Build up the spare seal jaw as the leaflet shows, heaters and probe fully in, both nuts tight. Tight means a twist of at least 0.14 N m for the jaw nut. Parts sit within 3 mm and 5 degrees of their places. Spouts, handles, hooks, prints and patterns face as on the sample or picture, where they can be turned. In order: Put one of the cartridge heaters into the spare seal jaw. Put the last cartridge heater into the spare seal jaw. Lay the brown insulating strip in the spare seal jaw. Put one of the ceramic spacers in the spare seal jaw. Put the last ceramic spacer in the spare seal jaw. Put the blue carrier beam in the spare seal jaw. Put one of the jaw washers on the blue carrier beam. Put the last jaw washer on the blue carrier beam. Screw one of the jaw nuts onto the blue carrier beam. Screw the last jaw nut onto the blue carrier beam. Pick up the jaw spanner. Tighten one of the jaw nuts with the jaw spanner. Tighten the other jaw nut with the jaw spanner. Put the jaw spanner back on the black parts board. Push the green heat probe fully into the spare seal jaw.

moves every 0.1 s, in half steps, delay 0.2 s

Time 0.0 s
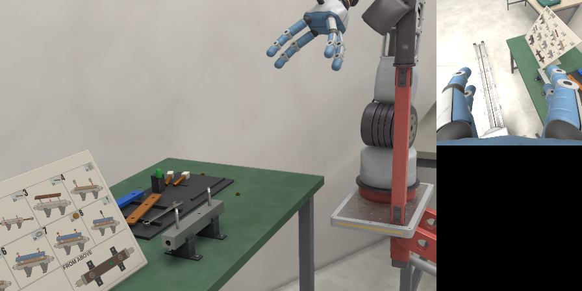C516 R540537534447565446431503572126t518426647i518574647m482574647r482426647e630495645

hold
B500503500
B500510500
B500520500
B500531500
B500542500
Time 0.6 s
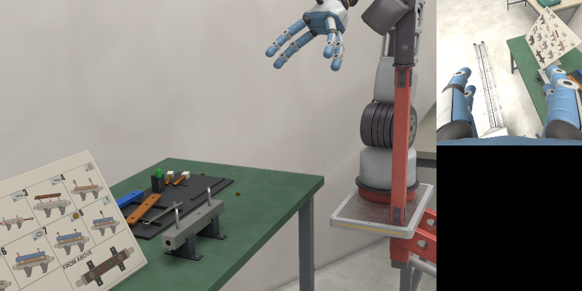C516 R538537531447565446431503572126t518426647i518574647m482574647r482426647e628495641

B500551501
B500558501
B500564501
B500569500
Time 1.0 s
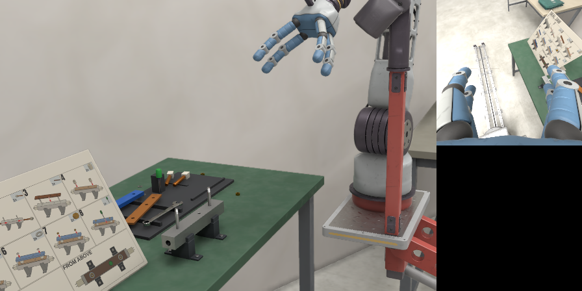C516 R529537514447565446431503572126t518426647i518574647m482574647r482426647e619495625

B500572500
B500574500
B500574501
B500572501
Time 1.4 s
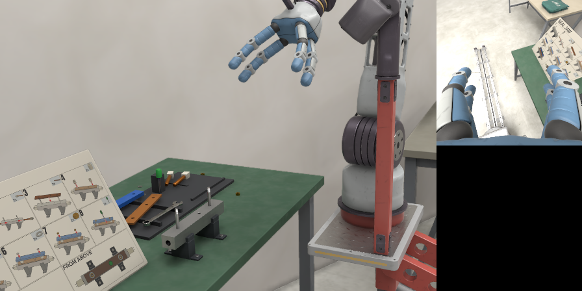C516 R515537489447565446431503572126t518426647i518574647m482574647r482426647e605495600

B500569501
B501564500
B501558500
B500550500
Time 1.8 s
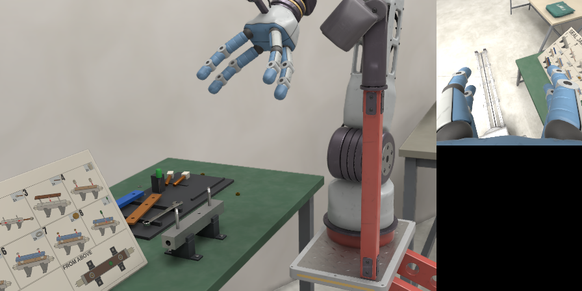C516 R502537464447565446431503572126t518426647i518574647m482574647r482426647e591495575

B499541501
B500532501
B501522500
B500511500
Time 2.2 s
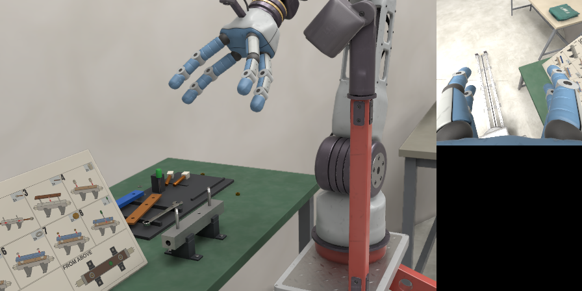C516 R494537448447565446431503572126t518426647i518574647m482574647r482426647e583495559

hold
hold
hold
hold
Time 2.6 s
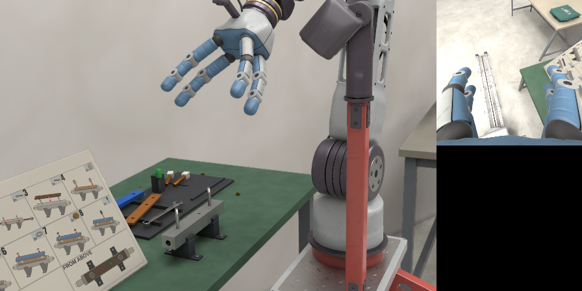C516 R492537446447565446431503572126t518426647i518574647m482574647r482426647e581495557

hold
R497506518500502498500
R492514540500504494500t500502500i500499500m500499500r500501500
R486524573499510486500t500505500i500495500m500495500r500505500
R481534599501514478500t500508500i500492500m500492500r500508500
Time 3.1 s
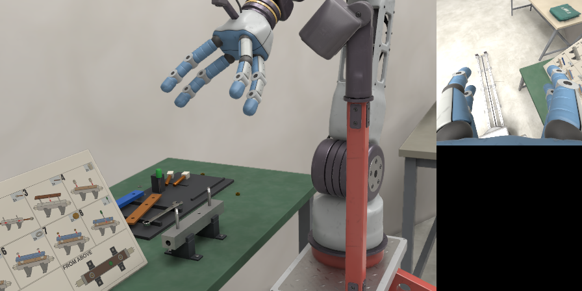C516 R492538449447566446431505573126t518427647i518573647m482573647r482427647e584496558

R478540621504520472500t500510500i500490500m500490500r500510500
R475546630508522466500t500510500i500490500m500490500r500510500
R473546634514528463500t500508500i500489500m500489500r500511500
R471548634516532461500t500506500i500489500m500489500r500511500
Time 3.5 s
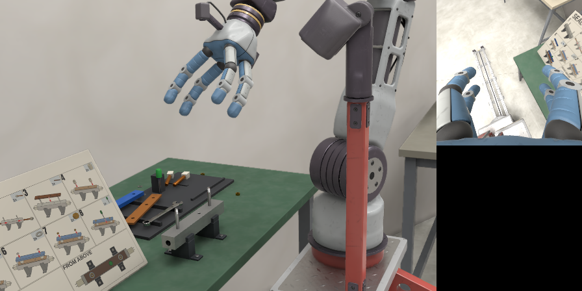C516 R487546472455576453443515580108t518438647i518562647m482562647r482438647e596498553

R473548636520536463500t500505500i500489500m500489500r500511500
R471550636522538467500t500505500i500489500m500489500r500511500
R473548638524540471500t500507500i500489500m500489500r500511500
R471550636523544475500t500508500i500489500m500489500r500511500
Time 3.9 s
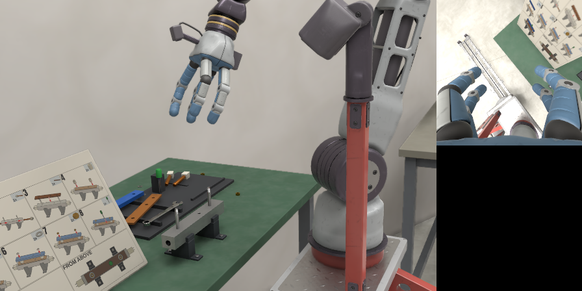C516 R482555499467590472467517593087t518446647i518549647m482549647r482451647e596496540

R473550636521546481500t500509500i500489500m500489500r500511500
R473552638519548485500t500509500i500489500m500489500r500511500
R473552638516548491500t500508500i500488500m500488500r500512500
R473552638512548495500t500508500i500489500m500489500r500511500
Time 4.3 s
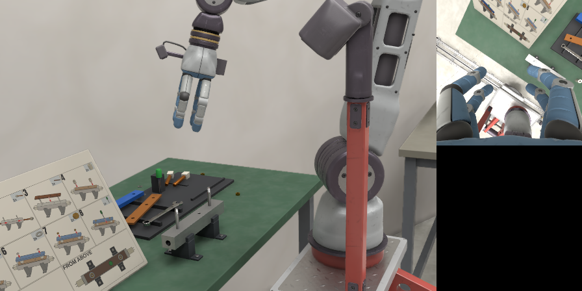C516 R477565527475596492498508600063t518456647i518536647m482536647r482464647e588494532

R473552638508548502500t500509500i500494500m500494500r500506500
R471552640506548504500t500510499i500496499m500496499r500504499
R473552640504550506500t500511500
R473554638502548506500t500508498i500486496m500486496r500514496
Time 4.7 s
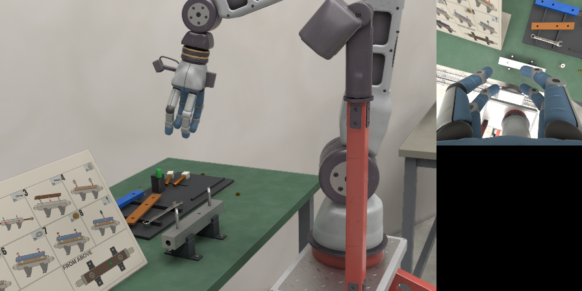C516 R472576555475597504530504595043t518467647i518526647m482526647r482474647e577492528

R475554638500548506500t500501500i500499500m500499500r500501500
R473554638500548508500t500501500i500502501m500502501r500498501
R473554640498548508500
R471554640496546506500
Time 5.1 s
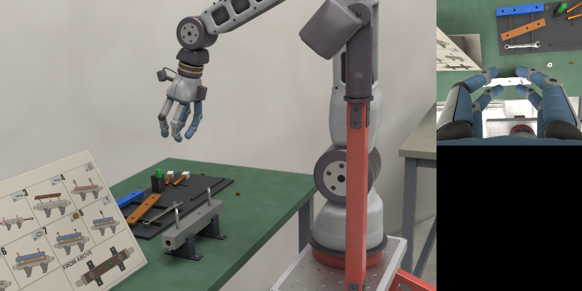C516 R467586582474596512559506580032t518473646i518522646m482522646r482478646e561491533

R471556640490544505500
R471556638488544503500
R471556640484542499500
R471556638482540493500
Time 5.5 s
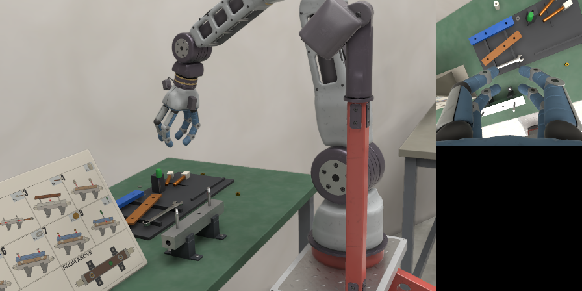C516 R462597610475596513581513558034t518475646i518524647m482524647r482476647e544494548

R471558640479540491500
R473558638481540489500
R473558636483538487500
R473560634485536485500
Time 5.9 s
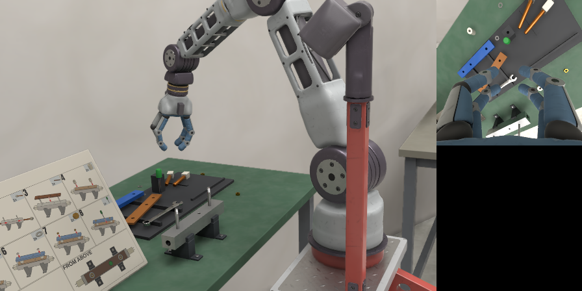C516 R457609637483599505594514531034t518475646i518524647m482524647r482475647e526506572

R473564634489534485500
R473564632493532484500
R476564621497528486500
R480562605499522490500
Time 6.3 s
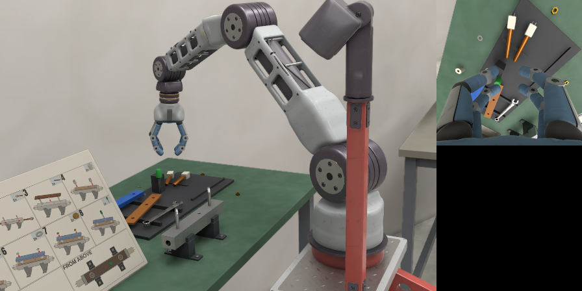C516 R452621664495600498600505506034t518475646i518525647m482524647r482475647e512528595

R486552575502516494500
R488540543504510498500
R495518518
R498506506
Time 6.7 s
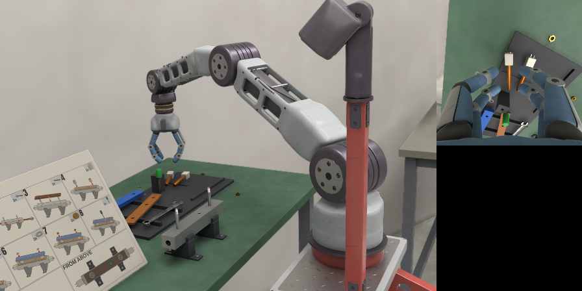C516 R449632679500600498600499494034t518475646i518524647m482524647r482475647e505549607

hold
R498500500500500500500
hold
hold
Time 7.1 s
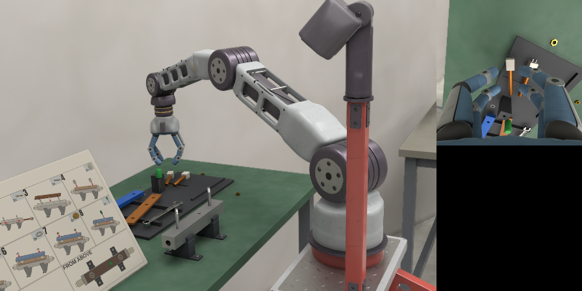C516 R449633680500600499600500494034t518475646i518524647m482524647r482475647e505550608

hold
R502516500
R504534502
R504552502
R504558502
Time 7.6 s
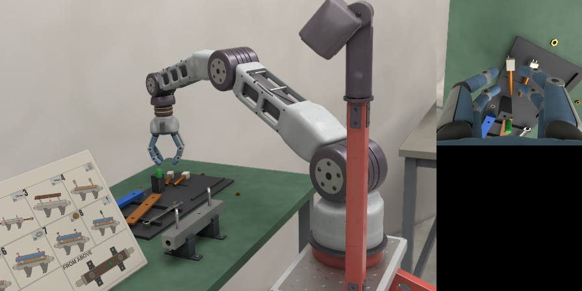C516 R449635680500600499600500494034t518475646i518524647m482524647r482475647e505551608

R502550500
R502534500
R500516500
hold
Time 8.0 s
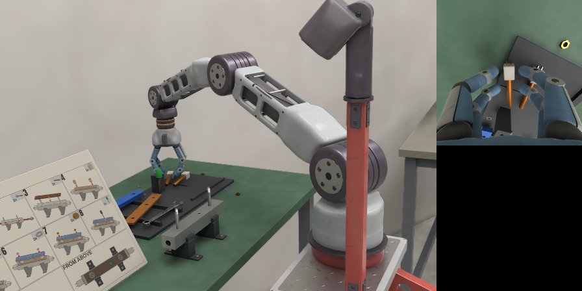C516 R450645681500600499600500494034t518475646i518524647m482524647r482475647e504554609

hold
Rt500501500i500498500m500498500r500502500
Rt500504500i500495500m500495500r500505500
Rt500504500i500495500m500495500r500505500
Rt500504500i500495500m500495500r500505500
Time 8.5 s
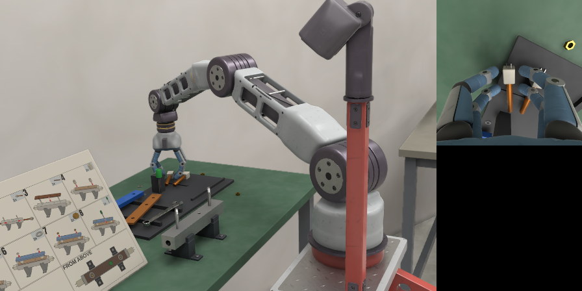C516 R450646681500600499600500494032t518475646i518524647m482524647r482476647e504554609

Rt500504500i500495500m500495500r500505500
Rt500504500i500495500m500495500r500505500
Rt500504500i500495500m500495500r500505500
Rt500504500i500495500m500495500r500505500
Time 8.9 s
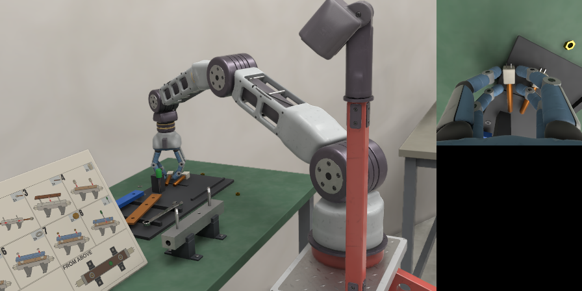C516 R450646681500600499600500494021t518481646i518518647m482518647r482482647e504554609

Rt500499500i500499500m500495500r500505500
Rt500499500m500495500r500505500
Rt500502499i500496498m500498499r500502499
Rt500516494i500477490m500479490r500521490
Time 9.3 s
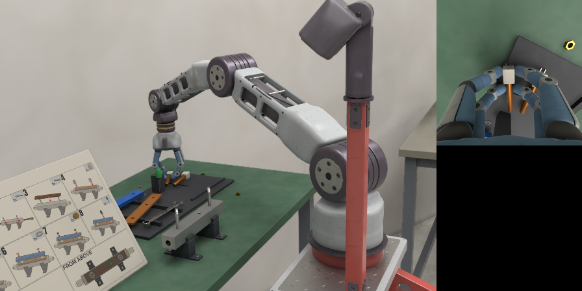C516 R450646681500600499600500494019t518481647i518516647m482513647r482487647e504554609

Rt500529485i500460475m500463475r500538475
Rt500536478i500452463m500454463r500547462
R500498500r500546463
R500484500
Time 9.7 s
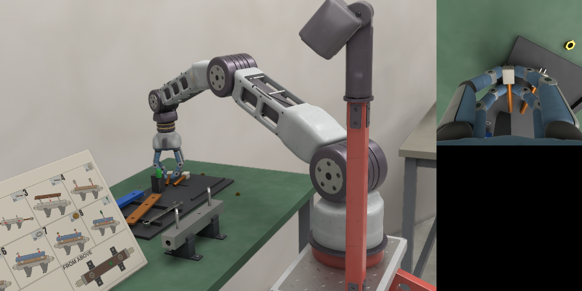C516 R450647681500600499600500494013t518485646i518514646m482510646r482489646e504555609

R500470500r500545464
R500462500
R500466500
R500476500
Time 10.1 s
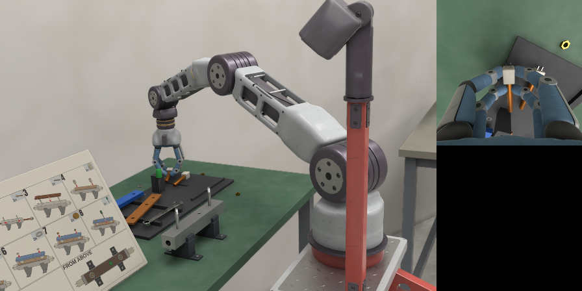C516 R450642681500600499600500494013t518485645i518514646m482510646r482489646e505553609

hold
hold
hold
R502482498
R508464492504504502500
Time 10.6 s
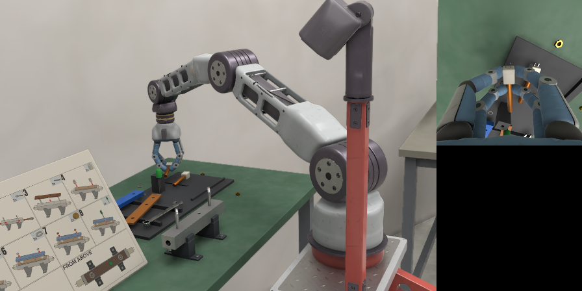C516 R450639681500600499600500494013t518485645i518514646m482510646r482489646e505552608

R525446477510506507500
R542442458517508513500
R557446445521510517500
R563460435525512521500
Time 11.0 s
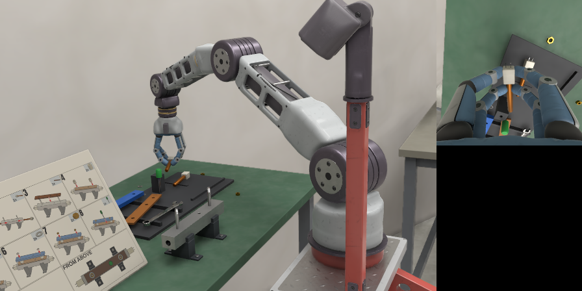C516 R454630677496600505599505490013t518485645i518514646m482510646r482489646e511536602

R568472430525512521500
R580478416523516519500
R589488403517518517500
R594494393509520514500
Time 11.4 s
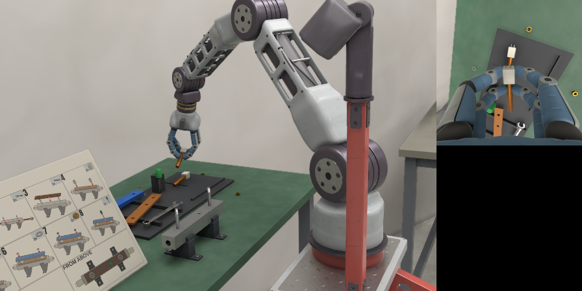C516 R467623663483596523596521483013t518485645i518514646m482510646r482489646e525512584

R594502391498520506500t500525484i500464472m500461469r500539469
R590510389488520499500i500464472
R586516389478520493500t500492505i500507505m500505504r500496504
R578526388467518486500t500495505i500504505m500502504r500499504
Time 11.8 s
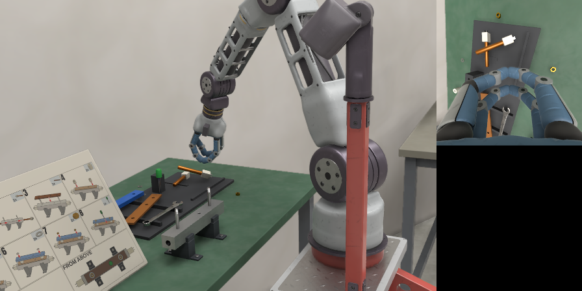C516 R486622642481594528592527471000t518494642i518503642m482504643r482495643e539500567

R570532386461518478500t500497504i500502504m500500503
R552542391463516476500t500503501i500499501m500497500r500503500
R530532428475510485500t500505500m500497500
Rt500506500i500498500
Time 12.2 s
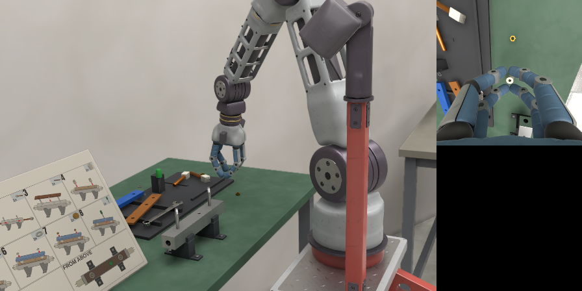C516 R500628619494600508589509455000t518490647i518506647m482507647r482493647e542497561

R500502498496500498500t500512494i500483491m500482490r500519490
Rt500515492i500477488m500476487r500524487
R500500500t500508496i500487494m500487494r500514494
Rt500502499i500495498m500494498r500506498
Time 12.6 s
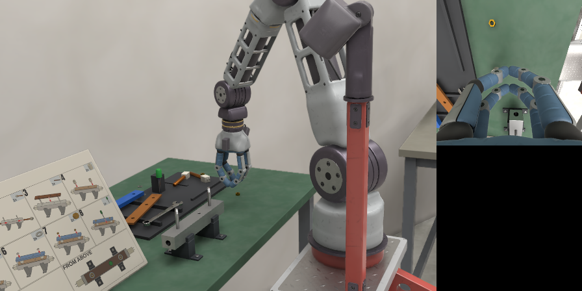C516 R501630615497600503588504453000t518494646i518505646m482505646r482494647e541497562

R500500500m500495498
R496496506500490500500t500502498i500495498r500506497
R493490514502476500500r500506497
R489486527506454500500t500500499i500499499m500498498r500502498
R484488541512432501500t500492500i500509500m500508499r500492499
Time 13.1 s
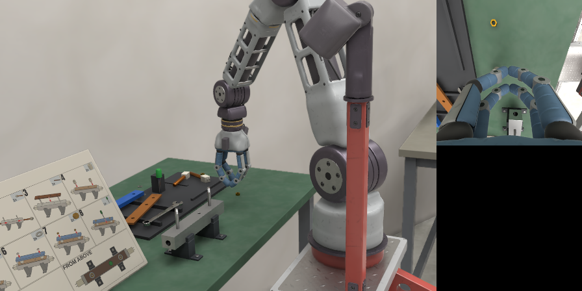C516 R501629616497600503592504460000t518492646i518505646m482506647r482494647e541497562

R480492547516418501500t500484501i500519501m500518500r500482500
R482496545520414501500t500483500i500520500m500520500r500481500
R482498543522414501500t500489500i500514500m500514500
R484500541526414499500t500496500
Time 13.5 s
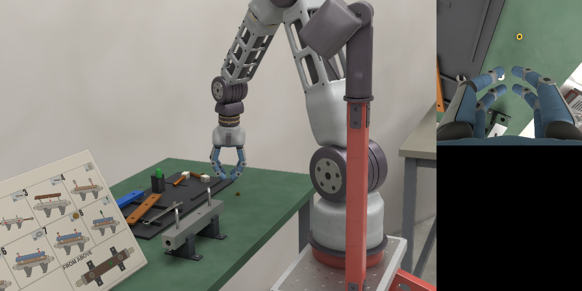C516 R497628625493599510599506511025t518478647i518519647m482520647r482480647e541498564

R484502539526416497500m500502500r500498500
R486502535528416493500
R486502537525416489500t500501500
R486502535523414485500m500499500
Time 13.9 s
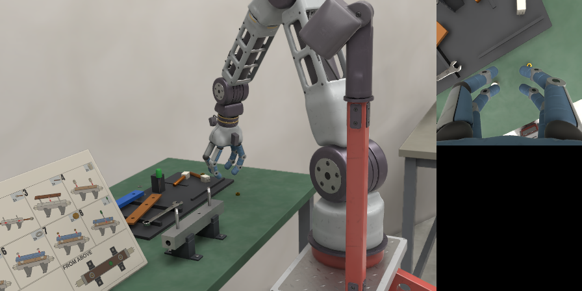C516 R494628633486597521576497565036t518474647i518526647m482526646r482474646e540499565

R486502537521414481500i500499500r500501500
R486502537519414479500
R484504537517416479500
R486504537517416477500
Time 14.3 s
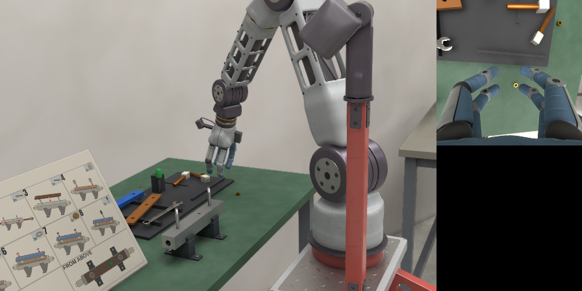C516 R491628641483595526525479594035t518475647i518525647m482525646r482475646e538501569

R486504535517416477500
R486504537517414475500
R484504537513414475500
R484504537511416473500
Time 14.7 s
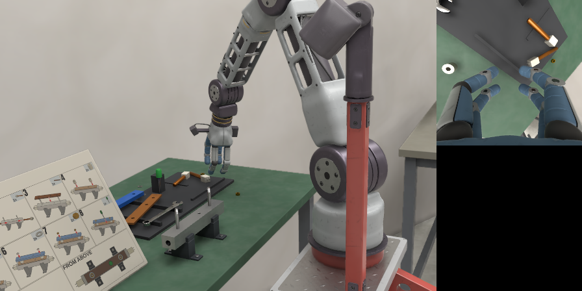C516 R488629648483595526465469589034t518475647i518525646m482525646r482475646e536503574

R484504537507416474500
R484506537501416474500
R484506539495416474500
R482508541493416472500
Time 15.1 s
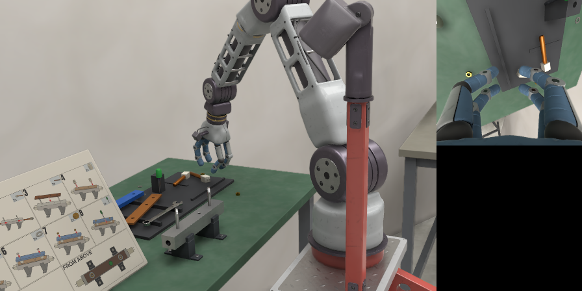C516 R485630655486597521418477552034t518475647i518525646m482525646r482475646e532508581

R482508543489414475500
R480510543485414477500
R480512547481416481500
R479516549481416483500
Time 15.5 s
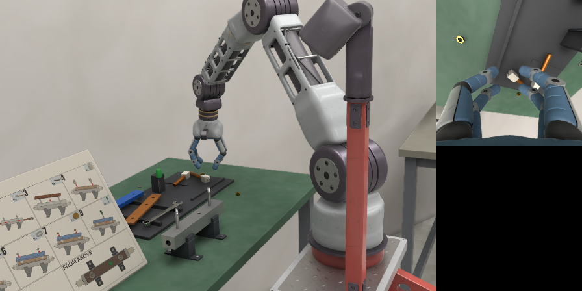C516 R482632663495600507400495497034t518475647i518525646m482525646r482475646e527517591

R482518543483428489500
R488520529490446495500
R495514516496468498500
R496508506
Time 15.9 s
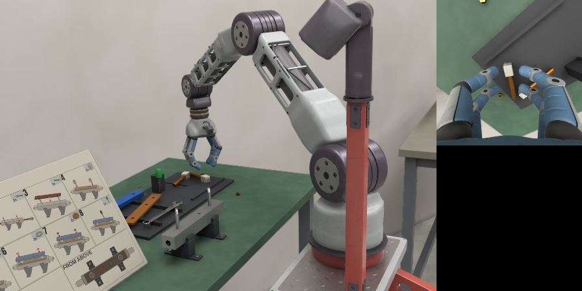C516 R478635671503600495413500450034t518475647i518525646m482525646r482475646e521529602

hold
hold
hold
hold
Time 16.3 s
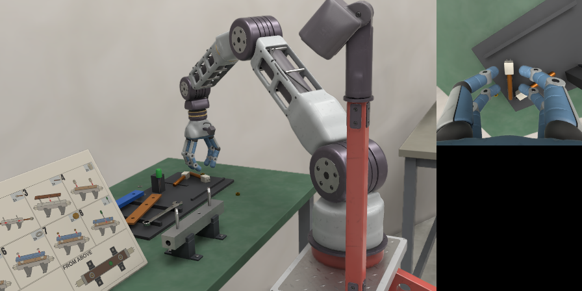C516 R478636672503600495416500445034t518475647i518525646m482525646r482475646e520531603

hold
R500512500500498502500
R500524500500496502500
R502538500500496500500
R500542500
R500538500500498500500
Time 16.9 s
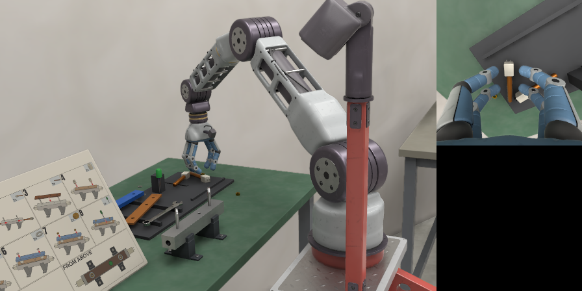C516 R478640672503600495417500444034t518475647i518525646m482525646r482475646e519532604

R500526500
R502514500
R500504500
hold
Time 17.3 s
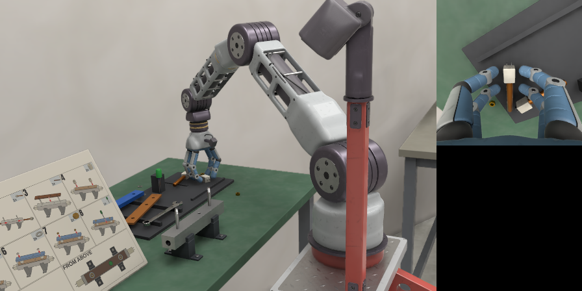C516 R478646672503600495418500443034t518475647i518525646m482525646r482475646e518534605

Rt500502500i500499500m500499500r500501500
Rt500506500i500495500m500496500r500504500
hold
Rt500506500i500495500m500496500r500504500
Rt500506500i500495500m500496500r500504500
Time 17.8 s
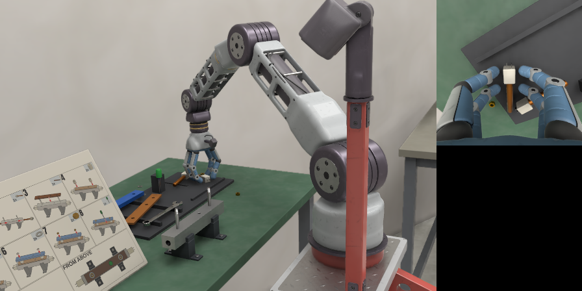C516 R478646672503600495418500443028t518478647i518522647m482523646r482477646e518534605

Rt500506500i500495500m500496500r500504500
Rt500506500i500495500m500496500r500504500
Rt500501499i500500499m500496500r500504500
Rt500500499i500500499m500496500r500504500
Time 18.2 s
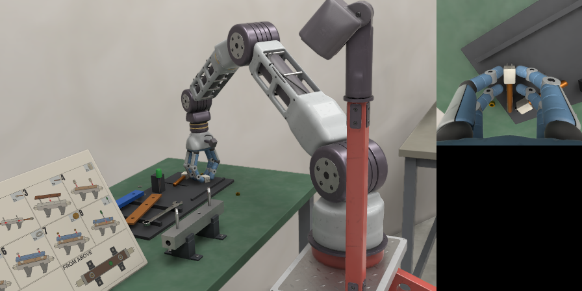C516 R478646672503600495418500443018t518485647i518518647m482519646r482481646e518534605

Rm500496500r500504500
Rm500496500r500504500
Ri500500501m500496500r500504500
Rm500495500r500504500
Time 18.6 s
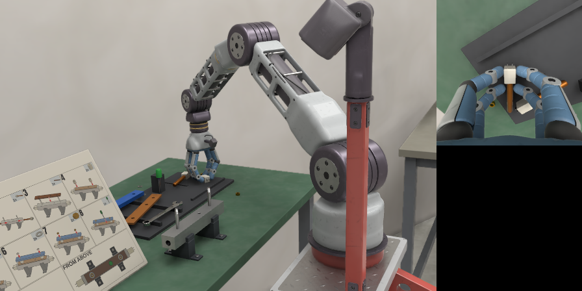C516 R478646672503600495418500443019t518484647i518519646m482514646r482486646e518534605

Rt500507498i500491497m500491497r500509497
Rt500521490i500471485m500472484r500528484
Rt500532481i500456471m500458469r500542469
R500498500t500534477i500454466m500454463r500545463
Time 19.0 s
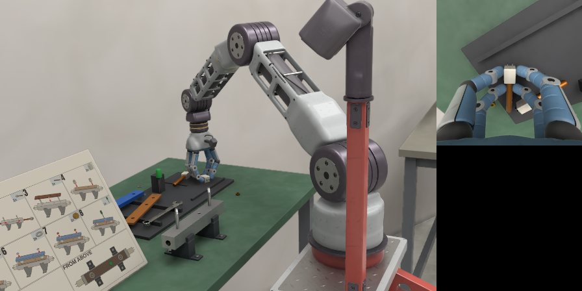C516 R478646672503600495418500443016t518486646i518518647m482512647r482488647e518534605

R500484500i500454468m500455465r500544465
R500470500t500532479
R500462500
R500466500
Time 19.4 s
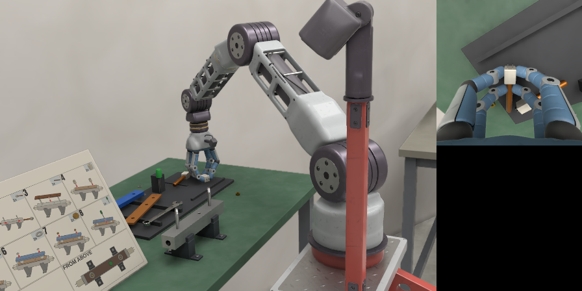C516 R478644672503600495418500443013t519488645i518517645m482511646r482490645e519533604

R500478500
R500490500
hold
hold
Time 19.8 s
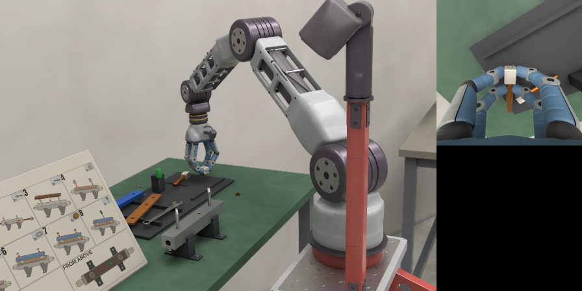C516 R478639672503600495418500443013t519488645i518517645m482511646r482490645e520531603

R500482500500502500500
R500460496502504500500
R495426484504506502500
R492404468508510506500
R487390443513514509500
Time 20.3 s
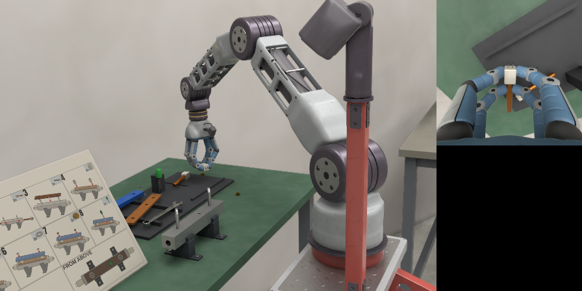C516 R478634671503600496417500444013t519488645i518517645m482511646r482490645e521527600

R482392421515516511500
R475404399517516515500
R474416387517518517500
R471432377515520521500
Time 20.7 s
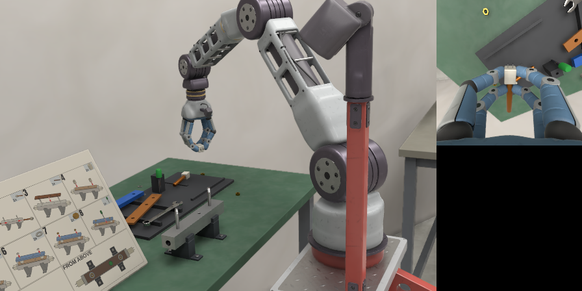C516 R475613659496600505412499452013t519488645i518517645m482511646r482490645e528510581

R469444371513520521500
R469454367509520524500
R469462365505520522500
R471470365499520520500
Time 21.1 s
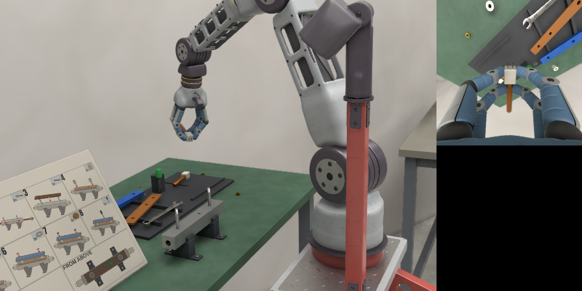C516 R468599635484597517407491464013t519488645i518517645m482511646r482490645e538497558

R469478363495520518500
R469484363489520515500
R467488362485520511500
R467494362480520507500
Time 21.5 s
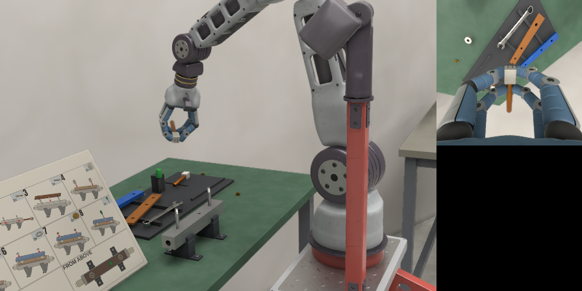C516 R462593607473594520405478478013t519488645i518517645m482511646r482490645e548492543

R467498362480520507500
R469504363480520505500
R469506363480518505500
R469514363478518501500
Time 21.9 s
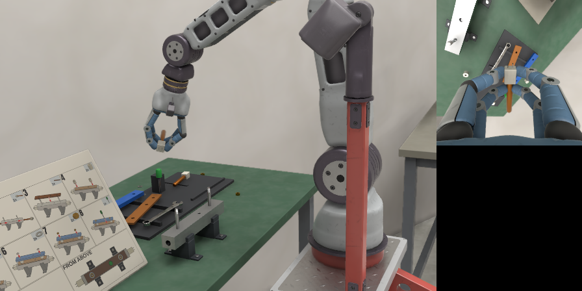C516 R456592579471595514404471495013t519488645i518517645m482511646r482490645e553491536

R469520361478520497500
R469526361479520491500
R469530363481520485500
R471538365485520483500
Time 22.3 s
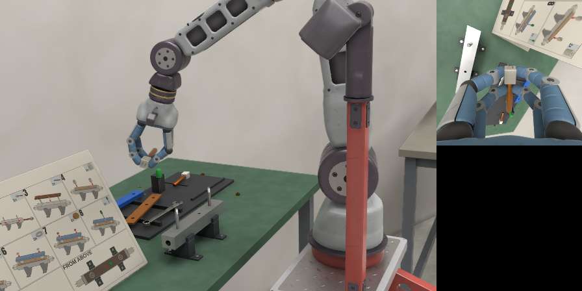C516 R450595552472596505405472512013t519488645i518517645m482511646r482490645e550492534

R475546367489520481500
R479560371491518478500
R484574381493518478500
R495596406497516480500
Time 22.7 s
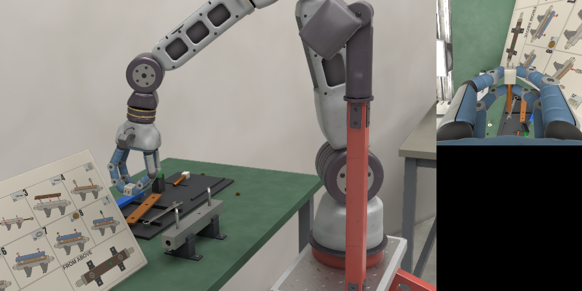C516 R445603524484599500405484527013t519488645i518517645m482511646r482490645e535495529

R511612435501516482500
R523612485501514488500
R533598520502512492500
R530568538500508496500
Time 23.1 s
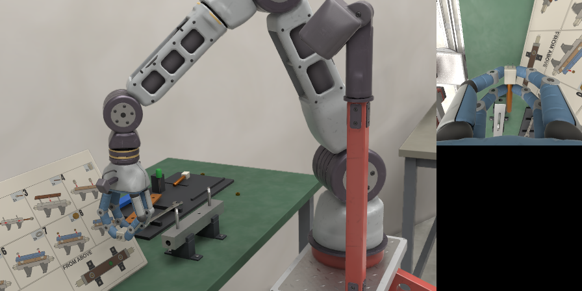C516 R446623507497600501408497539013t519488645i518517645m482511646r482490645e519501522

R520544531500504498500
R509518518500502500500
hold
Rm500455464r500543467
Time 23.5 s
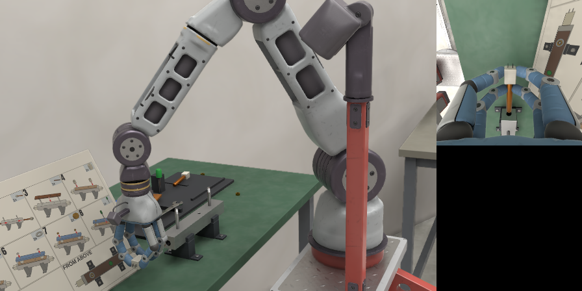C516 R451636514500600501410500543013t519488645i518517645m482511646r482490645e515503524

hold
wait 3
R502500508
R505502514500502500500
R507500514
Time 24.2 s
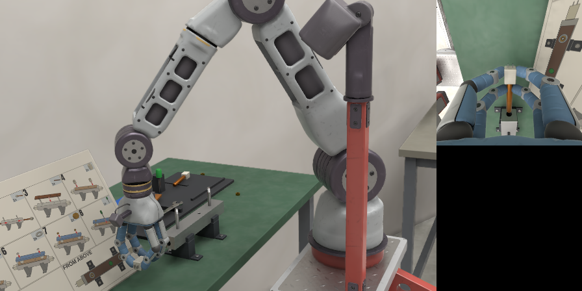C516 R452636514500600501410499543013t519488645i518517645m482511646r482490645e515503524

R504500508
R504498506
R504500508
R505498510
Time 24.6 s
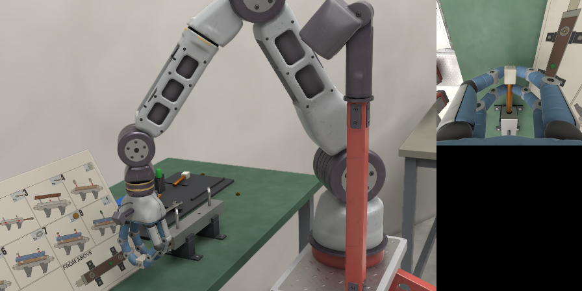C516 R453636516500600501410500544013t519488645i518517645m482511646r482490645e515503525

R505500510
hold
hold
hold
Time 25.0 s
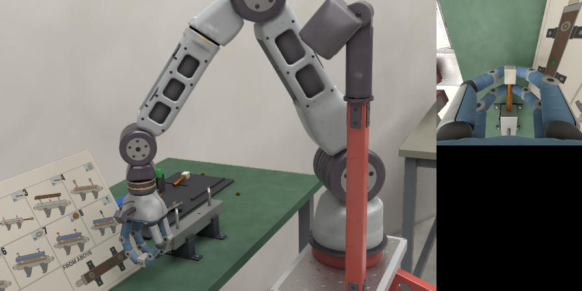C516 R453636518500600501410499544013t519488645i518517645m482511646r482490645e516502525

R509500516
R516500529
R522500539
R524500541
R524500541
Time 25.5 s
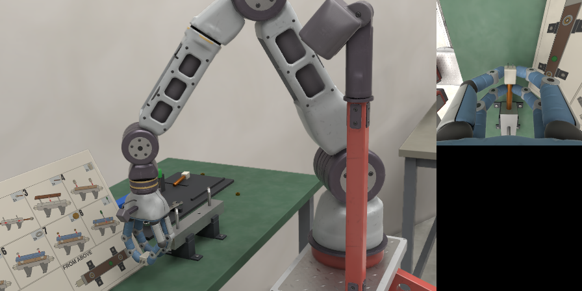C516 R455636521500600501410499544013t519488645i518517645m482511645r482490645e517501527

R522500537
R515500523
R507500512
hold
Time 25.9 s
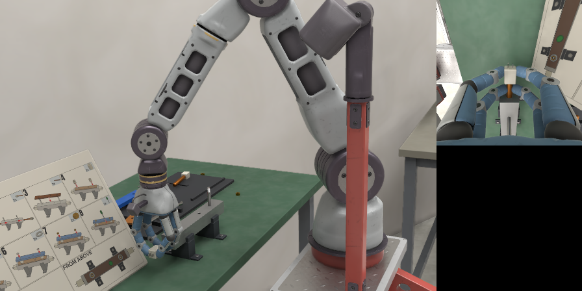C516 R459636528500600501410499544013t519488645i518517645m482511646r482490645e520500530

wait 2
Rt500518492i500474488m500473486r500525487
Rt501500500i500499500m500499500r500501500
Rt500499500i500500501m500501500r500499500
Ri500500499
Rt499500499i500500499m500500499r500500499
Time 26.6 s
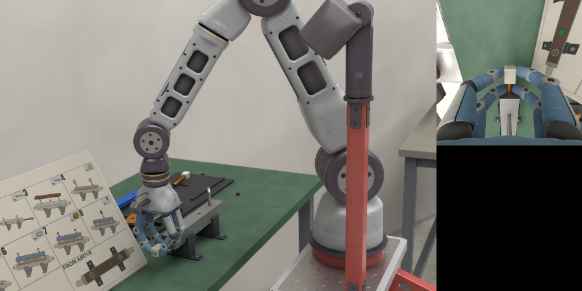C516 R459636529500600501410499544017t519485646i518519647m482513646r482488646e520500530

Rt500500499i500500499
Rt500497500i500503500m500503500r500497500
Rt500496500i500503500m500503500r500496500
Rt500497500
Rt500500499i500500499
R496500492t500501500i500498500r500498500
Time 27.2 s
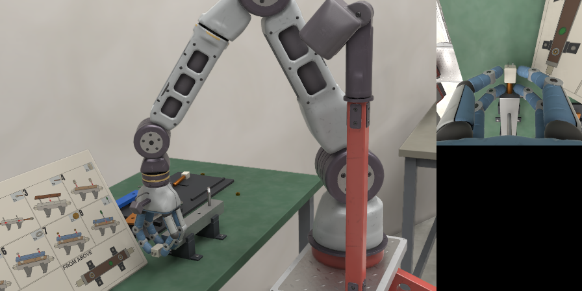C516 R459636529500600501410500544024t519482645i518522646m482516646r482485645e520500530

R487500479500502500500
R478500463498504500500t500500501m500502500r500498500
R471500449498506500500t500498501m500504501r500497501
R469500448r500497501
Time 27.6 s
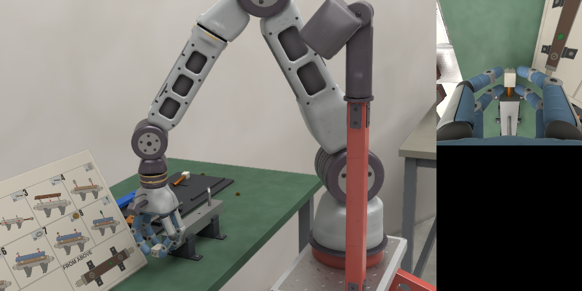C516 R457636525500600501411500545022t519482645i518520646m482517646r482483646e518501529

R471500453500504498500m500502500
R482500471t500499500i500501500
R493500486t500499500
R498500498m500501500r500499500
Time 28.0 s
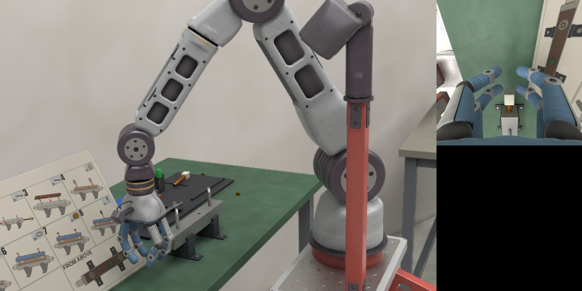C516 R452636516501600501412501548024t519481646i518520646m482520646r482480646e514503525

hold
R500500500t500502500i500498500m500497500r500503500
Rt500504500i500496500m500495500r500505500
hold
Rt500504500i500496500m500495500r500505500
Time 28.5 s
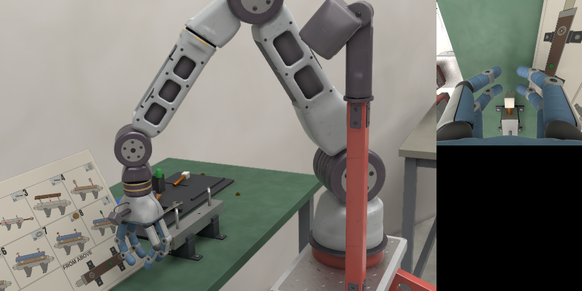C516 R452636516501600500412501548023t519481646i518520646m482519646r482481646e514503525

Rt500504500i500496500m500495500r500505500
Rm500495500r500505500
Rt500504500i500496500m500496500r500504500
Ri500496501
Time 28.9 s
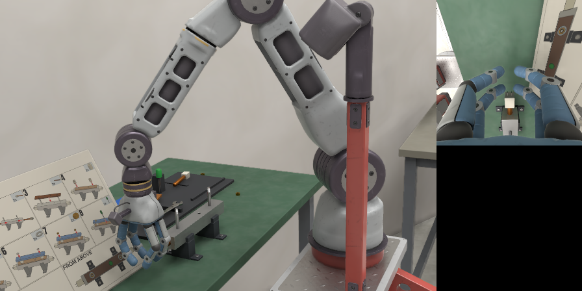C516 R452636516501600500412501548013t519486646i518515646m482513647r482487647e514503525

hold
Rt500503499i500496498m500494498r500506498
Rt500511495i500485492m500483492r500517492
Rt499500500i500498499m500499499r500501499
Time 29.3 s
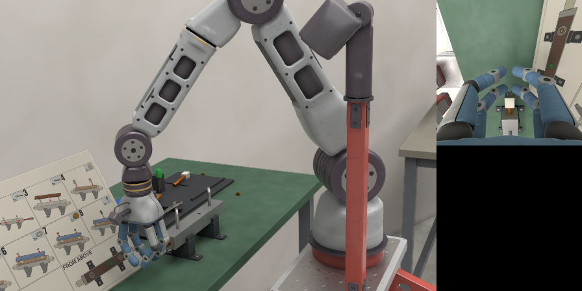C516 R452636516501600500412501548006t519489646i518511647m482510646r482490646e514503525

R502500504t500505498i500491497m500491496r500509496
R507500512t500498501i500499501m500499500r500501500
R511500519t500502499i500495499m500495498r500505498
R513500523t500497502i500504502m500504502r500496502
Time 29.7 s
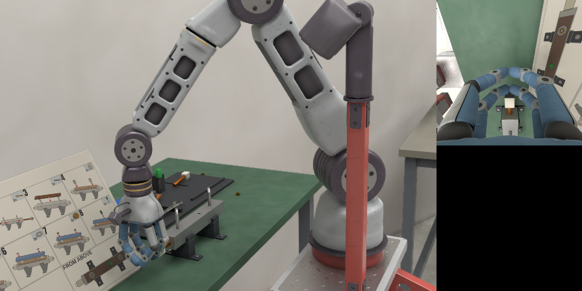C516 R452636516501600500412501548000t518493645i518506644m482506645r482494645e515503525

R515500527500500500500m500504502
R515500527m500504502r500496502
R515500525
R513500521
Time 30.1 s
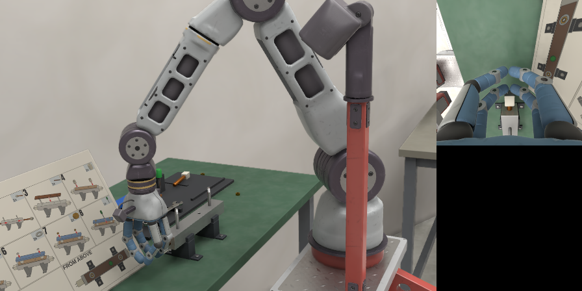C516 R454636520501600500412500548002t519490647i518508646m482511647r482489647e516502527

R511502517
R509502516r500501499
R507502512m500499499
Rr500502499
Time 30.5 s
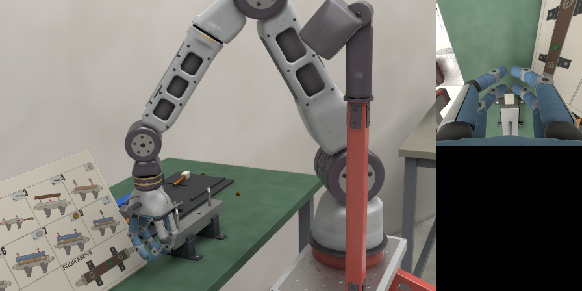C516 R456636523500600500412500548004t519490647i518509646m482511647r482488648e517501528

R507502510
Rr500503499
hold
R504500506m500499500r500504499
R498500494
R491494480t500499500i500503501m500500499r500503499
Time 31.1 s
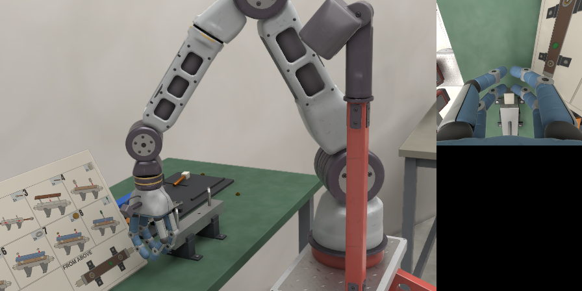C516 R456636524500600500412500548004t519490647i518509646m482511647r482488647e518501528

R482464465500500502500t500495499i500506500m500504499r500498498
R480432461500500504500t500492499i500509500m500508499r500493498
R498404496498500508500t500489500i500511500m500511500r500488500
R520400545499502512500t500490500i500511500m500511500r500488501
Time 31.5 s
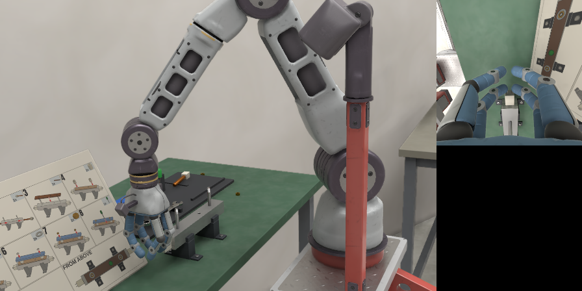C516 R453629518499600500412499548013t519485646i518514646m482514646r482487645e521500527

R539412594499512518500
R544438618501524518500t500497500m500504501
R545458634501542518500
R541468636499558520500
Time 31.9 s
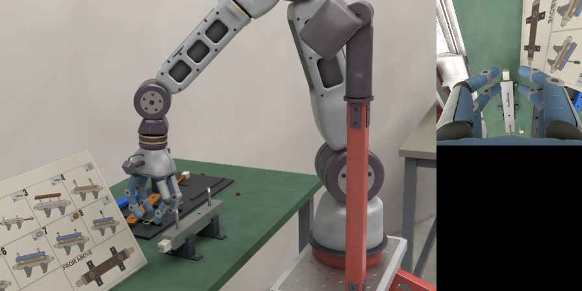C516 R459612533488599500417491555033t519475646i518524646m482524646r482476646e542493532

R535476638497572518500
R531480635497582516500
R523486627495588514500
R520490619493588514500
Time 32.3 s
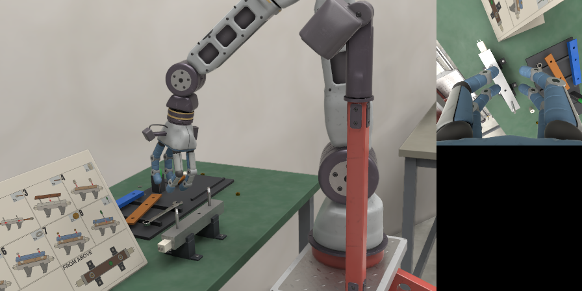C516 R465607560477597506452484586034t519475646i518525646m482525647r482476646e554491535

R514494615489588513500
R514496613487590513500
R508496612487590513500
R508498610487590513500
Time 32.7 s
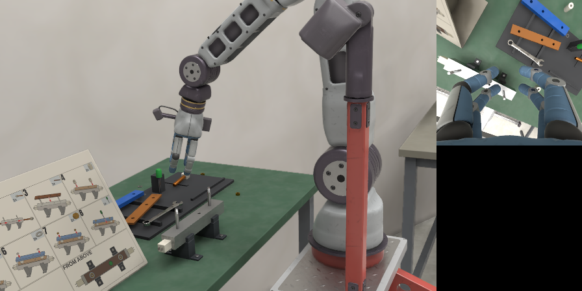C516 R469605584474596513512490599034t519475646i518525646m482525647r482476646e554491537

R504500608487588515500
R504502608487588515500
R502504610487588515500
R500506614485586515500
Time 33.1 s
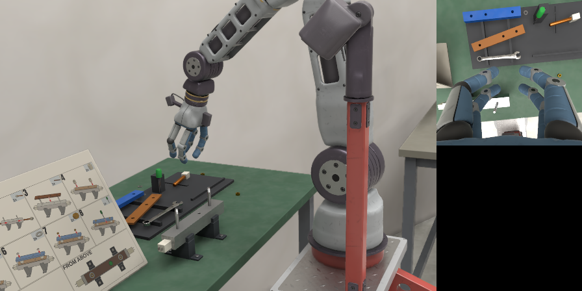C516 R470604606475595519567503574034t519475646i518525646m482525647r482476646e548493544

R496506620483586513500
R493510627478586509500
R487516635476582501500
R486520641476578497500
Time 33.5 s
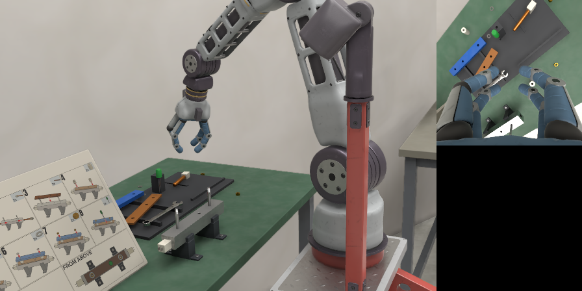C516 R470606630479596521596516522034t519475646i518525646m482525647r482476646e539497558

R480528645478566493500
R478536643477550489500
R473556636479530487500
R472572622483516487500
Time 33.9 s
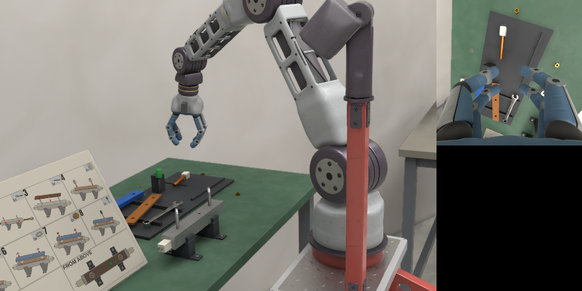C516 R466611658492599511596511474034t519475646i518525646m482525647r482476646e525512582

R477590591487506491500
R483600559492500492500
R492584528496500496500
R495558510
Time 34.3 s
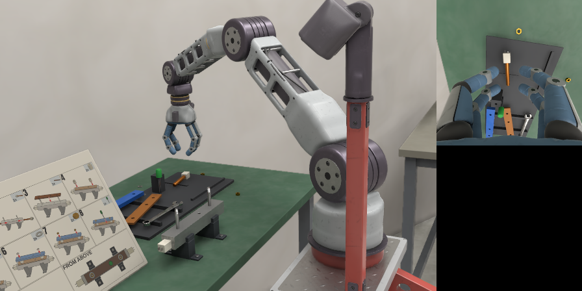C516 R462629677500600500594500466034t519475646i518525646m482525647r482476646e514535603

R498526502
hold
hold
hold
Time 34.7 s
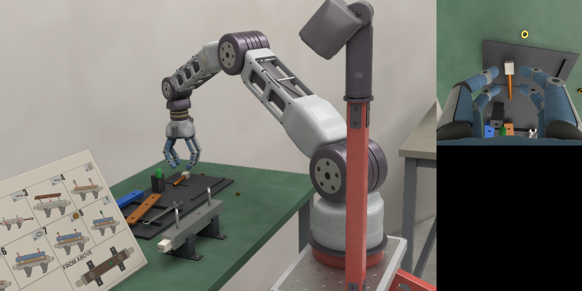C516 R462637678501600500594499466034t519475646i518525646m482525647r482476646e512540605

hold
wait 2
R502512498500498500500
R502524498
R502538498
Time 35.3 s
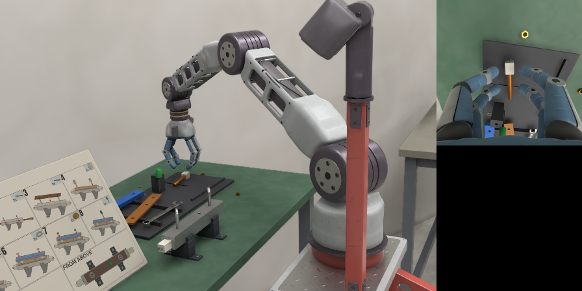C516 R462637678501600500594499467034t519475646i518525646m482525647r482476646e512540605

R500542498
R500538500
R500526500
R500512500
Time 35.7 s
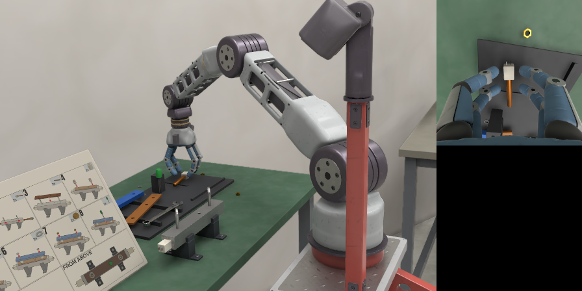C516 R462645677501600500594499467034t519475646i518525646m482525647r482476646e511543607

hold
hold
R500500500t500501500i500499500m500497499r500501500
Rt500504500i500496500m500494499r500504500
Rt500504500m500494500
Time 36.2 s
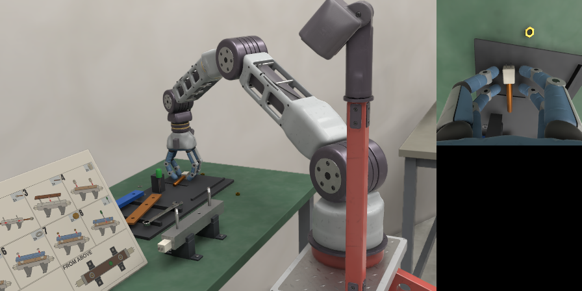C516 R462646677501600500594499467034t519475646i518525646m482525647r482476646e511543607

Rt500504500i500496500r500504500
Rt500504500i500496500m500496500r500504500
Rt500504500i500496500m500495500r500504500
Rt500504500i500496500m500495500r500504500
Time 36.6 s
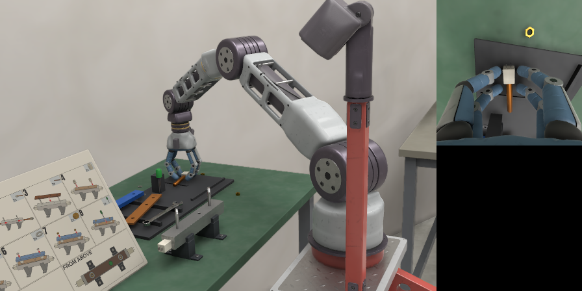C516 R462646678501600500594499467024t519480646i518520646m482519647r482480646e511543607

Rt500504500i500496500m500495500r500504500
Rt500504500i500495500m500495500r500504500
Rt500499500i500501500m500495500r500504500
Ri500501500m500495500r500504501
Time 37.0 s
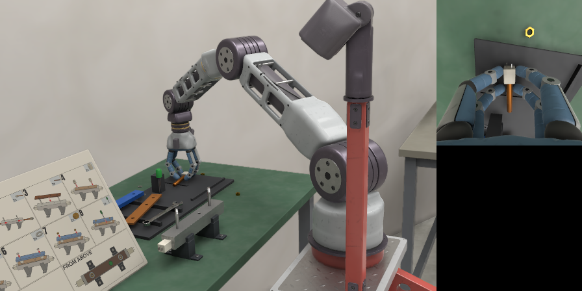C516 R462646678501600500594499467017t519484647i518517647m482513647r482485646e511543607

Rt500501499i500498499m500499499r500499500
Rt500516494i500478491m500480490r500519491
Rt500529486i500461478m500463476r500536477
R500498500t500536477i500452465m500454462r500546464
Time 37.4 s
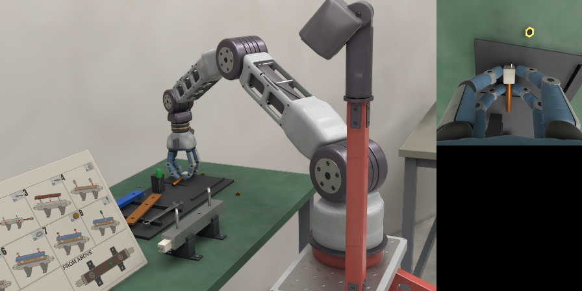C516 R462646677501600500594499467016t519484646i518516646m482511646r482487646e511543607

R500484500m500455463r500545465
R500470500r500544466
R500462500t500534478
R500466500
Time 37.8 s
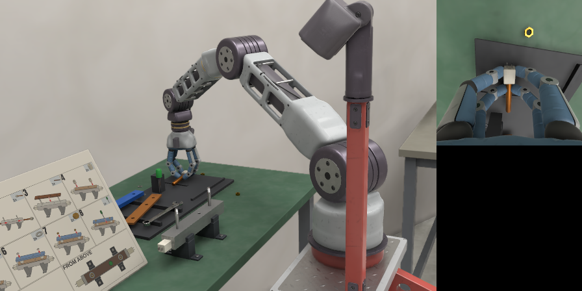C516 R462643677501600500594499467013t519486646i518515646m482509646r482489645e511542606

R500478500
R500490502
hold
hold
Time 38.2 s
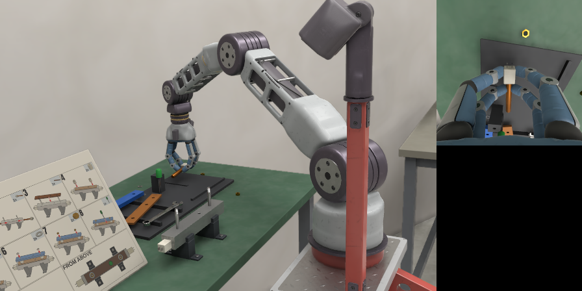C516 R462639678501600500594499467013t519487646i518515646m482509646r482489645e512540606

hold
R507492488500500502500
R517484473504500504500
R529478450513502509500
R540482430521504515500
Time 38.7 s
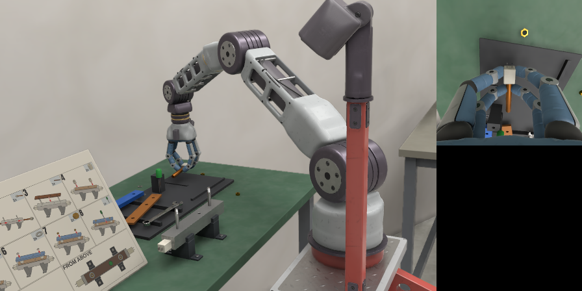C516 R464637675500600501594501467013t519487646i518515646m482509646r482489645e513536603

R553484413527504521500
R559490407531504524500
R563494401529504522500
R566496390519504517500
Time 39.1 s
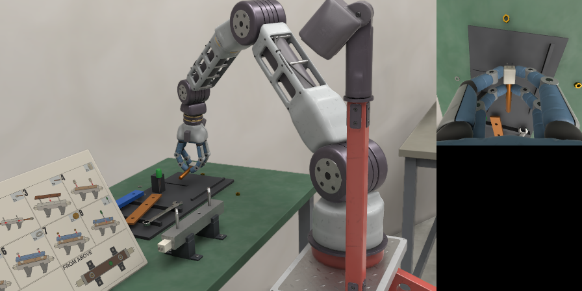C516 R473634660487597519592519467013t519487646i518515646m482509646r482489645e524515587

R568496384506506508500i500453464m500455464r500543467
R568498382494506500500
R566500384483506491500
R564504384469506478500
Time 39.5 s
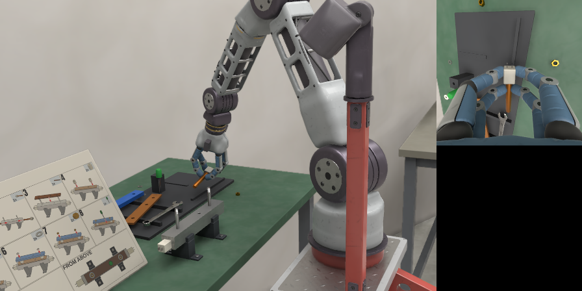C516 R486633638480594527589529465013t519487646i518515646m482509646r482489645e535502571

R560506389460504472500
R551508401463504474500
R540508416473504479500
R523510439483502487500
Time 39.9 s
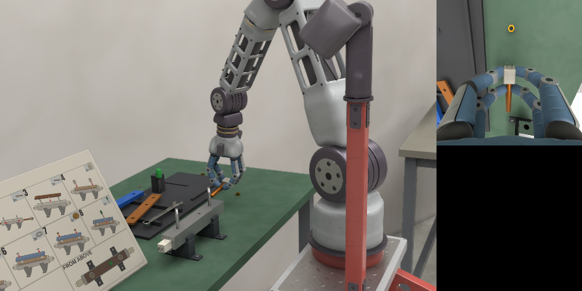C516 R499634616495600506590507458013t519487646i518515646m482509646r482489645e539499564

R512510461
R503506484496500498500
hold
R500500500
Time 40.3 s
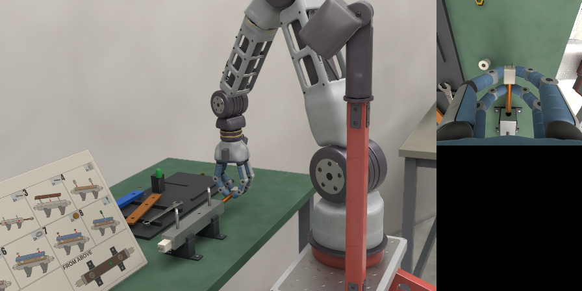C516 R502636606501600499590499457013t519487646i518515646m482509646r482489645e539498562

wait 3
Rr500543468
hold
hold
R496498496500502498500
R494498494
R494498492
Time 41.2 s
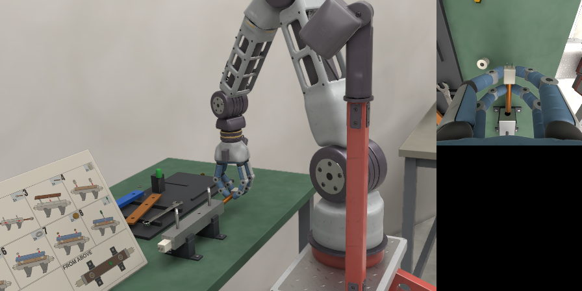C516 R502636606501600499590498456013t519487646i518515646m482509646r482489645e538498562

R496498494
R496500492
R496500492
R496500492
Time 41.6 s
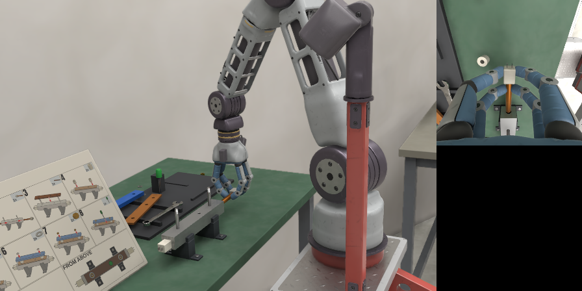C516 R501636605502600499590498456013t519487646i518515646m482509646r482489645e538498561

R496498492
hold
hold
hold
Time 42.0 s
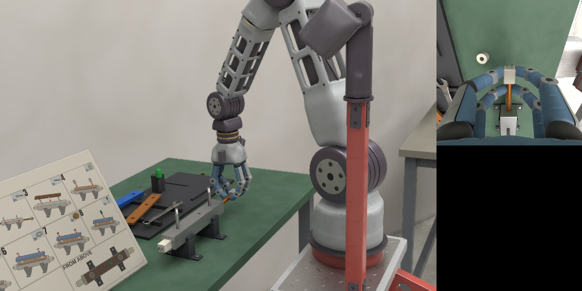C516 R500636603502600499590498456013t519487646i518515646m482509646r482489645e538498561

R491500484
R484500471
R478498461i500452463r500543469
R478498459
R478500459
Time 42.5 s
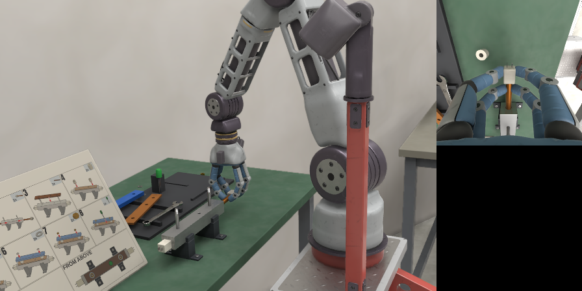C516 R498636600502600499590498456013t519487645i518515646m482509646r482489645e537498559

R480500463
R487498477
R493498488
hold
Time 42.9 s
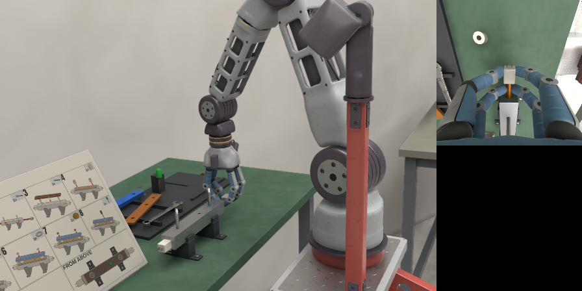C516 R494636593502600499590498456013t519487646i518515646m482509646r482489645e536497556

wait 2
Rt499519491i500472486m500474486r500524488
Rt500500501i500499500m500499500r500501500
Rt500499500i500500501m500501500r500499500
Ri500500499
Rt500500499i500500499r500500499
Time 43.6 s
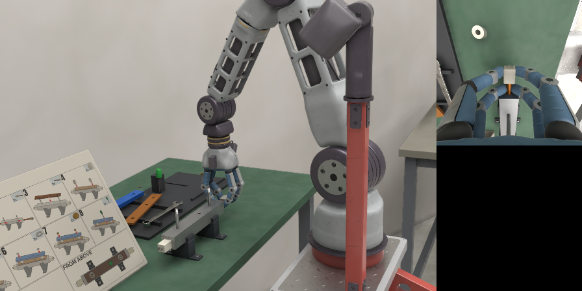C516 R494636593502600499590498456017t519484647i518517647m482512647r482486646e536497556

Rt500500499i500500499m500500499
Rt500496499i500503499m500504499r500496499
Rt500494500i500504500m500509500r500493500
Rr500493501
Rt500498501i500501501r500496501
R504500508t500501501
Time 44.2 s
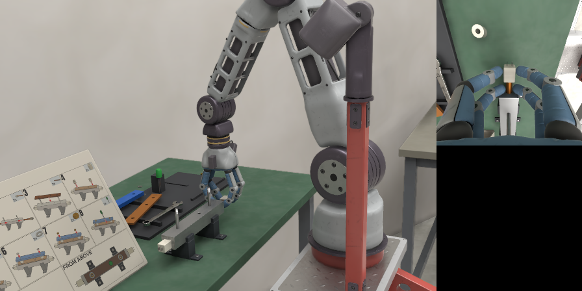C516 R494636592502600499590498456025t519479646i518521646m482517646r482482645e536497555

R513502521500502500500
R522502537500504500500
R529502551502506502500
R529502553502506502500
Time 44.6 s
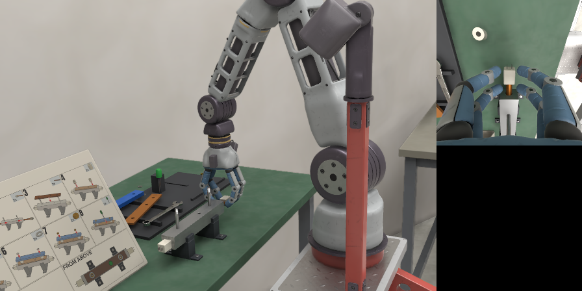C516 R496636595502600499589498455026t519479647i518521647m482521646r482479646e537497557

R526502545
R516502529500502500500
R509500514
hold
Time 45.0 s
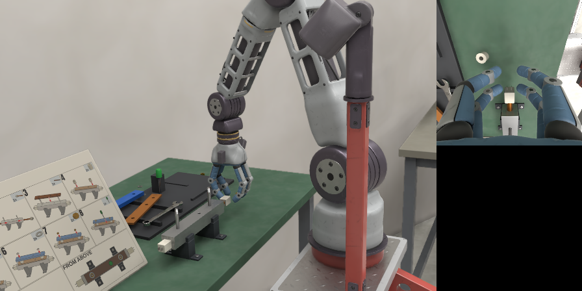C516 R501636605501600499588499453026t519480647i518521647m482521646r482479646e538498561

hold
Rt500504500i500496500m500497500r500503500
Rt500505500i500495500m500495500r500504500
Rt500505500i500494500r500504500
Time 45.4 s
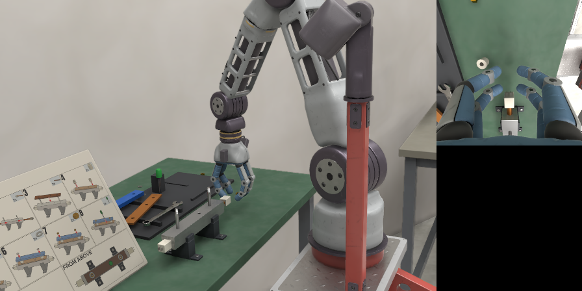C516 R501636605501600499588499452025t519480647i518521647m482521646r482479646e538498562

Rt500505500i500494500m500495500r500504500
Rt500505500i500494500m500495500r500504500
Rt500505500i500495500m500495500r500504500
Rm500495500r500504500
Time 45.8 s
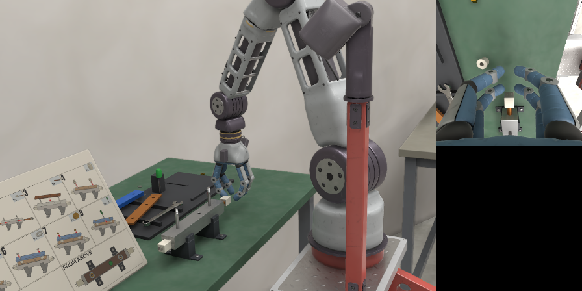C516 R501636605501600499588499452012t519486647i518514647m482515646r482484646e538498562

Rt499501500i500498499m500499500r500501500
R498500496t499506497i500491496m500492497r500508497
R493500488t499500500i500499500m500499500r500502500
R489500481
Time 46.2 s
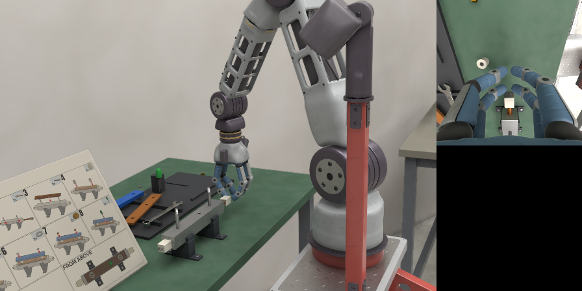C516 R501636605501600499588499452004t518490647i518510646m482511646r482488646e538498561

R487500477t500498501
R485500473r500502500
R487500473i500501500r500502500
R487502475r500503500
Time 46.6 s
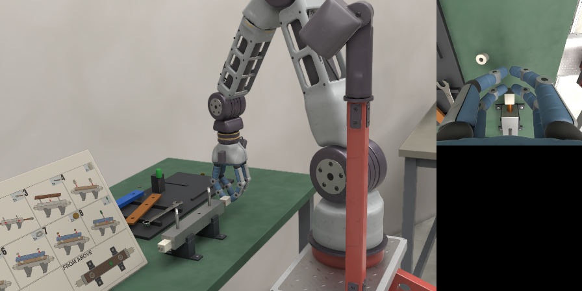C516 R499636602501600500588499452002t518491647i518509647m482511647r482488647e538498560

R489502479
R491502480m500498500
R491500482
Rr500503499
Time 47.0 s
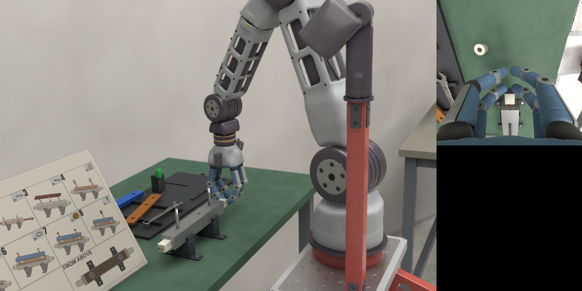C516 R497636598501600500588499452003t518491647i518510646m482512647r482489647e537497558

R495502490m500497499
hold
Rm500496498
Rr500504498
R498502492m500496498
R504500504m500495498
R509498518500496502500t500498500i500502500m500497498r500502498
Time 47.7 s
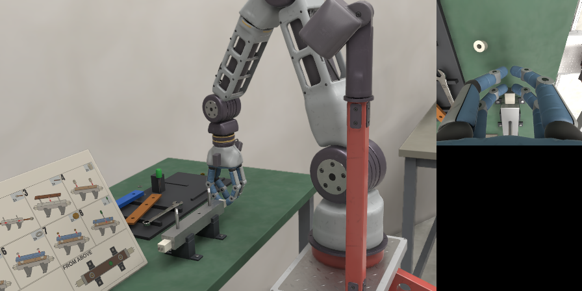C516 R497636598501600500588499452003t518491647i518510646m482512647r482489647e537497558

R498484530504472504500t500494500i500505500m500501499r500499498
R482470537508444506500t500491500i500509500m500506499r500494499
R462468530514426507500t500490500i500511500m500512501r500488501
R451478523519418511500t500489500i500512500m500514501r500486501
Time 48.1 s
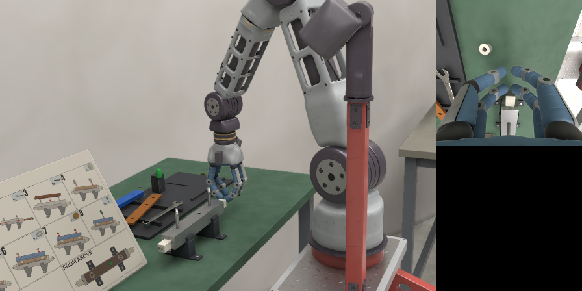C516 R496633602498600502595502469013t518485647i518514646m482512646r482488645e538497557

R445488513523416511500t500489500i500512500m500514501r500486501
R447492511525414509500t500491500i500510500m500511500r500489500
R446494507526414507500r500493500
R448496507526416503500
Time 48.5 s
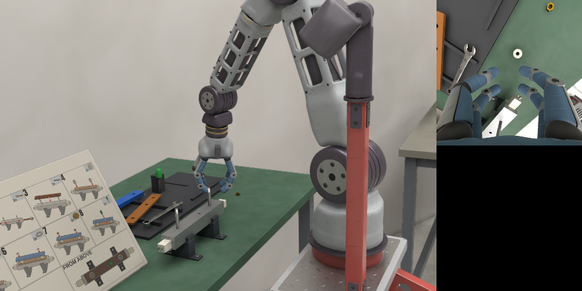C516 R485630606488598512596509527040t518472647i518528647m482528647r482472647e538496555

R450498505524416499500
R450500507524414493500
R450500505521414489500
R448500505521414489500
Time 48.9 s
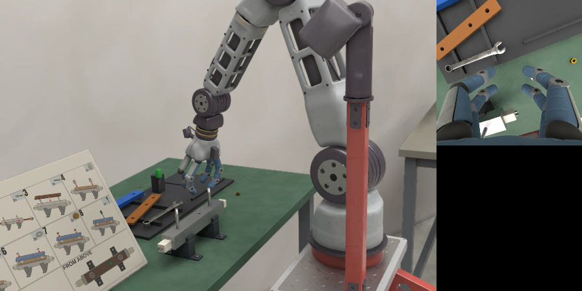C516 R475629608479596519564499577045t518470647i518531647m482531646r482469646e536497556

R450500505519414487500
R448500505521414487500
R448502505517416483500
R446504503513416479500
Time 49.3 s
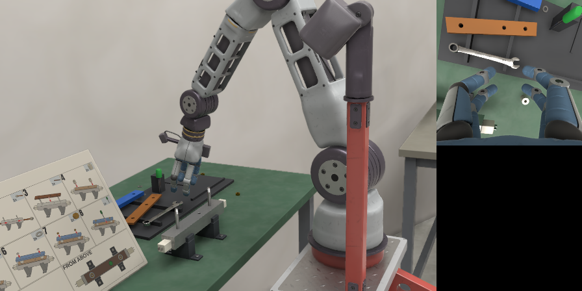C516 R464629609476595519509483598045t518470647i518531647m482531646r482469646e530499558

R446504505509416475500
R444504505505414474500
R442506505499416472500
R440508503494416470500
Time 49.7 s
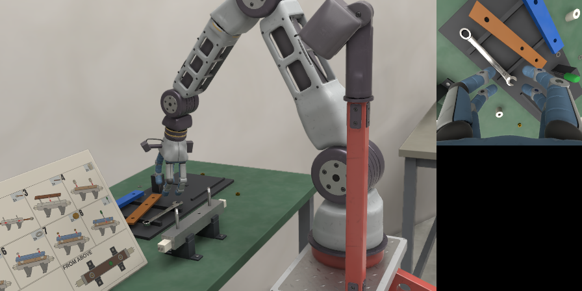C516 R454630609482598512450480585045t518470647i518531647m482531646r482469646e522504561

R436512503493418472500
R436514503493422476500
R450520503493438484500
R466518500496458494500
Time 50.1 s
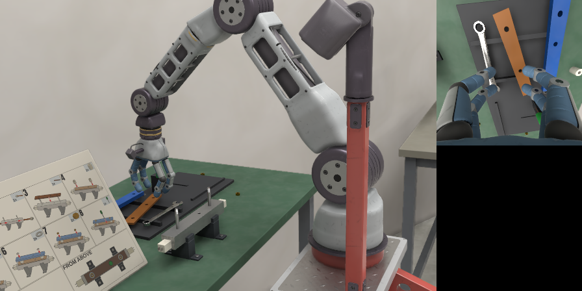C516 R442632610498600502410497544045t518470647i518531647m482531646r482469646e508513567

R484512501498478498500
hold
hold
hold
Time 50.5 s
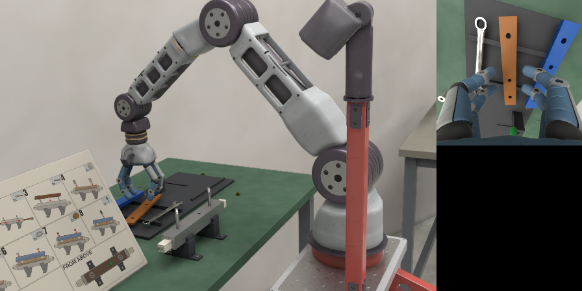C516 R437635610501600500403501525045t518470647i518531647m482531646r482469646e503518569

hold
R500500500
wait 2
R500512500
R500526500
R500540500
R500542500
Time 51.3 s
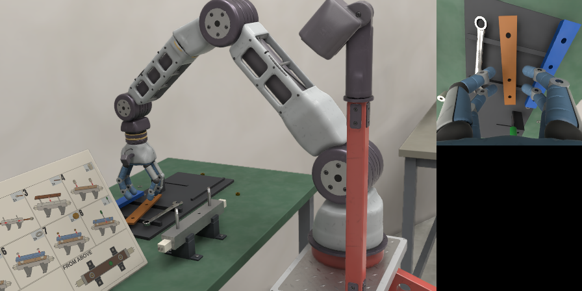C516 R437636610501600500403501526045t518470647i518531647m482531646r482469646e502519570

R500538500
R500526500
R500514500
R500504500502500502500
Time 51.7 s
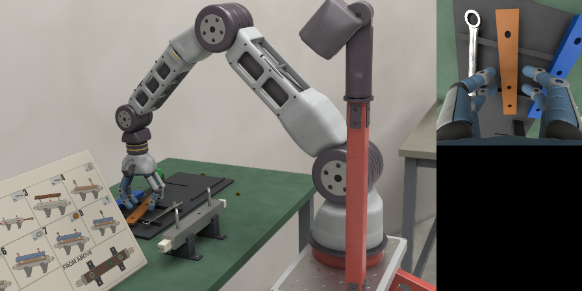C516 R437644610501600500403501526045t518470647i518531647m482531646r482469646e499522571

hold
Rt500503500i500497500m500497500r500503500
Rt500507500i500493500m500493500r500507500
Rt500510500i500490500m500490500r500510500
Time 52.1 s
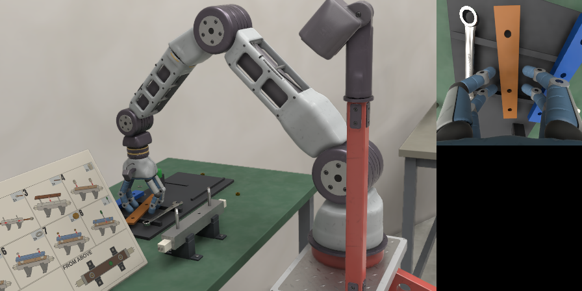C516 R437645610500600500403500526045t518470647i518531647m482531646r482469646e500521571

Rt500505500i500495500m500494500r500506500
Rt500505500i500495500m500496500r500505500
Rt500507498i500491498m500492498r500508498
Rt500521492i500471488m500471488r500528488
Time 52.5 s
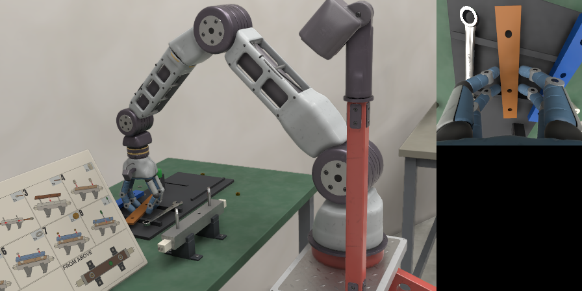C516 R437645610500600500403500526029t518478647i518523647m482523647r482477647e500521571

Rt500532483i500455473m500456474r500544474
R500492500t500534480i500453469m500454470r500546470
R500478500t501532482i500455472m500456473r500543473
R500464500i500456473r500542475
R500462500t500532482i500454471m500455472r500543473
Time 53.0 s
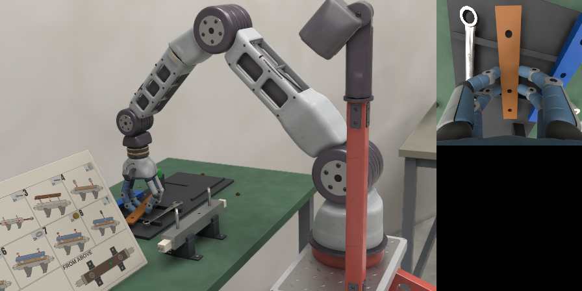C516 R437644610500600500403500526025t518481646i518521646m482521646r482480645e500521571

R500470500t500533482i500453470m500454471r500544472
hold
hold
hold
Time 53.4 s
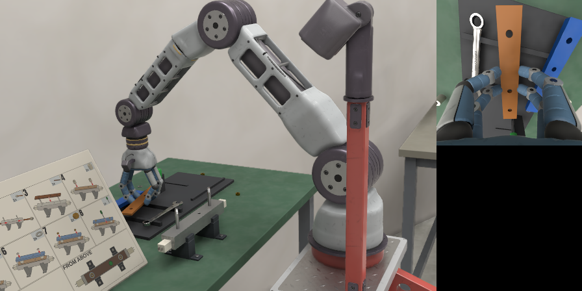C516 R437638610500600500403500526025t518481646i518522646m482521646r482480645e502518569

hold
R506488494500502502500
R515476481502502506500
R534462458509504518500
R551458437516506529500
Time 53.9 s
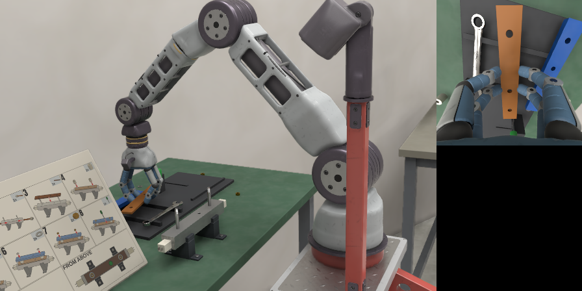C516 R438636609499600501404499527025t519481646i518522646m482521646r482480645e505516568

R570452416518510537500
R577454406516512537500
R581454400505514524500
R579458400494514506500
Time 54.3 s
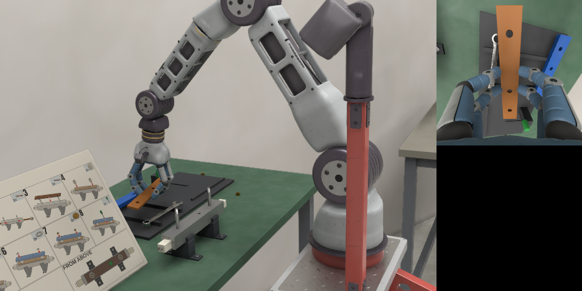C516 R448628596479597511408477530025t519481646i518522646m482521646r482480645e525500553

R577462400483514483500t500532482i500454471m500455472r500544473
R575466402478514465500
R567474410478512461500
R560482423482508465500i500453470m500455471
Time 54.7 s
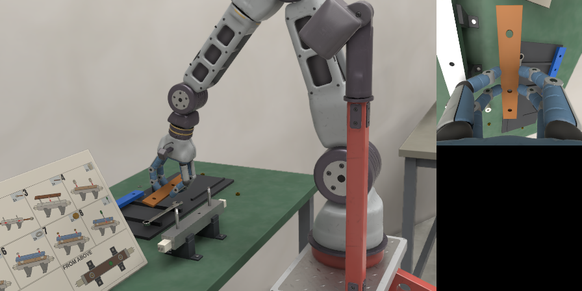C516 R464619576480597510411477540025t519481646i518522646m482521646r482480645e542493541

R543494444489506477500
R526504465495504486500
R513506483498502494500
hold
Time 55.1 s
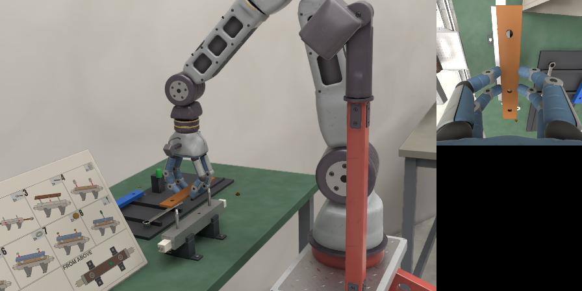C516 R475617562499600501412499547025t519481646i518522646m482521646r482480645e545493538

Ri501453469m501454471r501545472
hold
hold
hold
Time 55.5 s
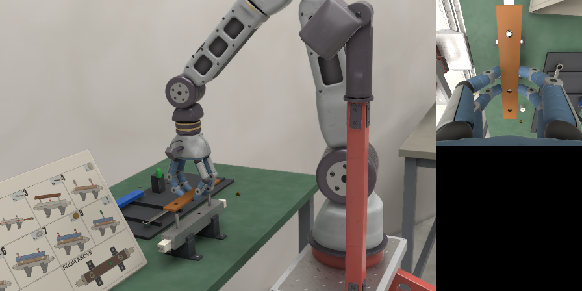C516 R477617560501600500412501547025t519481646i518521646m482521646r482480645e545493538

hold
R500502500
R500504498
R500506498
R500506500
R500508500
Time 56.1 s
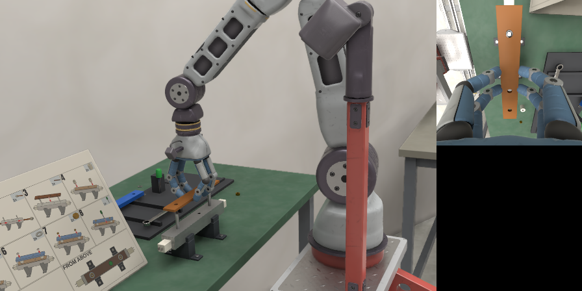C516 R476618560501600500412501547025t519481646i518521646m482521646r482480645e544493538

R500514500
R500526500
R500538500
R500546500
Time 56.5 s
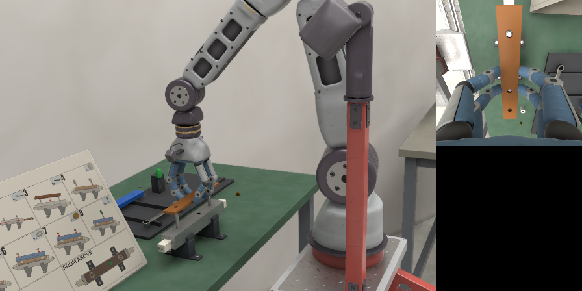C516 R476620560501600500412501547025t519481646i518521646m482521646r482480645e542493539

R500544500
R500534500
R500522500t499525488i501462480m501463481r501535482
R500512500t500509497i500486496m500486496r500513496
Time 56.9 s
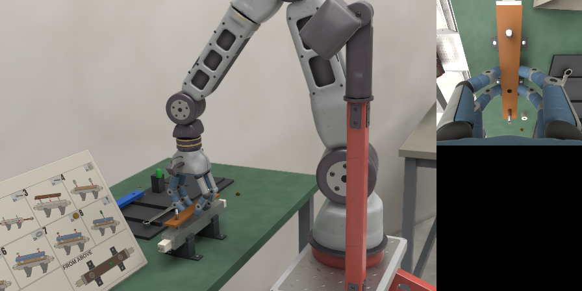C516 R477629560501600500412501547025t519481646i518521646m482521646r482480645e535495541

R500504500t501500500i500500501m500500501r500500501
Rt501500500i500501500m500501500r500499500
Rt500500499
Ri500500499m500500499
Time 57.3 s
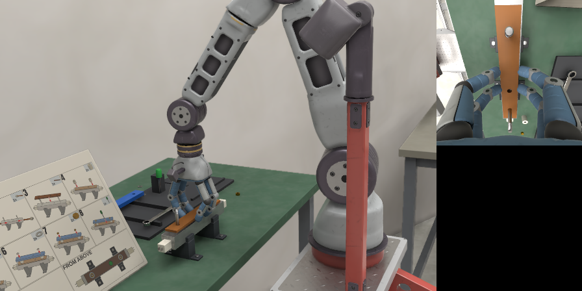C516 R476631560501600500412500547028t519479646i518523647m482522647r482478647e534495541

Rt500498500i500502500m500502500r500498500
Rt500495500i500505500m500505500r500495500
Rt500493500i500505500m500506500r500494500
Rt500495500m500504500
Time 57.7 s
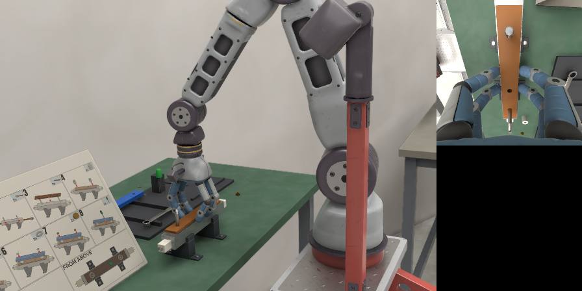C516 R477631560501600500412501547034t519476646i518526646m482525646r482476646e534495541

Ri500501500
Rt500500501
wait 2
R500484502500504502500
R502464504500512506500t500502500m500499501r500501501
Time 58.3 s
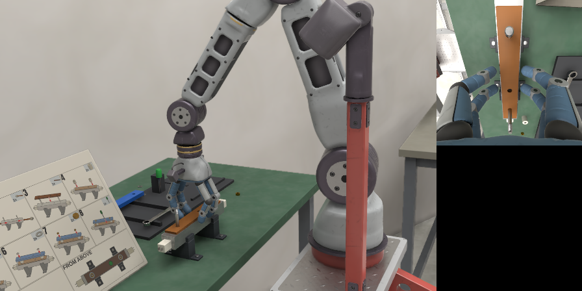C516 R477631560501600500412501547041t519471647i518529646m482529646r482471646e534495541

R505436516503524514500t500501499m500499500r500501500
R508420532505536522500t500510497i500486497m500486497r500513497
R516416565507552528500t500501500i500499500m500499500r500501500
R521430595508564530500t500500501i500499501m500499501r500501501
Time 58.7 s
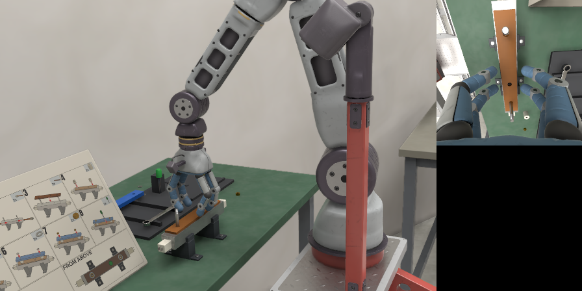C516 R477622562495600502418495557039t519473646i518528646m482528646r482472646e547492538

R524458619503572524500
R525488629499576518500
R523520633495578512500
R525540629491576511500
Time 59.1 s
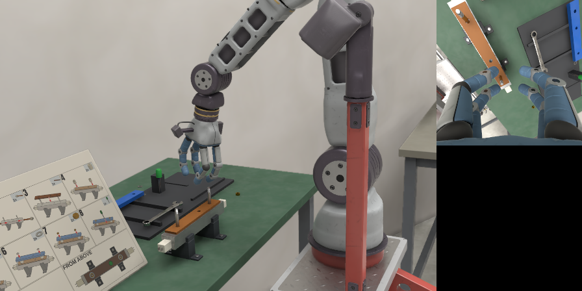C516 R480610582479597511453480586035t519475647i518525647m482525647r482475647e557491536

R521562623485572513500
R520578611481568515500
R517590587479556515500
R513590561483544515500
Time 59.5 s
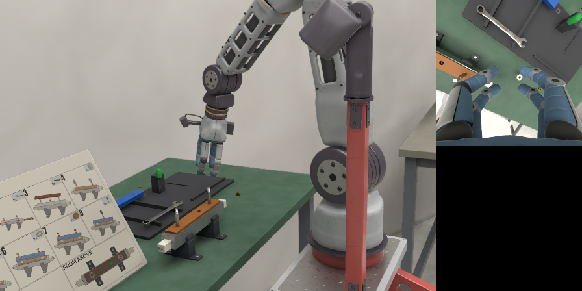C516 R485619607477596513503487599035t519475647i518525647m482525647r482475647e546494551

R508572536489530511500
R503550516494518506500
R500526504
hold
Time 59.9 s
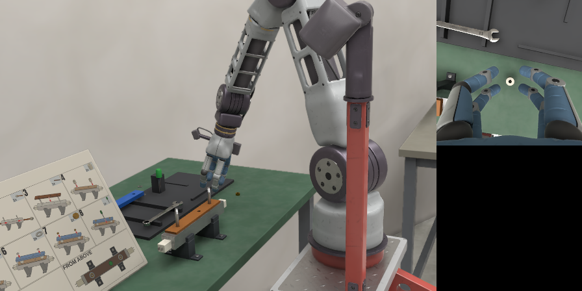C516 R487634618472596509531500595035t519475647i518525647m482525647r482475647e538499566

hold
R500500498500500500500
hold
hold
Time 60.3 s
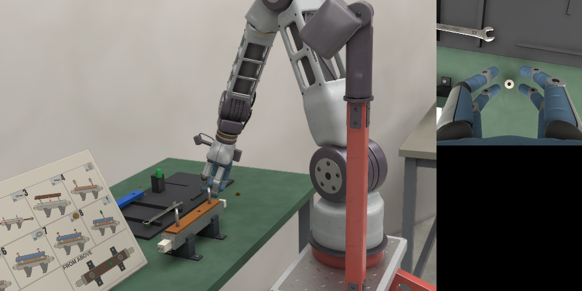C516 R487637618472595510533500594035t519475647i518525647m482525647r482475647e538500567

hold
R500512500
R500524500
R500538500
R502542500
R502538500
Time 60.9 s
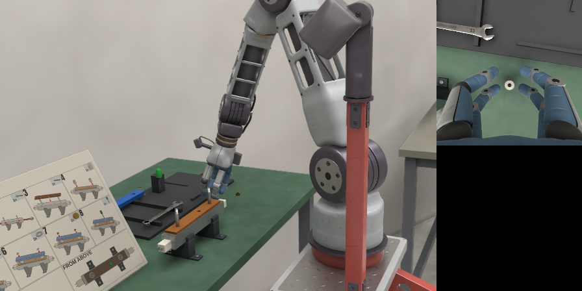C516 R487641618472595510533500594035t519475647i518525647m482525647r482475647e536502570

R502526500
R500512500
hold
hold
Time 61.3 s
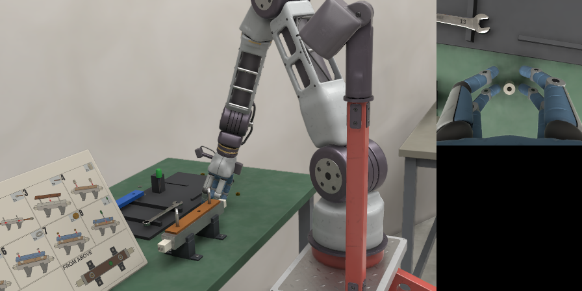C516 R487647618472595509533500594035t519475647i518525647m482525647r482475647e533504574

Rt500502500i500498500m500497500r500502500
Rt500505500i500495500m500494500r500506500
Ri500495500
Rt500505500i500495500m500494500r500506500
Rt500505500i500495500m500494500r500506500
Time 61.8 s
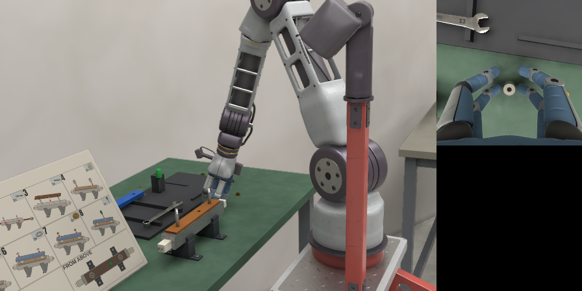C516 R487646618472595510533500594027t519479647i518522647m482520647r482479647e533504574

Rt500505500i500495500m500494500r500506500
Rt500505500i500495500m500494500r500506500
Rt500505500i500495500m500499499r500501499
Rt500505500i500495500r500500499
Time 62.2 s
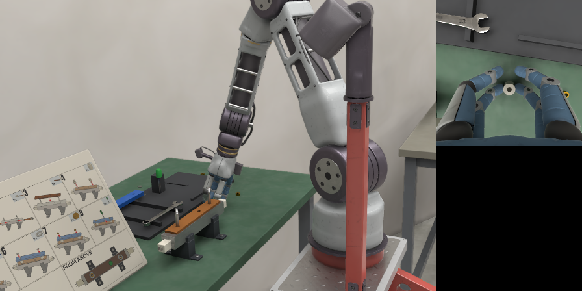C516 R487646618472595510533500594015t519485647i518516647m482516648r482483648e533504574

Rt500505500i500495500
Rt500505500i500495500
Rt500505500i500494500
Rt500505500i500494500
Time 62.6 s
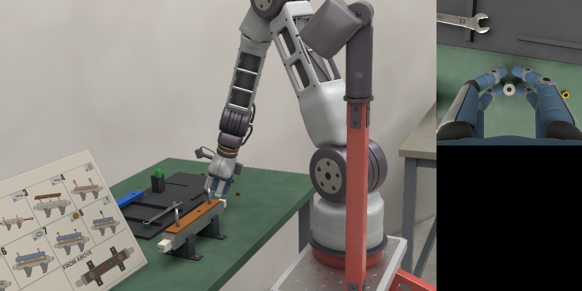C516 R487646618472595510533500594004t519491647i518511647m482517647r482482647e533504574

Rt500503499i500495498m500495498r500506498
Rt500513493i500480489m500478491r500522491
Rt500517489i500474483m500472486r500529486
R500498500t500510495i500485492m500482493r500518493
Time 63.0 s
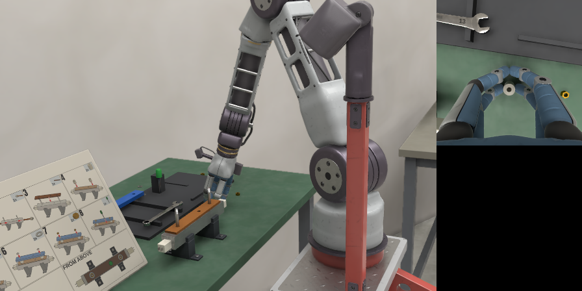C516 R487646618472595510533500594000t519495646i518506646m482516646r482484646e533504574

R500486500t500501499i500496498m500493498r500507498
R500470500t500499500i500499499m500496499r500504499
R500462500t500499499i500499499
R500466500r500505498
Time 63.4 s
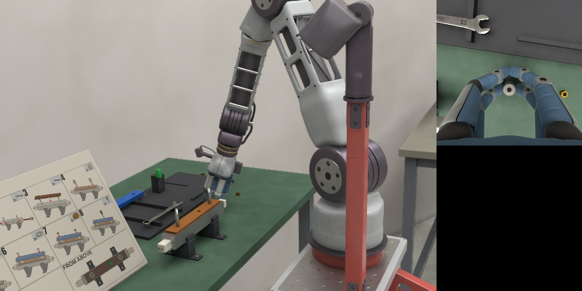C516 R487644618472595510533500594000t519494646i518506646m482516647r482484647e534503572

R500480500
R500492500t500507497i500490495m500486495r500514495
Rt500520488i500472482m500468482r500533482
Rt500524485i500467476m500462476r500538476
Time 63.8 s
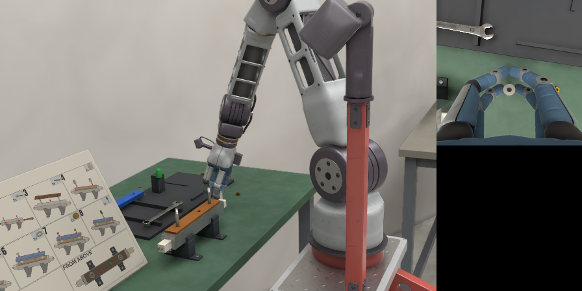C516 R487639618472595510533500594000t519493645i518506645m482516647r482484647e537501569

Rt500516490i500476485m500470484r500530484
Rt500509495i500486492m500480491r500520491
Rt500502499i500496498m500489497r500510497
Rt500497501i500503501m500496499r500504499
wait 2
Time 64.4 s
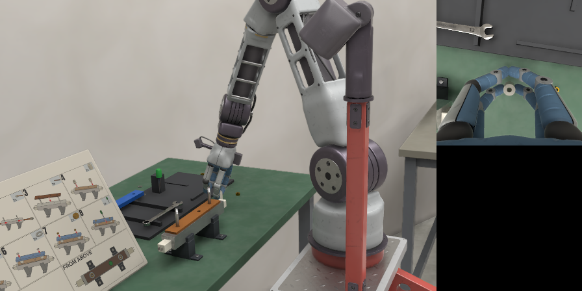C516 R487639618472595510533500594000t519493645i518506645m482516647r482484647e537501569

Rt500507497i500490495m500484494r500516494
Rt500521488i500471481m500466481r500534481
Rt500530478i500460466m500453465r500547465
Rt500523484i500468476m500460474r500540474
R498490492t499516489i500476484m500467481r500532482
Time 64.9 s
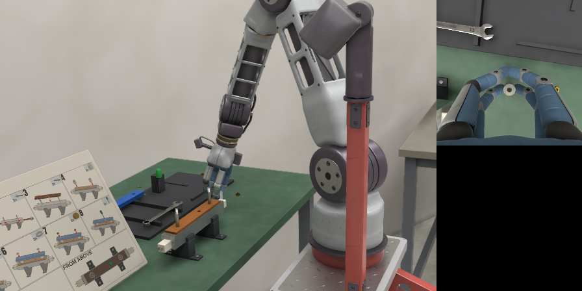C516 R487639618472595510533500594000t519495644i518504643m482515646r482485646e537501569

R497474482500502498500t499509494i500485491m500476488r500523489
R494452458502506498500t500502498i500494497m500485494r500514495
R490434430504512498500t500496501i500504502m500495498r500504499
R487420403502514498500t500496501i500505502m500496499r500504499
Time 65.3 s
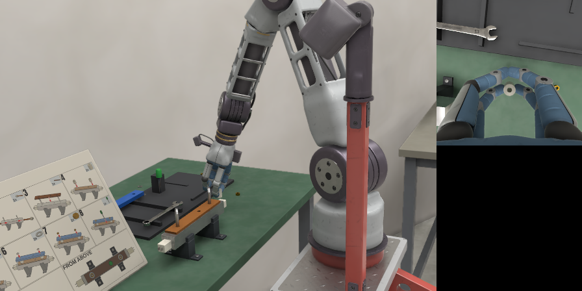C516 R487634615473596510535500594000t518493643i518505643m482515646r482485646e539498563

R484418387500516498500
R484424385496516500500t500507497i500492496m500484494r500516494
R484434387496516502500t500521489i500472482m500466481r500534481
R487458407496512502500t500531479i500459466m500453465r500547465
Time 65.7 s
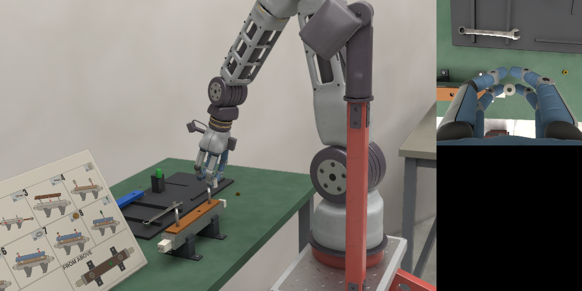C516 R484618594475596514544498590000t518491644i518507644m482516647r482484646e552492541

R490482434498508500500t500526483i500465472m500456469r500544469
R494500464t500519488i500472481m500463478r500537478
R497502486498502500500t500512492i500480488m500471485r500529485
Rt500505496i500489494m500479491r500520491
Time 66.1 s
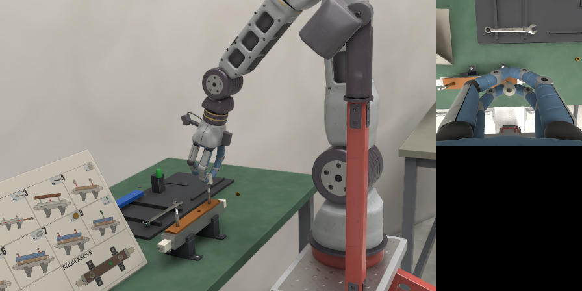C516 R482613579475596515549499587000t518495642i518505643m482515646r482485646e560491534

Rt500499500i500499500m500489496r500510497
R500500500t500495502i500506503m500496499r500504499
Rt500495502
Rt500497501
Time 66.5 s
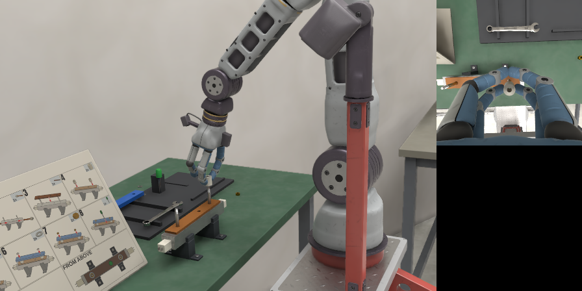C516 R482613579475596515550500587000t518492643i518506644m482516646r482484647e560491534

Rt500514493i500481489m500475488r500525488
Rt500527483i500464473m500458473r500541473
Rt500529479i500461466m500452464r500547465
Rt500521486i500470477m500459473r500540474
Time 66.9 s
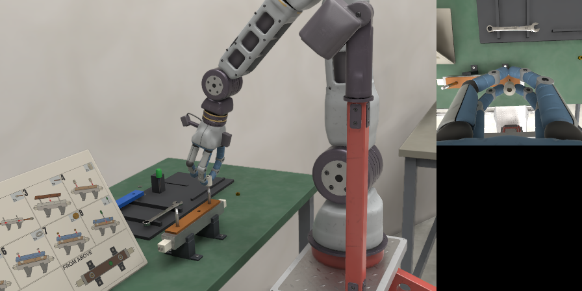C516 R482613579475596515550500587000t518494642i518504642m482515646r482485646e560491534

Rt500515491i500478485m500467481r500533482
Rt500508495i500486492m500475488r500525488
Rt500501499i500495498m500484494r500516494
Rt500495502i500505503m500494498r500506499
Rt500494502i500507503m500496498r500504499
Ri500506503
Rt500509497i500488494m500480492r500520492
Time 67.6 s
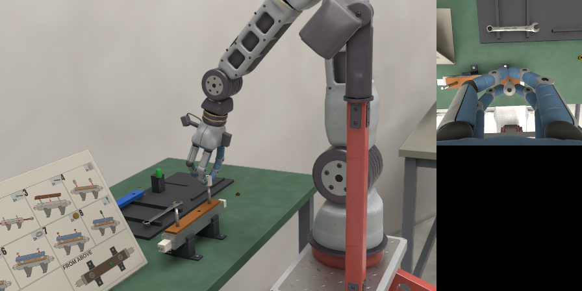C516 R482613579475596515550500587000t518491643i518507644m482516647r482484647e560491534

Rt500524487i500468478m500463478r500537478
Rt500532479i500459465m500452465r500548464
Rt500524484i500468474m500457471r500543470
Rt500517489i500475483m500465479r500536479
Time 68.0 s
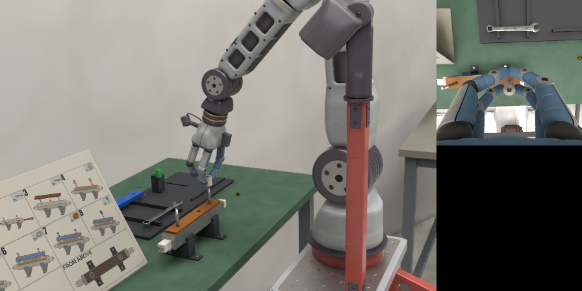C516 R482613579475596515550500587000t518494642i518504642m482515646r482485646e560491534

Rt500510494i500483490m500473486r500528486
Rt500503498i500492496m500482492r500519492
Rt500497501i500502501m500492497r500509497
Rt500494502i500507504m500496499r500504499
Ri500506503
R500502500t500505498i500493497m500484494r500515494
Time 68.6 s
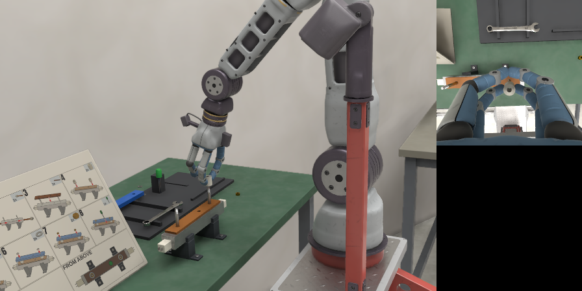C516 R482613579475596515550500587000t518492643i518506643m482516646r482484646e560491534

R502504500t500521489i500471481m500466481r500534481
R502506500t500531479i500459466m500453465r500547465
R500506500t500525483i500466473m500456469r500544469
R500508500t500518489i500474482m500463478r500537478
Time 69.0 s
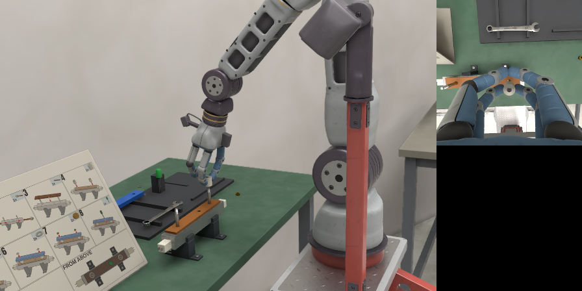C516 R482614579475596515550500587000t518494642i518504642m482515646r482485646e559491534

R500510498t500511493i500482489m500471485r500529485
R500520500t500504497i500490495m500480491r500520491
R500532500t500498500i500500501m500489496r500511496
R500540500t500494502i500507503m500496499r500504499
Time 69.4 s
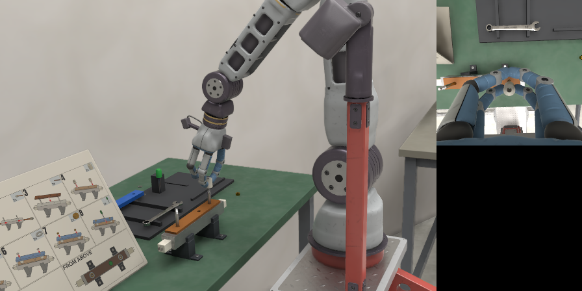C516 R482615579475596515550500587000t518495642i518505642m482515646r482485646e557491535

R500542500t500495502i500507503
R500536500t500498502i500504502
R500526500t500513495i500482491m500477490r500523490
R500514500t500512496i500484492m500480491r500520491
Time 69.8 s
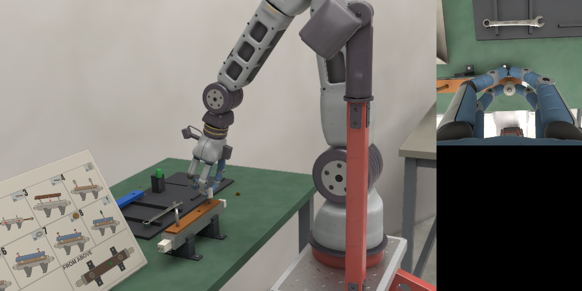C516 R482623579475596514550500587005t518489643i518510645m482516646r482484646e551492539

R500506500t500497500i500500499m500492496r500508496
Rt500483504i500518504m500504500r500496500
Rt500480503i500522504m500508500r500492500
Rt500486502i500518503m500509501r500492501
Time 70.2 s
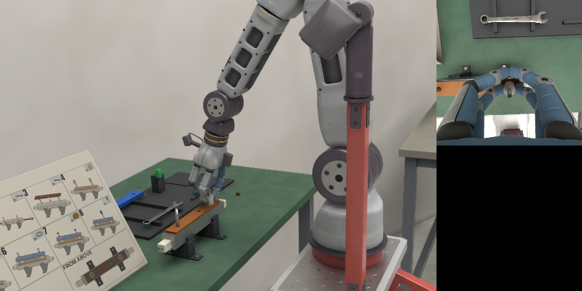C516 R482626579475596515550500587000t518491643i518506643m482516646r482484646e549492540

Ri500508501m500506501
Rm500502500r500498500
Rt500501501
Ri500499500
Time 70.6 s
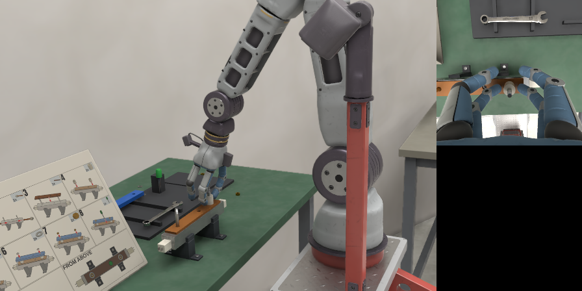C516 R482626579475596515550500587035t518474646i518526647m482524646r482476646e549492540

hold
Rt500501500
hold
Rt500501500i500499500
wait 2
R500498500
R496482504
R485464513t500499500i500501500m500502500r500499500
R456452536500502502500
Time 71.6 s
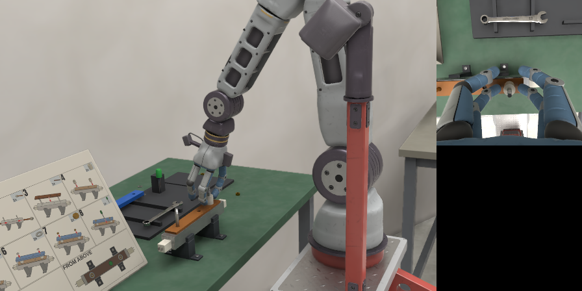C516 R482625579475596514550500587032t518476647i518524647m482524646r482476646e550492539

R427456560m500501500
R402472581502504504500
R391490592504504506500
R385506596506504506500
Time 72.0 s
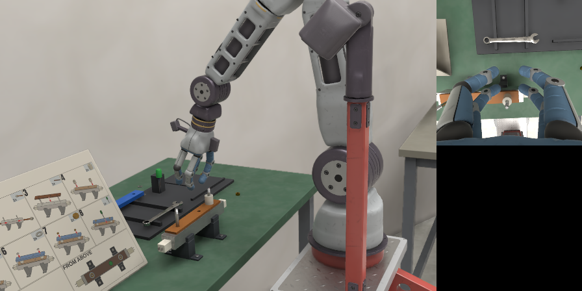C516 R469616590474595515551500586034t518475647i518525647m482525646r482475646e545493543

R385514596504504506500
R385522596504504506500
R385526596502504506500
R385530596502504504500
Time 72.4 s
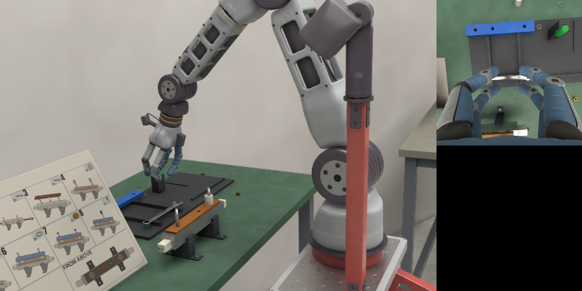C516 R446619609472594518553500585034t518475647i518525647m482525646r482475646e526501556

R387534596502504504500
R387540594
R389544592502504502500
R396546586
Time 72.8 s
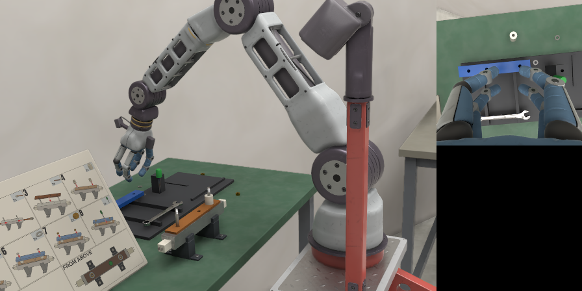C516 R423625628470593520555500583034t518475647i518525647m482525646r482475646e507515570

R408544577
R433540556502502502500
R458532534
R483516515
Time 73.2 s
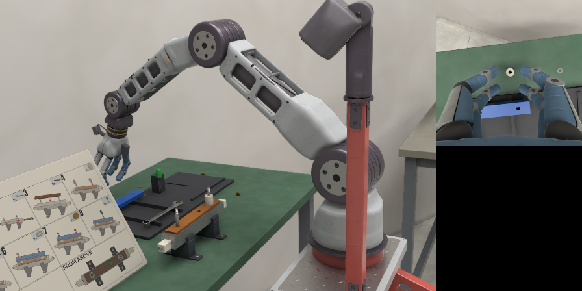C516 R405635643471593520557500582034t518475647i518525647m482525646r482475646e493534581

R494508506500500502500
R500500500
hold
hold
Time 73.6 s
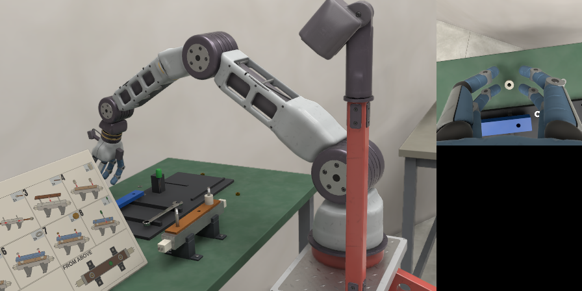C516 R402637645470593521557500582034t518475647i518525647m482525646r482475646e491538583

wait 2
R500512500
R502526500
R502540500
R500542500
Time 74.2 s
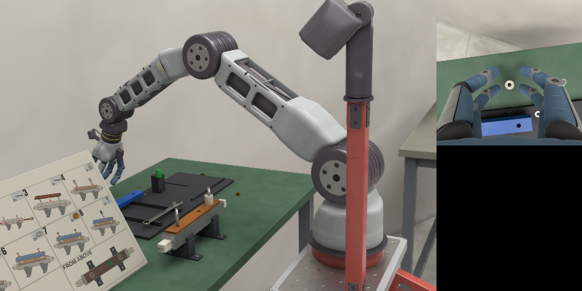C516 R402638645470593521557500582034t518475647i518525647m482525646r482475646e491538583

R500538498
R500526498
R500512500
hold
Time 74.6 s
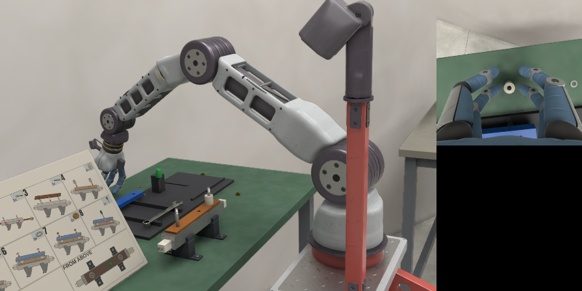C516 R403646645470593521557500582034t518475647i518525647m482525646r482475646e489541584

hold
Rt500502500i500498500m500499500r500501500
Rt500505500i500494500m500496500r500504500
Rt500505500
Rt500505500i500494500m500496500r500504500
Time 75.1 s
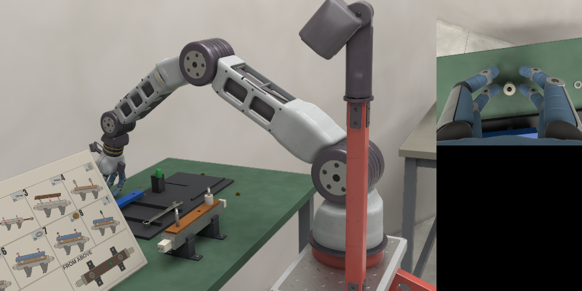C516 R403647645470593521557500582032t518476647i518524647m482525646r482476646e489542584

Rt500505500i500494500m500496500r500504500
Rt500505500i500494500m500496500r500504500
Rt500505500i500494500m500496500r500504500
Rt500505500i500494500m500496501r500504501
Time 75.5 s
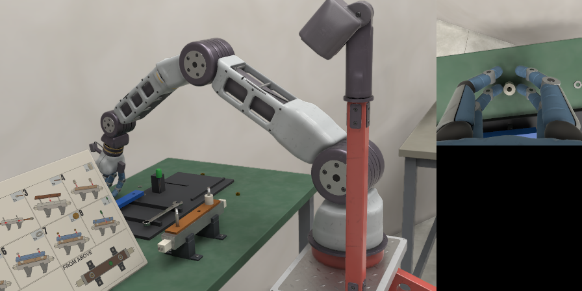C516 R403647645470593521557500582018t518483647i518517647m482520646r482481646e489542584

Rt500505500i500494500m500496500r500504500
Rt500505500i500494500m500501500r500499500
Rt500505500i500494500
Rt500505500
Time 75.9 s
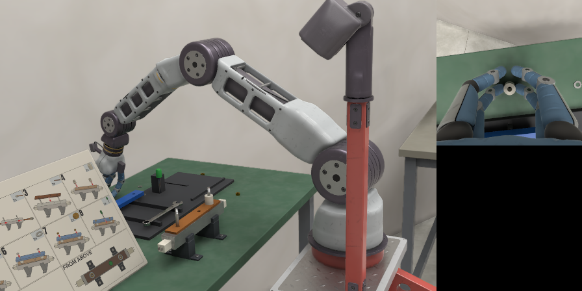C516 R403647645470593521557500582004t518489647i518510647m482517647r482483647e489542584

Rt500503498i500494497m500493498r500507498
Rt500514492i500478487m500476490r500524490
R500498500t500519489i500471482m500469485r500530485
R500486500t500512495i500482491m500480492r500520492
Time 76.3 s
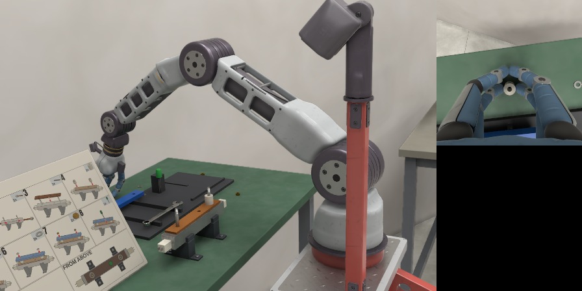C516 R403647645470593521557500582000t519493646i518506647m482517646r482484646e489542584

R500470500t500504498i500493497m500491497r500509497
R500462500t500501500i500497499m500495499r500506499
R500464500t500501499
R500478500t500501499i500497498m500494498
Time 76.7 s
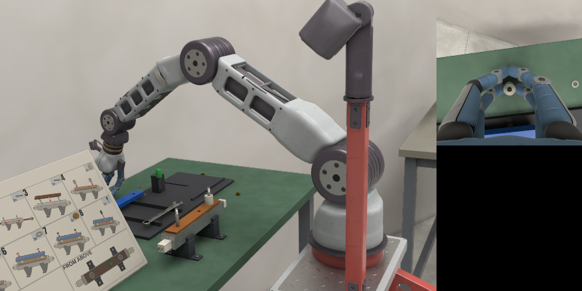C516 R403643645470593521557500582000t518493646i518505646m482516647r482484646e490539583

hold
R500500500
hold
hold
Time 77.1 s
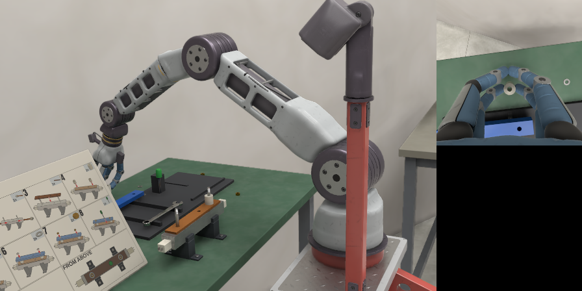C516 R403639645470593521557500582000t518492646i518505646m482517647r482484647e491538583

hold
R507490488500498500500
R518478471t500502499
R537466440502494502500
R552464415502490500500
R564458392500486500500
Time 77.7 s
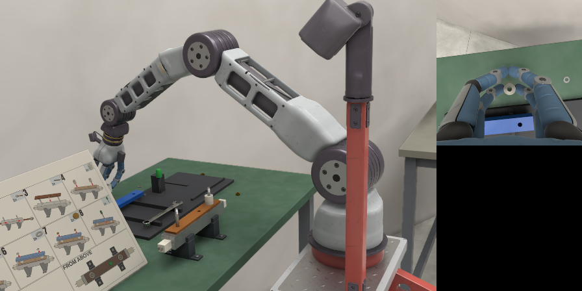C516 R405636641470593521556500583000t518492646i518505646m482517647r482484647e494532579

R570460384500484498500
R574462380502484496500
R574466378502482496500
R574466378500482496500
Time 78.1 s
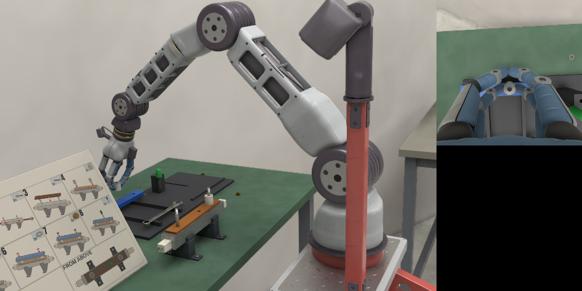C516 R418628620467593519548499588000t518492646i518505646m482517647r482484647e506514566

R574466380500480496500
R572468378500480494500
R574470378498480494500
R574470378496480496500
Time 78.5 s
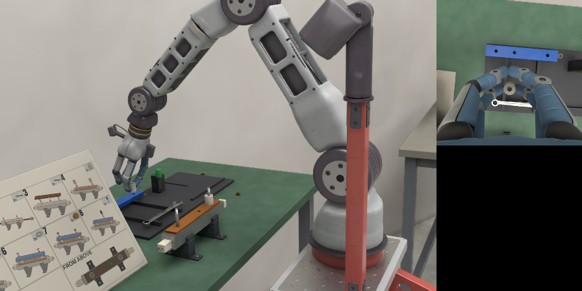C516 R433622596467593516536497593000t518492646i518505646m482517647r482484647e521501552

R576472378496480500500
R576474378496482502500
R574476378496482502500
R568480384496484504500
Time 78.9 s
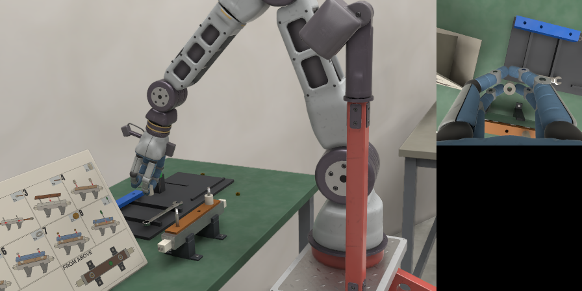C516 R448616571466594510523498597000t518492646i518505646m482517647r482484647e539494540

R563486397496488504500
R546496423496492502500
R527504450
R511506477498498500500
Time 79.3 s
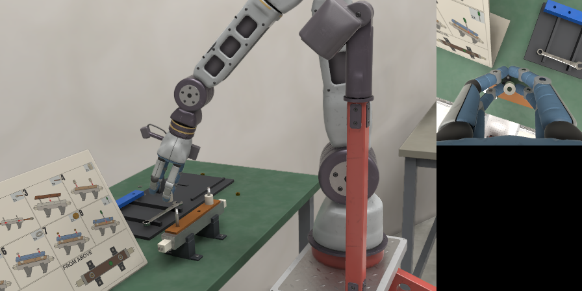C516 R462612549463593506514500599000t518492646i518505646m482517647r482484647e556491533

R504502492i500496499
hold
hold
hold
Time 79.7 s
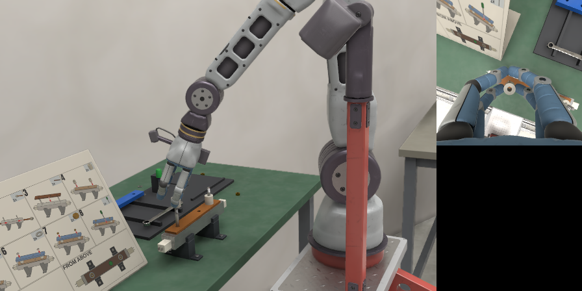C516 R464613545462592504513500599000t518492646i518505646m482517647r482484647e557491533

hold
Rt500503499
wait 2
R500502500502500500500
R500504500
R500506500
R500506500t500502499
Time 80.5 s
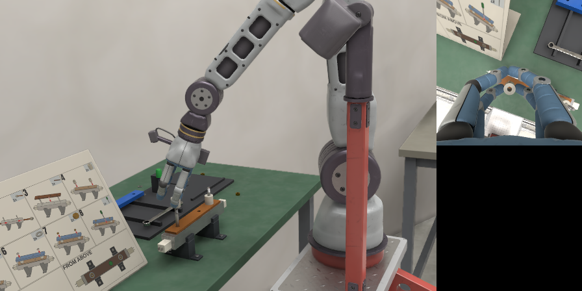C516 R464613545462593505513500599000t518492646i518505646m482517647r482484647e557491533

R500508500
R500512500
R500526500
R500536500
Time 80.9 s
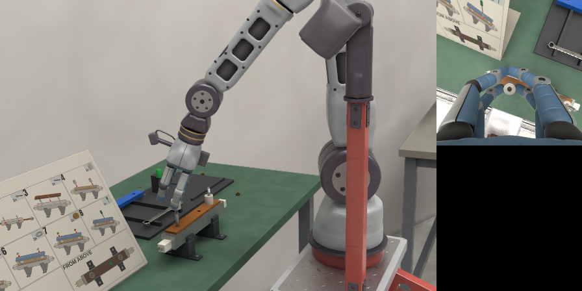C516 R464615545462592505513500599000t518492646i518505646m482517647r482484647e555491533

R500542500
R500540500500498500500
R500534500
R500522500i500497498r500506498
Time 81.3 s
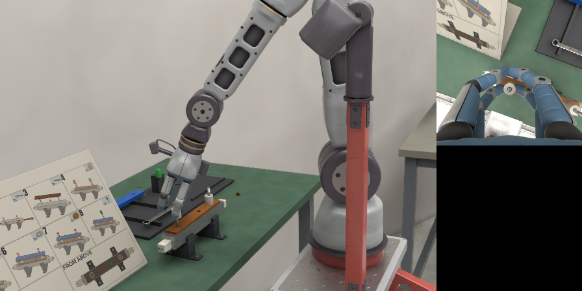C516 R464622545462593505513500599000t518492646i518505646m482517647r482484647e548492534

Rt500498499i500502499m500497498r500503498
Rt500489500i500512500m500503499r500497499
R500502500t500484501i500519501m500506500r500493500
R500502500m500507500r500493500
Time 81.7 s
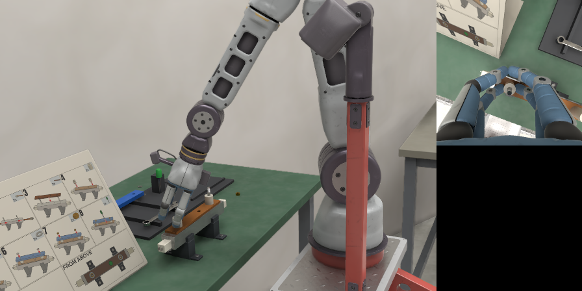C516 R464625544462593505512500599000t518491645i518506646m482517646r482484647e545492534

hold
Rm500502500
Ri500501500
Rt500501500
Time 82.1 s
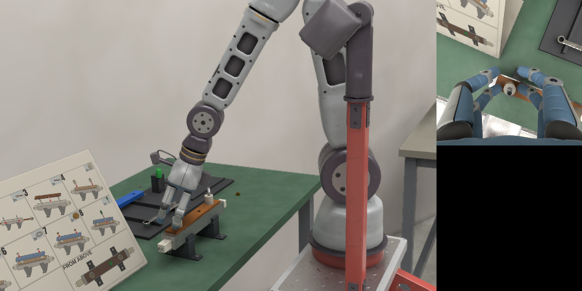C516 R464626544462593505512500599032t518476647i518524647m482524646r482477647e545492534

Ri500499500
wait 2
R500480500502498498500t500496500i500503500m500503500r500497500
R496458504504492496500t500493500i500507500m500507500r500493500
R489424517506482492500t500493500i500507500m500507500r500493500
R476406535509474485500
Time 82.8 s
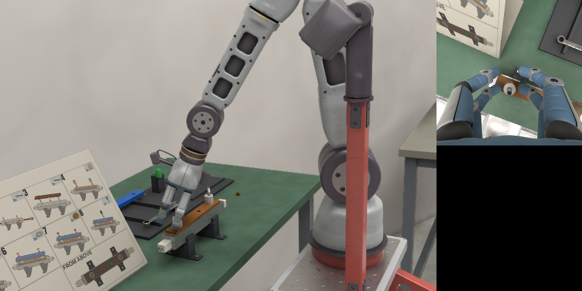C516 R464623545463593505511499599034t518475647i518525647m482525646r482475647e549492534

R457406566513466487500
R437432596519460489500
R428470616526456495500
R422502620528452499500
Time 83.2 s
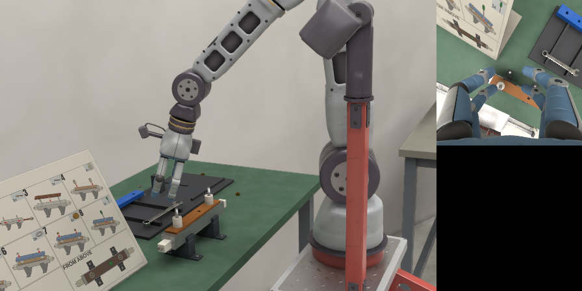C516 R458606554469595505491492599045t518469647i518530647m482531646r482469647e551491535

R422528622528450499500
R422542622526450497500
R424554618522448491500
R426562616515448483500
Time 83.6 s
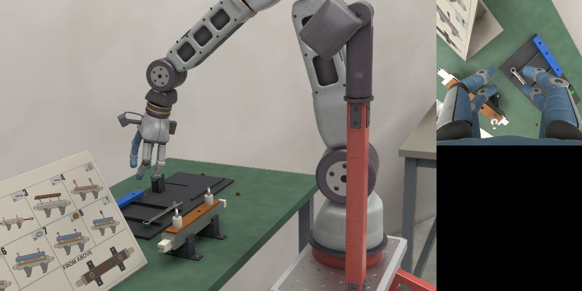C516 R442607578469594512459476588046t518469647i518531647m482531646r482469647e533496544

R426572614506450470500
R428574612496454462500
R433576602490460460500
R443570587490468466500
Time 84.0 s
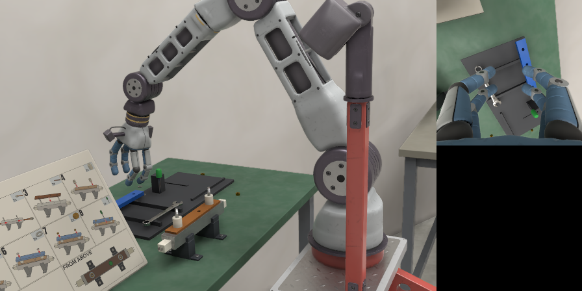C516 R428620601480598509427479566046t518469647i518531647m482531646r482469647e508511561

R459556558495478478500
R476540535497486490500
R489518515
R494508506
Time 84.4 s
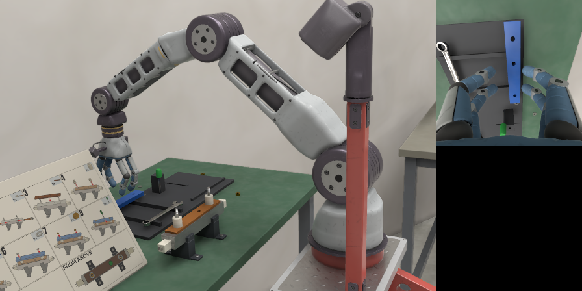C516 R419633616500600500413500550046t518469647i518531647m482531646r482469647e492530573

hold
R500500500
hold
hold
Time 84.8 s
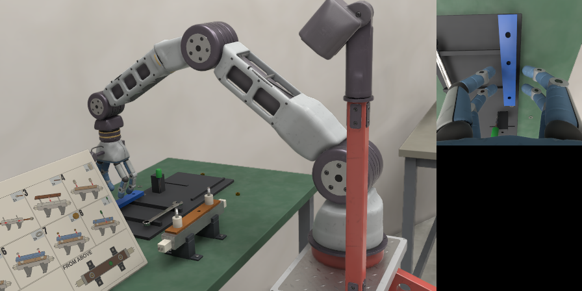C516 R418635618500600500413500549046t518469647i518531647m482531646r482469647e491531574

hold
R500512500
R500524500500500498500
R500538500
R500542500
R500538500
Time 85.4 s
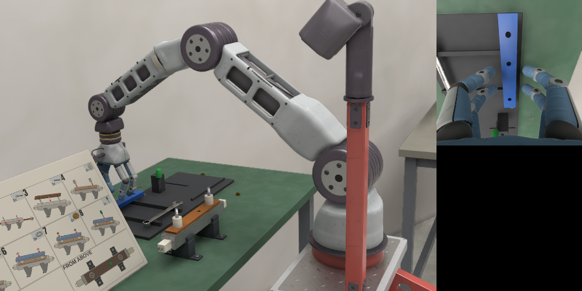C516 R418638618501600500413501549046t518469647i518531647m482531646r482469647e490533575

R500526500
R500512500
hold
hold
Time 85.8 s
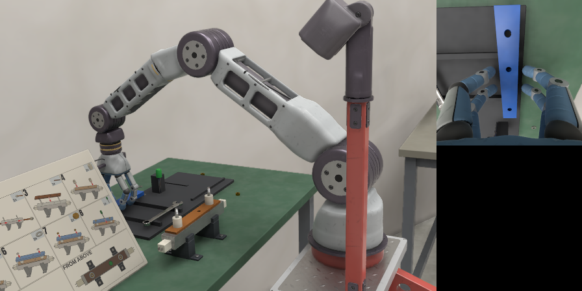C516 R418644618501600500413501549046t518469647i518531647m482531646r482469647e489535576

Rt500502500i500497500m500499500r500502500
Rt500505500i500494500m500495500r500505500
Rt500509500i500491500m500492500r500509500
Rt500505500i500494500m500489500r500510500
Rt500505500i500494500m500495500r500505500
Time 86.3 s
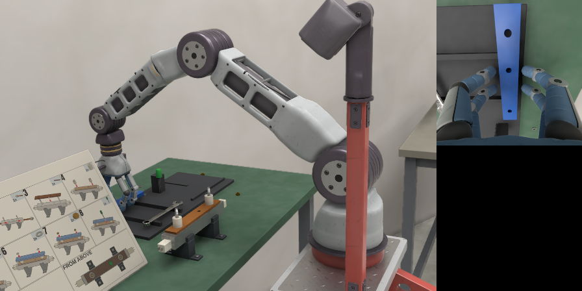C516 R418645618501600500413501549039t518472647i518527647m482528646r482472647e489535576

Rt500505500m500495500r500501500
Rt500514495i500480492m500481493r500519493
Rt500527487i500462479m500463480r500538480
R500498500t500534481i500453470m500455471r500547470
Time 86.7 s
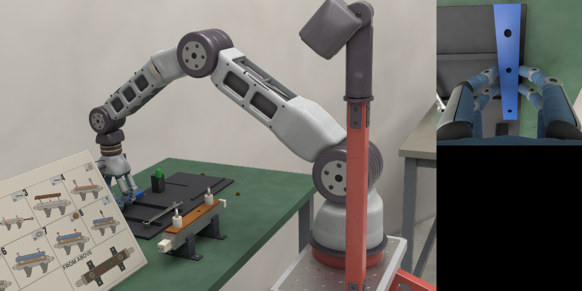C516 R418645618501600500413501549028t518478647i518522647m482521647r482478647e489535576

R500484500t500531483i500456473m500457474r500544473
R500468500t500531483i500455472m500457473r500544473
R500458500t500531483m500456473r500544473
R500460500t500532483i500454471m500455472r500545472
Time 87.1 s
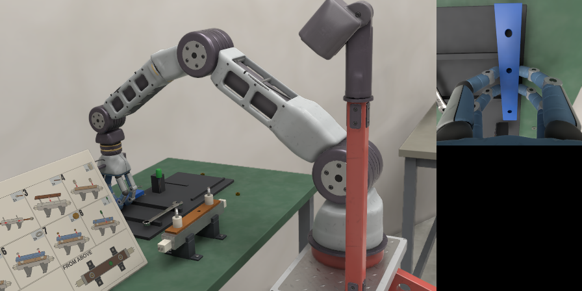C516 R418642618501600500413501549025t519480646i518521646m482520646r482479646e489534575

R500476500
R500490500
hold
hold
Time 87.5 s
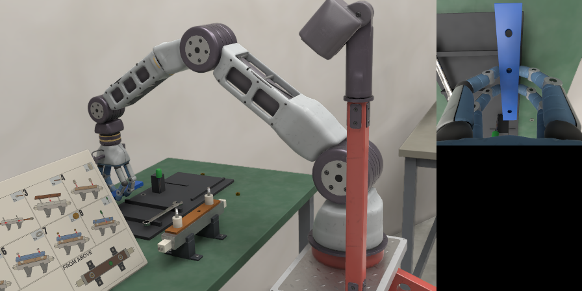C516 R418637618501600500413501549025t519480646i518521646m482520646r482479646e491532574

R504482496500490502500
R511464489502476504500
R525448475507458510500
R538446462511444513500
R548446453517436517500
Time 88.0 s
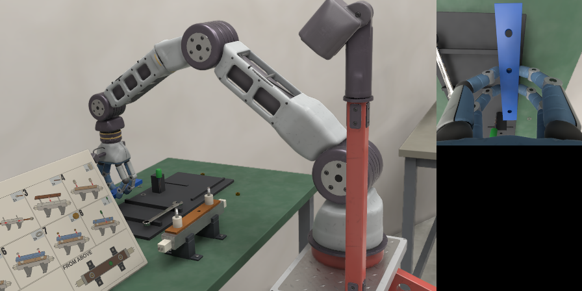C516 R419633616499600501408499539025t519480646i518521646m482520646r482479646e495526572

R550454453521432519500
R550462453523432519500
R550464455525432515500
R548468455525432511500
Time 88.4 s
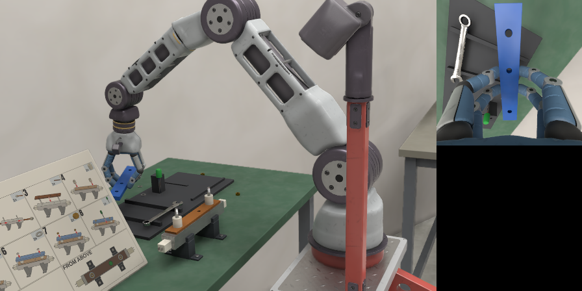C516 R428623608484598509401485494025t519480646i518521646m482520646r482479646e510510561

R546470455526430505500
R546474457524430499500
R546474455524430495500
R544474458522430491500
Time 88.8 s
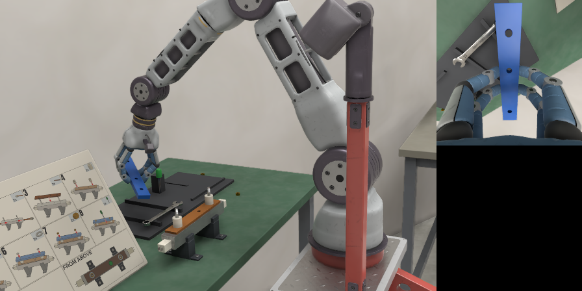C516 R437617599471594516417484446025t519480646i518521646m482520646r482479646e524500552

R544476456521430487500
R544478458519430487500
R546480455519430487500
R546480457517430485500
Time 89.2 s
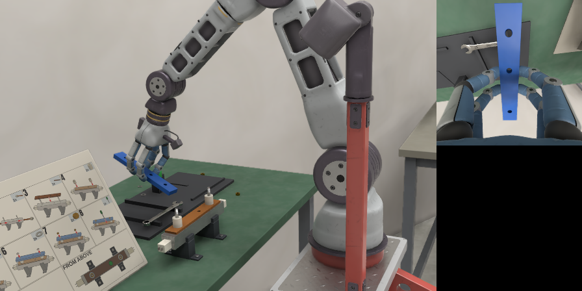C516 R446612590470594515452499412025t519480646i518521646m482520646r482480646e534496546

R546482455517430481500
R546484455513430479500
R544486456509430475500
R546490455505430474500
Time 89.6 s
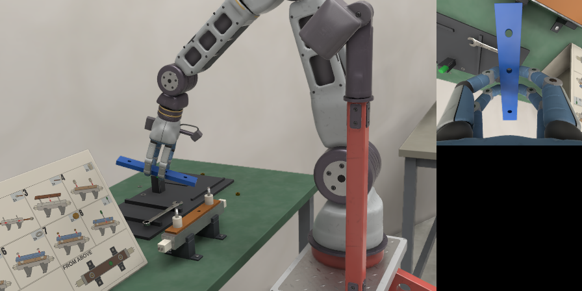C516 R455609581473595513499513401025t519480646i518521646m482520646r482480646e543493541

R546492453502430472500
R549496449499432472500
R549506449497432472500
R551522449497432476500
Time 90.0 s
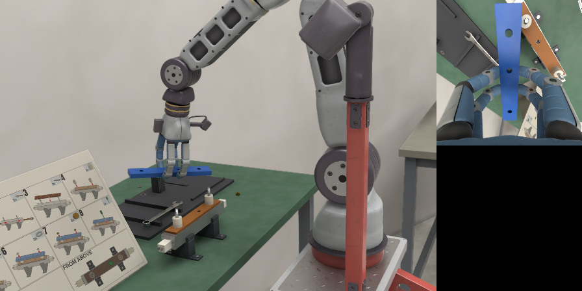C516 R465607572486599506548512413025t519480646i518521646m482520646r482480646e547492538

R548536453497434482500
R534542468495450488500t500531483m500456473r500544473
R515538485498466494500
R504524496498484498500
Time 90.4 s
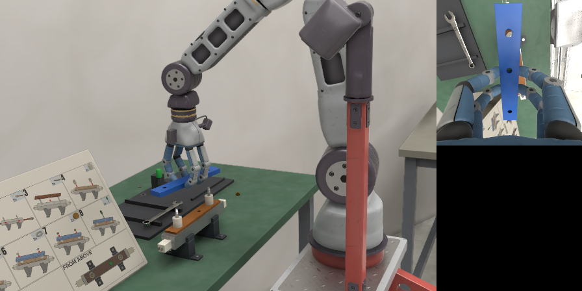C516 R475612562500600501583500444025t519480646i518521646m482520646r482480646e547492538

R502508498500494500500
hold
hold
hold
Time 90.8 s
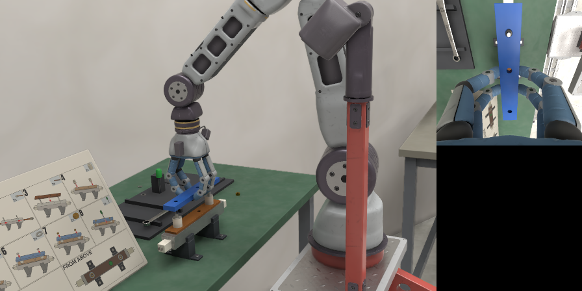C516 R476617561502600500588498453025t519480646i518521646m482520646r482479646e545493538

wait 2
R498500500
R498502498
R500504498
R500504500
R500506500
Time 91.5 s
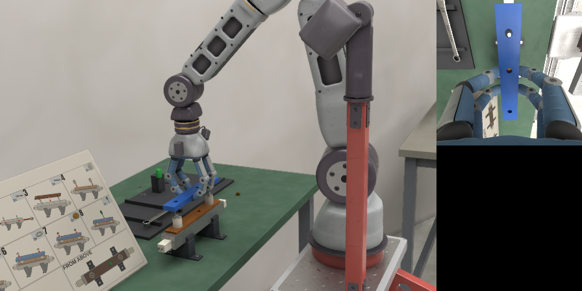C516 R476617561502600500588499453025t519480646i518521646m482520646r482479646e544493538

R500508500
R500512500m500455472
R500514500
R500516500
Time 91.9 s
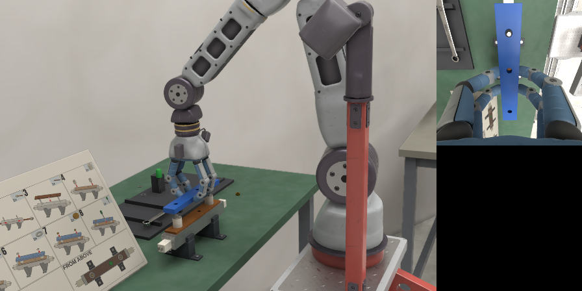C516 R476619561501600500588499453025t519480646i518521646m482520646r482479646e543493539

R500516500
R500516500
R502514500
Rt500532482i500453469m500454471r500545472
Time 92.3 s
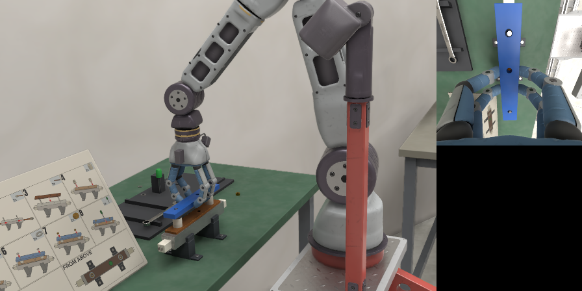C516 R476622561501600500588499453025t519480646i518521646m482521646r482480645e541493539

R502514500t500533481i500452468m500454470r500546471
Rt500534481r500547469
hold
hold
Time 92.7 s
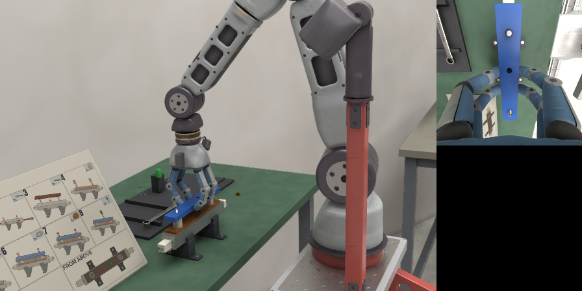C516 R476624561502600500588498453025t519480646i518521646m482520646r482480645e539494540

R500498500t500529486i500457477m500459478r500543474
Rt500512497i500476491m500477492r500525492
Rt500483506i500511505m500512506r500488506
Rt500459505i500537504m500538504r500462505
R500502500t500451500i500546501m500546501r500454501
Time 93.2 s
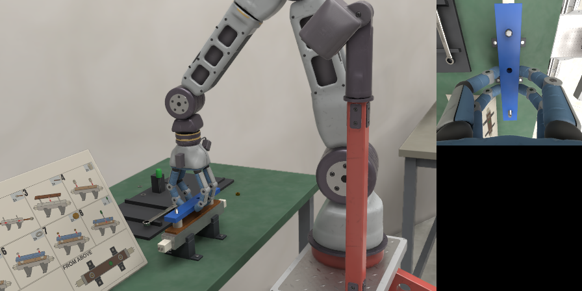C516 R476623561501600500588499453028t519478648i518522647m482522647r482478647e540494540

Ri500538497m500537497r500463497
Rt500483496i500523495m500523495r500477495
Rt500493498
Rt500495498i500506498
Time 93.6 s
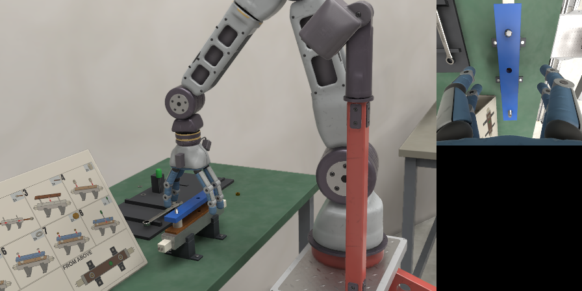C516 R476624561501600500588499453123t519429648i518568649m482568649r482432649e539494540

hold
R496492504500506502500
R493480512502514504500t500501500
R484468535502532506500t500506501i500497500m500497500r500503500
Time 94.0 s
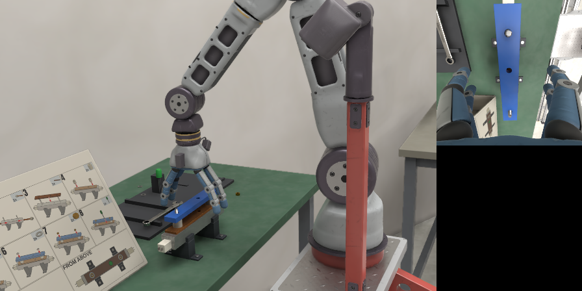C516 R476623561501600500588499452126t519424646i518574647m482573647r482427647e540494540

R471464562503554510500t500509501i500493500m500493500r500506500
R460466582503572516500t500511500i500490500m500490500r500509499
R457474590503582522500t500510499i500490499m500490499r500510499
R457482590501586526500t500508499i500490499m500490499r500510499
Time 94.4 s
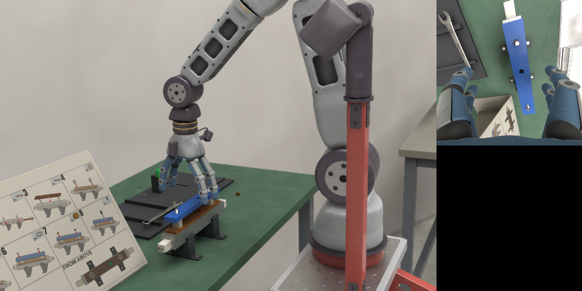C516 R471617572495600502567505426117t519434647i518567647m482566647r482433647e541493541

R459488588499586528500t500506500i500490500m500490500r500510500
R460490584499586528500t500506500i500489500m500490500r500510500
R462494582498586528500t500506500i500489500m500489500r500511500
R462496578493588526500t500507500i500488498m500488498r500511498
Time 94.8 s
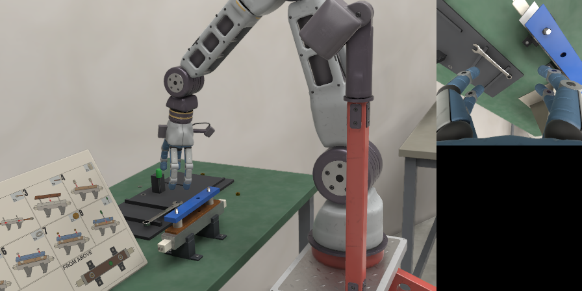C516 R462614590480597510511512401095t519443647i518554647m482554647r482446647e539494546

R462498578487588525500t500507500i500489493m500488493r500512494
R462498576485588523500t500508500i500489489m500488489r500511489
R464502576483586521500t500508497i500490486m500490486r500511486
R464502574481586519500t500509494i500490491m500490491r500510490
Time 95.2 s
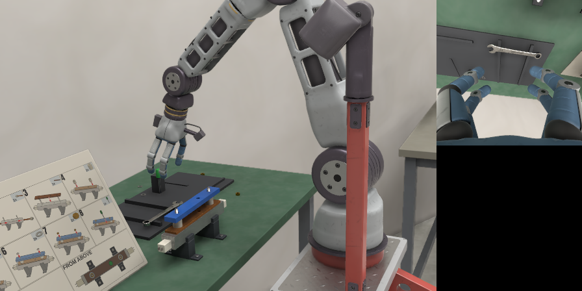C516 R454613606472594518451502413070t519452647i518538640m482538640r482461641e534497552

R464504574477586519500t500509490i500490495m500490495r500510495
R462504574477588519500t500509488i500489499m500490499r500510499
R462508574477588521500t500509490i500494499m500494499r500506499
R464508574479586521500t500509495i500495500m500495500r500505500
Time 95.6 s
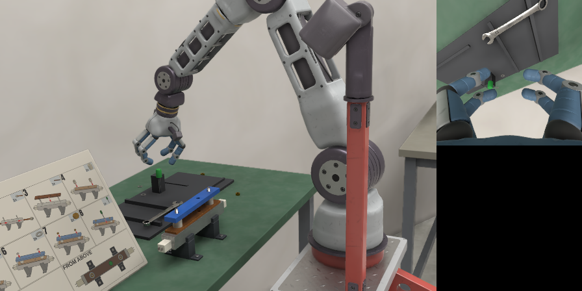C516 R446614621472594521411483457045t519465636i518526631m482526631r482474631e526501560

R464510574477586521500t500507498
R462512576475586521500t500506499i500498500r500502500
R462516576473586521500t500505500
R462518576471586520500t500504499i500498499m500498499r500502499
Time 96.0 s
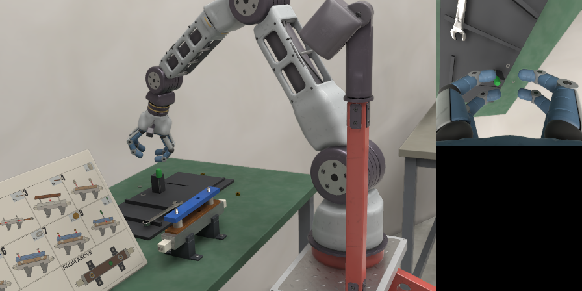C516 R439616636472593522407468518031t519474631i518521631m482521631r482478631e519508569

R462520580469586520500t500506498i500492496m500492496r500508496
R460526580467584520500t500502500i500501500m500501500r500501500
R460530582467584520500i500502501r500498501
R460540582465584520500m500504502
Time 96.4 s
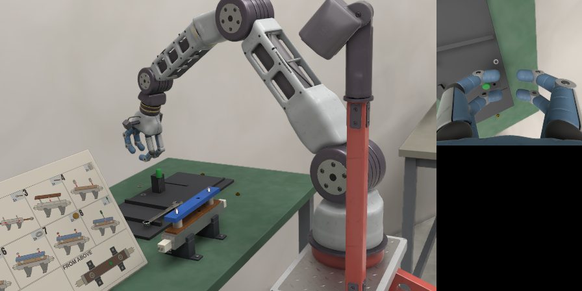C516 R431620651472594519439468573021t519480629i518517629m482517629r482483629e511519581

R460550584463584520500
R464564578463580518500
R469578564467574518500
R478576543475560513500
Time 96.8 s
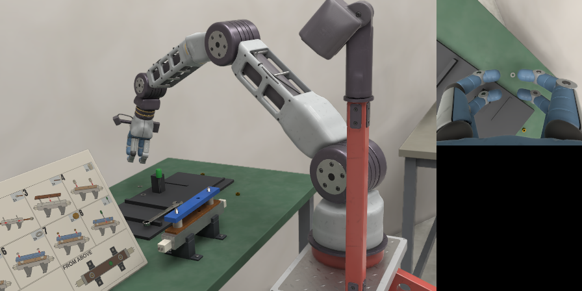C516 R423630668470595511494486599025t519479631i518521630m482521631r482479631e503537596

R489560523485540511500
R497536510492522506500
hold
R498504500500502500500
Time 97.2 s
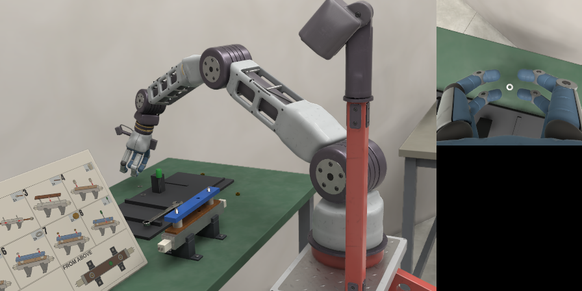C516 R420642674466594509525500597025t519479631i518521630m482521631r482479631e500548602

R500498498
hold
hold
hold
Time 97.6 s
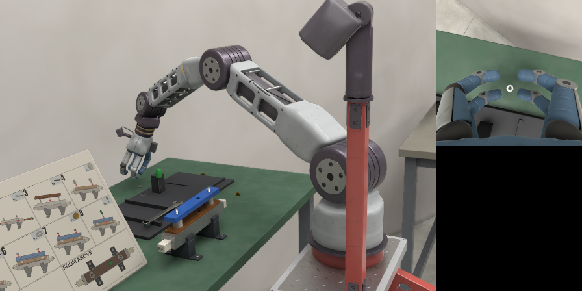C516 R420643674466594509526500596025t519479631i518521630m482521631r482479631e500548602

hold
R500514502
R500530502
R500544502
R500542500
R500536500
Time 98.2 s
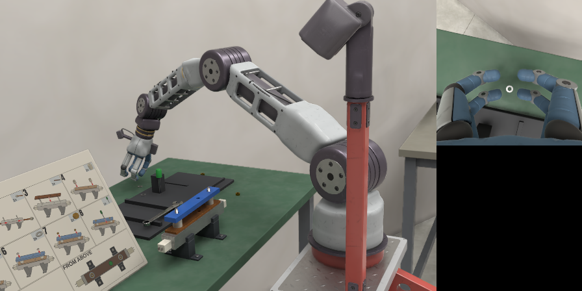C516 R420647674466594509526500596025t519479631i518521630m482521631r482479631e499551603

R500522500
R500510500
hold
Rt500503500i500498500m500499501r500501501
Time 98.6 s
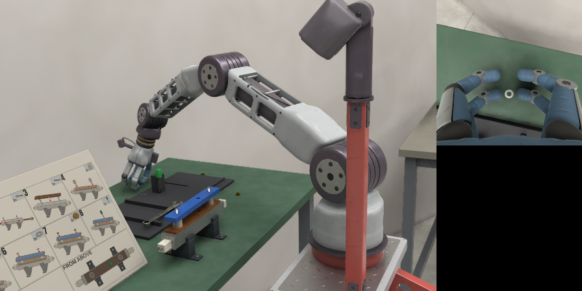C516 R420652674466594509526500596025t519479631i518521630m482520630r482479630e499553604

Rt500507500i500495500m500496501r500504501
hold
Ri500495500m500496501r500504501
Rt500502500i500495500m500496501r500504501
Rt500502500i500495500m500496501r500504501
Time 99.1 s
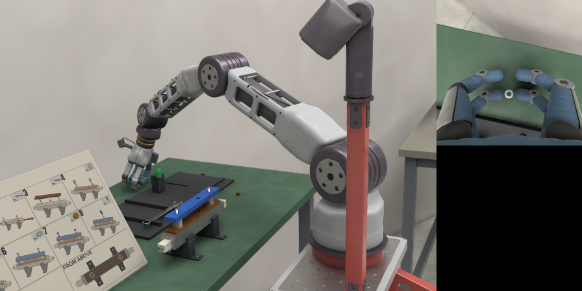C516 R420652674466594509526500596015t519486631i518517630m482517630r482482630e499553604

Rt500502500i500495500m500496501r500504501
Rt500503500i500495500m500496501r500504501
Rt500503500i500495500m500496501r500504501
Rt500504500i500495500m500501500r500499500
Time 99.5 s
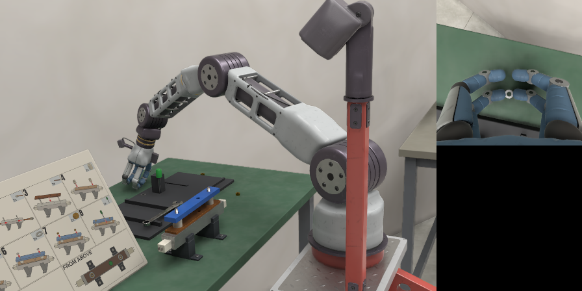C516 R420652674466594509526500596007t519488631i518511631m482513630r482487630e499553604

Rt500504500i500495500
Rt500504500m500501500r500499500
Rt500504500
Rt500501498i500497498m500498500r500502500
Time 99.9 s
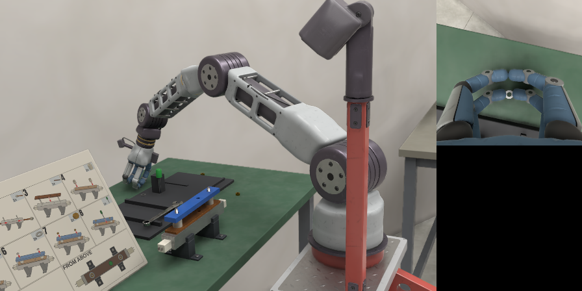C516 R420652674466594509526500596000t519492631i518506631m482513630r482487629e499553604

hold
R502498498t500501498i500495498m500496500r500504500
R502488498i500496498
R500474500m500496499
R500466500r500503498
R500474500
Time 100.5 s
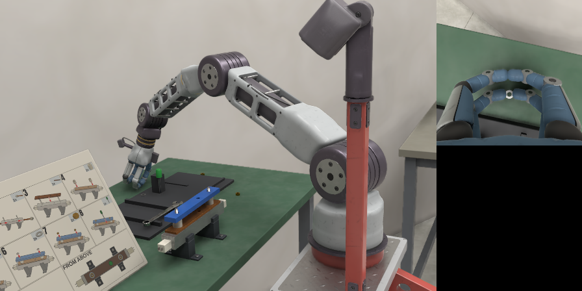C516 R420651674466594509526500596000t519492631i518505631m482512631r482487631e499552604

hold
hold
hold
R500480498500502500500
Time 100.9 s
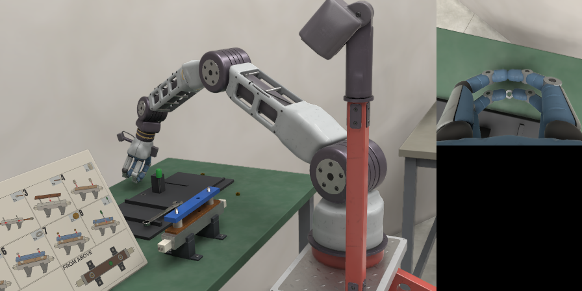C516 R420647674466594509526500596000t519492631i518505631m482512631r482487631e500550603

R504458492502502500500i500497498
R516428471506504498500
R531412448510508495500
R550406421514510495500
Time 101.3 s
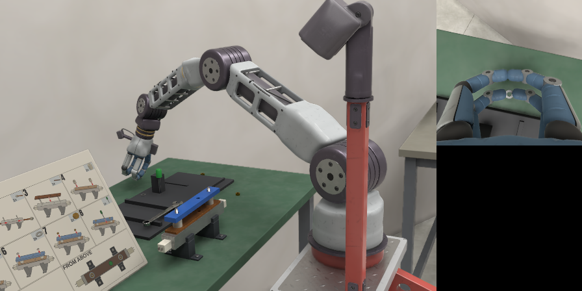C516 R421641673466593510527499596000t519492631i518505631m482512631r482487630e501544600

R563422401514510495500t500501499
R572438384512510495500i500498498
R574450380508512496500
R577462376500512496500
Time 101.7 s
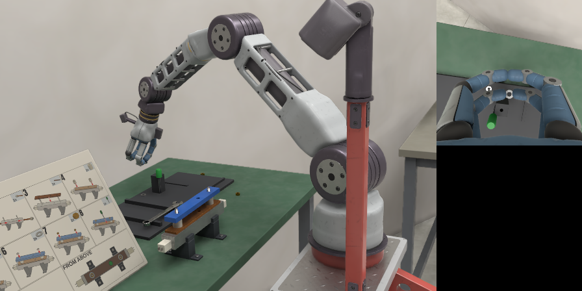C516 R431624657469593521533490594000t519492631i518505630m482512631r482487630e512519582

R577472376496510498500
R579480376492508498500
R579484376490508501500
R581488375488508503500
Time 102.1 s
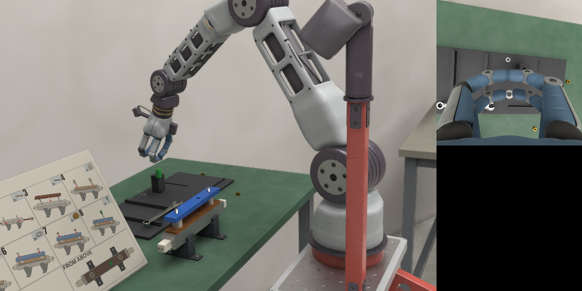C516 R447617632472593524540488591000t519492630i518505630m482512631r482487630e526503564

R581492373488508503500
R579500376488508503500
R577504376490506503500
R574510384492506504500
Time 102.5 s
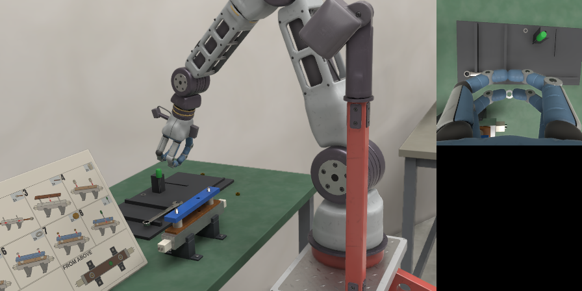C516 R463614607471594520545495589000t519492630i518505630m482512631r482487630e542494548

R566512394496506504500
R550518423
R531516450
R513512479
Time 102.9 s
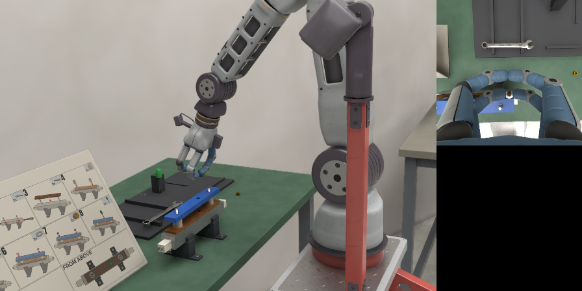C516 R478616584469593518549499587000t519492630i518505630m482512631r482487630e556491537

R504504492
hold
hold
hold
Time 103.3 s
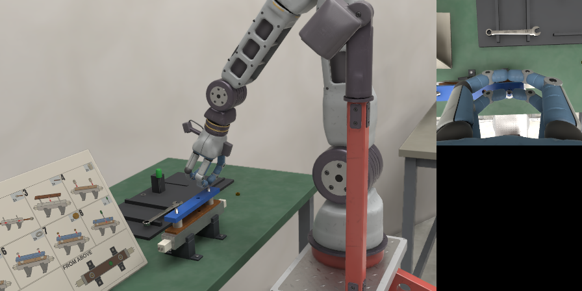C516 R480618580469594518549500587000t519492630i518505630m482512631r482487630e557491536

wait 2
R500504500
R500506500500502500500
R502508500
R500506500
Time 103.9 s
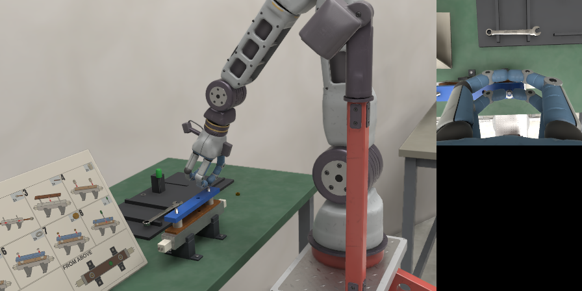C516 R480619580470594518550500587000t519492630i518505630m482512631r482487630e556491536

R500508500
R500510500
R500514500
R500514500i500498499m500497498
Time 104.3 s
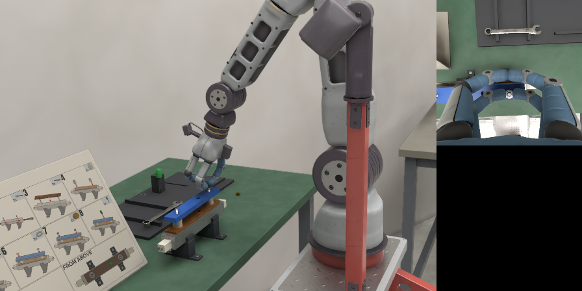C516 R480620580470594518550500586000t519492630i518505630m482512631r482487630e555491537

R500510500t500498500i500503500m500499499r500501499
Rt500491501i500511501m500504500r500496500
Rt500487502i500516501m500508500r500493500
Rt500490500m500509500
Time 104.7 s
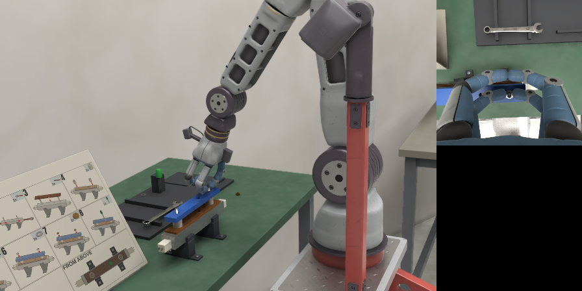C516 R480622580470594518550500587003t519489631i518508630m482513630r482486630e553491538

Ri500508500m500508500r500494500
Rr500496501
Ri500500499m500504501r500497501
hold
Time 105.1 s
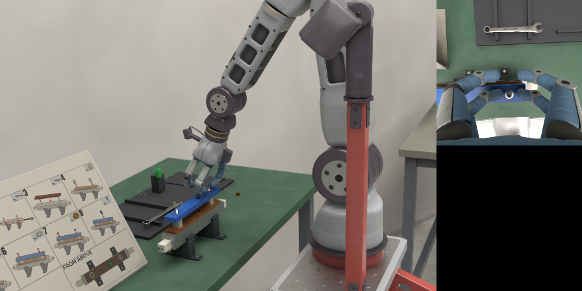C516 R480622580470594518550500586026t519479631i518521631m482521630r482480630e553491538

Rt500501500m500501501r500498501
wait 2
R491490511500498500500m500500501
R479476525500494500500t500499500i500501500r500498501
R459464550500490498500m500499500r500500501
R440458573500488494500r500501500
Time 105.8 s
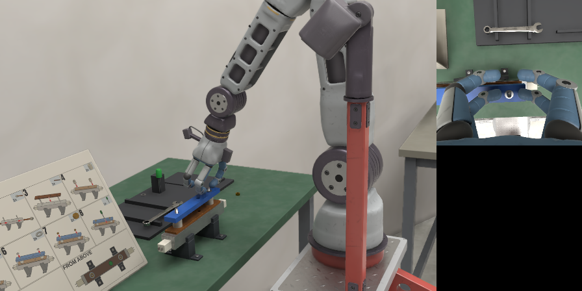C516 R479621581470594517549500587025t519480631i518521630m482523631r482478631e553491538

R423458594506484494500
R415462605512480493500m500499500
R410472609514478493500
R408480611516476493500
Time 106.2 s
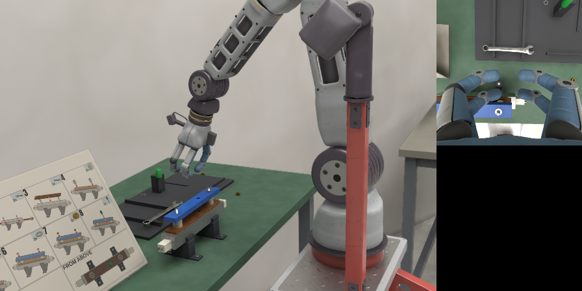C516 R467613596471594516541497591026t519479631i518521630m482522631r482479631e543494546

R408490611516476495500
R408502611514474497500
R410520611508474500500
R416538607500474500500
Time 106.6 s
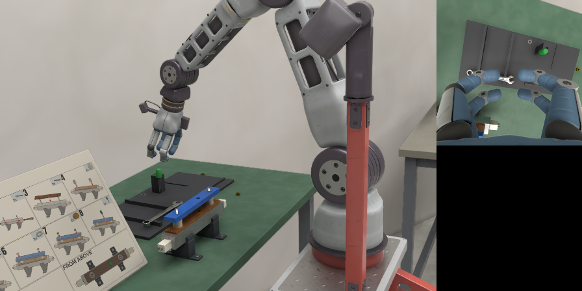C516 R448609619473594521524486596027t519479631i518521630m482521631r482479631e527501559

R423566598490474503500
R434590586482474505500
R453606563480476507500
R472606538482480507500
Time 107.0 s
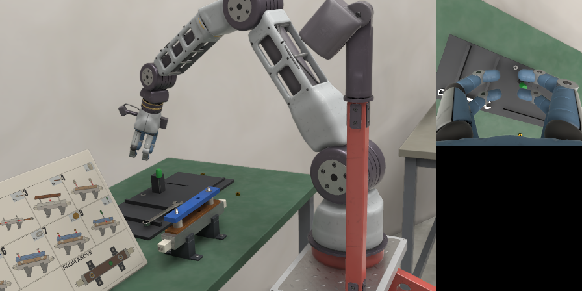C516 R432619639470594512506489599027t519479631i518521630m482521631r482479631e512517579

R487584517488486505500
R496558506494492502500
R498526500
R500510500
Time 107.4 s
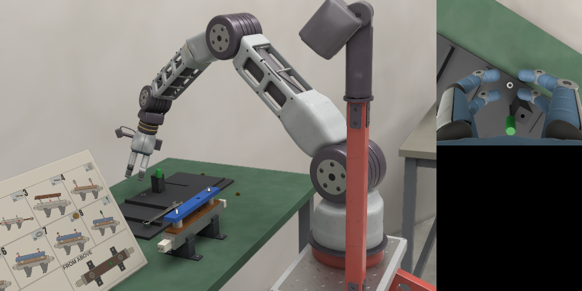C516 R426638646466594498494500600027t519479631i518521630m482521631r482479631e505530590

hold
hold
hold
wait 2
R500516500
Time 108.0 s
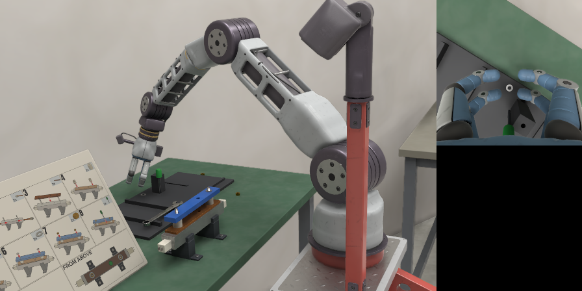C516 R426640646466594498493500600027t519479631i518521630m482521631r482479631e505530590

R500530500
R500544500498498500500
R500540500
R500534500
R500522500
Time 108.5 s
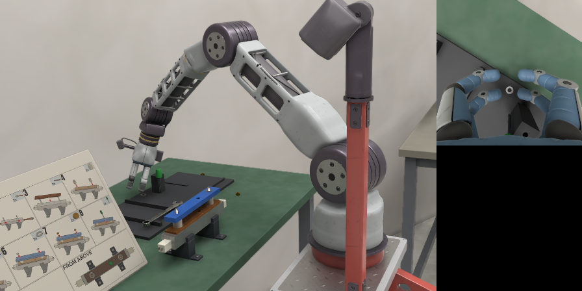C516 R426646646466594497492501600027t519479631i518521630m482521631r482479631e503534593

R500510500
hold
Rt500503500i500497500m500497501r500503501
Rt500505500i500495500m500496501r500504501
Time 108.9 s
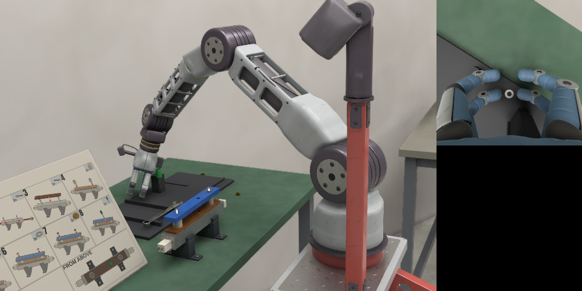C516 R426649646466594497492501600027t519479631i518521630m482521630r482479630e502535593

Rm500496501r500504501
Rt500503500i500495500m500496501r500504501
Rt500503500i500495500m500496501r500504501
Ri500495500m500496501r500504501
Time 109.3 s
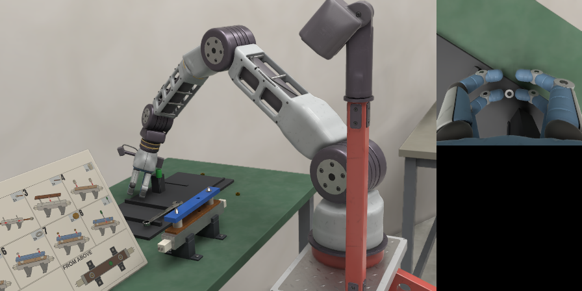C516 R426650646466594497492501600017t519484631i518517630m482516630r482483630e502535593

Rt500503500i500495500m500496501r500504501
Rt500503500i500495500m500496501r500504501
Rt500504500i500495500m500501501r500499501
Rt500504500i500495500
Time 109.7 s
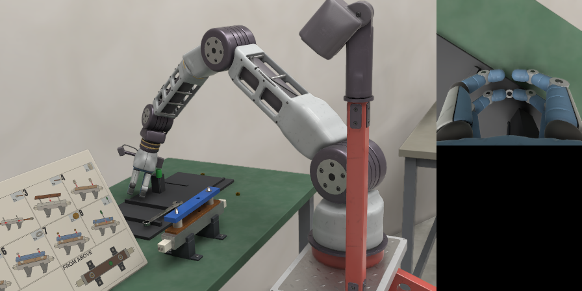C516 R426649646466594497492501600008t519487631i518511630m482513630r482487630e502535593

Rt500504500i500495500
Rt500504500
Rt500504500
Rt500502500i500499500
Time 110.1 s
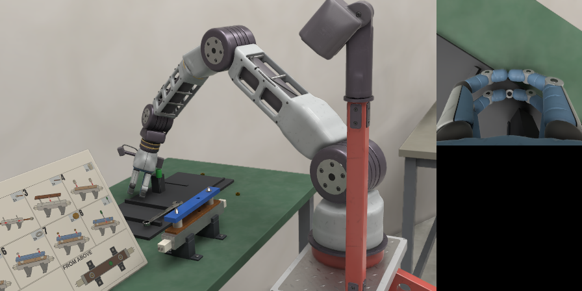C516 R426650646466594497492501600000t519493631i518506631m482513629r482487629e502535593

Rt499501498i500496498m500498500r500502500
hold
R500502500t500502498m500497499r500503499
R500494500t500502499i500496498m500497500r500503500
R500480500
R500466500r500503499
R500468500
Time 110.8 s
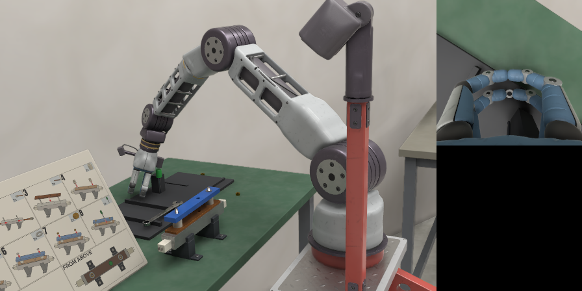C516 R426648646466594496492501600000t518492631i518505631m482513630r482487630e503534593

hold
hold
hold
R500478500
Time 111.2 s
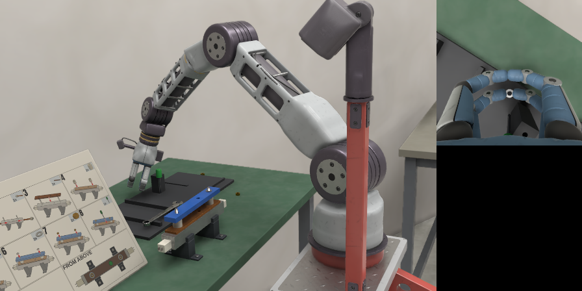C516 R426644646466594496492501600000t518492631i518505631m482513631r482487630e504532592

R500454498502502500500t500501499i500497499
R501416490506504500500i500497499
R505392480510504497500i500497498
R512368465514506497500
R517364451516508495500
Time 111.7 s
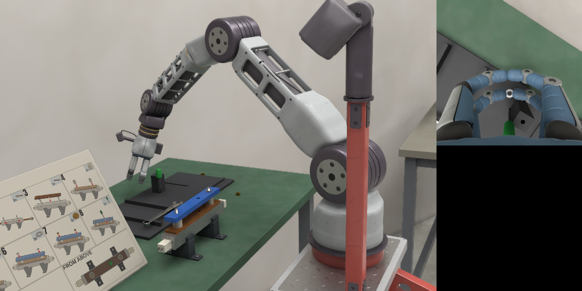C516 R426633645466594499494498600000t518492631i518504631m482513631r482487630e508524586

R521364435518508497500
R524372423518508497500
R531384408514508497500
R535396398510506497500i500498499
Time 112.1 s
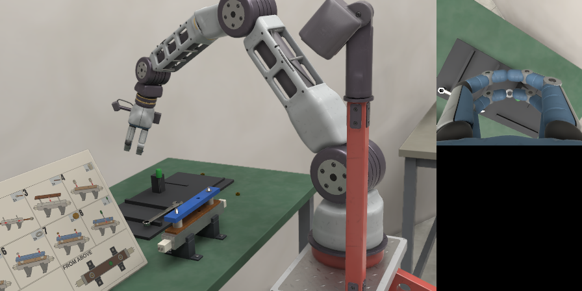C516 R430606635468594512499487599000t518492631i518504630m482513631r482487630e519508568

R538408388502506498500
R542418380496506500500
R545434373492504500500
R547448367492504500500
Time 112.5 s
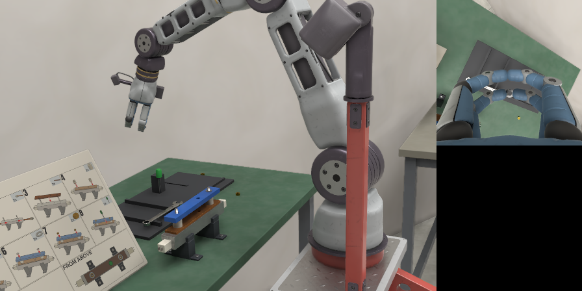C516 R437585614469593519504481598000t518492631i518504630m482513631r482487630e534496550

R547468363488504501500
R549484359486504501500
R549508361484502501500
R547528363484502499500t500501499
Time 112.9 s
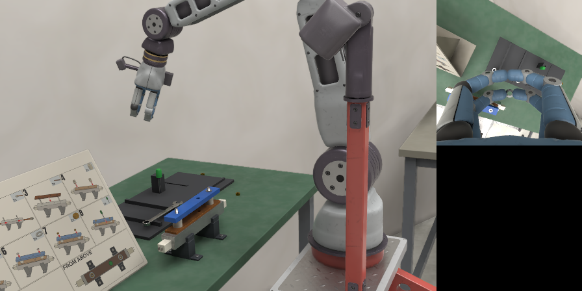C516 R447576587469594515507487599000t518492631i518504630m482513631r482487630e551492537

R543556374484502501500
R540580384486504501500
R535608402490504503500
R526624423494504502500
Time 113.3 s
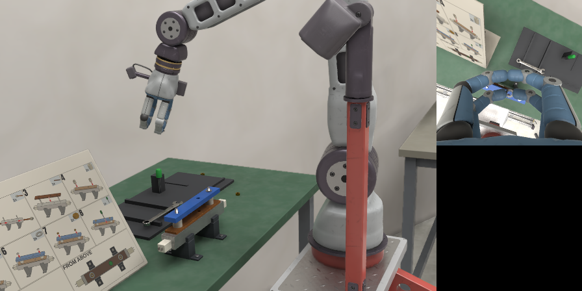C516 R456583560468595507509496600000t518491630i518504630m482513631r482487630e563491532

R519630449496502504500
R512622469498502504500
R507594484
R502562492
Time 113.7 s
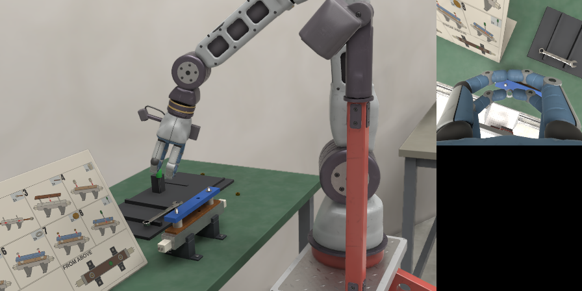C516 R461607546466594504511500599000t518491630i518504630m482513631r482487630e556491533

R500530498
hold
hold
hold
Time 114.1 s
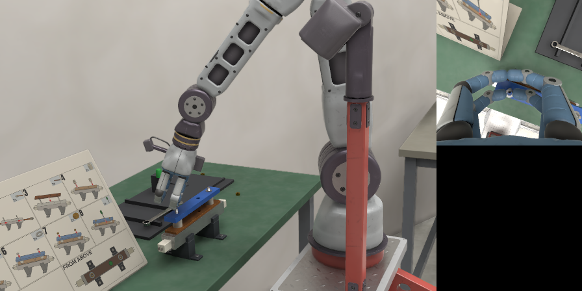C516 R462618545466594504512500599000t518491630i518504630m482513631r482487630e550492534

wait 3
R500502500
R498504502500502500500
R498506502
R500506500
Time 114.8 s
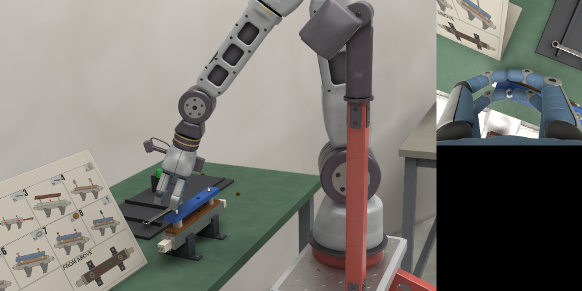C516 R462619545466594504512500599000t518491630i518504630m482513631r482487630e549492534

R502508500
R500512500
R500514500
R500514500
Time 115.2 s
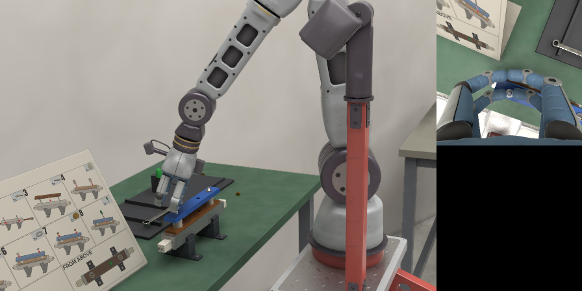C516 R462620545466594505513500599000t518491630i518504630m482513631r482487630e548492534

R500508500t500498499i500503499m500500499r500500499
Rt500492501i500511500m500504500r500496500
Rt500488501i500516500m500507500r500493500
Ri500514501m500507501r500493501
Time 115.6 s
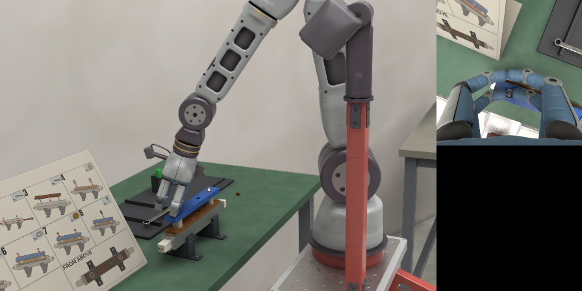C516 R462622545466594505513500599003t518489630i518507630m482513630r482487630e546492534

Rm500505500
Rt500499499i500503500
Rm500502500
Rr500499500
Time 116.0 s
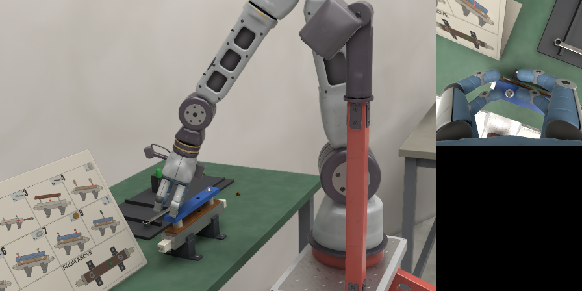C516 R462622545466594505513500599026t518479631i518521631m482520630r482480631e546492534

hold
Rr500498500
Rr500499500
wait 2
R502484506502492498500
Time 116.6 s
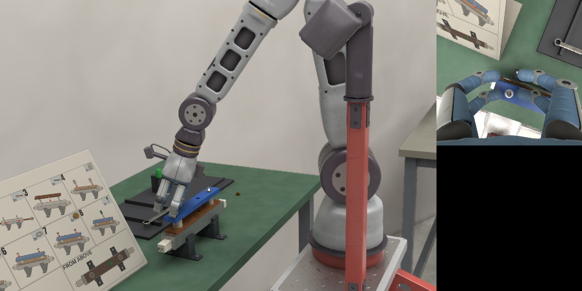C516 R462622545466594505513500599025t518479630i518521630m482521630r482479630e546492534

R505466516506482496500
R517450547512466491500i500499500m500499500r500501500
R530450580517450489500
R542462610525432487500
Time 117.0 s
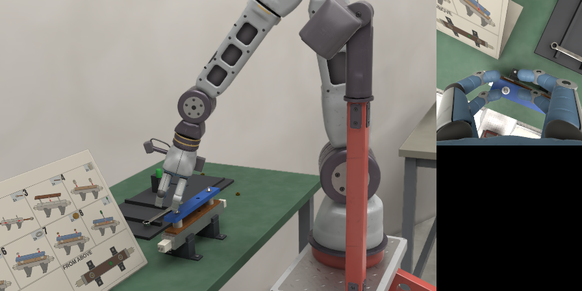C516 R463616549468595504501496600025t518479630i518521630m482521630r482479630e551491534

R547480622533420484500
R549496626537416482500
R549504622537414482500
R546514616537412482500
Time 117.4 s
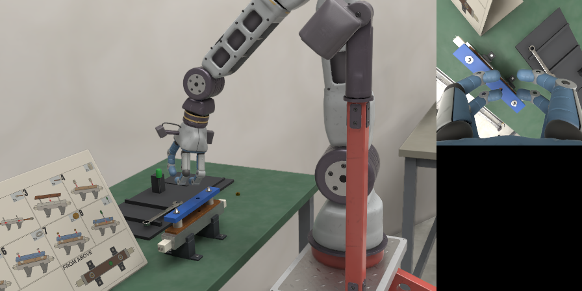C516 R472611572474596508451480585024t518479630i518520630m482520630r482480630e556491536

R544518612535412482500
R542522610533412482500
R542526610531412480500
R542530610529410478500
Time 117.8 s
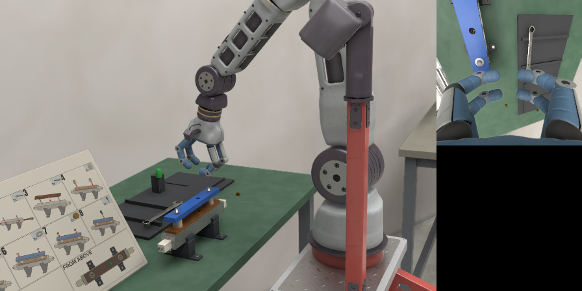C516 R481614595478596515410474535024t518479630i518520630m482520630r482480630e552492541

R542536610525412477500
R542540608517414475500
R540542604509416474500
R540550606498416470500
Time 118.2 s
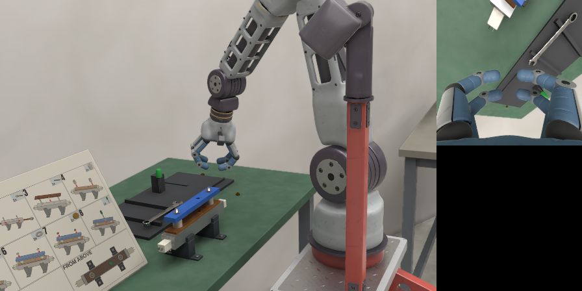C516 R490621616481597518405486473024t518479630i518520630m482520630r482480630e546494553

R540560610490416468500
R536574602486424471500
R531578586487434477500
R521570557489450485500
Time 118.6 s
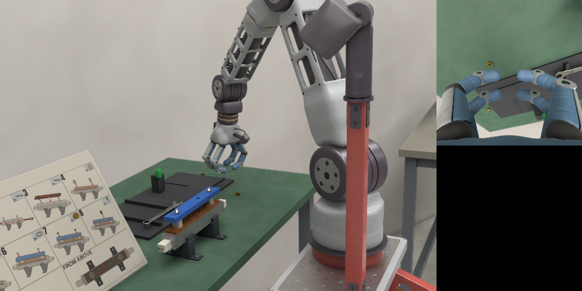C516 R498632637494600505433499426024t518479630i518520630m482520630r482480630e537504575

R512554529494468492500
R502532508500484498500
hold
hold
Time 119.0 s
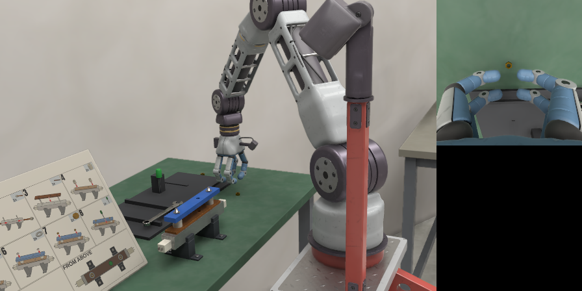C516 R501644645500600498454499411024t518479630i518520630m482520630r482480630e532512588

hold
R500500500
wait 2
R500514500
R500530500500502498500
R500542500
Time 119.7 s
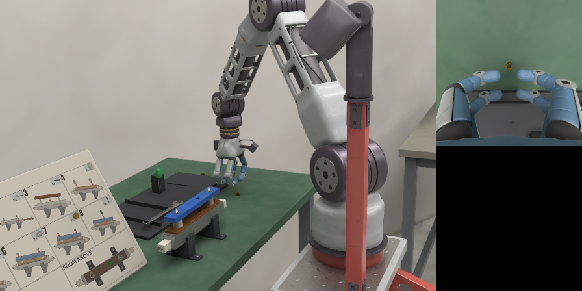C516 R501644645500600499454499411024t518479630i518520630m482520630r482480630e532512588

R500540500
R500534498
R500522500
R500510500
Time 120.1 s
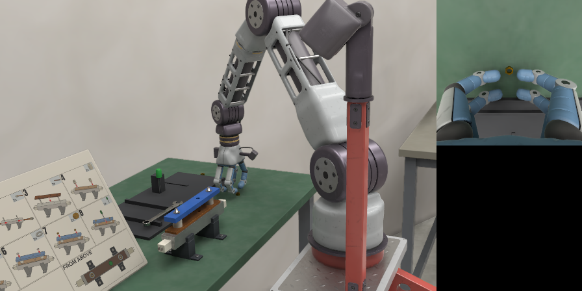C516 R501652645501600499453500412024t518479630i518520630m482520630r482480630e530516592

hold
Rt500501501i500499501m500499501r500501501
Rt500505501i500495501m500496501r500504501
Rt500505500i500495500
R500504500t500504500i500495500m500495500r500505500
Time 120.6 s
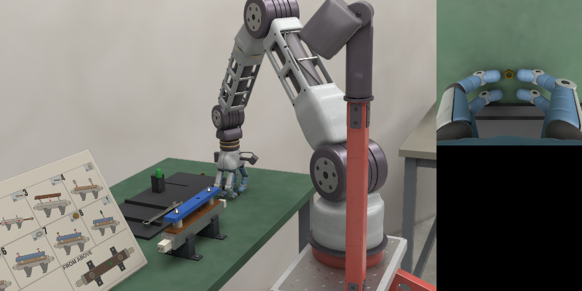C516 R501653645501600499453500412021t518481631i518518631m482519630r482481630e529517593

Rt500503500i500495500m500495500r500505500
Rt500503500i500495500m500495500r500505500
Rt500503500i500495500m500495500r500505500
Rt500498500i500501500m500495500r500505500
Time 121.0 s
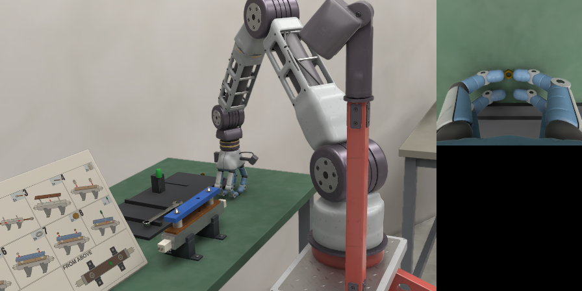C516 R501653645501600499453500412011t518486631i518513630m482513630r482487630e529517593

Ri500501500m500496500r500505500
Rm500496500r500504500
Rm500496501r500504501
Rt500503499i500498499m500499499r500501499
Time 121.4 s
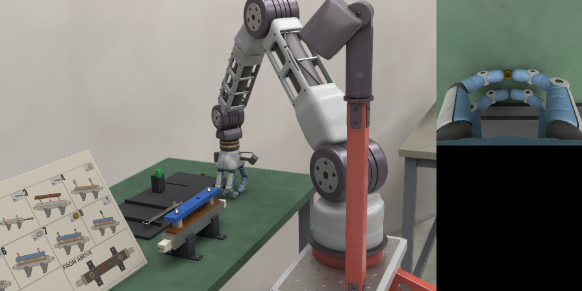C516 R501654645501600499453500412012t518484630i518512630m482507630r482493630e529517593

Rt500505499i500494498m500496498r500504498
Rr500504497
R500500500t500504499m500496498
R500494500i500495498r500504498
R500484500
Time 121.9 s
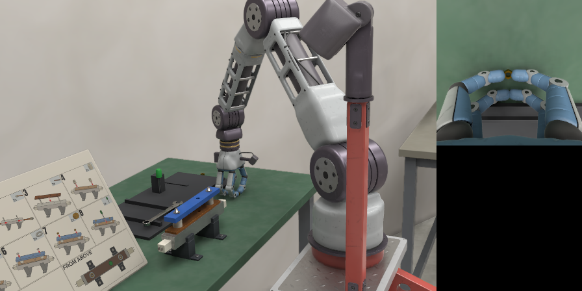C516 R501654645501600499453500412009t518487630i518511630m482506630r482494629e529517593

R500472500i500494497m500495498r500505498
R500466500
R500474500
hold
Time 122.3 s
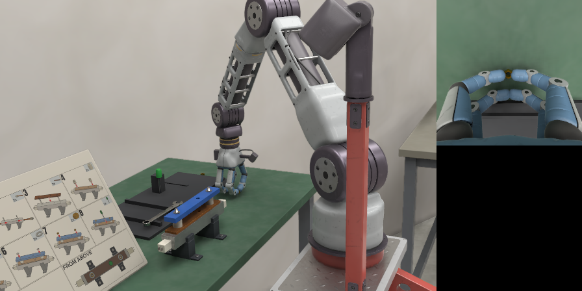C516 R501650645501600499453500412008t518487630i518511630m482506630r482494630e531515591

hold
hold
R498486494500496502500
R497468484504488504500
R492446460514476507500
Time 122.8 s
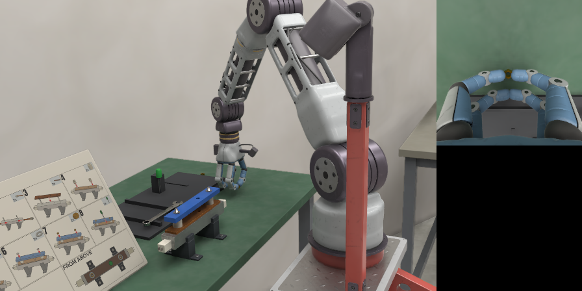C516 R501647645501600499453500412008t518487630i518511630m482506630r482494630e531513589

R484436435523462511500
R479428407533448514500
R476430389537436516500
R473434377528428508500
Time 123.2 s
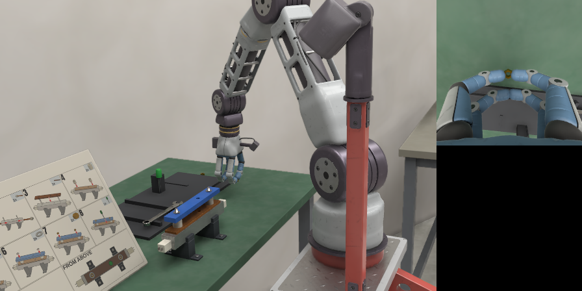C516 R498637636494599510472508404008t518487630i518511630m482506630r482494630e537502572

R469440375516426497500
R467448376505424490500
R467452374499422484500
R465460372489424475500
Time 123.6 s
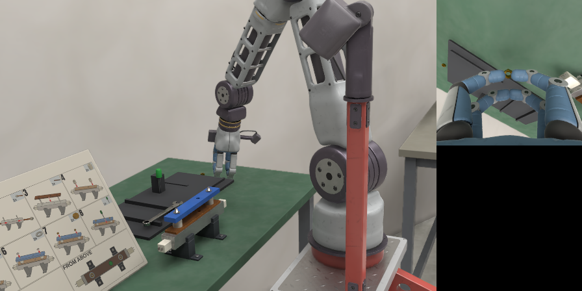C516 R492623612482596521519525405008t518487630i518511630m482506630r482494630e548493548

R463466374480430467500
R464484384478442467500
R471500399483454475500
R480516431487468485500
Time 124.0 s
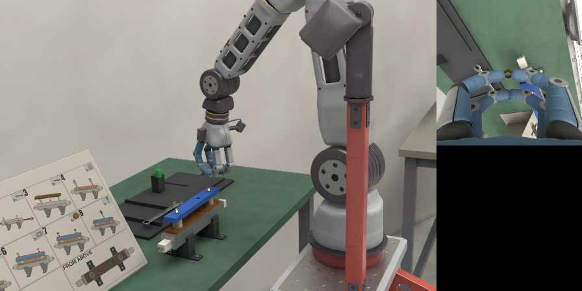C516 R486616586492599507566511426008t518487630i518511630m482506630r482494630e550492541

R488524463494482492500
R495520486496492496500
hold
hold
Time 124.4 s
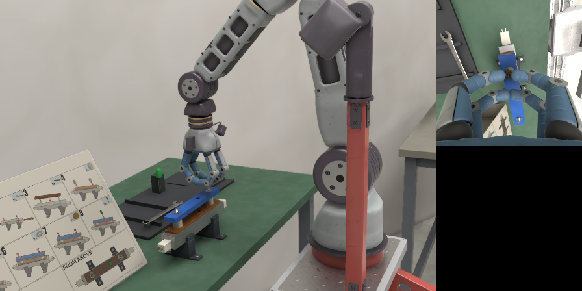C516 R483619574501600500580499440008t518487630i518511630m482506630r482494630e545493541

hold
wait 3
R500502500500500502500
hold
hold
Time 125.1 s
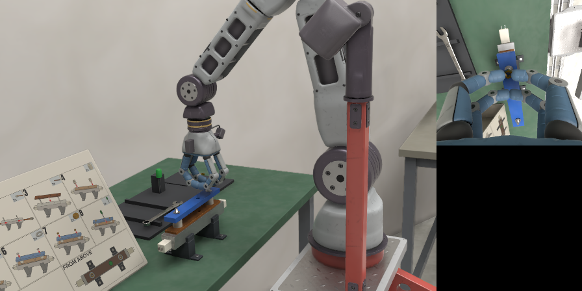C516 R483619573501600499580498441008t518487630i518511630m482506630r482494630e545493542

hold
R500500498502500500500
hold
hold
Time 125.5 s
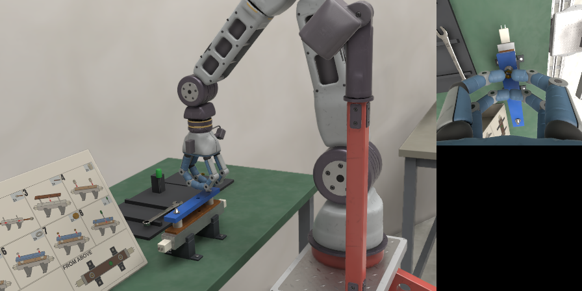C516 R483620573501600500580499441008t518487630i518511630m482506630r482494630e545493541

hold
Rt500504498i500495498
hold
hold
R500502502
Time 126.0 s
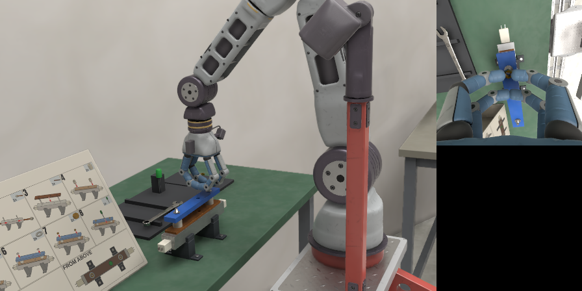C516 R483620573501600500580500441008t518487630i518511630m482506630r482494630e545493541

R500504502
R500506500498500500500
R500506498
R500506500
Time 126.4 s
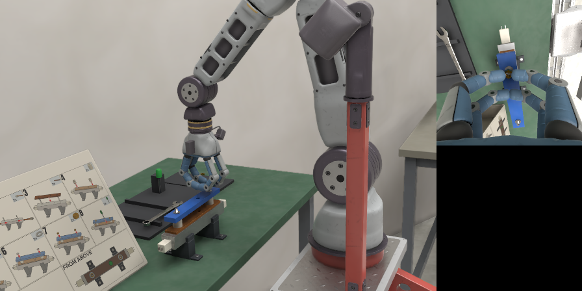C516 R483620573501600500580499441008t518487630i518511630m482506630r482494630e545493542

R500506500
R500506500
R500504500
R500504502500506500500
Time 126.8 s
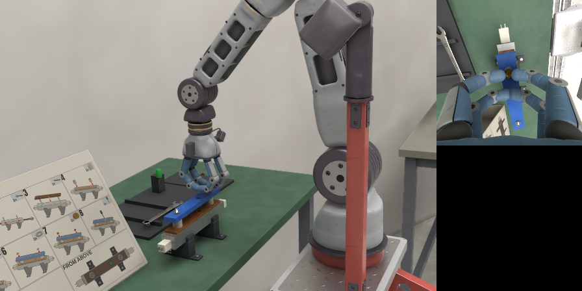C516 R483621573501600499580499441008t518488630i518511631m482506630r482494630e544493542

R498504502500516500500
R496504504500536500500
R494504506500556500500
R493504510500584500500
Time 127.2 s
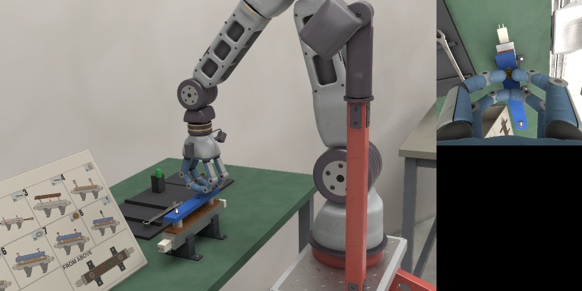C516 R482622573501600499573499432008t518488630i518512631m482506630r482494630e543493542

R493504514500606500500
R495504518500620500500
R499504518498622500500
R503504518498622500500
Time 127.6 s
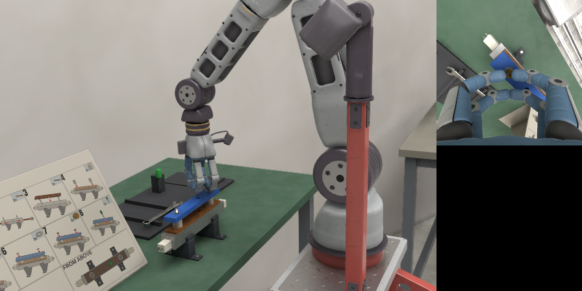C516 R481622576501600500515500401008t518488630i518512631m482506630r482494630e542494544

R507504518500622500500
R509504516500622500500
R513504513500622500500
R515504511500622500500
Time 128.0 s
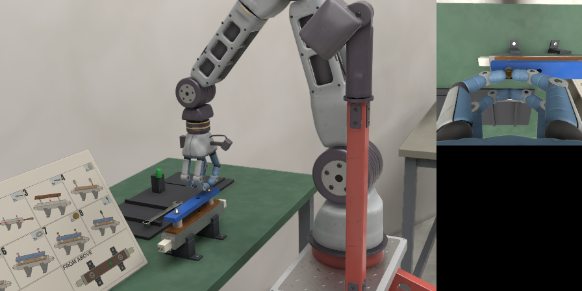C516 R482622580500600499437500422008t518488630i518511630m482506630r482494630e541494545

R516504507500622500500
R518504503500622500500
R520504501500622500500
R518504497500622500500
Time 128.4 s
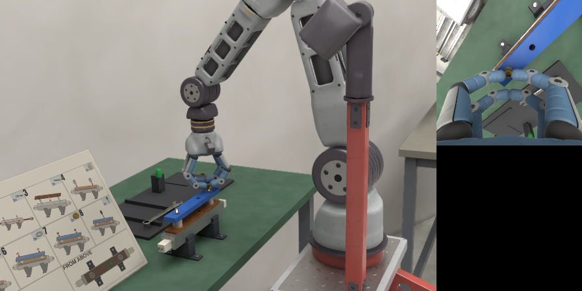C516 R485622581500600499400500494008t518487630i518511630m482506630r482494630e543494545

R518504493500622500500
R515502489500622500500
R513502485500622500500
R509504483500622498500t500503500i500494497
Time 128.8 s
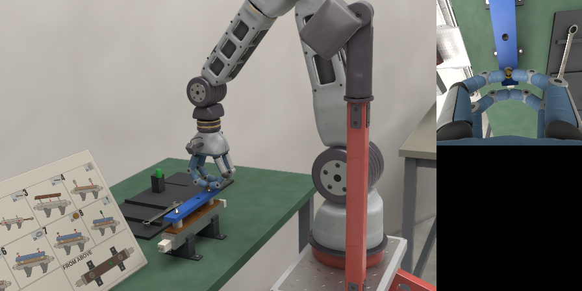C516 R488622580500600499428500570008t518487630i518511630m482506630r482494630e546493543

R505504482500622498500
R501504482500622498500
R499504482500622500500
R493504482500622500500
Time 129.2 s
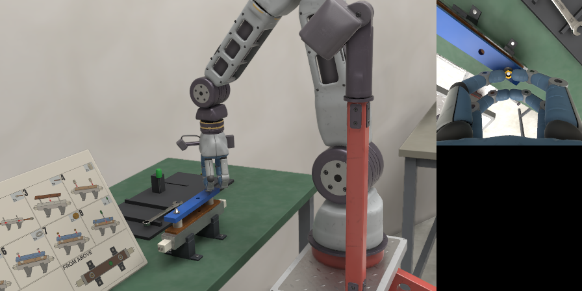C516 R490622577500600499504501600008t518488630i518511630m482506630r482494630e547492542

R491504484500622498500
R487504487500622498500
R485504489500622498500
R482504493500622500500
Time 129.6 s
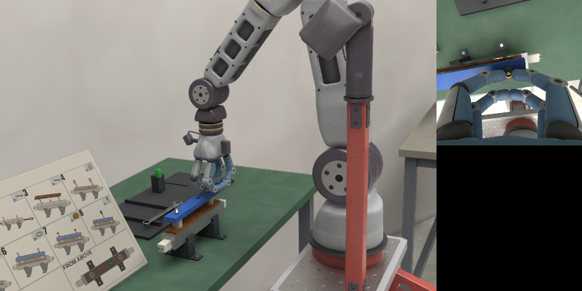C516 R488622574500600500576500564008t518488630i518511630m482506630r482494630e547492541

R482504495498618500500
R484504499498602500500
R488504501498578498500
R492504502500544498500
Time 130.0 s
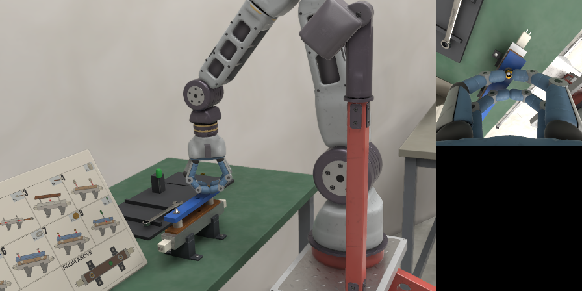C516 R485622572500600500600500492008t518488630i518511630m482506630r482494630e546493541

R496504500500518500500
R500504500
hold
hold
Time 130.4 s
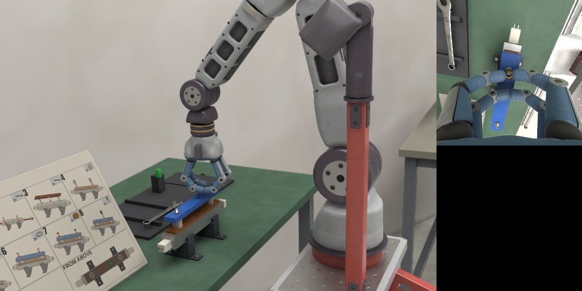C516 R484622573500600500596500472008t518488630i518512630m482506630r482494630e545493541

Rt500501500i500497499m500498499r500502499
R500504502498498500500t500500499i500499500m500499500r500501500
R502504500498476500500t500499500i500501500m500501500r500499500
R506504500500450500500
R512502501500418500500t500498501i500501500m500501500r500499500
R516502503500398500500i500501500m500501499r500499499
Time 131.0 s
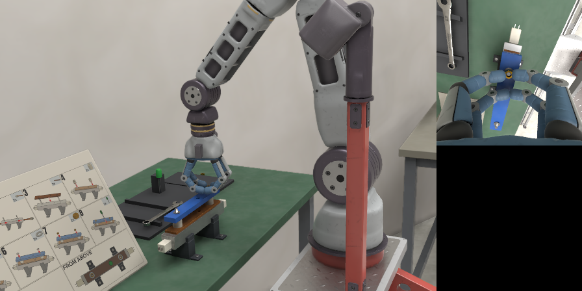C516 R485622572500600500598500482009t518487629i518513630m482507630r482493630e545493541

R516502505500386500500t500494500i500505500m500505499r500495499
R516502507500384500500t500494500i500505500m500508500r500492500
R515500511500384500500t500496500
R511500513500384500500t500501501i500501500r500495501
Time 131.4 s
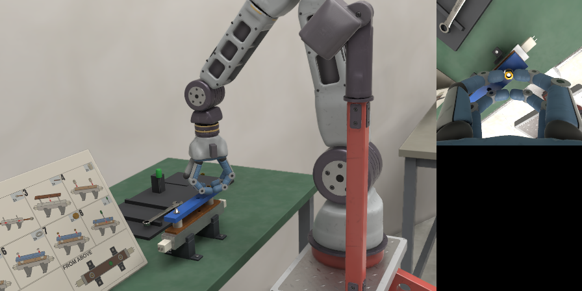C516 R488622573500600500587500550016t518483630i518516630m482510629r482490629e547492541

R507500516500384500500i500498500
R505500516500384500500t500503500i500498500
R501500518500384500500
R499500518500384500500
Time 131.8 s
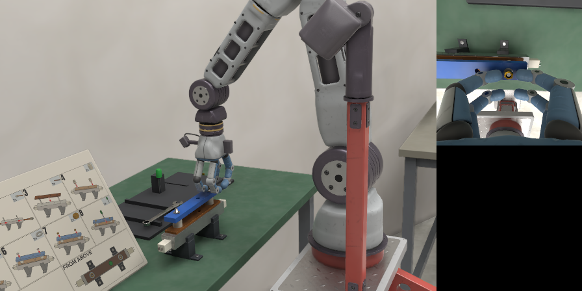C516 R490622576500600499525500597019t518483631i518517630m482516630r482484630e547492542

R495500516500384500500
R493500514500382500500
R489502513500382500500
R487502511500384502500
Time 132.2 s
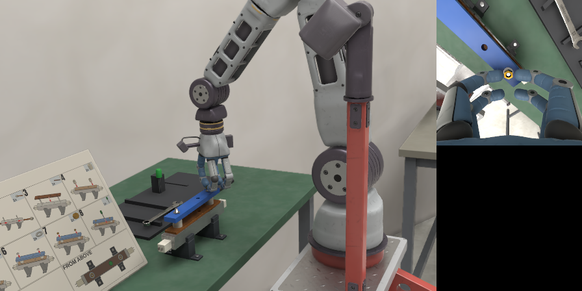C516 R489622579500600499447501585016t518484630i518516630m482516630r482484630e546493543

R482500507500384502500
R482500505502384500500
R482500501502384500500
R482500499500384500500
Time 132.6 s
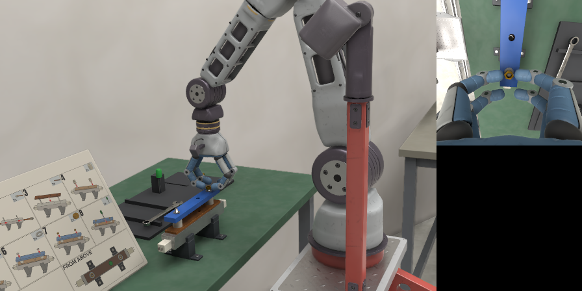C516 R486622581500600499402500521016t518484630i518516630m482516630r482484630e543494545

R484500495500384500500
R485502491500384500500
R487500487500384500500
R489500487500384500500
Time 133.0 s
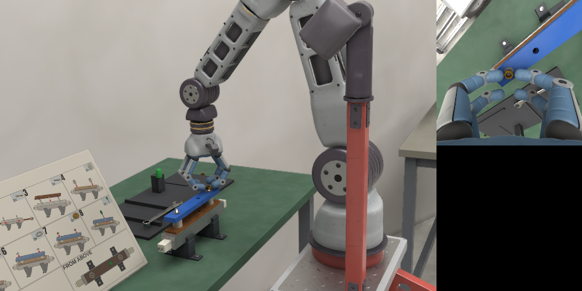C516 R483623581500600500417500444016t518484630i518516630m482516630r482484630e541494545

R493500484500384500500
R495500484500388500500t500501500i500499500m500499500r500502500
R497500486500404500500t500504500i500495500m500495500r500505500
R501500488500426500500
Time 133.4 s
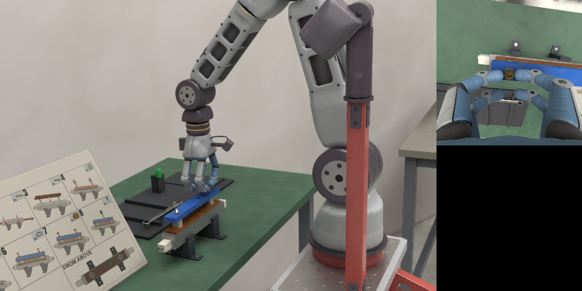C516 R481623578501600500483500401016t518484630i518516630m482516630r482484630e540494545

R502500494498458500500t500504500i500495500m500495500r500505500
Rt500499500i500501500m500495500r500505500
R500500500500500500500m500495500r500505500
R500500500m500495500r500505500
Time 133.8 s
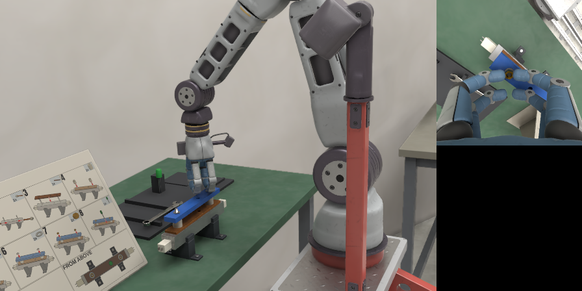C516 R481623576501600499527499404010t518487631i518514631m482511630r482489630e541494544

Rt500501500i500498499m500499500r500501500
R500502502500506500500t500504498i500493497m500496497r500504497
R500500504500526500500t500507497i500489495m500493495r500508495
R498500508500552500500t500507496i500488494m500491494r500509494
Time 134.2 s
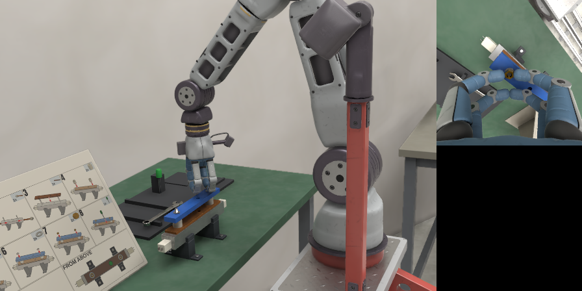C516 R481623576501600500526499403012t518487630i518514631m482507631r482493631e541494544

R501500514500582500500
R503500516500602500500t500507497m500491495r500509495
R505500516500612500500
R509500516500614500500
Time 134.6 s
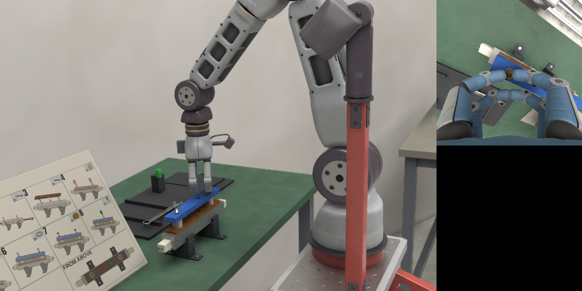C516 R481623578501600499484500401008t518488630i518512630m482506629r482494629e540494545

R511500513500616500500
R515500511500616500500
R516500507500616500500
R516500505500616500500
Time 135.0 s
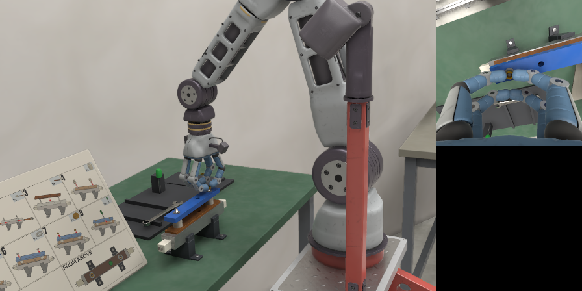C516 R483623581501600499419500442008t518489630i518512630m482506629r482494630e541494546

R516500501500616500500
R516500497500616500500
R516500493500616500500
R514500491500616500500
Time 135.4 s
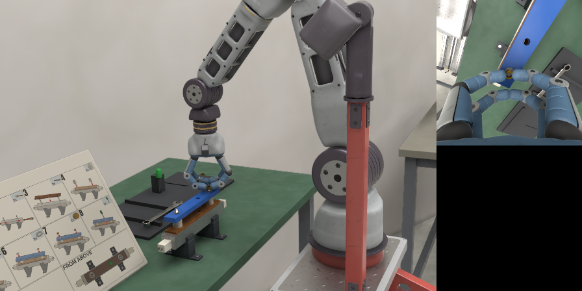C516 R486623581500600499402500518008t518488630i518512630m482506629r482494630e544493545

R511500489500616500500
R509500487500616500500
R505500484500616500500
R503500484500616500500
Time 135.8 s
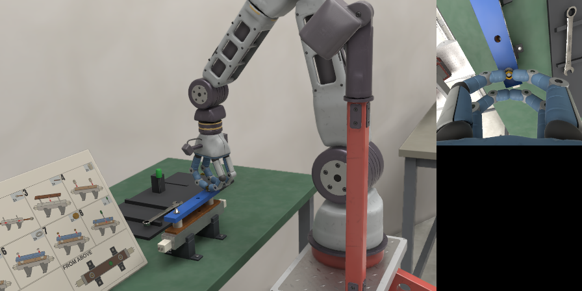C516 R489623579500600500445500583008t518488630i518512630m482506629r482494630e546493543

R499500484498616500500
R495500484498616500500
R491500484500616500500
R489500487500616498500
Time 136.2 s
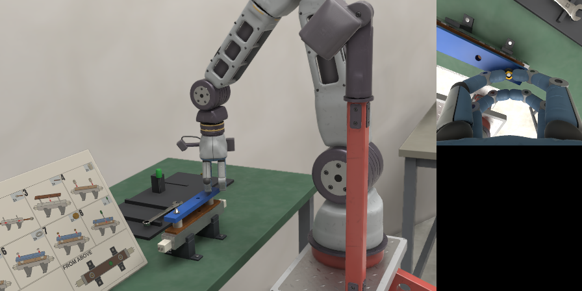C516 R490623576500600500521500598008t518488631i518512630m482506629r482494630e547492542

R487500489500616500500
R485500491500616500500
R484500495500616500500
R482500497498612500500
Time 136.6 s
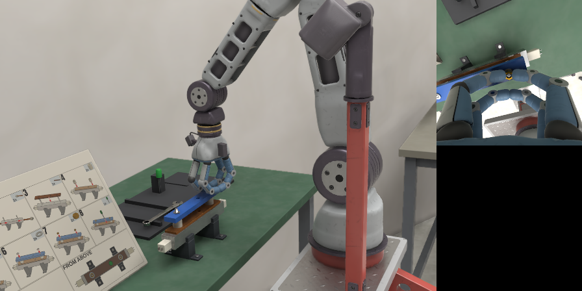C516 R488623573500600500585500553008t518488631i518512630m482506629r482494630e546493541

R484500501500596500500
R488500501500574500500
R494500502500542500500
hold
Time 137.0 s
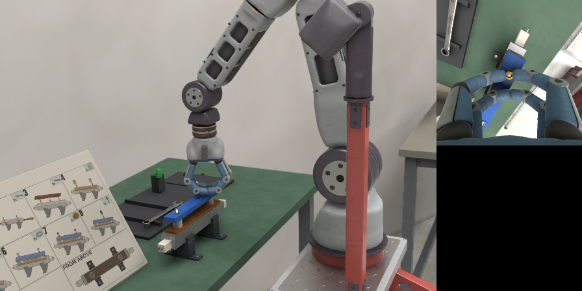C516 R485623573501600500599499484008t518488630i518512631m482506629r482494630e544493542

hold
hold
R500502500t500503498i500494498m500495498r500505498
R500502500500496500500t500499500i500499500m500499500r500501500
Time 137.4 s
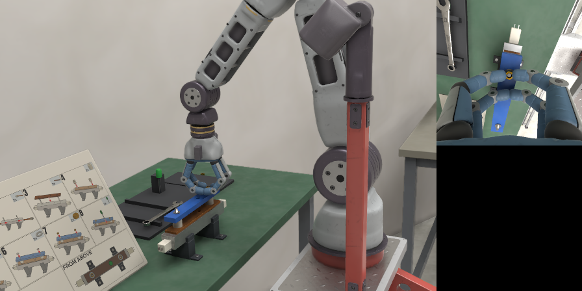C516 R484623573500600500596500472008t518488630i518512631m482506629r482494630e544493542

R504502500500476500500i500501500m500501500r500499500
R508500500500448500500
R512500501500418500500t500499499i500501499m500501499r500499499
R516500501500396500500t500499500m500501500r500499500
R516502505500384500500t500495500i500504500m500505500r500495500
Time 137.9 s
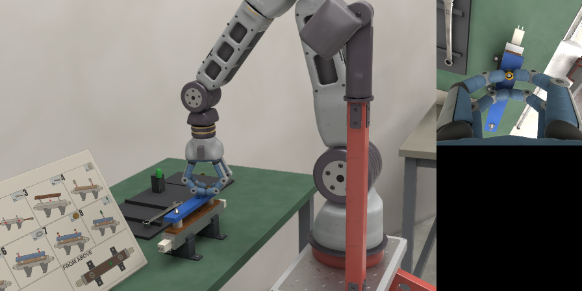C516 R485623573500600500600500495011t518487631i518514631m482507630r482493630e545493542

R516500507500382500500t500495500i500505499m500508500r500492500
R515500511500382500500t500495500i500504500
R511500513500382500500t501500500i500501500m500505501r500495501
R507500516500382500500t500502500i500498500
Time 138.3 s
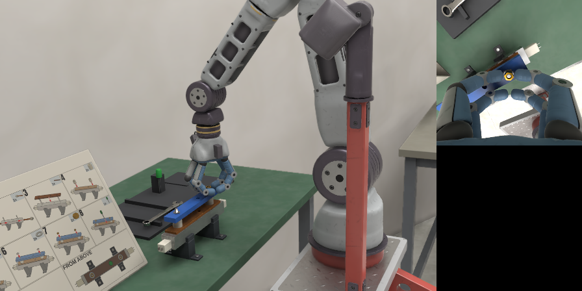C516 R488623574500600500574500567020t518482630i518518630m482513630r482487630e547492541

R505500518500382500500
R501500518500382500500i500498500
R497500518502382500500t500501500
R495500516502382500500
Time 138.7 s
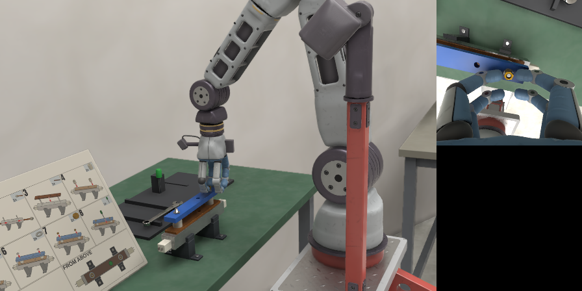C516 R490623577500600499502501600018t518483630i518517630m482516631r482484631e546493543

R493500514500382500500
R489500513500382500500
R485500511500382500500
R482500507500382500500
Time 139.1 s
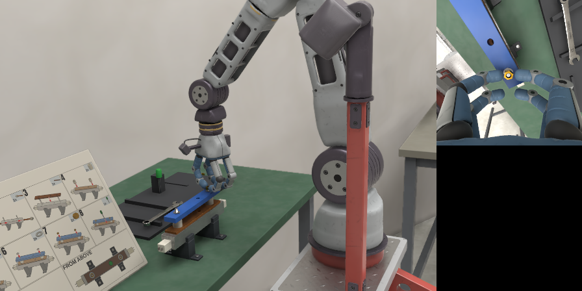C516 R489623580500600500428501570017t518484630i518516630m482516631r482484631e545493544

R482500505500382500500
R484500499500382500500
R482500497500382500500
R484500493500382500500
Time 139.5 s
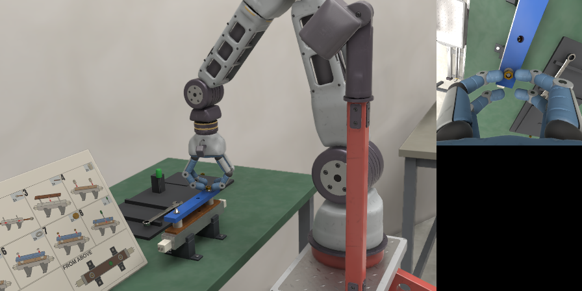C516 R485623582500600499400500496017t518484630i518516630m482516631r482484631e542494545

R485500491500382500500
R487500487500382500500
R489500485500384502500
R493500484500384502500
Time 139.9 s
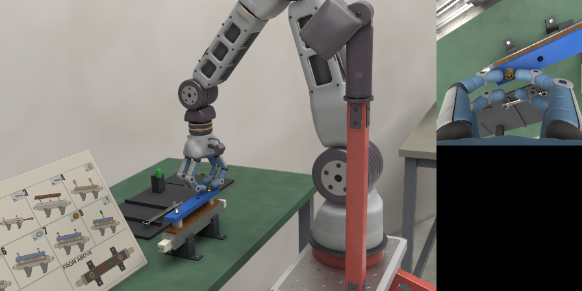C516 R482623580501600499435500424017t518484630i518516630m482516631r482484631e540494545

R497500484500386500500t500501500i500499500m500498500r500502500
R499500486500402500500t500505500i500495500m500495500r500505500
R501500488500426500500r500505500
R502500494500458500500t500504500i500498500m500495500r500505500
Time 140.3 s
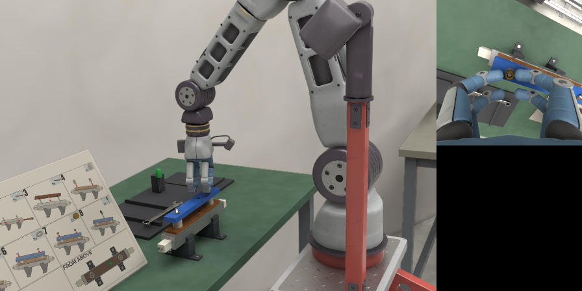C516 R481623577501600499508499400016t518485630i518516630m482515631r482485631e540494544

Rt500498500i500501500m500495500r500505500
Rm500495500r500505500
R500500500500502500500m500495500r500505500
Rt500501500i500498499m500499499r500501499
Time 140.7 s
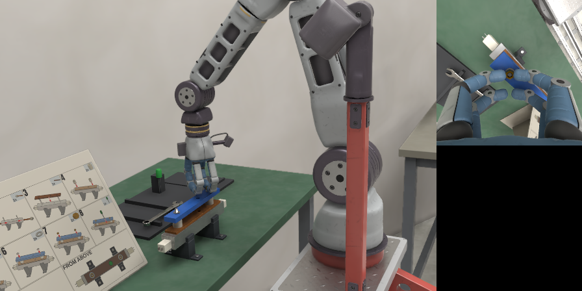C516 R481623576501600499534499406012t518487631i518515631m482509631r482491631e541494544

R500500500500506500500t500505499i500493497m500495497r500505497
R500500504500528500500t500508497i500489495m500492494r500508494
R498500508500552500500t500507496i500489494m500491494r500510494
R501500514500582500500t500507496i500489494m500491494
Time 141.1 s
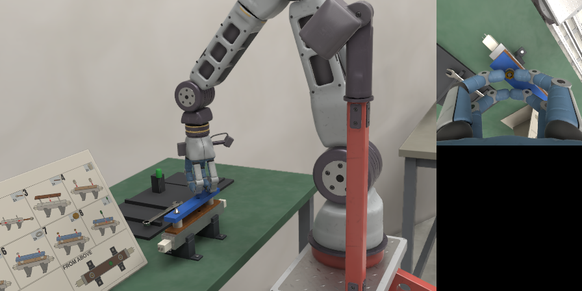C516 R481623576501600499530499405010t518488630i518513630m482507630r482494630e541494544

R501500516500604500500i500489495m500491495
R505500518500614500500
R507500516500616500500
R511500513500618500500
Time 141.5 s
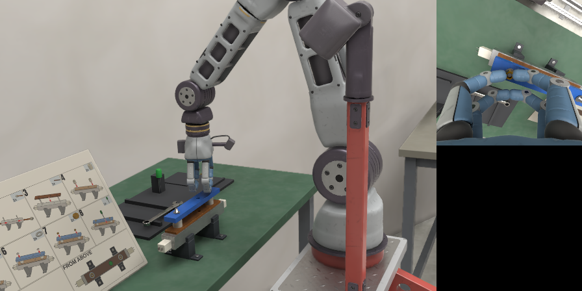C516 R481623578501600499472500404008t518489630i518513630m482506629r482494630e540494545

R513500511500618500500
R515500509500618500500
R516500505500616500500
R518500501500616500500
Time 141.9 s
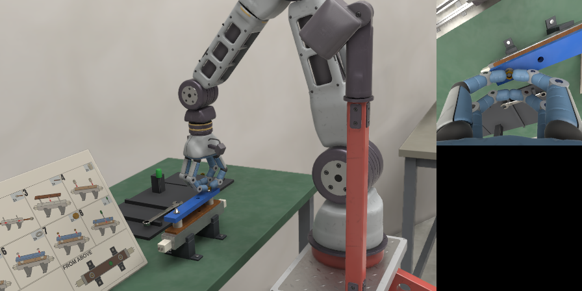C516 R483623581500600499411500455008t518489630i518512630m482506629r482494630e541494546

R518500497500618500500
R516500495500618500500
R514500491500618500500
R511500489500618500500
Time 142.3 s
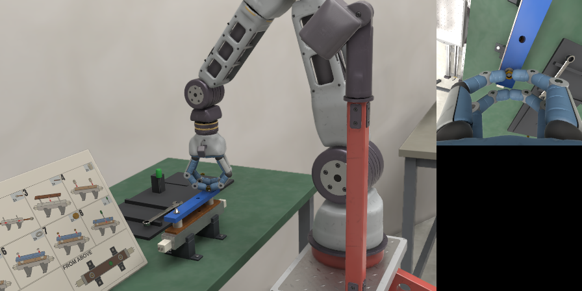C516 R487623581500600500406500533008t518488630i518512630m482506629r482494630e544493545

R509500485498618500500
R507500484498618500500
R503500484500618500500
R499500482500616498500
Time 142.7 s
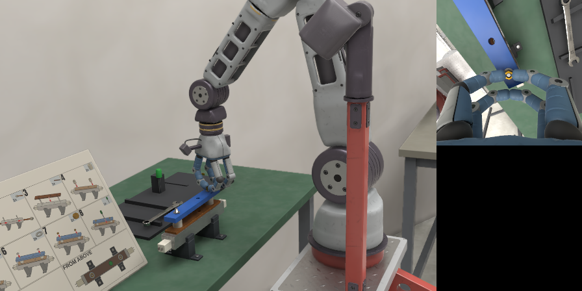C516 R489623579500600499459500591008t518488630i518512630m482506629r482494630e546493543

R495500482500616498500
R493500484500618500500
R489500487500618500500
R485500489500618500500
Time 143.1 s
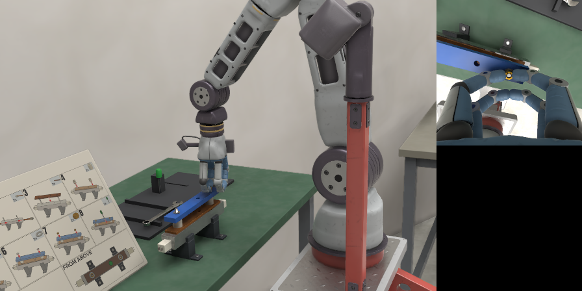C516 R490623575501600500538500593008t518488630i518512630m482506629r482494630e547493542

R483500491500618500500
R482500493500618500500
R482500497500614500500
R484500501500598500500
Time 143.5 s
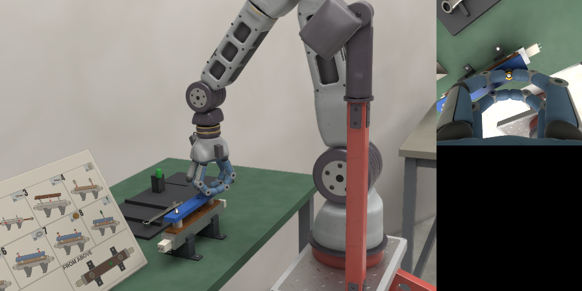C516 R487623573501600500593499536008t518488630i518512630m482506629r482494630e545493542

R488500503500574500500
R492500502498542500500
hold
R500500500500502500500
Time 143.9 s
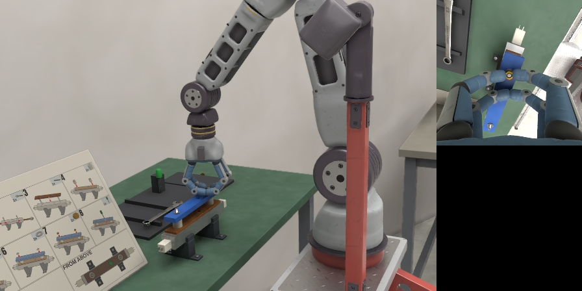C516 R484623573501600500597499475008t518488630i518512631m482506629r482494630e543493542

hold
hold
hold
Rt500504498i500495497m500495497r500505497
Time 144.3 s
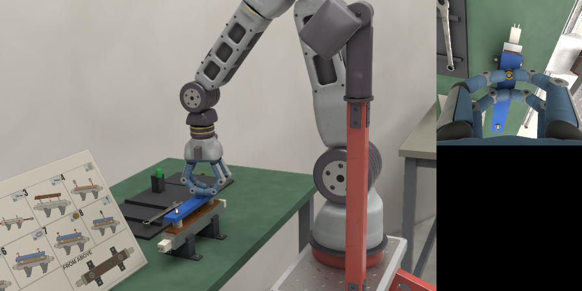C516 R484623573501600500596499472008t518489630i518512631m482506629r482494630e543493542

R500500502500496500500t500499500i500499500m500499500r500501500
R504500500500476500500i500501500m500501500r500499500
R508502500500450500500t500499500
R512502501500420500500t500499500m500501500r500499500
R516500503500398500500i500501500m500501500r500499500
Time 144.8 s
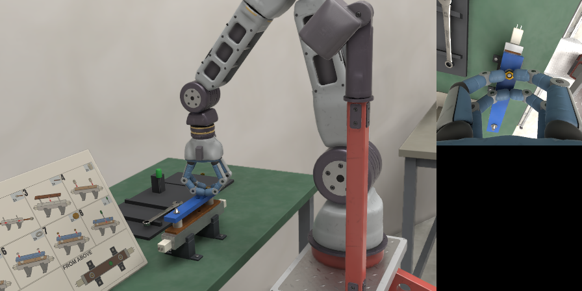C516 R485623573501600500599499488011t518487631i518514631m482507630r482493630e544493542

R516500505500386500500t500495500i500504500m500505500r500495500
R516500507500382500500t500495499i500505499m500508500r500492500
R515500511500382500500t500495499i500503499
R511500513500382500500t501500500i500500499
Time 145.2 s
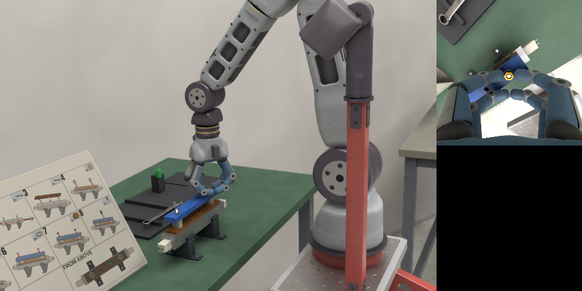C516 R488623574501600500581499559018t518483630i518517631m482511630r482489630e546493542

R507500516500382500500t500502500i500498500r500497500
R505500518500382500500
R501500518500382500500
R497500518500382500500
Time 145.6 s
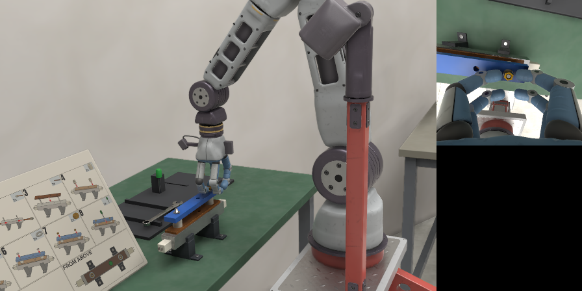C516 R490623577500600500513500599018t518483630i518517630m482516630r482484630e546493542

R495500516500382500500
R493500514500382500500
R489500513500382500500
R485500511500384500500
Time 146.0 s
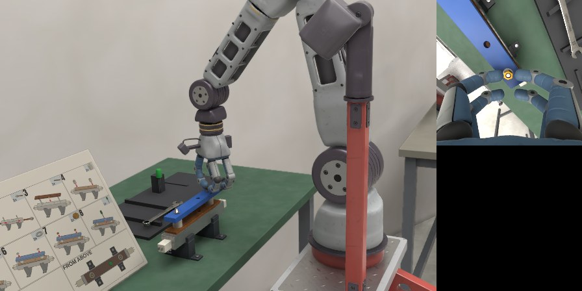C516 R489623580500600500436500577017t518483630i518517630m482516630r482483630e545493544

R482500507500384500500
R482500503500382500500
R482500501500382500500
R482500497500382500500
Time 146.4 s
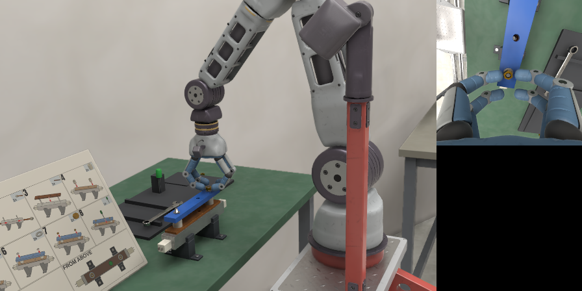C516 R486623581500600499400500507017t518483630i518517630m482516630r482483630e542494545

R486500493500382500500
R485500491500382502500
R487500489500384502500
R489500485500384500500
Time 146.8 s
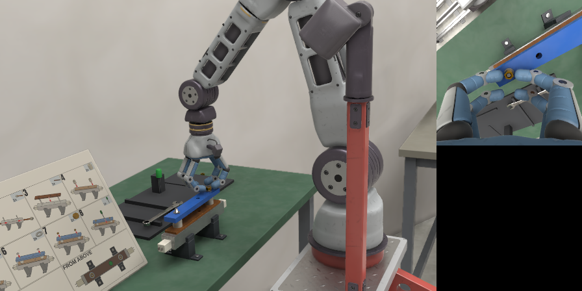C516 R482623580500600499427500432017t518483630i518517630m482516630r482483630e540494546

R495500482500382500500
R497500484500386500500t500502500i500499500m500499500r500501500
R499500486500404500500t500505500i500495500m500496500r500505500
R499500488500426500500
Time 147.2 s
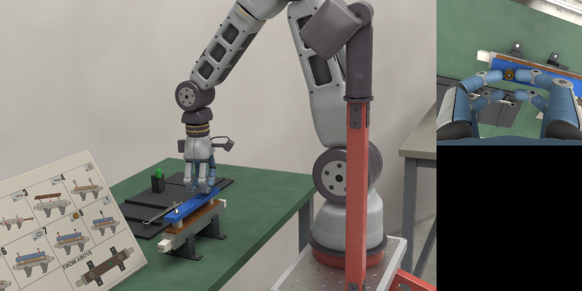C516 R481623577500600499498499400017t518484630i518516630m482516630r482484630e540494545

R502500494500458500500t500504500i500495500m500496500r500505500
Rt500498501i500501500m500496501r500505501
Rm500496500r500505500
R500500500500502500500m500495500r500505500
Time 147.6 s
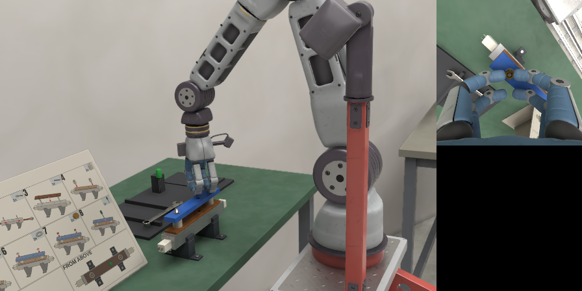C516 R481623576501600499532499405011t518487631i518514631m482511630r482489631e540494544

Rm500495500r500505500
R500500502500506500500t500501499i500499499m500499500r500501500
R500500504500526500500t500505498i500494497m500496497r500504497
R498500508500552500500t500507497i500490496m500493495r500508495
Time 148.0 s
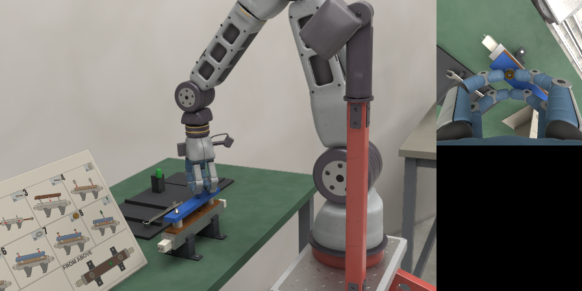C516 R481623576501600499530499405014t518485631i518515631m482507631r482493631e540494544

R499500512500582500500t500508496i500488494m500490493r500510493
R501500516500604500500i500490495m500491495
R505500518500614500500i500489495
R507500518500616500500r500509495
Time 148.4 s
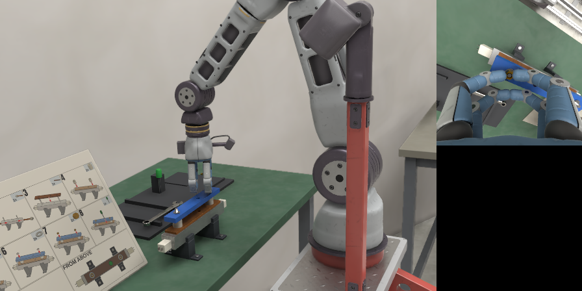C516 R481623578501600499480500402008t518489630i518513630m482506629r482495630e540494545

R511500515500616500500
R513500511500616500500
R515500509500618500500
R516500505500618500500
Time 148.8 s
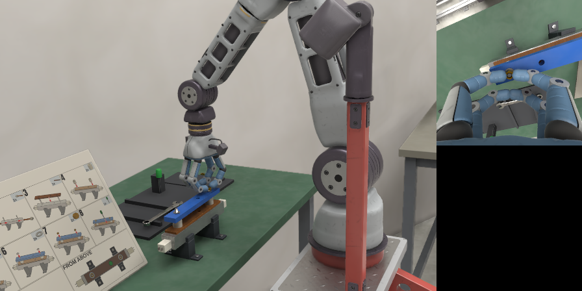C516 R483623581500600499416500446008t518489630i518512630m482506630r482495630e541494546

R518500501500618500500
R516500499500616500500
R516500495500616500500
R514500491500616500500
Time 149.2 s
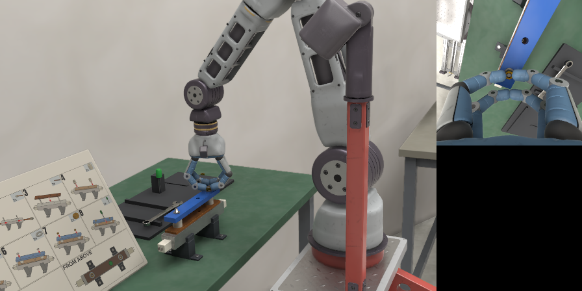C516 R487623581500600500403500525008t518488630i518512630m482506630r482495630e543494545

R513500489500618500500
R509500487498618500500
R507500484498618500500
R503500484500616500500
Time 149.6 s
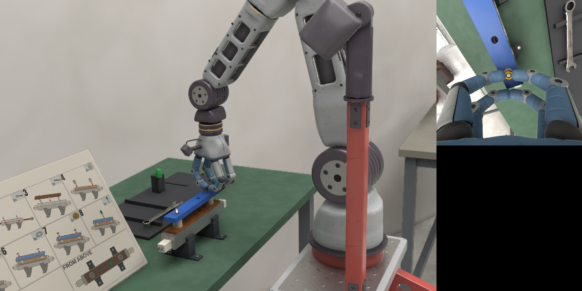C516 R489623579500600500451500587008t518488630i518512630m482506630r482495630e545493543

R499500482500616498500
R495500482500618500500
R493500484500618500500
R489500487500618500500
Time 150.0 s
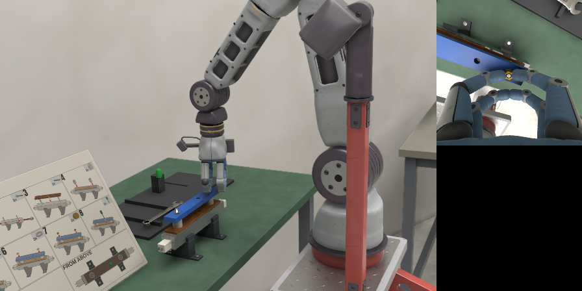C516 R490623576501600500529500596008t518488630i518512630m482506630r482495630e546493542

R487502489498616500500
R483500491500618500500
R482500493500618500500
R482500497500614500500
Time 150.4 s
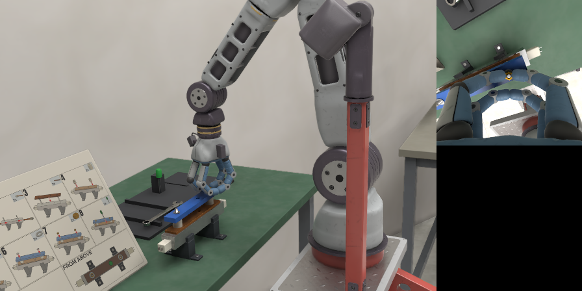C516 R487623573501600500589500545008t518488630i518512630m482506630r482495630e545493542

R484500501498596500500
R488502503500574500500
R492502502500542500500
R496500500500516500500
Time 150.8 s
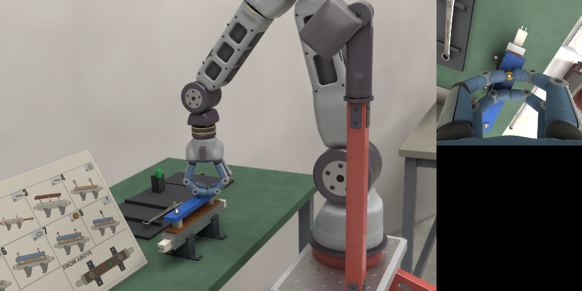C516 R484623573501600500598499479008t518489630i518512630m482506630r482495630e543493542

hold
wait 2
R500500502500500500500t500503498i500494497m500495497r500505497
R500500502500496500500t500499500i500499500m500499500r500501500
R504500500500476500500i500501500m500501500r500499500
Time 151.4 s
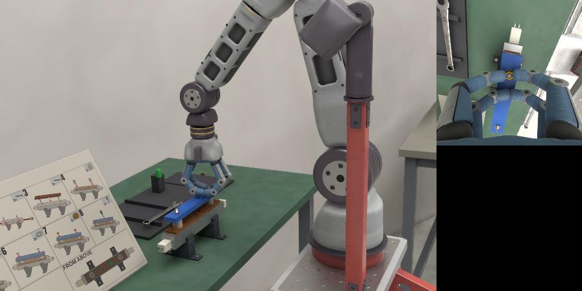C516 R484623573500600500596499472008t518489630i518513631m482506630r482495630e543493542

R508500500500448500500t500499500
R512500499500416500500t500499500m500501500r500499500
R516500501500394500500t500499500i500501500m500501500r500499500
R516500505500384500500t500495500i500504500m500505500r500495500
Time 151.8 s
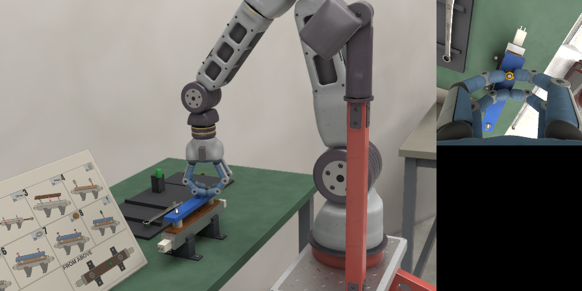C516 R485623573500600500600500504012t518487630i518515631m482508630r482493630e544493542

R517500509500382500500t500495500i500504499m500507500r500492500
R515500511500382500500m500507500r500492500
R511500513500382500500t501500500i500500499
R507500516500382500500t501502500i500498500
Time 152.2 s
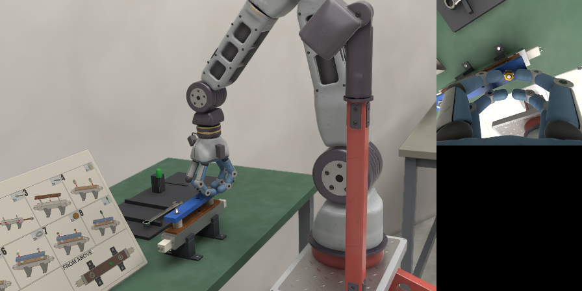C516 R489623574500600500566500575020t518482630i518518630m482514630r482487630e546493542

R505500518500380500500
R501500518500380500500
R497500518500382500500
R495500516500382500500
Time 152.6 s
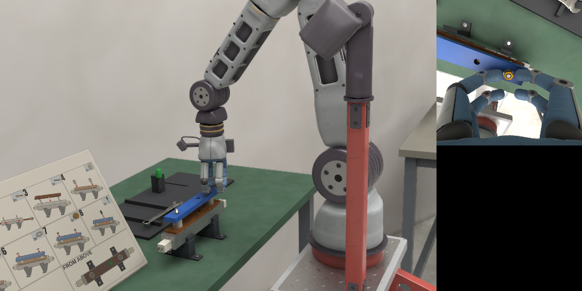C516 R490623578500600499490501600017t519484630i518517630m482516630r482484630e546493543

R491500515500382500500
R487502513500380500500
R485500511500380502500
R484500507500382502500
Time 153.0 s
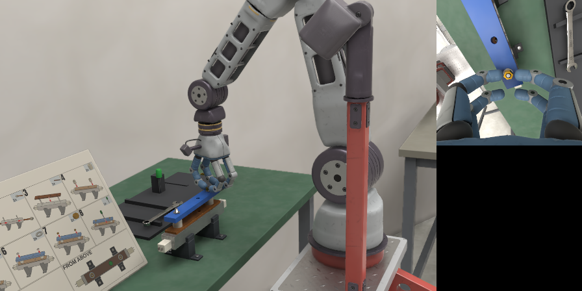C516 R488623581501600499421501561017t519484630i518516630m482516630r482484630e544493545

R484500503500382500500
R482500499502382500500
R482500497500382500500
R484500493500382500500
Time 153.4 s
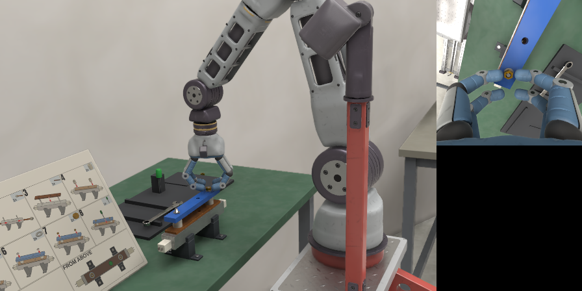C516 R485623581500600499401500483017t519484630i518516630m482516630r482484630e542494546

R485500491500382500500
R489498487500380502500
R491500484500380502500
R495500482500382500500
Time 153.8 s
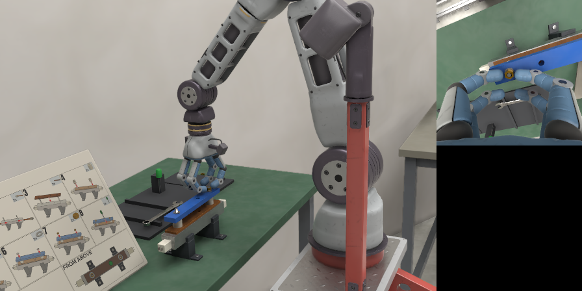C516 R482623580500600499445500416017t519484630i518516630m482516630r482484630e540494546

R497500482500386500500t500502500i500499500m500499500r500501500
R499500486500402500500t500505500i500495500m500495500r500505500
R501500490500424500500
R502500494500458500500t500504500i500495500m500495500r500505500
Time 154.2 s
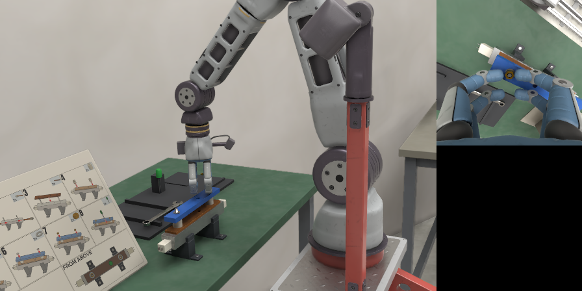C516 R481623576501600499519499402013t519486630i518515630m482515630r482485630e540494544

Rt500498500i500501499m500495500r500505500
Ri500501499m500495500r500505500
R500502502500502500500m500495500r500505500
Rm500495500r500504500
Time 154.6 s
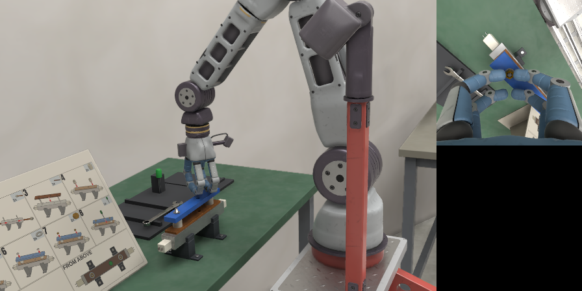C516 R481623575501600499537499407013t519486630i518515631m482509630r482492631e541494544

R500500502500506500500t500503499i500496498m500498498r500503498
R500500504500526500500t500506497i500492496m500494495r500506495
R498500508500552500500t500507497i500489495m500492494r500509494
R499500512500582500500
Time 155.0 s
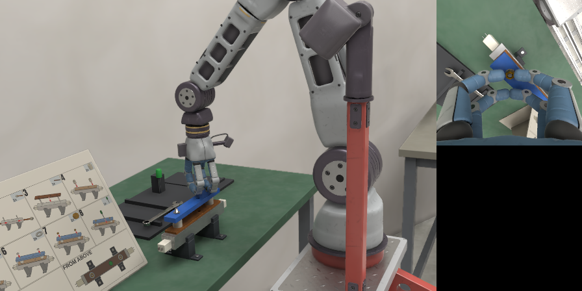C516 R481623576501600499530499405010t519488629i518514630m482506630r482494630e540494544

R501500516500604500500t500505498i500489495m500491495r500509495
R503500518500616500500t500506498
R507500518500618500500
R511500515500618500500
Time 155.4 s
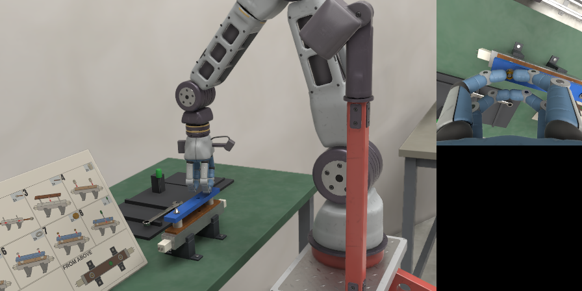C516 R481623579500600499465499406008t519489630i518513630m482506629r482494629e540494545

R513500511500618500500
R515500509500618500500
R516502507500618500500
R516502503500618500500
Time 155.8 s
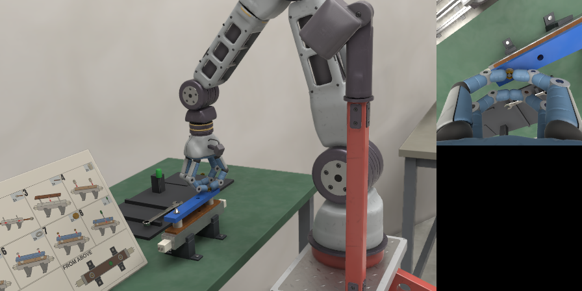C516 R484623581500600499408500461008t519489630i518513630m482506629r482494630e541494546

R516502499500618500500
R516502495500618500500
R514500493500618500500
R511500489500618500500
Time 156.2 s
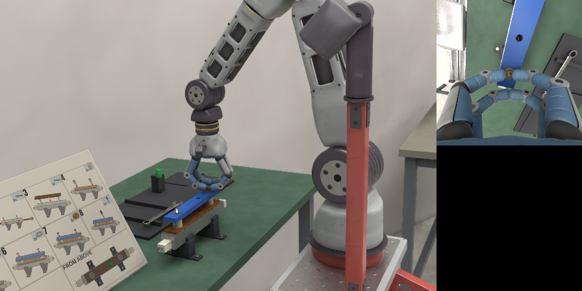C516 R487623581500600500409500540008t519488630i518512630m482506629r482494630e544493545

R509502487500620500500
R507502484498620500500
R503502484498618500500t499507495i500492496
R499502482500618498500
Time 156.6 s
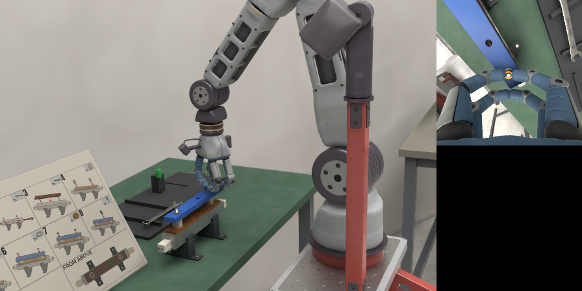C516 R490623578500600500467500595008t519488631i518512630m482506629r482494630e546493543

R497500482500618498500
R493500484500618500500
R489500487500618500500
R487502489500618500500
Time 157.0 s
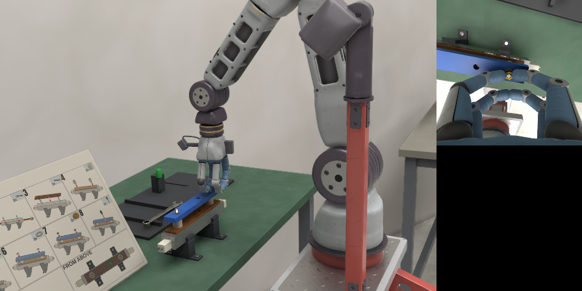C516 R489623575500600500546500589008t518488630i518512630m482506629r482494630e546493542

R485502491500620500500
R484500493500620500500
R482500497498616500500
R484502499498598500500
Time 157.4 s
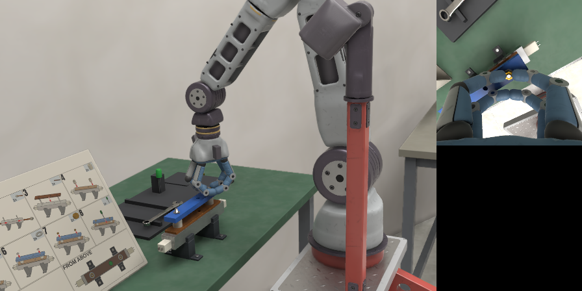C516 R487623573501600500596499526008t518488630i518512630m482506629r482494630e545493542

R488502501500574500500
R494502502500542500500
hold
hold
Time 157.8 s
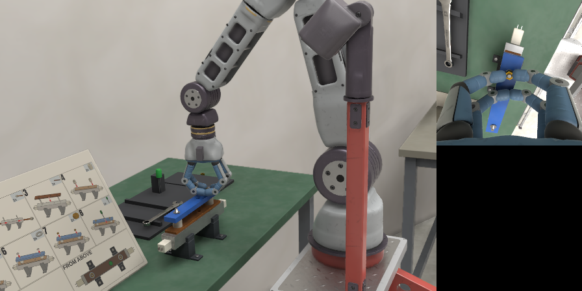C516 R484623573501600500596499473008t518489629i518513630m482506629r482494630e543493542

R500500500
hold
R500500500500500500500t500503499i500495498m500495498r500505498
Rt500500499i500499500m500499500r500501500
R502500500500488500500t500499500i500501500m500501500r500499500
R504500500500464500500
R510500499500434500500t500499499i500501499m500501499r500499499
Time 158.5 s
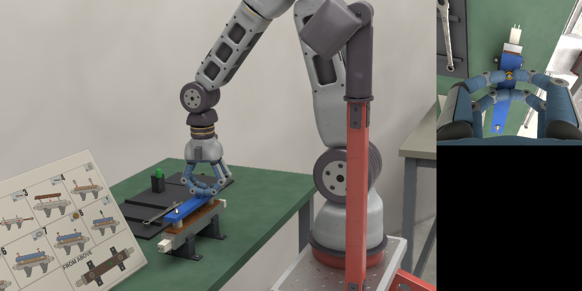C516 R484623573501600500596499472009t518488630i518513631m482507630r482494630e543493542

R514500501500406500500t500499500i500501500m500501500r500499500
R516500503500390500500t500495500i500504500m500504500r500496500
R516502505500384500500i500505500
R517500509500382500500t500497500i500503500m500504500r500496500
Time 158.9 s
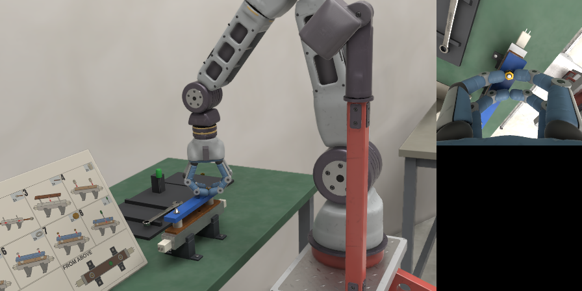C516 R486623573501600500598500522013t518486629i518515631m482508630r482492630e545493542

R513500513500382500500t500500501i500500499m500505501r500494501
R509500516500382500500i500498500m500505501
R507500516500382500500
R503500518500382500500t501501500r500498500
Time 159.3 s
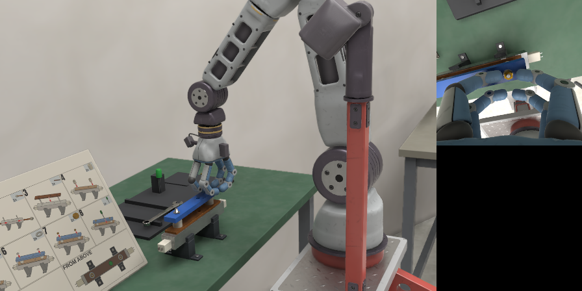C516 R489623575501600500551500586019t518483630i518518630m482513630r482487630e546493542

R499500518500384500500
R495500518500384500500
R493500514500382500500
R491500513500382500500
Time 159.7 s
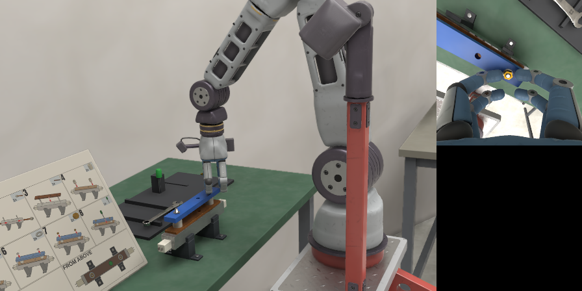C516 R490623578500600500473501596017t519484630i518517631m482516631r482484631e545493543

R489500511500382500500
R484500509500384502500
R482500507500384500500
R482500503500382500500
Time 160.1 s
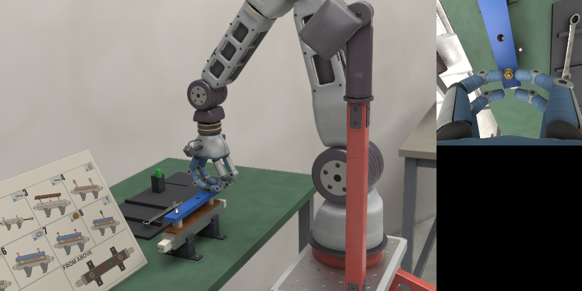C516 R487623581500600500411501546017t519484630i518517631m482516631r482484631e543493545

R482500499500382500500
R484500495500382500500
R485500491500384500500
R487500489500384502500
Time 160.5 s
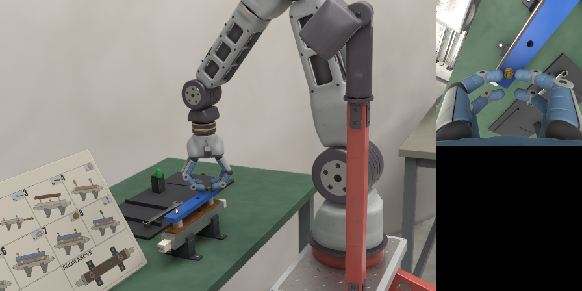C516 R484623581500600499405500468017t519484630i518517631m482516631r482484631e541494546

R487500487500384502500
R491500484500382500500
R495500484500382500500
R499500484500394500500t500503500i500497500m500496500r500504500
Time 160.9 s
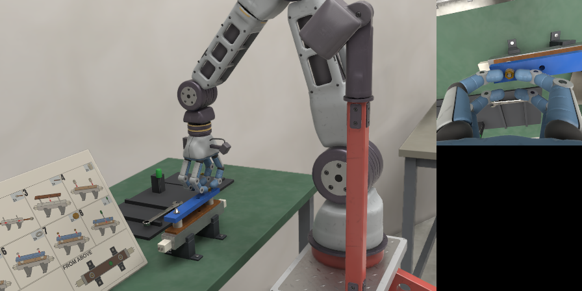C516 R481623579500600499458499409017t519484630i518517631m482516631r482484631e540494545

R499500486500414500500t500505500i500495500m500495500r500505500
R502500492500442500500i500495500m500495500r500505500
R502500498t500504500i500498500m500495500r500505500
Rt500498500i500500499m500495500r500505500
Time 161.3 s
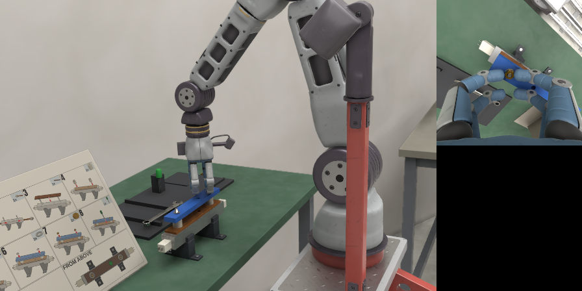C516 R481623576501600499524499403011t519487630i518514631m482513631r482487631e540494544

Ri500500499m500495500r500505500
R500500500m500495500r500505500
R500500500500502500500t500503499i500495498m500498498r500502498
R500500502500516500500t500506497i500491496m500495495r500505495
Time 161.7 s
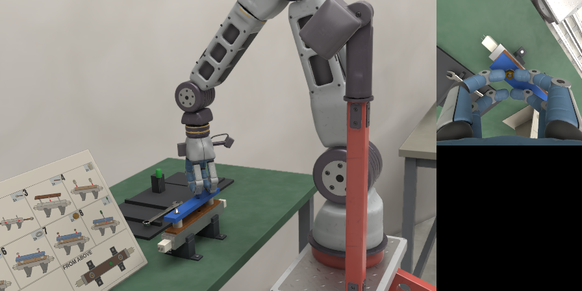C516 R481623576501600499530499405013t519486630i518515631m482507631r482493631e540494544

R498500506500538500500t500508496i500488494m500492493r500509493
R499500512500566500500m500492495r500508495
R501500516500592500500m500492496r500508496
R503500518500610500500
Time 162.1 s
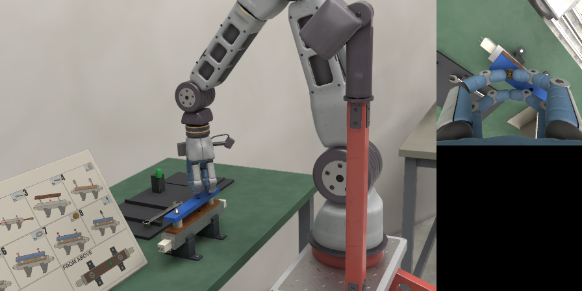C516 R481623576501600499514499401008t519489629i518513630m482506629r482494629e540494545

R507500518500616500500
R509500516500616500500
R511500513500616500500
R515500509500616500500
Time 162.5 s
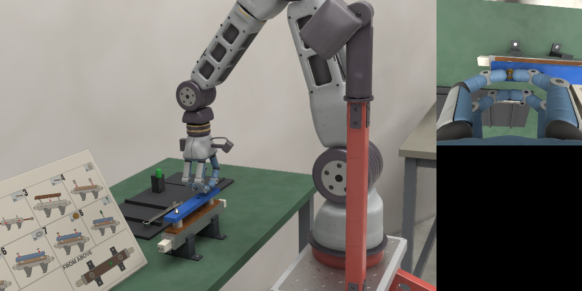C516 R482623580500600499442499418008t519489629i518513630m482506629r482494629e540494546

R516500507500618500500
R516500503500618500500
R516500501500616498500
R516500497500616500500
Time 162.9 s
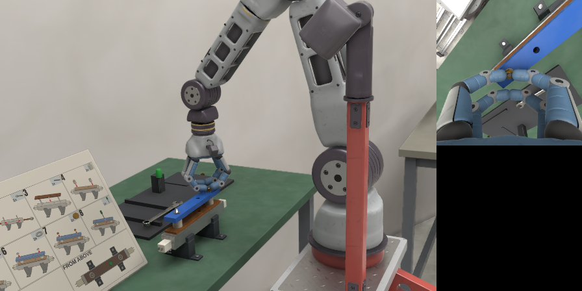C516 R485623581500600499401500486008t519489630i518512630m482506629r482494629e542494545

R516500493500616500500
R513500489500618500500
R511500487500618500500
R507502486500618500500
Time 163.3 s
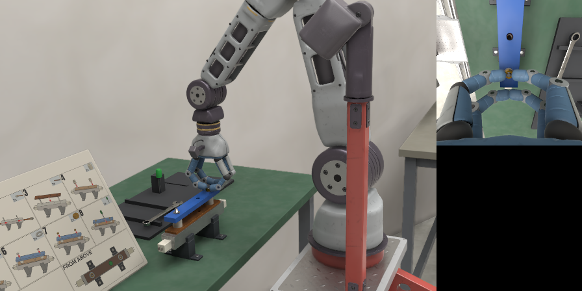C516 R488623581500600500421500561008t519488630i518512630m482506629r482494629e545493544

R505502484498616500500
R501500484498616500500
R497500484500616500500
R495500484500618498500
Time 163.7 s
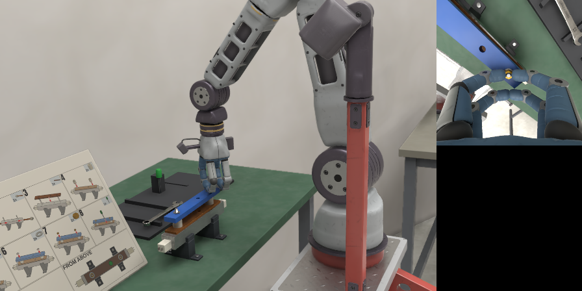C516 R490623577500600499489501599008t519488630i518512630m482506629r482494629e546493543

R491500484500618500500
R487500487500618500500
R485500489500616500500
R484500493500616500500
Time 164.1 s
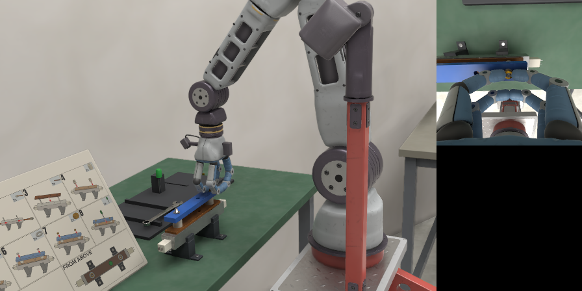C516 R489623574500600500565500576008t519488630i518512630m482506629r482494629e546493542

R482502497500616500500
R482502499500606500500
R486500501498588500500
R490500503498558500500
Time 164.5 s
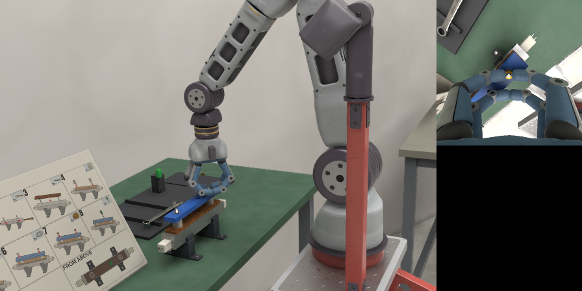C516 R486623573501600500600499507008t519488630i518512630m482506629r482494629e544493542

R496502502500528500500
R498502502500508500500
hold
hold
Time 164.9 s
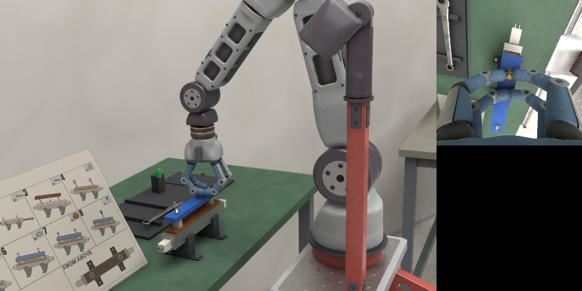C516 R484623573501600500596499472009t519488630i518513630m482506629r482494629e543493542

R500502500t500505497i500492496m500494496r500506496
Rt500502499i500497499m500498499r500502499
Rt500499500i500501500m500501500r500499500
hold
Rt500499500i500501500m500501500r500499500
Rt500499500i500501500m500501500r500499500
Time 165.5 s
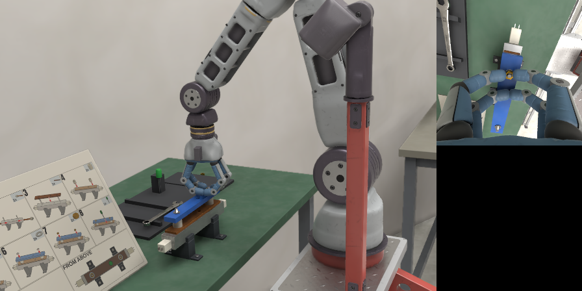C516 R484624573501600499596499472010t519488630i518514631m482507630r482493630e543493542

R500500500t500496500i500503500m500503500r500497500
Rt500492501i500508500m500509500r500491500
Ri500507500m500510501r500490501
Rt500497500i500503500m500508501
Rt500501500
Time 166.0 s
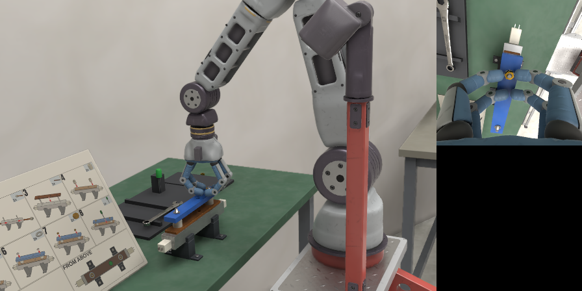C516 R484624573501600499596499472021t519481630i518519630m482512630r482487630e543493542

Ri500498500m500502500r500498500
hold
Rm500501500
hold
hold
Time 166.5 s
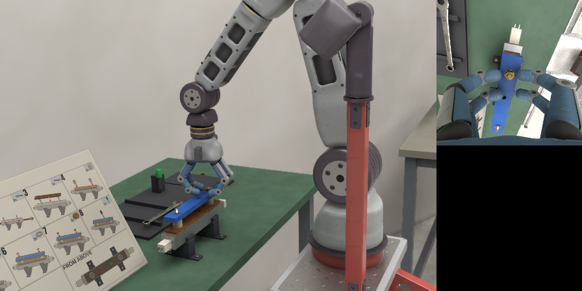C516 R484624573501600499596499472022t519481630i518519630m482519630r482481630e543493542

R500484506500492500500
R499468518502482502500t500499500i500501500m500501500r500499500
R499458552504466506500
R497464588509450510500r500499500
R496478618517434513500
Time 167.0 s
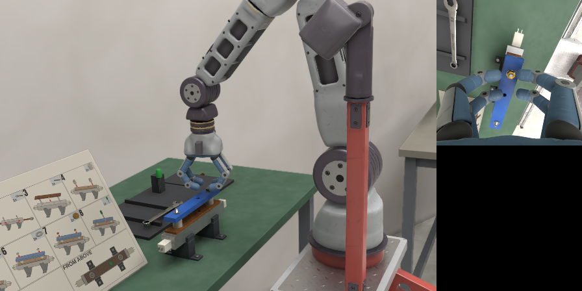C516 R484619577499600501599501484023t519481630i518520630m482519631r482481630e546493542

R497494628527422515500
R497508628533416512500
R497514624536416508500
R496518620538416500500
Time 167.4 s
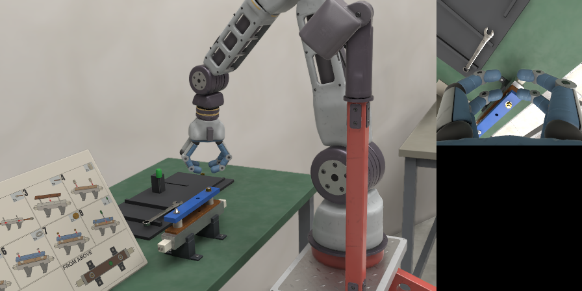C516 R483616602486598511593509535024t519480630i518520631m482520631r482480630e546493547

R496520616540414494500
R494524616535412486500
R494526616531414478500
R494530616527414475500
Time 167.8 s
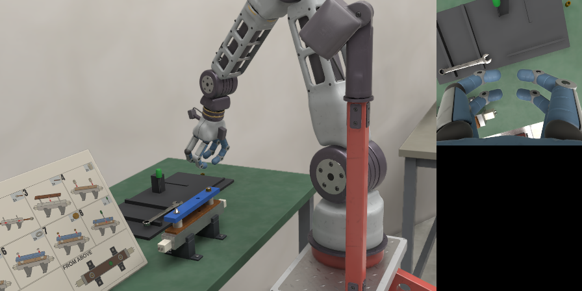C516 R482620626478595524558493581024t519480630i518520631m482520631r482480630e541496558

R494530614525414473500
R494532616518414471500
R494532616512414467500
R494534618502414466500
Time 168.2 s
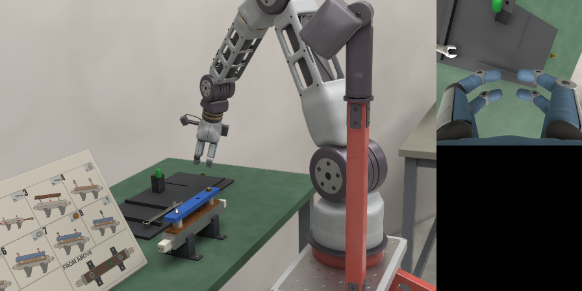C516 R480626649480594526499473596024t519480630i518520631m482520631r482480630e534504574

R492536619494416464500
R492538619486420469500
R492538617483426473500
R494540614483432479500
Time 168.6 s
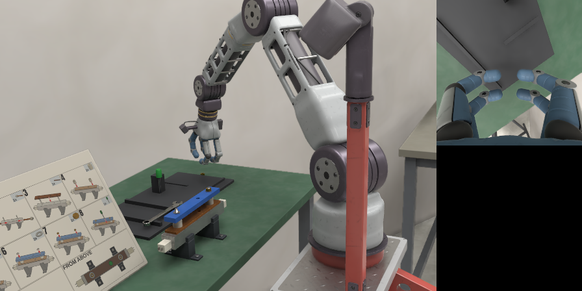C516 R479633673491599514441483579024t519480630i518520631m482520631r482480630e526520595

R492542611485438483500
R495538588489452491500
R495532558494468496500
R500516530500484500500
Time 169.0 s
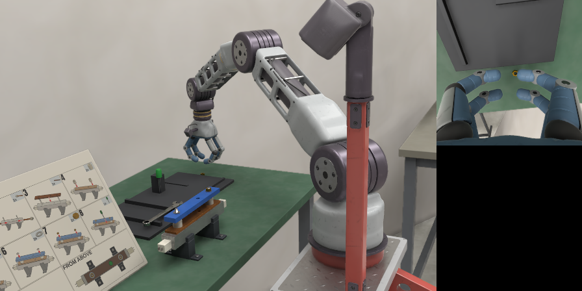C516 R478642693500600500412500548024t519480630i518520631m482520631r482480630e520546615

R499508512
hold
R498500500
hold
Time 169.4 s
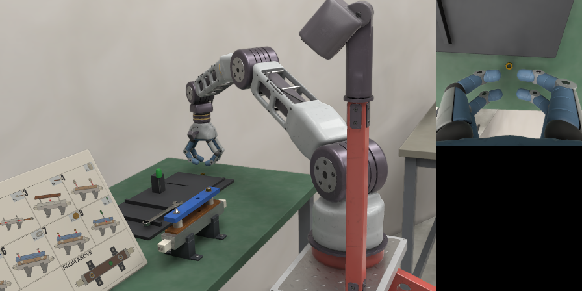C516 R478644697500600499409500542024t519480630i518520631m482520631r482480630e519552617

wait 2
R500514500
R500530500
R498542500
R498540500500502498500
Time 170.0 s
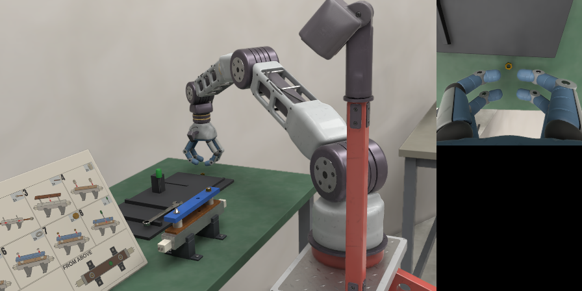C516 R478646697500600500409500542024t519480630i518520631m482520631r482480630e519553618

R500534498
R500522500500500500500
hold
R500504500
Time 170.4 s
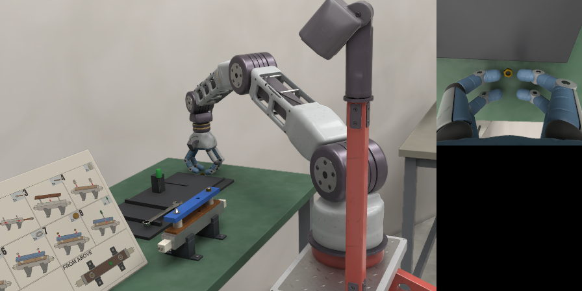C516 R478653697501600499410501543024t519480630i518520631m482520631r482480630e518556619

hold
Rt500504500i500497500m500497500r500503500
Rt500505500i500495500m500495500r500505500
hold
R500502500t500503500i500496500m500496500r500504500
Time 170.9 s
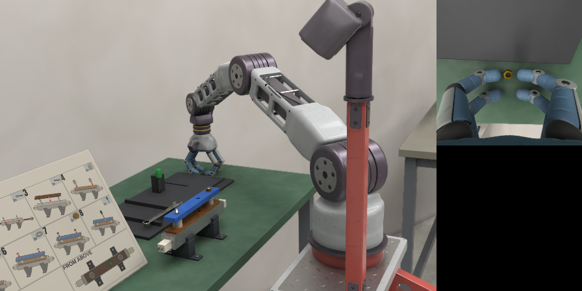C516 R478654697500600500409501543020t519482630i518519630m482518630r482482630e518556619

Ri500496500m500496500r500504500
Rt500502501i500496501m500496501r500504501
Rt500503501i500496501m500496501r500504501
Rt500498500i500501500m500495500r500505500
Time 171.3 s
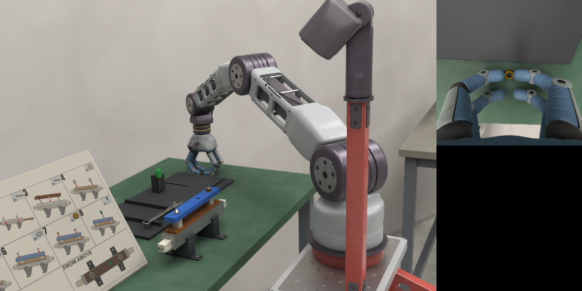C516 R478654697500600499409501542012t519486630i518514630m482513630r482487630e518556619

Rm500495500r500505500
Rm500495500r500505500
Rt500501500i500499500m500499500r500501500
Rt500504499i500495498m500497498r500503498
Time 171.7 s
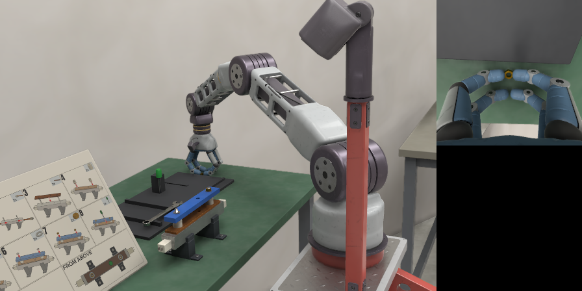C516 R478654697500600499409501543013t519485630i518514630m482508630r482492630e518556619

Rt500505498i500493497m500496497r500504497
Ri500494498
R500496500t500504499m500496498r500504498
R500488500
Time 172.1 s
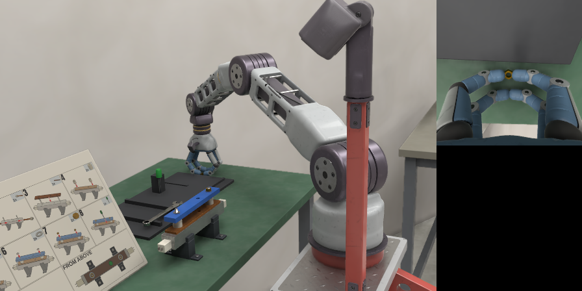C516 R478654697500600499409501542009t519487630i518512630m482506630r482494630e518556619

R500478500
R500466500i500494497m500496498r500504498
R500468502
hold
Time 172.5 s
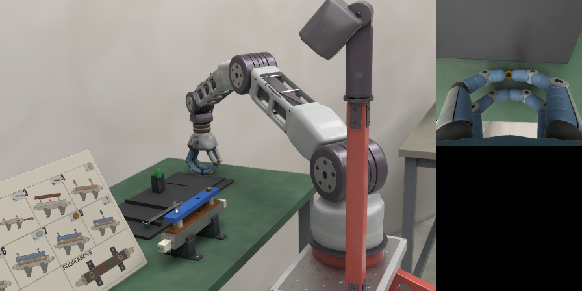C516 R478651697500600499409501542008t519488630i518512630m482506629r482494629e519554618

R500498500
hold
hold
R499486490500494500500
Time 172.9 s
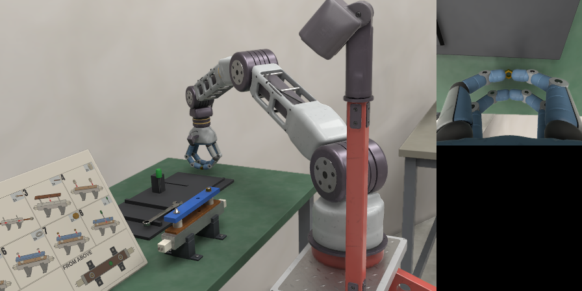C516 R478648697500600499409501543008t519488630i518512630m482506629r482494629e519553618

R497470474502484500500
R495454440506468504500
R493450408510454505500
R494448382518442507500
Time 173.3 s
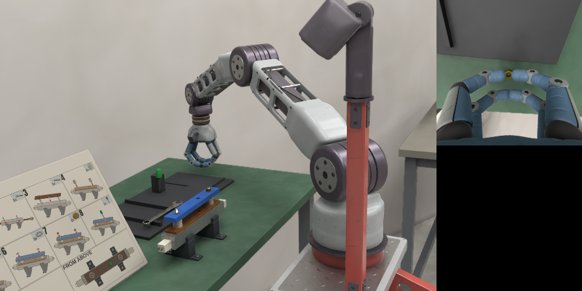C516 R477643692500600501405499532008t519488630i518512630m482506629r482494629e519545614

R491456372524434507500
R493458362528424506500
R492462356530418506500
R492464352532412502500
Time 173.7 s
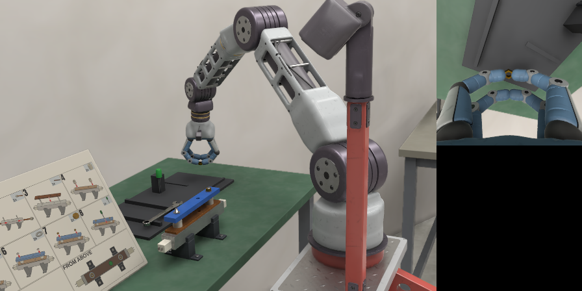C516 R476633668491598515401493487008t519488630i518512630m482506629r482494629e524518592

R492470354530410496500
R490472356525408489500
R491472360519406485500
R491474362515406481500
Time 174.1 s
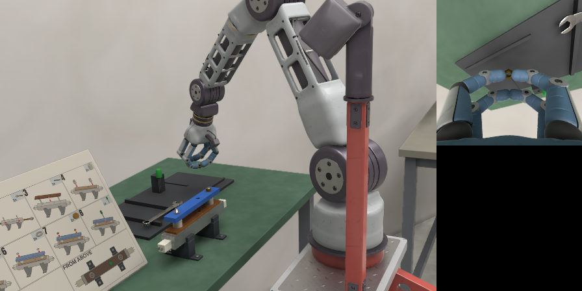C516 R474626639479594526428503431008t519488630i518512630m482506629r482494629e532503569

R491474364515406479500
R489476362513406479500
R489478362511406479500
R487480363505408476500
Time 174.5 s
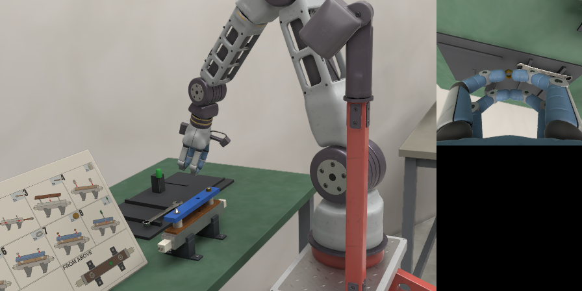C516 R472621611475594522486519403008t519488630i518512630m482506629r482494629e539496553

R487480361501408474500
R486482359496408470500
R486484355494410470500
R484488353495414472500
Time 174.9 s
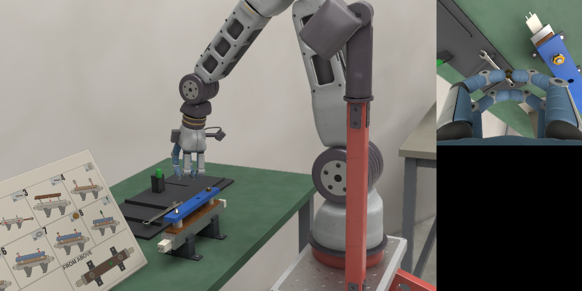C516 R470617583482598510550518415008t519488630i518512630m482506629r482494629e544493542

R484492353493420474500
R485502363495430478500
R487510376495442484500
R491518408495458490500
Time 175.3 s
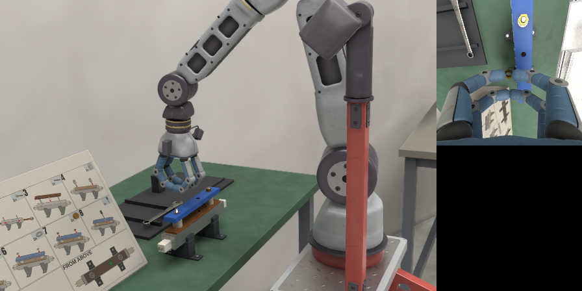C516 R467615554497600502589504455008t519488630i518512630m482506629r482494629e542493537

R493522444498474496500
R497520474498488498500
hold
hold
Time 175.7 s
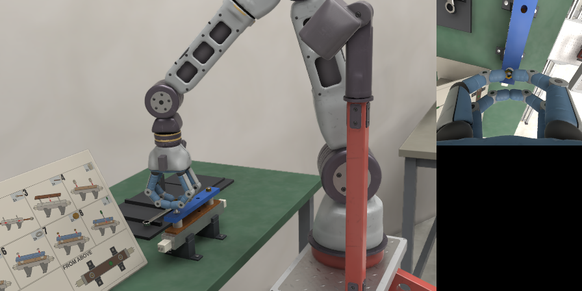C516 R466619540501600500597499475008t519488630i518512630m482506629r482494629e537494534

hold
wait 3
R498504500
R498506498500498502500
R500508498
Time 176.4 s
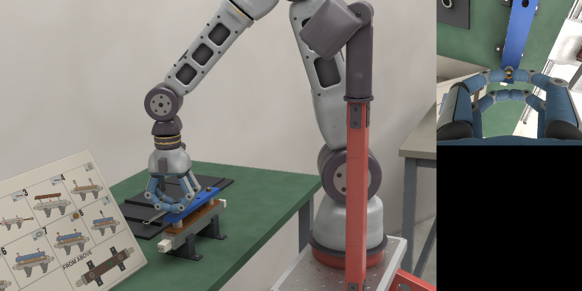C516 R466619540501600500597499475008t519488630i518512630m482506629r482494629e537494534

R502506498
R500506500
R500504500
R500506502
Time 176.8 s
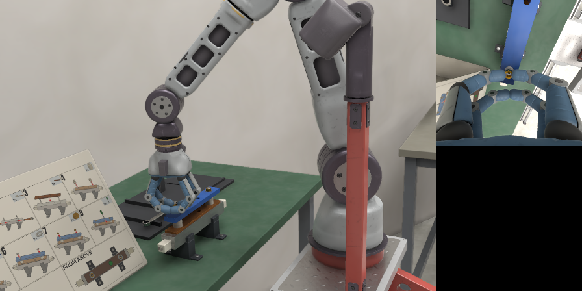C516 R466621540500600500597500476008t519488630i518512630m482506629r482494629e536494534

R500506500500502500500
R498504500500508500500
R496504500500516500500
R494504502500536500500
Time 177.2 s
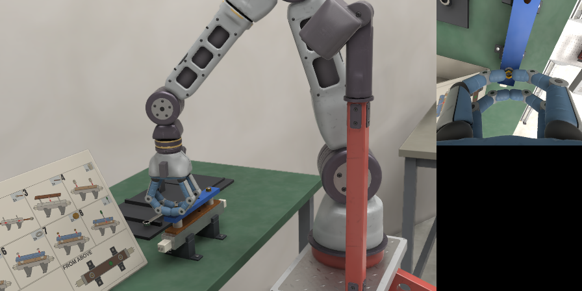C516 R466622540500600500597500475008t519488630i518512630m482506629r482494629e536494534

R490504505500556500500
R488504509500584500500
R487504511500606500500
R489504515498618500500
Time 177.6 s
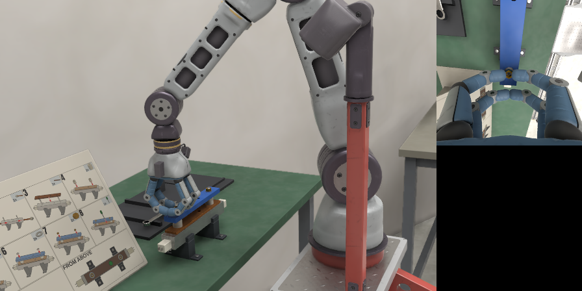C516 R465622540500600500586500449008t519488630i518512630m482506629r482494629e534495534

R491504517498622500500
R495504518500622500500
R499504520500622500500
R503504520500622500500
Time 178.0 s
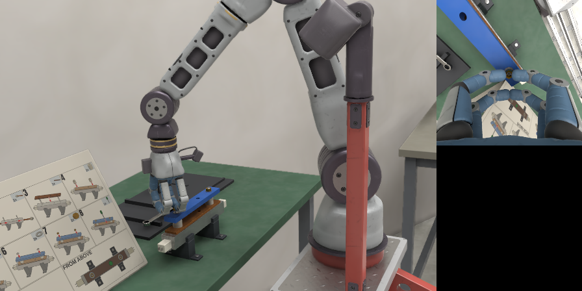C516 R463622543501600500523500403008t519488630i518512630m482506629r482494629e533495535

R507504518500622500500
R509504516500622500500
R513504513500622500500
R515504511500622500500
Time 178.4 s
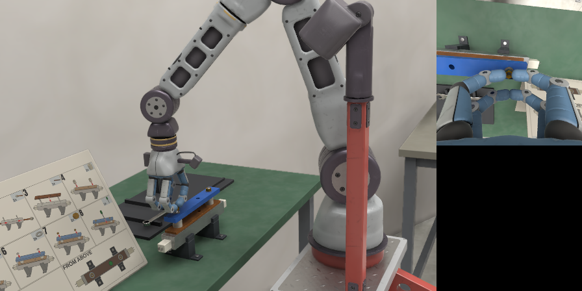C516 R464622547501600500443500418008t519488630i518512630m482506629r482494629e533495537

R516504507500622500500
R518504503500622502500
R518504499500622500500
R518504495500622500500
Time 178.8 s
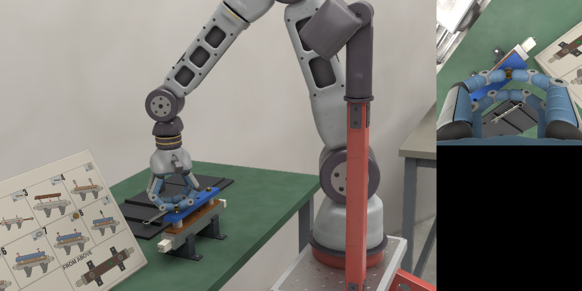C516 R467622549501600499401500487008t519488630i518511630m482506629r482494629e536495537

R518504491500622500500
R515502489502622500500
R511502485500622498500
R507504484500620498500
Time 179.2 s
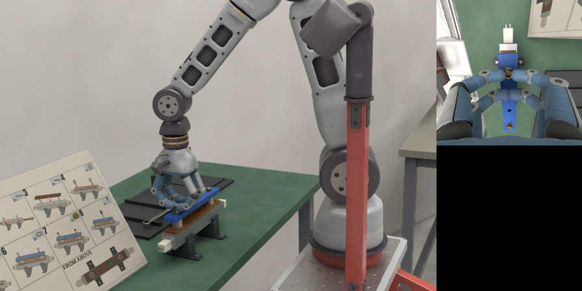C516 R470622548500600500424500565008t519488630i518512630m482506629r482494629e539494536

R505504482500620500500
R501504480500622500500
R497504480500622500500
R493504482500622498500
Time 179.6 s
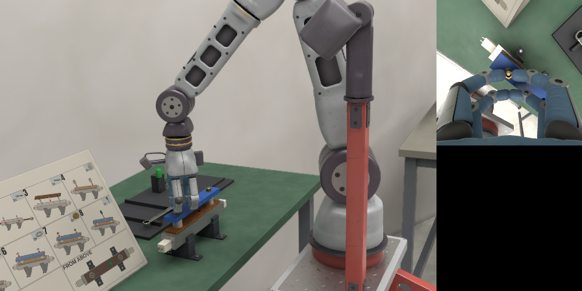C516 R472622544500600500496500600008t519488630i518512630m482506629r482494629e540493535

R489504485500622498500
R485504487500622500500
R483504489500618500500
R484504493498600500500
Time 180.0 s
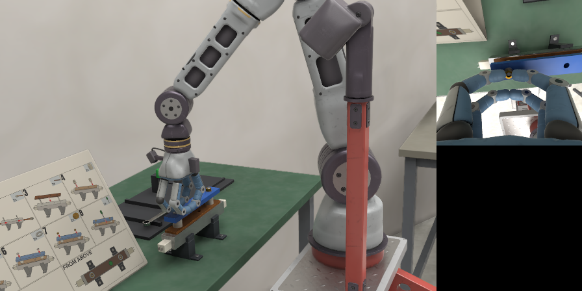C516 R470622541501600500572499570008t519488630i518512630m482506629r482494629e538494534

R488504497498578500500
R492502498500546500500
hold
hold
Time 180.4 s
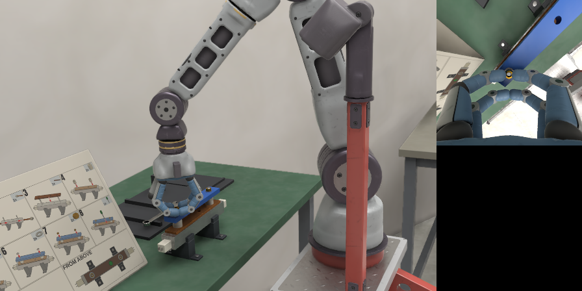C516 R468622540500600500599500514008t519488630i518512630m482506629r482494629e537494534

hold
Rt500502499i500497499m500498499r500502499
R500504500498496500500t500500499i500499500m500499500r500501500
R502504500498476500500t500499500i500501500m500501500r500499500
R506504502500450500500
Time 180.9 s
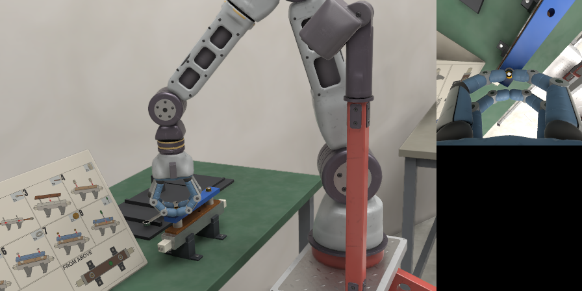C516 R468622540500600500599500511008t519488630i518512630m482506630r482494630e537494534

R510502505500420500500t500498501i500501501m500501500r500499500
R514502507500398500500i500501501m500502500r500499500
R513500511500386500500t500495501i500505501m500504500r500496500
R511502513500384500500t500495500i500505500
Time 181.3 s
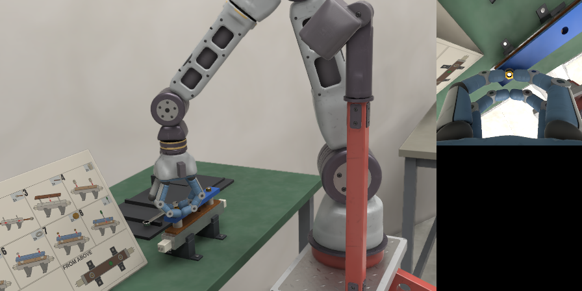C516 R470622541500600500582500557012t519486630i518514630m482508630r482492630e538494534

R509502516500384500500t500497500
R507500516500384500500t500501500i500501500m500505500r500495500
R503500518500384500500i500498500r500495500
R499500518500384500500
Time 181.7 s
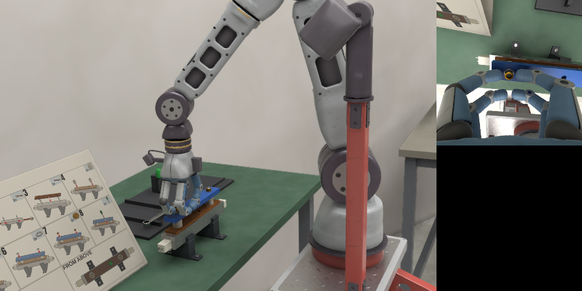C516 R472622543500600500517500599020t519482630i518518630m482512630r482488630e539494535

R495500516502384500500m500502501r500498501
R491500515502384500500
R489502513500384500500
R487500511500384500500
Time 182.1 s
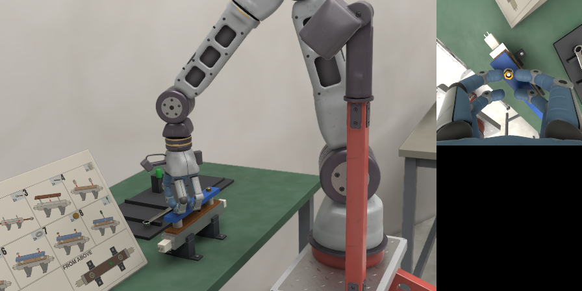C516 R471622547500600500441500580016t519484630i518516630m482516630r482484631e538494536

R484500509500384500500
R482500505500384500500
R482502503500384500500
R484500499500384500500
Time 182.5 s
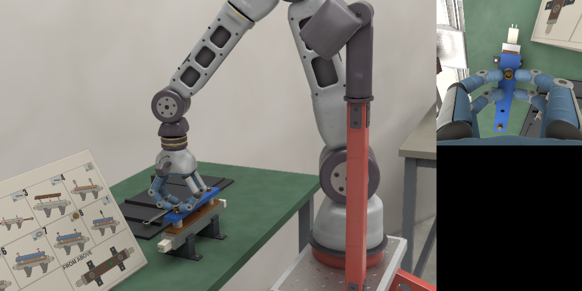C516 R468623549500600500401500513016t519484630i518516630m482516631r482484631e536495537

R484500495500384500500
R485500491500384500500
R487500487500384500500
R489500487500384500500
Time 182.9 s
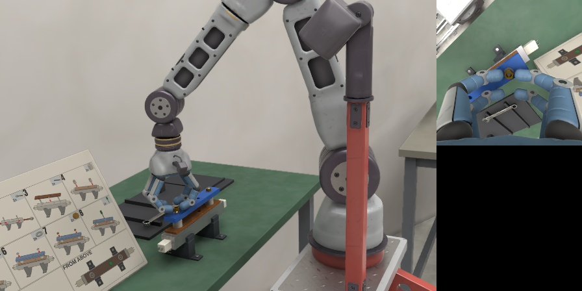C516 R465623548501600499422500438016t519484630i518516630m482516631r482484631e533495537

R491500484500384500500
R495502484500384502500
R499500482500384502500
R503500482500388500500t500502500i500499500m500498500r500502500
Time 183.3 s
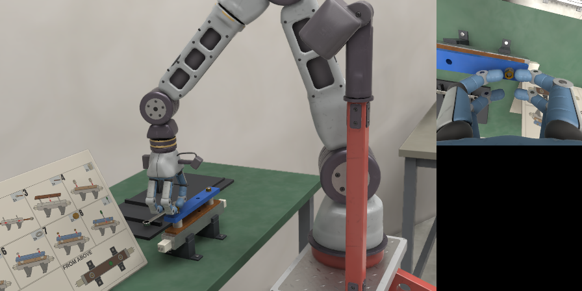C516 R463623545501600500490500400016t519484630i518516630m482516631r482484631e532496536

R505500486500404500500t500505500i500496500m500495500r500505500
R505500490500426500500m500495500r500505500
R504500496500458500500t500499500i500496501m500495500r500505500
Ri500501500m500495500r500505500
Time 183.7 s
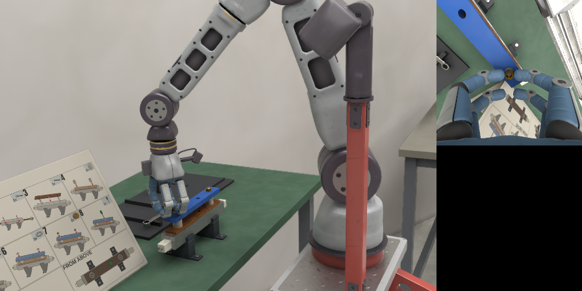C516 R464623542500600500554499416011t519487631i518514630m482512631r482488631e533495535

R500500500500500500500i500501500m500495500r500505500
Rm500495500r500505500
R498500500500502500500t500502499i500496498m500498498r500502498
R498500500500506500500t500506498i500491497m500495496r500506496
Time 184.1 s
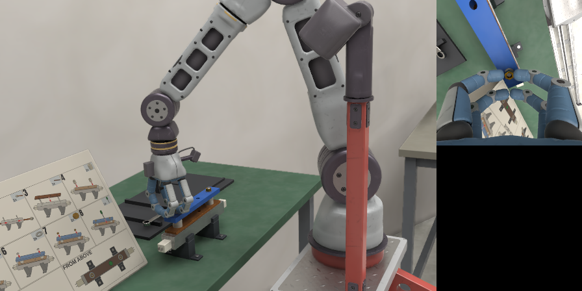C516 R464623542501600500560499420014t519485630i518515631m482507631r482493631e533495535

R498500504500526500500t500508496i500488494m500491493r500509493
R496500508500552500500i500488494
R495500512500582500500t500506497m500491495r500509495
R497500516500602500500
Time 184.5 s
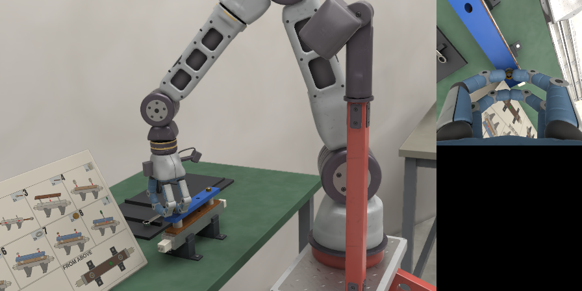C516 R463623542501600500545499411008t519488629i518512630m482506629r482494629e532495535

R499500518500612500500
R503500518500614500500
R507500516500614500500
R509500516500616500500
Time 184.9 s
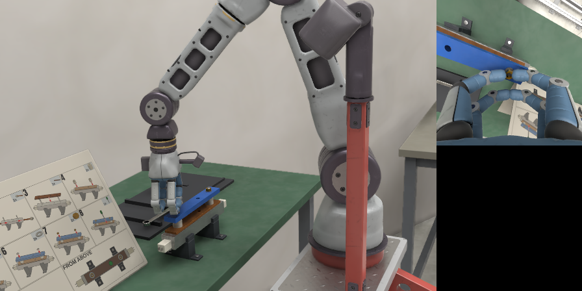C516 R463623545500600500473500404008t519488630i518512630m482506629r482494629e532496536

R513500513500616500500
R515500511500616500500
R516500507500614500500
R516500503500616500500
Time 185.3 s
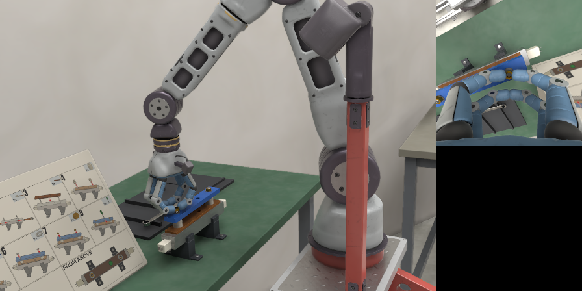C516 R465623548500600500412500452008t519488630i518512630m482506629r482494629e534495537

R518500499500616500500
R518500497500616500500
R516500493500614500500
R514500491500614500500
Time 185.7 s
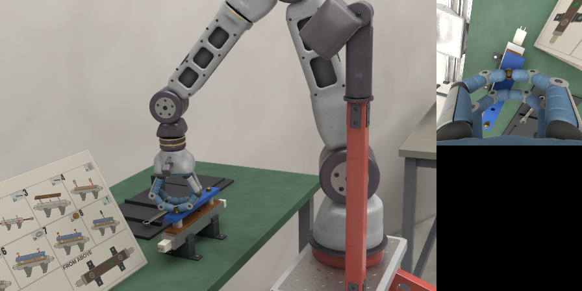C516 R469623548500600500405500530008t519488630i518512630m482506629r482494629e536494537

R511500487500616500500
R509500485500616502500
R507500484500616502500
R503500482500616500500
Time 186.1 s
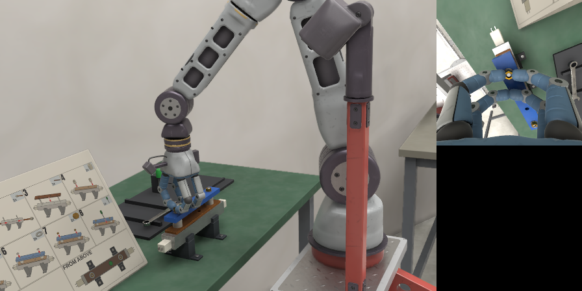C516 R471623546500600500455500589008t519488630i518512630m482506629r482494630e538494536

R499500482498616500500
R495500482500616500500
R493500484500616500500
R489500487500614500500
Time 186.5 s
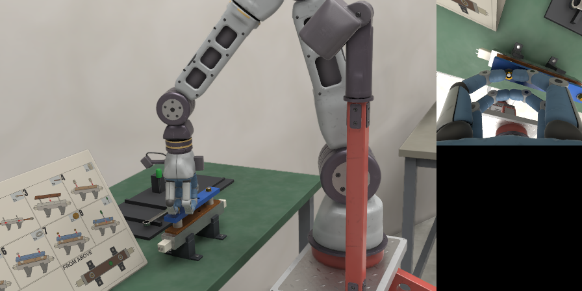C516 R472623543500600500533500595008t519488630i518512630m482506629r482494630e539494535

R487500489500614500500
R485500491500612500500
R486500493498596500500
R488500497498574500500
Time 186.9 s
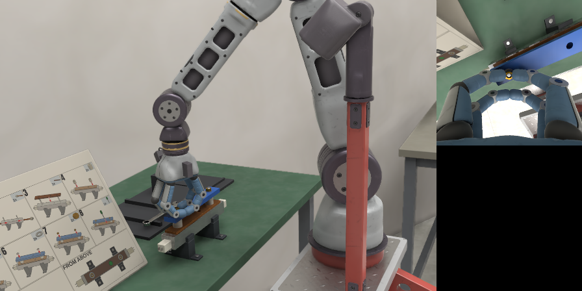C516 R469623540501600500590499544008t519488630i518512630m482506629r482494630e537494534

R492500498500542500500
hold
R500500500500502500500
hold
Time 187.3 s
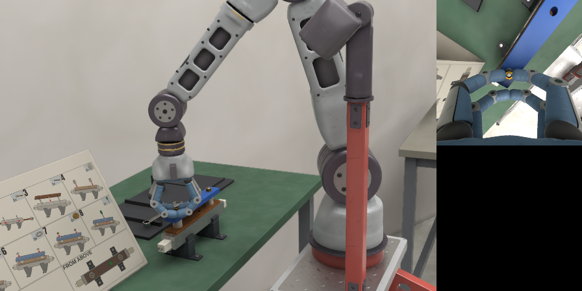C516 R468623540500600500599499510008t519488630i518512630m482506629r482494630e536494534

hold
Rt500503499i500494498m500495498r500505498
R500502500500496500500t500501500i500499500m500499500r500501500
R502502502500476500500t500499500i500501500m500501500r500499500
R508502504500450500500
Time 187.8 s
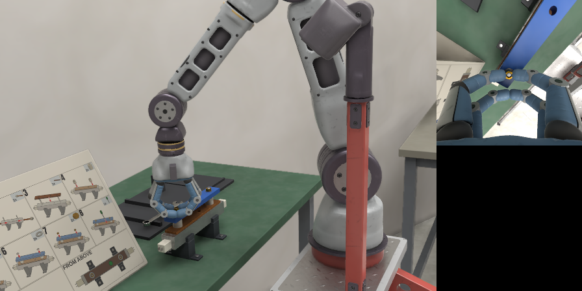C516 R468623540500600500599500511009t519488630i518513631m482506630r482494630e536494534

R512500505500418500500t500499499i500500499m500501499r500499499
R514500507500396500500t500498500i500501500m500501500r500499500
R513500509500384500500t500495500i500504500m500505500r500495500
R511500513500382500500t500495500i500505499m500508500r500492500
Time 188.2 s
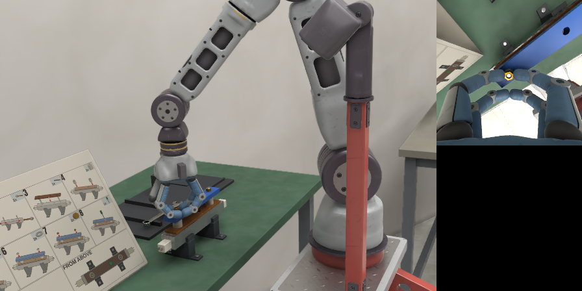C516 R470623541500600500582500557012t519486630i518514631m482508630r482492630e537494534

R509500516500382500500t500497500
R507500518500384500500t500501501i500501500m500505501r500495501
R503500518502384500500i500498501
R499500518502382500500
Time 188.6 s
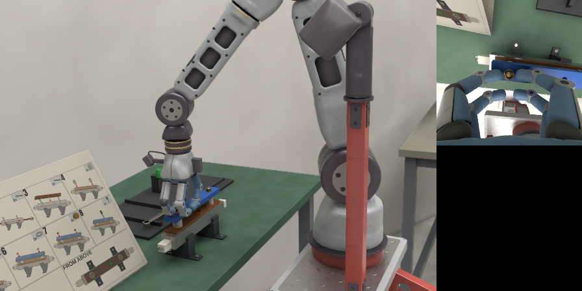C516 R472623544500600500515500599021t519482630i518519630m482515630r482485630e539494535

R493500516500382500500i500498500
R491500517500382500500
R489500513500382500500
R487500511500382500500
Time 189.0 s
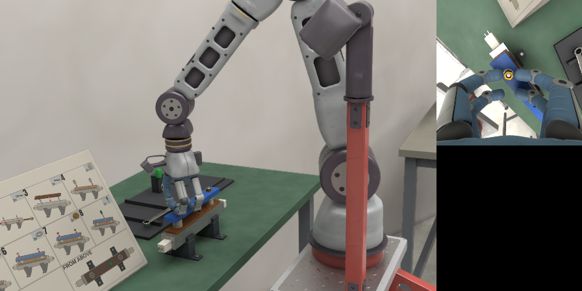C516 R471623547500600500438500579017t519483631i518517631m482516631r482484631e538494536

R482500507500384500500
R482500505500384500500
R482500501500382500500
R482500497500382500500
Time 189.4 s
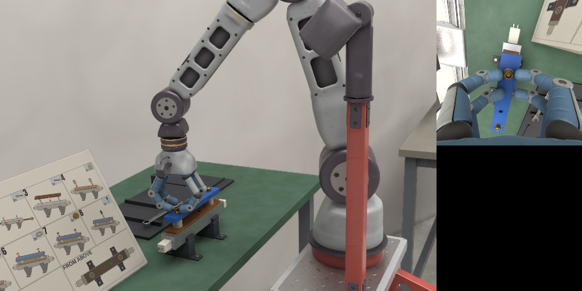C516 R468623549500600500400500510017t519483631i518516631m482516631r482484631e535495537

R484500493500382500500
R485500491500384500500
R487500489500384500500
R491500484500382500500
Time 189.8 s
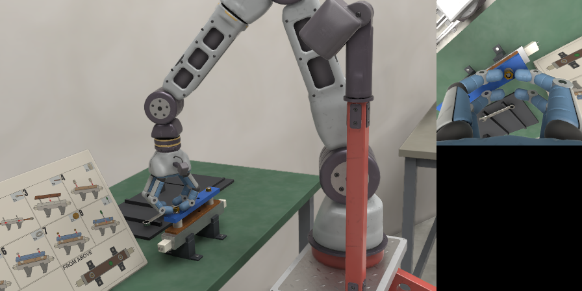C516 R464623548501600500425500434017t519483631i518516631m482516631r482484631e533495537

R493500482500382500500
R497500482500382500500
R501500482500382502500
R505500484500386502500t499502500i500498500m500498500r500502500
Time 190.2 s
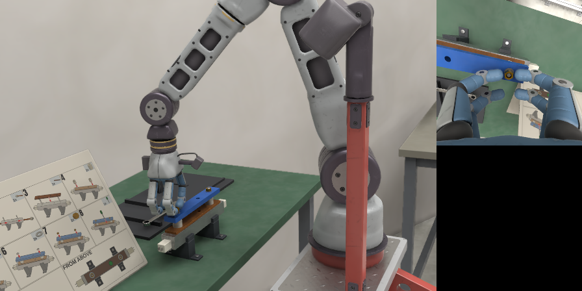C516 R463623544501600500496500400017t519483631i518516631m482516631r482484631e532496536

R505500488500404500500t499505500i500495500m500495500r500505500
R504500492500426500500t500505500i500495500r500505500
R504500494500458500500t500504500i500495500m500495500r500505500
Rt500498500i500500499m500495500r500505500
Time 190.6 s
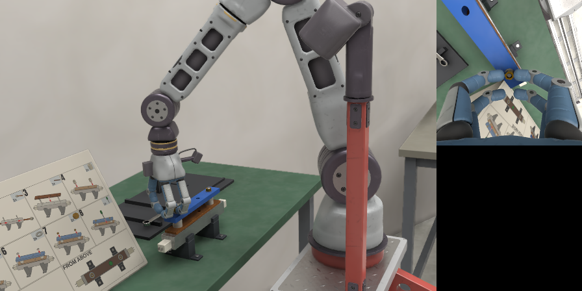C516 R464623542500600500560500420011t518487631i518514631m482513631r482488631e533495535

Rt500498499m500495500r500505500
R500500500500502500500i500501499m500495500r500505500
R498500500500504500500t500502499i500498499m500499499r500501499
R498500502500508500500t500505498i500493497m500496497r500504497
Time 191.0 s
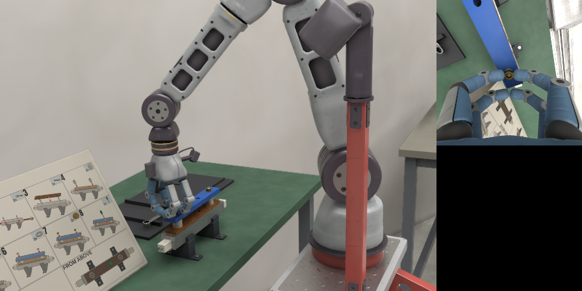C516 R464623541500600500565500424013t518485631i518514631m482507631r482493631e533495535

R498500504500526500500t500508497i500489495m500492494r500508494
R496500506500550500500t500507496i500488494m500491494r500509494
R495500512500580500500m500491495r500509495
R495500516500604500500t500507496i500489495
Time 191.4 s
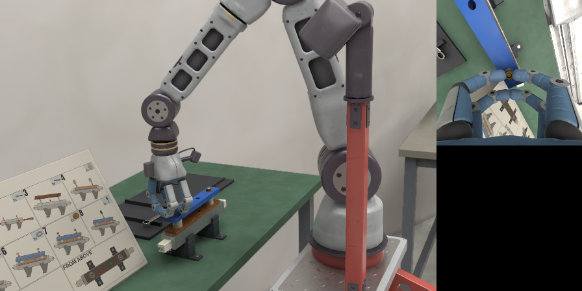C516 R463623542500600500550500414008t518488630i518512630m482506629r482494629e532495535

R499500518500614500500
R501500518500616500500
R505500516500616500500
R509500516500618500500
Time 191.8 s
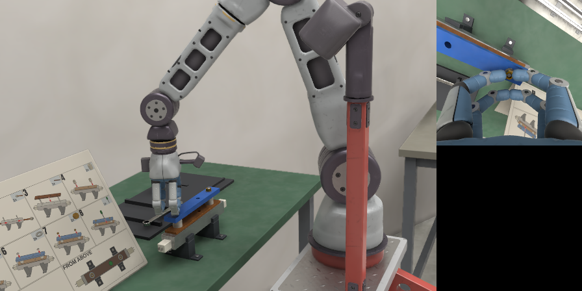C516 R463623545500600500478500402008t518488630i518512630m482506629r482494629e532496536

R511500513498618500500
R513502511498618500500
R516500507500616500500
R516500505500616500500
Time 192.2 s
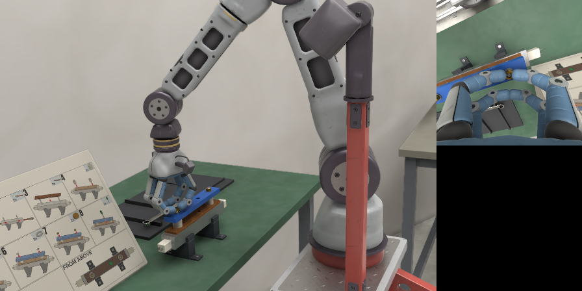C516 R465623548500600499414500449008t518488630i518512630m482506629r482494630e533495537

R518500501500616500500
R518500497500618500500
R516500493500618500500
R516502491500616500500
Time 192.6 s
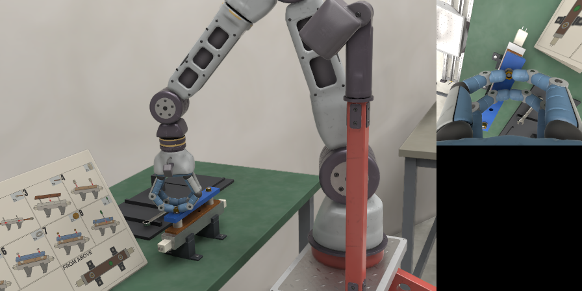C516 R469623548500600500404500526008t518488630i518512631m482506629r482494630e536494537

R513500487500616500500
R509500485500616500500
R507500484500618500500
R503500484498618500500
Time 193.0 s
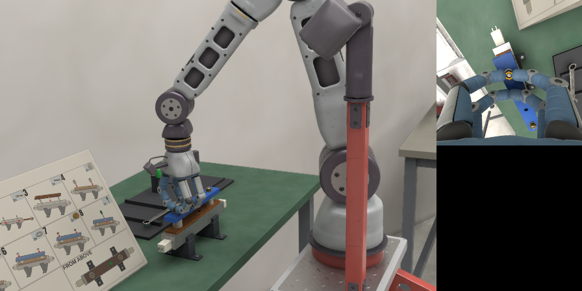C516 R471623546500600500452500588008t518488630i518512631m482506629r482494630e538494536

R501500482498618500500
R497502482500616500500
R493500484500616498500
R489500485500618500500
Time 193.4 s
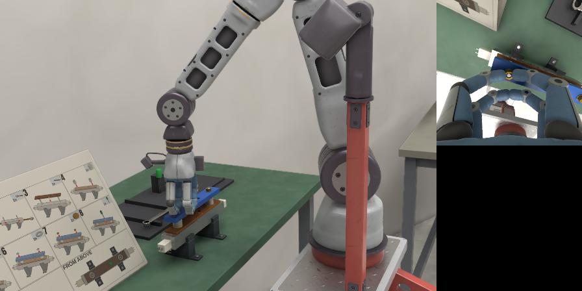C516 R472623543500600500531500595008t518488630i518512631m482506629r482494630e539494535

R487500487500618500500
R485500491500614500500
R486502495498596500500
R490500497500574500500
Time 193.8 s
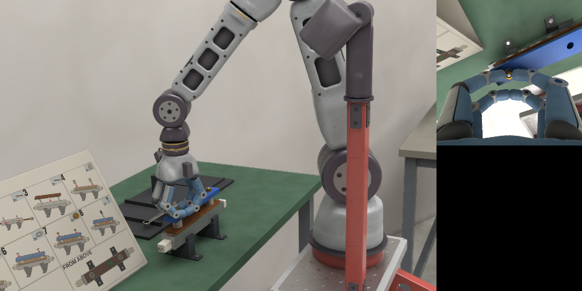C516 R469623540501600500590499544008t518488630i518512631m482506629r482494630e537494534

R494500498500542500500
hold
hold
R500502500500500500500
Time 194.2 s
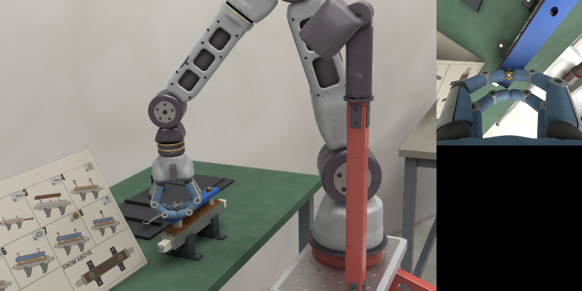C516 R468623540501600500599499510008t518488630i518512631m482506629r482494630e536494534

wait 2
R500500500t500503499i500494497m500495498r500505498
R500500500500496500500t500500501i500499500m500499500r500501500
R504500500500476500500t500499500i500501500m500501500r500499500
R508502502500450500500
R512502505500418500500t500499499i500500499m500501499r500499499
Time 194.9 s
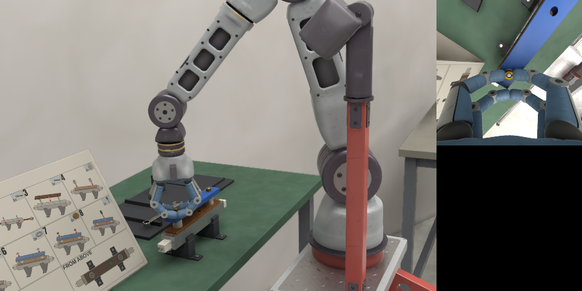C516 R468623540501600500599499516010t518487631i518513631m482507630r482493630e536494534

R513500509500396500500i500501500m500501500r500499500
R513498511500386500500t500495500i500505500m500505500r500495500
R511500513500384500500t500495500i500505500m500508501r500492501
R509500516500382500500
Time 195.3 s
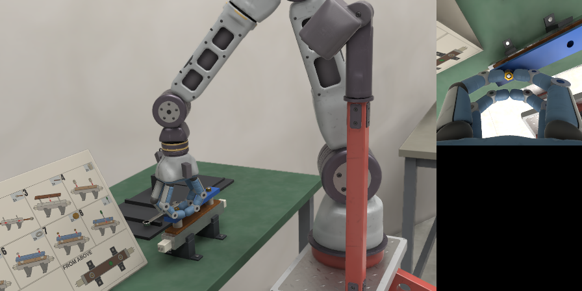C516 R470623541500600500569500573014t518485630i518515631m482509630r482492630e538494534

R507500516500382500500t500501500i500500499
R503500516500382500500i500498500r500498500
R499500518500382500500m500501500
R493500518500382500500r500499500
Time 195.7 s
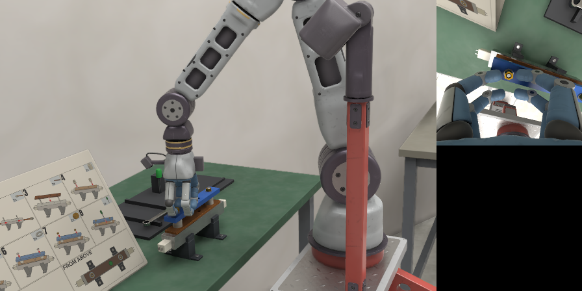C516 R472623544500600500494500600019t518483630i518518630m482516631r482485631e539494535

R491500517500382500500
R489500513500382500500
R487500511500382500500
R484500507502384500500
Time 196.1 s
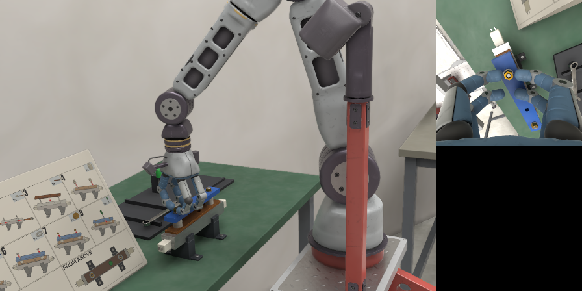C516 R470623548500600500423501564017t518483630i518517631m482516631r482484631e537494536

R482500505502384500500
R482500501500382500500
R482500497500382500500
R484500493500382500500
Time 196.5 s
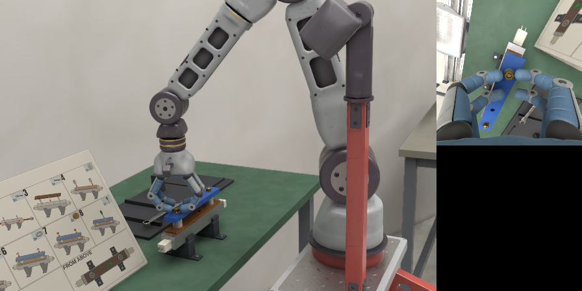C516 R467623549501600500401501489017t518483630i518516631m482516631r482484631e534495537

R485500489500382500500
R487500487500382500500
R489500485500382500500
R493500484500384500500
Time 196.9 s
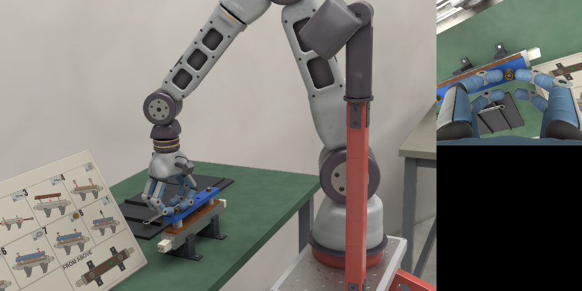C516 R464623547500600500440500420017t518483630i518516631m482516631r482484631e532496537

R497500484500384500500
R501500482500382500500
R503500482500386500500t500502500i500498500m500498500r500502500
R505500486500402500500t500505500i500495500m500495500r500505500
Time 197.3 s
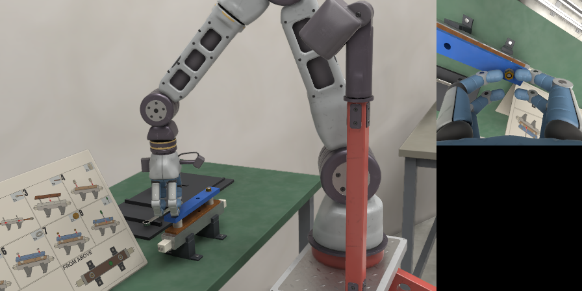C516 R463623543500600500517500401017t518483630i518516631m482516631r482484631e532496536

R506500492500426500500i500495500m500495500r500505500
R504500496500458500500t500499500i500495500m500495500r500505500
R502500498i500500499m500495500r500505500
Rm500495500r500505500
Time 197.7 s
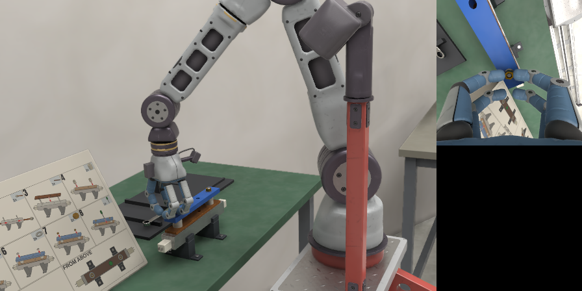C516 R464623541501600500565500424011t518486631i518513631m482511631r482489631e533495535

R500502500500502500500m500495500r500505500
Rt500502500i500497499m500499499r500502499
R498500502500506500500t500505498i500492497m500495496r500505496
R496500504500526500500t500508497i500489495m500491494r500509494
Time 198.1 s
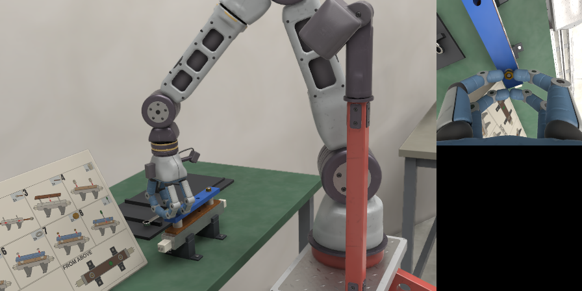C516 R464623541500600500565500424013t518485631i518514630m482507631r482493631e533495535

R494500508500552500500t500507496i500488494m500491494r500509494
R495500512500582500500t500507497m500491495r500509495
R495500516500604500500i500488494
R499500518500614500500
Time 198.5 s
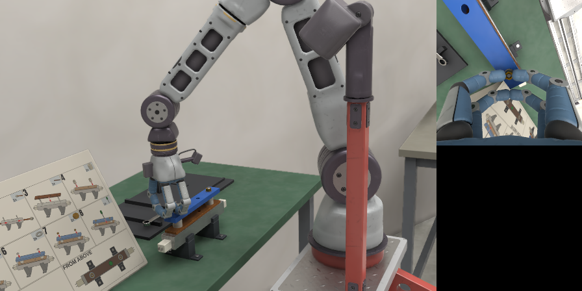C516 R463623542500600500537500407008t518488630i518512630m482506629r482494629e532496535

R501500518500616500500
R505500518500618500500
R509500516498618500500
R513500513500616500500
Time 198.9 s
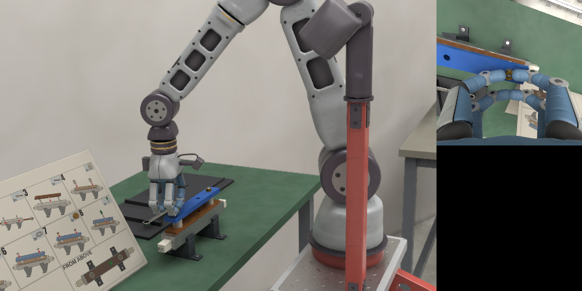C516 R463624546501600500459500409008t518488630i518512630m482506629r482494629e532496536

R515500511500616500500
R516500507500616500500
R516500505500618500500
R518500501500618500500
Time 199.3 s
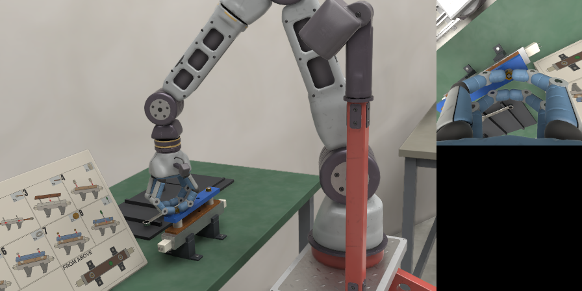C516 R466623548500600500406500466008t518488630i518512630m482506629r482494629e534495537

R518500499500618500500
R518500495500616500500
R516500491500616500500
R513500487500616500500
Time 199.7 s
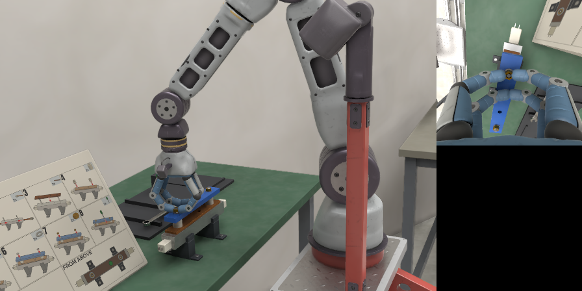C516 R469624548501600500411500545008t518488630i518512630m482506629r482494629e536494537

R511500485500618500500
R507500484500618500500
R505500482500616500500
R501500482500616500500
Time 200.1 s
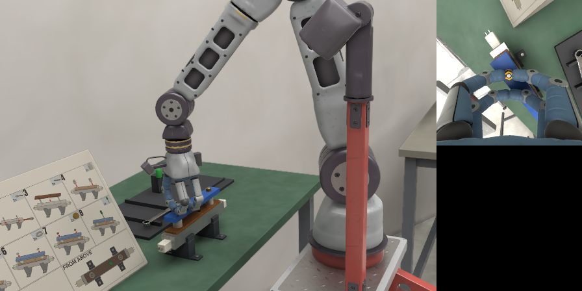C516 R472623545501600500471500596008t518488630i518512630m482506629r482494629e538494536

R497500482500618500500
R493500482500618500500
R489500485500618500500
R487500487500616500500
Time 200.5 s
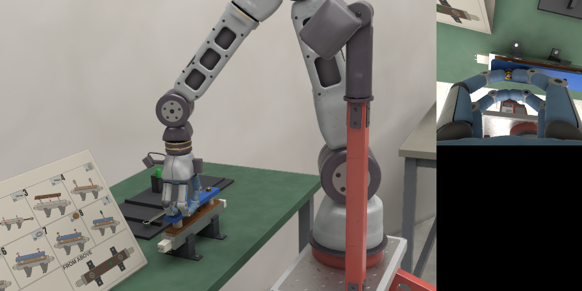C516 R471624542501600500550499587008t518488630i518512630m482506629r482494629e538494535

R485500491500614500500
R486500493500596500500
R488500497500574500500
R494500498500542502500
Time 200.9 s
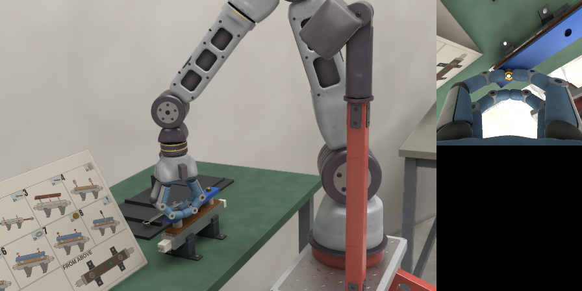C516 R469624540501600500596499529008t518488630i518512630m482506629r482494630e536494534

hold
R500500500500502500500
hold
hold
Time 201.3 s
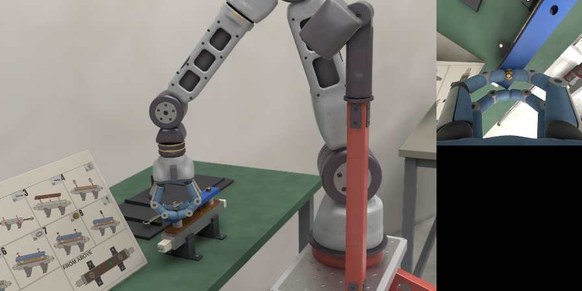C516 R468624540500600500599500510008t518488631i518512630m482506629r482494629e536494534

R500498500500500500500t500503498i500494497m500495497r500505497
R500498500500498500500t500501500i500499500m500499500r500501500
R502498500500476500500t500499500i500501500m500501500r500499500
R506500502500448500500
R512500505500416500500t500499499i500500499m500501499r500499499
R515500509500396500500t500498499i500500499m500501499r500499499
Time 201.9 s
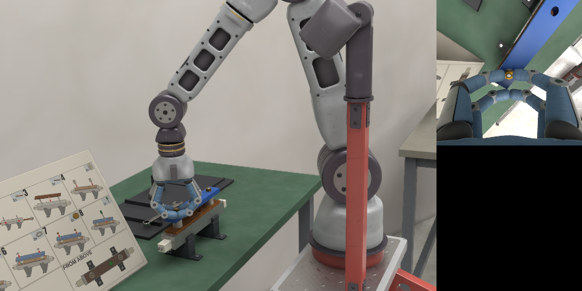C516 R468623540501600500598499521011t518487631i518514631m482507630r482493630e536494534

R515500511500384500500t500495500i500504499m500505500r500495500
R511500513500380500500t500495500i500505499m500508501r500492501
R509500516500380500500t500498500i500504500
R505500518500382500500t500501500i500501500r500495501
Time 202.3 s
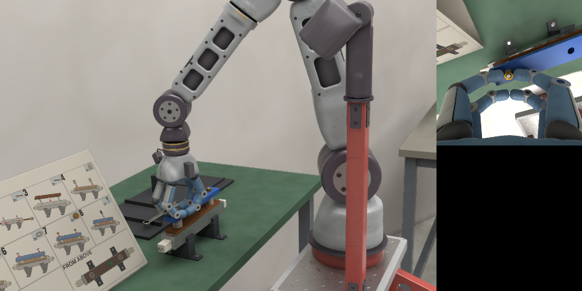C516 R471623542501600500560500580017t518483630i518516630m482510629r482490629e538494535

R501500518500382500500t500502500i500498500
R497500516500380500500t500502500
R495500516500380500500
R493500516500380500500
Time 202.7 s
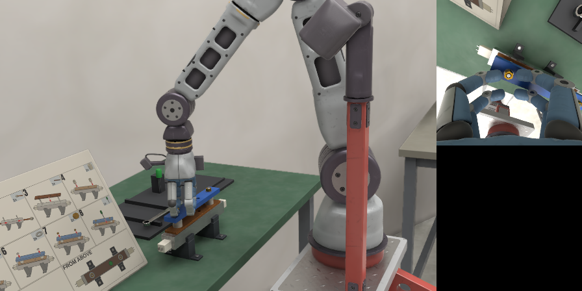C516 R472623545501600500482500598018t518483630i518517630m482516630r482484631e538494536

R489500513500382500500
R485500511500382502500
R482500507500380502500
R482500505500380500500
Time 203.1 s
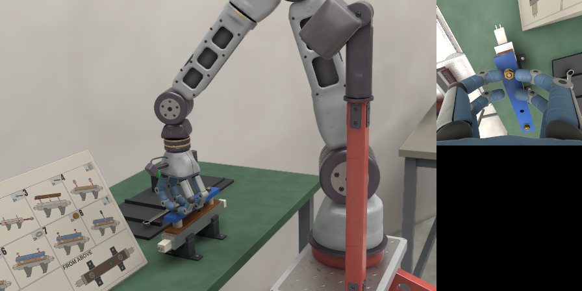C516 R470623548501600500416501554016t518484630i518516630m482516630r482484631e536494537

R482500499502380500500
R482500497502382500500
R484500493500382500500
R485500491500380500500
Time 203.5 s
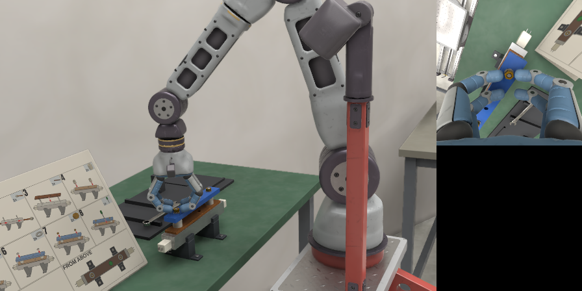C516 R466623548500600500403500474016t518484630i518516630m482516630r482484631e534495537

R489500487500380500500
R491500484500380500500
R493500482500382500500
R497500482500382500500
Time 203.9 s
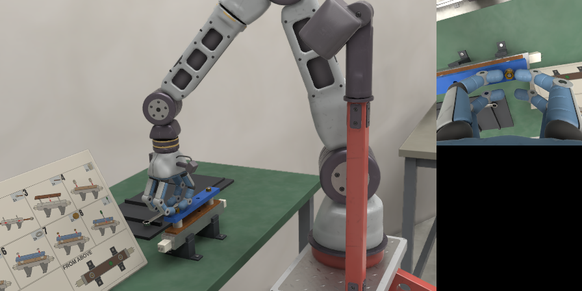C516 R464623546500600500453500412016t518484630i518516630m482516630r482484631e532496536

R501500482500382500500
R505500484500384500500t500501500i500499500m500499500r500502500
R507500486500402500500t500505500i500496500m500495500r500505500
R505500490500424500500
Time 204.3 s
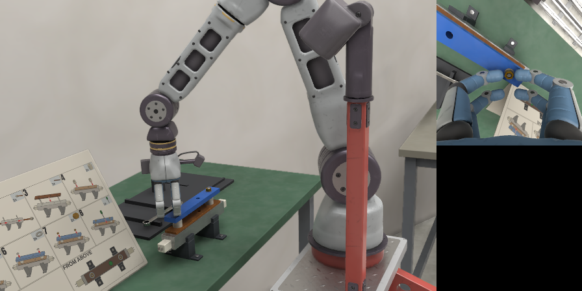C516 R463623543501600500533500406016t518484630i518516630m482516630r482484631e532496535

R504500494500458500500t500504500i500496501m500495500r500505500
R502500498t500498500i500501500m500495500r500505500
Rm500495500r500505500
Rm500495500r500505500
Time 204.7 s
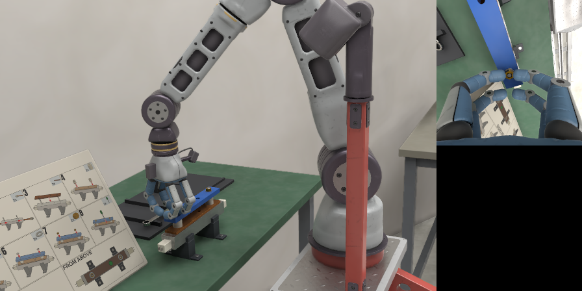C516 R464623541501600500571500429010t518487631i518513631m482511630r482489631e533495535

R500500500500502500500t500501500i500499500m500499500r500501500
R498500500500506500500t500505498i500494498m500496497r500504497
R496500504500526500500t500502500i500499501m500498500r500502500
R494500506500552500500i500499500m500499500r500501500
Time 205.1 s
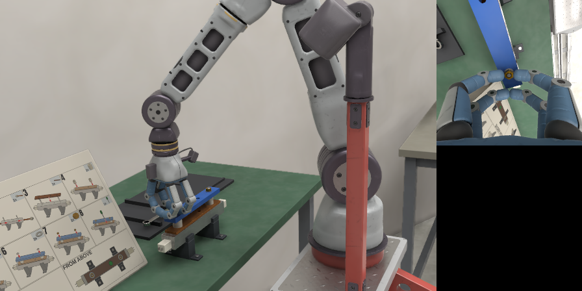C516 R464623541501600500570500429012t518486631i518514630m482507631r482493631e533495535

R495500512500584500500t500503499i500496498m500495498r500505498
R495500514500606500500t500506497i500491495m500491494r500509494
R497500518500616500500t500507496i500490494m500490493r500511493
R501500518500618500500
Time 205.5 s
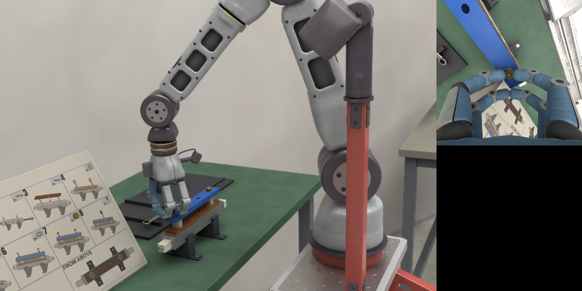C516 R463623543501600500534500406010t518487631i518513630m482506631r482494631e532496535

R505500518500618500500t500507496i500490495m500490494r500511494
R509500516500618500500
R511500513500618500500
R513500511500618500500
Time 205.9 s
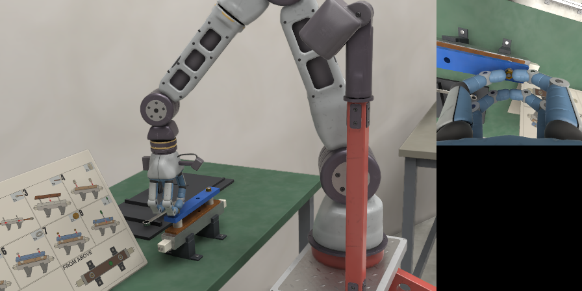C516 R463623546500600500455500411008t518488630i518512630m482506630r482495630e532496537

R517502509500620500500
R518500505500620500500
R518500501500618500500
R518500499500618500500
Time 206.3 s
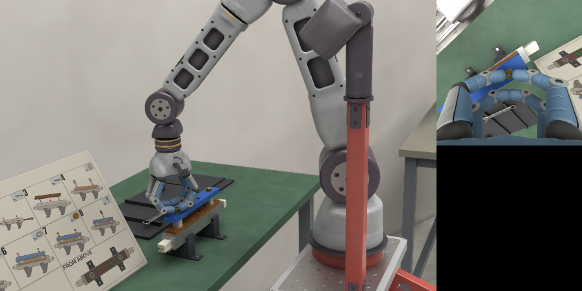C516 R466623548500600500404500472008t518488630i518512630m482506630r482495630e534495537

R518500495500618500500
R516500491500618500500
R513500487500618500500
R511500485500620500500
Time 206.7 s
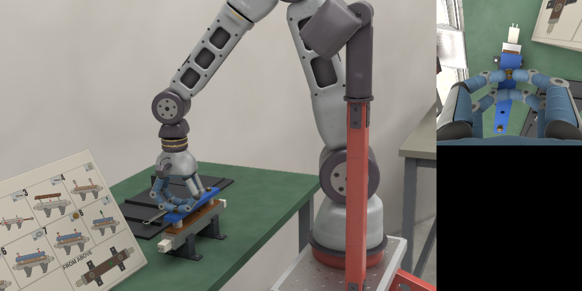C516 R470623548500600500414500551008t518488630i518512630m482506630r482495630e537494536

R507500484500620500500
R503500482500618500500
R499500482500618500500
R497500482500618500500
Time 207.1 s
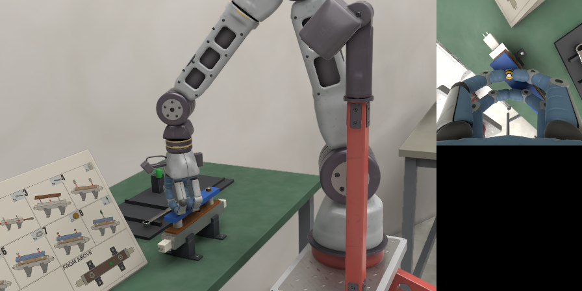C516 R472623545500600500479500598008t518488630i518512630m482506630r482495630e539494535

R493500484498620500500
R489500485498620500500
R487502487500620500500
R485502491500614500500
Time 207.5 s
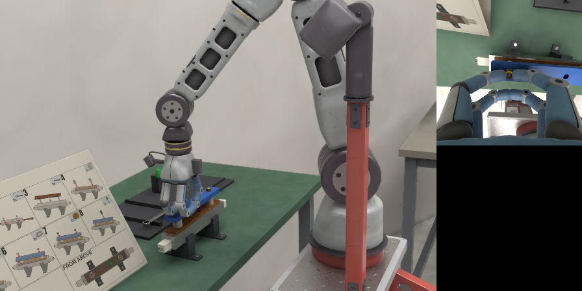C516 R471623542500600500557500582008t518488630i518512630m482506630r482495630e538494534

R486500495500598500500
R490500497500576500500
R494500498500544500500
hold
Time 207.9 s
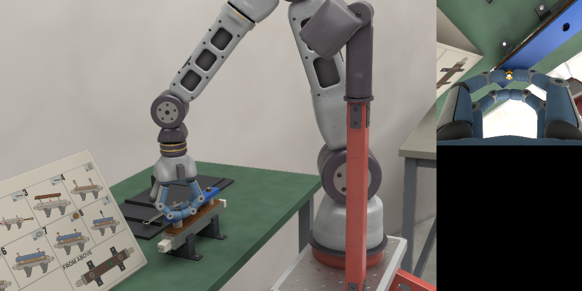C516 R468623540501600500597499523008t518489630i518512630m482506630r482495630e536494534

hold
hold
Rt500503498i500494497m500495497r500505497
R500500500500496500500t500500501i500499500m500499500r500501500
R504500502500476500500t500499500i500501500m500501500r500499500
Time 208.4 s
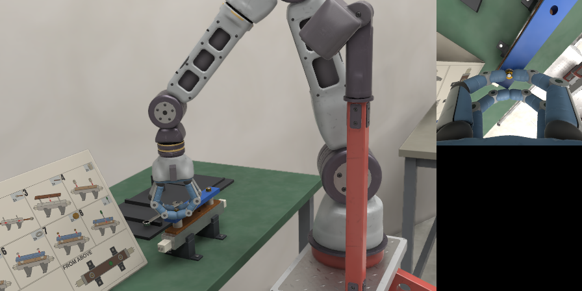C516 R468623540501600500599499510008t518488630i518512630m482506630r482495630e535495534

R508500502500450500500
R512500505500418500500t500499499i500501499m500501499r500499499
R512500507500396500500t500499499
R513500511500386500500t500495500i500505500m500505500r500495500
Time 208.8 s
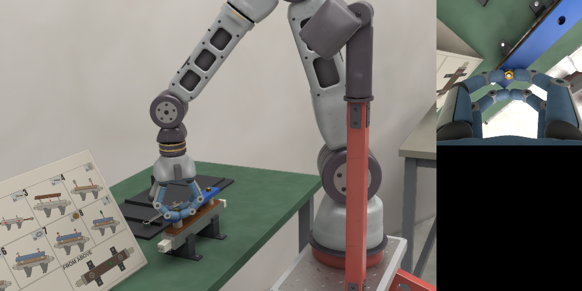C516 R469623540501600500591499541011t518487631i518514631m482508630r482493631e536494534

R513500513500384500500t500495500i500506500m500508500r500492500
R509500516500384500500t500497500r500492500
R505500516500382500500t500501500i500501500
R501500518500382500500i500498500
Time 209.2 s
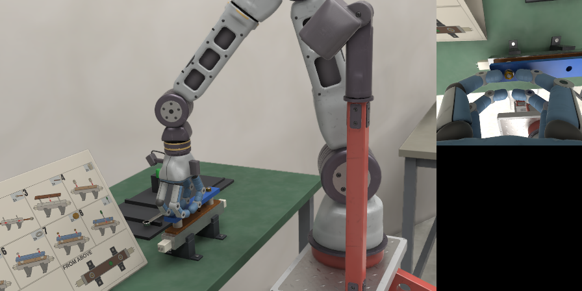C516 R471623543500600500535500594022t518482630i518519630m482514630r482486630e538494535

R499500518500382500500i500497500
R495500516500384500500
R491500515500384500500
R489500513500382500500
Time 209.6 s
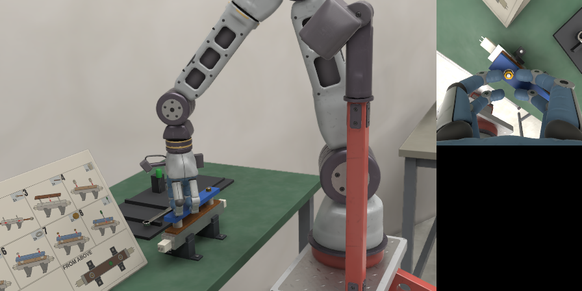C516 R471623546500600500456500590018t518483630i518517630m482516630r482484630e538494536

R487500511500382500500
R484500509500382500500
R482500505500384500500
R482500501500384500500
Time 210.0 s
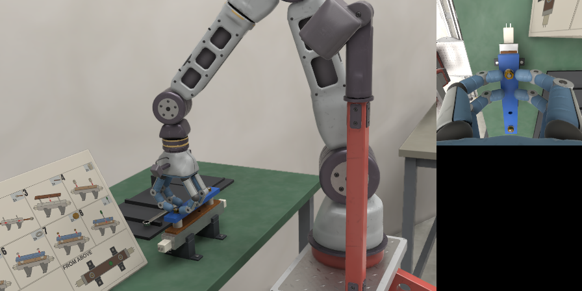C516 R469623548501600500405501530017t518483630i518517630m482516630r482484630e536495537

R482500497500384502500
R484500495500382502500
R485500491500382500500
R487500487502382500500
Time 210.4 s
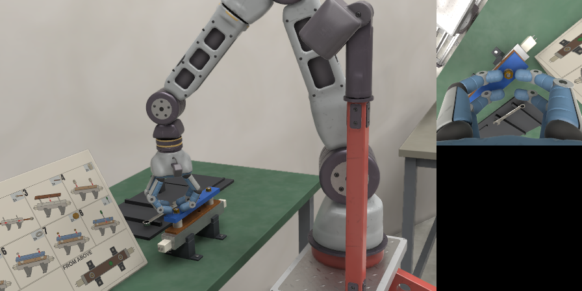C516 R465623548500600499413500452017t518483630i518517630m482516630r482484630e533495537

R489500485500384500500
R493500484500384500500
R497500484500384500500
R501500482500382500500
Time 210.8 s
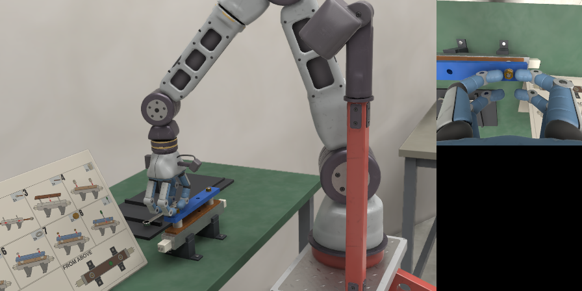C516 R463623545501600500475500403017t518483630i518517630m482516630r482484630e531496536

R503500482500386500500t500502500i500499500m500499500r500501500
R505500486500404500500t500505500i500495500m500496500r500505500
R505500490500426500500
R502500496500458500500t500504500i500495500m500496500r500505500
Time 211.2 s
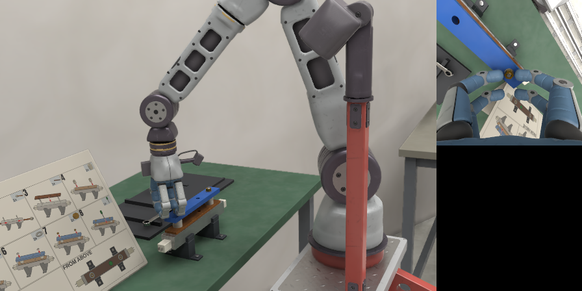C516 R463623542501600500549500413014t518486631i518516630m482515630r482485630e532496535

Rt500498500i500500501m500496501r500505500
R500500500m500496501r500505500
R500502500500502500500i500500499m500495500r500505500
Ri500500499m500495500r500505500
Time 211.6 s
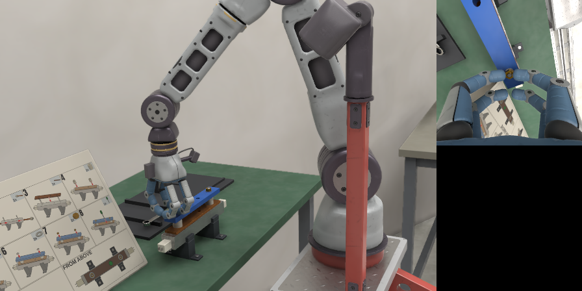C516 R464623541501600500564500423012t518486631i518514631m482510631r482491631e532495535

R500500500500506500500t500503499i500496498m500498498r500501499
R498500504500526500500t500505498i500492497m500495496r500505496
R496500506500552500500t500507497i500489495m500492494r500508494
R495500512500582500500t500506497i500490495m500491495
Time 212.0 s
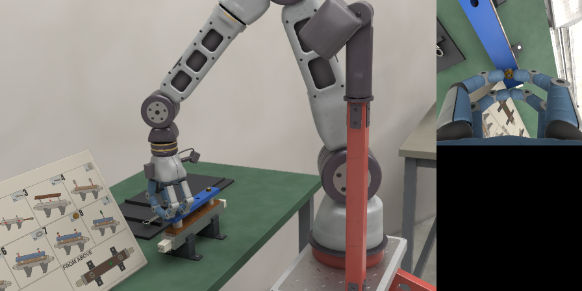C516 R464623542501600500558500419009t518487630i518512630m482507630r482494630e532495535

R495500516500604500500t500507497i500489495m500491495r500509495
R497500518500614500500
R501500518500616500500i500489494
R505502518500616502500
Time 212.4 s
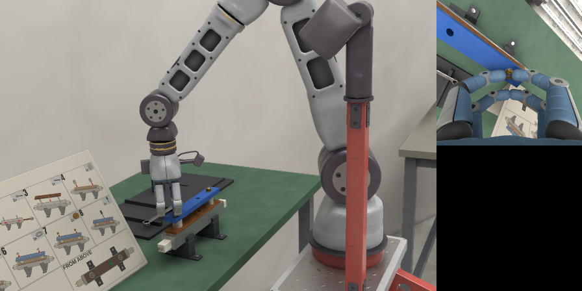C516 R463623544501600500497500400008t518488630i518512630m482506629r482495629e531496536

R509502516500616502500
R513502513500616500500
R515502511500616500500
R516502507500616500500
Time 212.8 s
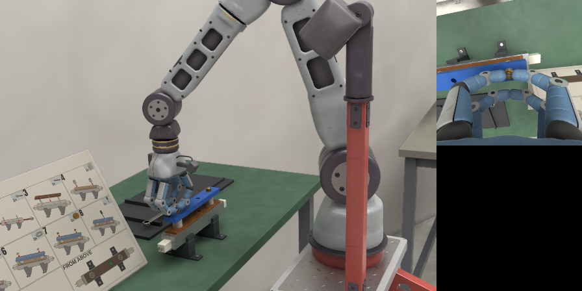C516 R464623547500600500426500433008t518488630i518512630m482506629r482495629e533495537

R518500505500618500500
R518500501500618500500
R518502497500616500500
R516502493500616500500
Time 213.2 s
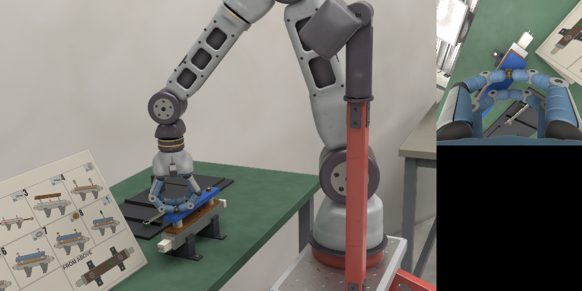C516 R468623549500600500400500508008t518488630i518512630m482506629r482495629e535495537

R516502491500616500500
R513500487500616500500
R509500485500616500500
R507500484500618500500
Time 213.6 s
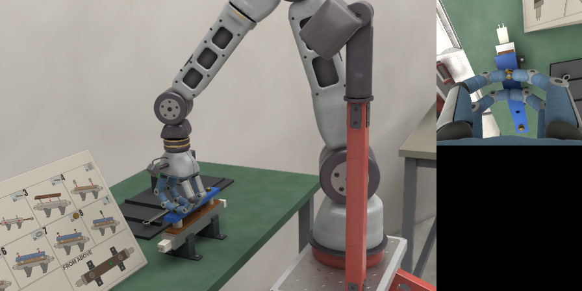C516 R471623547500600500436500577008t518488630i518512630m482506629r482495629e538494536

R503500482500618500500
R499502482500616500500
R495502482498616500500
R493500484498616500500
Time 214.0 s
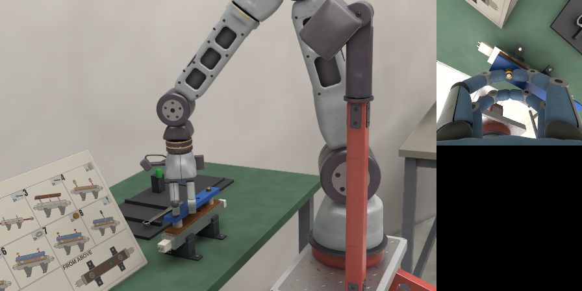C516 R472623544501600500512499599008t518488630i518512630m482506629r482495629e538494535

R489500487500618500500
R487502489500618500500
R485502491500614500500
R486502493500596500500
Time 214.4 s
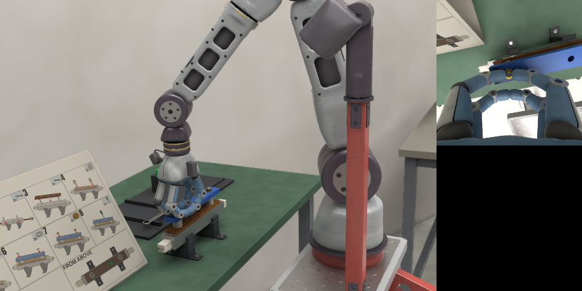C516 R470623541500600500580499560008t518488630i518512630m482506629r482495629e537494534

R488502497500574500500
R494500498500542500500
hold
hold
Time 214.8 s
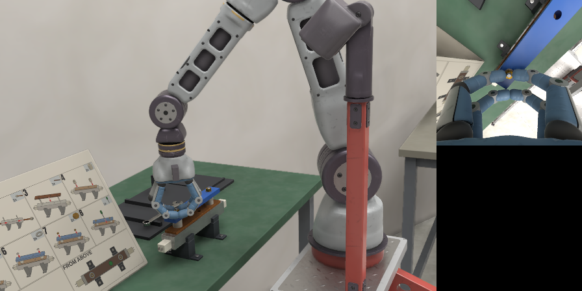C516 R468623540501600500599499511008t518488631i518512631m482506629r482495629e536494534

R500502500
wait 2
Rt500505497i500491495m500493496r500507496
Rt500502499i500497499m500497499r500502499
Rt500499500i500501500m500501500r500499500
hold
Rt500499500i500501500m500501500r500499500
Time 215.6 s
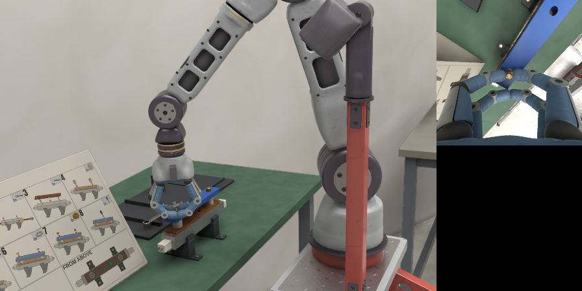C516 R468623540501600500599499511009t518488631i518513631m482507630r482494630e535495534

Rt500499500i500501500m500501500
Rt500497500i500503500m500503500r500497500
Rt500493500i500507500m500509500r500491500
Rt500493500i500507500m500510501r500489501
Rt500497500i500504500
Ri500501500
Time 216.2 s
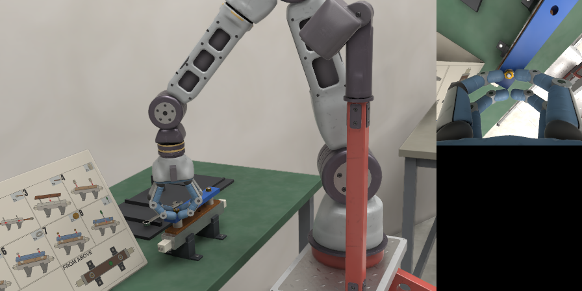C516 R468624540501600500599499511020t518482631i518518631m482513630r482488630e535495534

Ri500499500m500502500r500498500
R500496500
R500484500i500499500
R500468500i500499500
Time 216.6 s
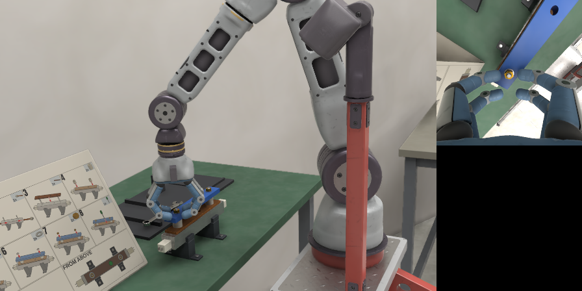C516 R468624540501600500599499511024t518480631i518520631m482519631r482482631e535495534

R500460500
R500462500
R498478500
hold
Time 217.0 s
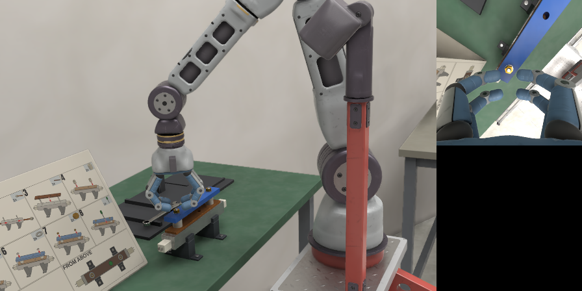C516 R468617540501600500599499511023t518480631i518519631m482519631r482481631e540493534

R500500500
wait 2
Rt500499502i500502502m500502502r500497502
Rt500487511i500513511m500513511r500486511
Rt500469517i500533517m500533517r500466517
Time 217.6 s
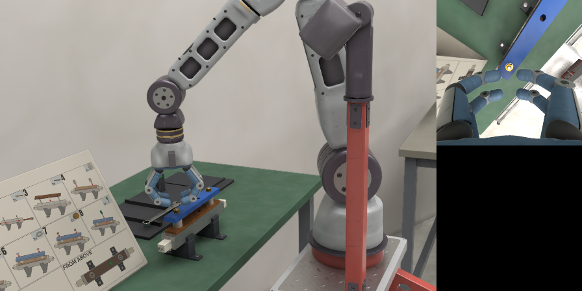C516 R468616540501600500599499511023t518480631i518519631m482519631r482481631e541493534

Rt501456513i500542514m500542514r500458514
Rt501464505i500537505m500537505r500463505
Rt500475499i500526499m500526499r500475499
hold
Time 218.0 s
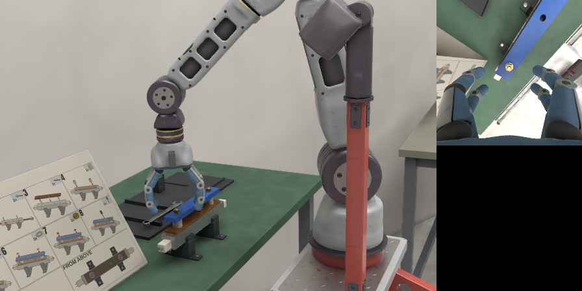C516 R468616540501600500599499511107t518437648i518561649m482561649r482439648e541493534

Rt500495499i500506499m500506499
hold
R498494504500496500500
R497480512500484502500
R494476530502466508500t500504500i500496500m500496500r500504500
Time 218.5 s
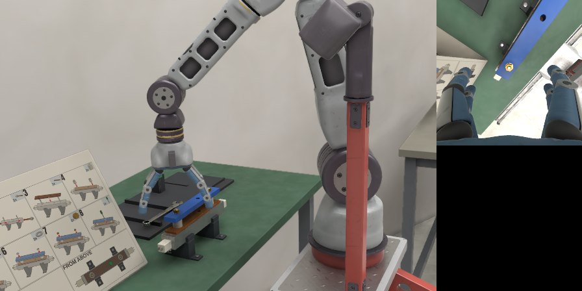C516 R468616540501600500599499511126t518426647i518574647m482574647r482426647e541493534

R489482557505444516500t500508500i500493500m500493500r500507500
R484496575511428523500t500510500i500491500m500491500r500510500
R484506579517420525500t500510500i500490500m500490500r500510500
R484514575523418523500t500508500i500490500m500490500r500510500
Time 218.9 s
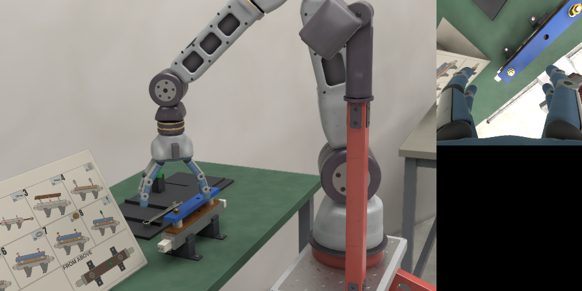C516 R466612548493600501592506538120t518432647i518568647m482568647r482432647e546492535

R484520571527416519500t500506500i500490500m500489500r500510500
R484522569529416510500t500505500i500490500m500490500r500511500
R486524567530414502500t500505500i500489500m500489500r500511500
R484526569530414494500t500506500i500490500m500489500r500511500
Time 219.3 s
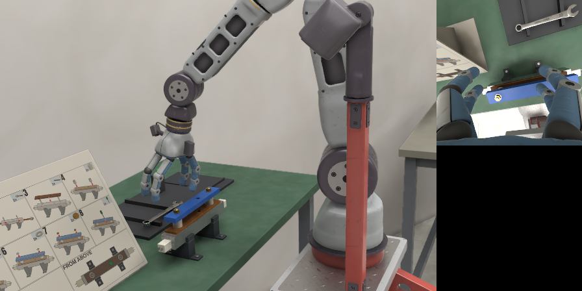C516 R462615563476597507555508583098t518442647i518556647m482556647r482444647e545492538

R484526567532414492500t500507500i500489500m500489500r500511500
R484528567527414487500t500508500i500489500m500489500r500512500
R484528567523414481500t500508500i500489500m500489500r500512500
R482532569515416473500t500509500i500489500m500489500r500512500
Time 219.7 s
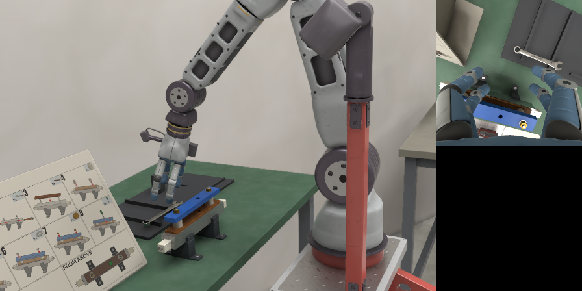C516 R458620576473596511499488599077t518450647i518543647m482543647r482458647e537495543

R480534569506416470500t500509500i500489500m500488500r500512500
R480538571500418466500t500509500i500488500m500488500r500512500
R480542571494422468500t500509499i500489499m500494499r500506499
R483542561495436474500t500510499i500494499m500494499r500505499
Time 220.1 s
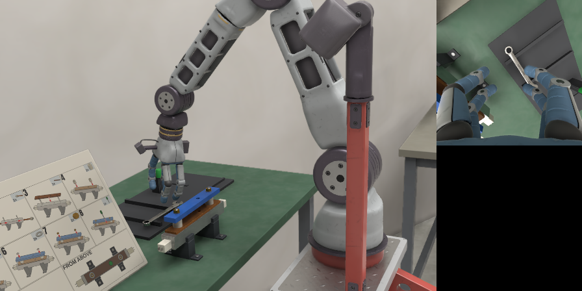C516 R455627590486599506442487580053t518461647i518531647m482529647r482472647e523501554

R488536543495454486500t500511500i500496500m500496500r500503500
R495524520498474494500t500511500i500498500
R498512508t500508498i500485496m500486496r500514496
R498504502502498500500t500501500i500499500m500499500r500501500
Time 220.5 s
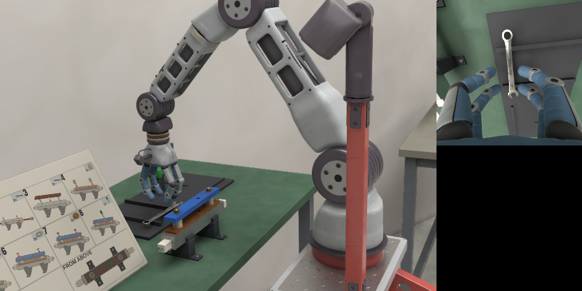C516 R453634601500600499414500551032t518474647i518522647m482522647r482478646e513509564

Rt500501500i500500501m500499500r500499500
Rt500500501i500506502m500506502r500494502
hold
Ri500502500
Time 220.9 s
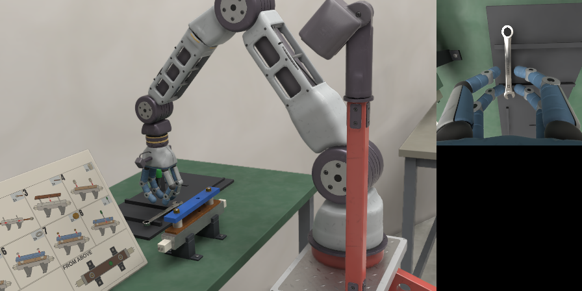C516 R452635601500600500413500549024t518478646i518518646m482518646r482481646e512509564

hold
hold
R502510500
R502524500
R502538500498498500500
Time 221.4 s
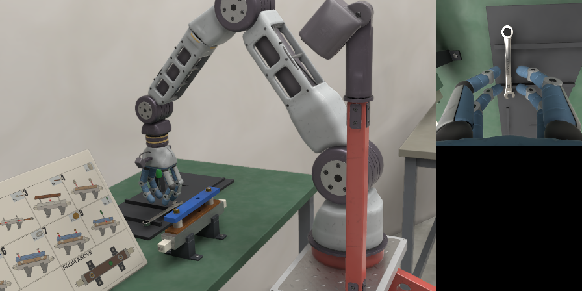C516 R452636601500600500413500549026t518479646i518521647m482521647r482480647e512509564

R500542500
R500538500
R500526500
R500514500
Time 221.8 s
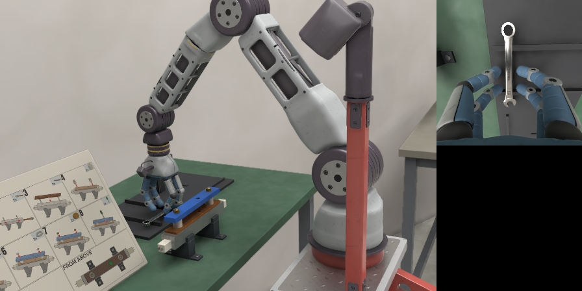C516 R453643601500600499412501548026t518479647i518521647m482521647r482480647e509513566

hold
hold
Rt500502500i500498500m500498500r500502500
Rt500505500i500495500m500495500r500505500
Ri500495500m500495500
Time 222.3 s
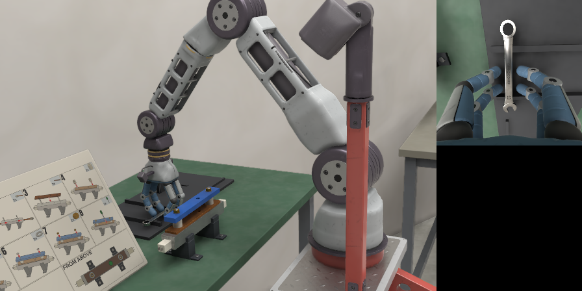C516 R453645601500600499412501548025t518479646i518520647m482521647r482480647e508513567

Rt500505500i500495500m500494500r500505500
Rt500505500i500495500m500494500r500505500
Rt500505500i500495500m500494500r500505500
Rt500505500i500495500m500497500r500505500
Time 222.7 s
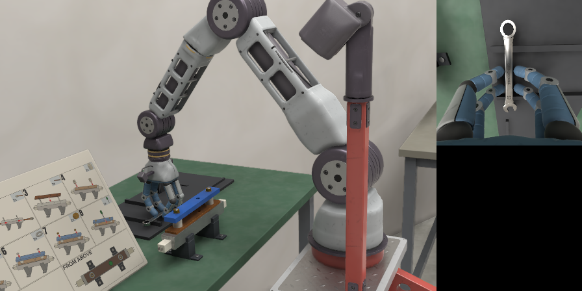C516 R453645601500600499412501548013t518486647i518515647m482514647r482485647e508513567

Rt500506498i500490496m500489496r500510496
Rt500520489i500470483m500470482r500530483
Rt500531479i500456467m500455466r500544467
R500496500t500534477i500454463m500453462r500546463
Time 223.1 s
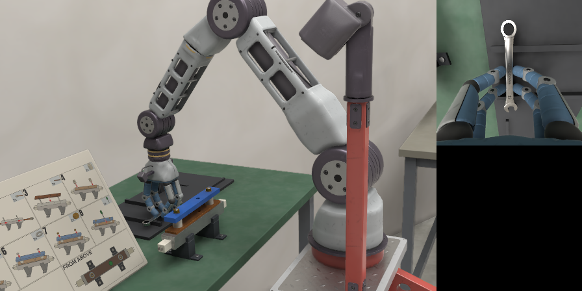C516 R453645601500600499412501548008t518488647i518512647m482512647r482488647e508513567

R500484500t500532478
R500470500
R500462500r500545465
R500464500
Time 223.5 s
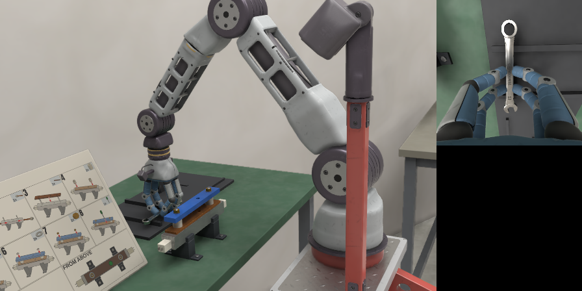C516 R453642601500600499412501548006t518490645i518512646m482512646r482489645e509512566

R500478500
R500490500
hold
hold
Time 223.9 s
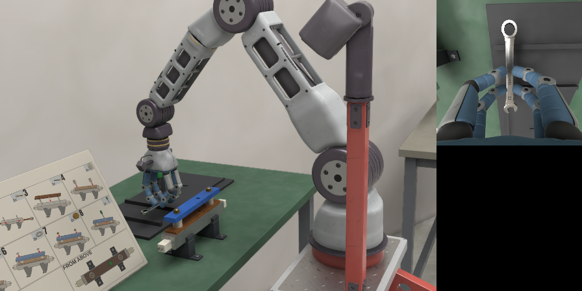C516 R453638601500600499412501548006t519490645i518512646m482512646r482489646e511510564

R500484498500494500500
R504462492502488504500
R515438475509476512500
R526426457513464519500
R537424440519454523500
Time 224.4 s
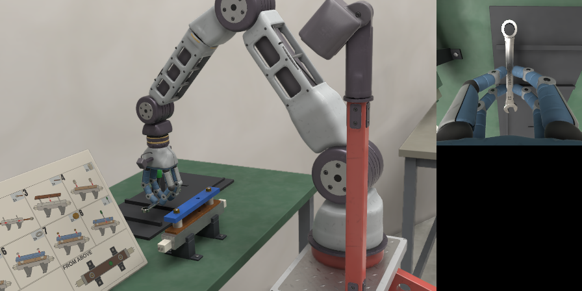C516 R453633600498600500410498543006t519490645i518512646m482512646r482489646e517506561

R540432430521450525500
R546440421521446521500
R548448419519444515500
R548456415514442503500
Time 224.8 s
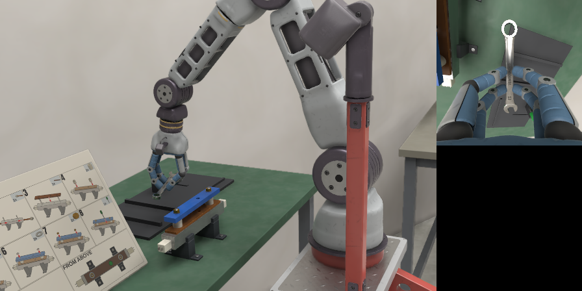C516 R460618588480598510403479511006t519490645i518512646m482512646r482489646e538495545

R547462413512440495500
R547466413509438489500
R549470411507438488500
R547480409503440482500
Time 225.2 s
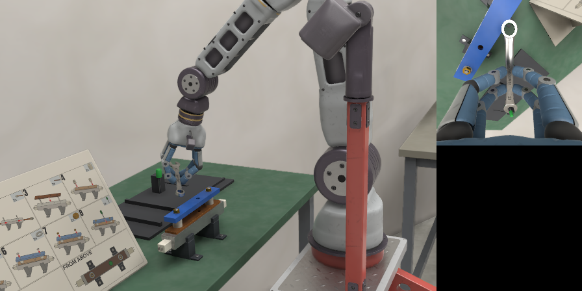C516 R469610571474596511407478469006t519490645i518512646m482512646r482489646e557491535

R549488409499440478500
R547496409495442474500
R547508409493446472500
R542530418493452474500
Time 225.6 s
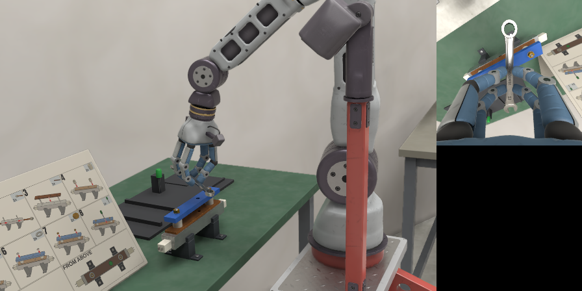C516 R479606553483598503426489433006t519490645i518512646m482512646r482489646e567491531

R536548430495458480500
R524554455495468488500
R513550477498480494500
R504540494498492498500
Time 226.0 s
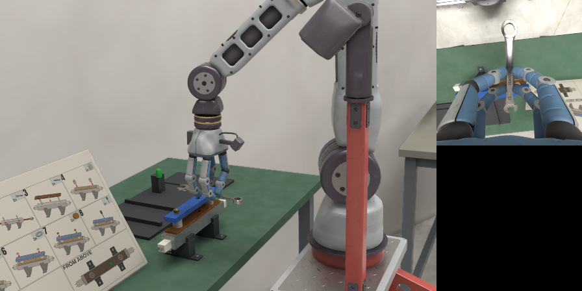C516 R488612537498600497451496413006t519490645i518512646m482512646r482489646e563491532

R500528498
R500514500
hold
R500500500
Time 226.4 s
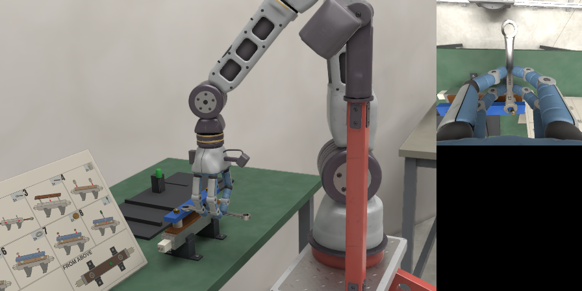C516 R489620536499600496456496410006t519490645i518512646m482512646r482489646e557491532

hold
Rt500531479i500453463r500545466
hold
hold
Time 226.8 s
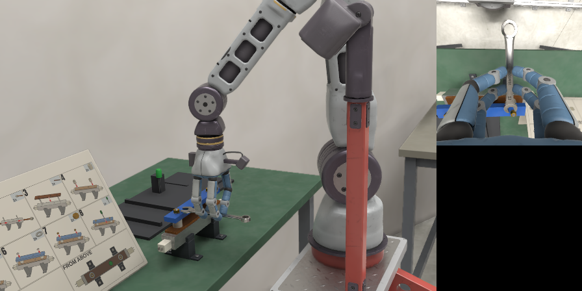C516 R489620536499600496456496410006t519490645i518512646m482512646r482489646e557491533

R494500498504500500500
R488502499506502500500
R484502499
R484500503
R482500505
R480500505
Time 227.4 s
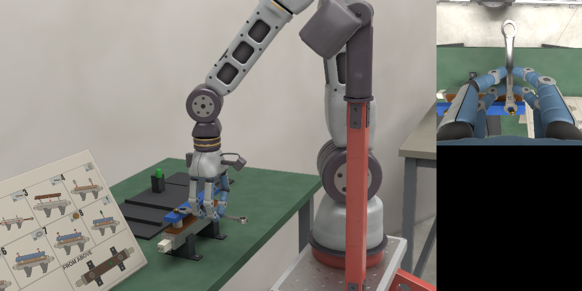C516 R487621536500600498455498411006t519490645i518512646m482512646r482489646e554491533

R486500503
hold
hold
R495500490500516500500
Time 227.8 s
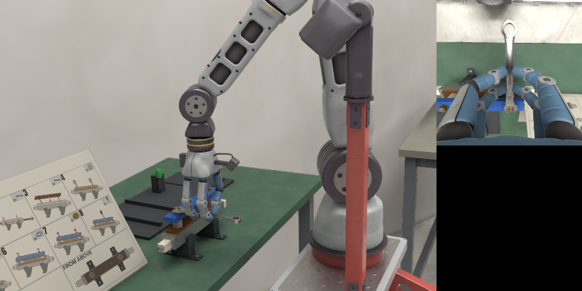C516 R484621536500600498455498411006t519490645i518512646m482512646r482489646e552491533

R489498481500534500500
R483500475500548500500
R479500473500554500500
R475500473500558500500
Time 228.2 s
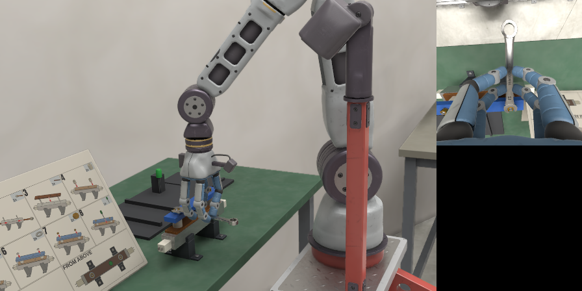C516 R482621534499600499442499418006t519490645i518512646m482512646r482489646e550492532

R471498476500560500500
R469500480500560500500
R467500482500558500500
R465500486500558502500
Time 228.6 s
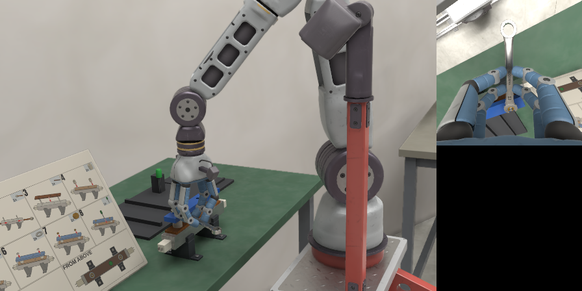C516 R477621529499600500415499448006t519489645i518511646m482512646r482489646e546492531

R461498488498558502500
R462498492498560502500
R460500496500560500500
R460498500500560500500
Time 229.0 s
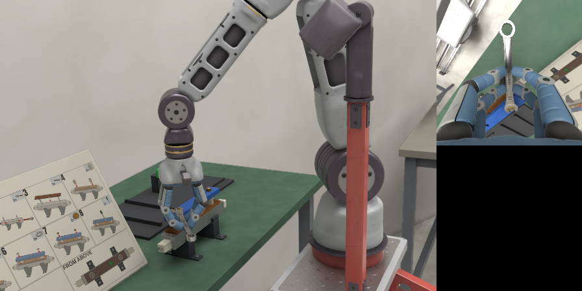C516 R471621527499600500401499485006t518489646i518511646m482511646r482488646e540493531

R458498504500558502500i500456464m500454464r500545466
R462498508500552502500
R468500508500544502500
R478498507500528502500
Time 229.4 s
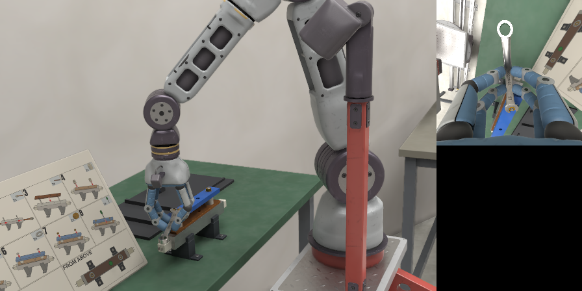C516 R464621527499600501403499525006t518488646i518510645m482511646r482488646e534495530

R486498505i500457465
hold
hold
hold
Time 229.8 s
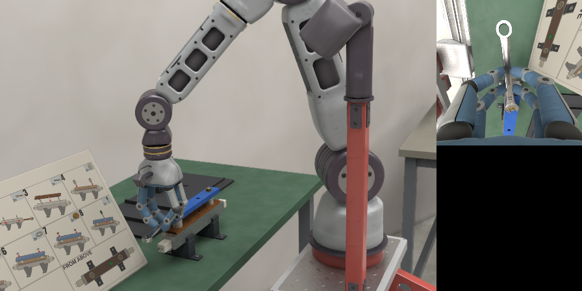C516 R461621527500600501408499539006t518487646i518509645m482511646r482488646e533495530

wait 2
R500498500500488502500
R506498496500478502500
R507498488500482502500t500534477i500457466m500455465
R503498480
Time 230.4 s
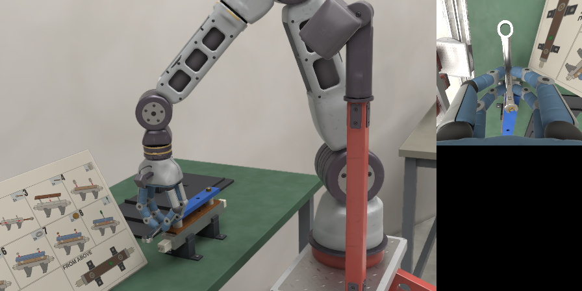C516 R462621527499600501406499533006t518488646i518510645m482511646r482488646e534495530

R499496474
R497492476500498500500
R499482482
R499472490500500500500
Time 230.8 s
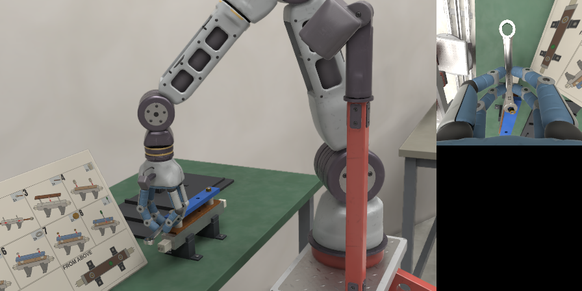C516 R462620522499600501405498530006t518488645i518510645m482511646r482488646e534495529

R500456506498510502500
R501446524498520506500
R505440554497534514500
R504446576497544520500
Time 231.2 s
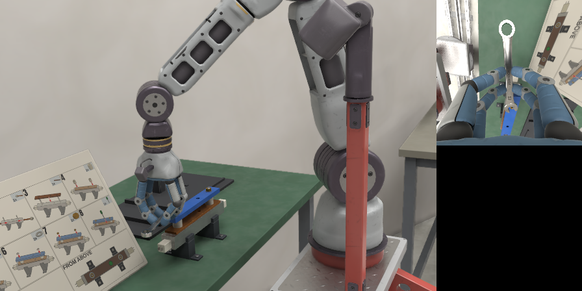C516 R462612523497600500407497536006t518488645i518510645m482511646r482488646e540493530

R505456594497552520500
R503468600499556514500
R504482604498558508500
R502494604496560502500
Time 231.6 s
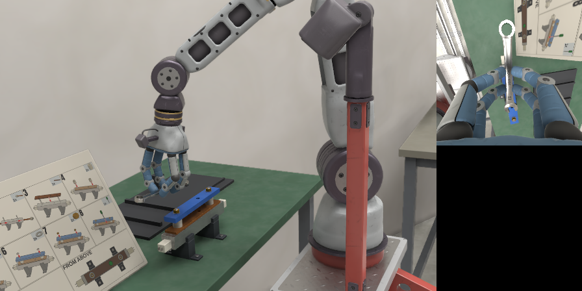C516 R462603540485599501425488565006t518488645i518510645m482511646r482488646e553491533

R502510604496558494500
R499526600495556486500
R499550586495552480500
R500566566495544480500
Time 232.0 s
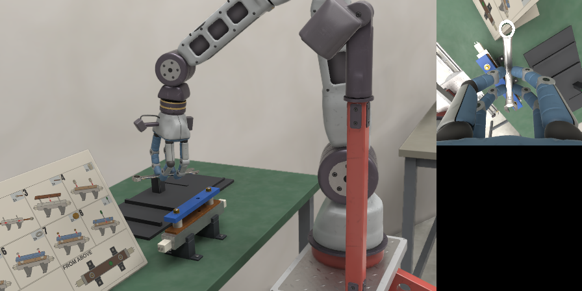C516 R463604561489599504456492590006t518488645i518510645m482511646r482488646e548492536

R500566540497532486500
R501554518500520492500
R500540504
R498530500
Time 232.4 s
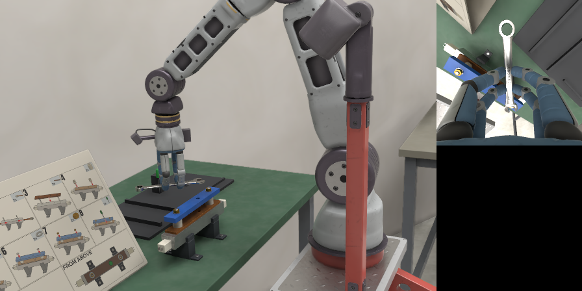C516 R463617571500600502479498598006t518488645i518510645m482511646r482488646e534496543

R500514500
hold
hold
hold
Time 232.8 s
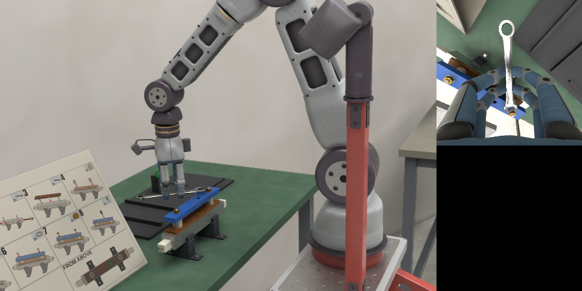C516 R463621571500600503480498598006t518488645i518510645m482511646r482488646e531496544

hold
hold
R500500500500502500500
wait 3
R500498500494502500500
R500498502490504499500
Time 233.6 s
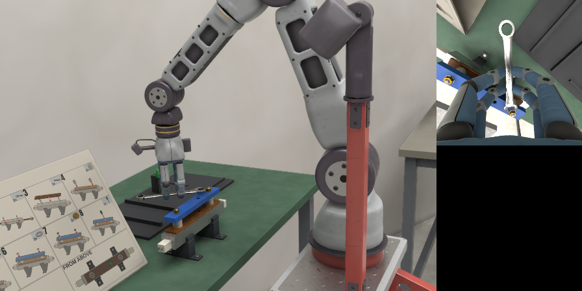C516 R463621571500600503480498598006t518488645i518510645m482511646r482488646e531496544

R500498504492504498500
R498498502496502500500
R500498500
hold
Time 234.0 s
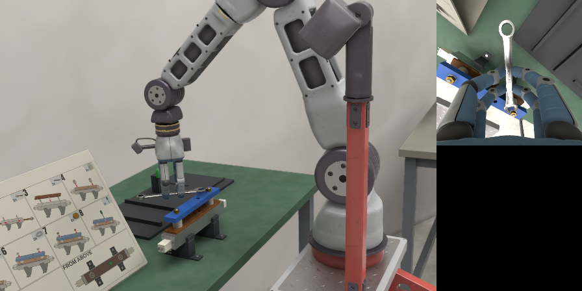C516 R463620571501600498483503598006t518488645i518510645m482511646r482488646e531497545

hold
hold
Rt501533479r500545465
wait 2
R504500502502502500500
R510502505
R514502507502502500500
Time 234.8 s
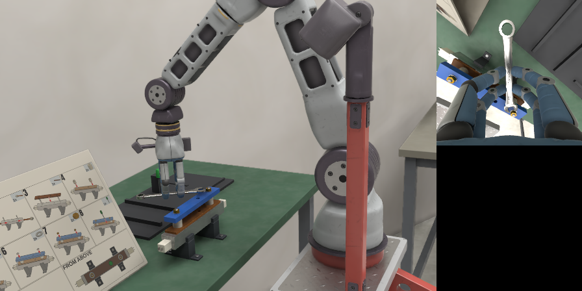C516 R463620571500600497483503598006t519488645i518510645m482511646r482488646e531497545

R514502507
R516500507
R519500509
hold
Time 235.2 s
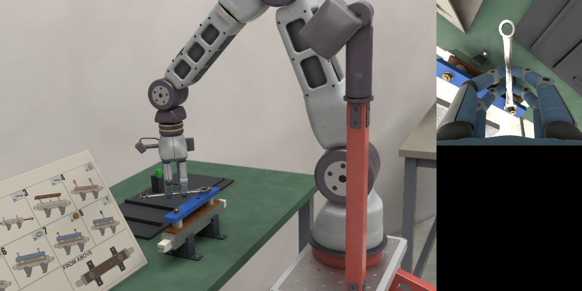C516 R466621572500600499484501599006t519488645i518510645m482511646r482488646e532496545

R504498502
hold
hold
R500500500
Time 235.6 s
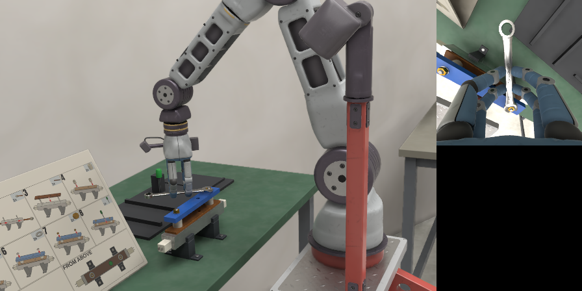C516 R468621573500600499484501599006t519488645i518510645m482511646r482488646e534496545

R500500506500508500500
R499500514500522500500
R497500522500538500500
R500500530500548500500
R502498534500552500500
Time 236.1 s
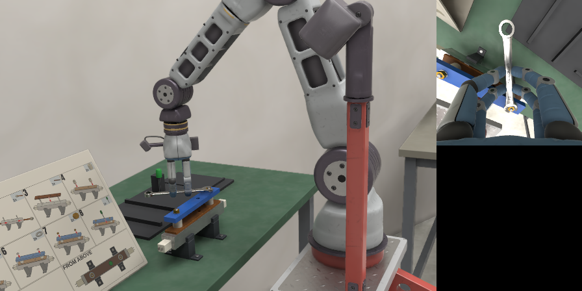C516 R468621576500600499497501600006t519488645i518510645m482511646r482488646e533496546

R506498534500554500500
R508500532500554500500
R510500532500554500500
R514500531500554498500
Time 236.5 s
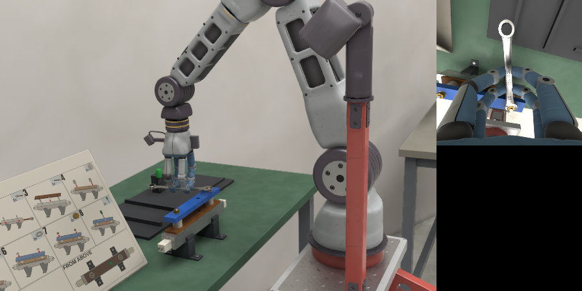C516 R468621582500600499533501594006t519488645i518510645m482511646r482488646e533497548

R518498529500554498500
R520500529500554500500
R521498527502554500500
R525500525502554500500
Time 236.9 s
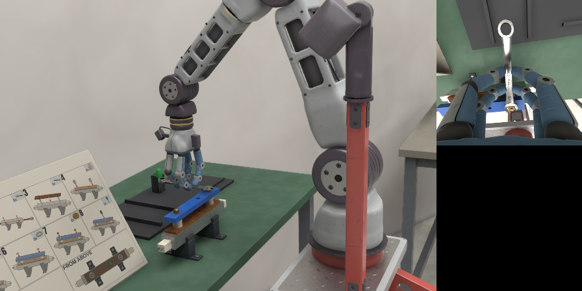C516 R471621588500600499565501576006t519488645i518510645m482511646r482488646e533497550

R527498523500554500500
R529500520500554500500
R531500516500556498500
R531500514500552498500
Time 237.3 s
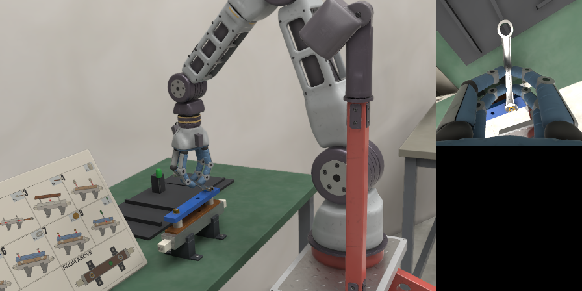C516 R476621592499600499588501547006t519488646i518510645m482511646r482488646e536496551

R529500510500544500500
R522498507500532500500t500534478i500458467r500545464
hold
R508500502
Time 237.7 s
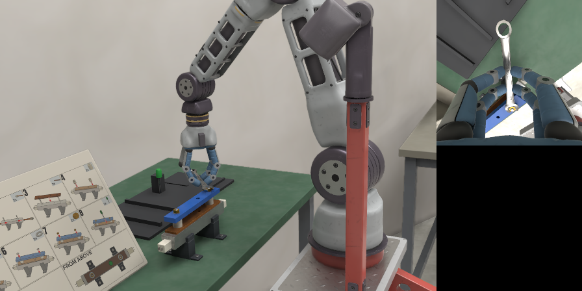C516 R481621594499600500598501520006t519487646i518509645m482511646r482488646e538495551

hold
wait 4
R498500500500492498500
R492500500500482498500
R488500507500484500500
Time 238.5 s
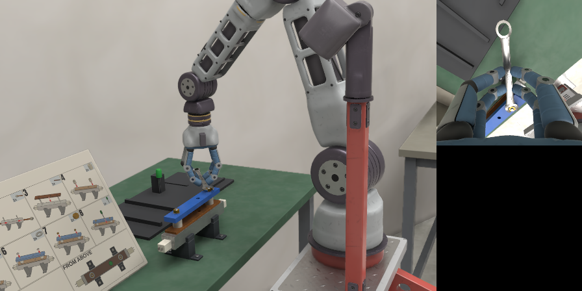C516 R481621594499600500598501519006t518487646i518509645m482511646r482488646e538495551

R487496517
R487494523
R487490523
R489482517
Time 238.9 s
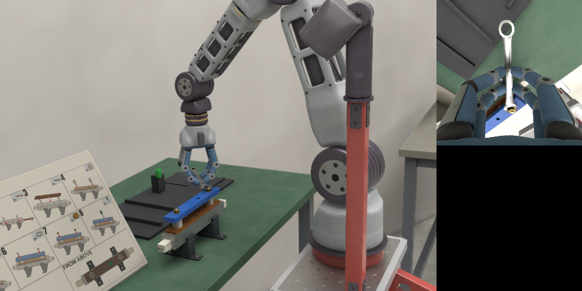C516 R478620597499600500597501525006t519488645i518510645m482511646r482488646e537496553

R489474511500494500500
R480474505500474500500
R466480504500452500500
R458494502500436500500
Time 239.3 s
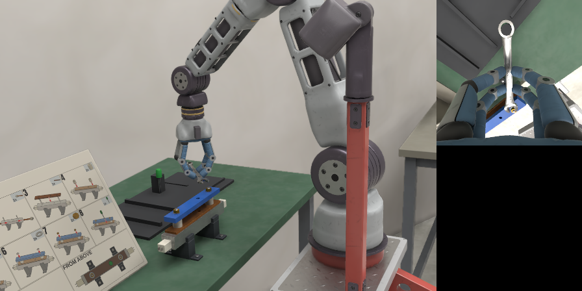C516 R476616600499600500595501532006t519488645i518510645m482511646r482488646e536496553

R456506502502430500500
R458516502502426500500
R460520502500426500500
R464522504500426500500
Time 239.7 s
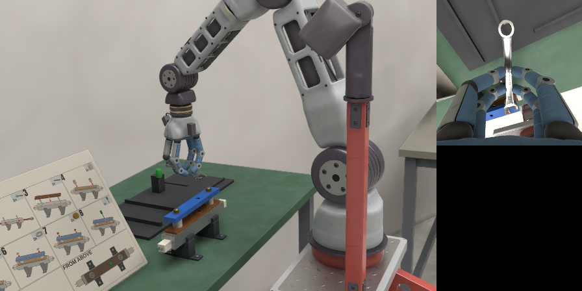C516 R467617600500600500570500571006t519488645i518510645m482511646r482488646e531499555

R470524504500426500500
R472526501502426502500
R474528501502426502500
R476530501502426502500
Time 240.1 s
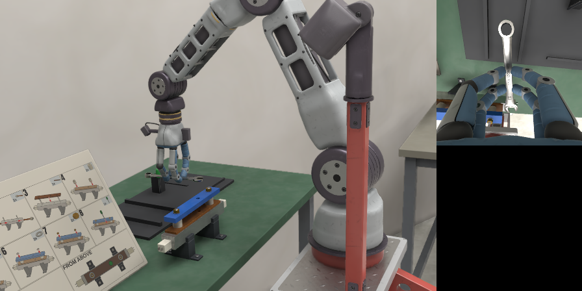C516 R461622601500600500525500597006t519488645i518510645m482511646r482488646e524502558

R478532501500426500500
R480534501500426500500
R482536501500426500500
R484538501502426500500
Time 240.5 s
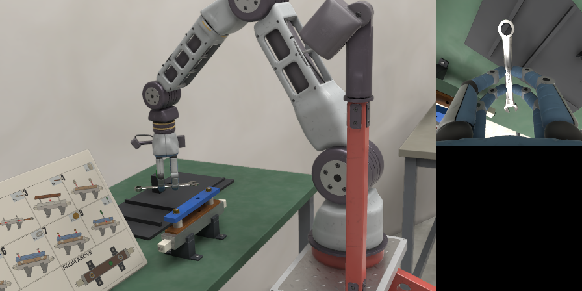C516 R456628601499600500474500597006t519488645i518510645m482511646r482488646e518505561

R486542501502426500500
R490546501502428500500
R492548500500432500500
R496544500500448500500
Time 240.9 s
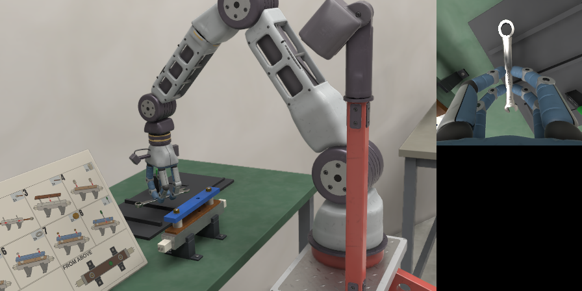C516 R453637601499600500430499572006t519488645i518510645m482511646r482488646e513509564

R498536500500468500500
R500524500500486502500
R500518500500494500500t500527485i500465478m500463476r500538475
R502510500t500510496i500487494m500486494r500515494
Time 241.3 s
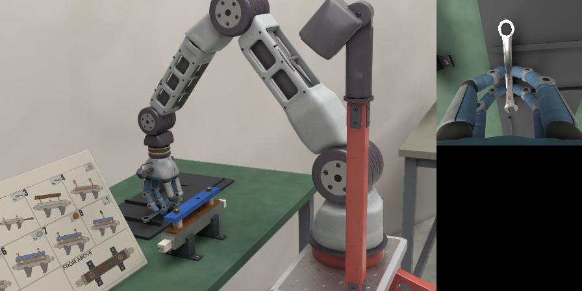C516 R453644601499600500414499551006t519488645i518510645m482511646r482488646e509512566

Rt500499500i500499500m500499500r500501500
Ri500500499m500501500r500499500
Rt500499500i500500499
Rr500500499
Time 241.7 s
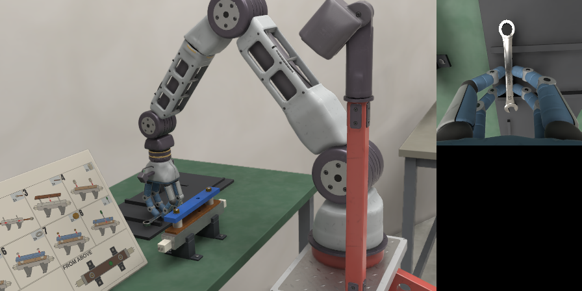C516 R453645601499600500414499550010t519486646i518512646m482513647r482486647e508513566

Rt500498500i500502500m500502500r500498500
Rt500493500i500507501m500507500r500494500
Rt500492500i500509501m500509500r500492500
Rt500495500i500506500m500506500r500495500
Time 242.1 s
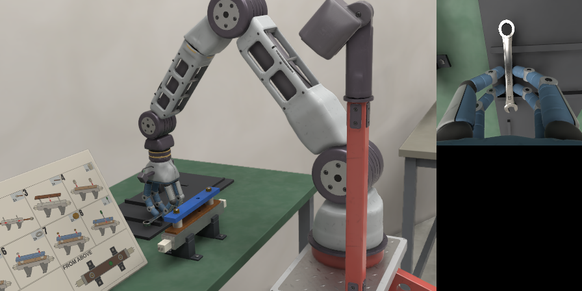C516 R453645601499600500414499550016t519483646i518515646m482516646r482484646e508513566

R500498500t500499500i500503500m500502500r500498500
R500484500
R500470500
R500462500
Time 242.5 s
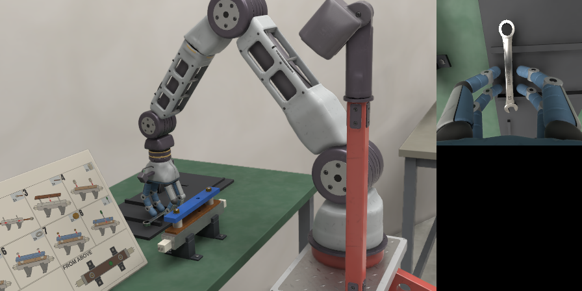C516 R453645601499600500414499550026t519478646i518521646m482521646r482479646e509513566

R500468500
R500478500
R500492500
hold
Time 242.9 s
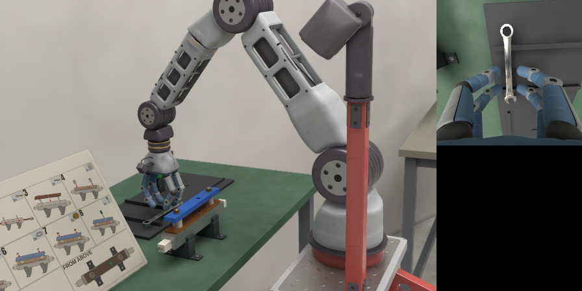C516 R453638601499600500414499550026t519479646i518521646m482521646r482479646e512510564

hold
Rt500498502i500503501m500503501r500498501
Rt500485505i500515504m500515504r500485504
Rt500469505i500534504m500534504r500466504
Rt500460500i500545500m500545500r500455500
Rt500465496i500538496m500538496r500462496
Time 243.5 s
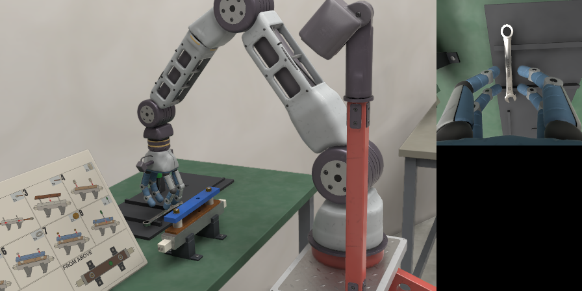C516 R453638601499600500414499550044t519470650i518529649m482530649r482471649e512510564

Rt500478495
Rt500489497
hold
Rt500498500
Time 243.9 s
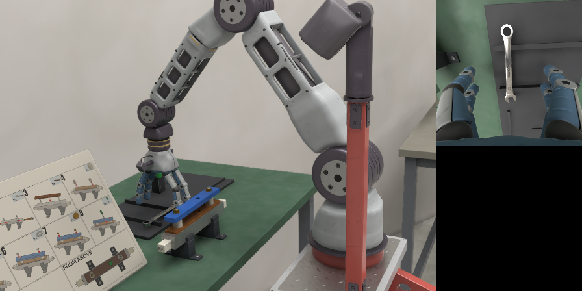C516 R453638601499600500414499550126t519429647i518572647m482572647r482428647e512510564

Ri500501500r500499500
hold
R498494506502506502500
R497482514502514506500
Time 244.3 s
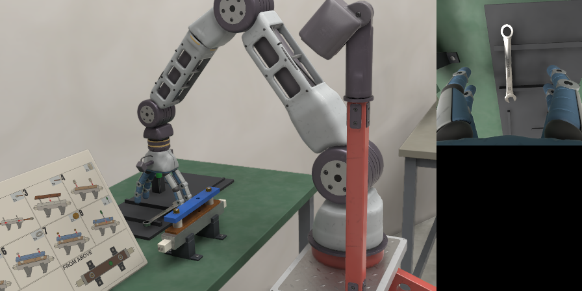C516 R453638601499600500414499550126t519426647i518574647m482573647r482426647e512510564

R494470532507530514500t500504500i500496500m500497500r500504500
R489464555509548524500t500507500i500493500m500493500r500507500
R486462571512564529500t500510500i500491500m500490500r500510500
R484466579508576532500t500510500i500490500m500490500r500510500
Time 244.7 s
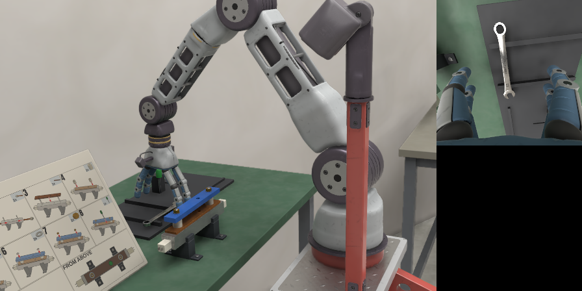C516 R452634605493600504422492562126t519428647i518571647m482571647r482428647e516508564

R482468579502582530500t500509500i500490500m500490500r500510500
R480472581493584524500t500506500i500489500m500490500r500510500
R480474583487584521500t500505500i500489500m500489500r500511500
R479478587483584521500t500505500i500489500m500489500r500511500
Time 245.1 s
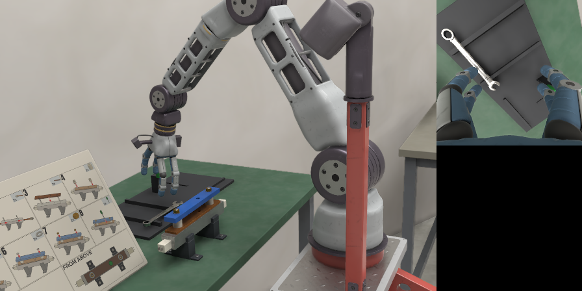C516 R448627621478596515467478592102t519441647i518559647m482559647r482441647e519507567

R479480589479580521500t500507499i500489498m500489498r500511498
R479486589479572521500t500507500i500489494m500489494r500511494
R484494577483558519500t500508499i500489489m500489489r500511489
R487504555489538515500t500508498i500490487m500490487r500510487
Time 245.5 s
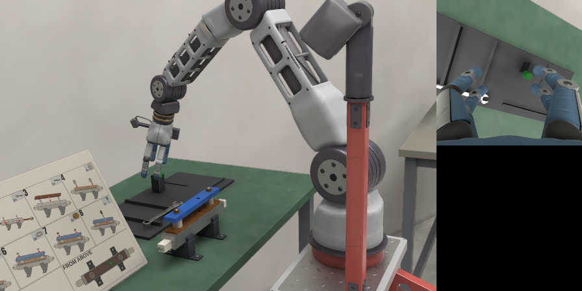C516 R443623639474595516525490596081t519448647i518545646m482545646r482455646e517512576

R494508530494520508500t500509494i500490490m500490490r500510490
R497506512498508504500t500509491i500490494m500490494r500510494
Rt500509488i500495498m500495498r500505498
Rt500510490i500498499m500498499
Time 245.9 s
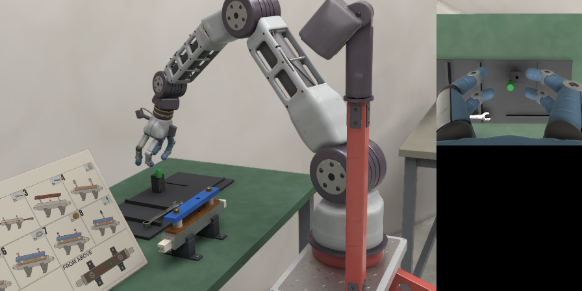C516 R441623649470594516548500588056t519459643i518531632m482531632r482469632e516515580

Rt500509493i500496499m500497499r500504499
Rt500507497
Rt500504500i500499500m500499500r500501500
Rt500500502i500491497m500491497r500509497
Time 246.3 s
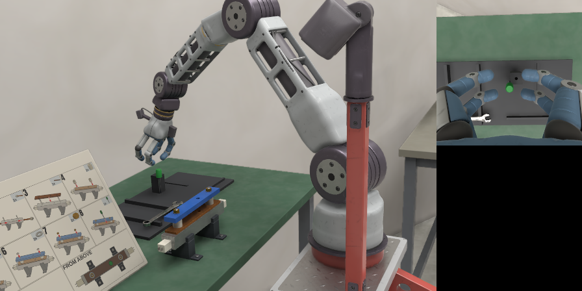C516 R441623649470594516548500588038t519472631i518526631m482526631r482474631e516515580

Rt500502500i500499500m500499500r500501500
hold
hold
R500512500i500502501
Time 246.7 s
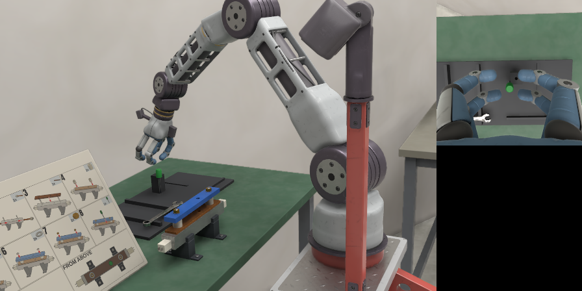C516 R441623649470594517548500588031t519474631i518521629m482522629r482479629e516515580

R500526500t500501500
R500540500
R502542500
R502538500
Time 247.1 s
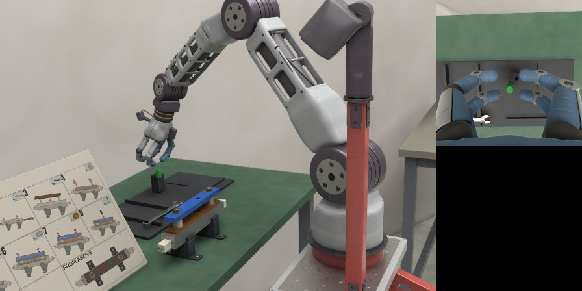C516 R441627649469594517548500588032t519476631i518524631m482524630r482477630e515516582

R500526500
R500512500
R500506500
hold
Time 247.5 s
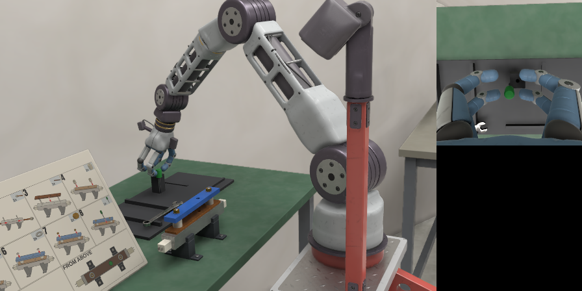C516 R441633649470594516548500588032t519476631i518524631m482524630r482477630e513518583

Rt500502500i500498500m500499500r500501500
Rt500505500i500495500m500495500r500505500
Rt500505500
Rt500504500i500495500m500495500r500505500
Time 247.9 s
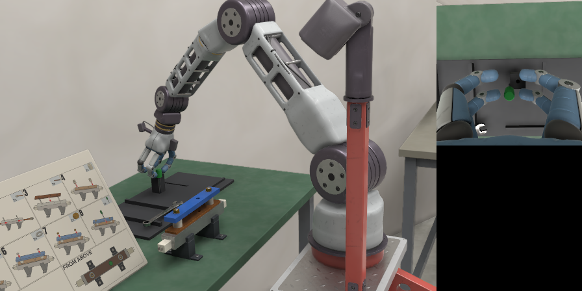C516 R441634649470594517548500588030t519477631i518523631m482523630r482477630e513518583

Ri500495500m500495500r500505500
Rt500502500i500495500m500495500r500505500
Rt500503500i500495500m500495500r500505500
Rt500504500i500495500m500498500r500502500
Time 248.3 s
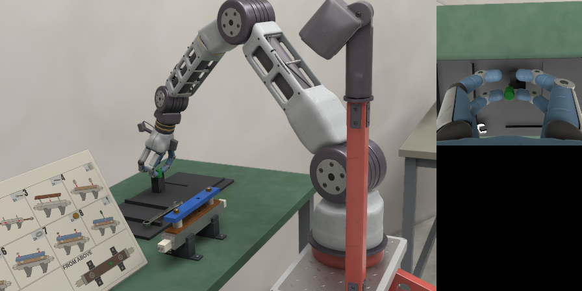C516 R441634649470594517548500588019t519482631i518517631m482517630r482483630e513518583

Rt500504500i500495500m500501500r500499500
Rt500504500i500495500
Rt500504500i500495500
Rt500504500i500495500
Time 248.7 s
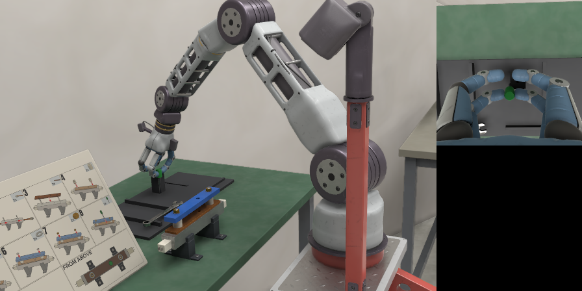C516 R441634649470594517548500588009t519486631i518511631m482516631r482484631e513518583

Rt500504500i500495500
Rt500504500
Rt500504500
Rt500504499
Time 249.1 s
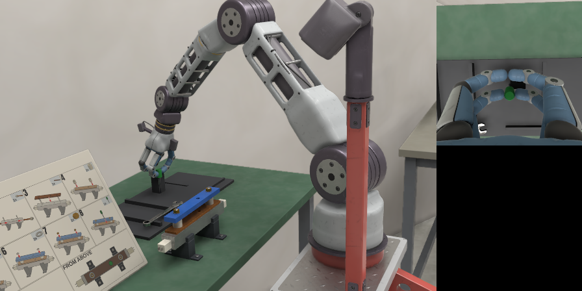C516 R441634649470594517548500588000t519491631i518506631m482517631r482484631e513518583

Rt500501498i500496498m500497499r500503499
Rt500501498i500495497m500496498r500505498
R500496500
R500480500
R500460500i500496498r500503499
R500442500m500497499
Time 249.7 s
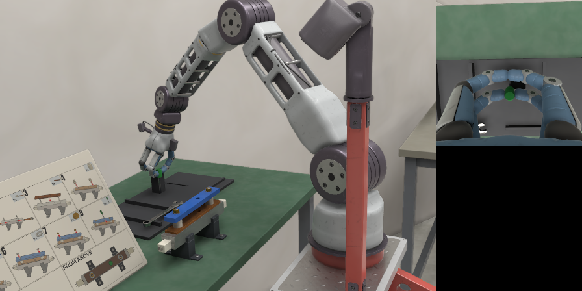C516 R441633649470594516548500588000t519492631i518505631m482516630r482485630e514518583

R500432500
R500438500
R500450500
R500472500
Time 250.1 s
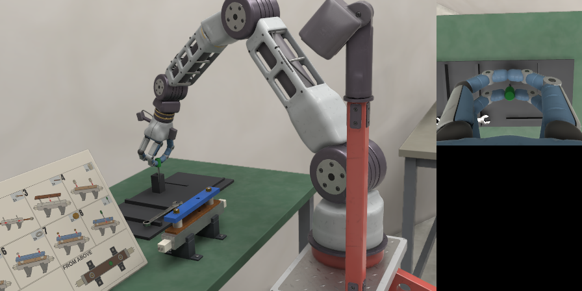C516 R441621649469594517548500588000t519492631i518504631m482516630r482485630e517514579

R500488500t500501499i500497498
hold
hold
hold
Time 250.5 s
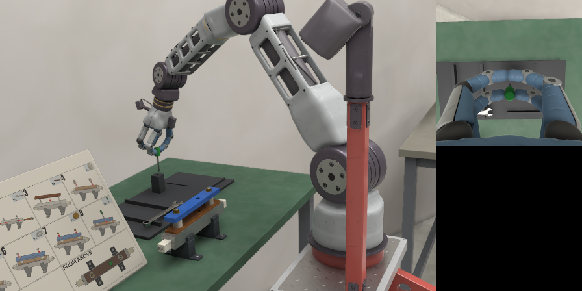C516 R441616649470594517548500588000t519492631i518504631m482516630r482485630e518513578

R505490486
R512480467502500500500
R525472437504498498500
R535472410506498496500
R546470383508496496500
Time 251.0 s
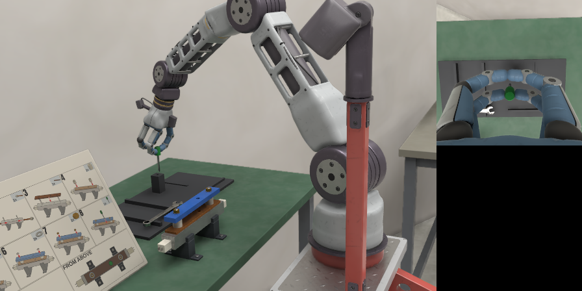C516 R442614645469594517548499588000t519491631i518504631m482516630r482485630e521508573

R551472371508496496500
R553476367504494496500
R553480369500494496500
R553482369494492496500
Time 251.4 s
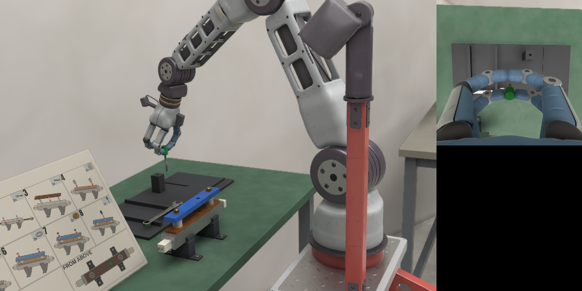C516 R452608622472593522546493589000t519491631i518504631m482516630r482485630e534498555

R553484367492492496500
R553486367490492499500i500498498
R553490369490492503500t500501499
R552494377492494504500
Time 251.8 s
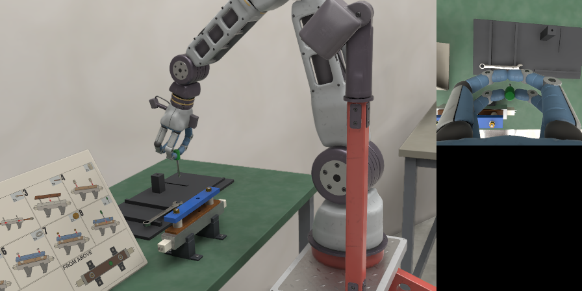C516 R463605595472594518541495591000t519491631i518504631m482516630r482485630e549492540

R544500391496494504500
R532506420t500501499
R519512449498498502500
R509510475
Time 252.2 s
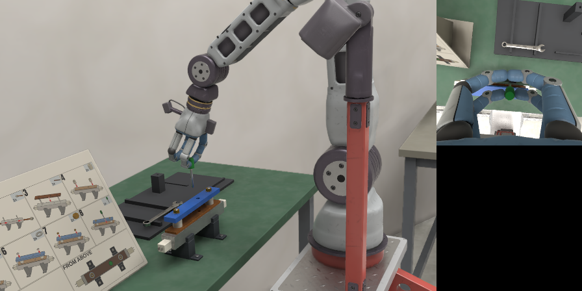C516 R472604572469594514537499593000t519491630i518504630m482516630r482485630e565491531

hold
hold
hold
hold
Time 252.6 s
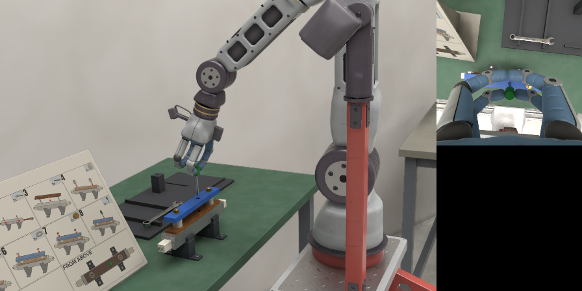C516 R474605567468594513537500593000t519491630i518504630m482516630r482485630e566491531

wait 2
R500502500
R500506500498498500500
R500512500
R500516500
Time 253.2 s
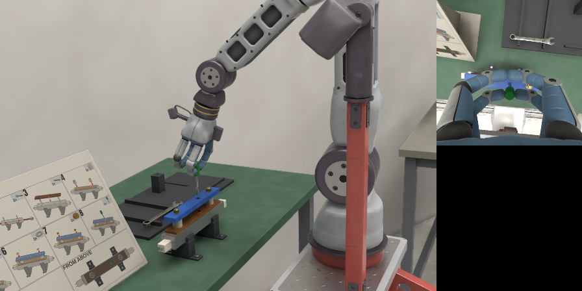C516 R474606567468594512536500593000t519491630i518504630m482516630r482485630e566491531

R500526500
R500534500
R498542500
R500544500
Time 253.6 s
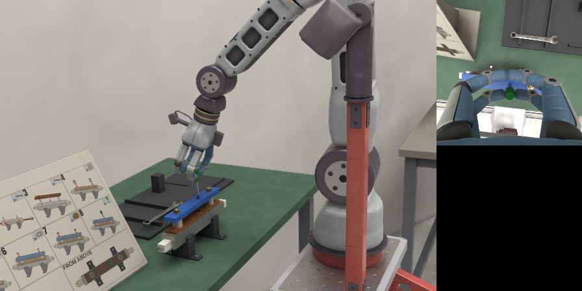C516 R474611567468594512536501593000t519491630i518504630m482516630r482485630e562491533

R500542500
R500534500
R500526500
R502520500
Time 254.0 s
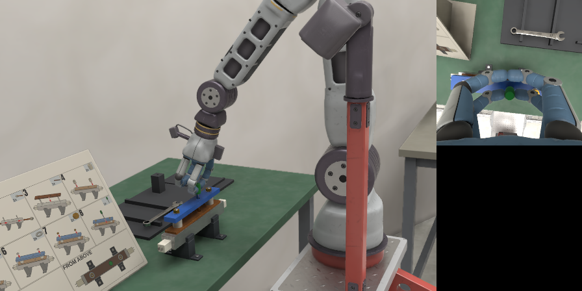C516 R474619567468594512536501593000t519491630i518504630m482516630r482485630e555491535

hold
R500506500
R500500500
R500498500
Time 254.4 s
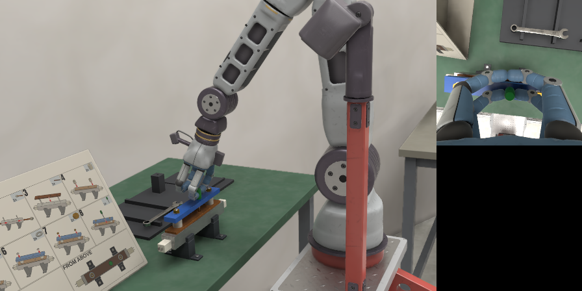C516 R474621567468594512536501593000t519491630i518504630m482515630r482485630e553491536

Rt500497500i500503500m500499500r500500499
Rt500490501i500513501m500504500r500495500
Rt500486501i500519501m500507501r500492501
Rm500507501r500492501
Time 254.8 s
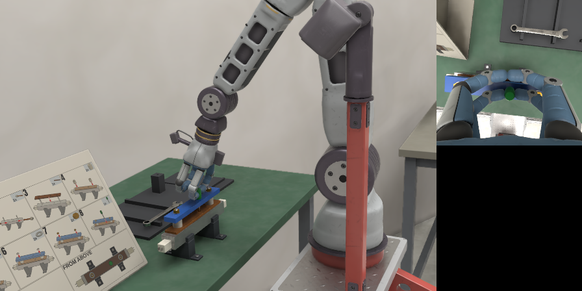C516 R474621567468594512536501593004t519488630i518508630m482516630r482484630e553491536

Rr500495501
Rm500502500r500498500
Ri500501500
hold
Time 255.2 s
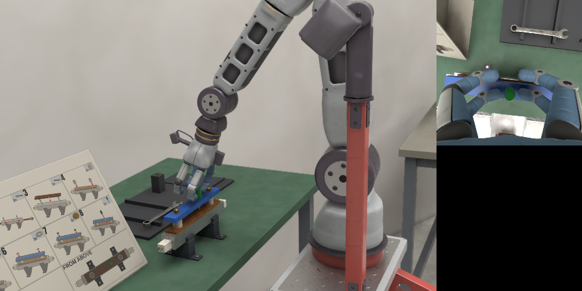C516 R474621567468594512536501593031t519477631i518523631m482523631r482477631e553491536

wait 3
R500482500
R500466500
R500456502
R500462502
R500474500
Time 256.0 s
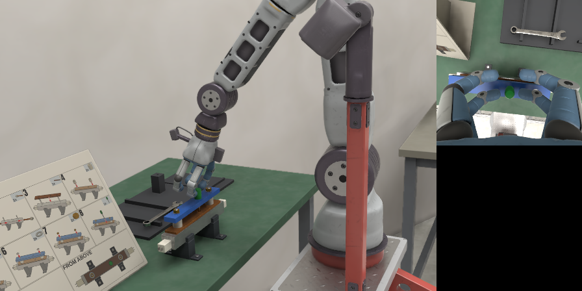C516 R474616567468594512536501593031t519477631i518523631m482523631r482477631e558491534

R500490500
hold
Rt500503500i500498500m500498500r500502500
Rt500506500i500495500m500495500r500505500
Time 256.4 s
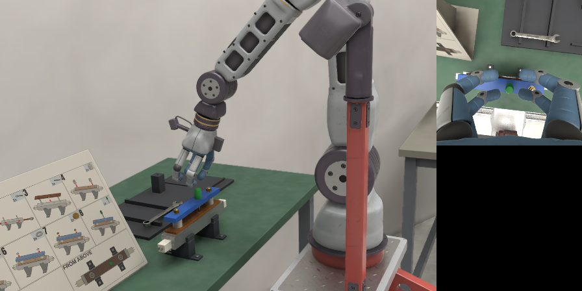C516 R474612567468594512536501593031t519477631i518523631m482523631r482477631e561491533

Ri500495500m500495500r500505500
Ri500495500m500495500r500505500
Rt500502500i500495500m500495500r500505500
Rt500502500i500495500m500495500r500505500
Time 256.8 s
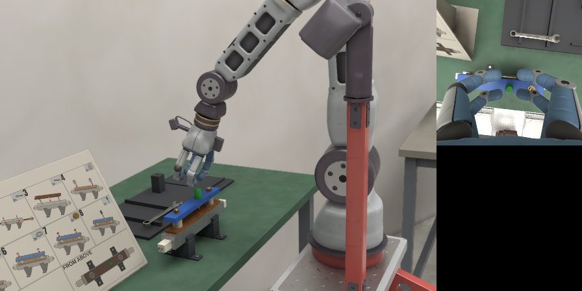C516 R474612567468594512536501593020t519482631i518519631m482518631r482482631e561491533

Rt500503500i500495500m500495500r500505500
Rt500504500i500494500m500495500r500505500
Rt500504500i500494500m500495500r500505500
Rt500504500i500494500m500495500r500505500
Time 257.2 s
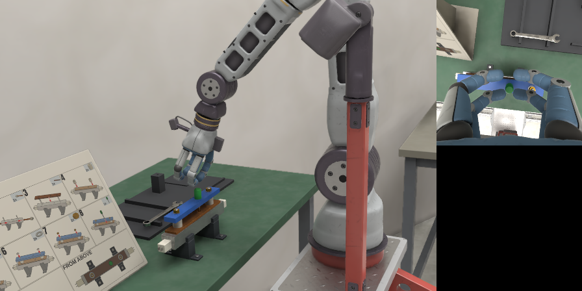C516 R474612567468594512536501593011t519485631i518513631m482512631r482487631e561491533

Rt500504500i500494500m500495500r500505500
Rt500504500i500495500m500495500r500505500
R500502500t500505500m500496500r500504500
R500508500t500505499
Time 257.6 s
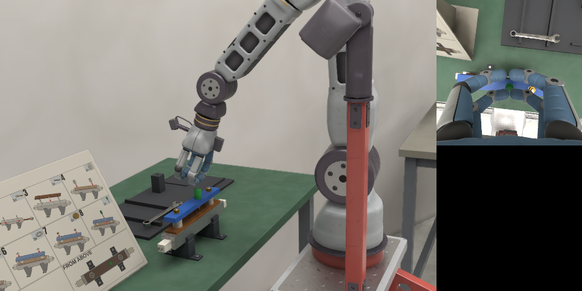C516 R474612567468594512536501593000t519490631i518506631m482507631r482493631e561491533

R500516500t500502498i500495497m500495497r500505497
R500522500t500502498r500506497
R500522500m500495497
R500520500
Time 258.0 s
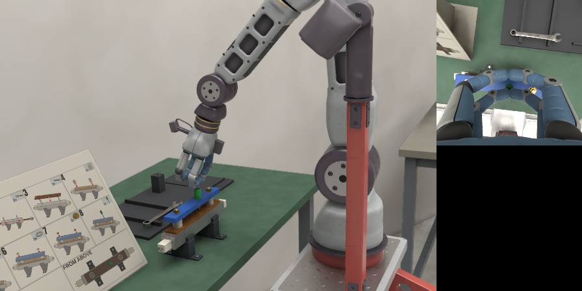C516 R474615567468594512536501593000t519492631i518505631m482506631r482494631e559491534

R500516500i500496498r500504498
R500520500
R500524500m500496499
Ri500497498r500504500
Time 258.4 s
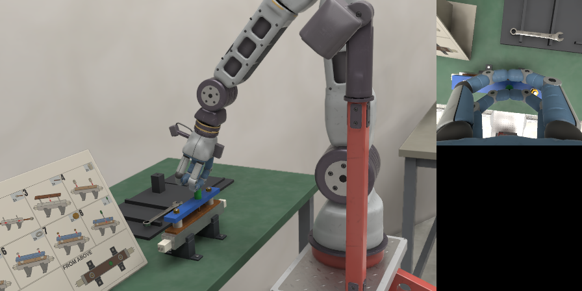C516 R474616567468594512536501593000t519492631i518505631m482506629r482494629e557491535

hold
Rt500502498m500496501r500503501
hold
hold
R502506498m500497501
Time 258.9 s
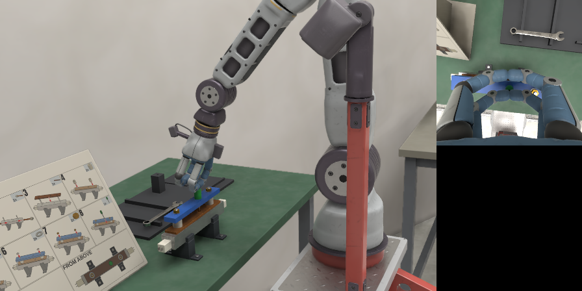C516 R474617567469594511536501593000t519492630i518505631m482506628r482494628e556491535

R502490498t500501499i500498498
R500468500t500496500i500504499m500503502r500497502
R500446500t500488501i500515500m500514501r500486501
R500426500t500482502i500521501m500521501r500480501
R500420500t500485501r500482500
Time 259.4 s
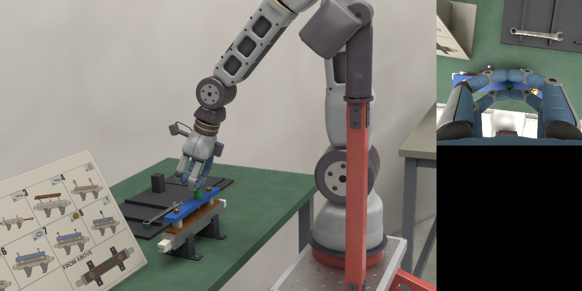C516 R474613567468594512536501593001t519490630i518506630m482508630r482492630e562491533

R498432500502500498500m500510500r500490500
R500454500
R500476500t500500499
hold
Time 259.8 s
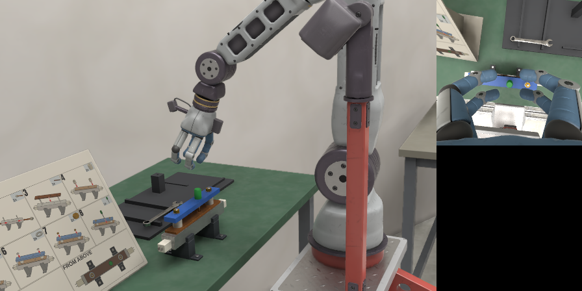C516 R474599567469594512536500593037t519473632i518525631m482526631r482474631e570491529

hold
Rt500501500m500499500r500501500
hold
hold
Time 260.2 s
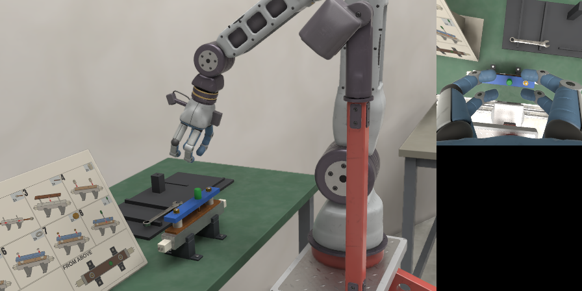C516 R474597567469594512536500593037t519473631i518526631m482527631r482473631e571491529

hold
hold
hold
hold
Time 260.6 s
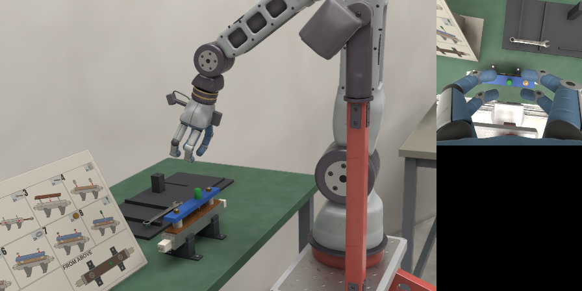C516 R474597567469594512536500593036t519474631i518526631m482526631r482474631e571491529

hold
hold
hold
hold
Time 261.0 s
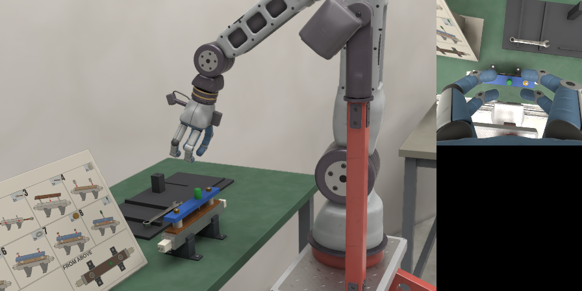C516 R474597567469594512536500593036t519474631i518526631m482526631r482474631e571491529

done
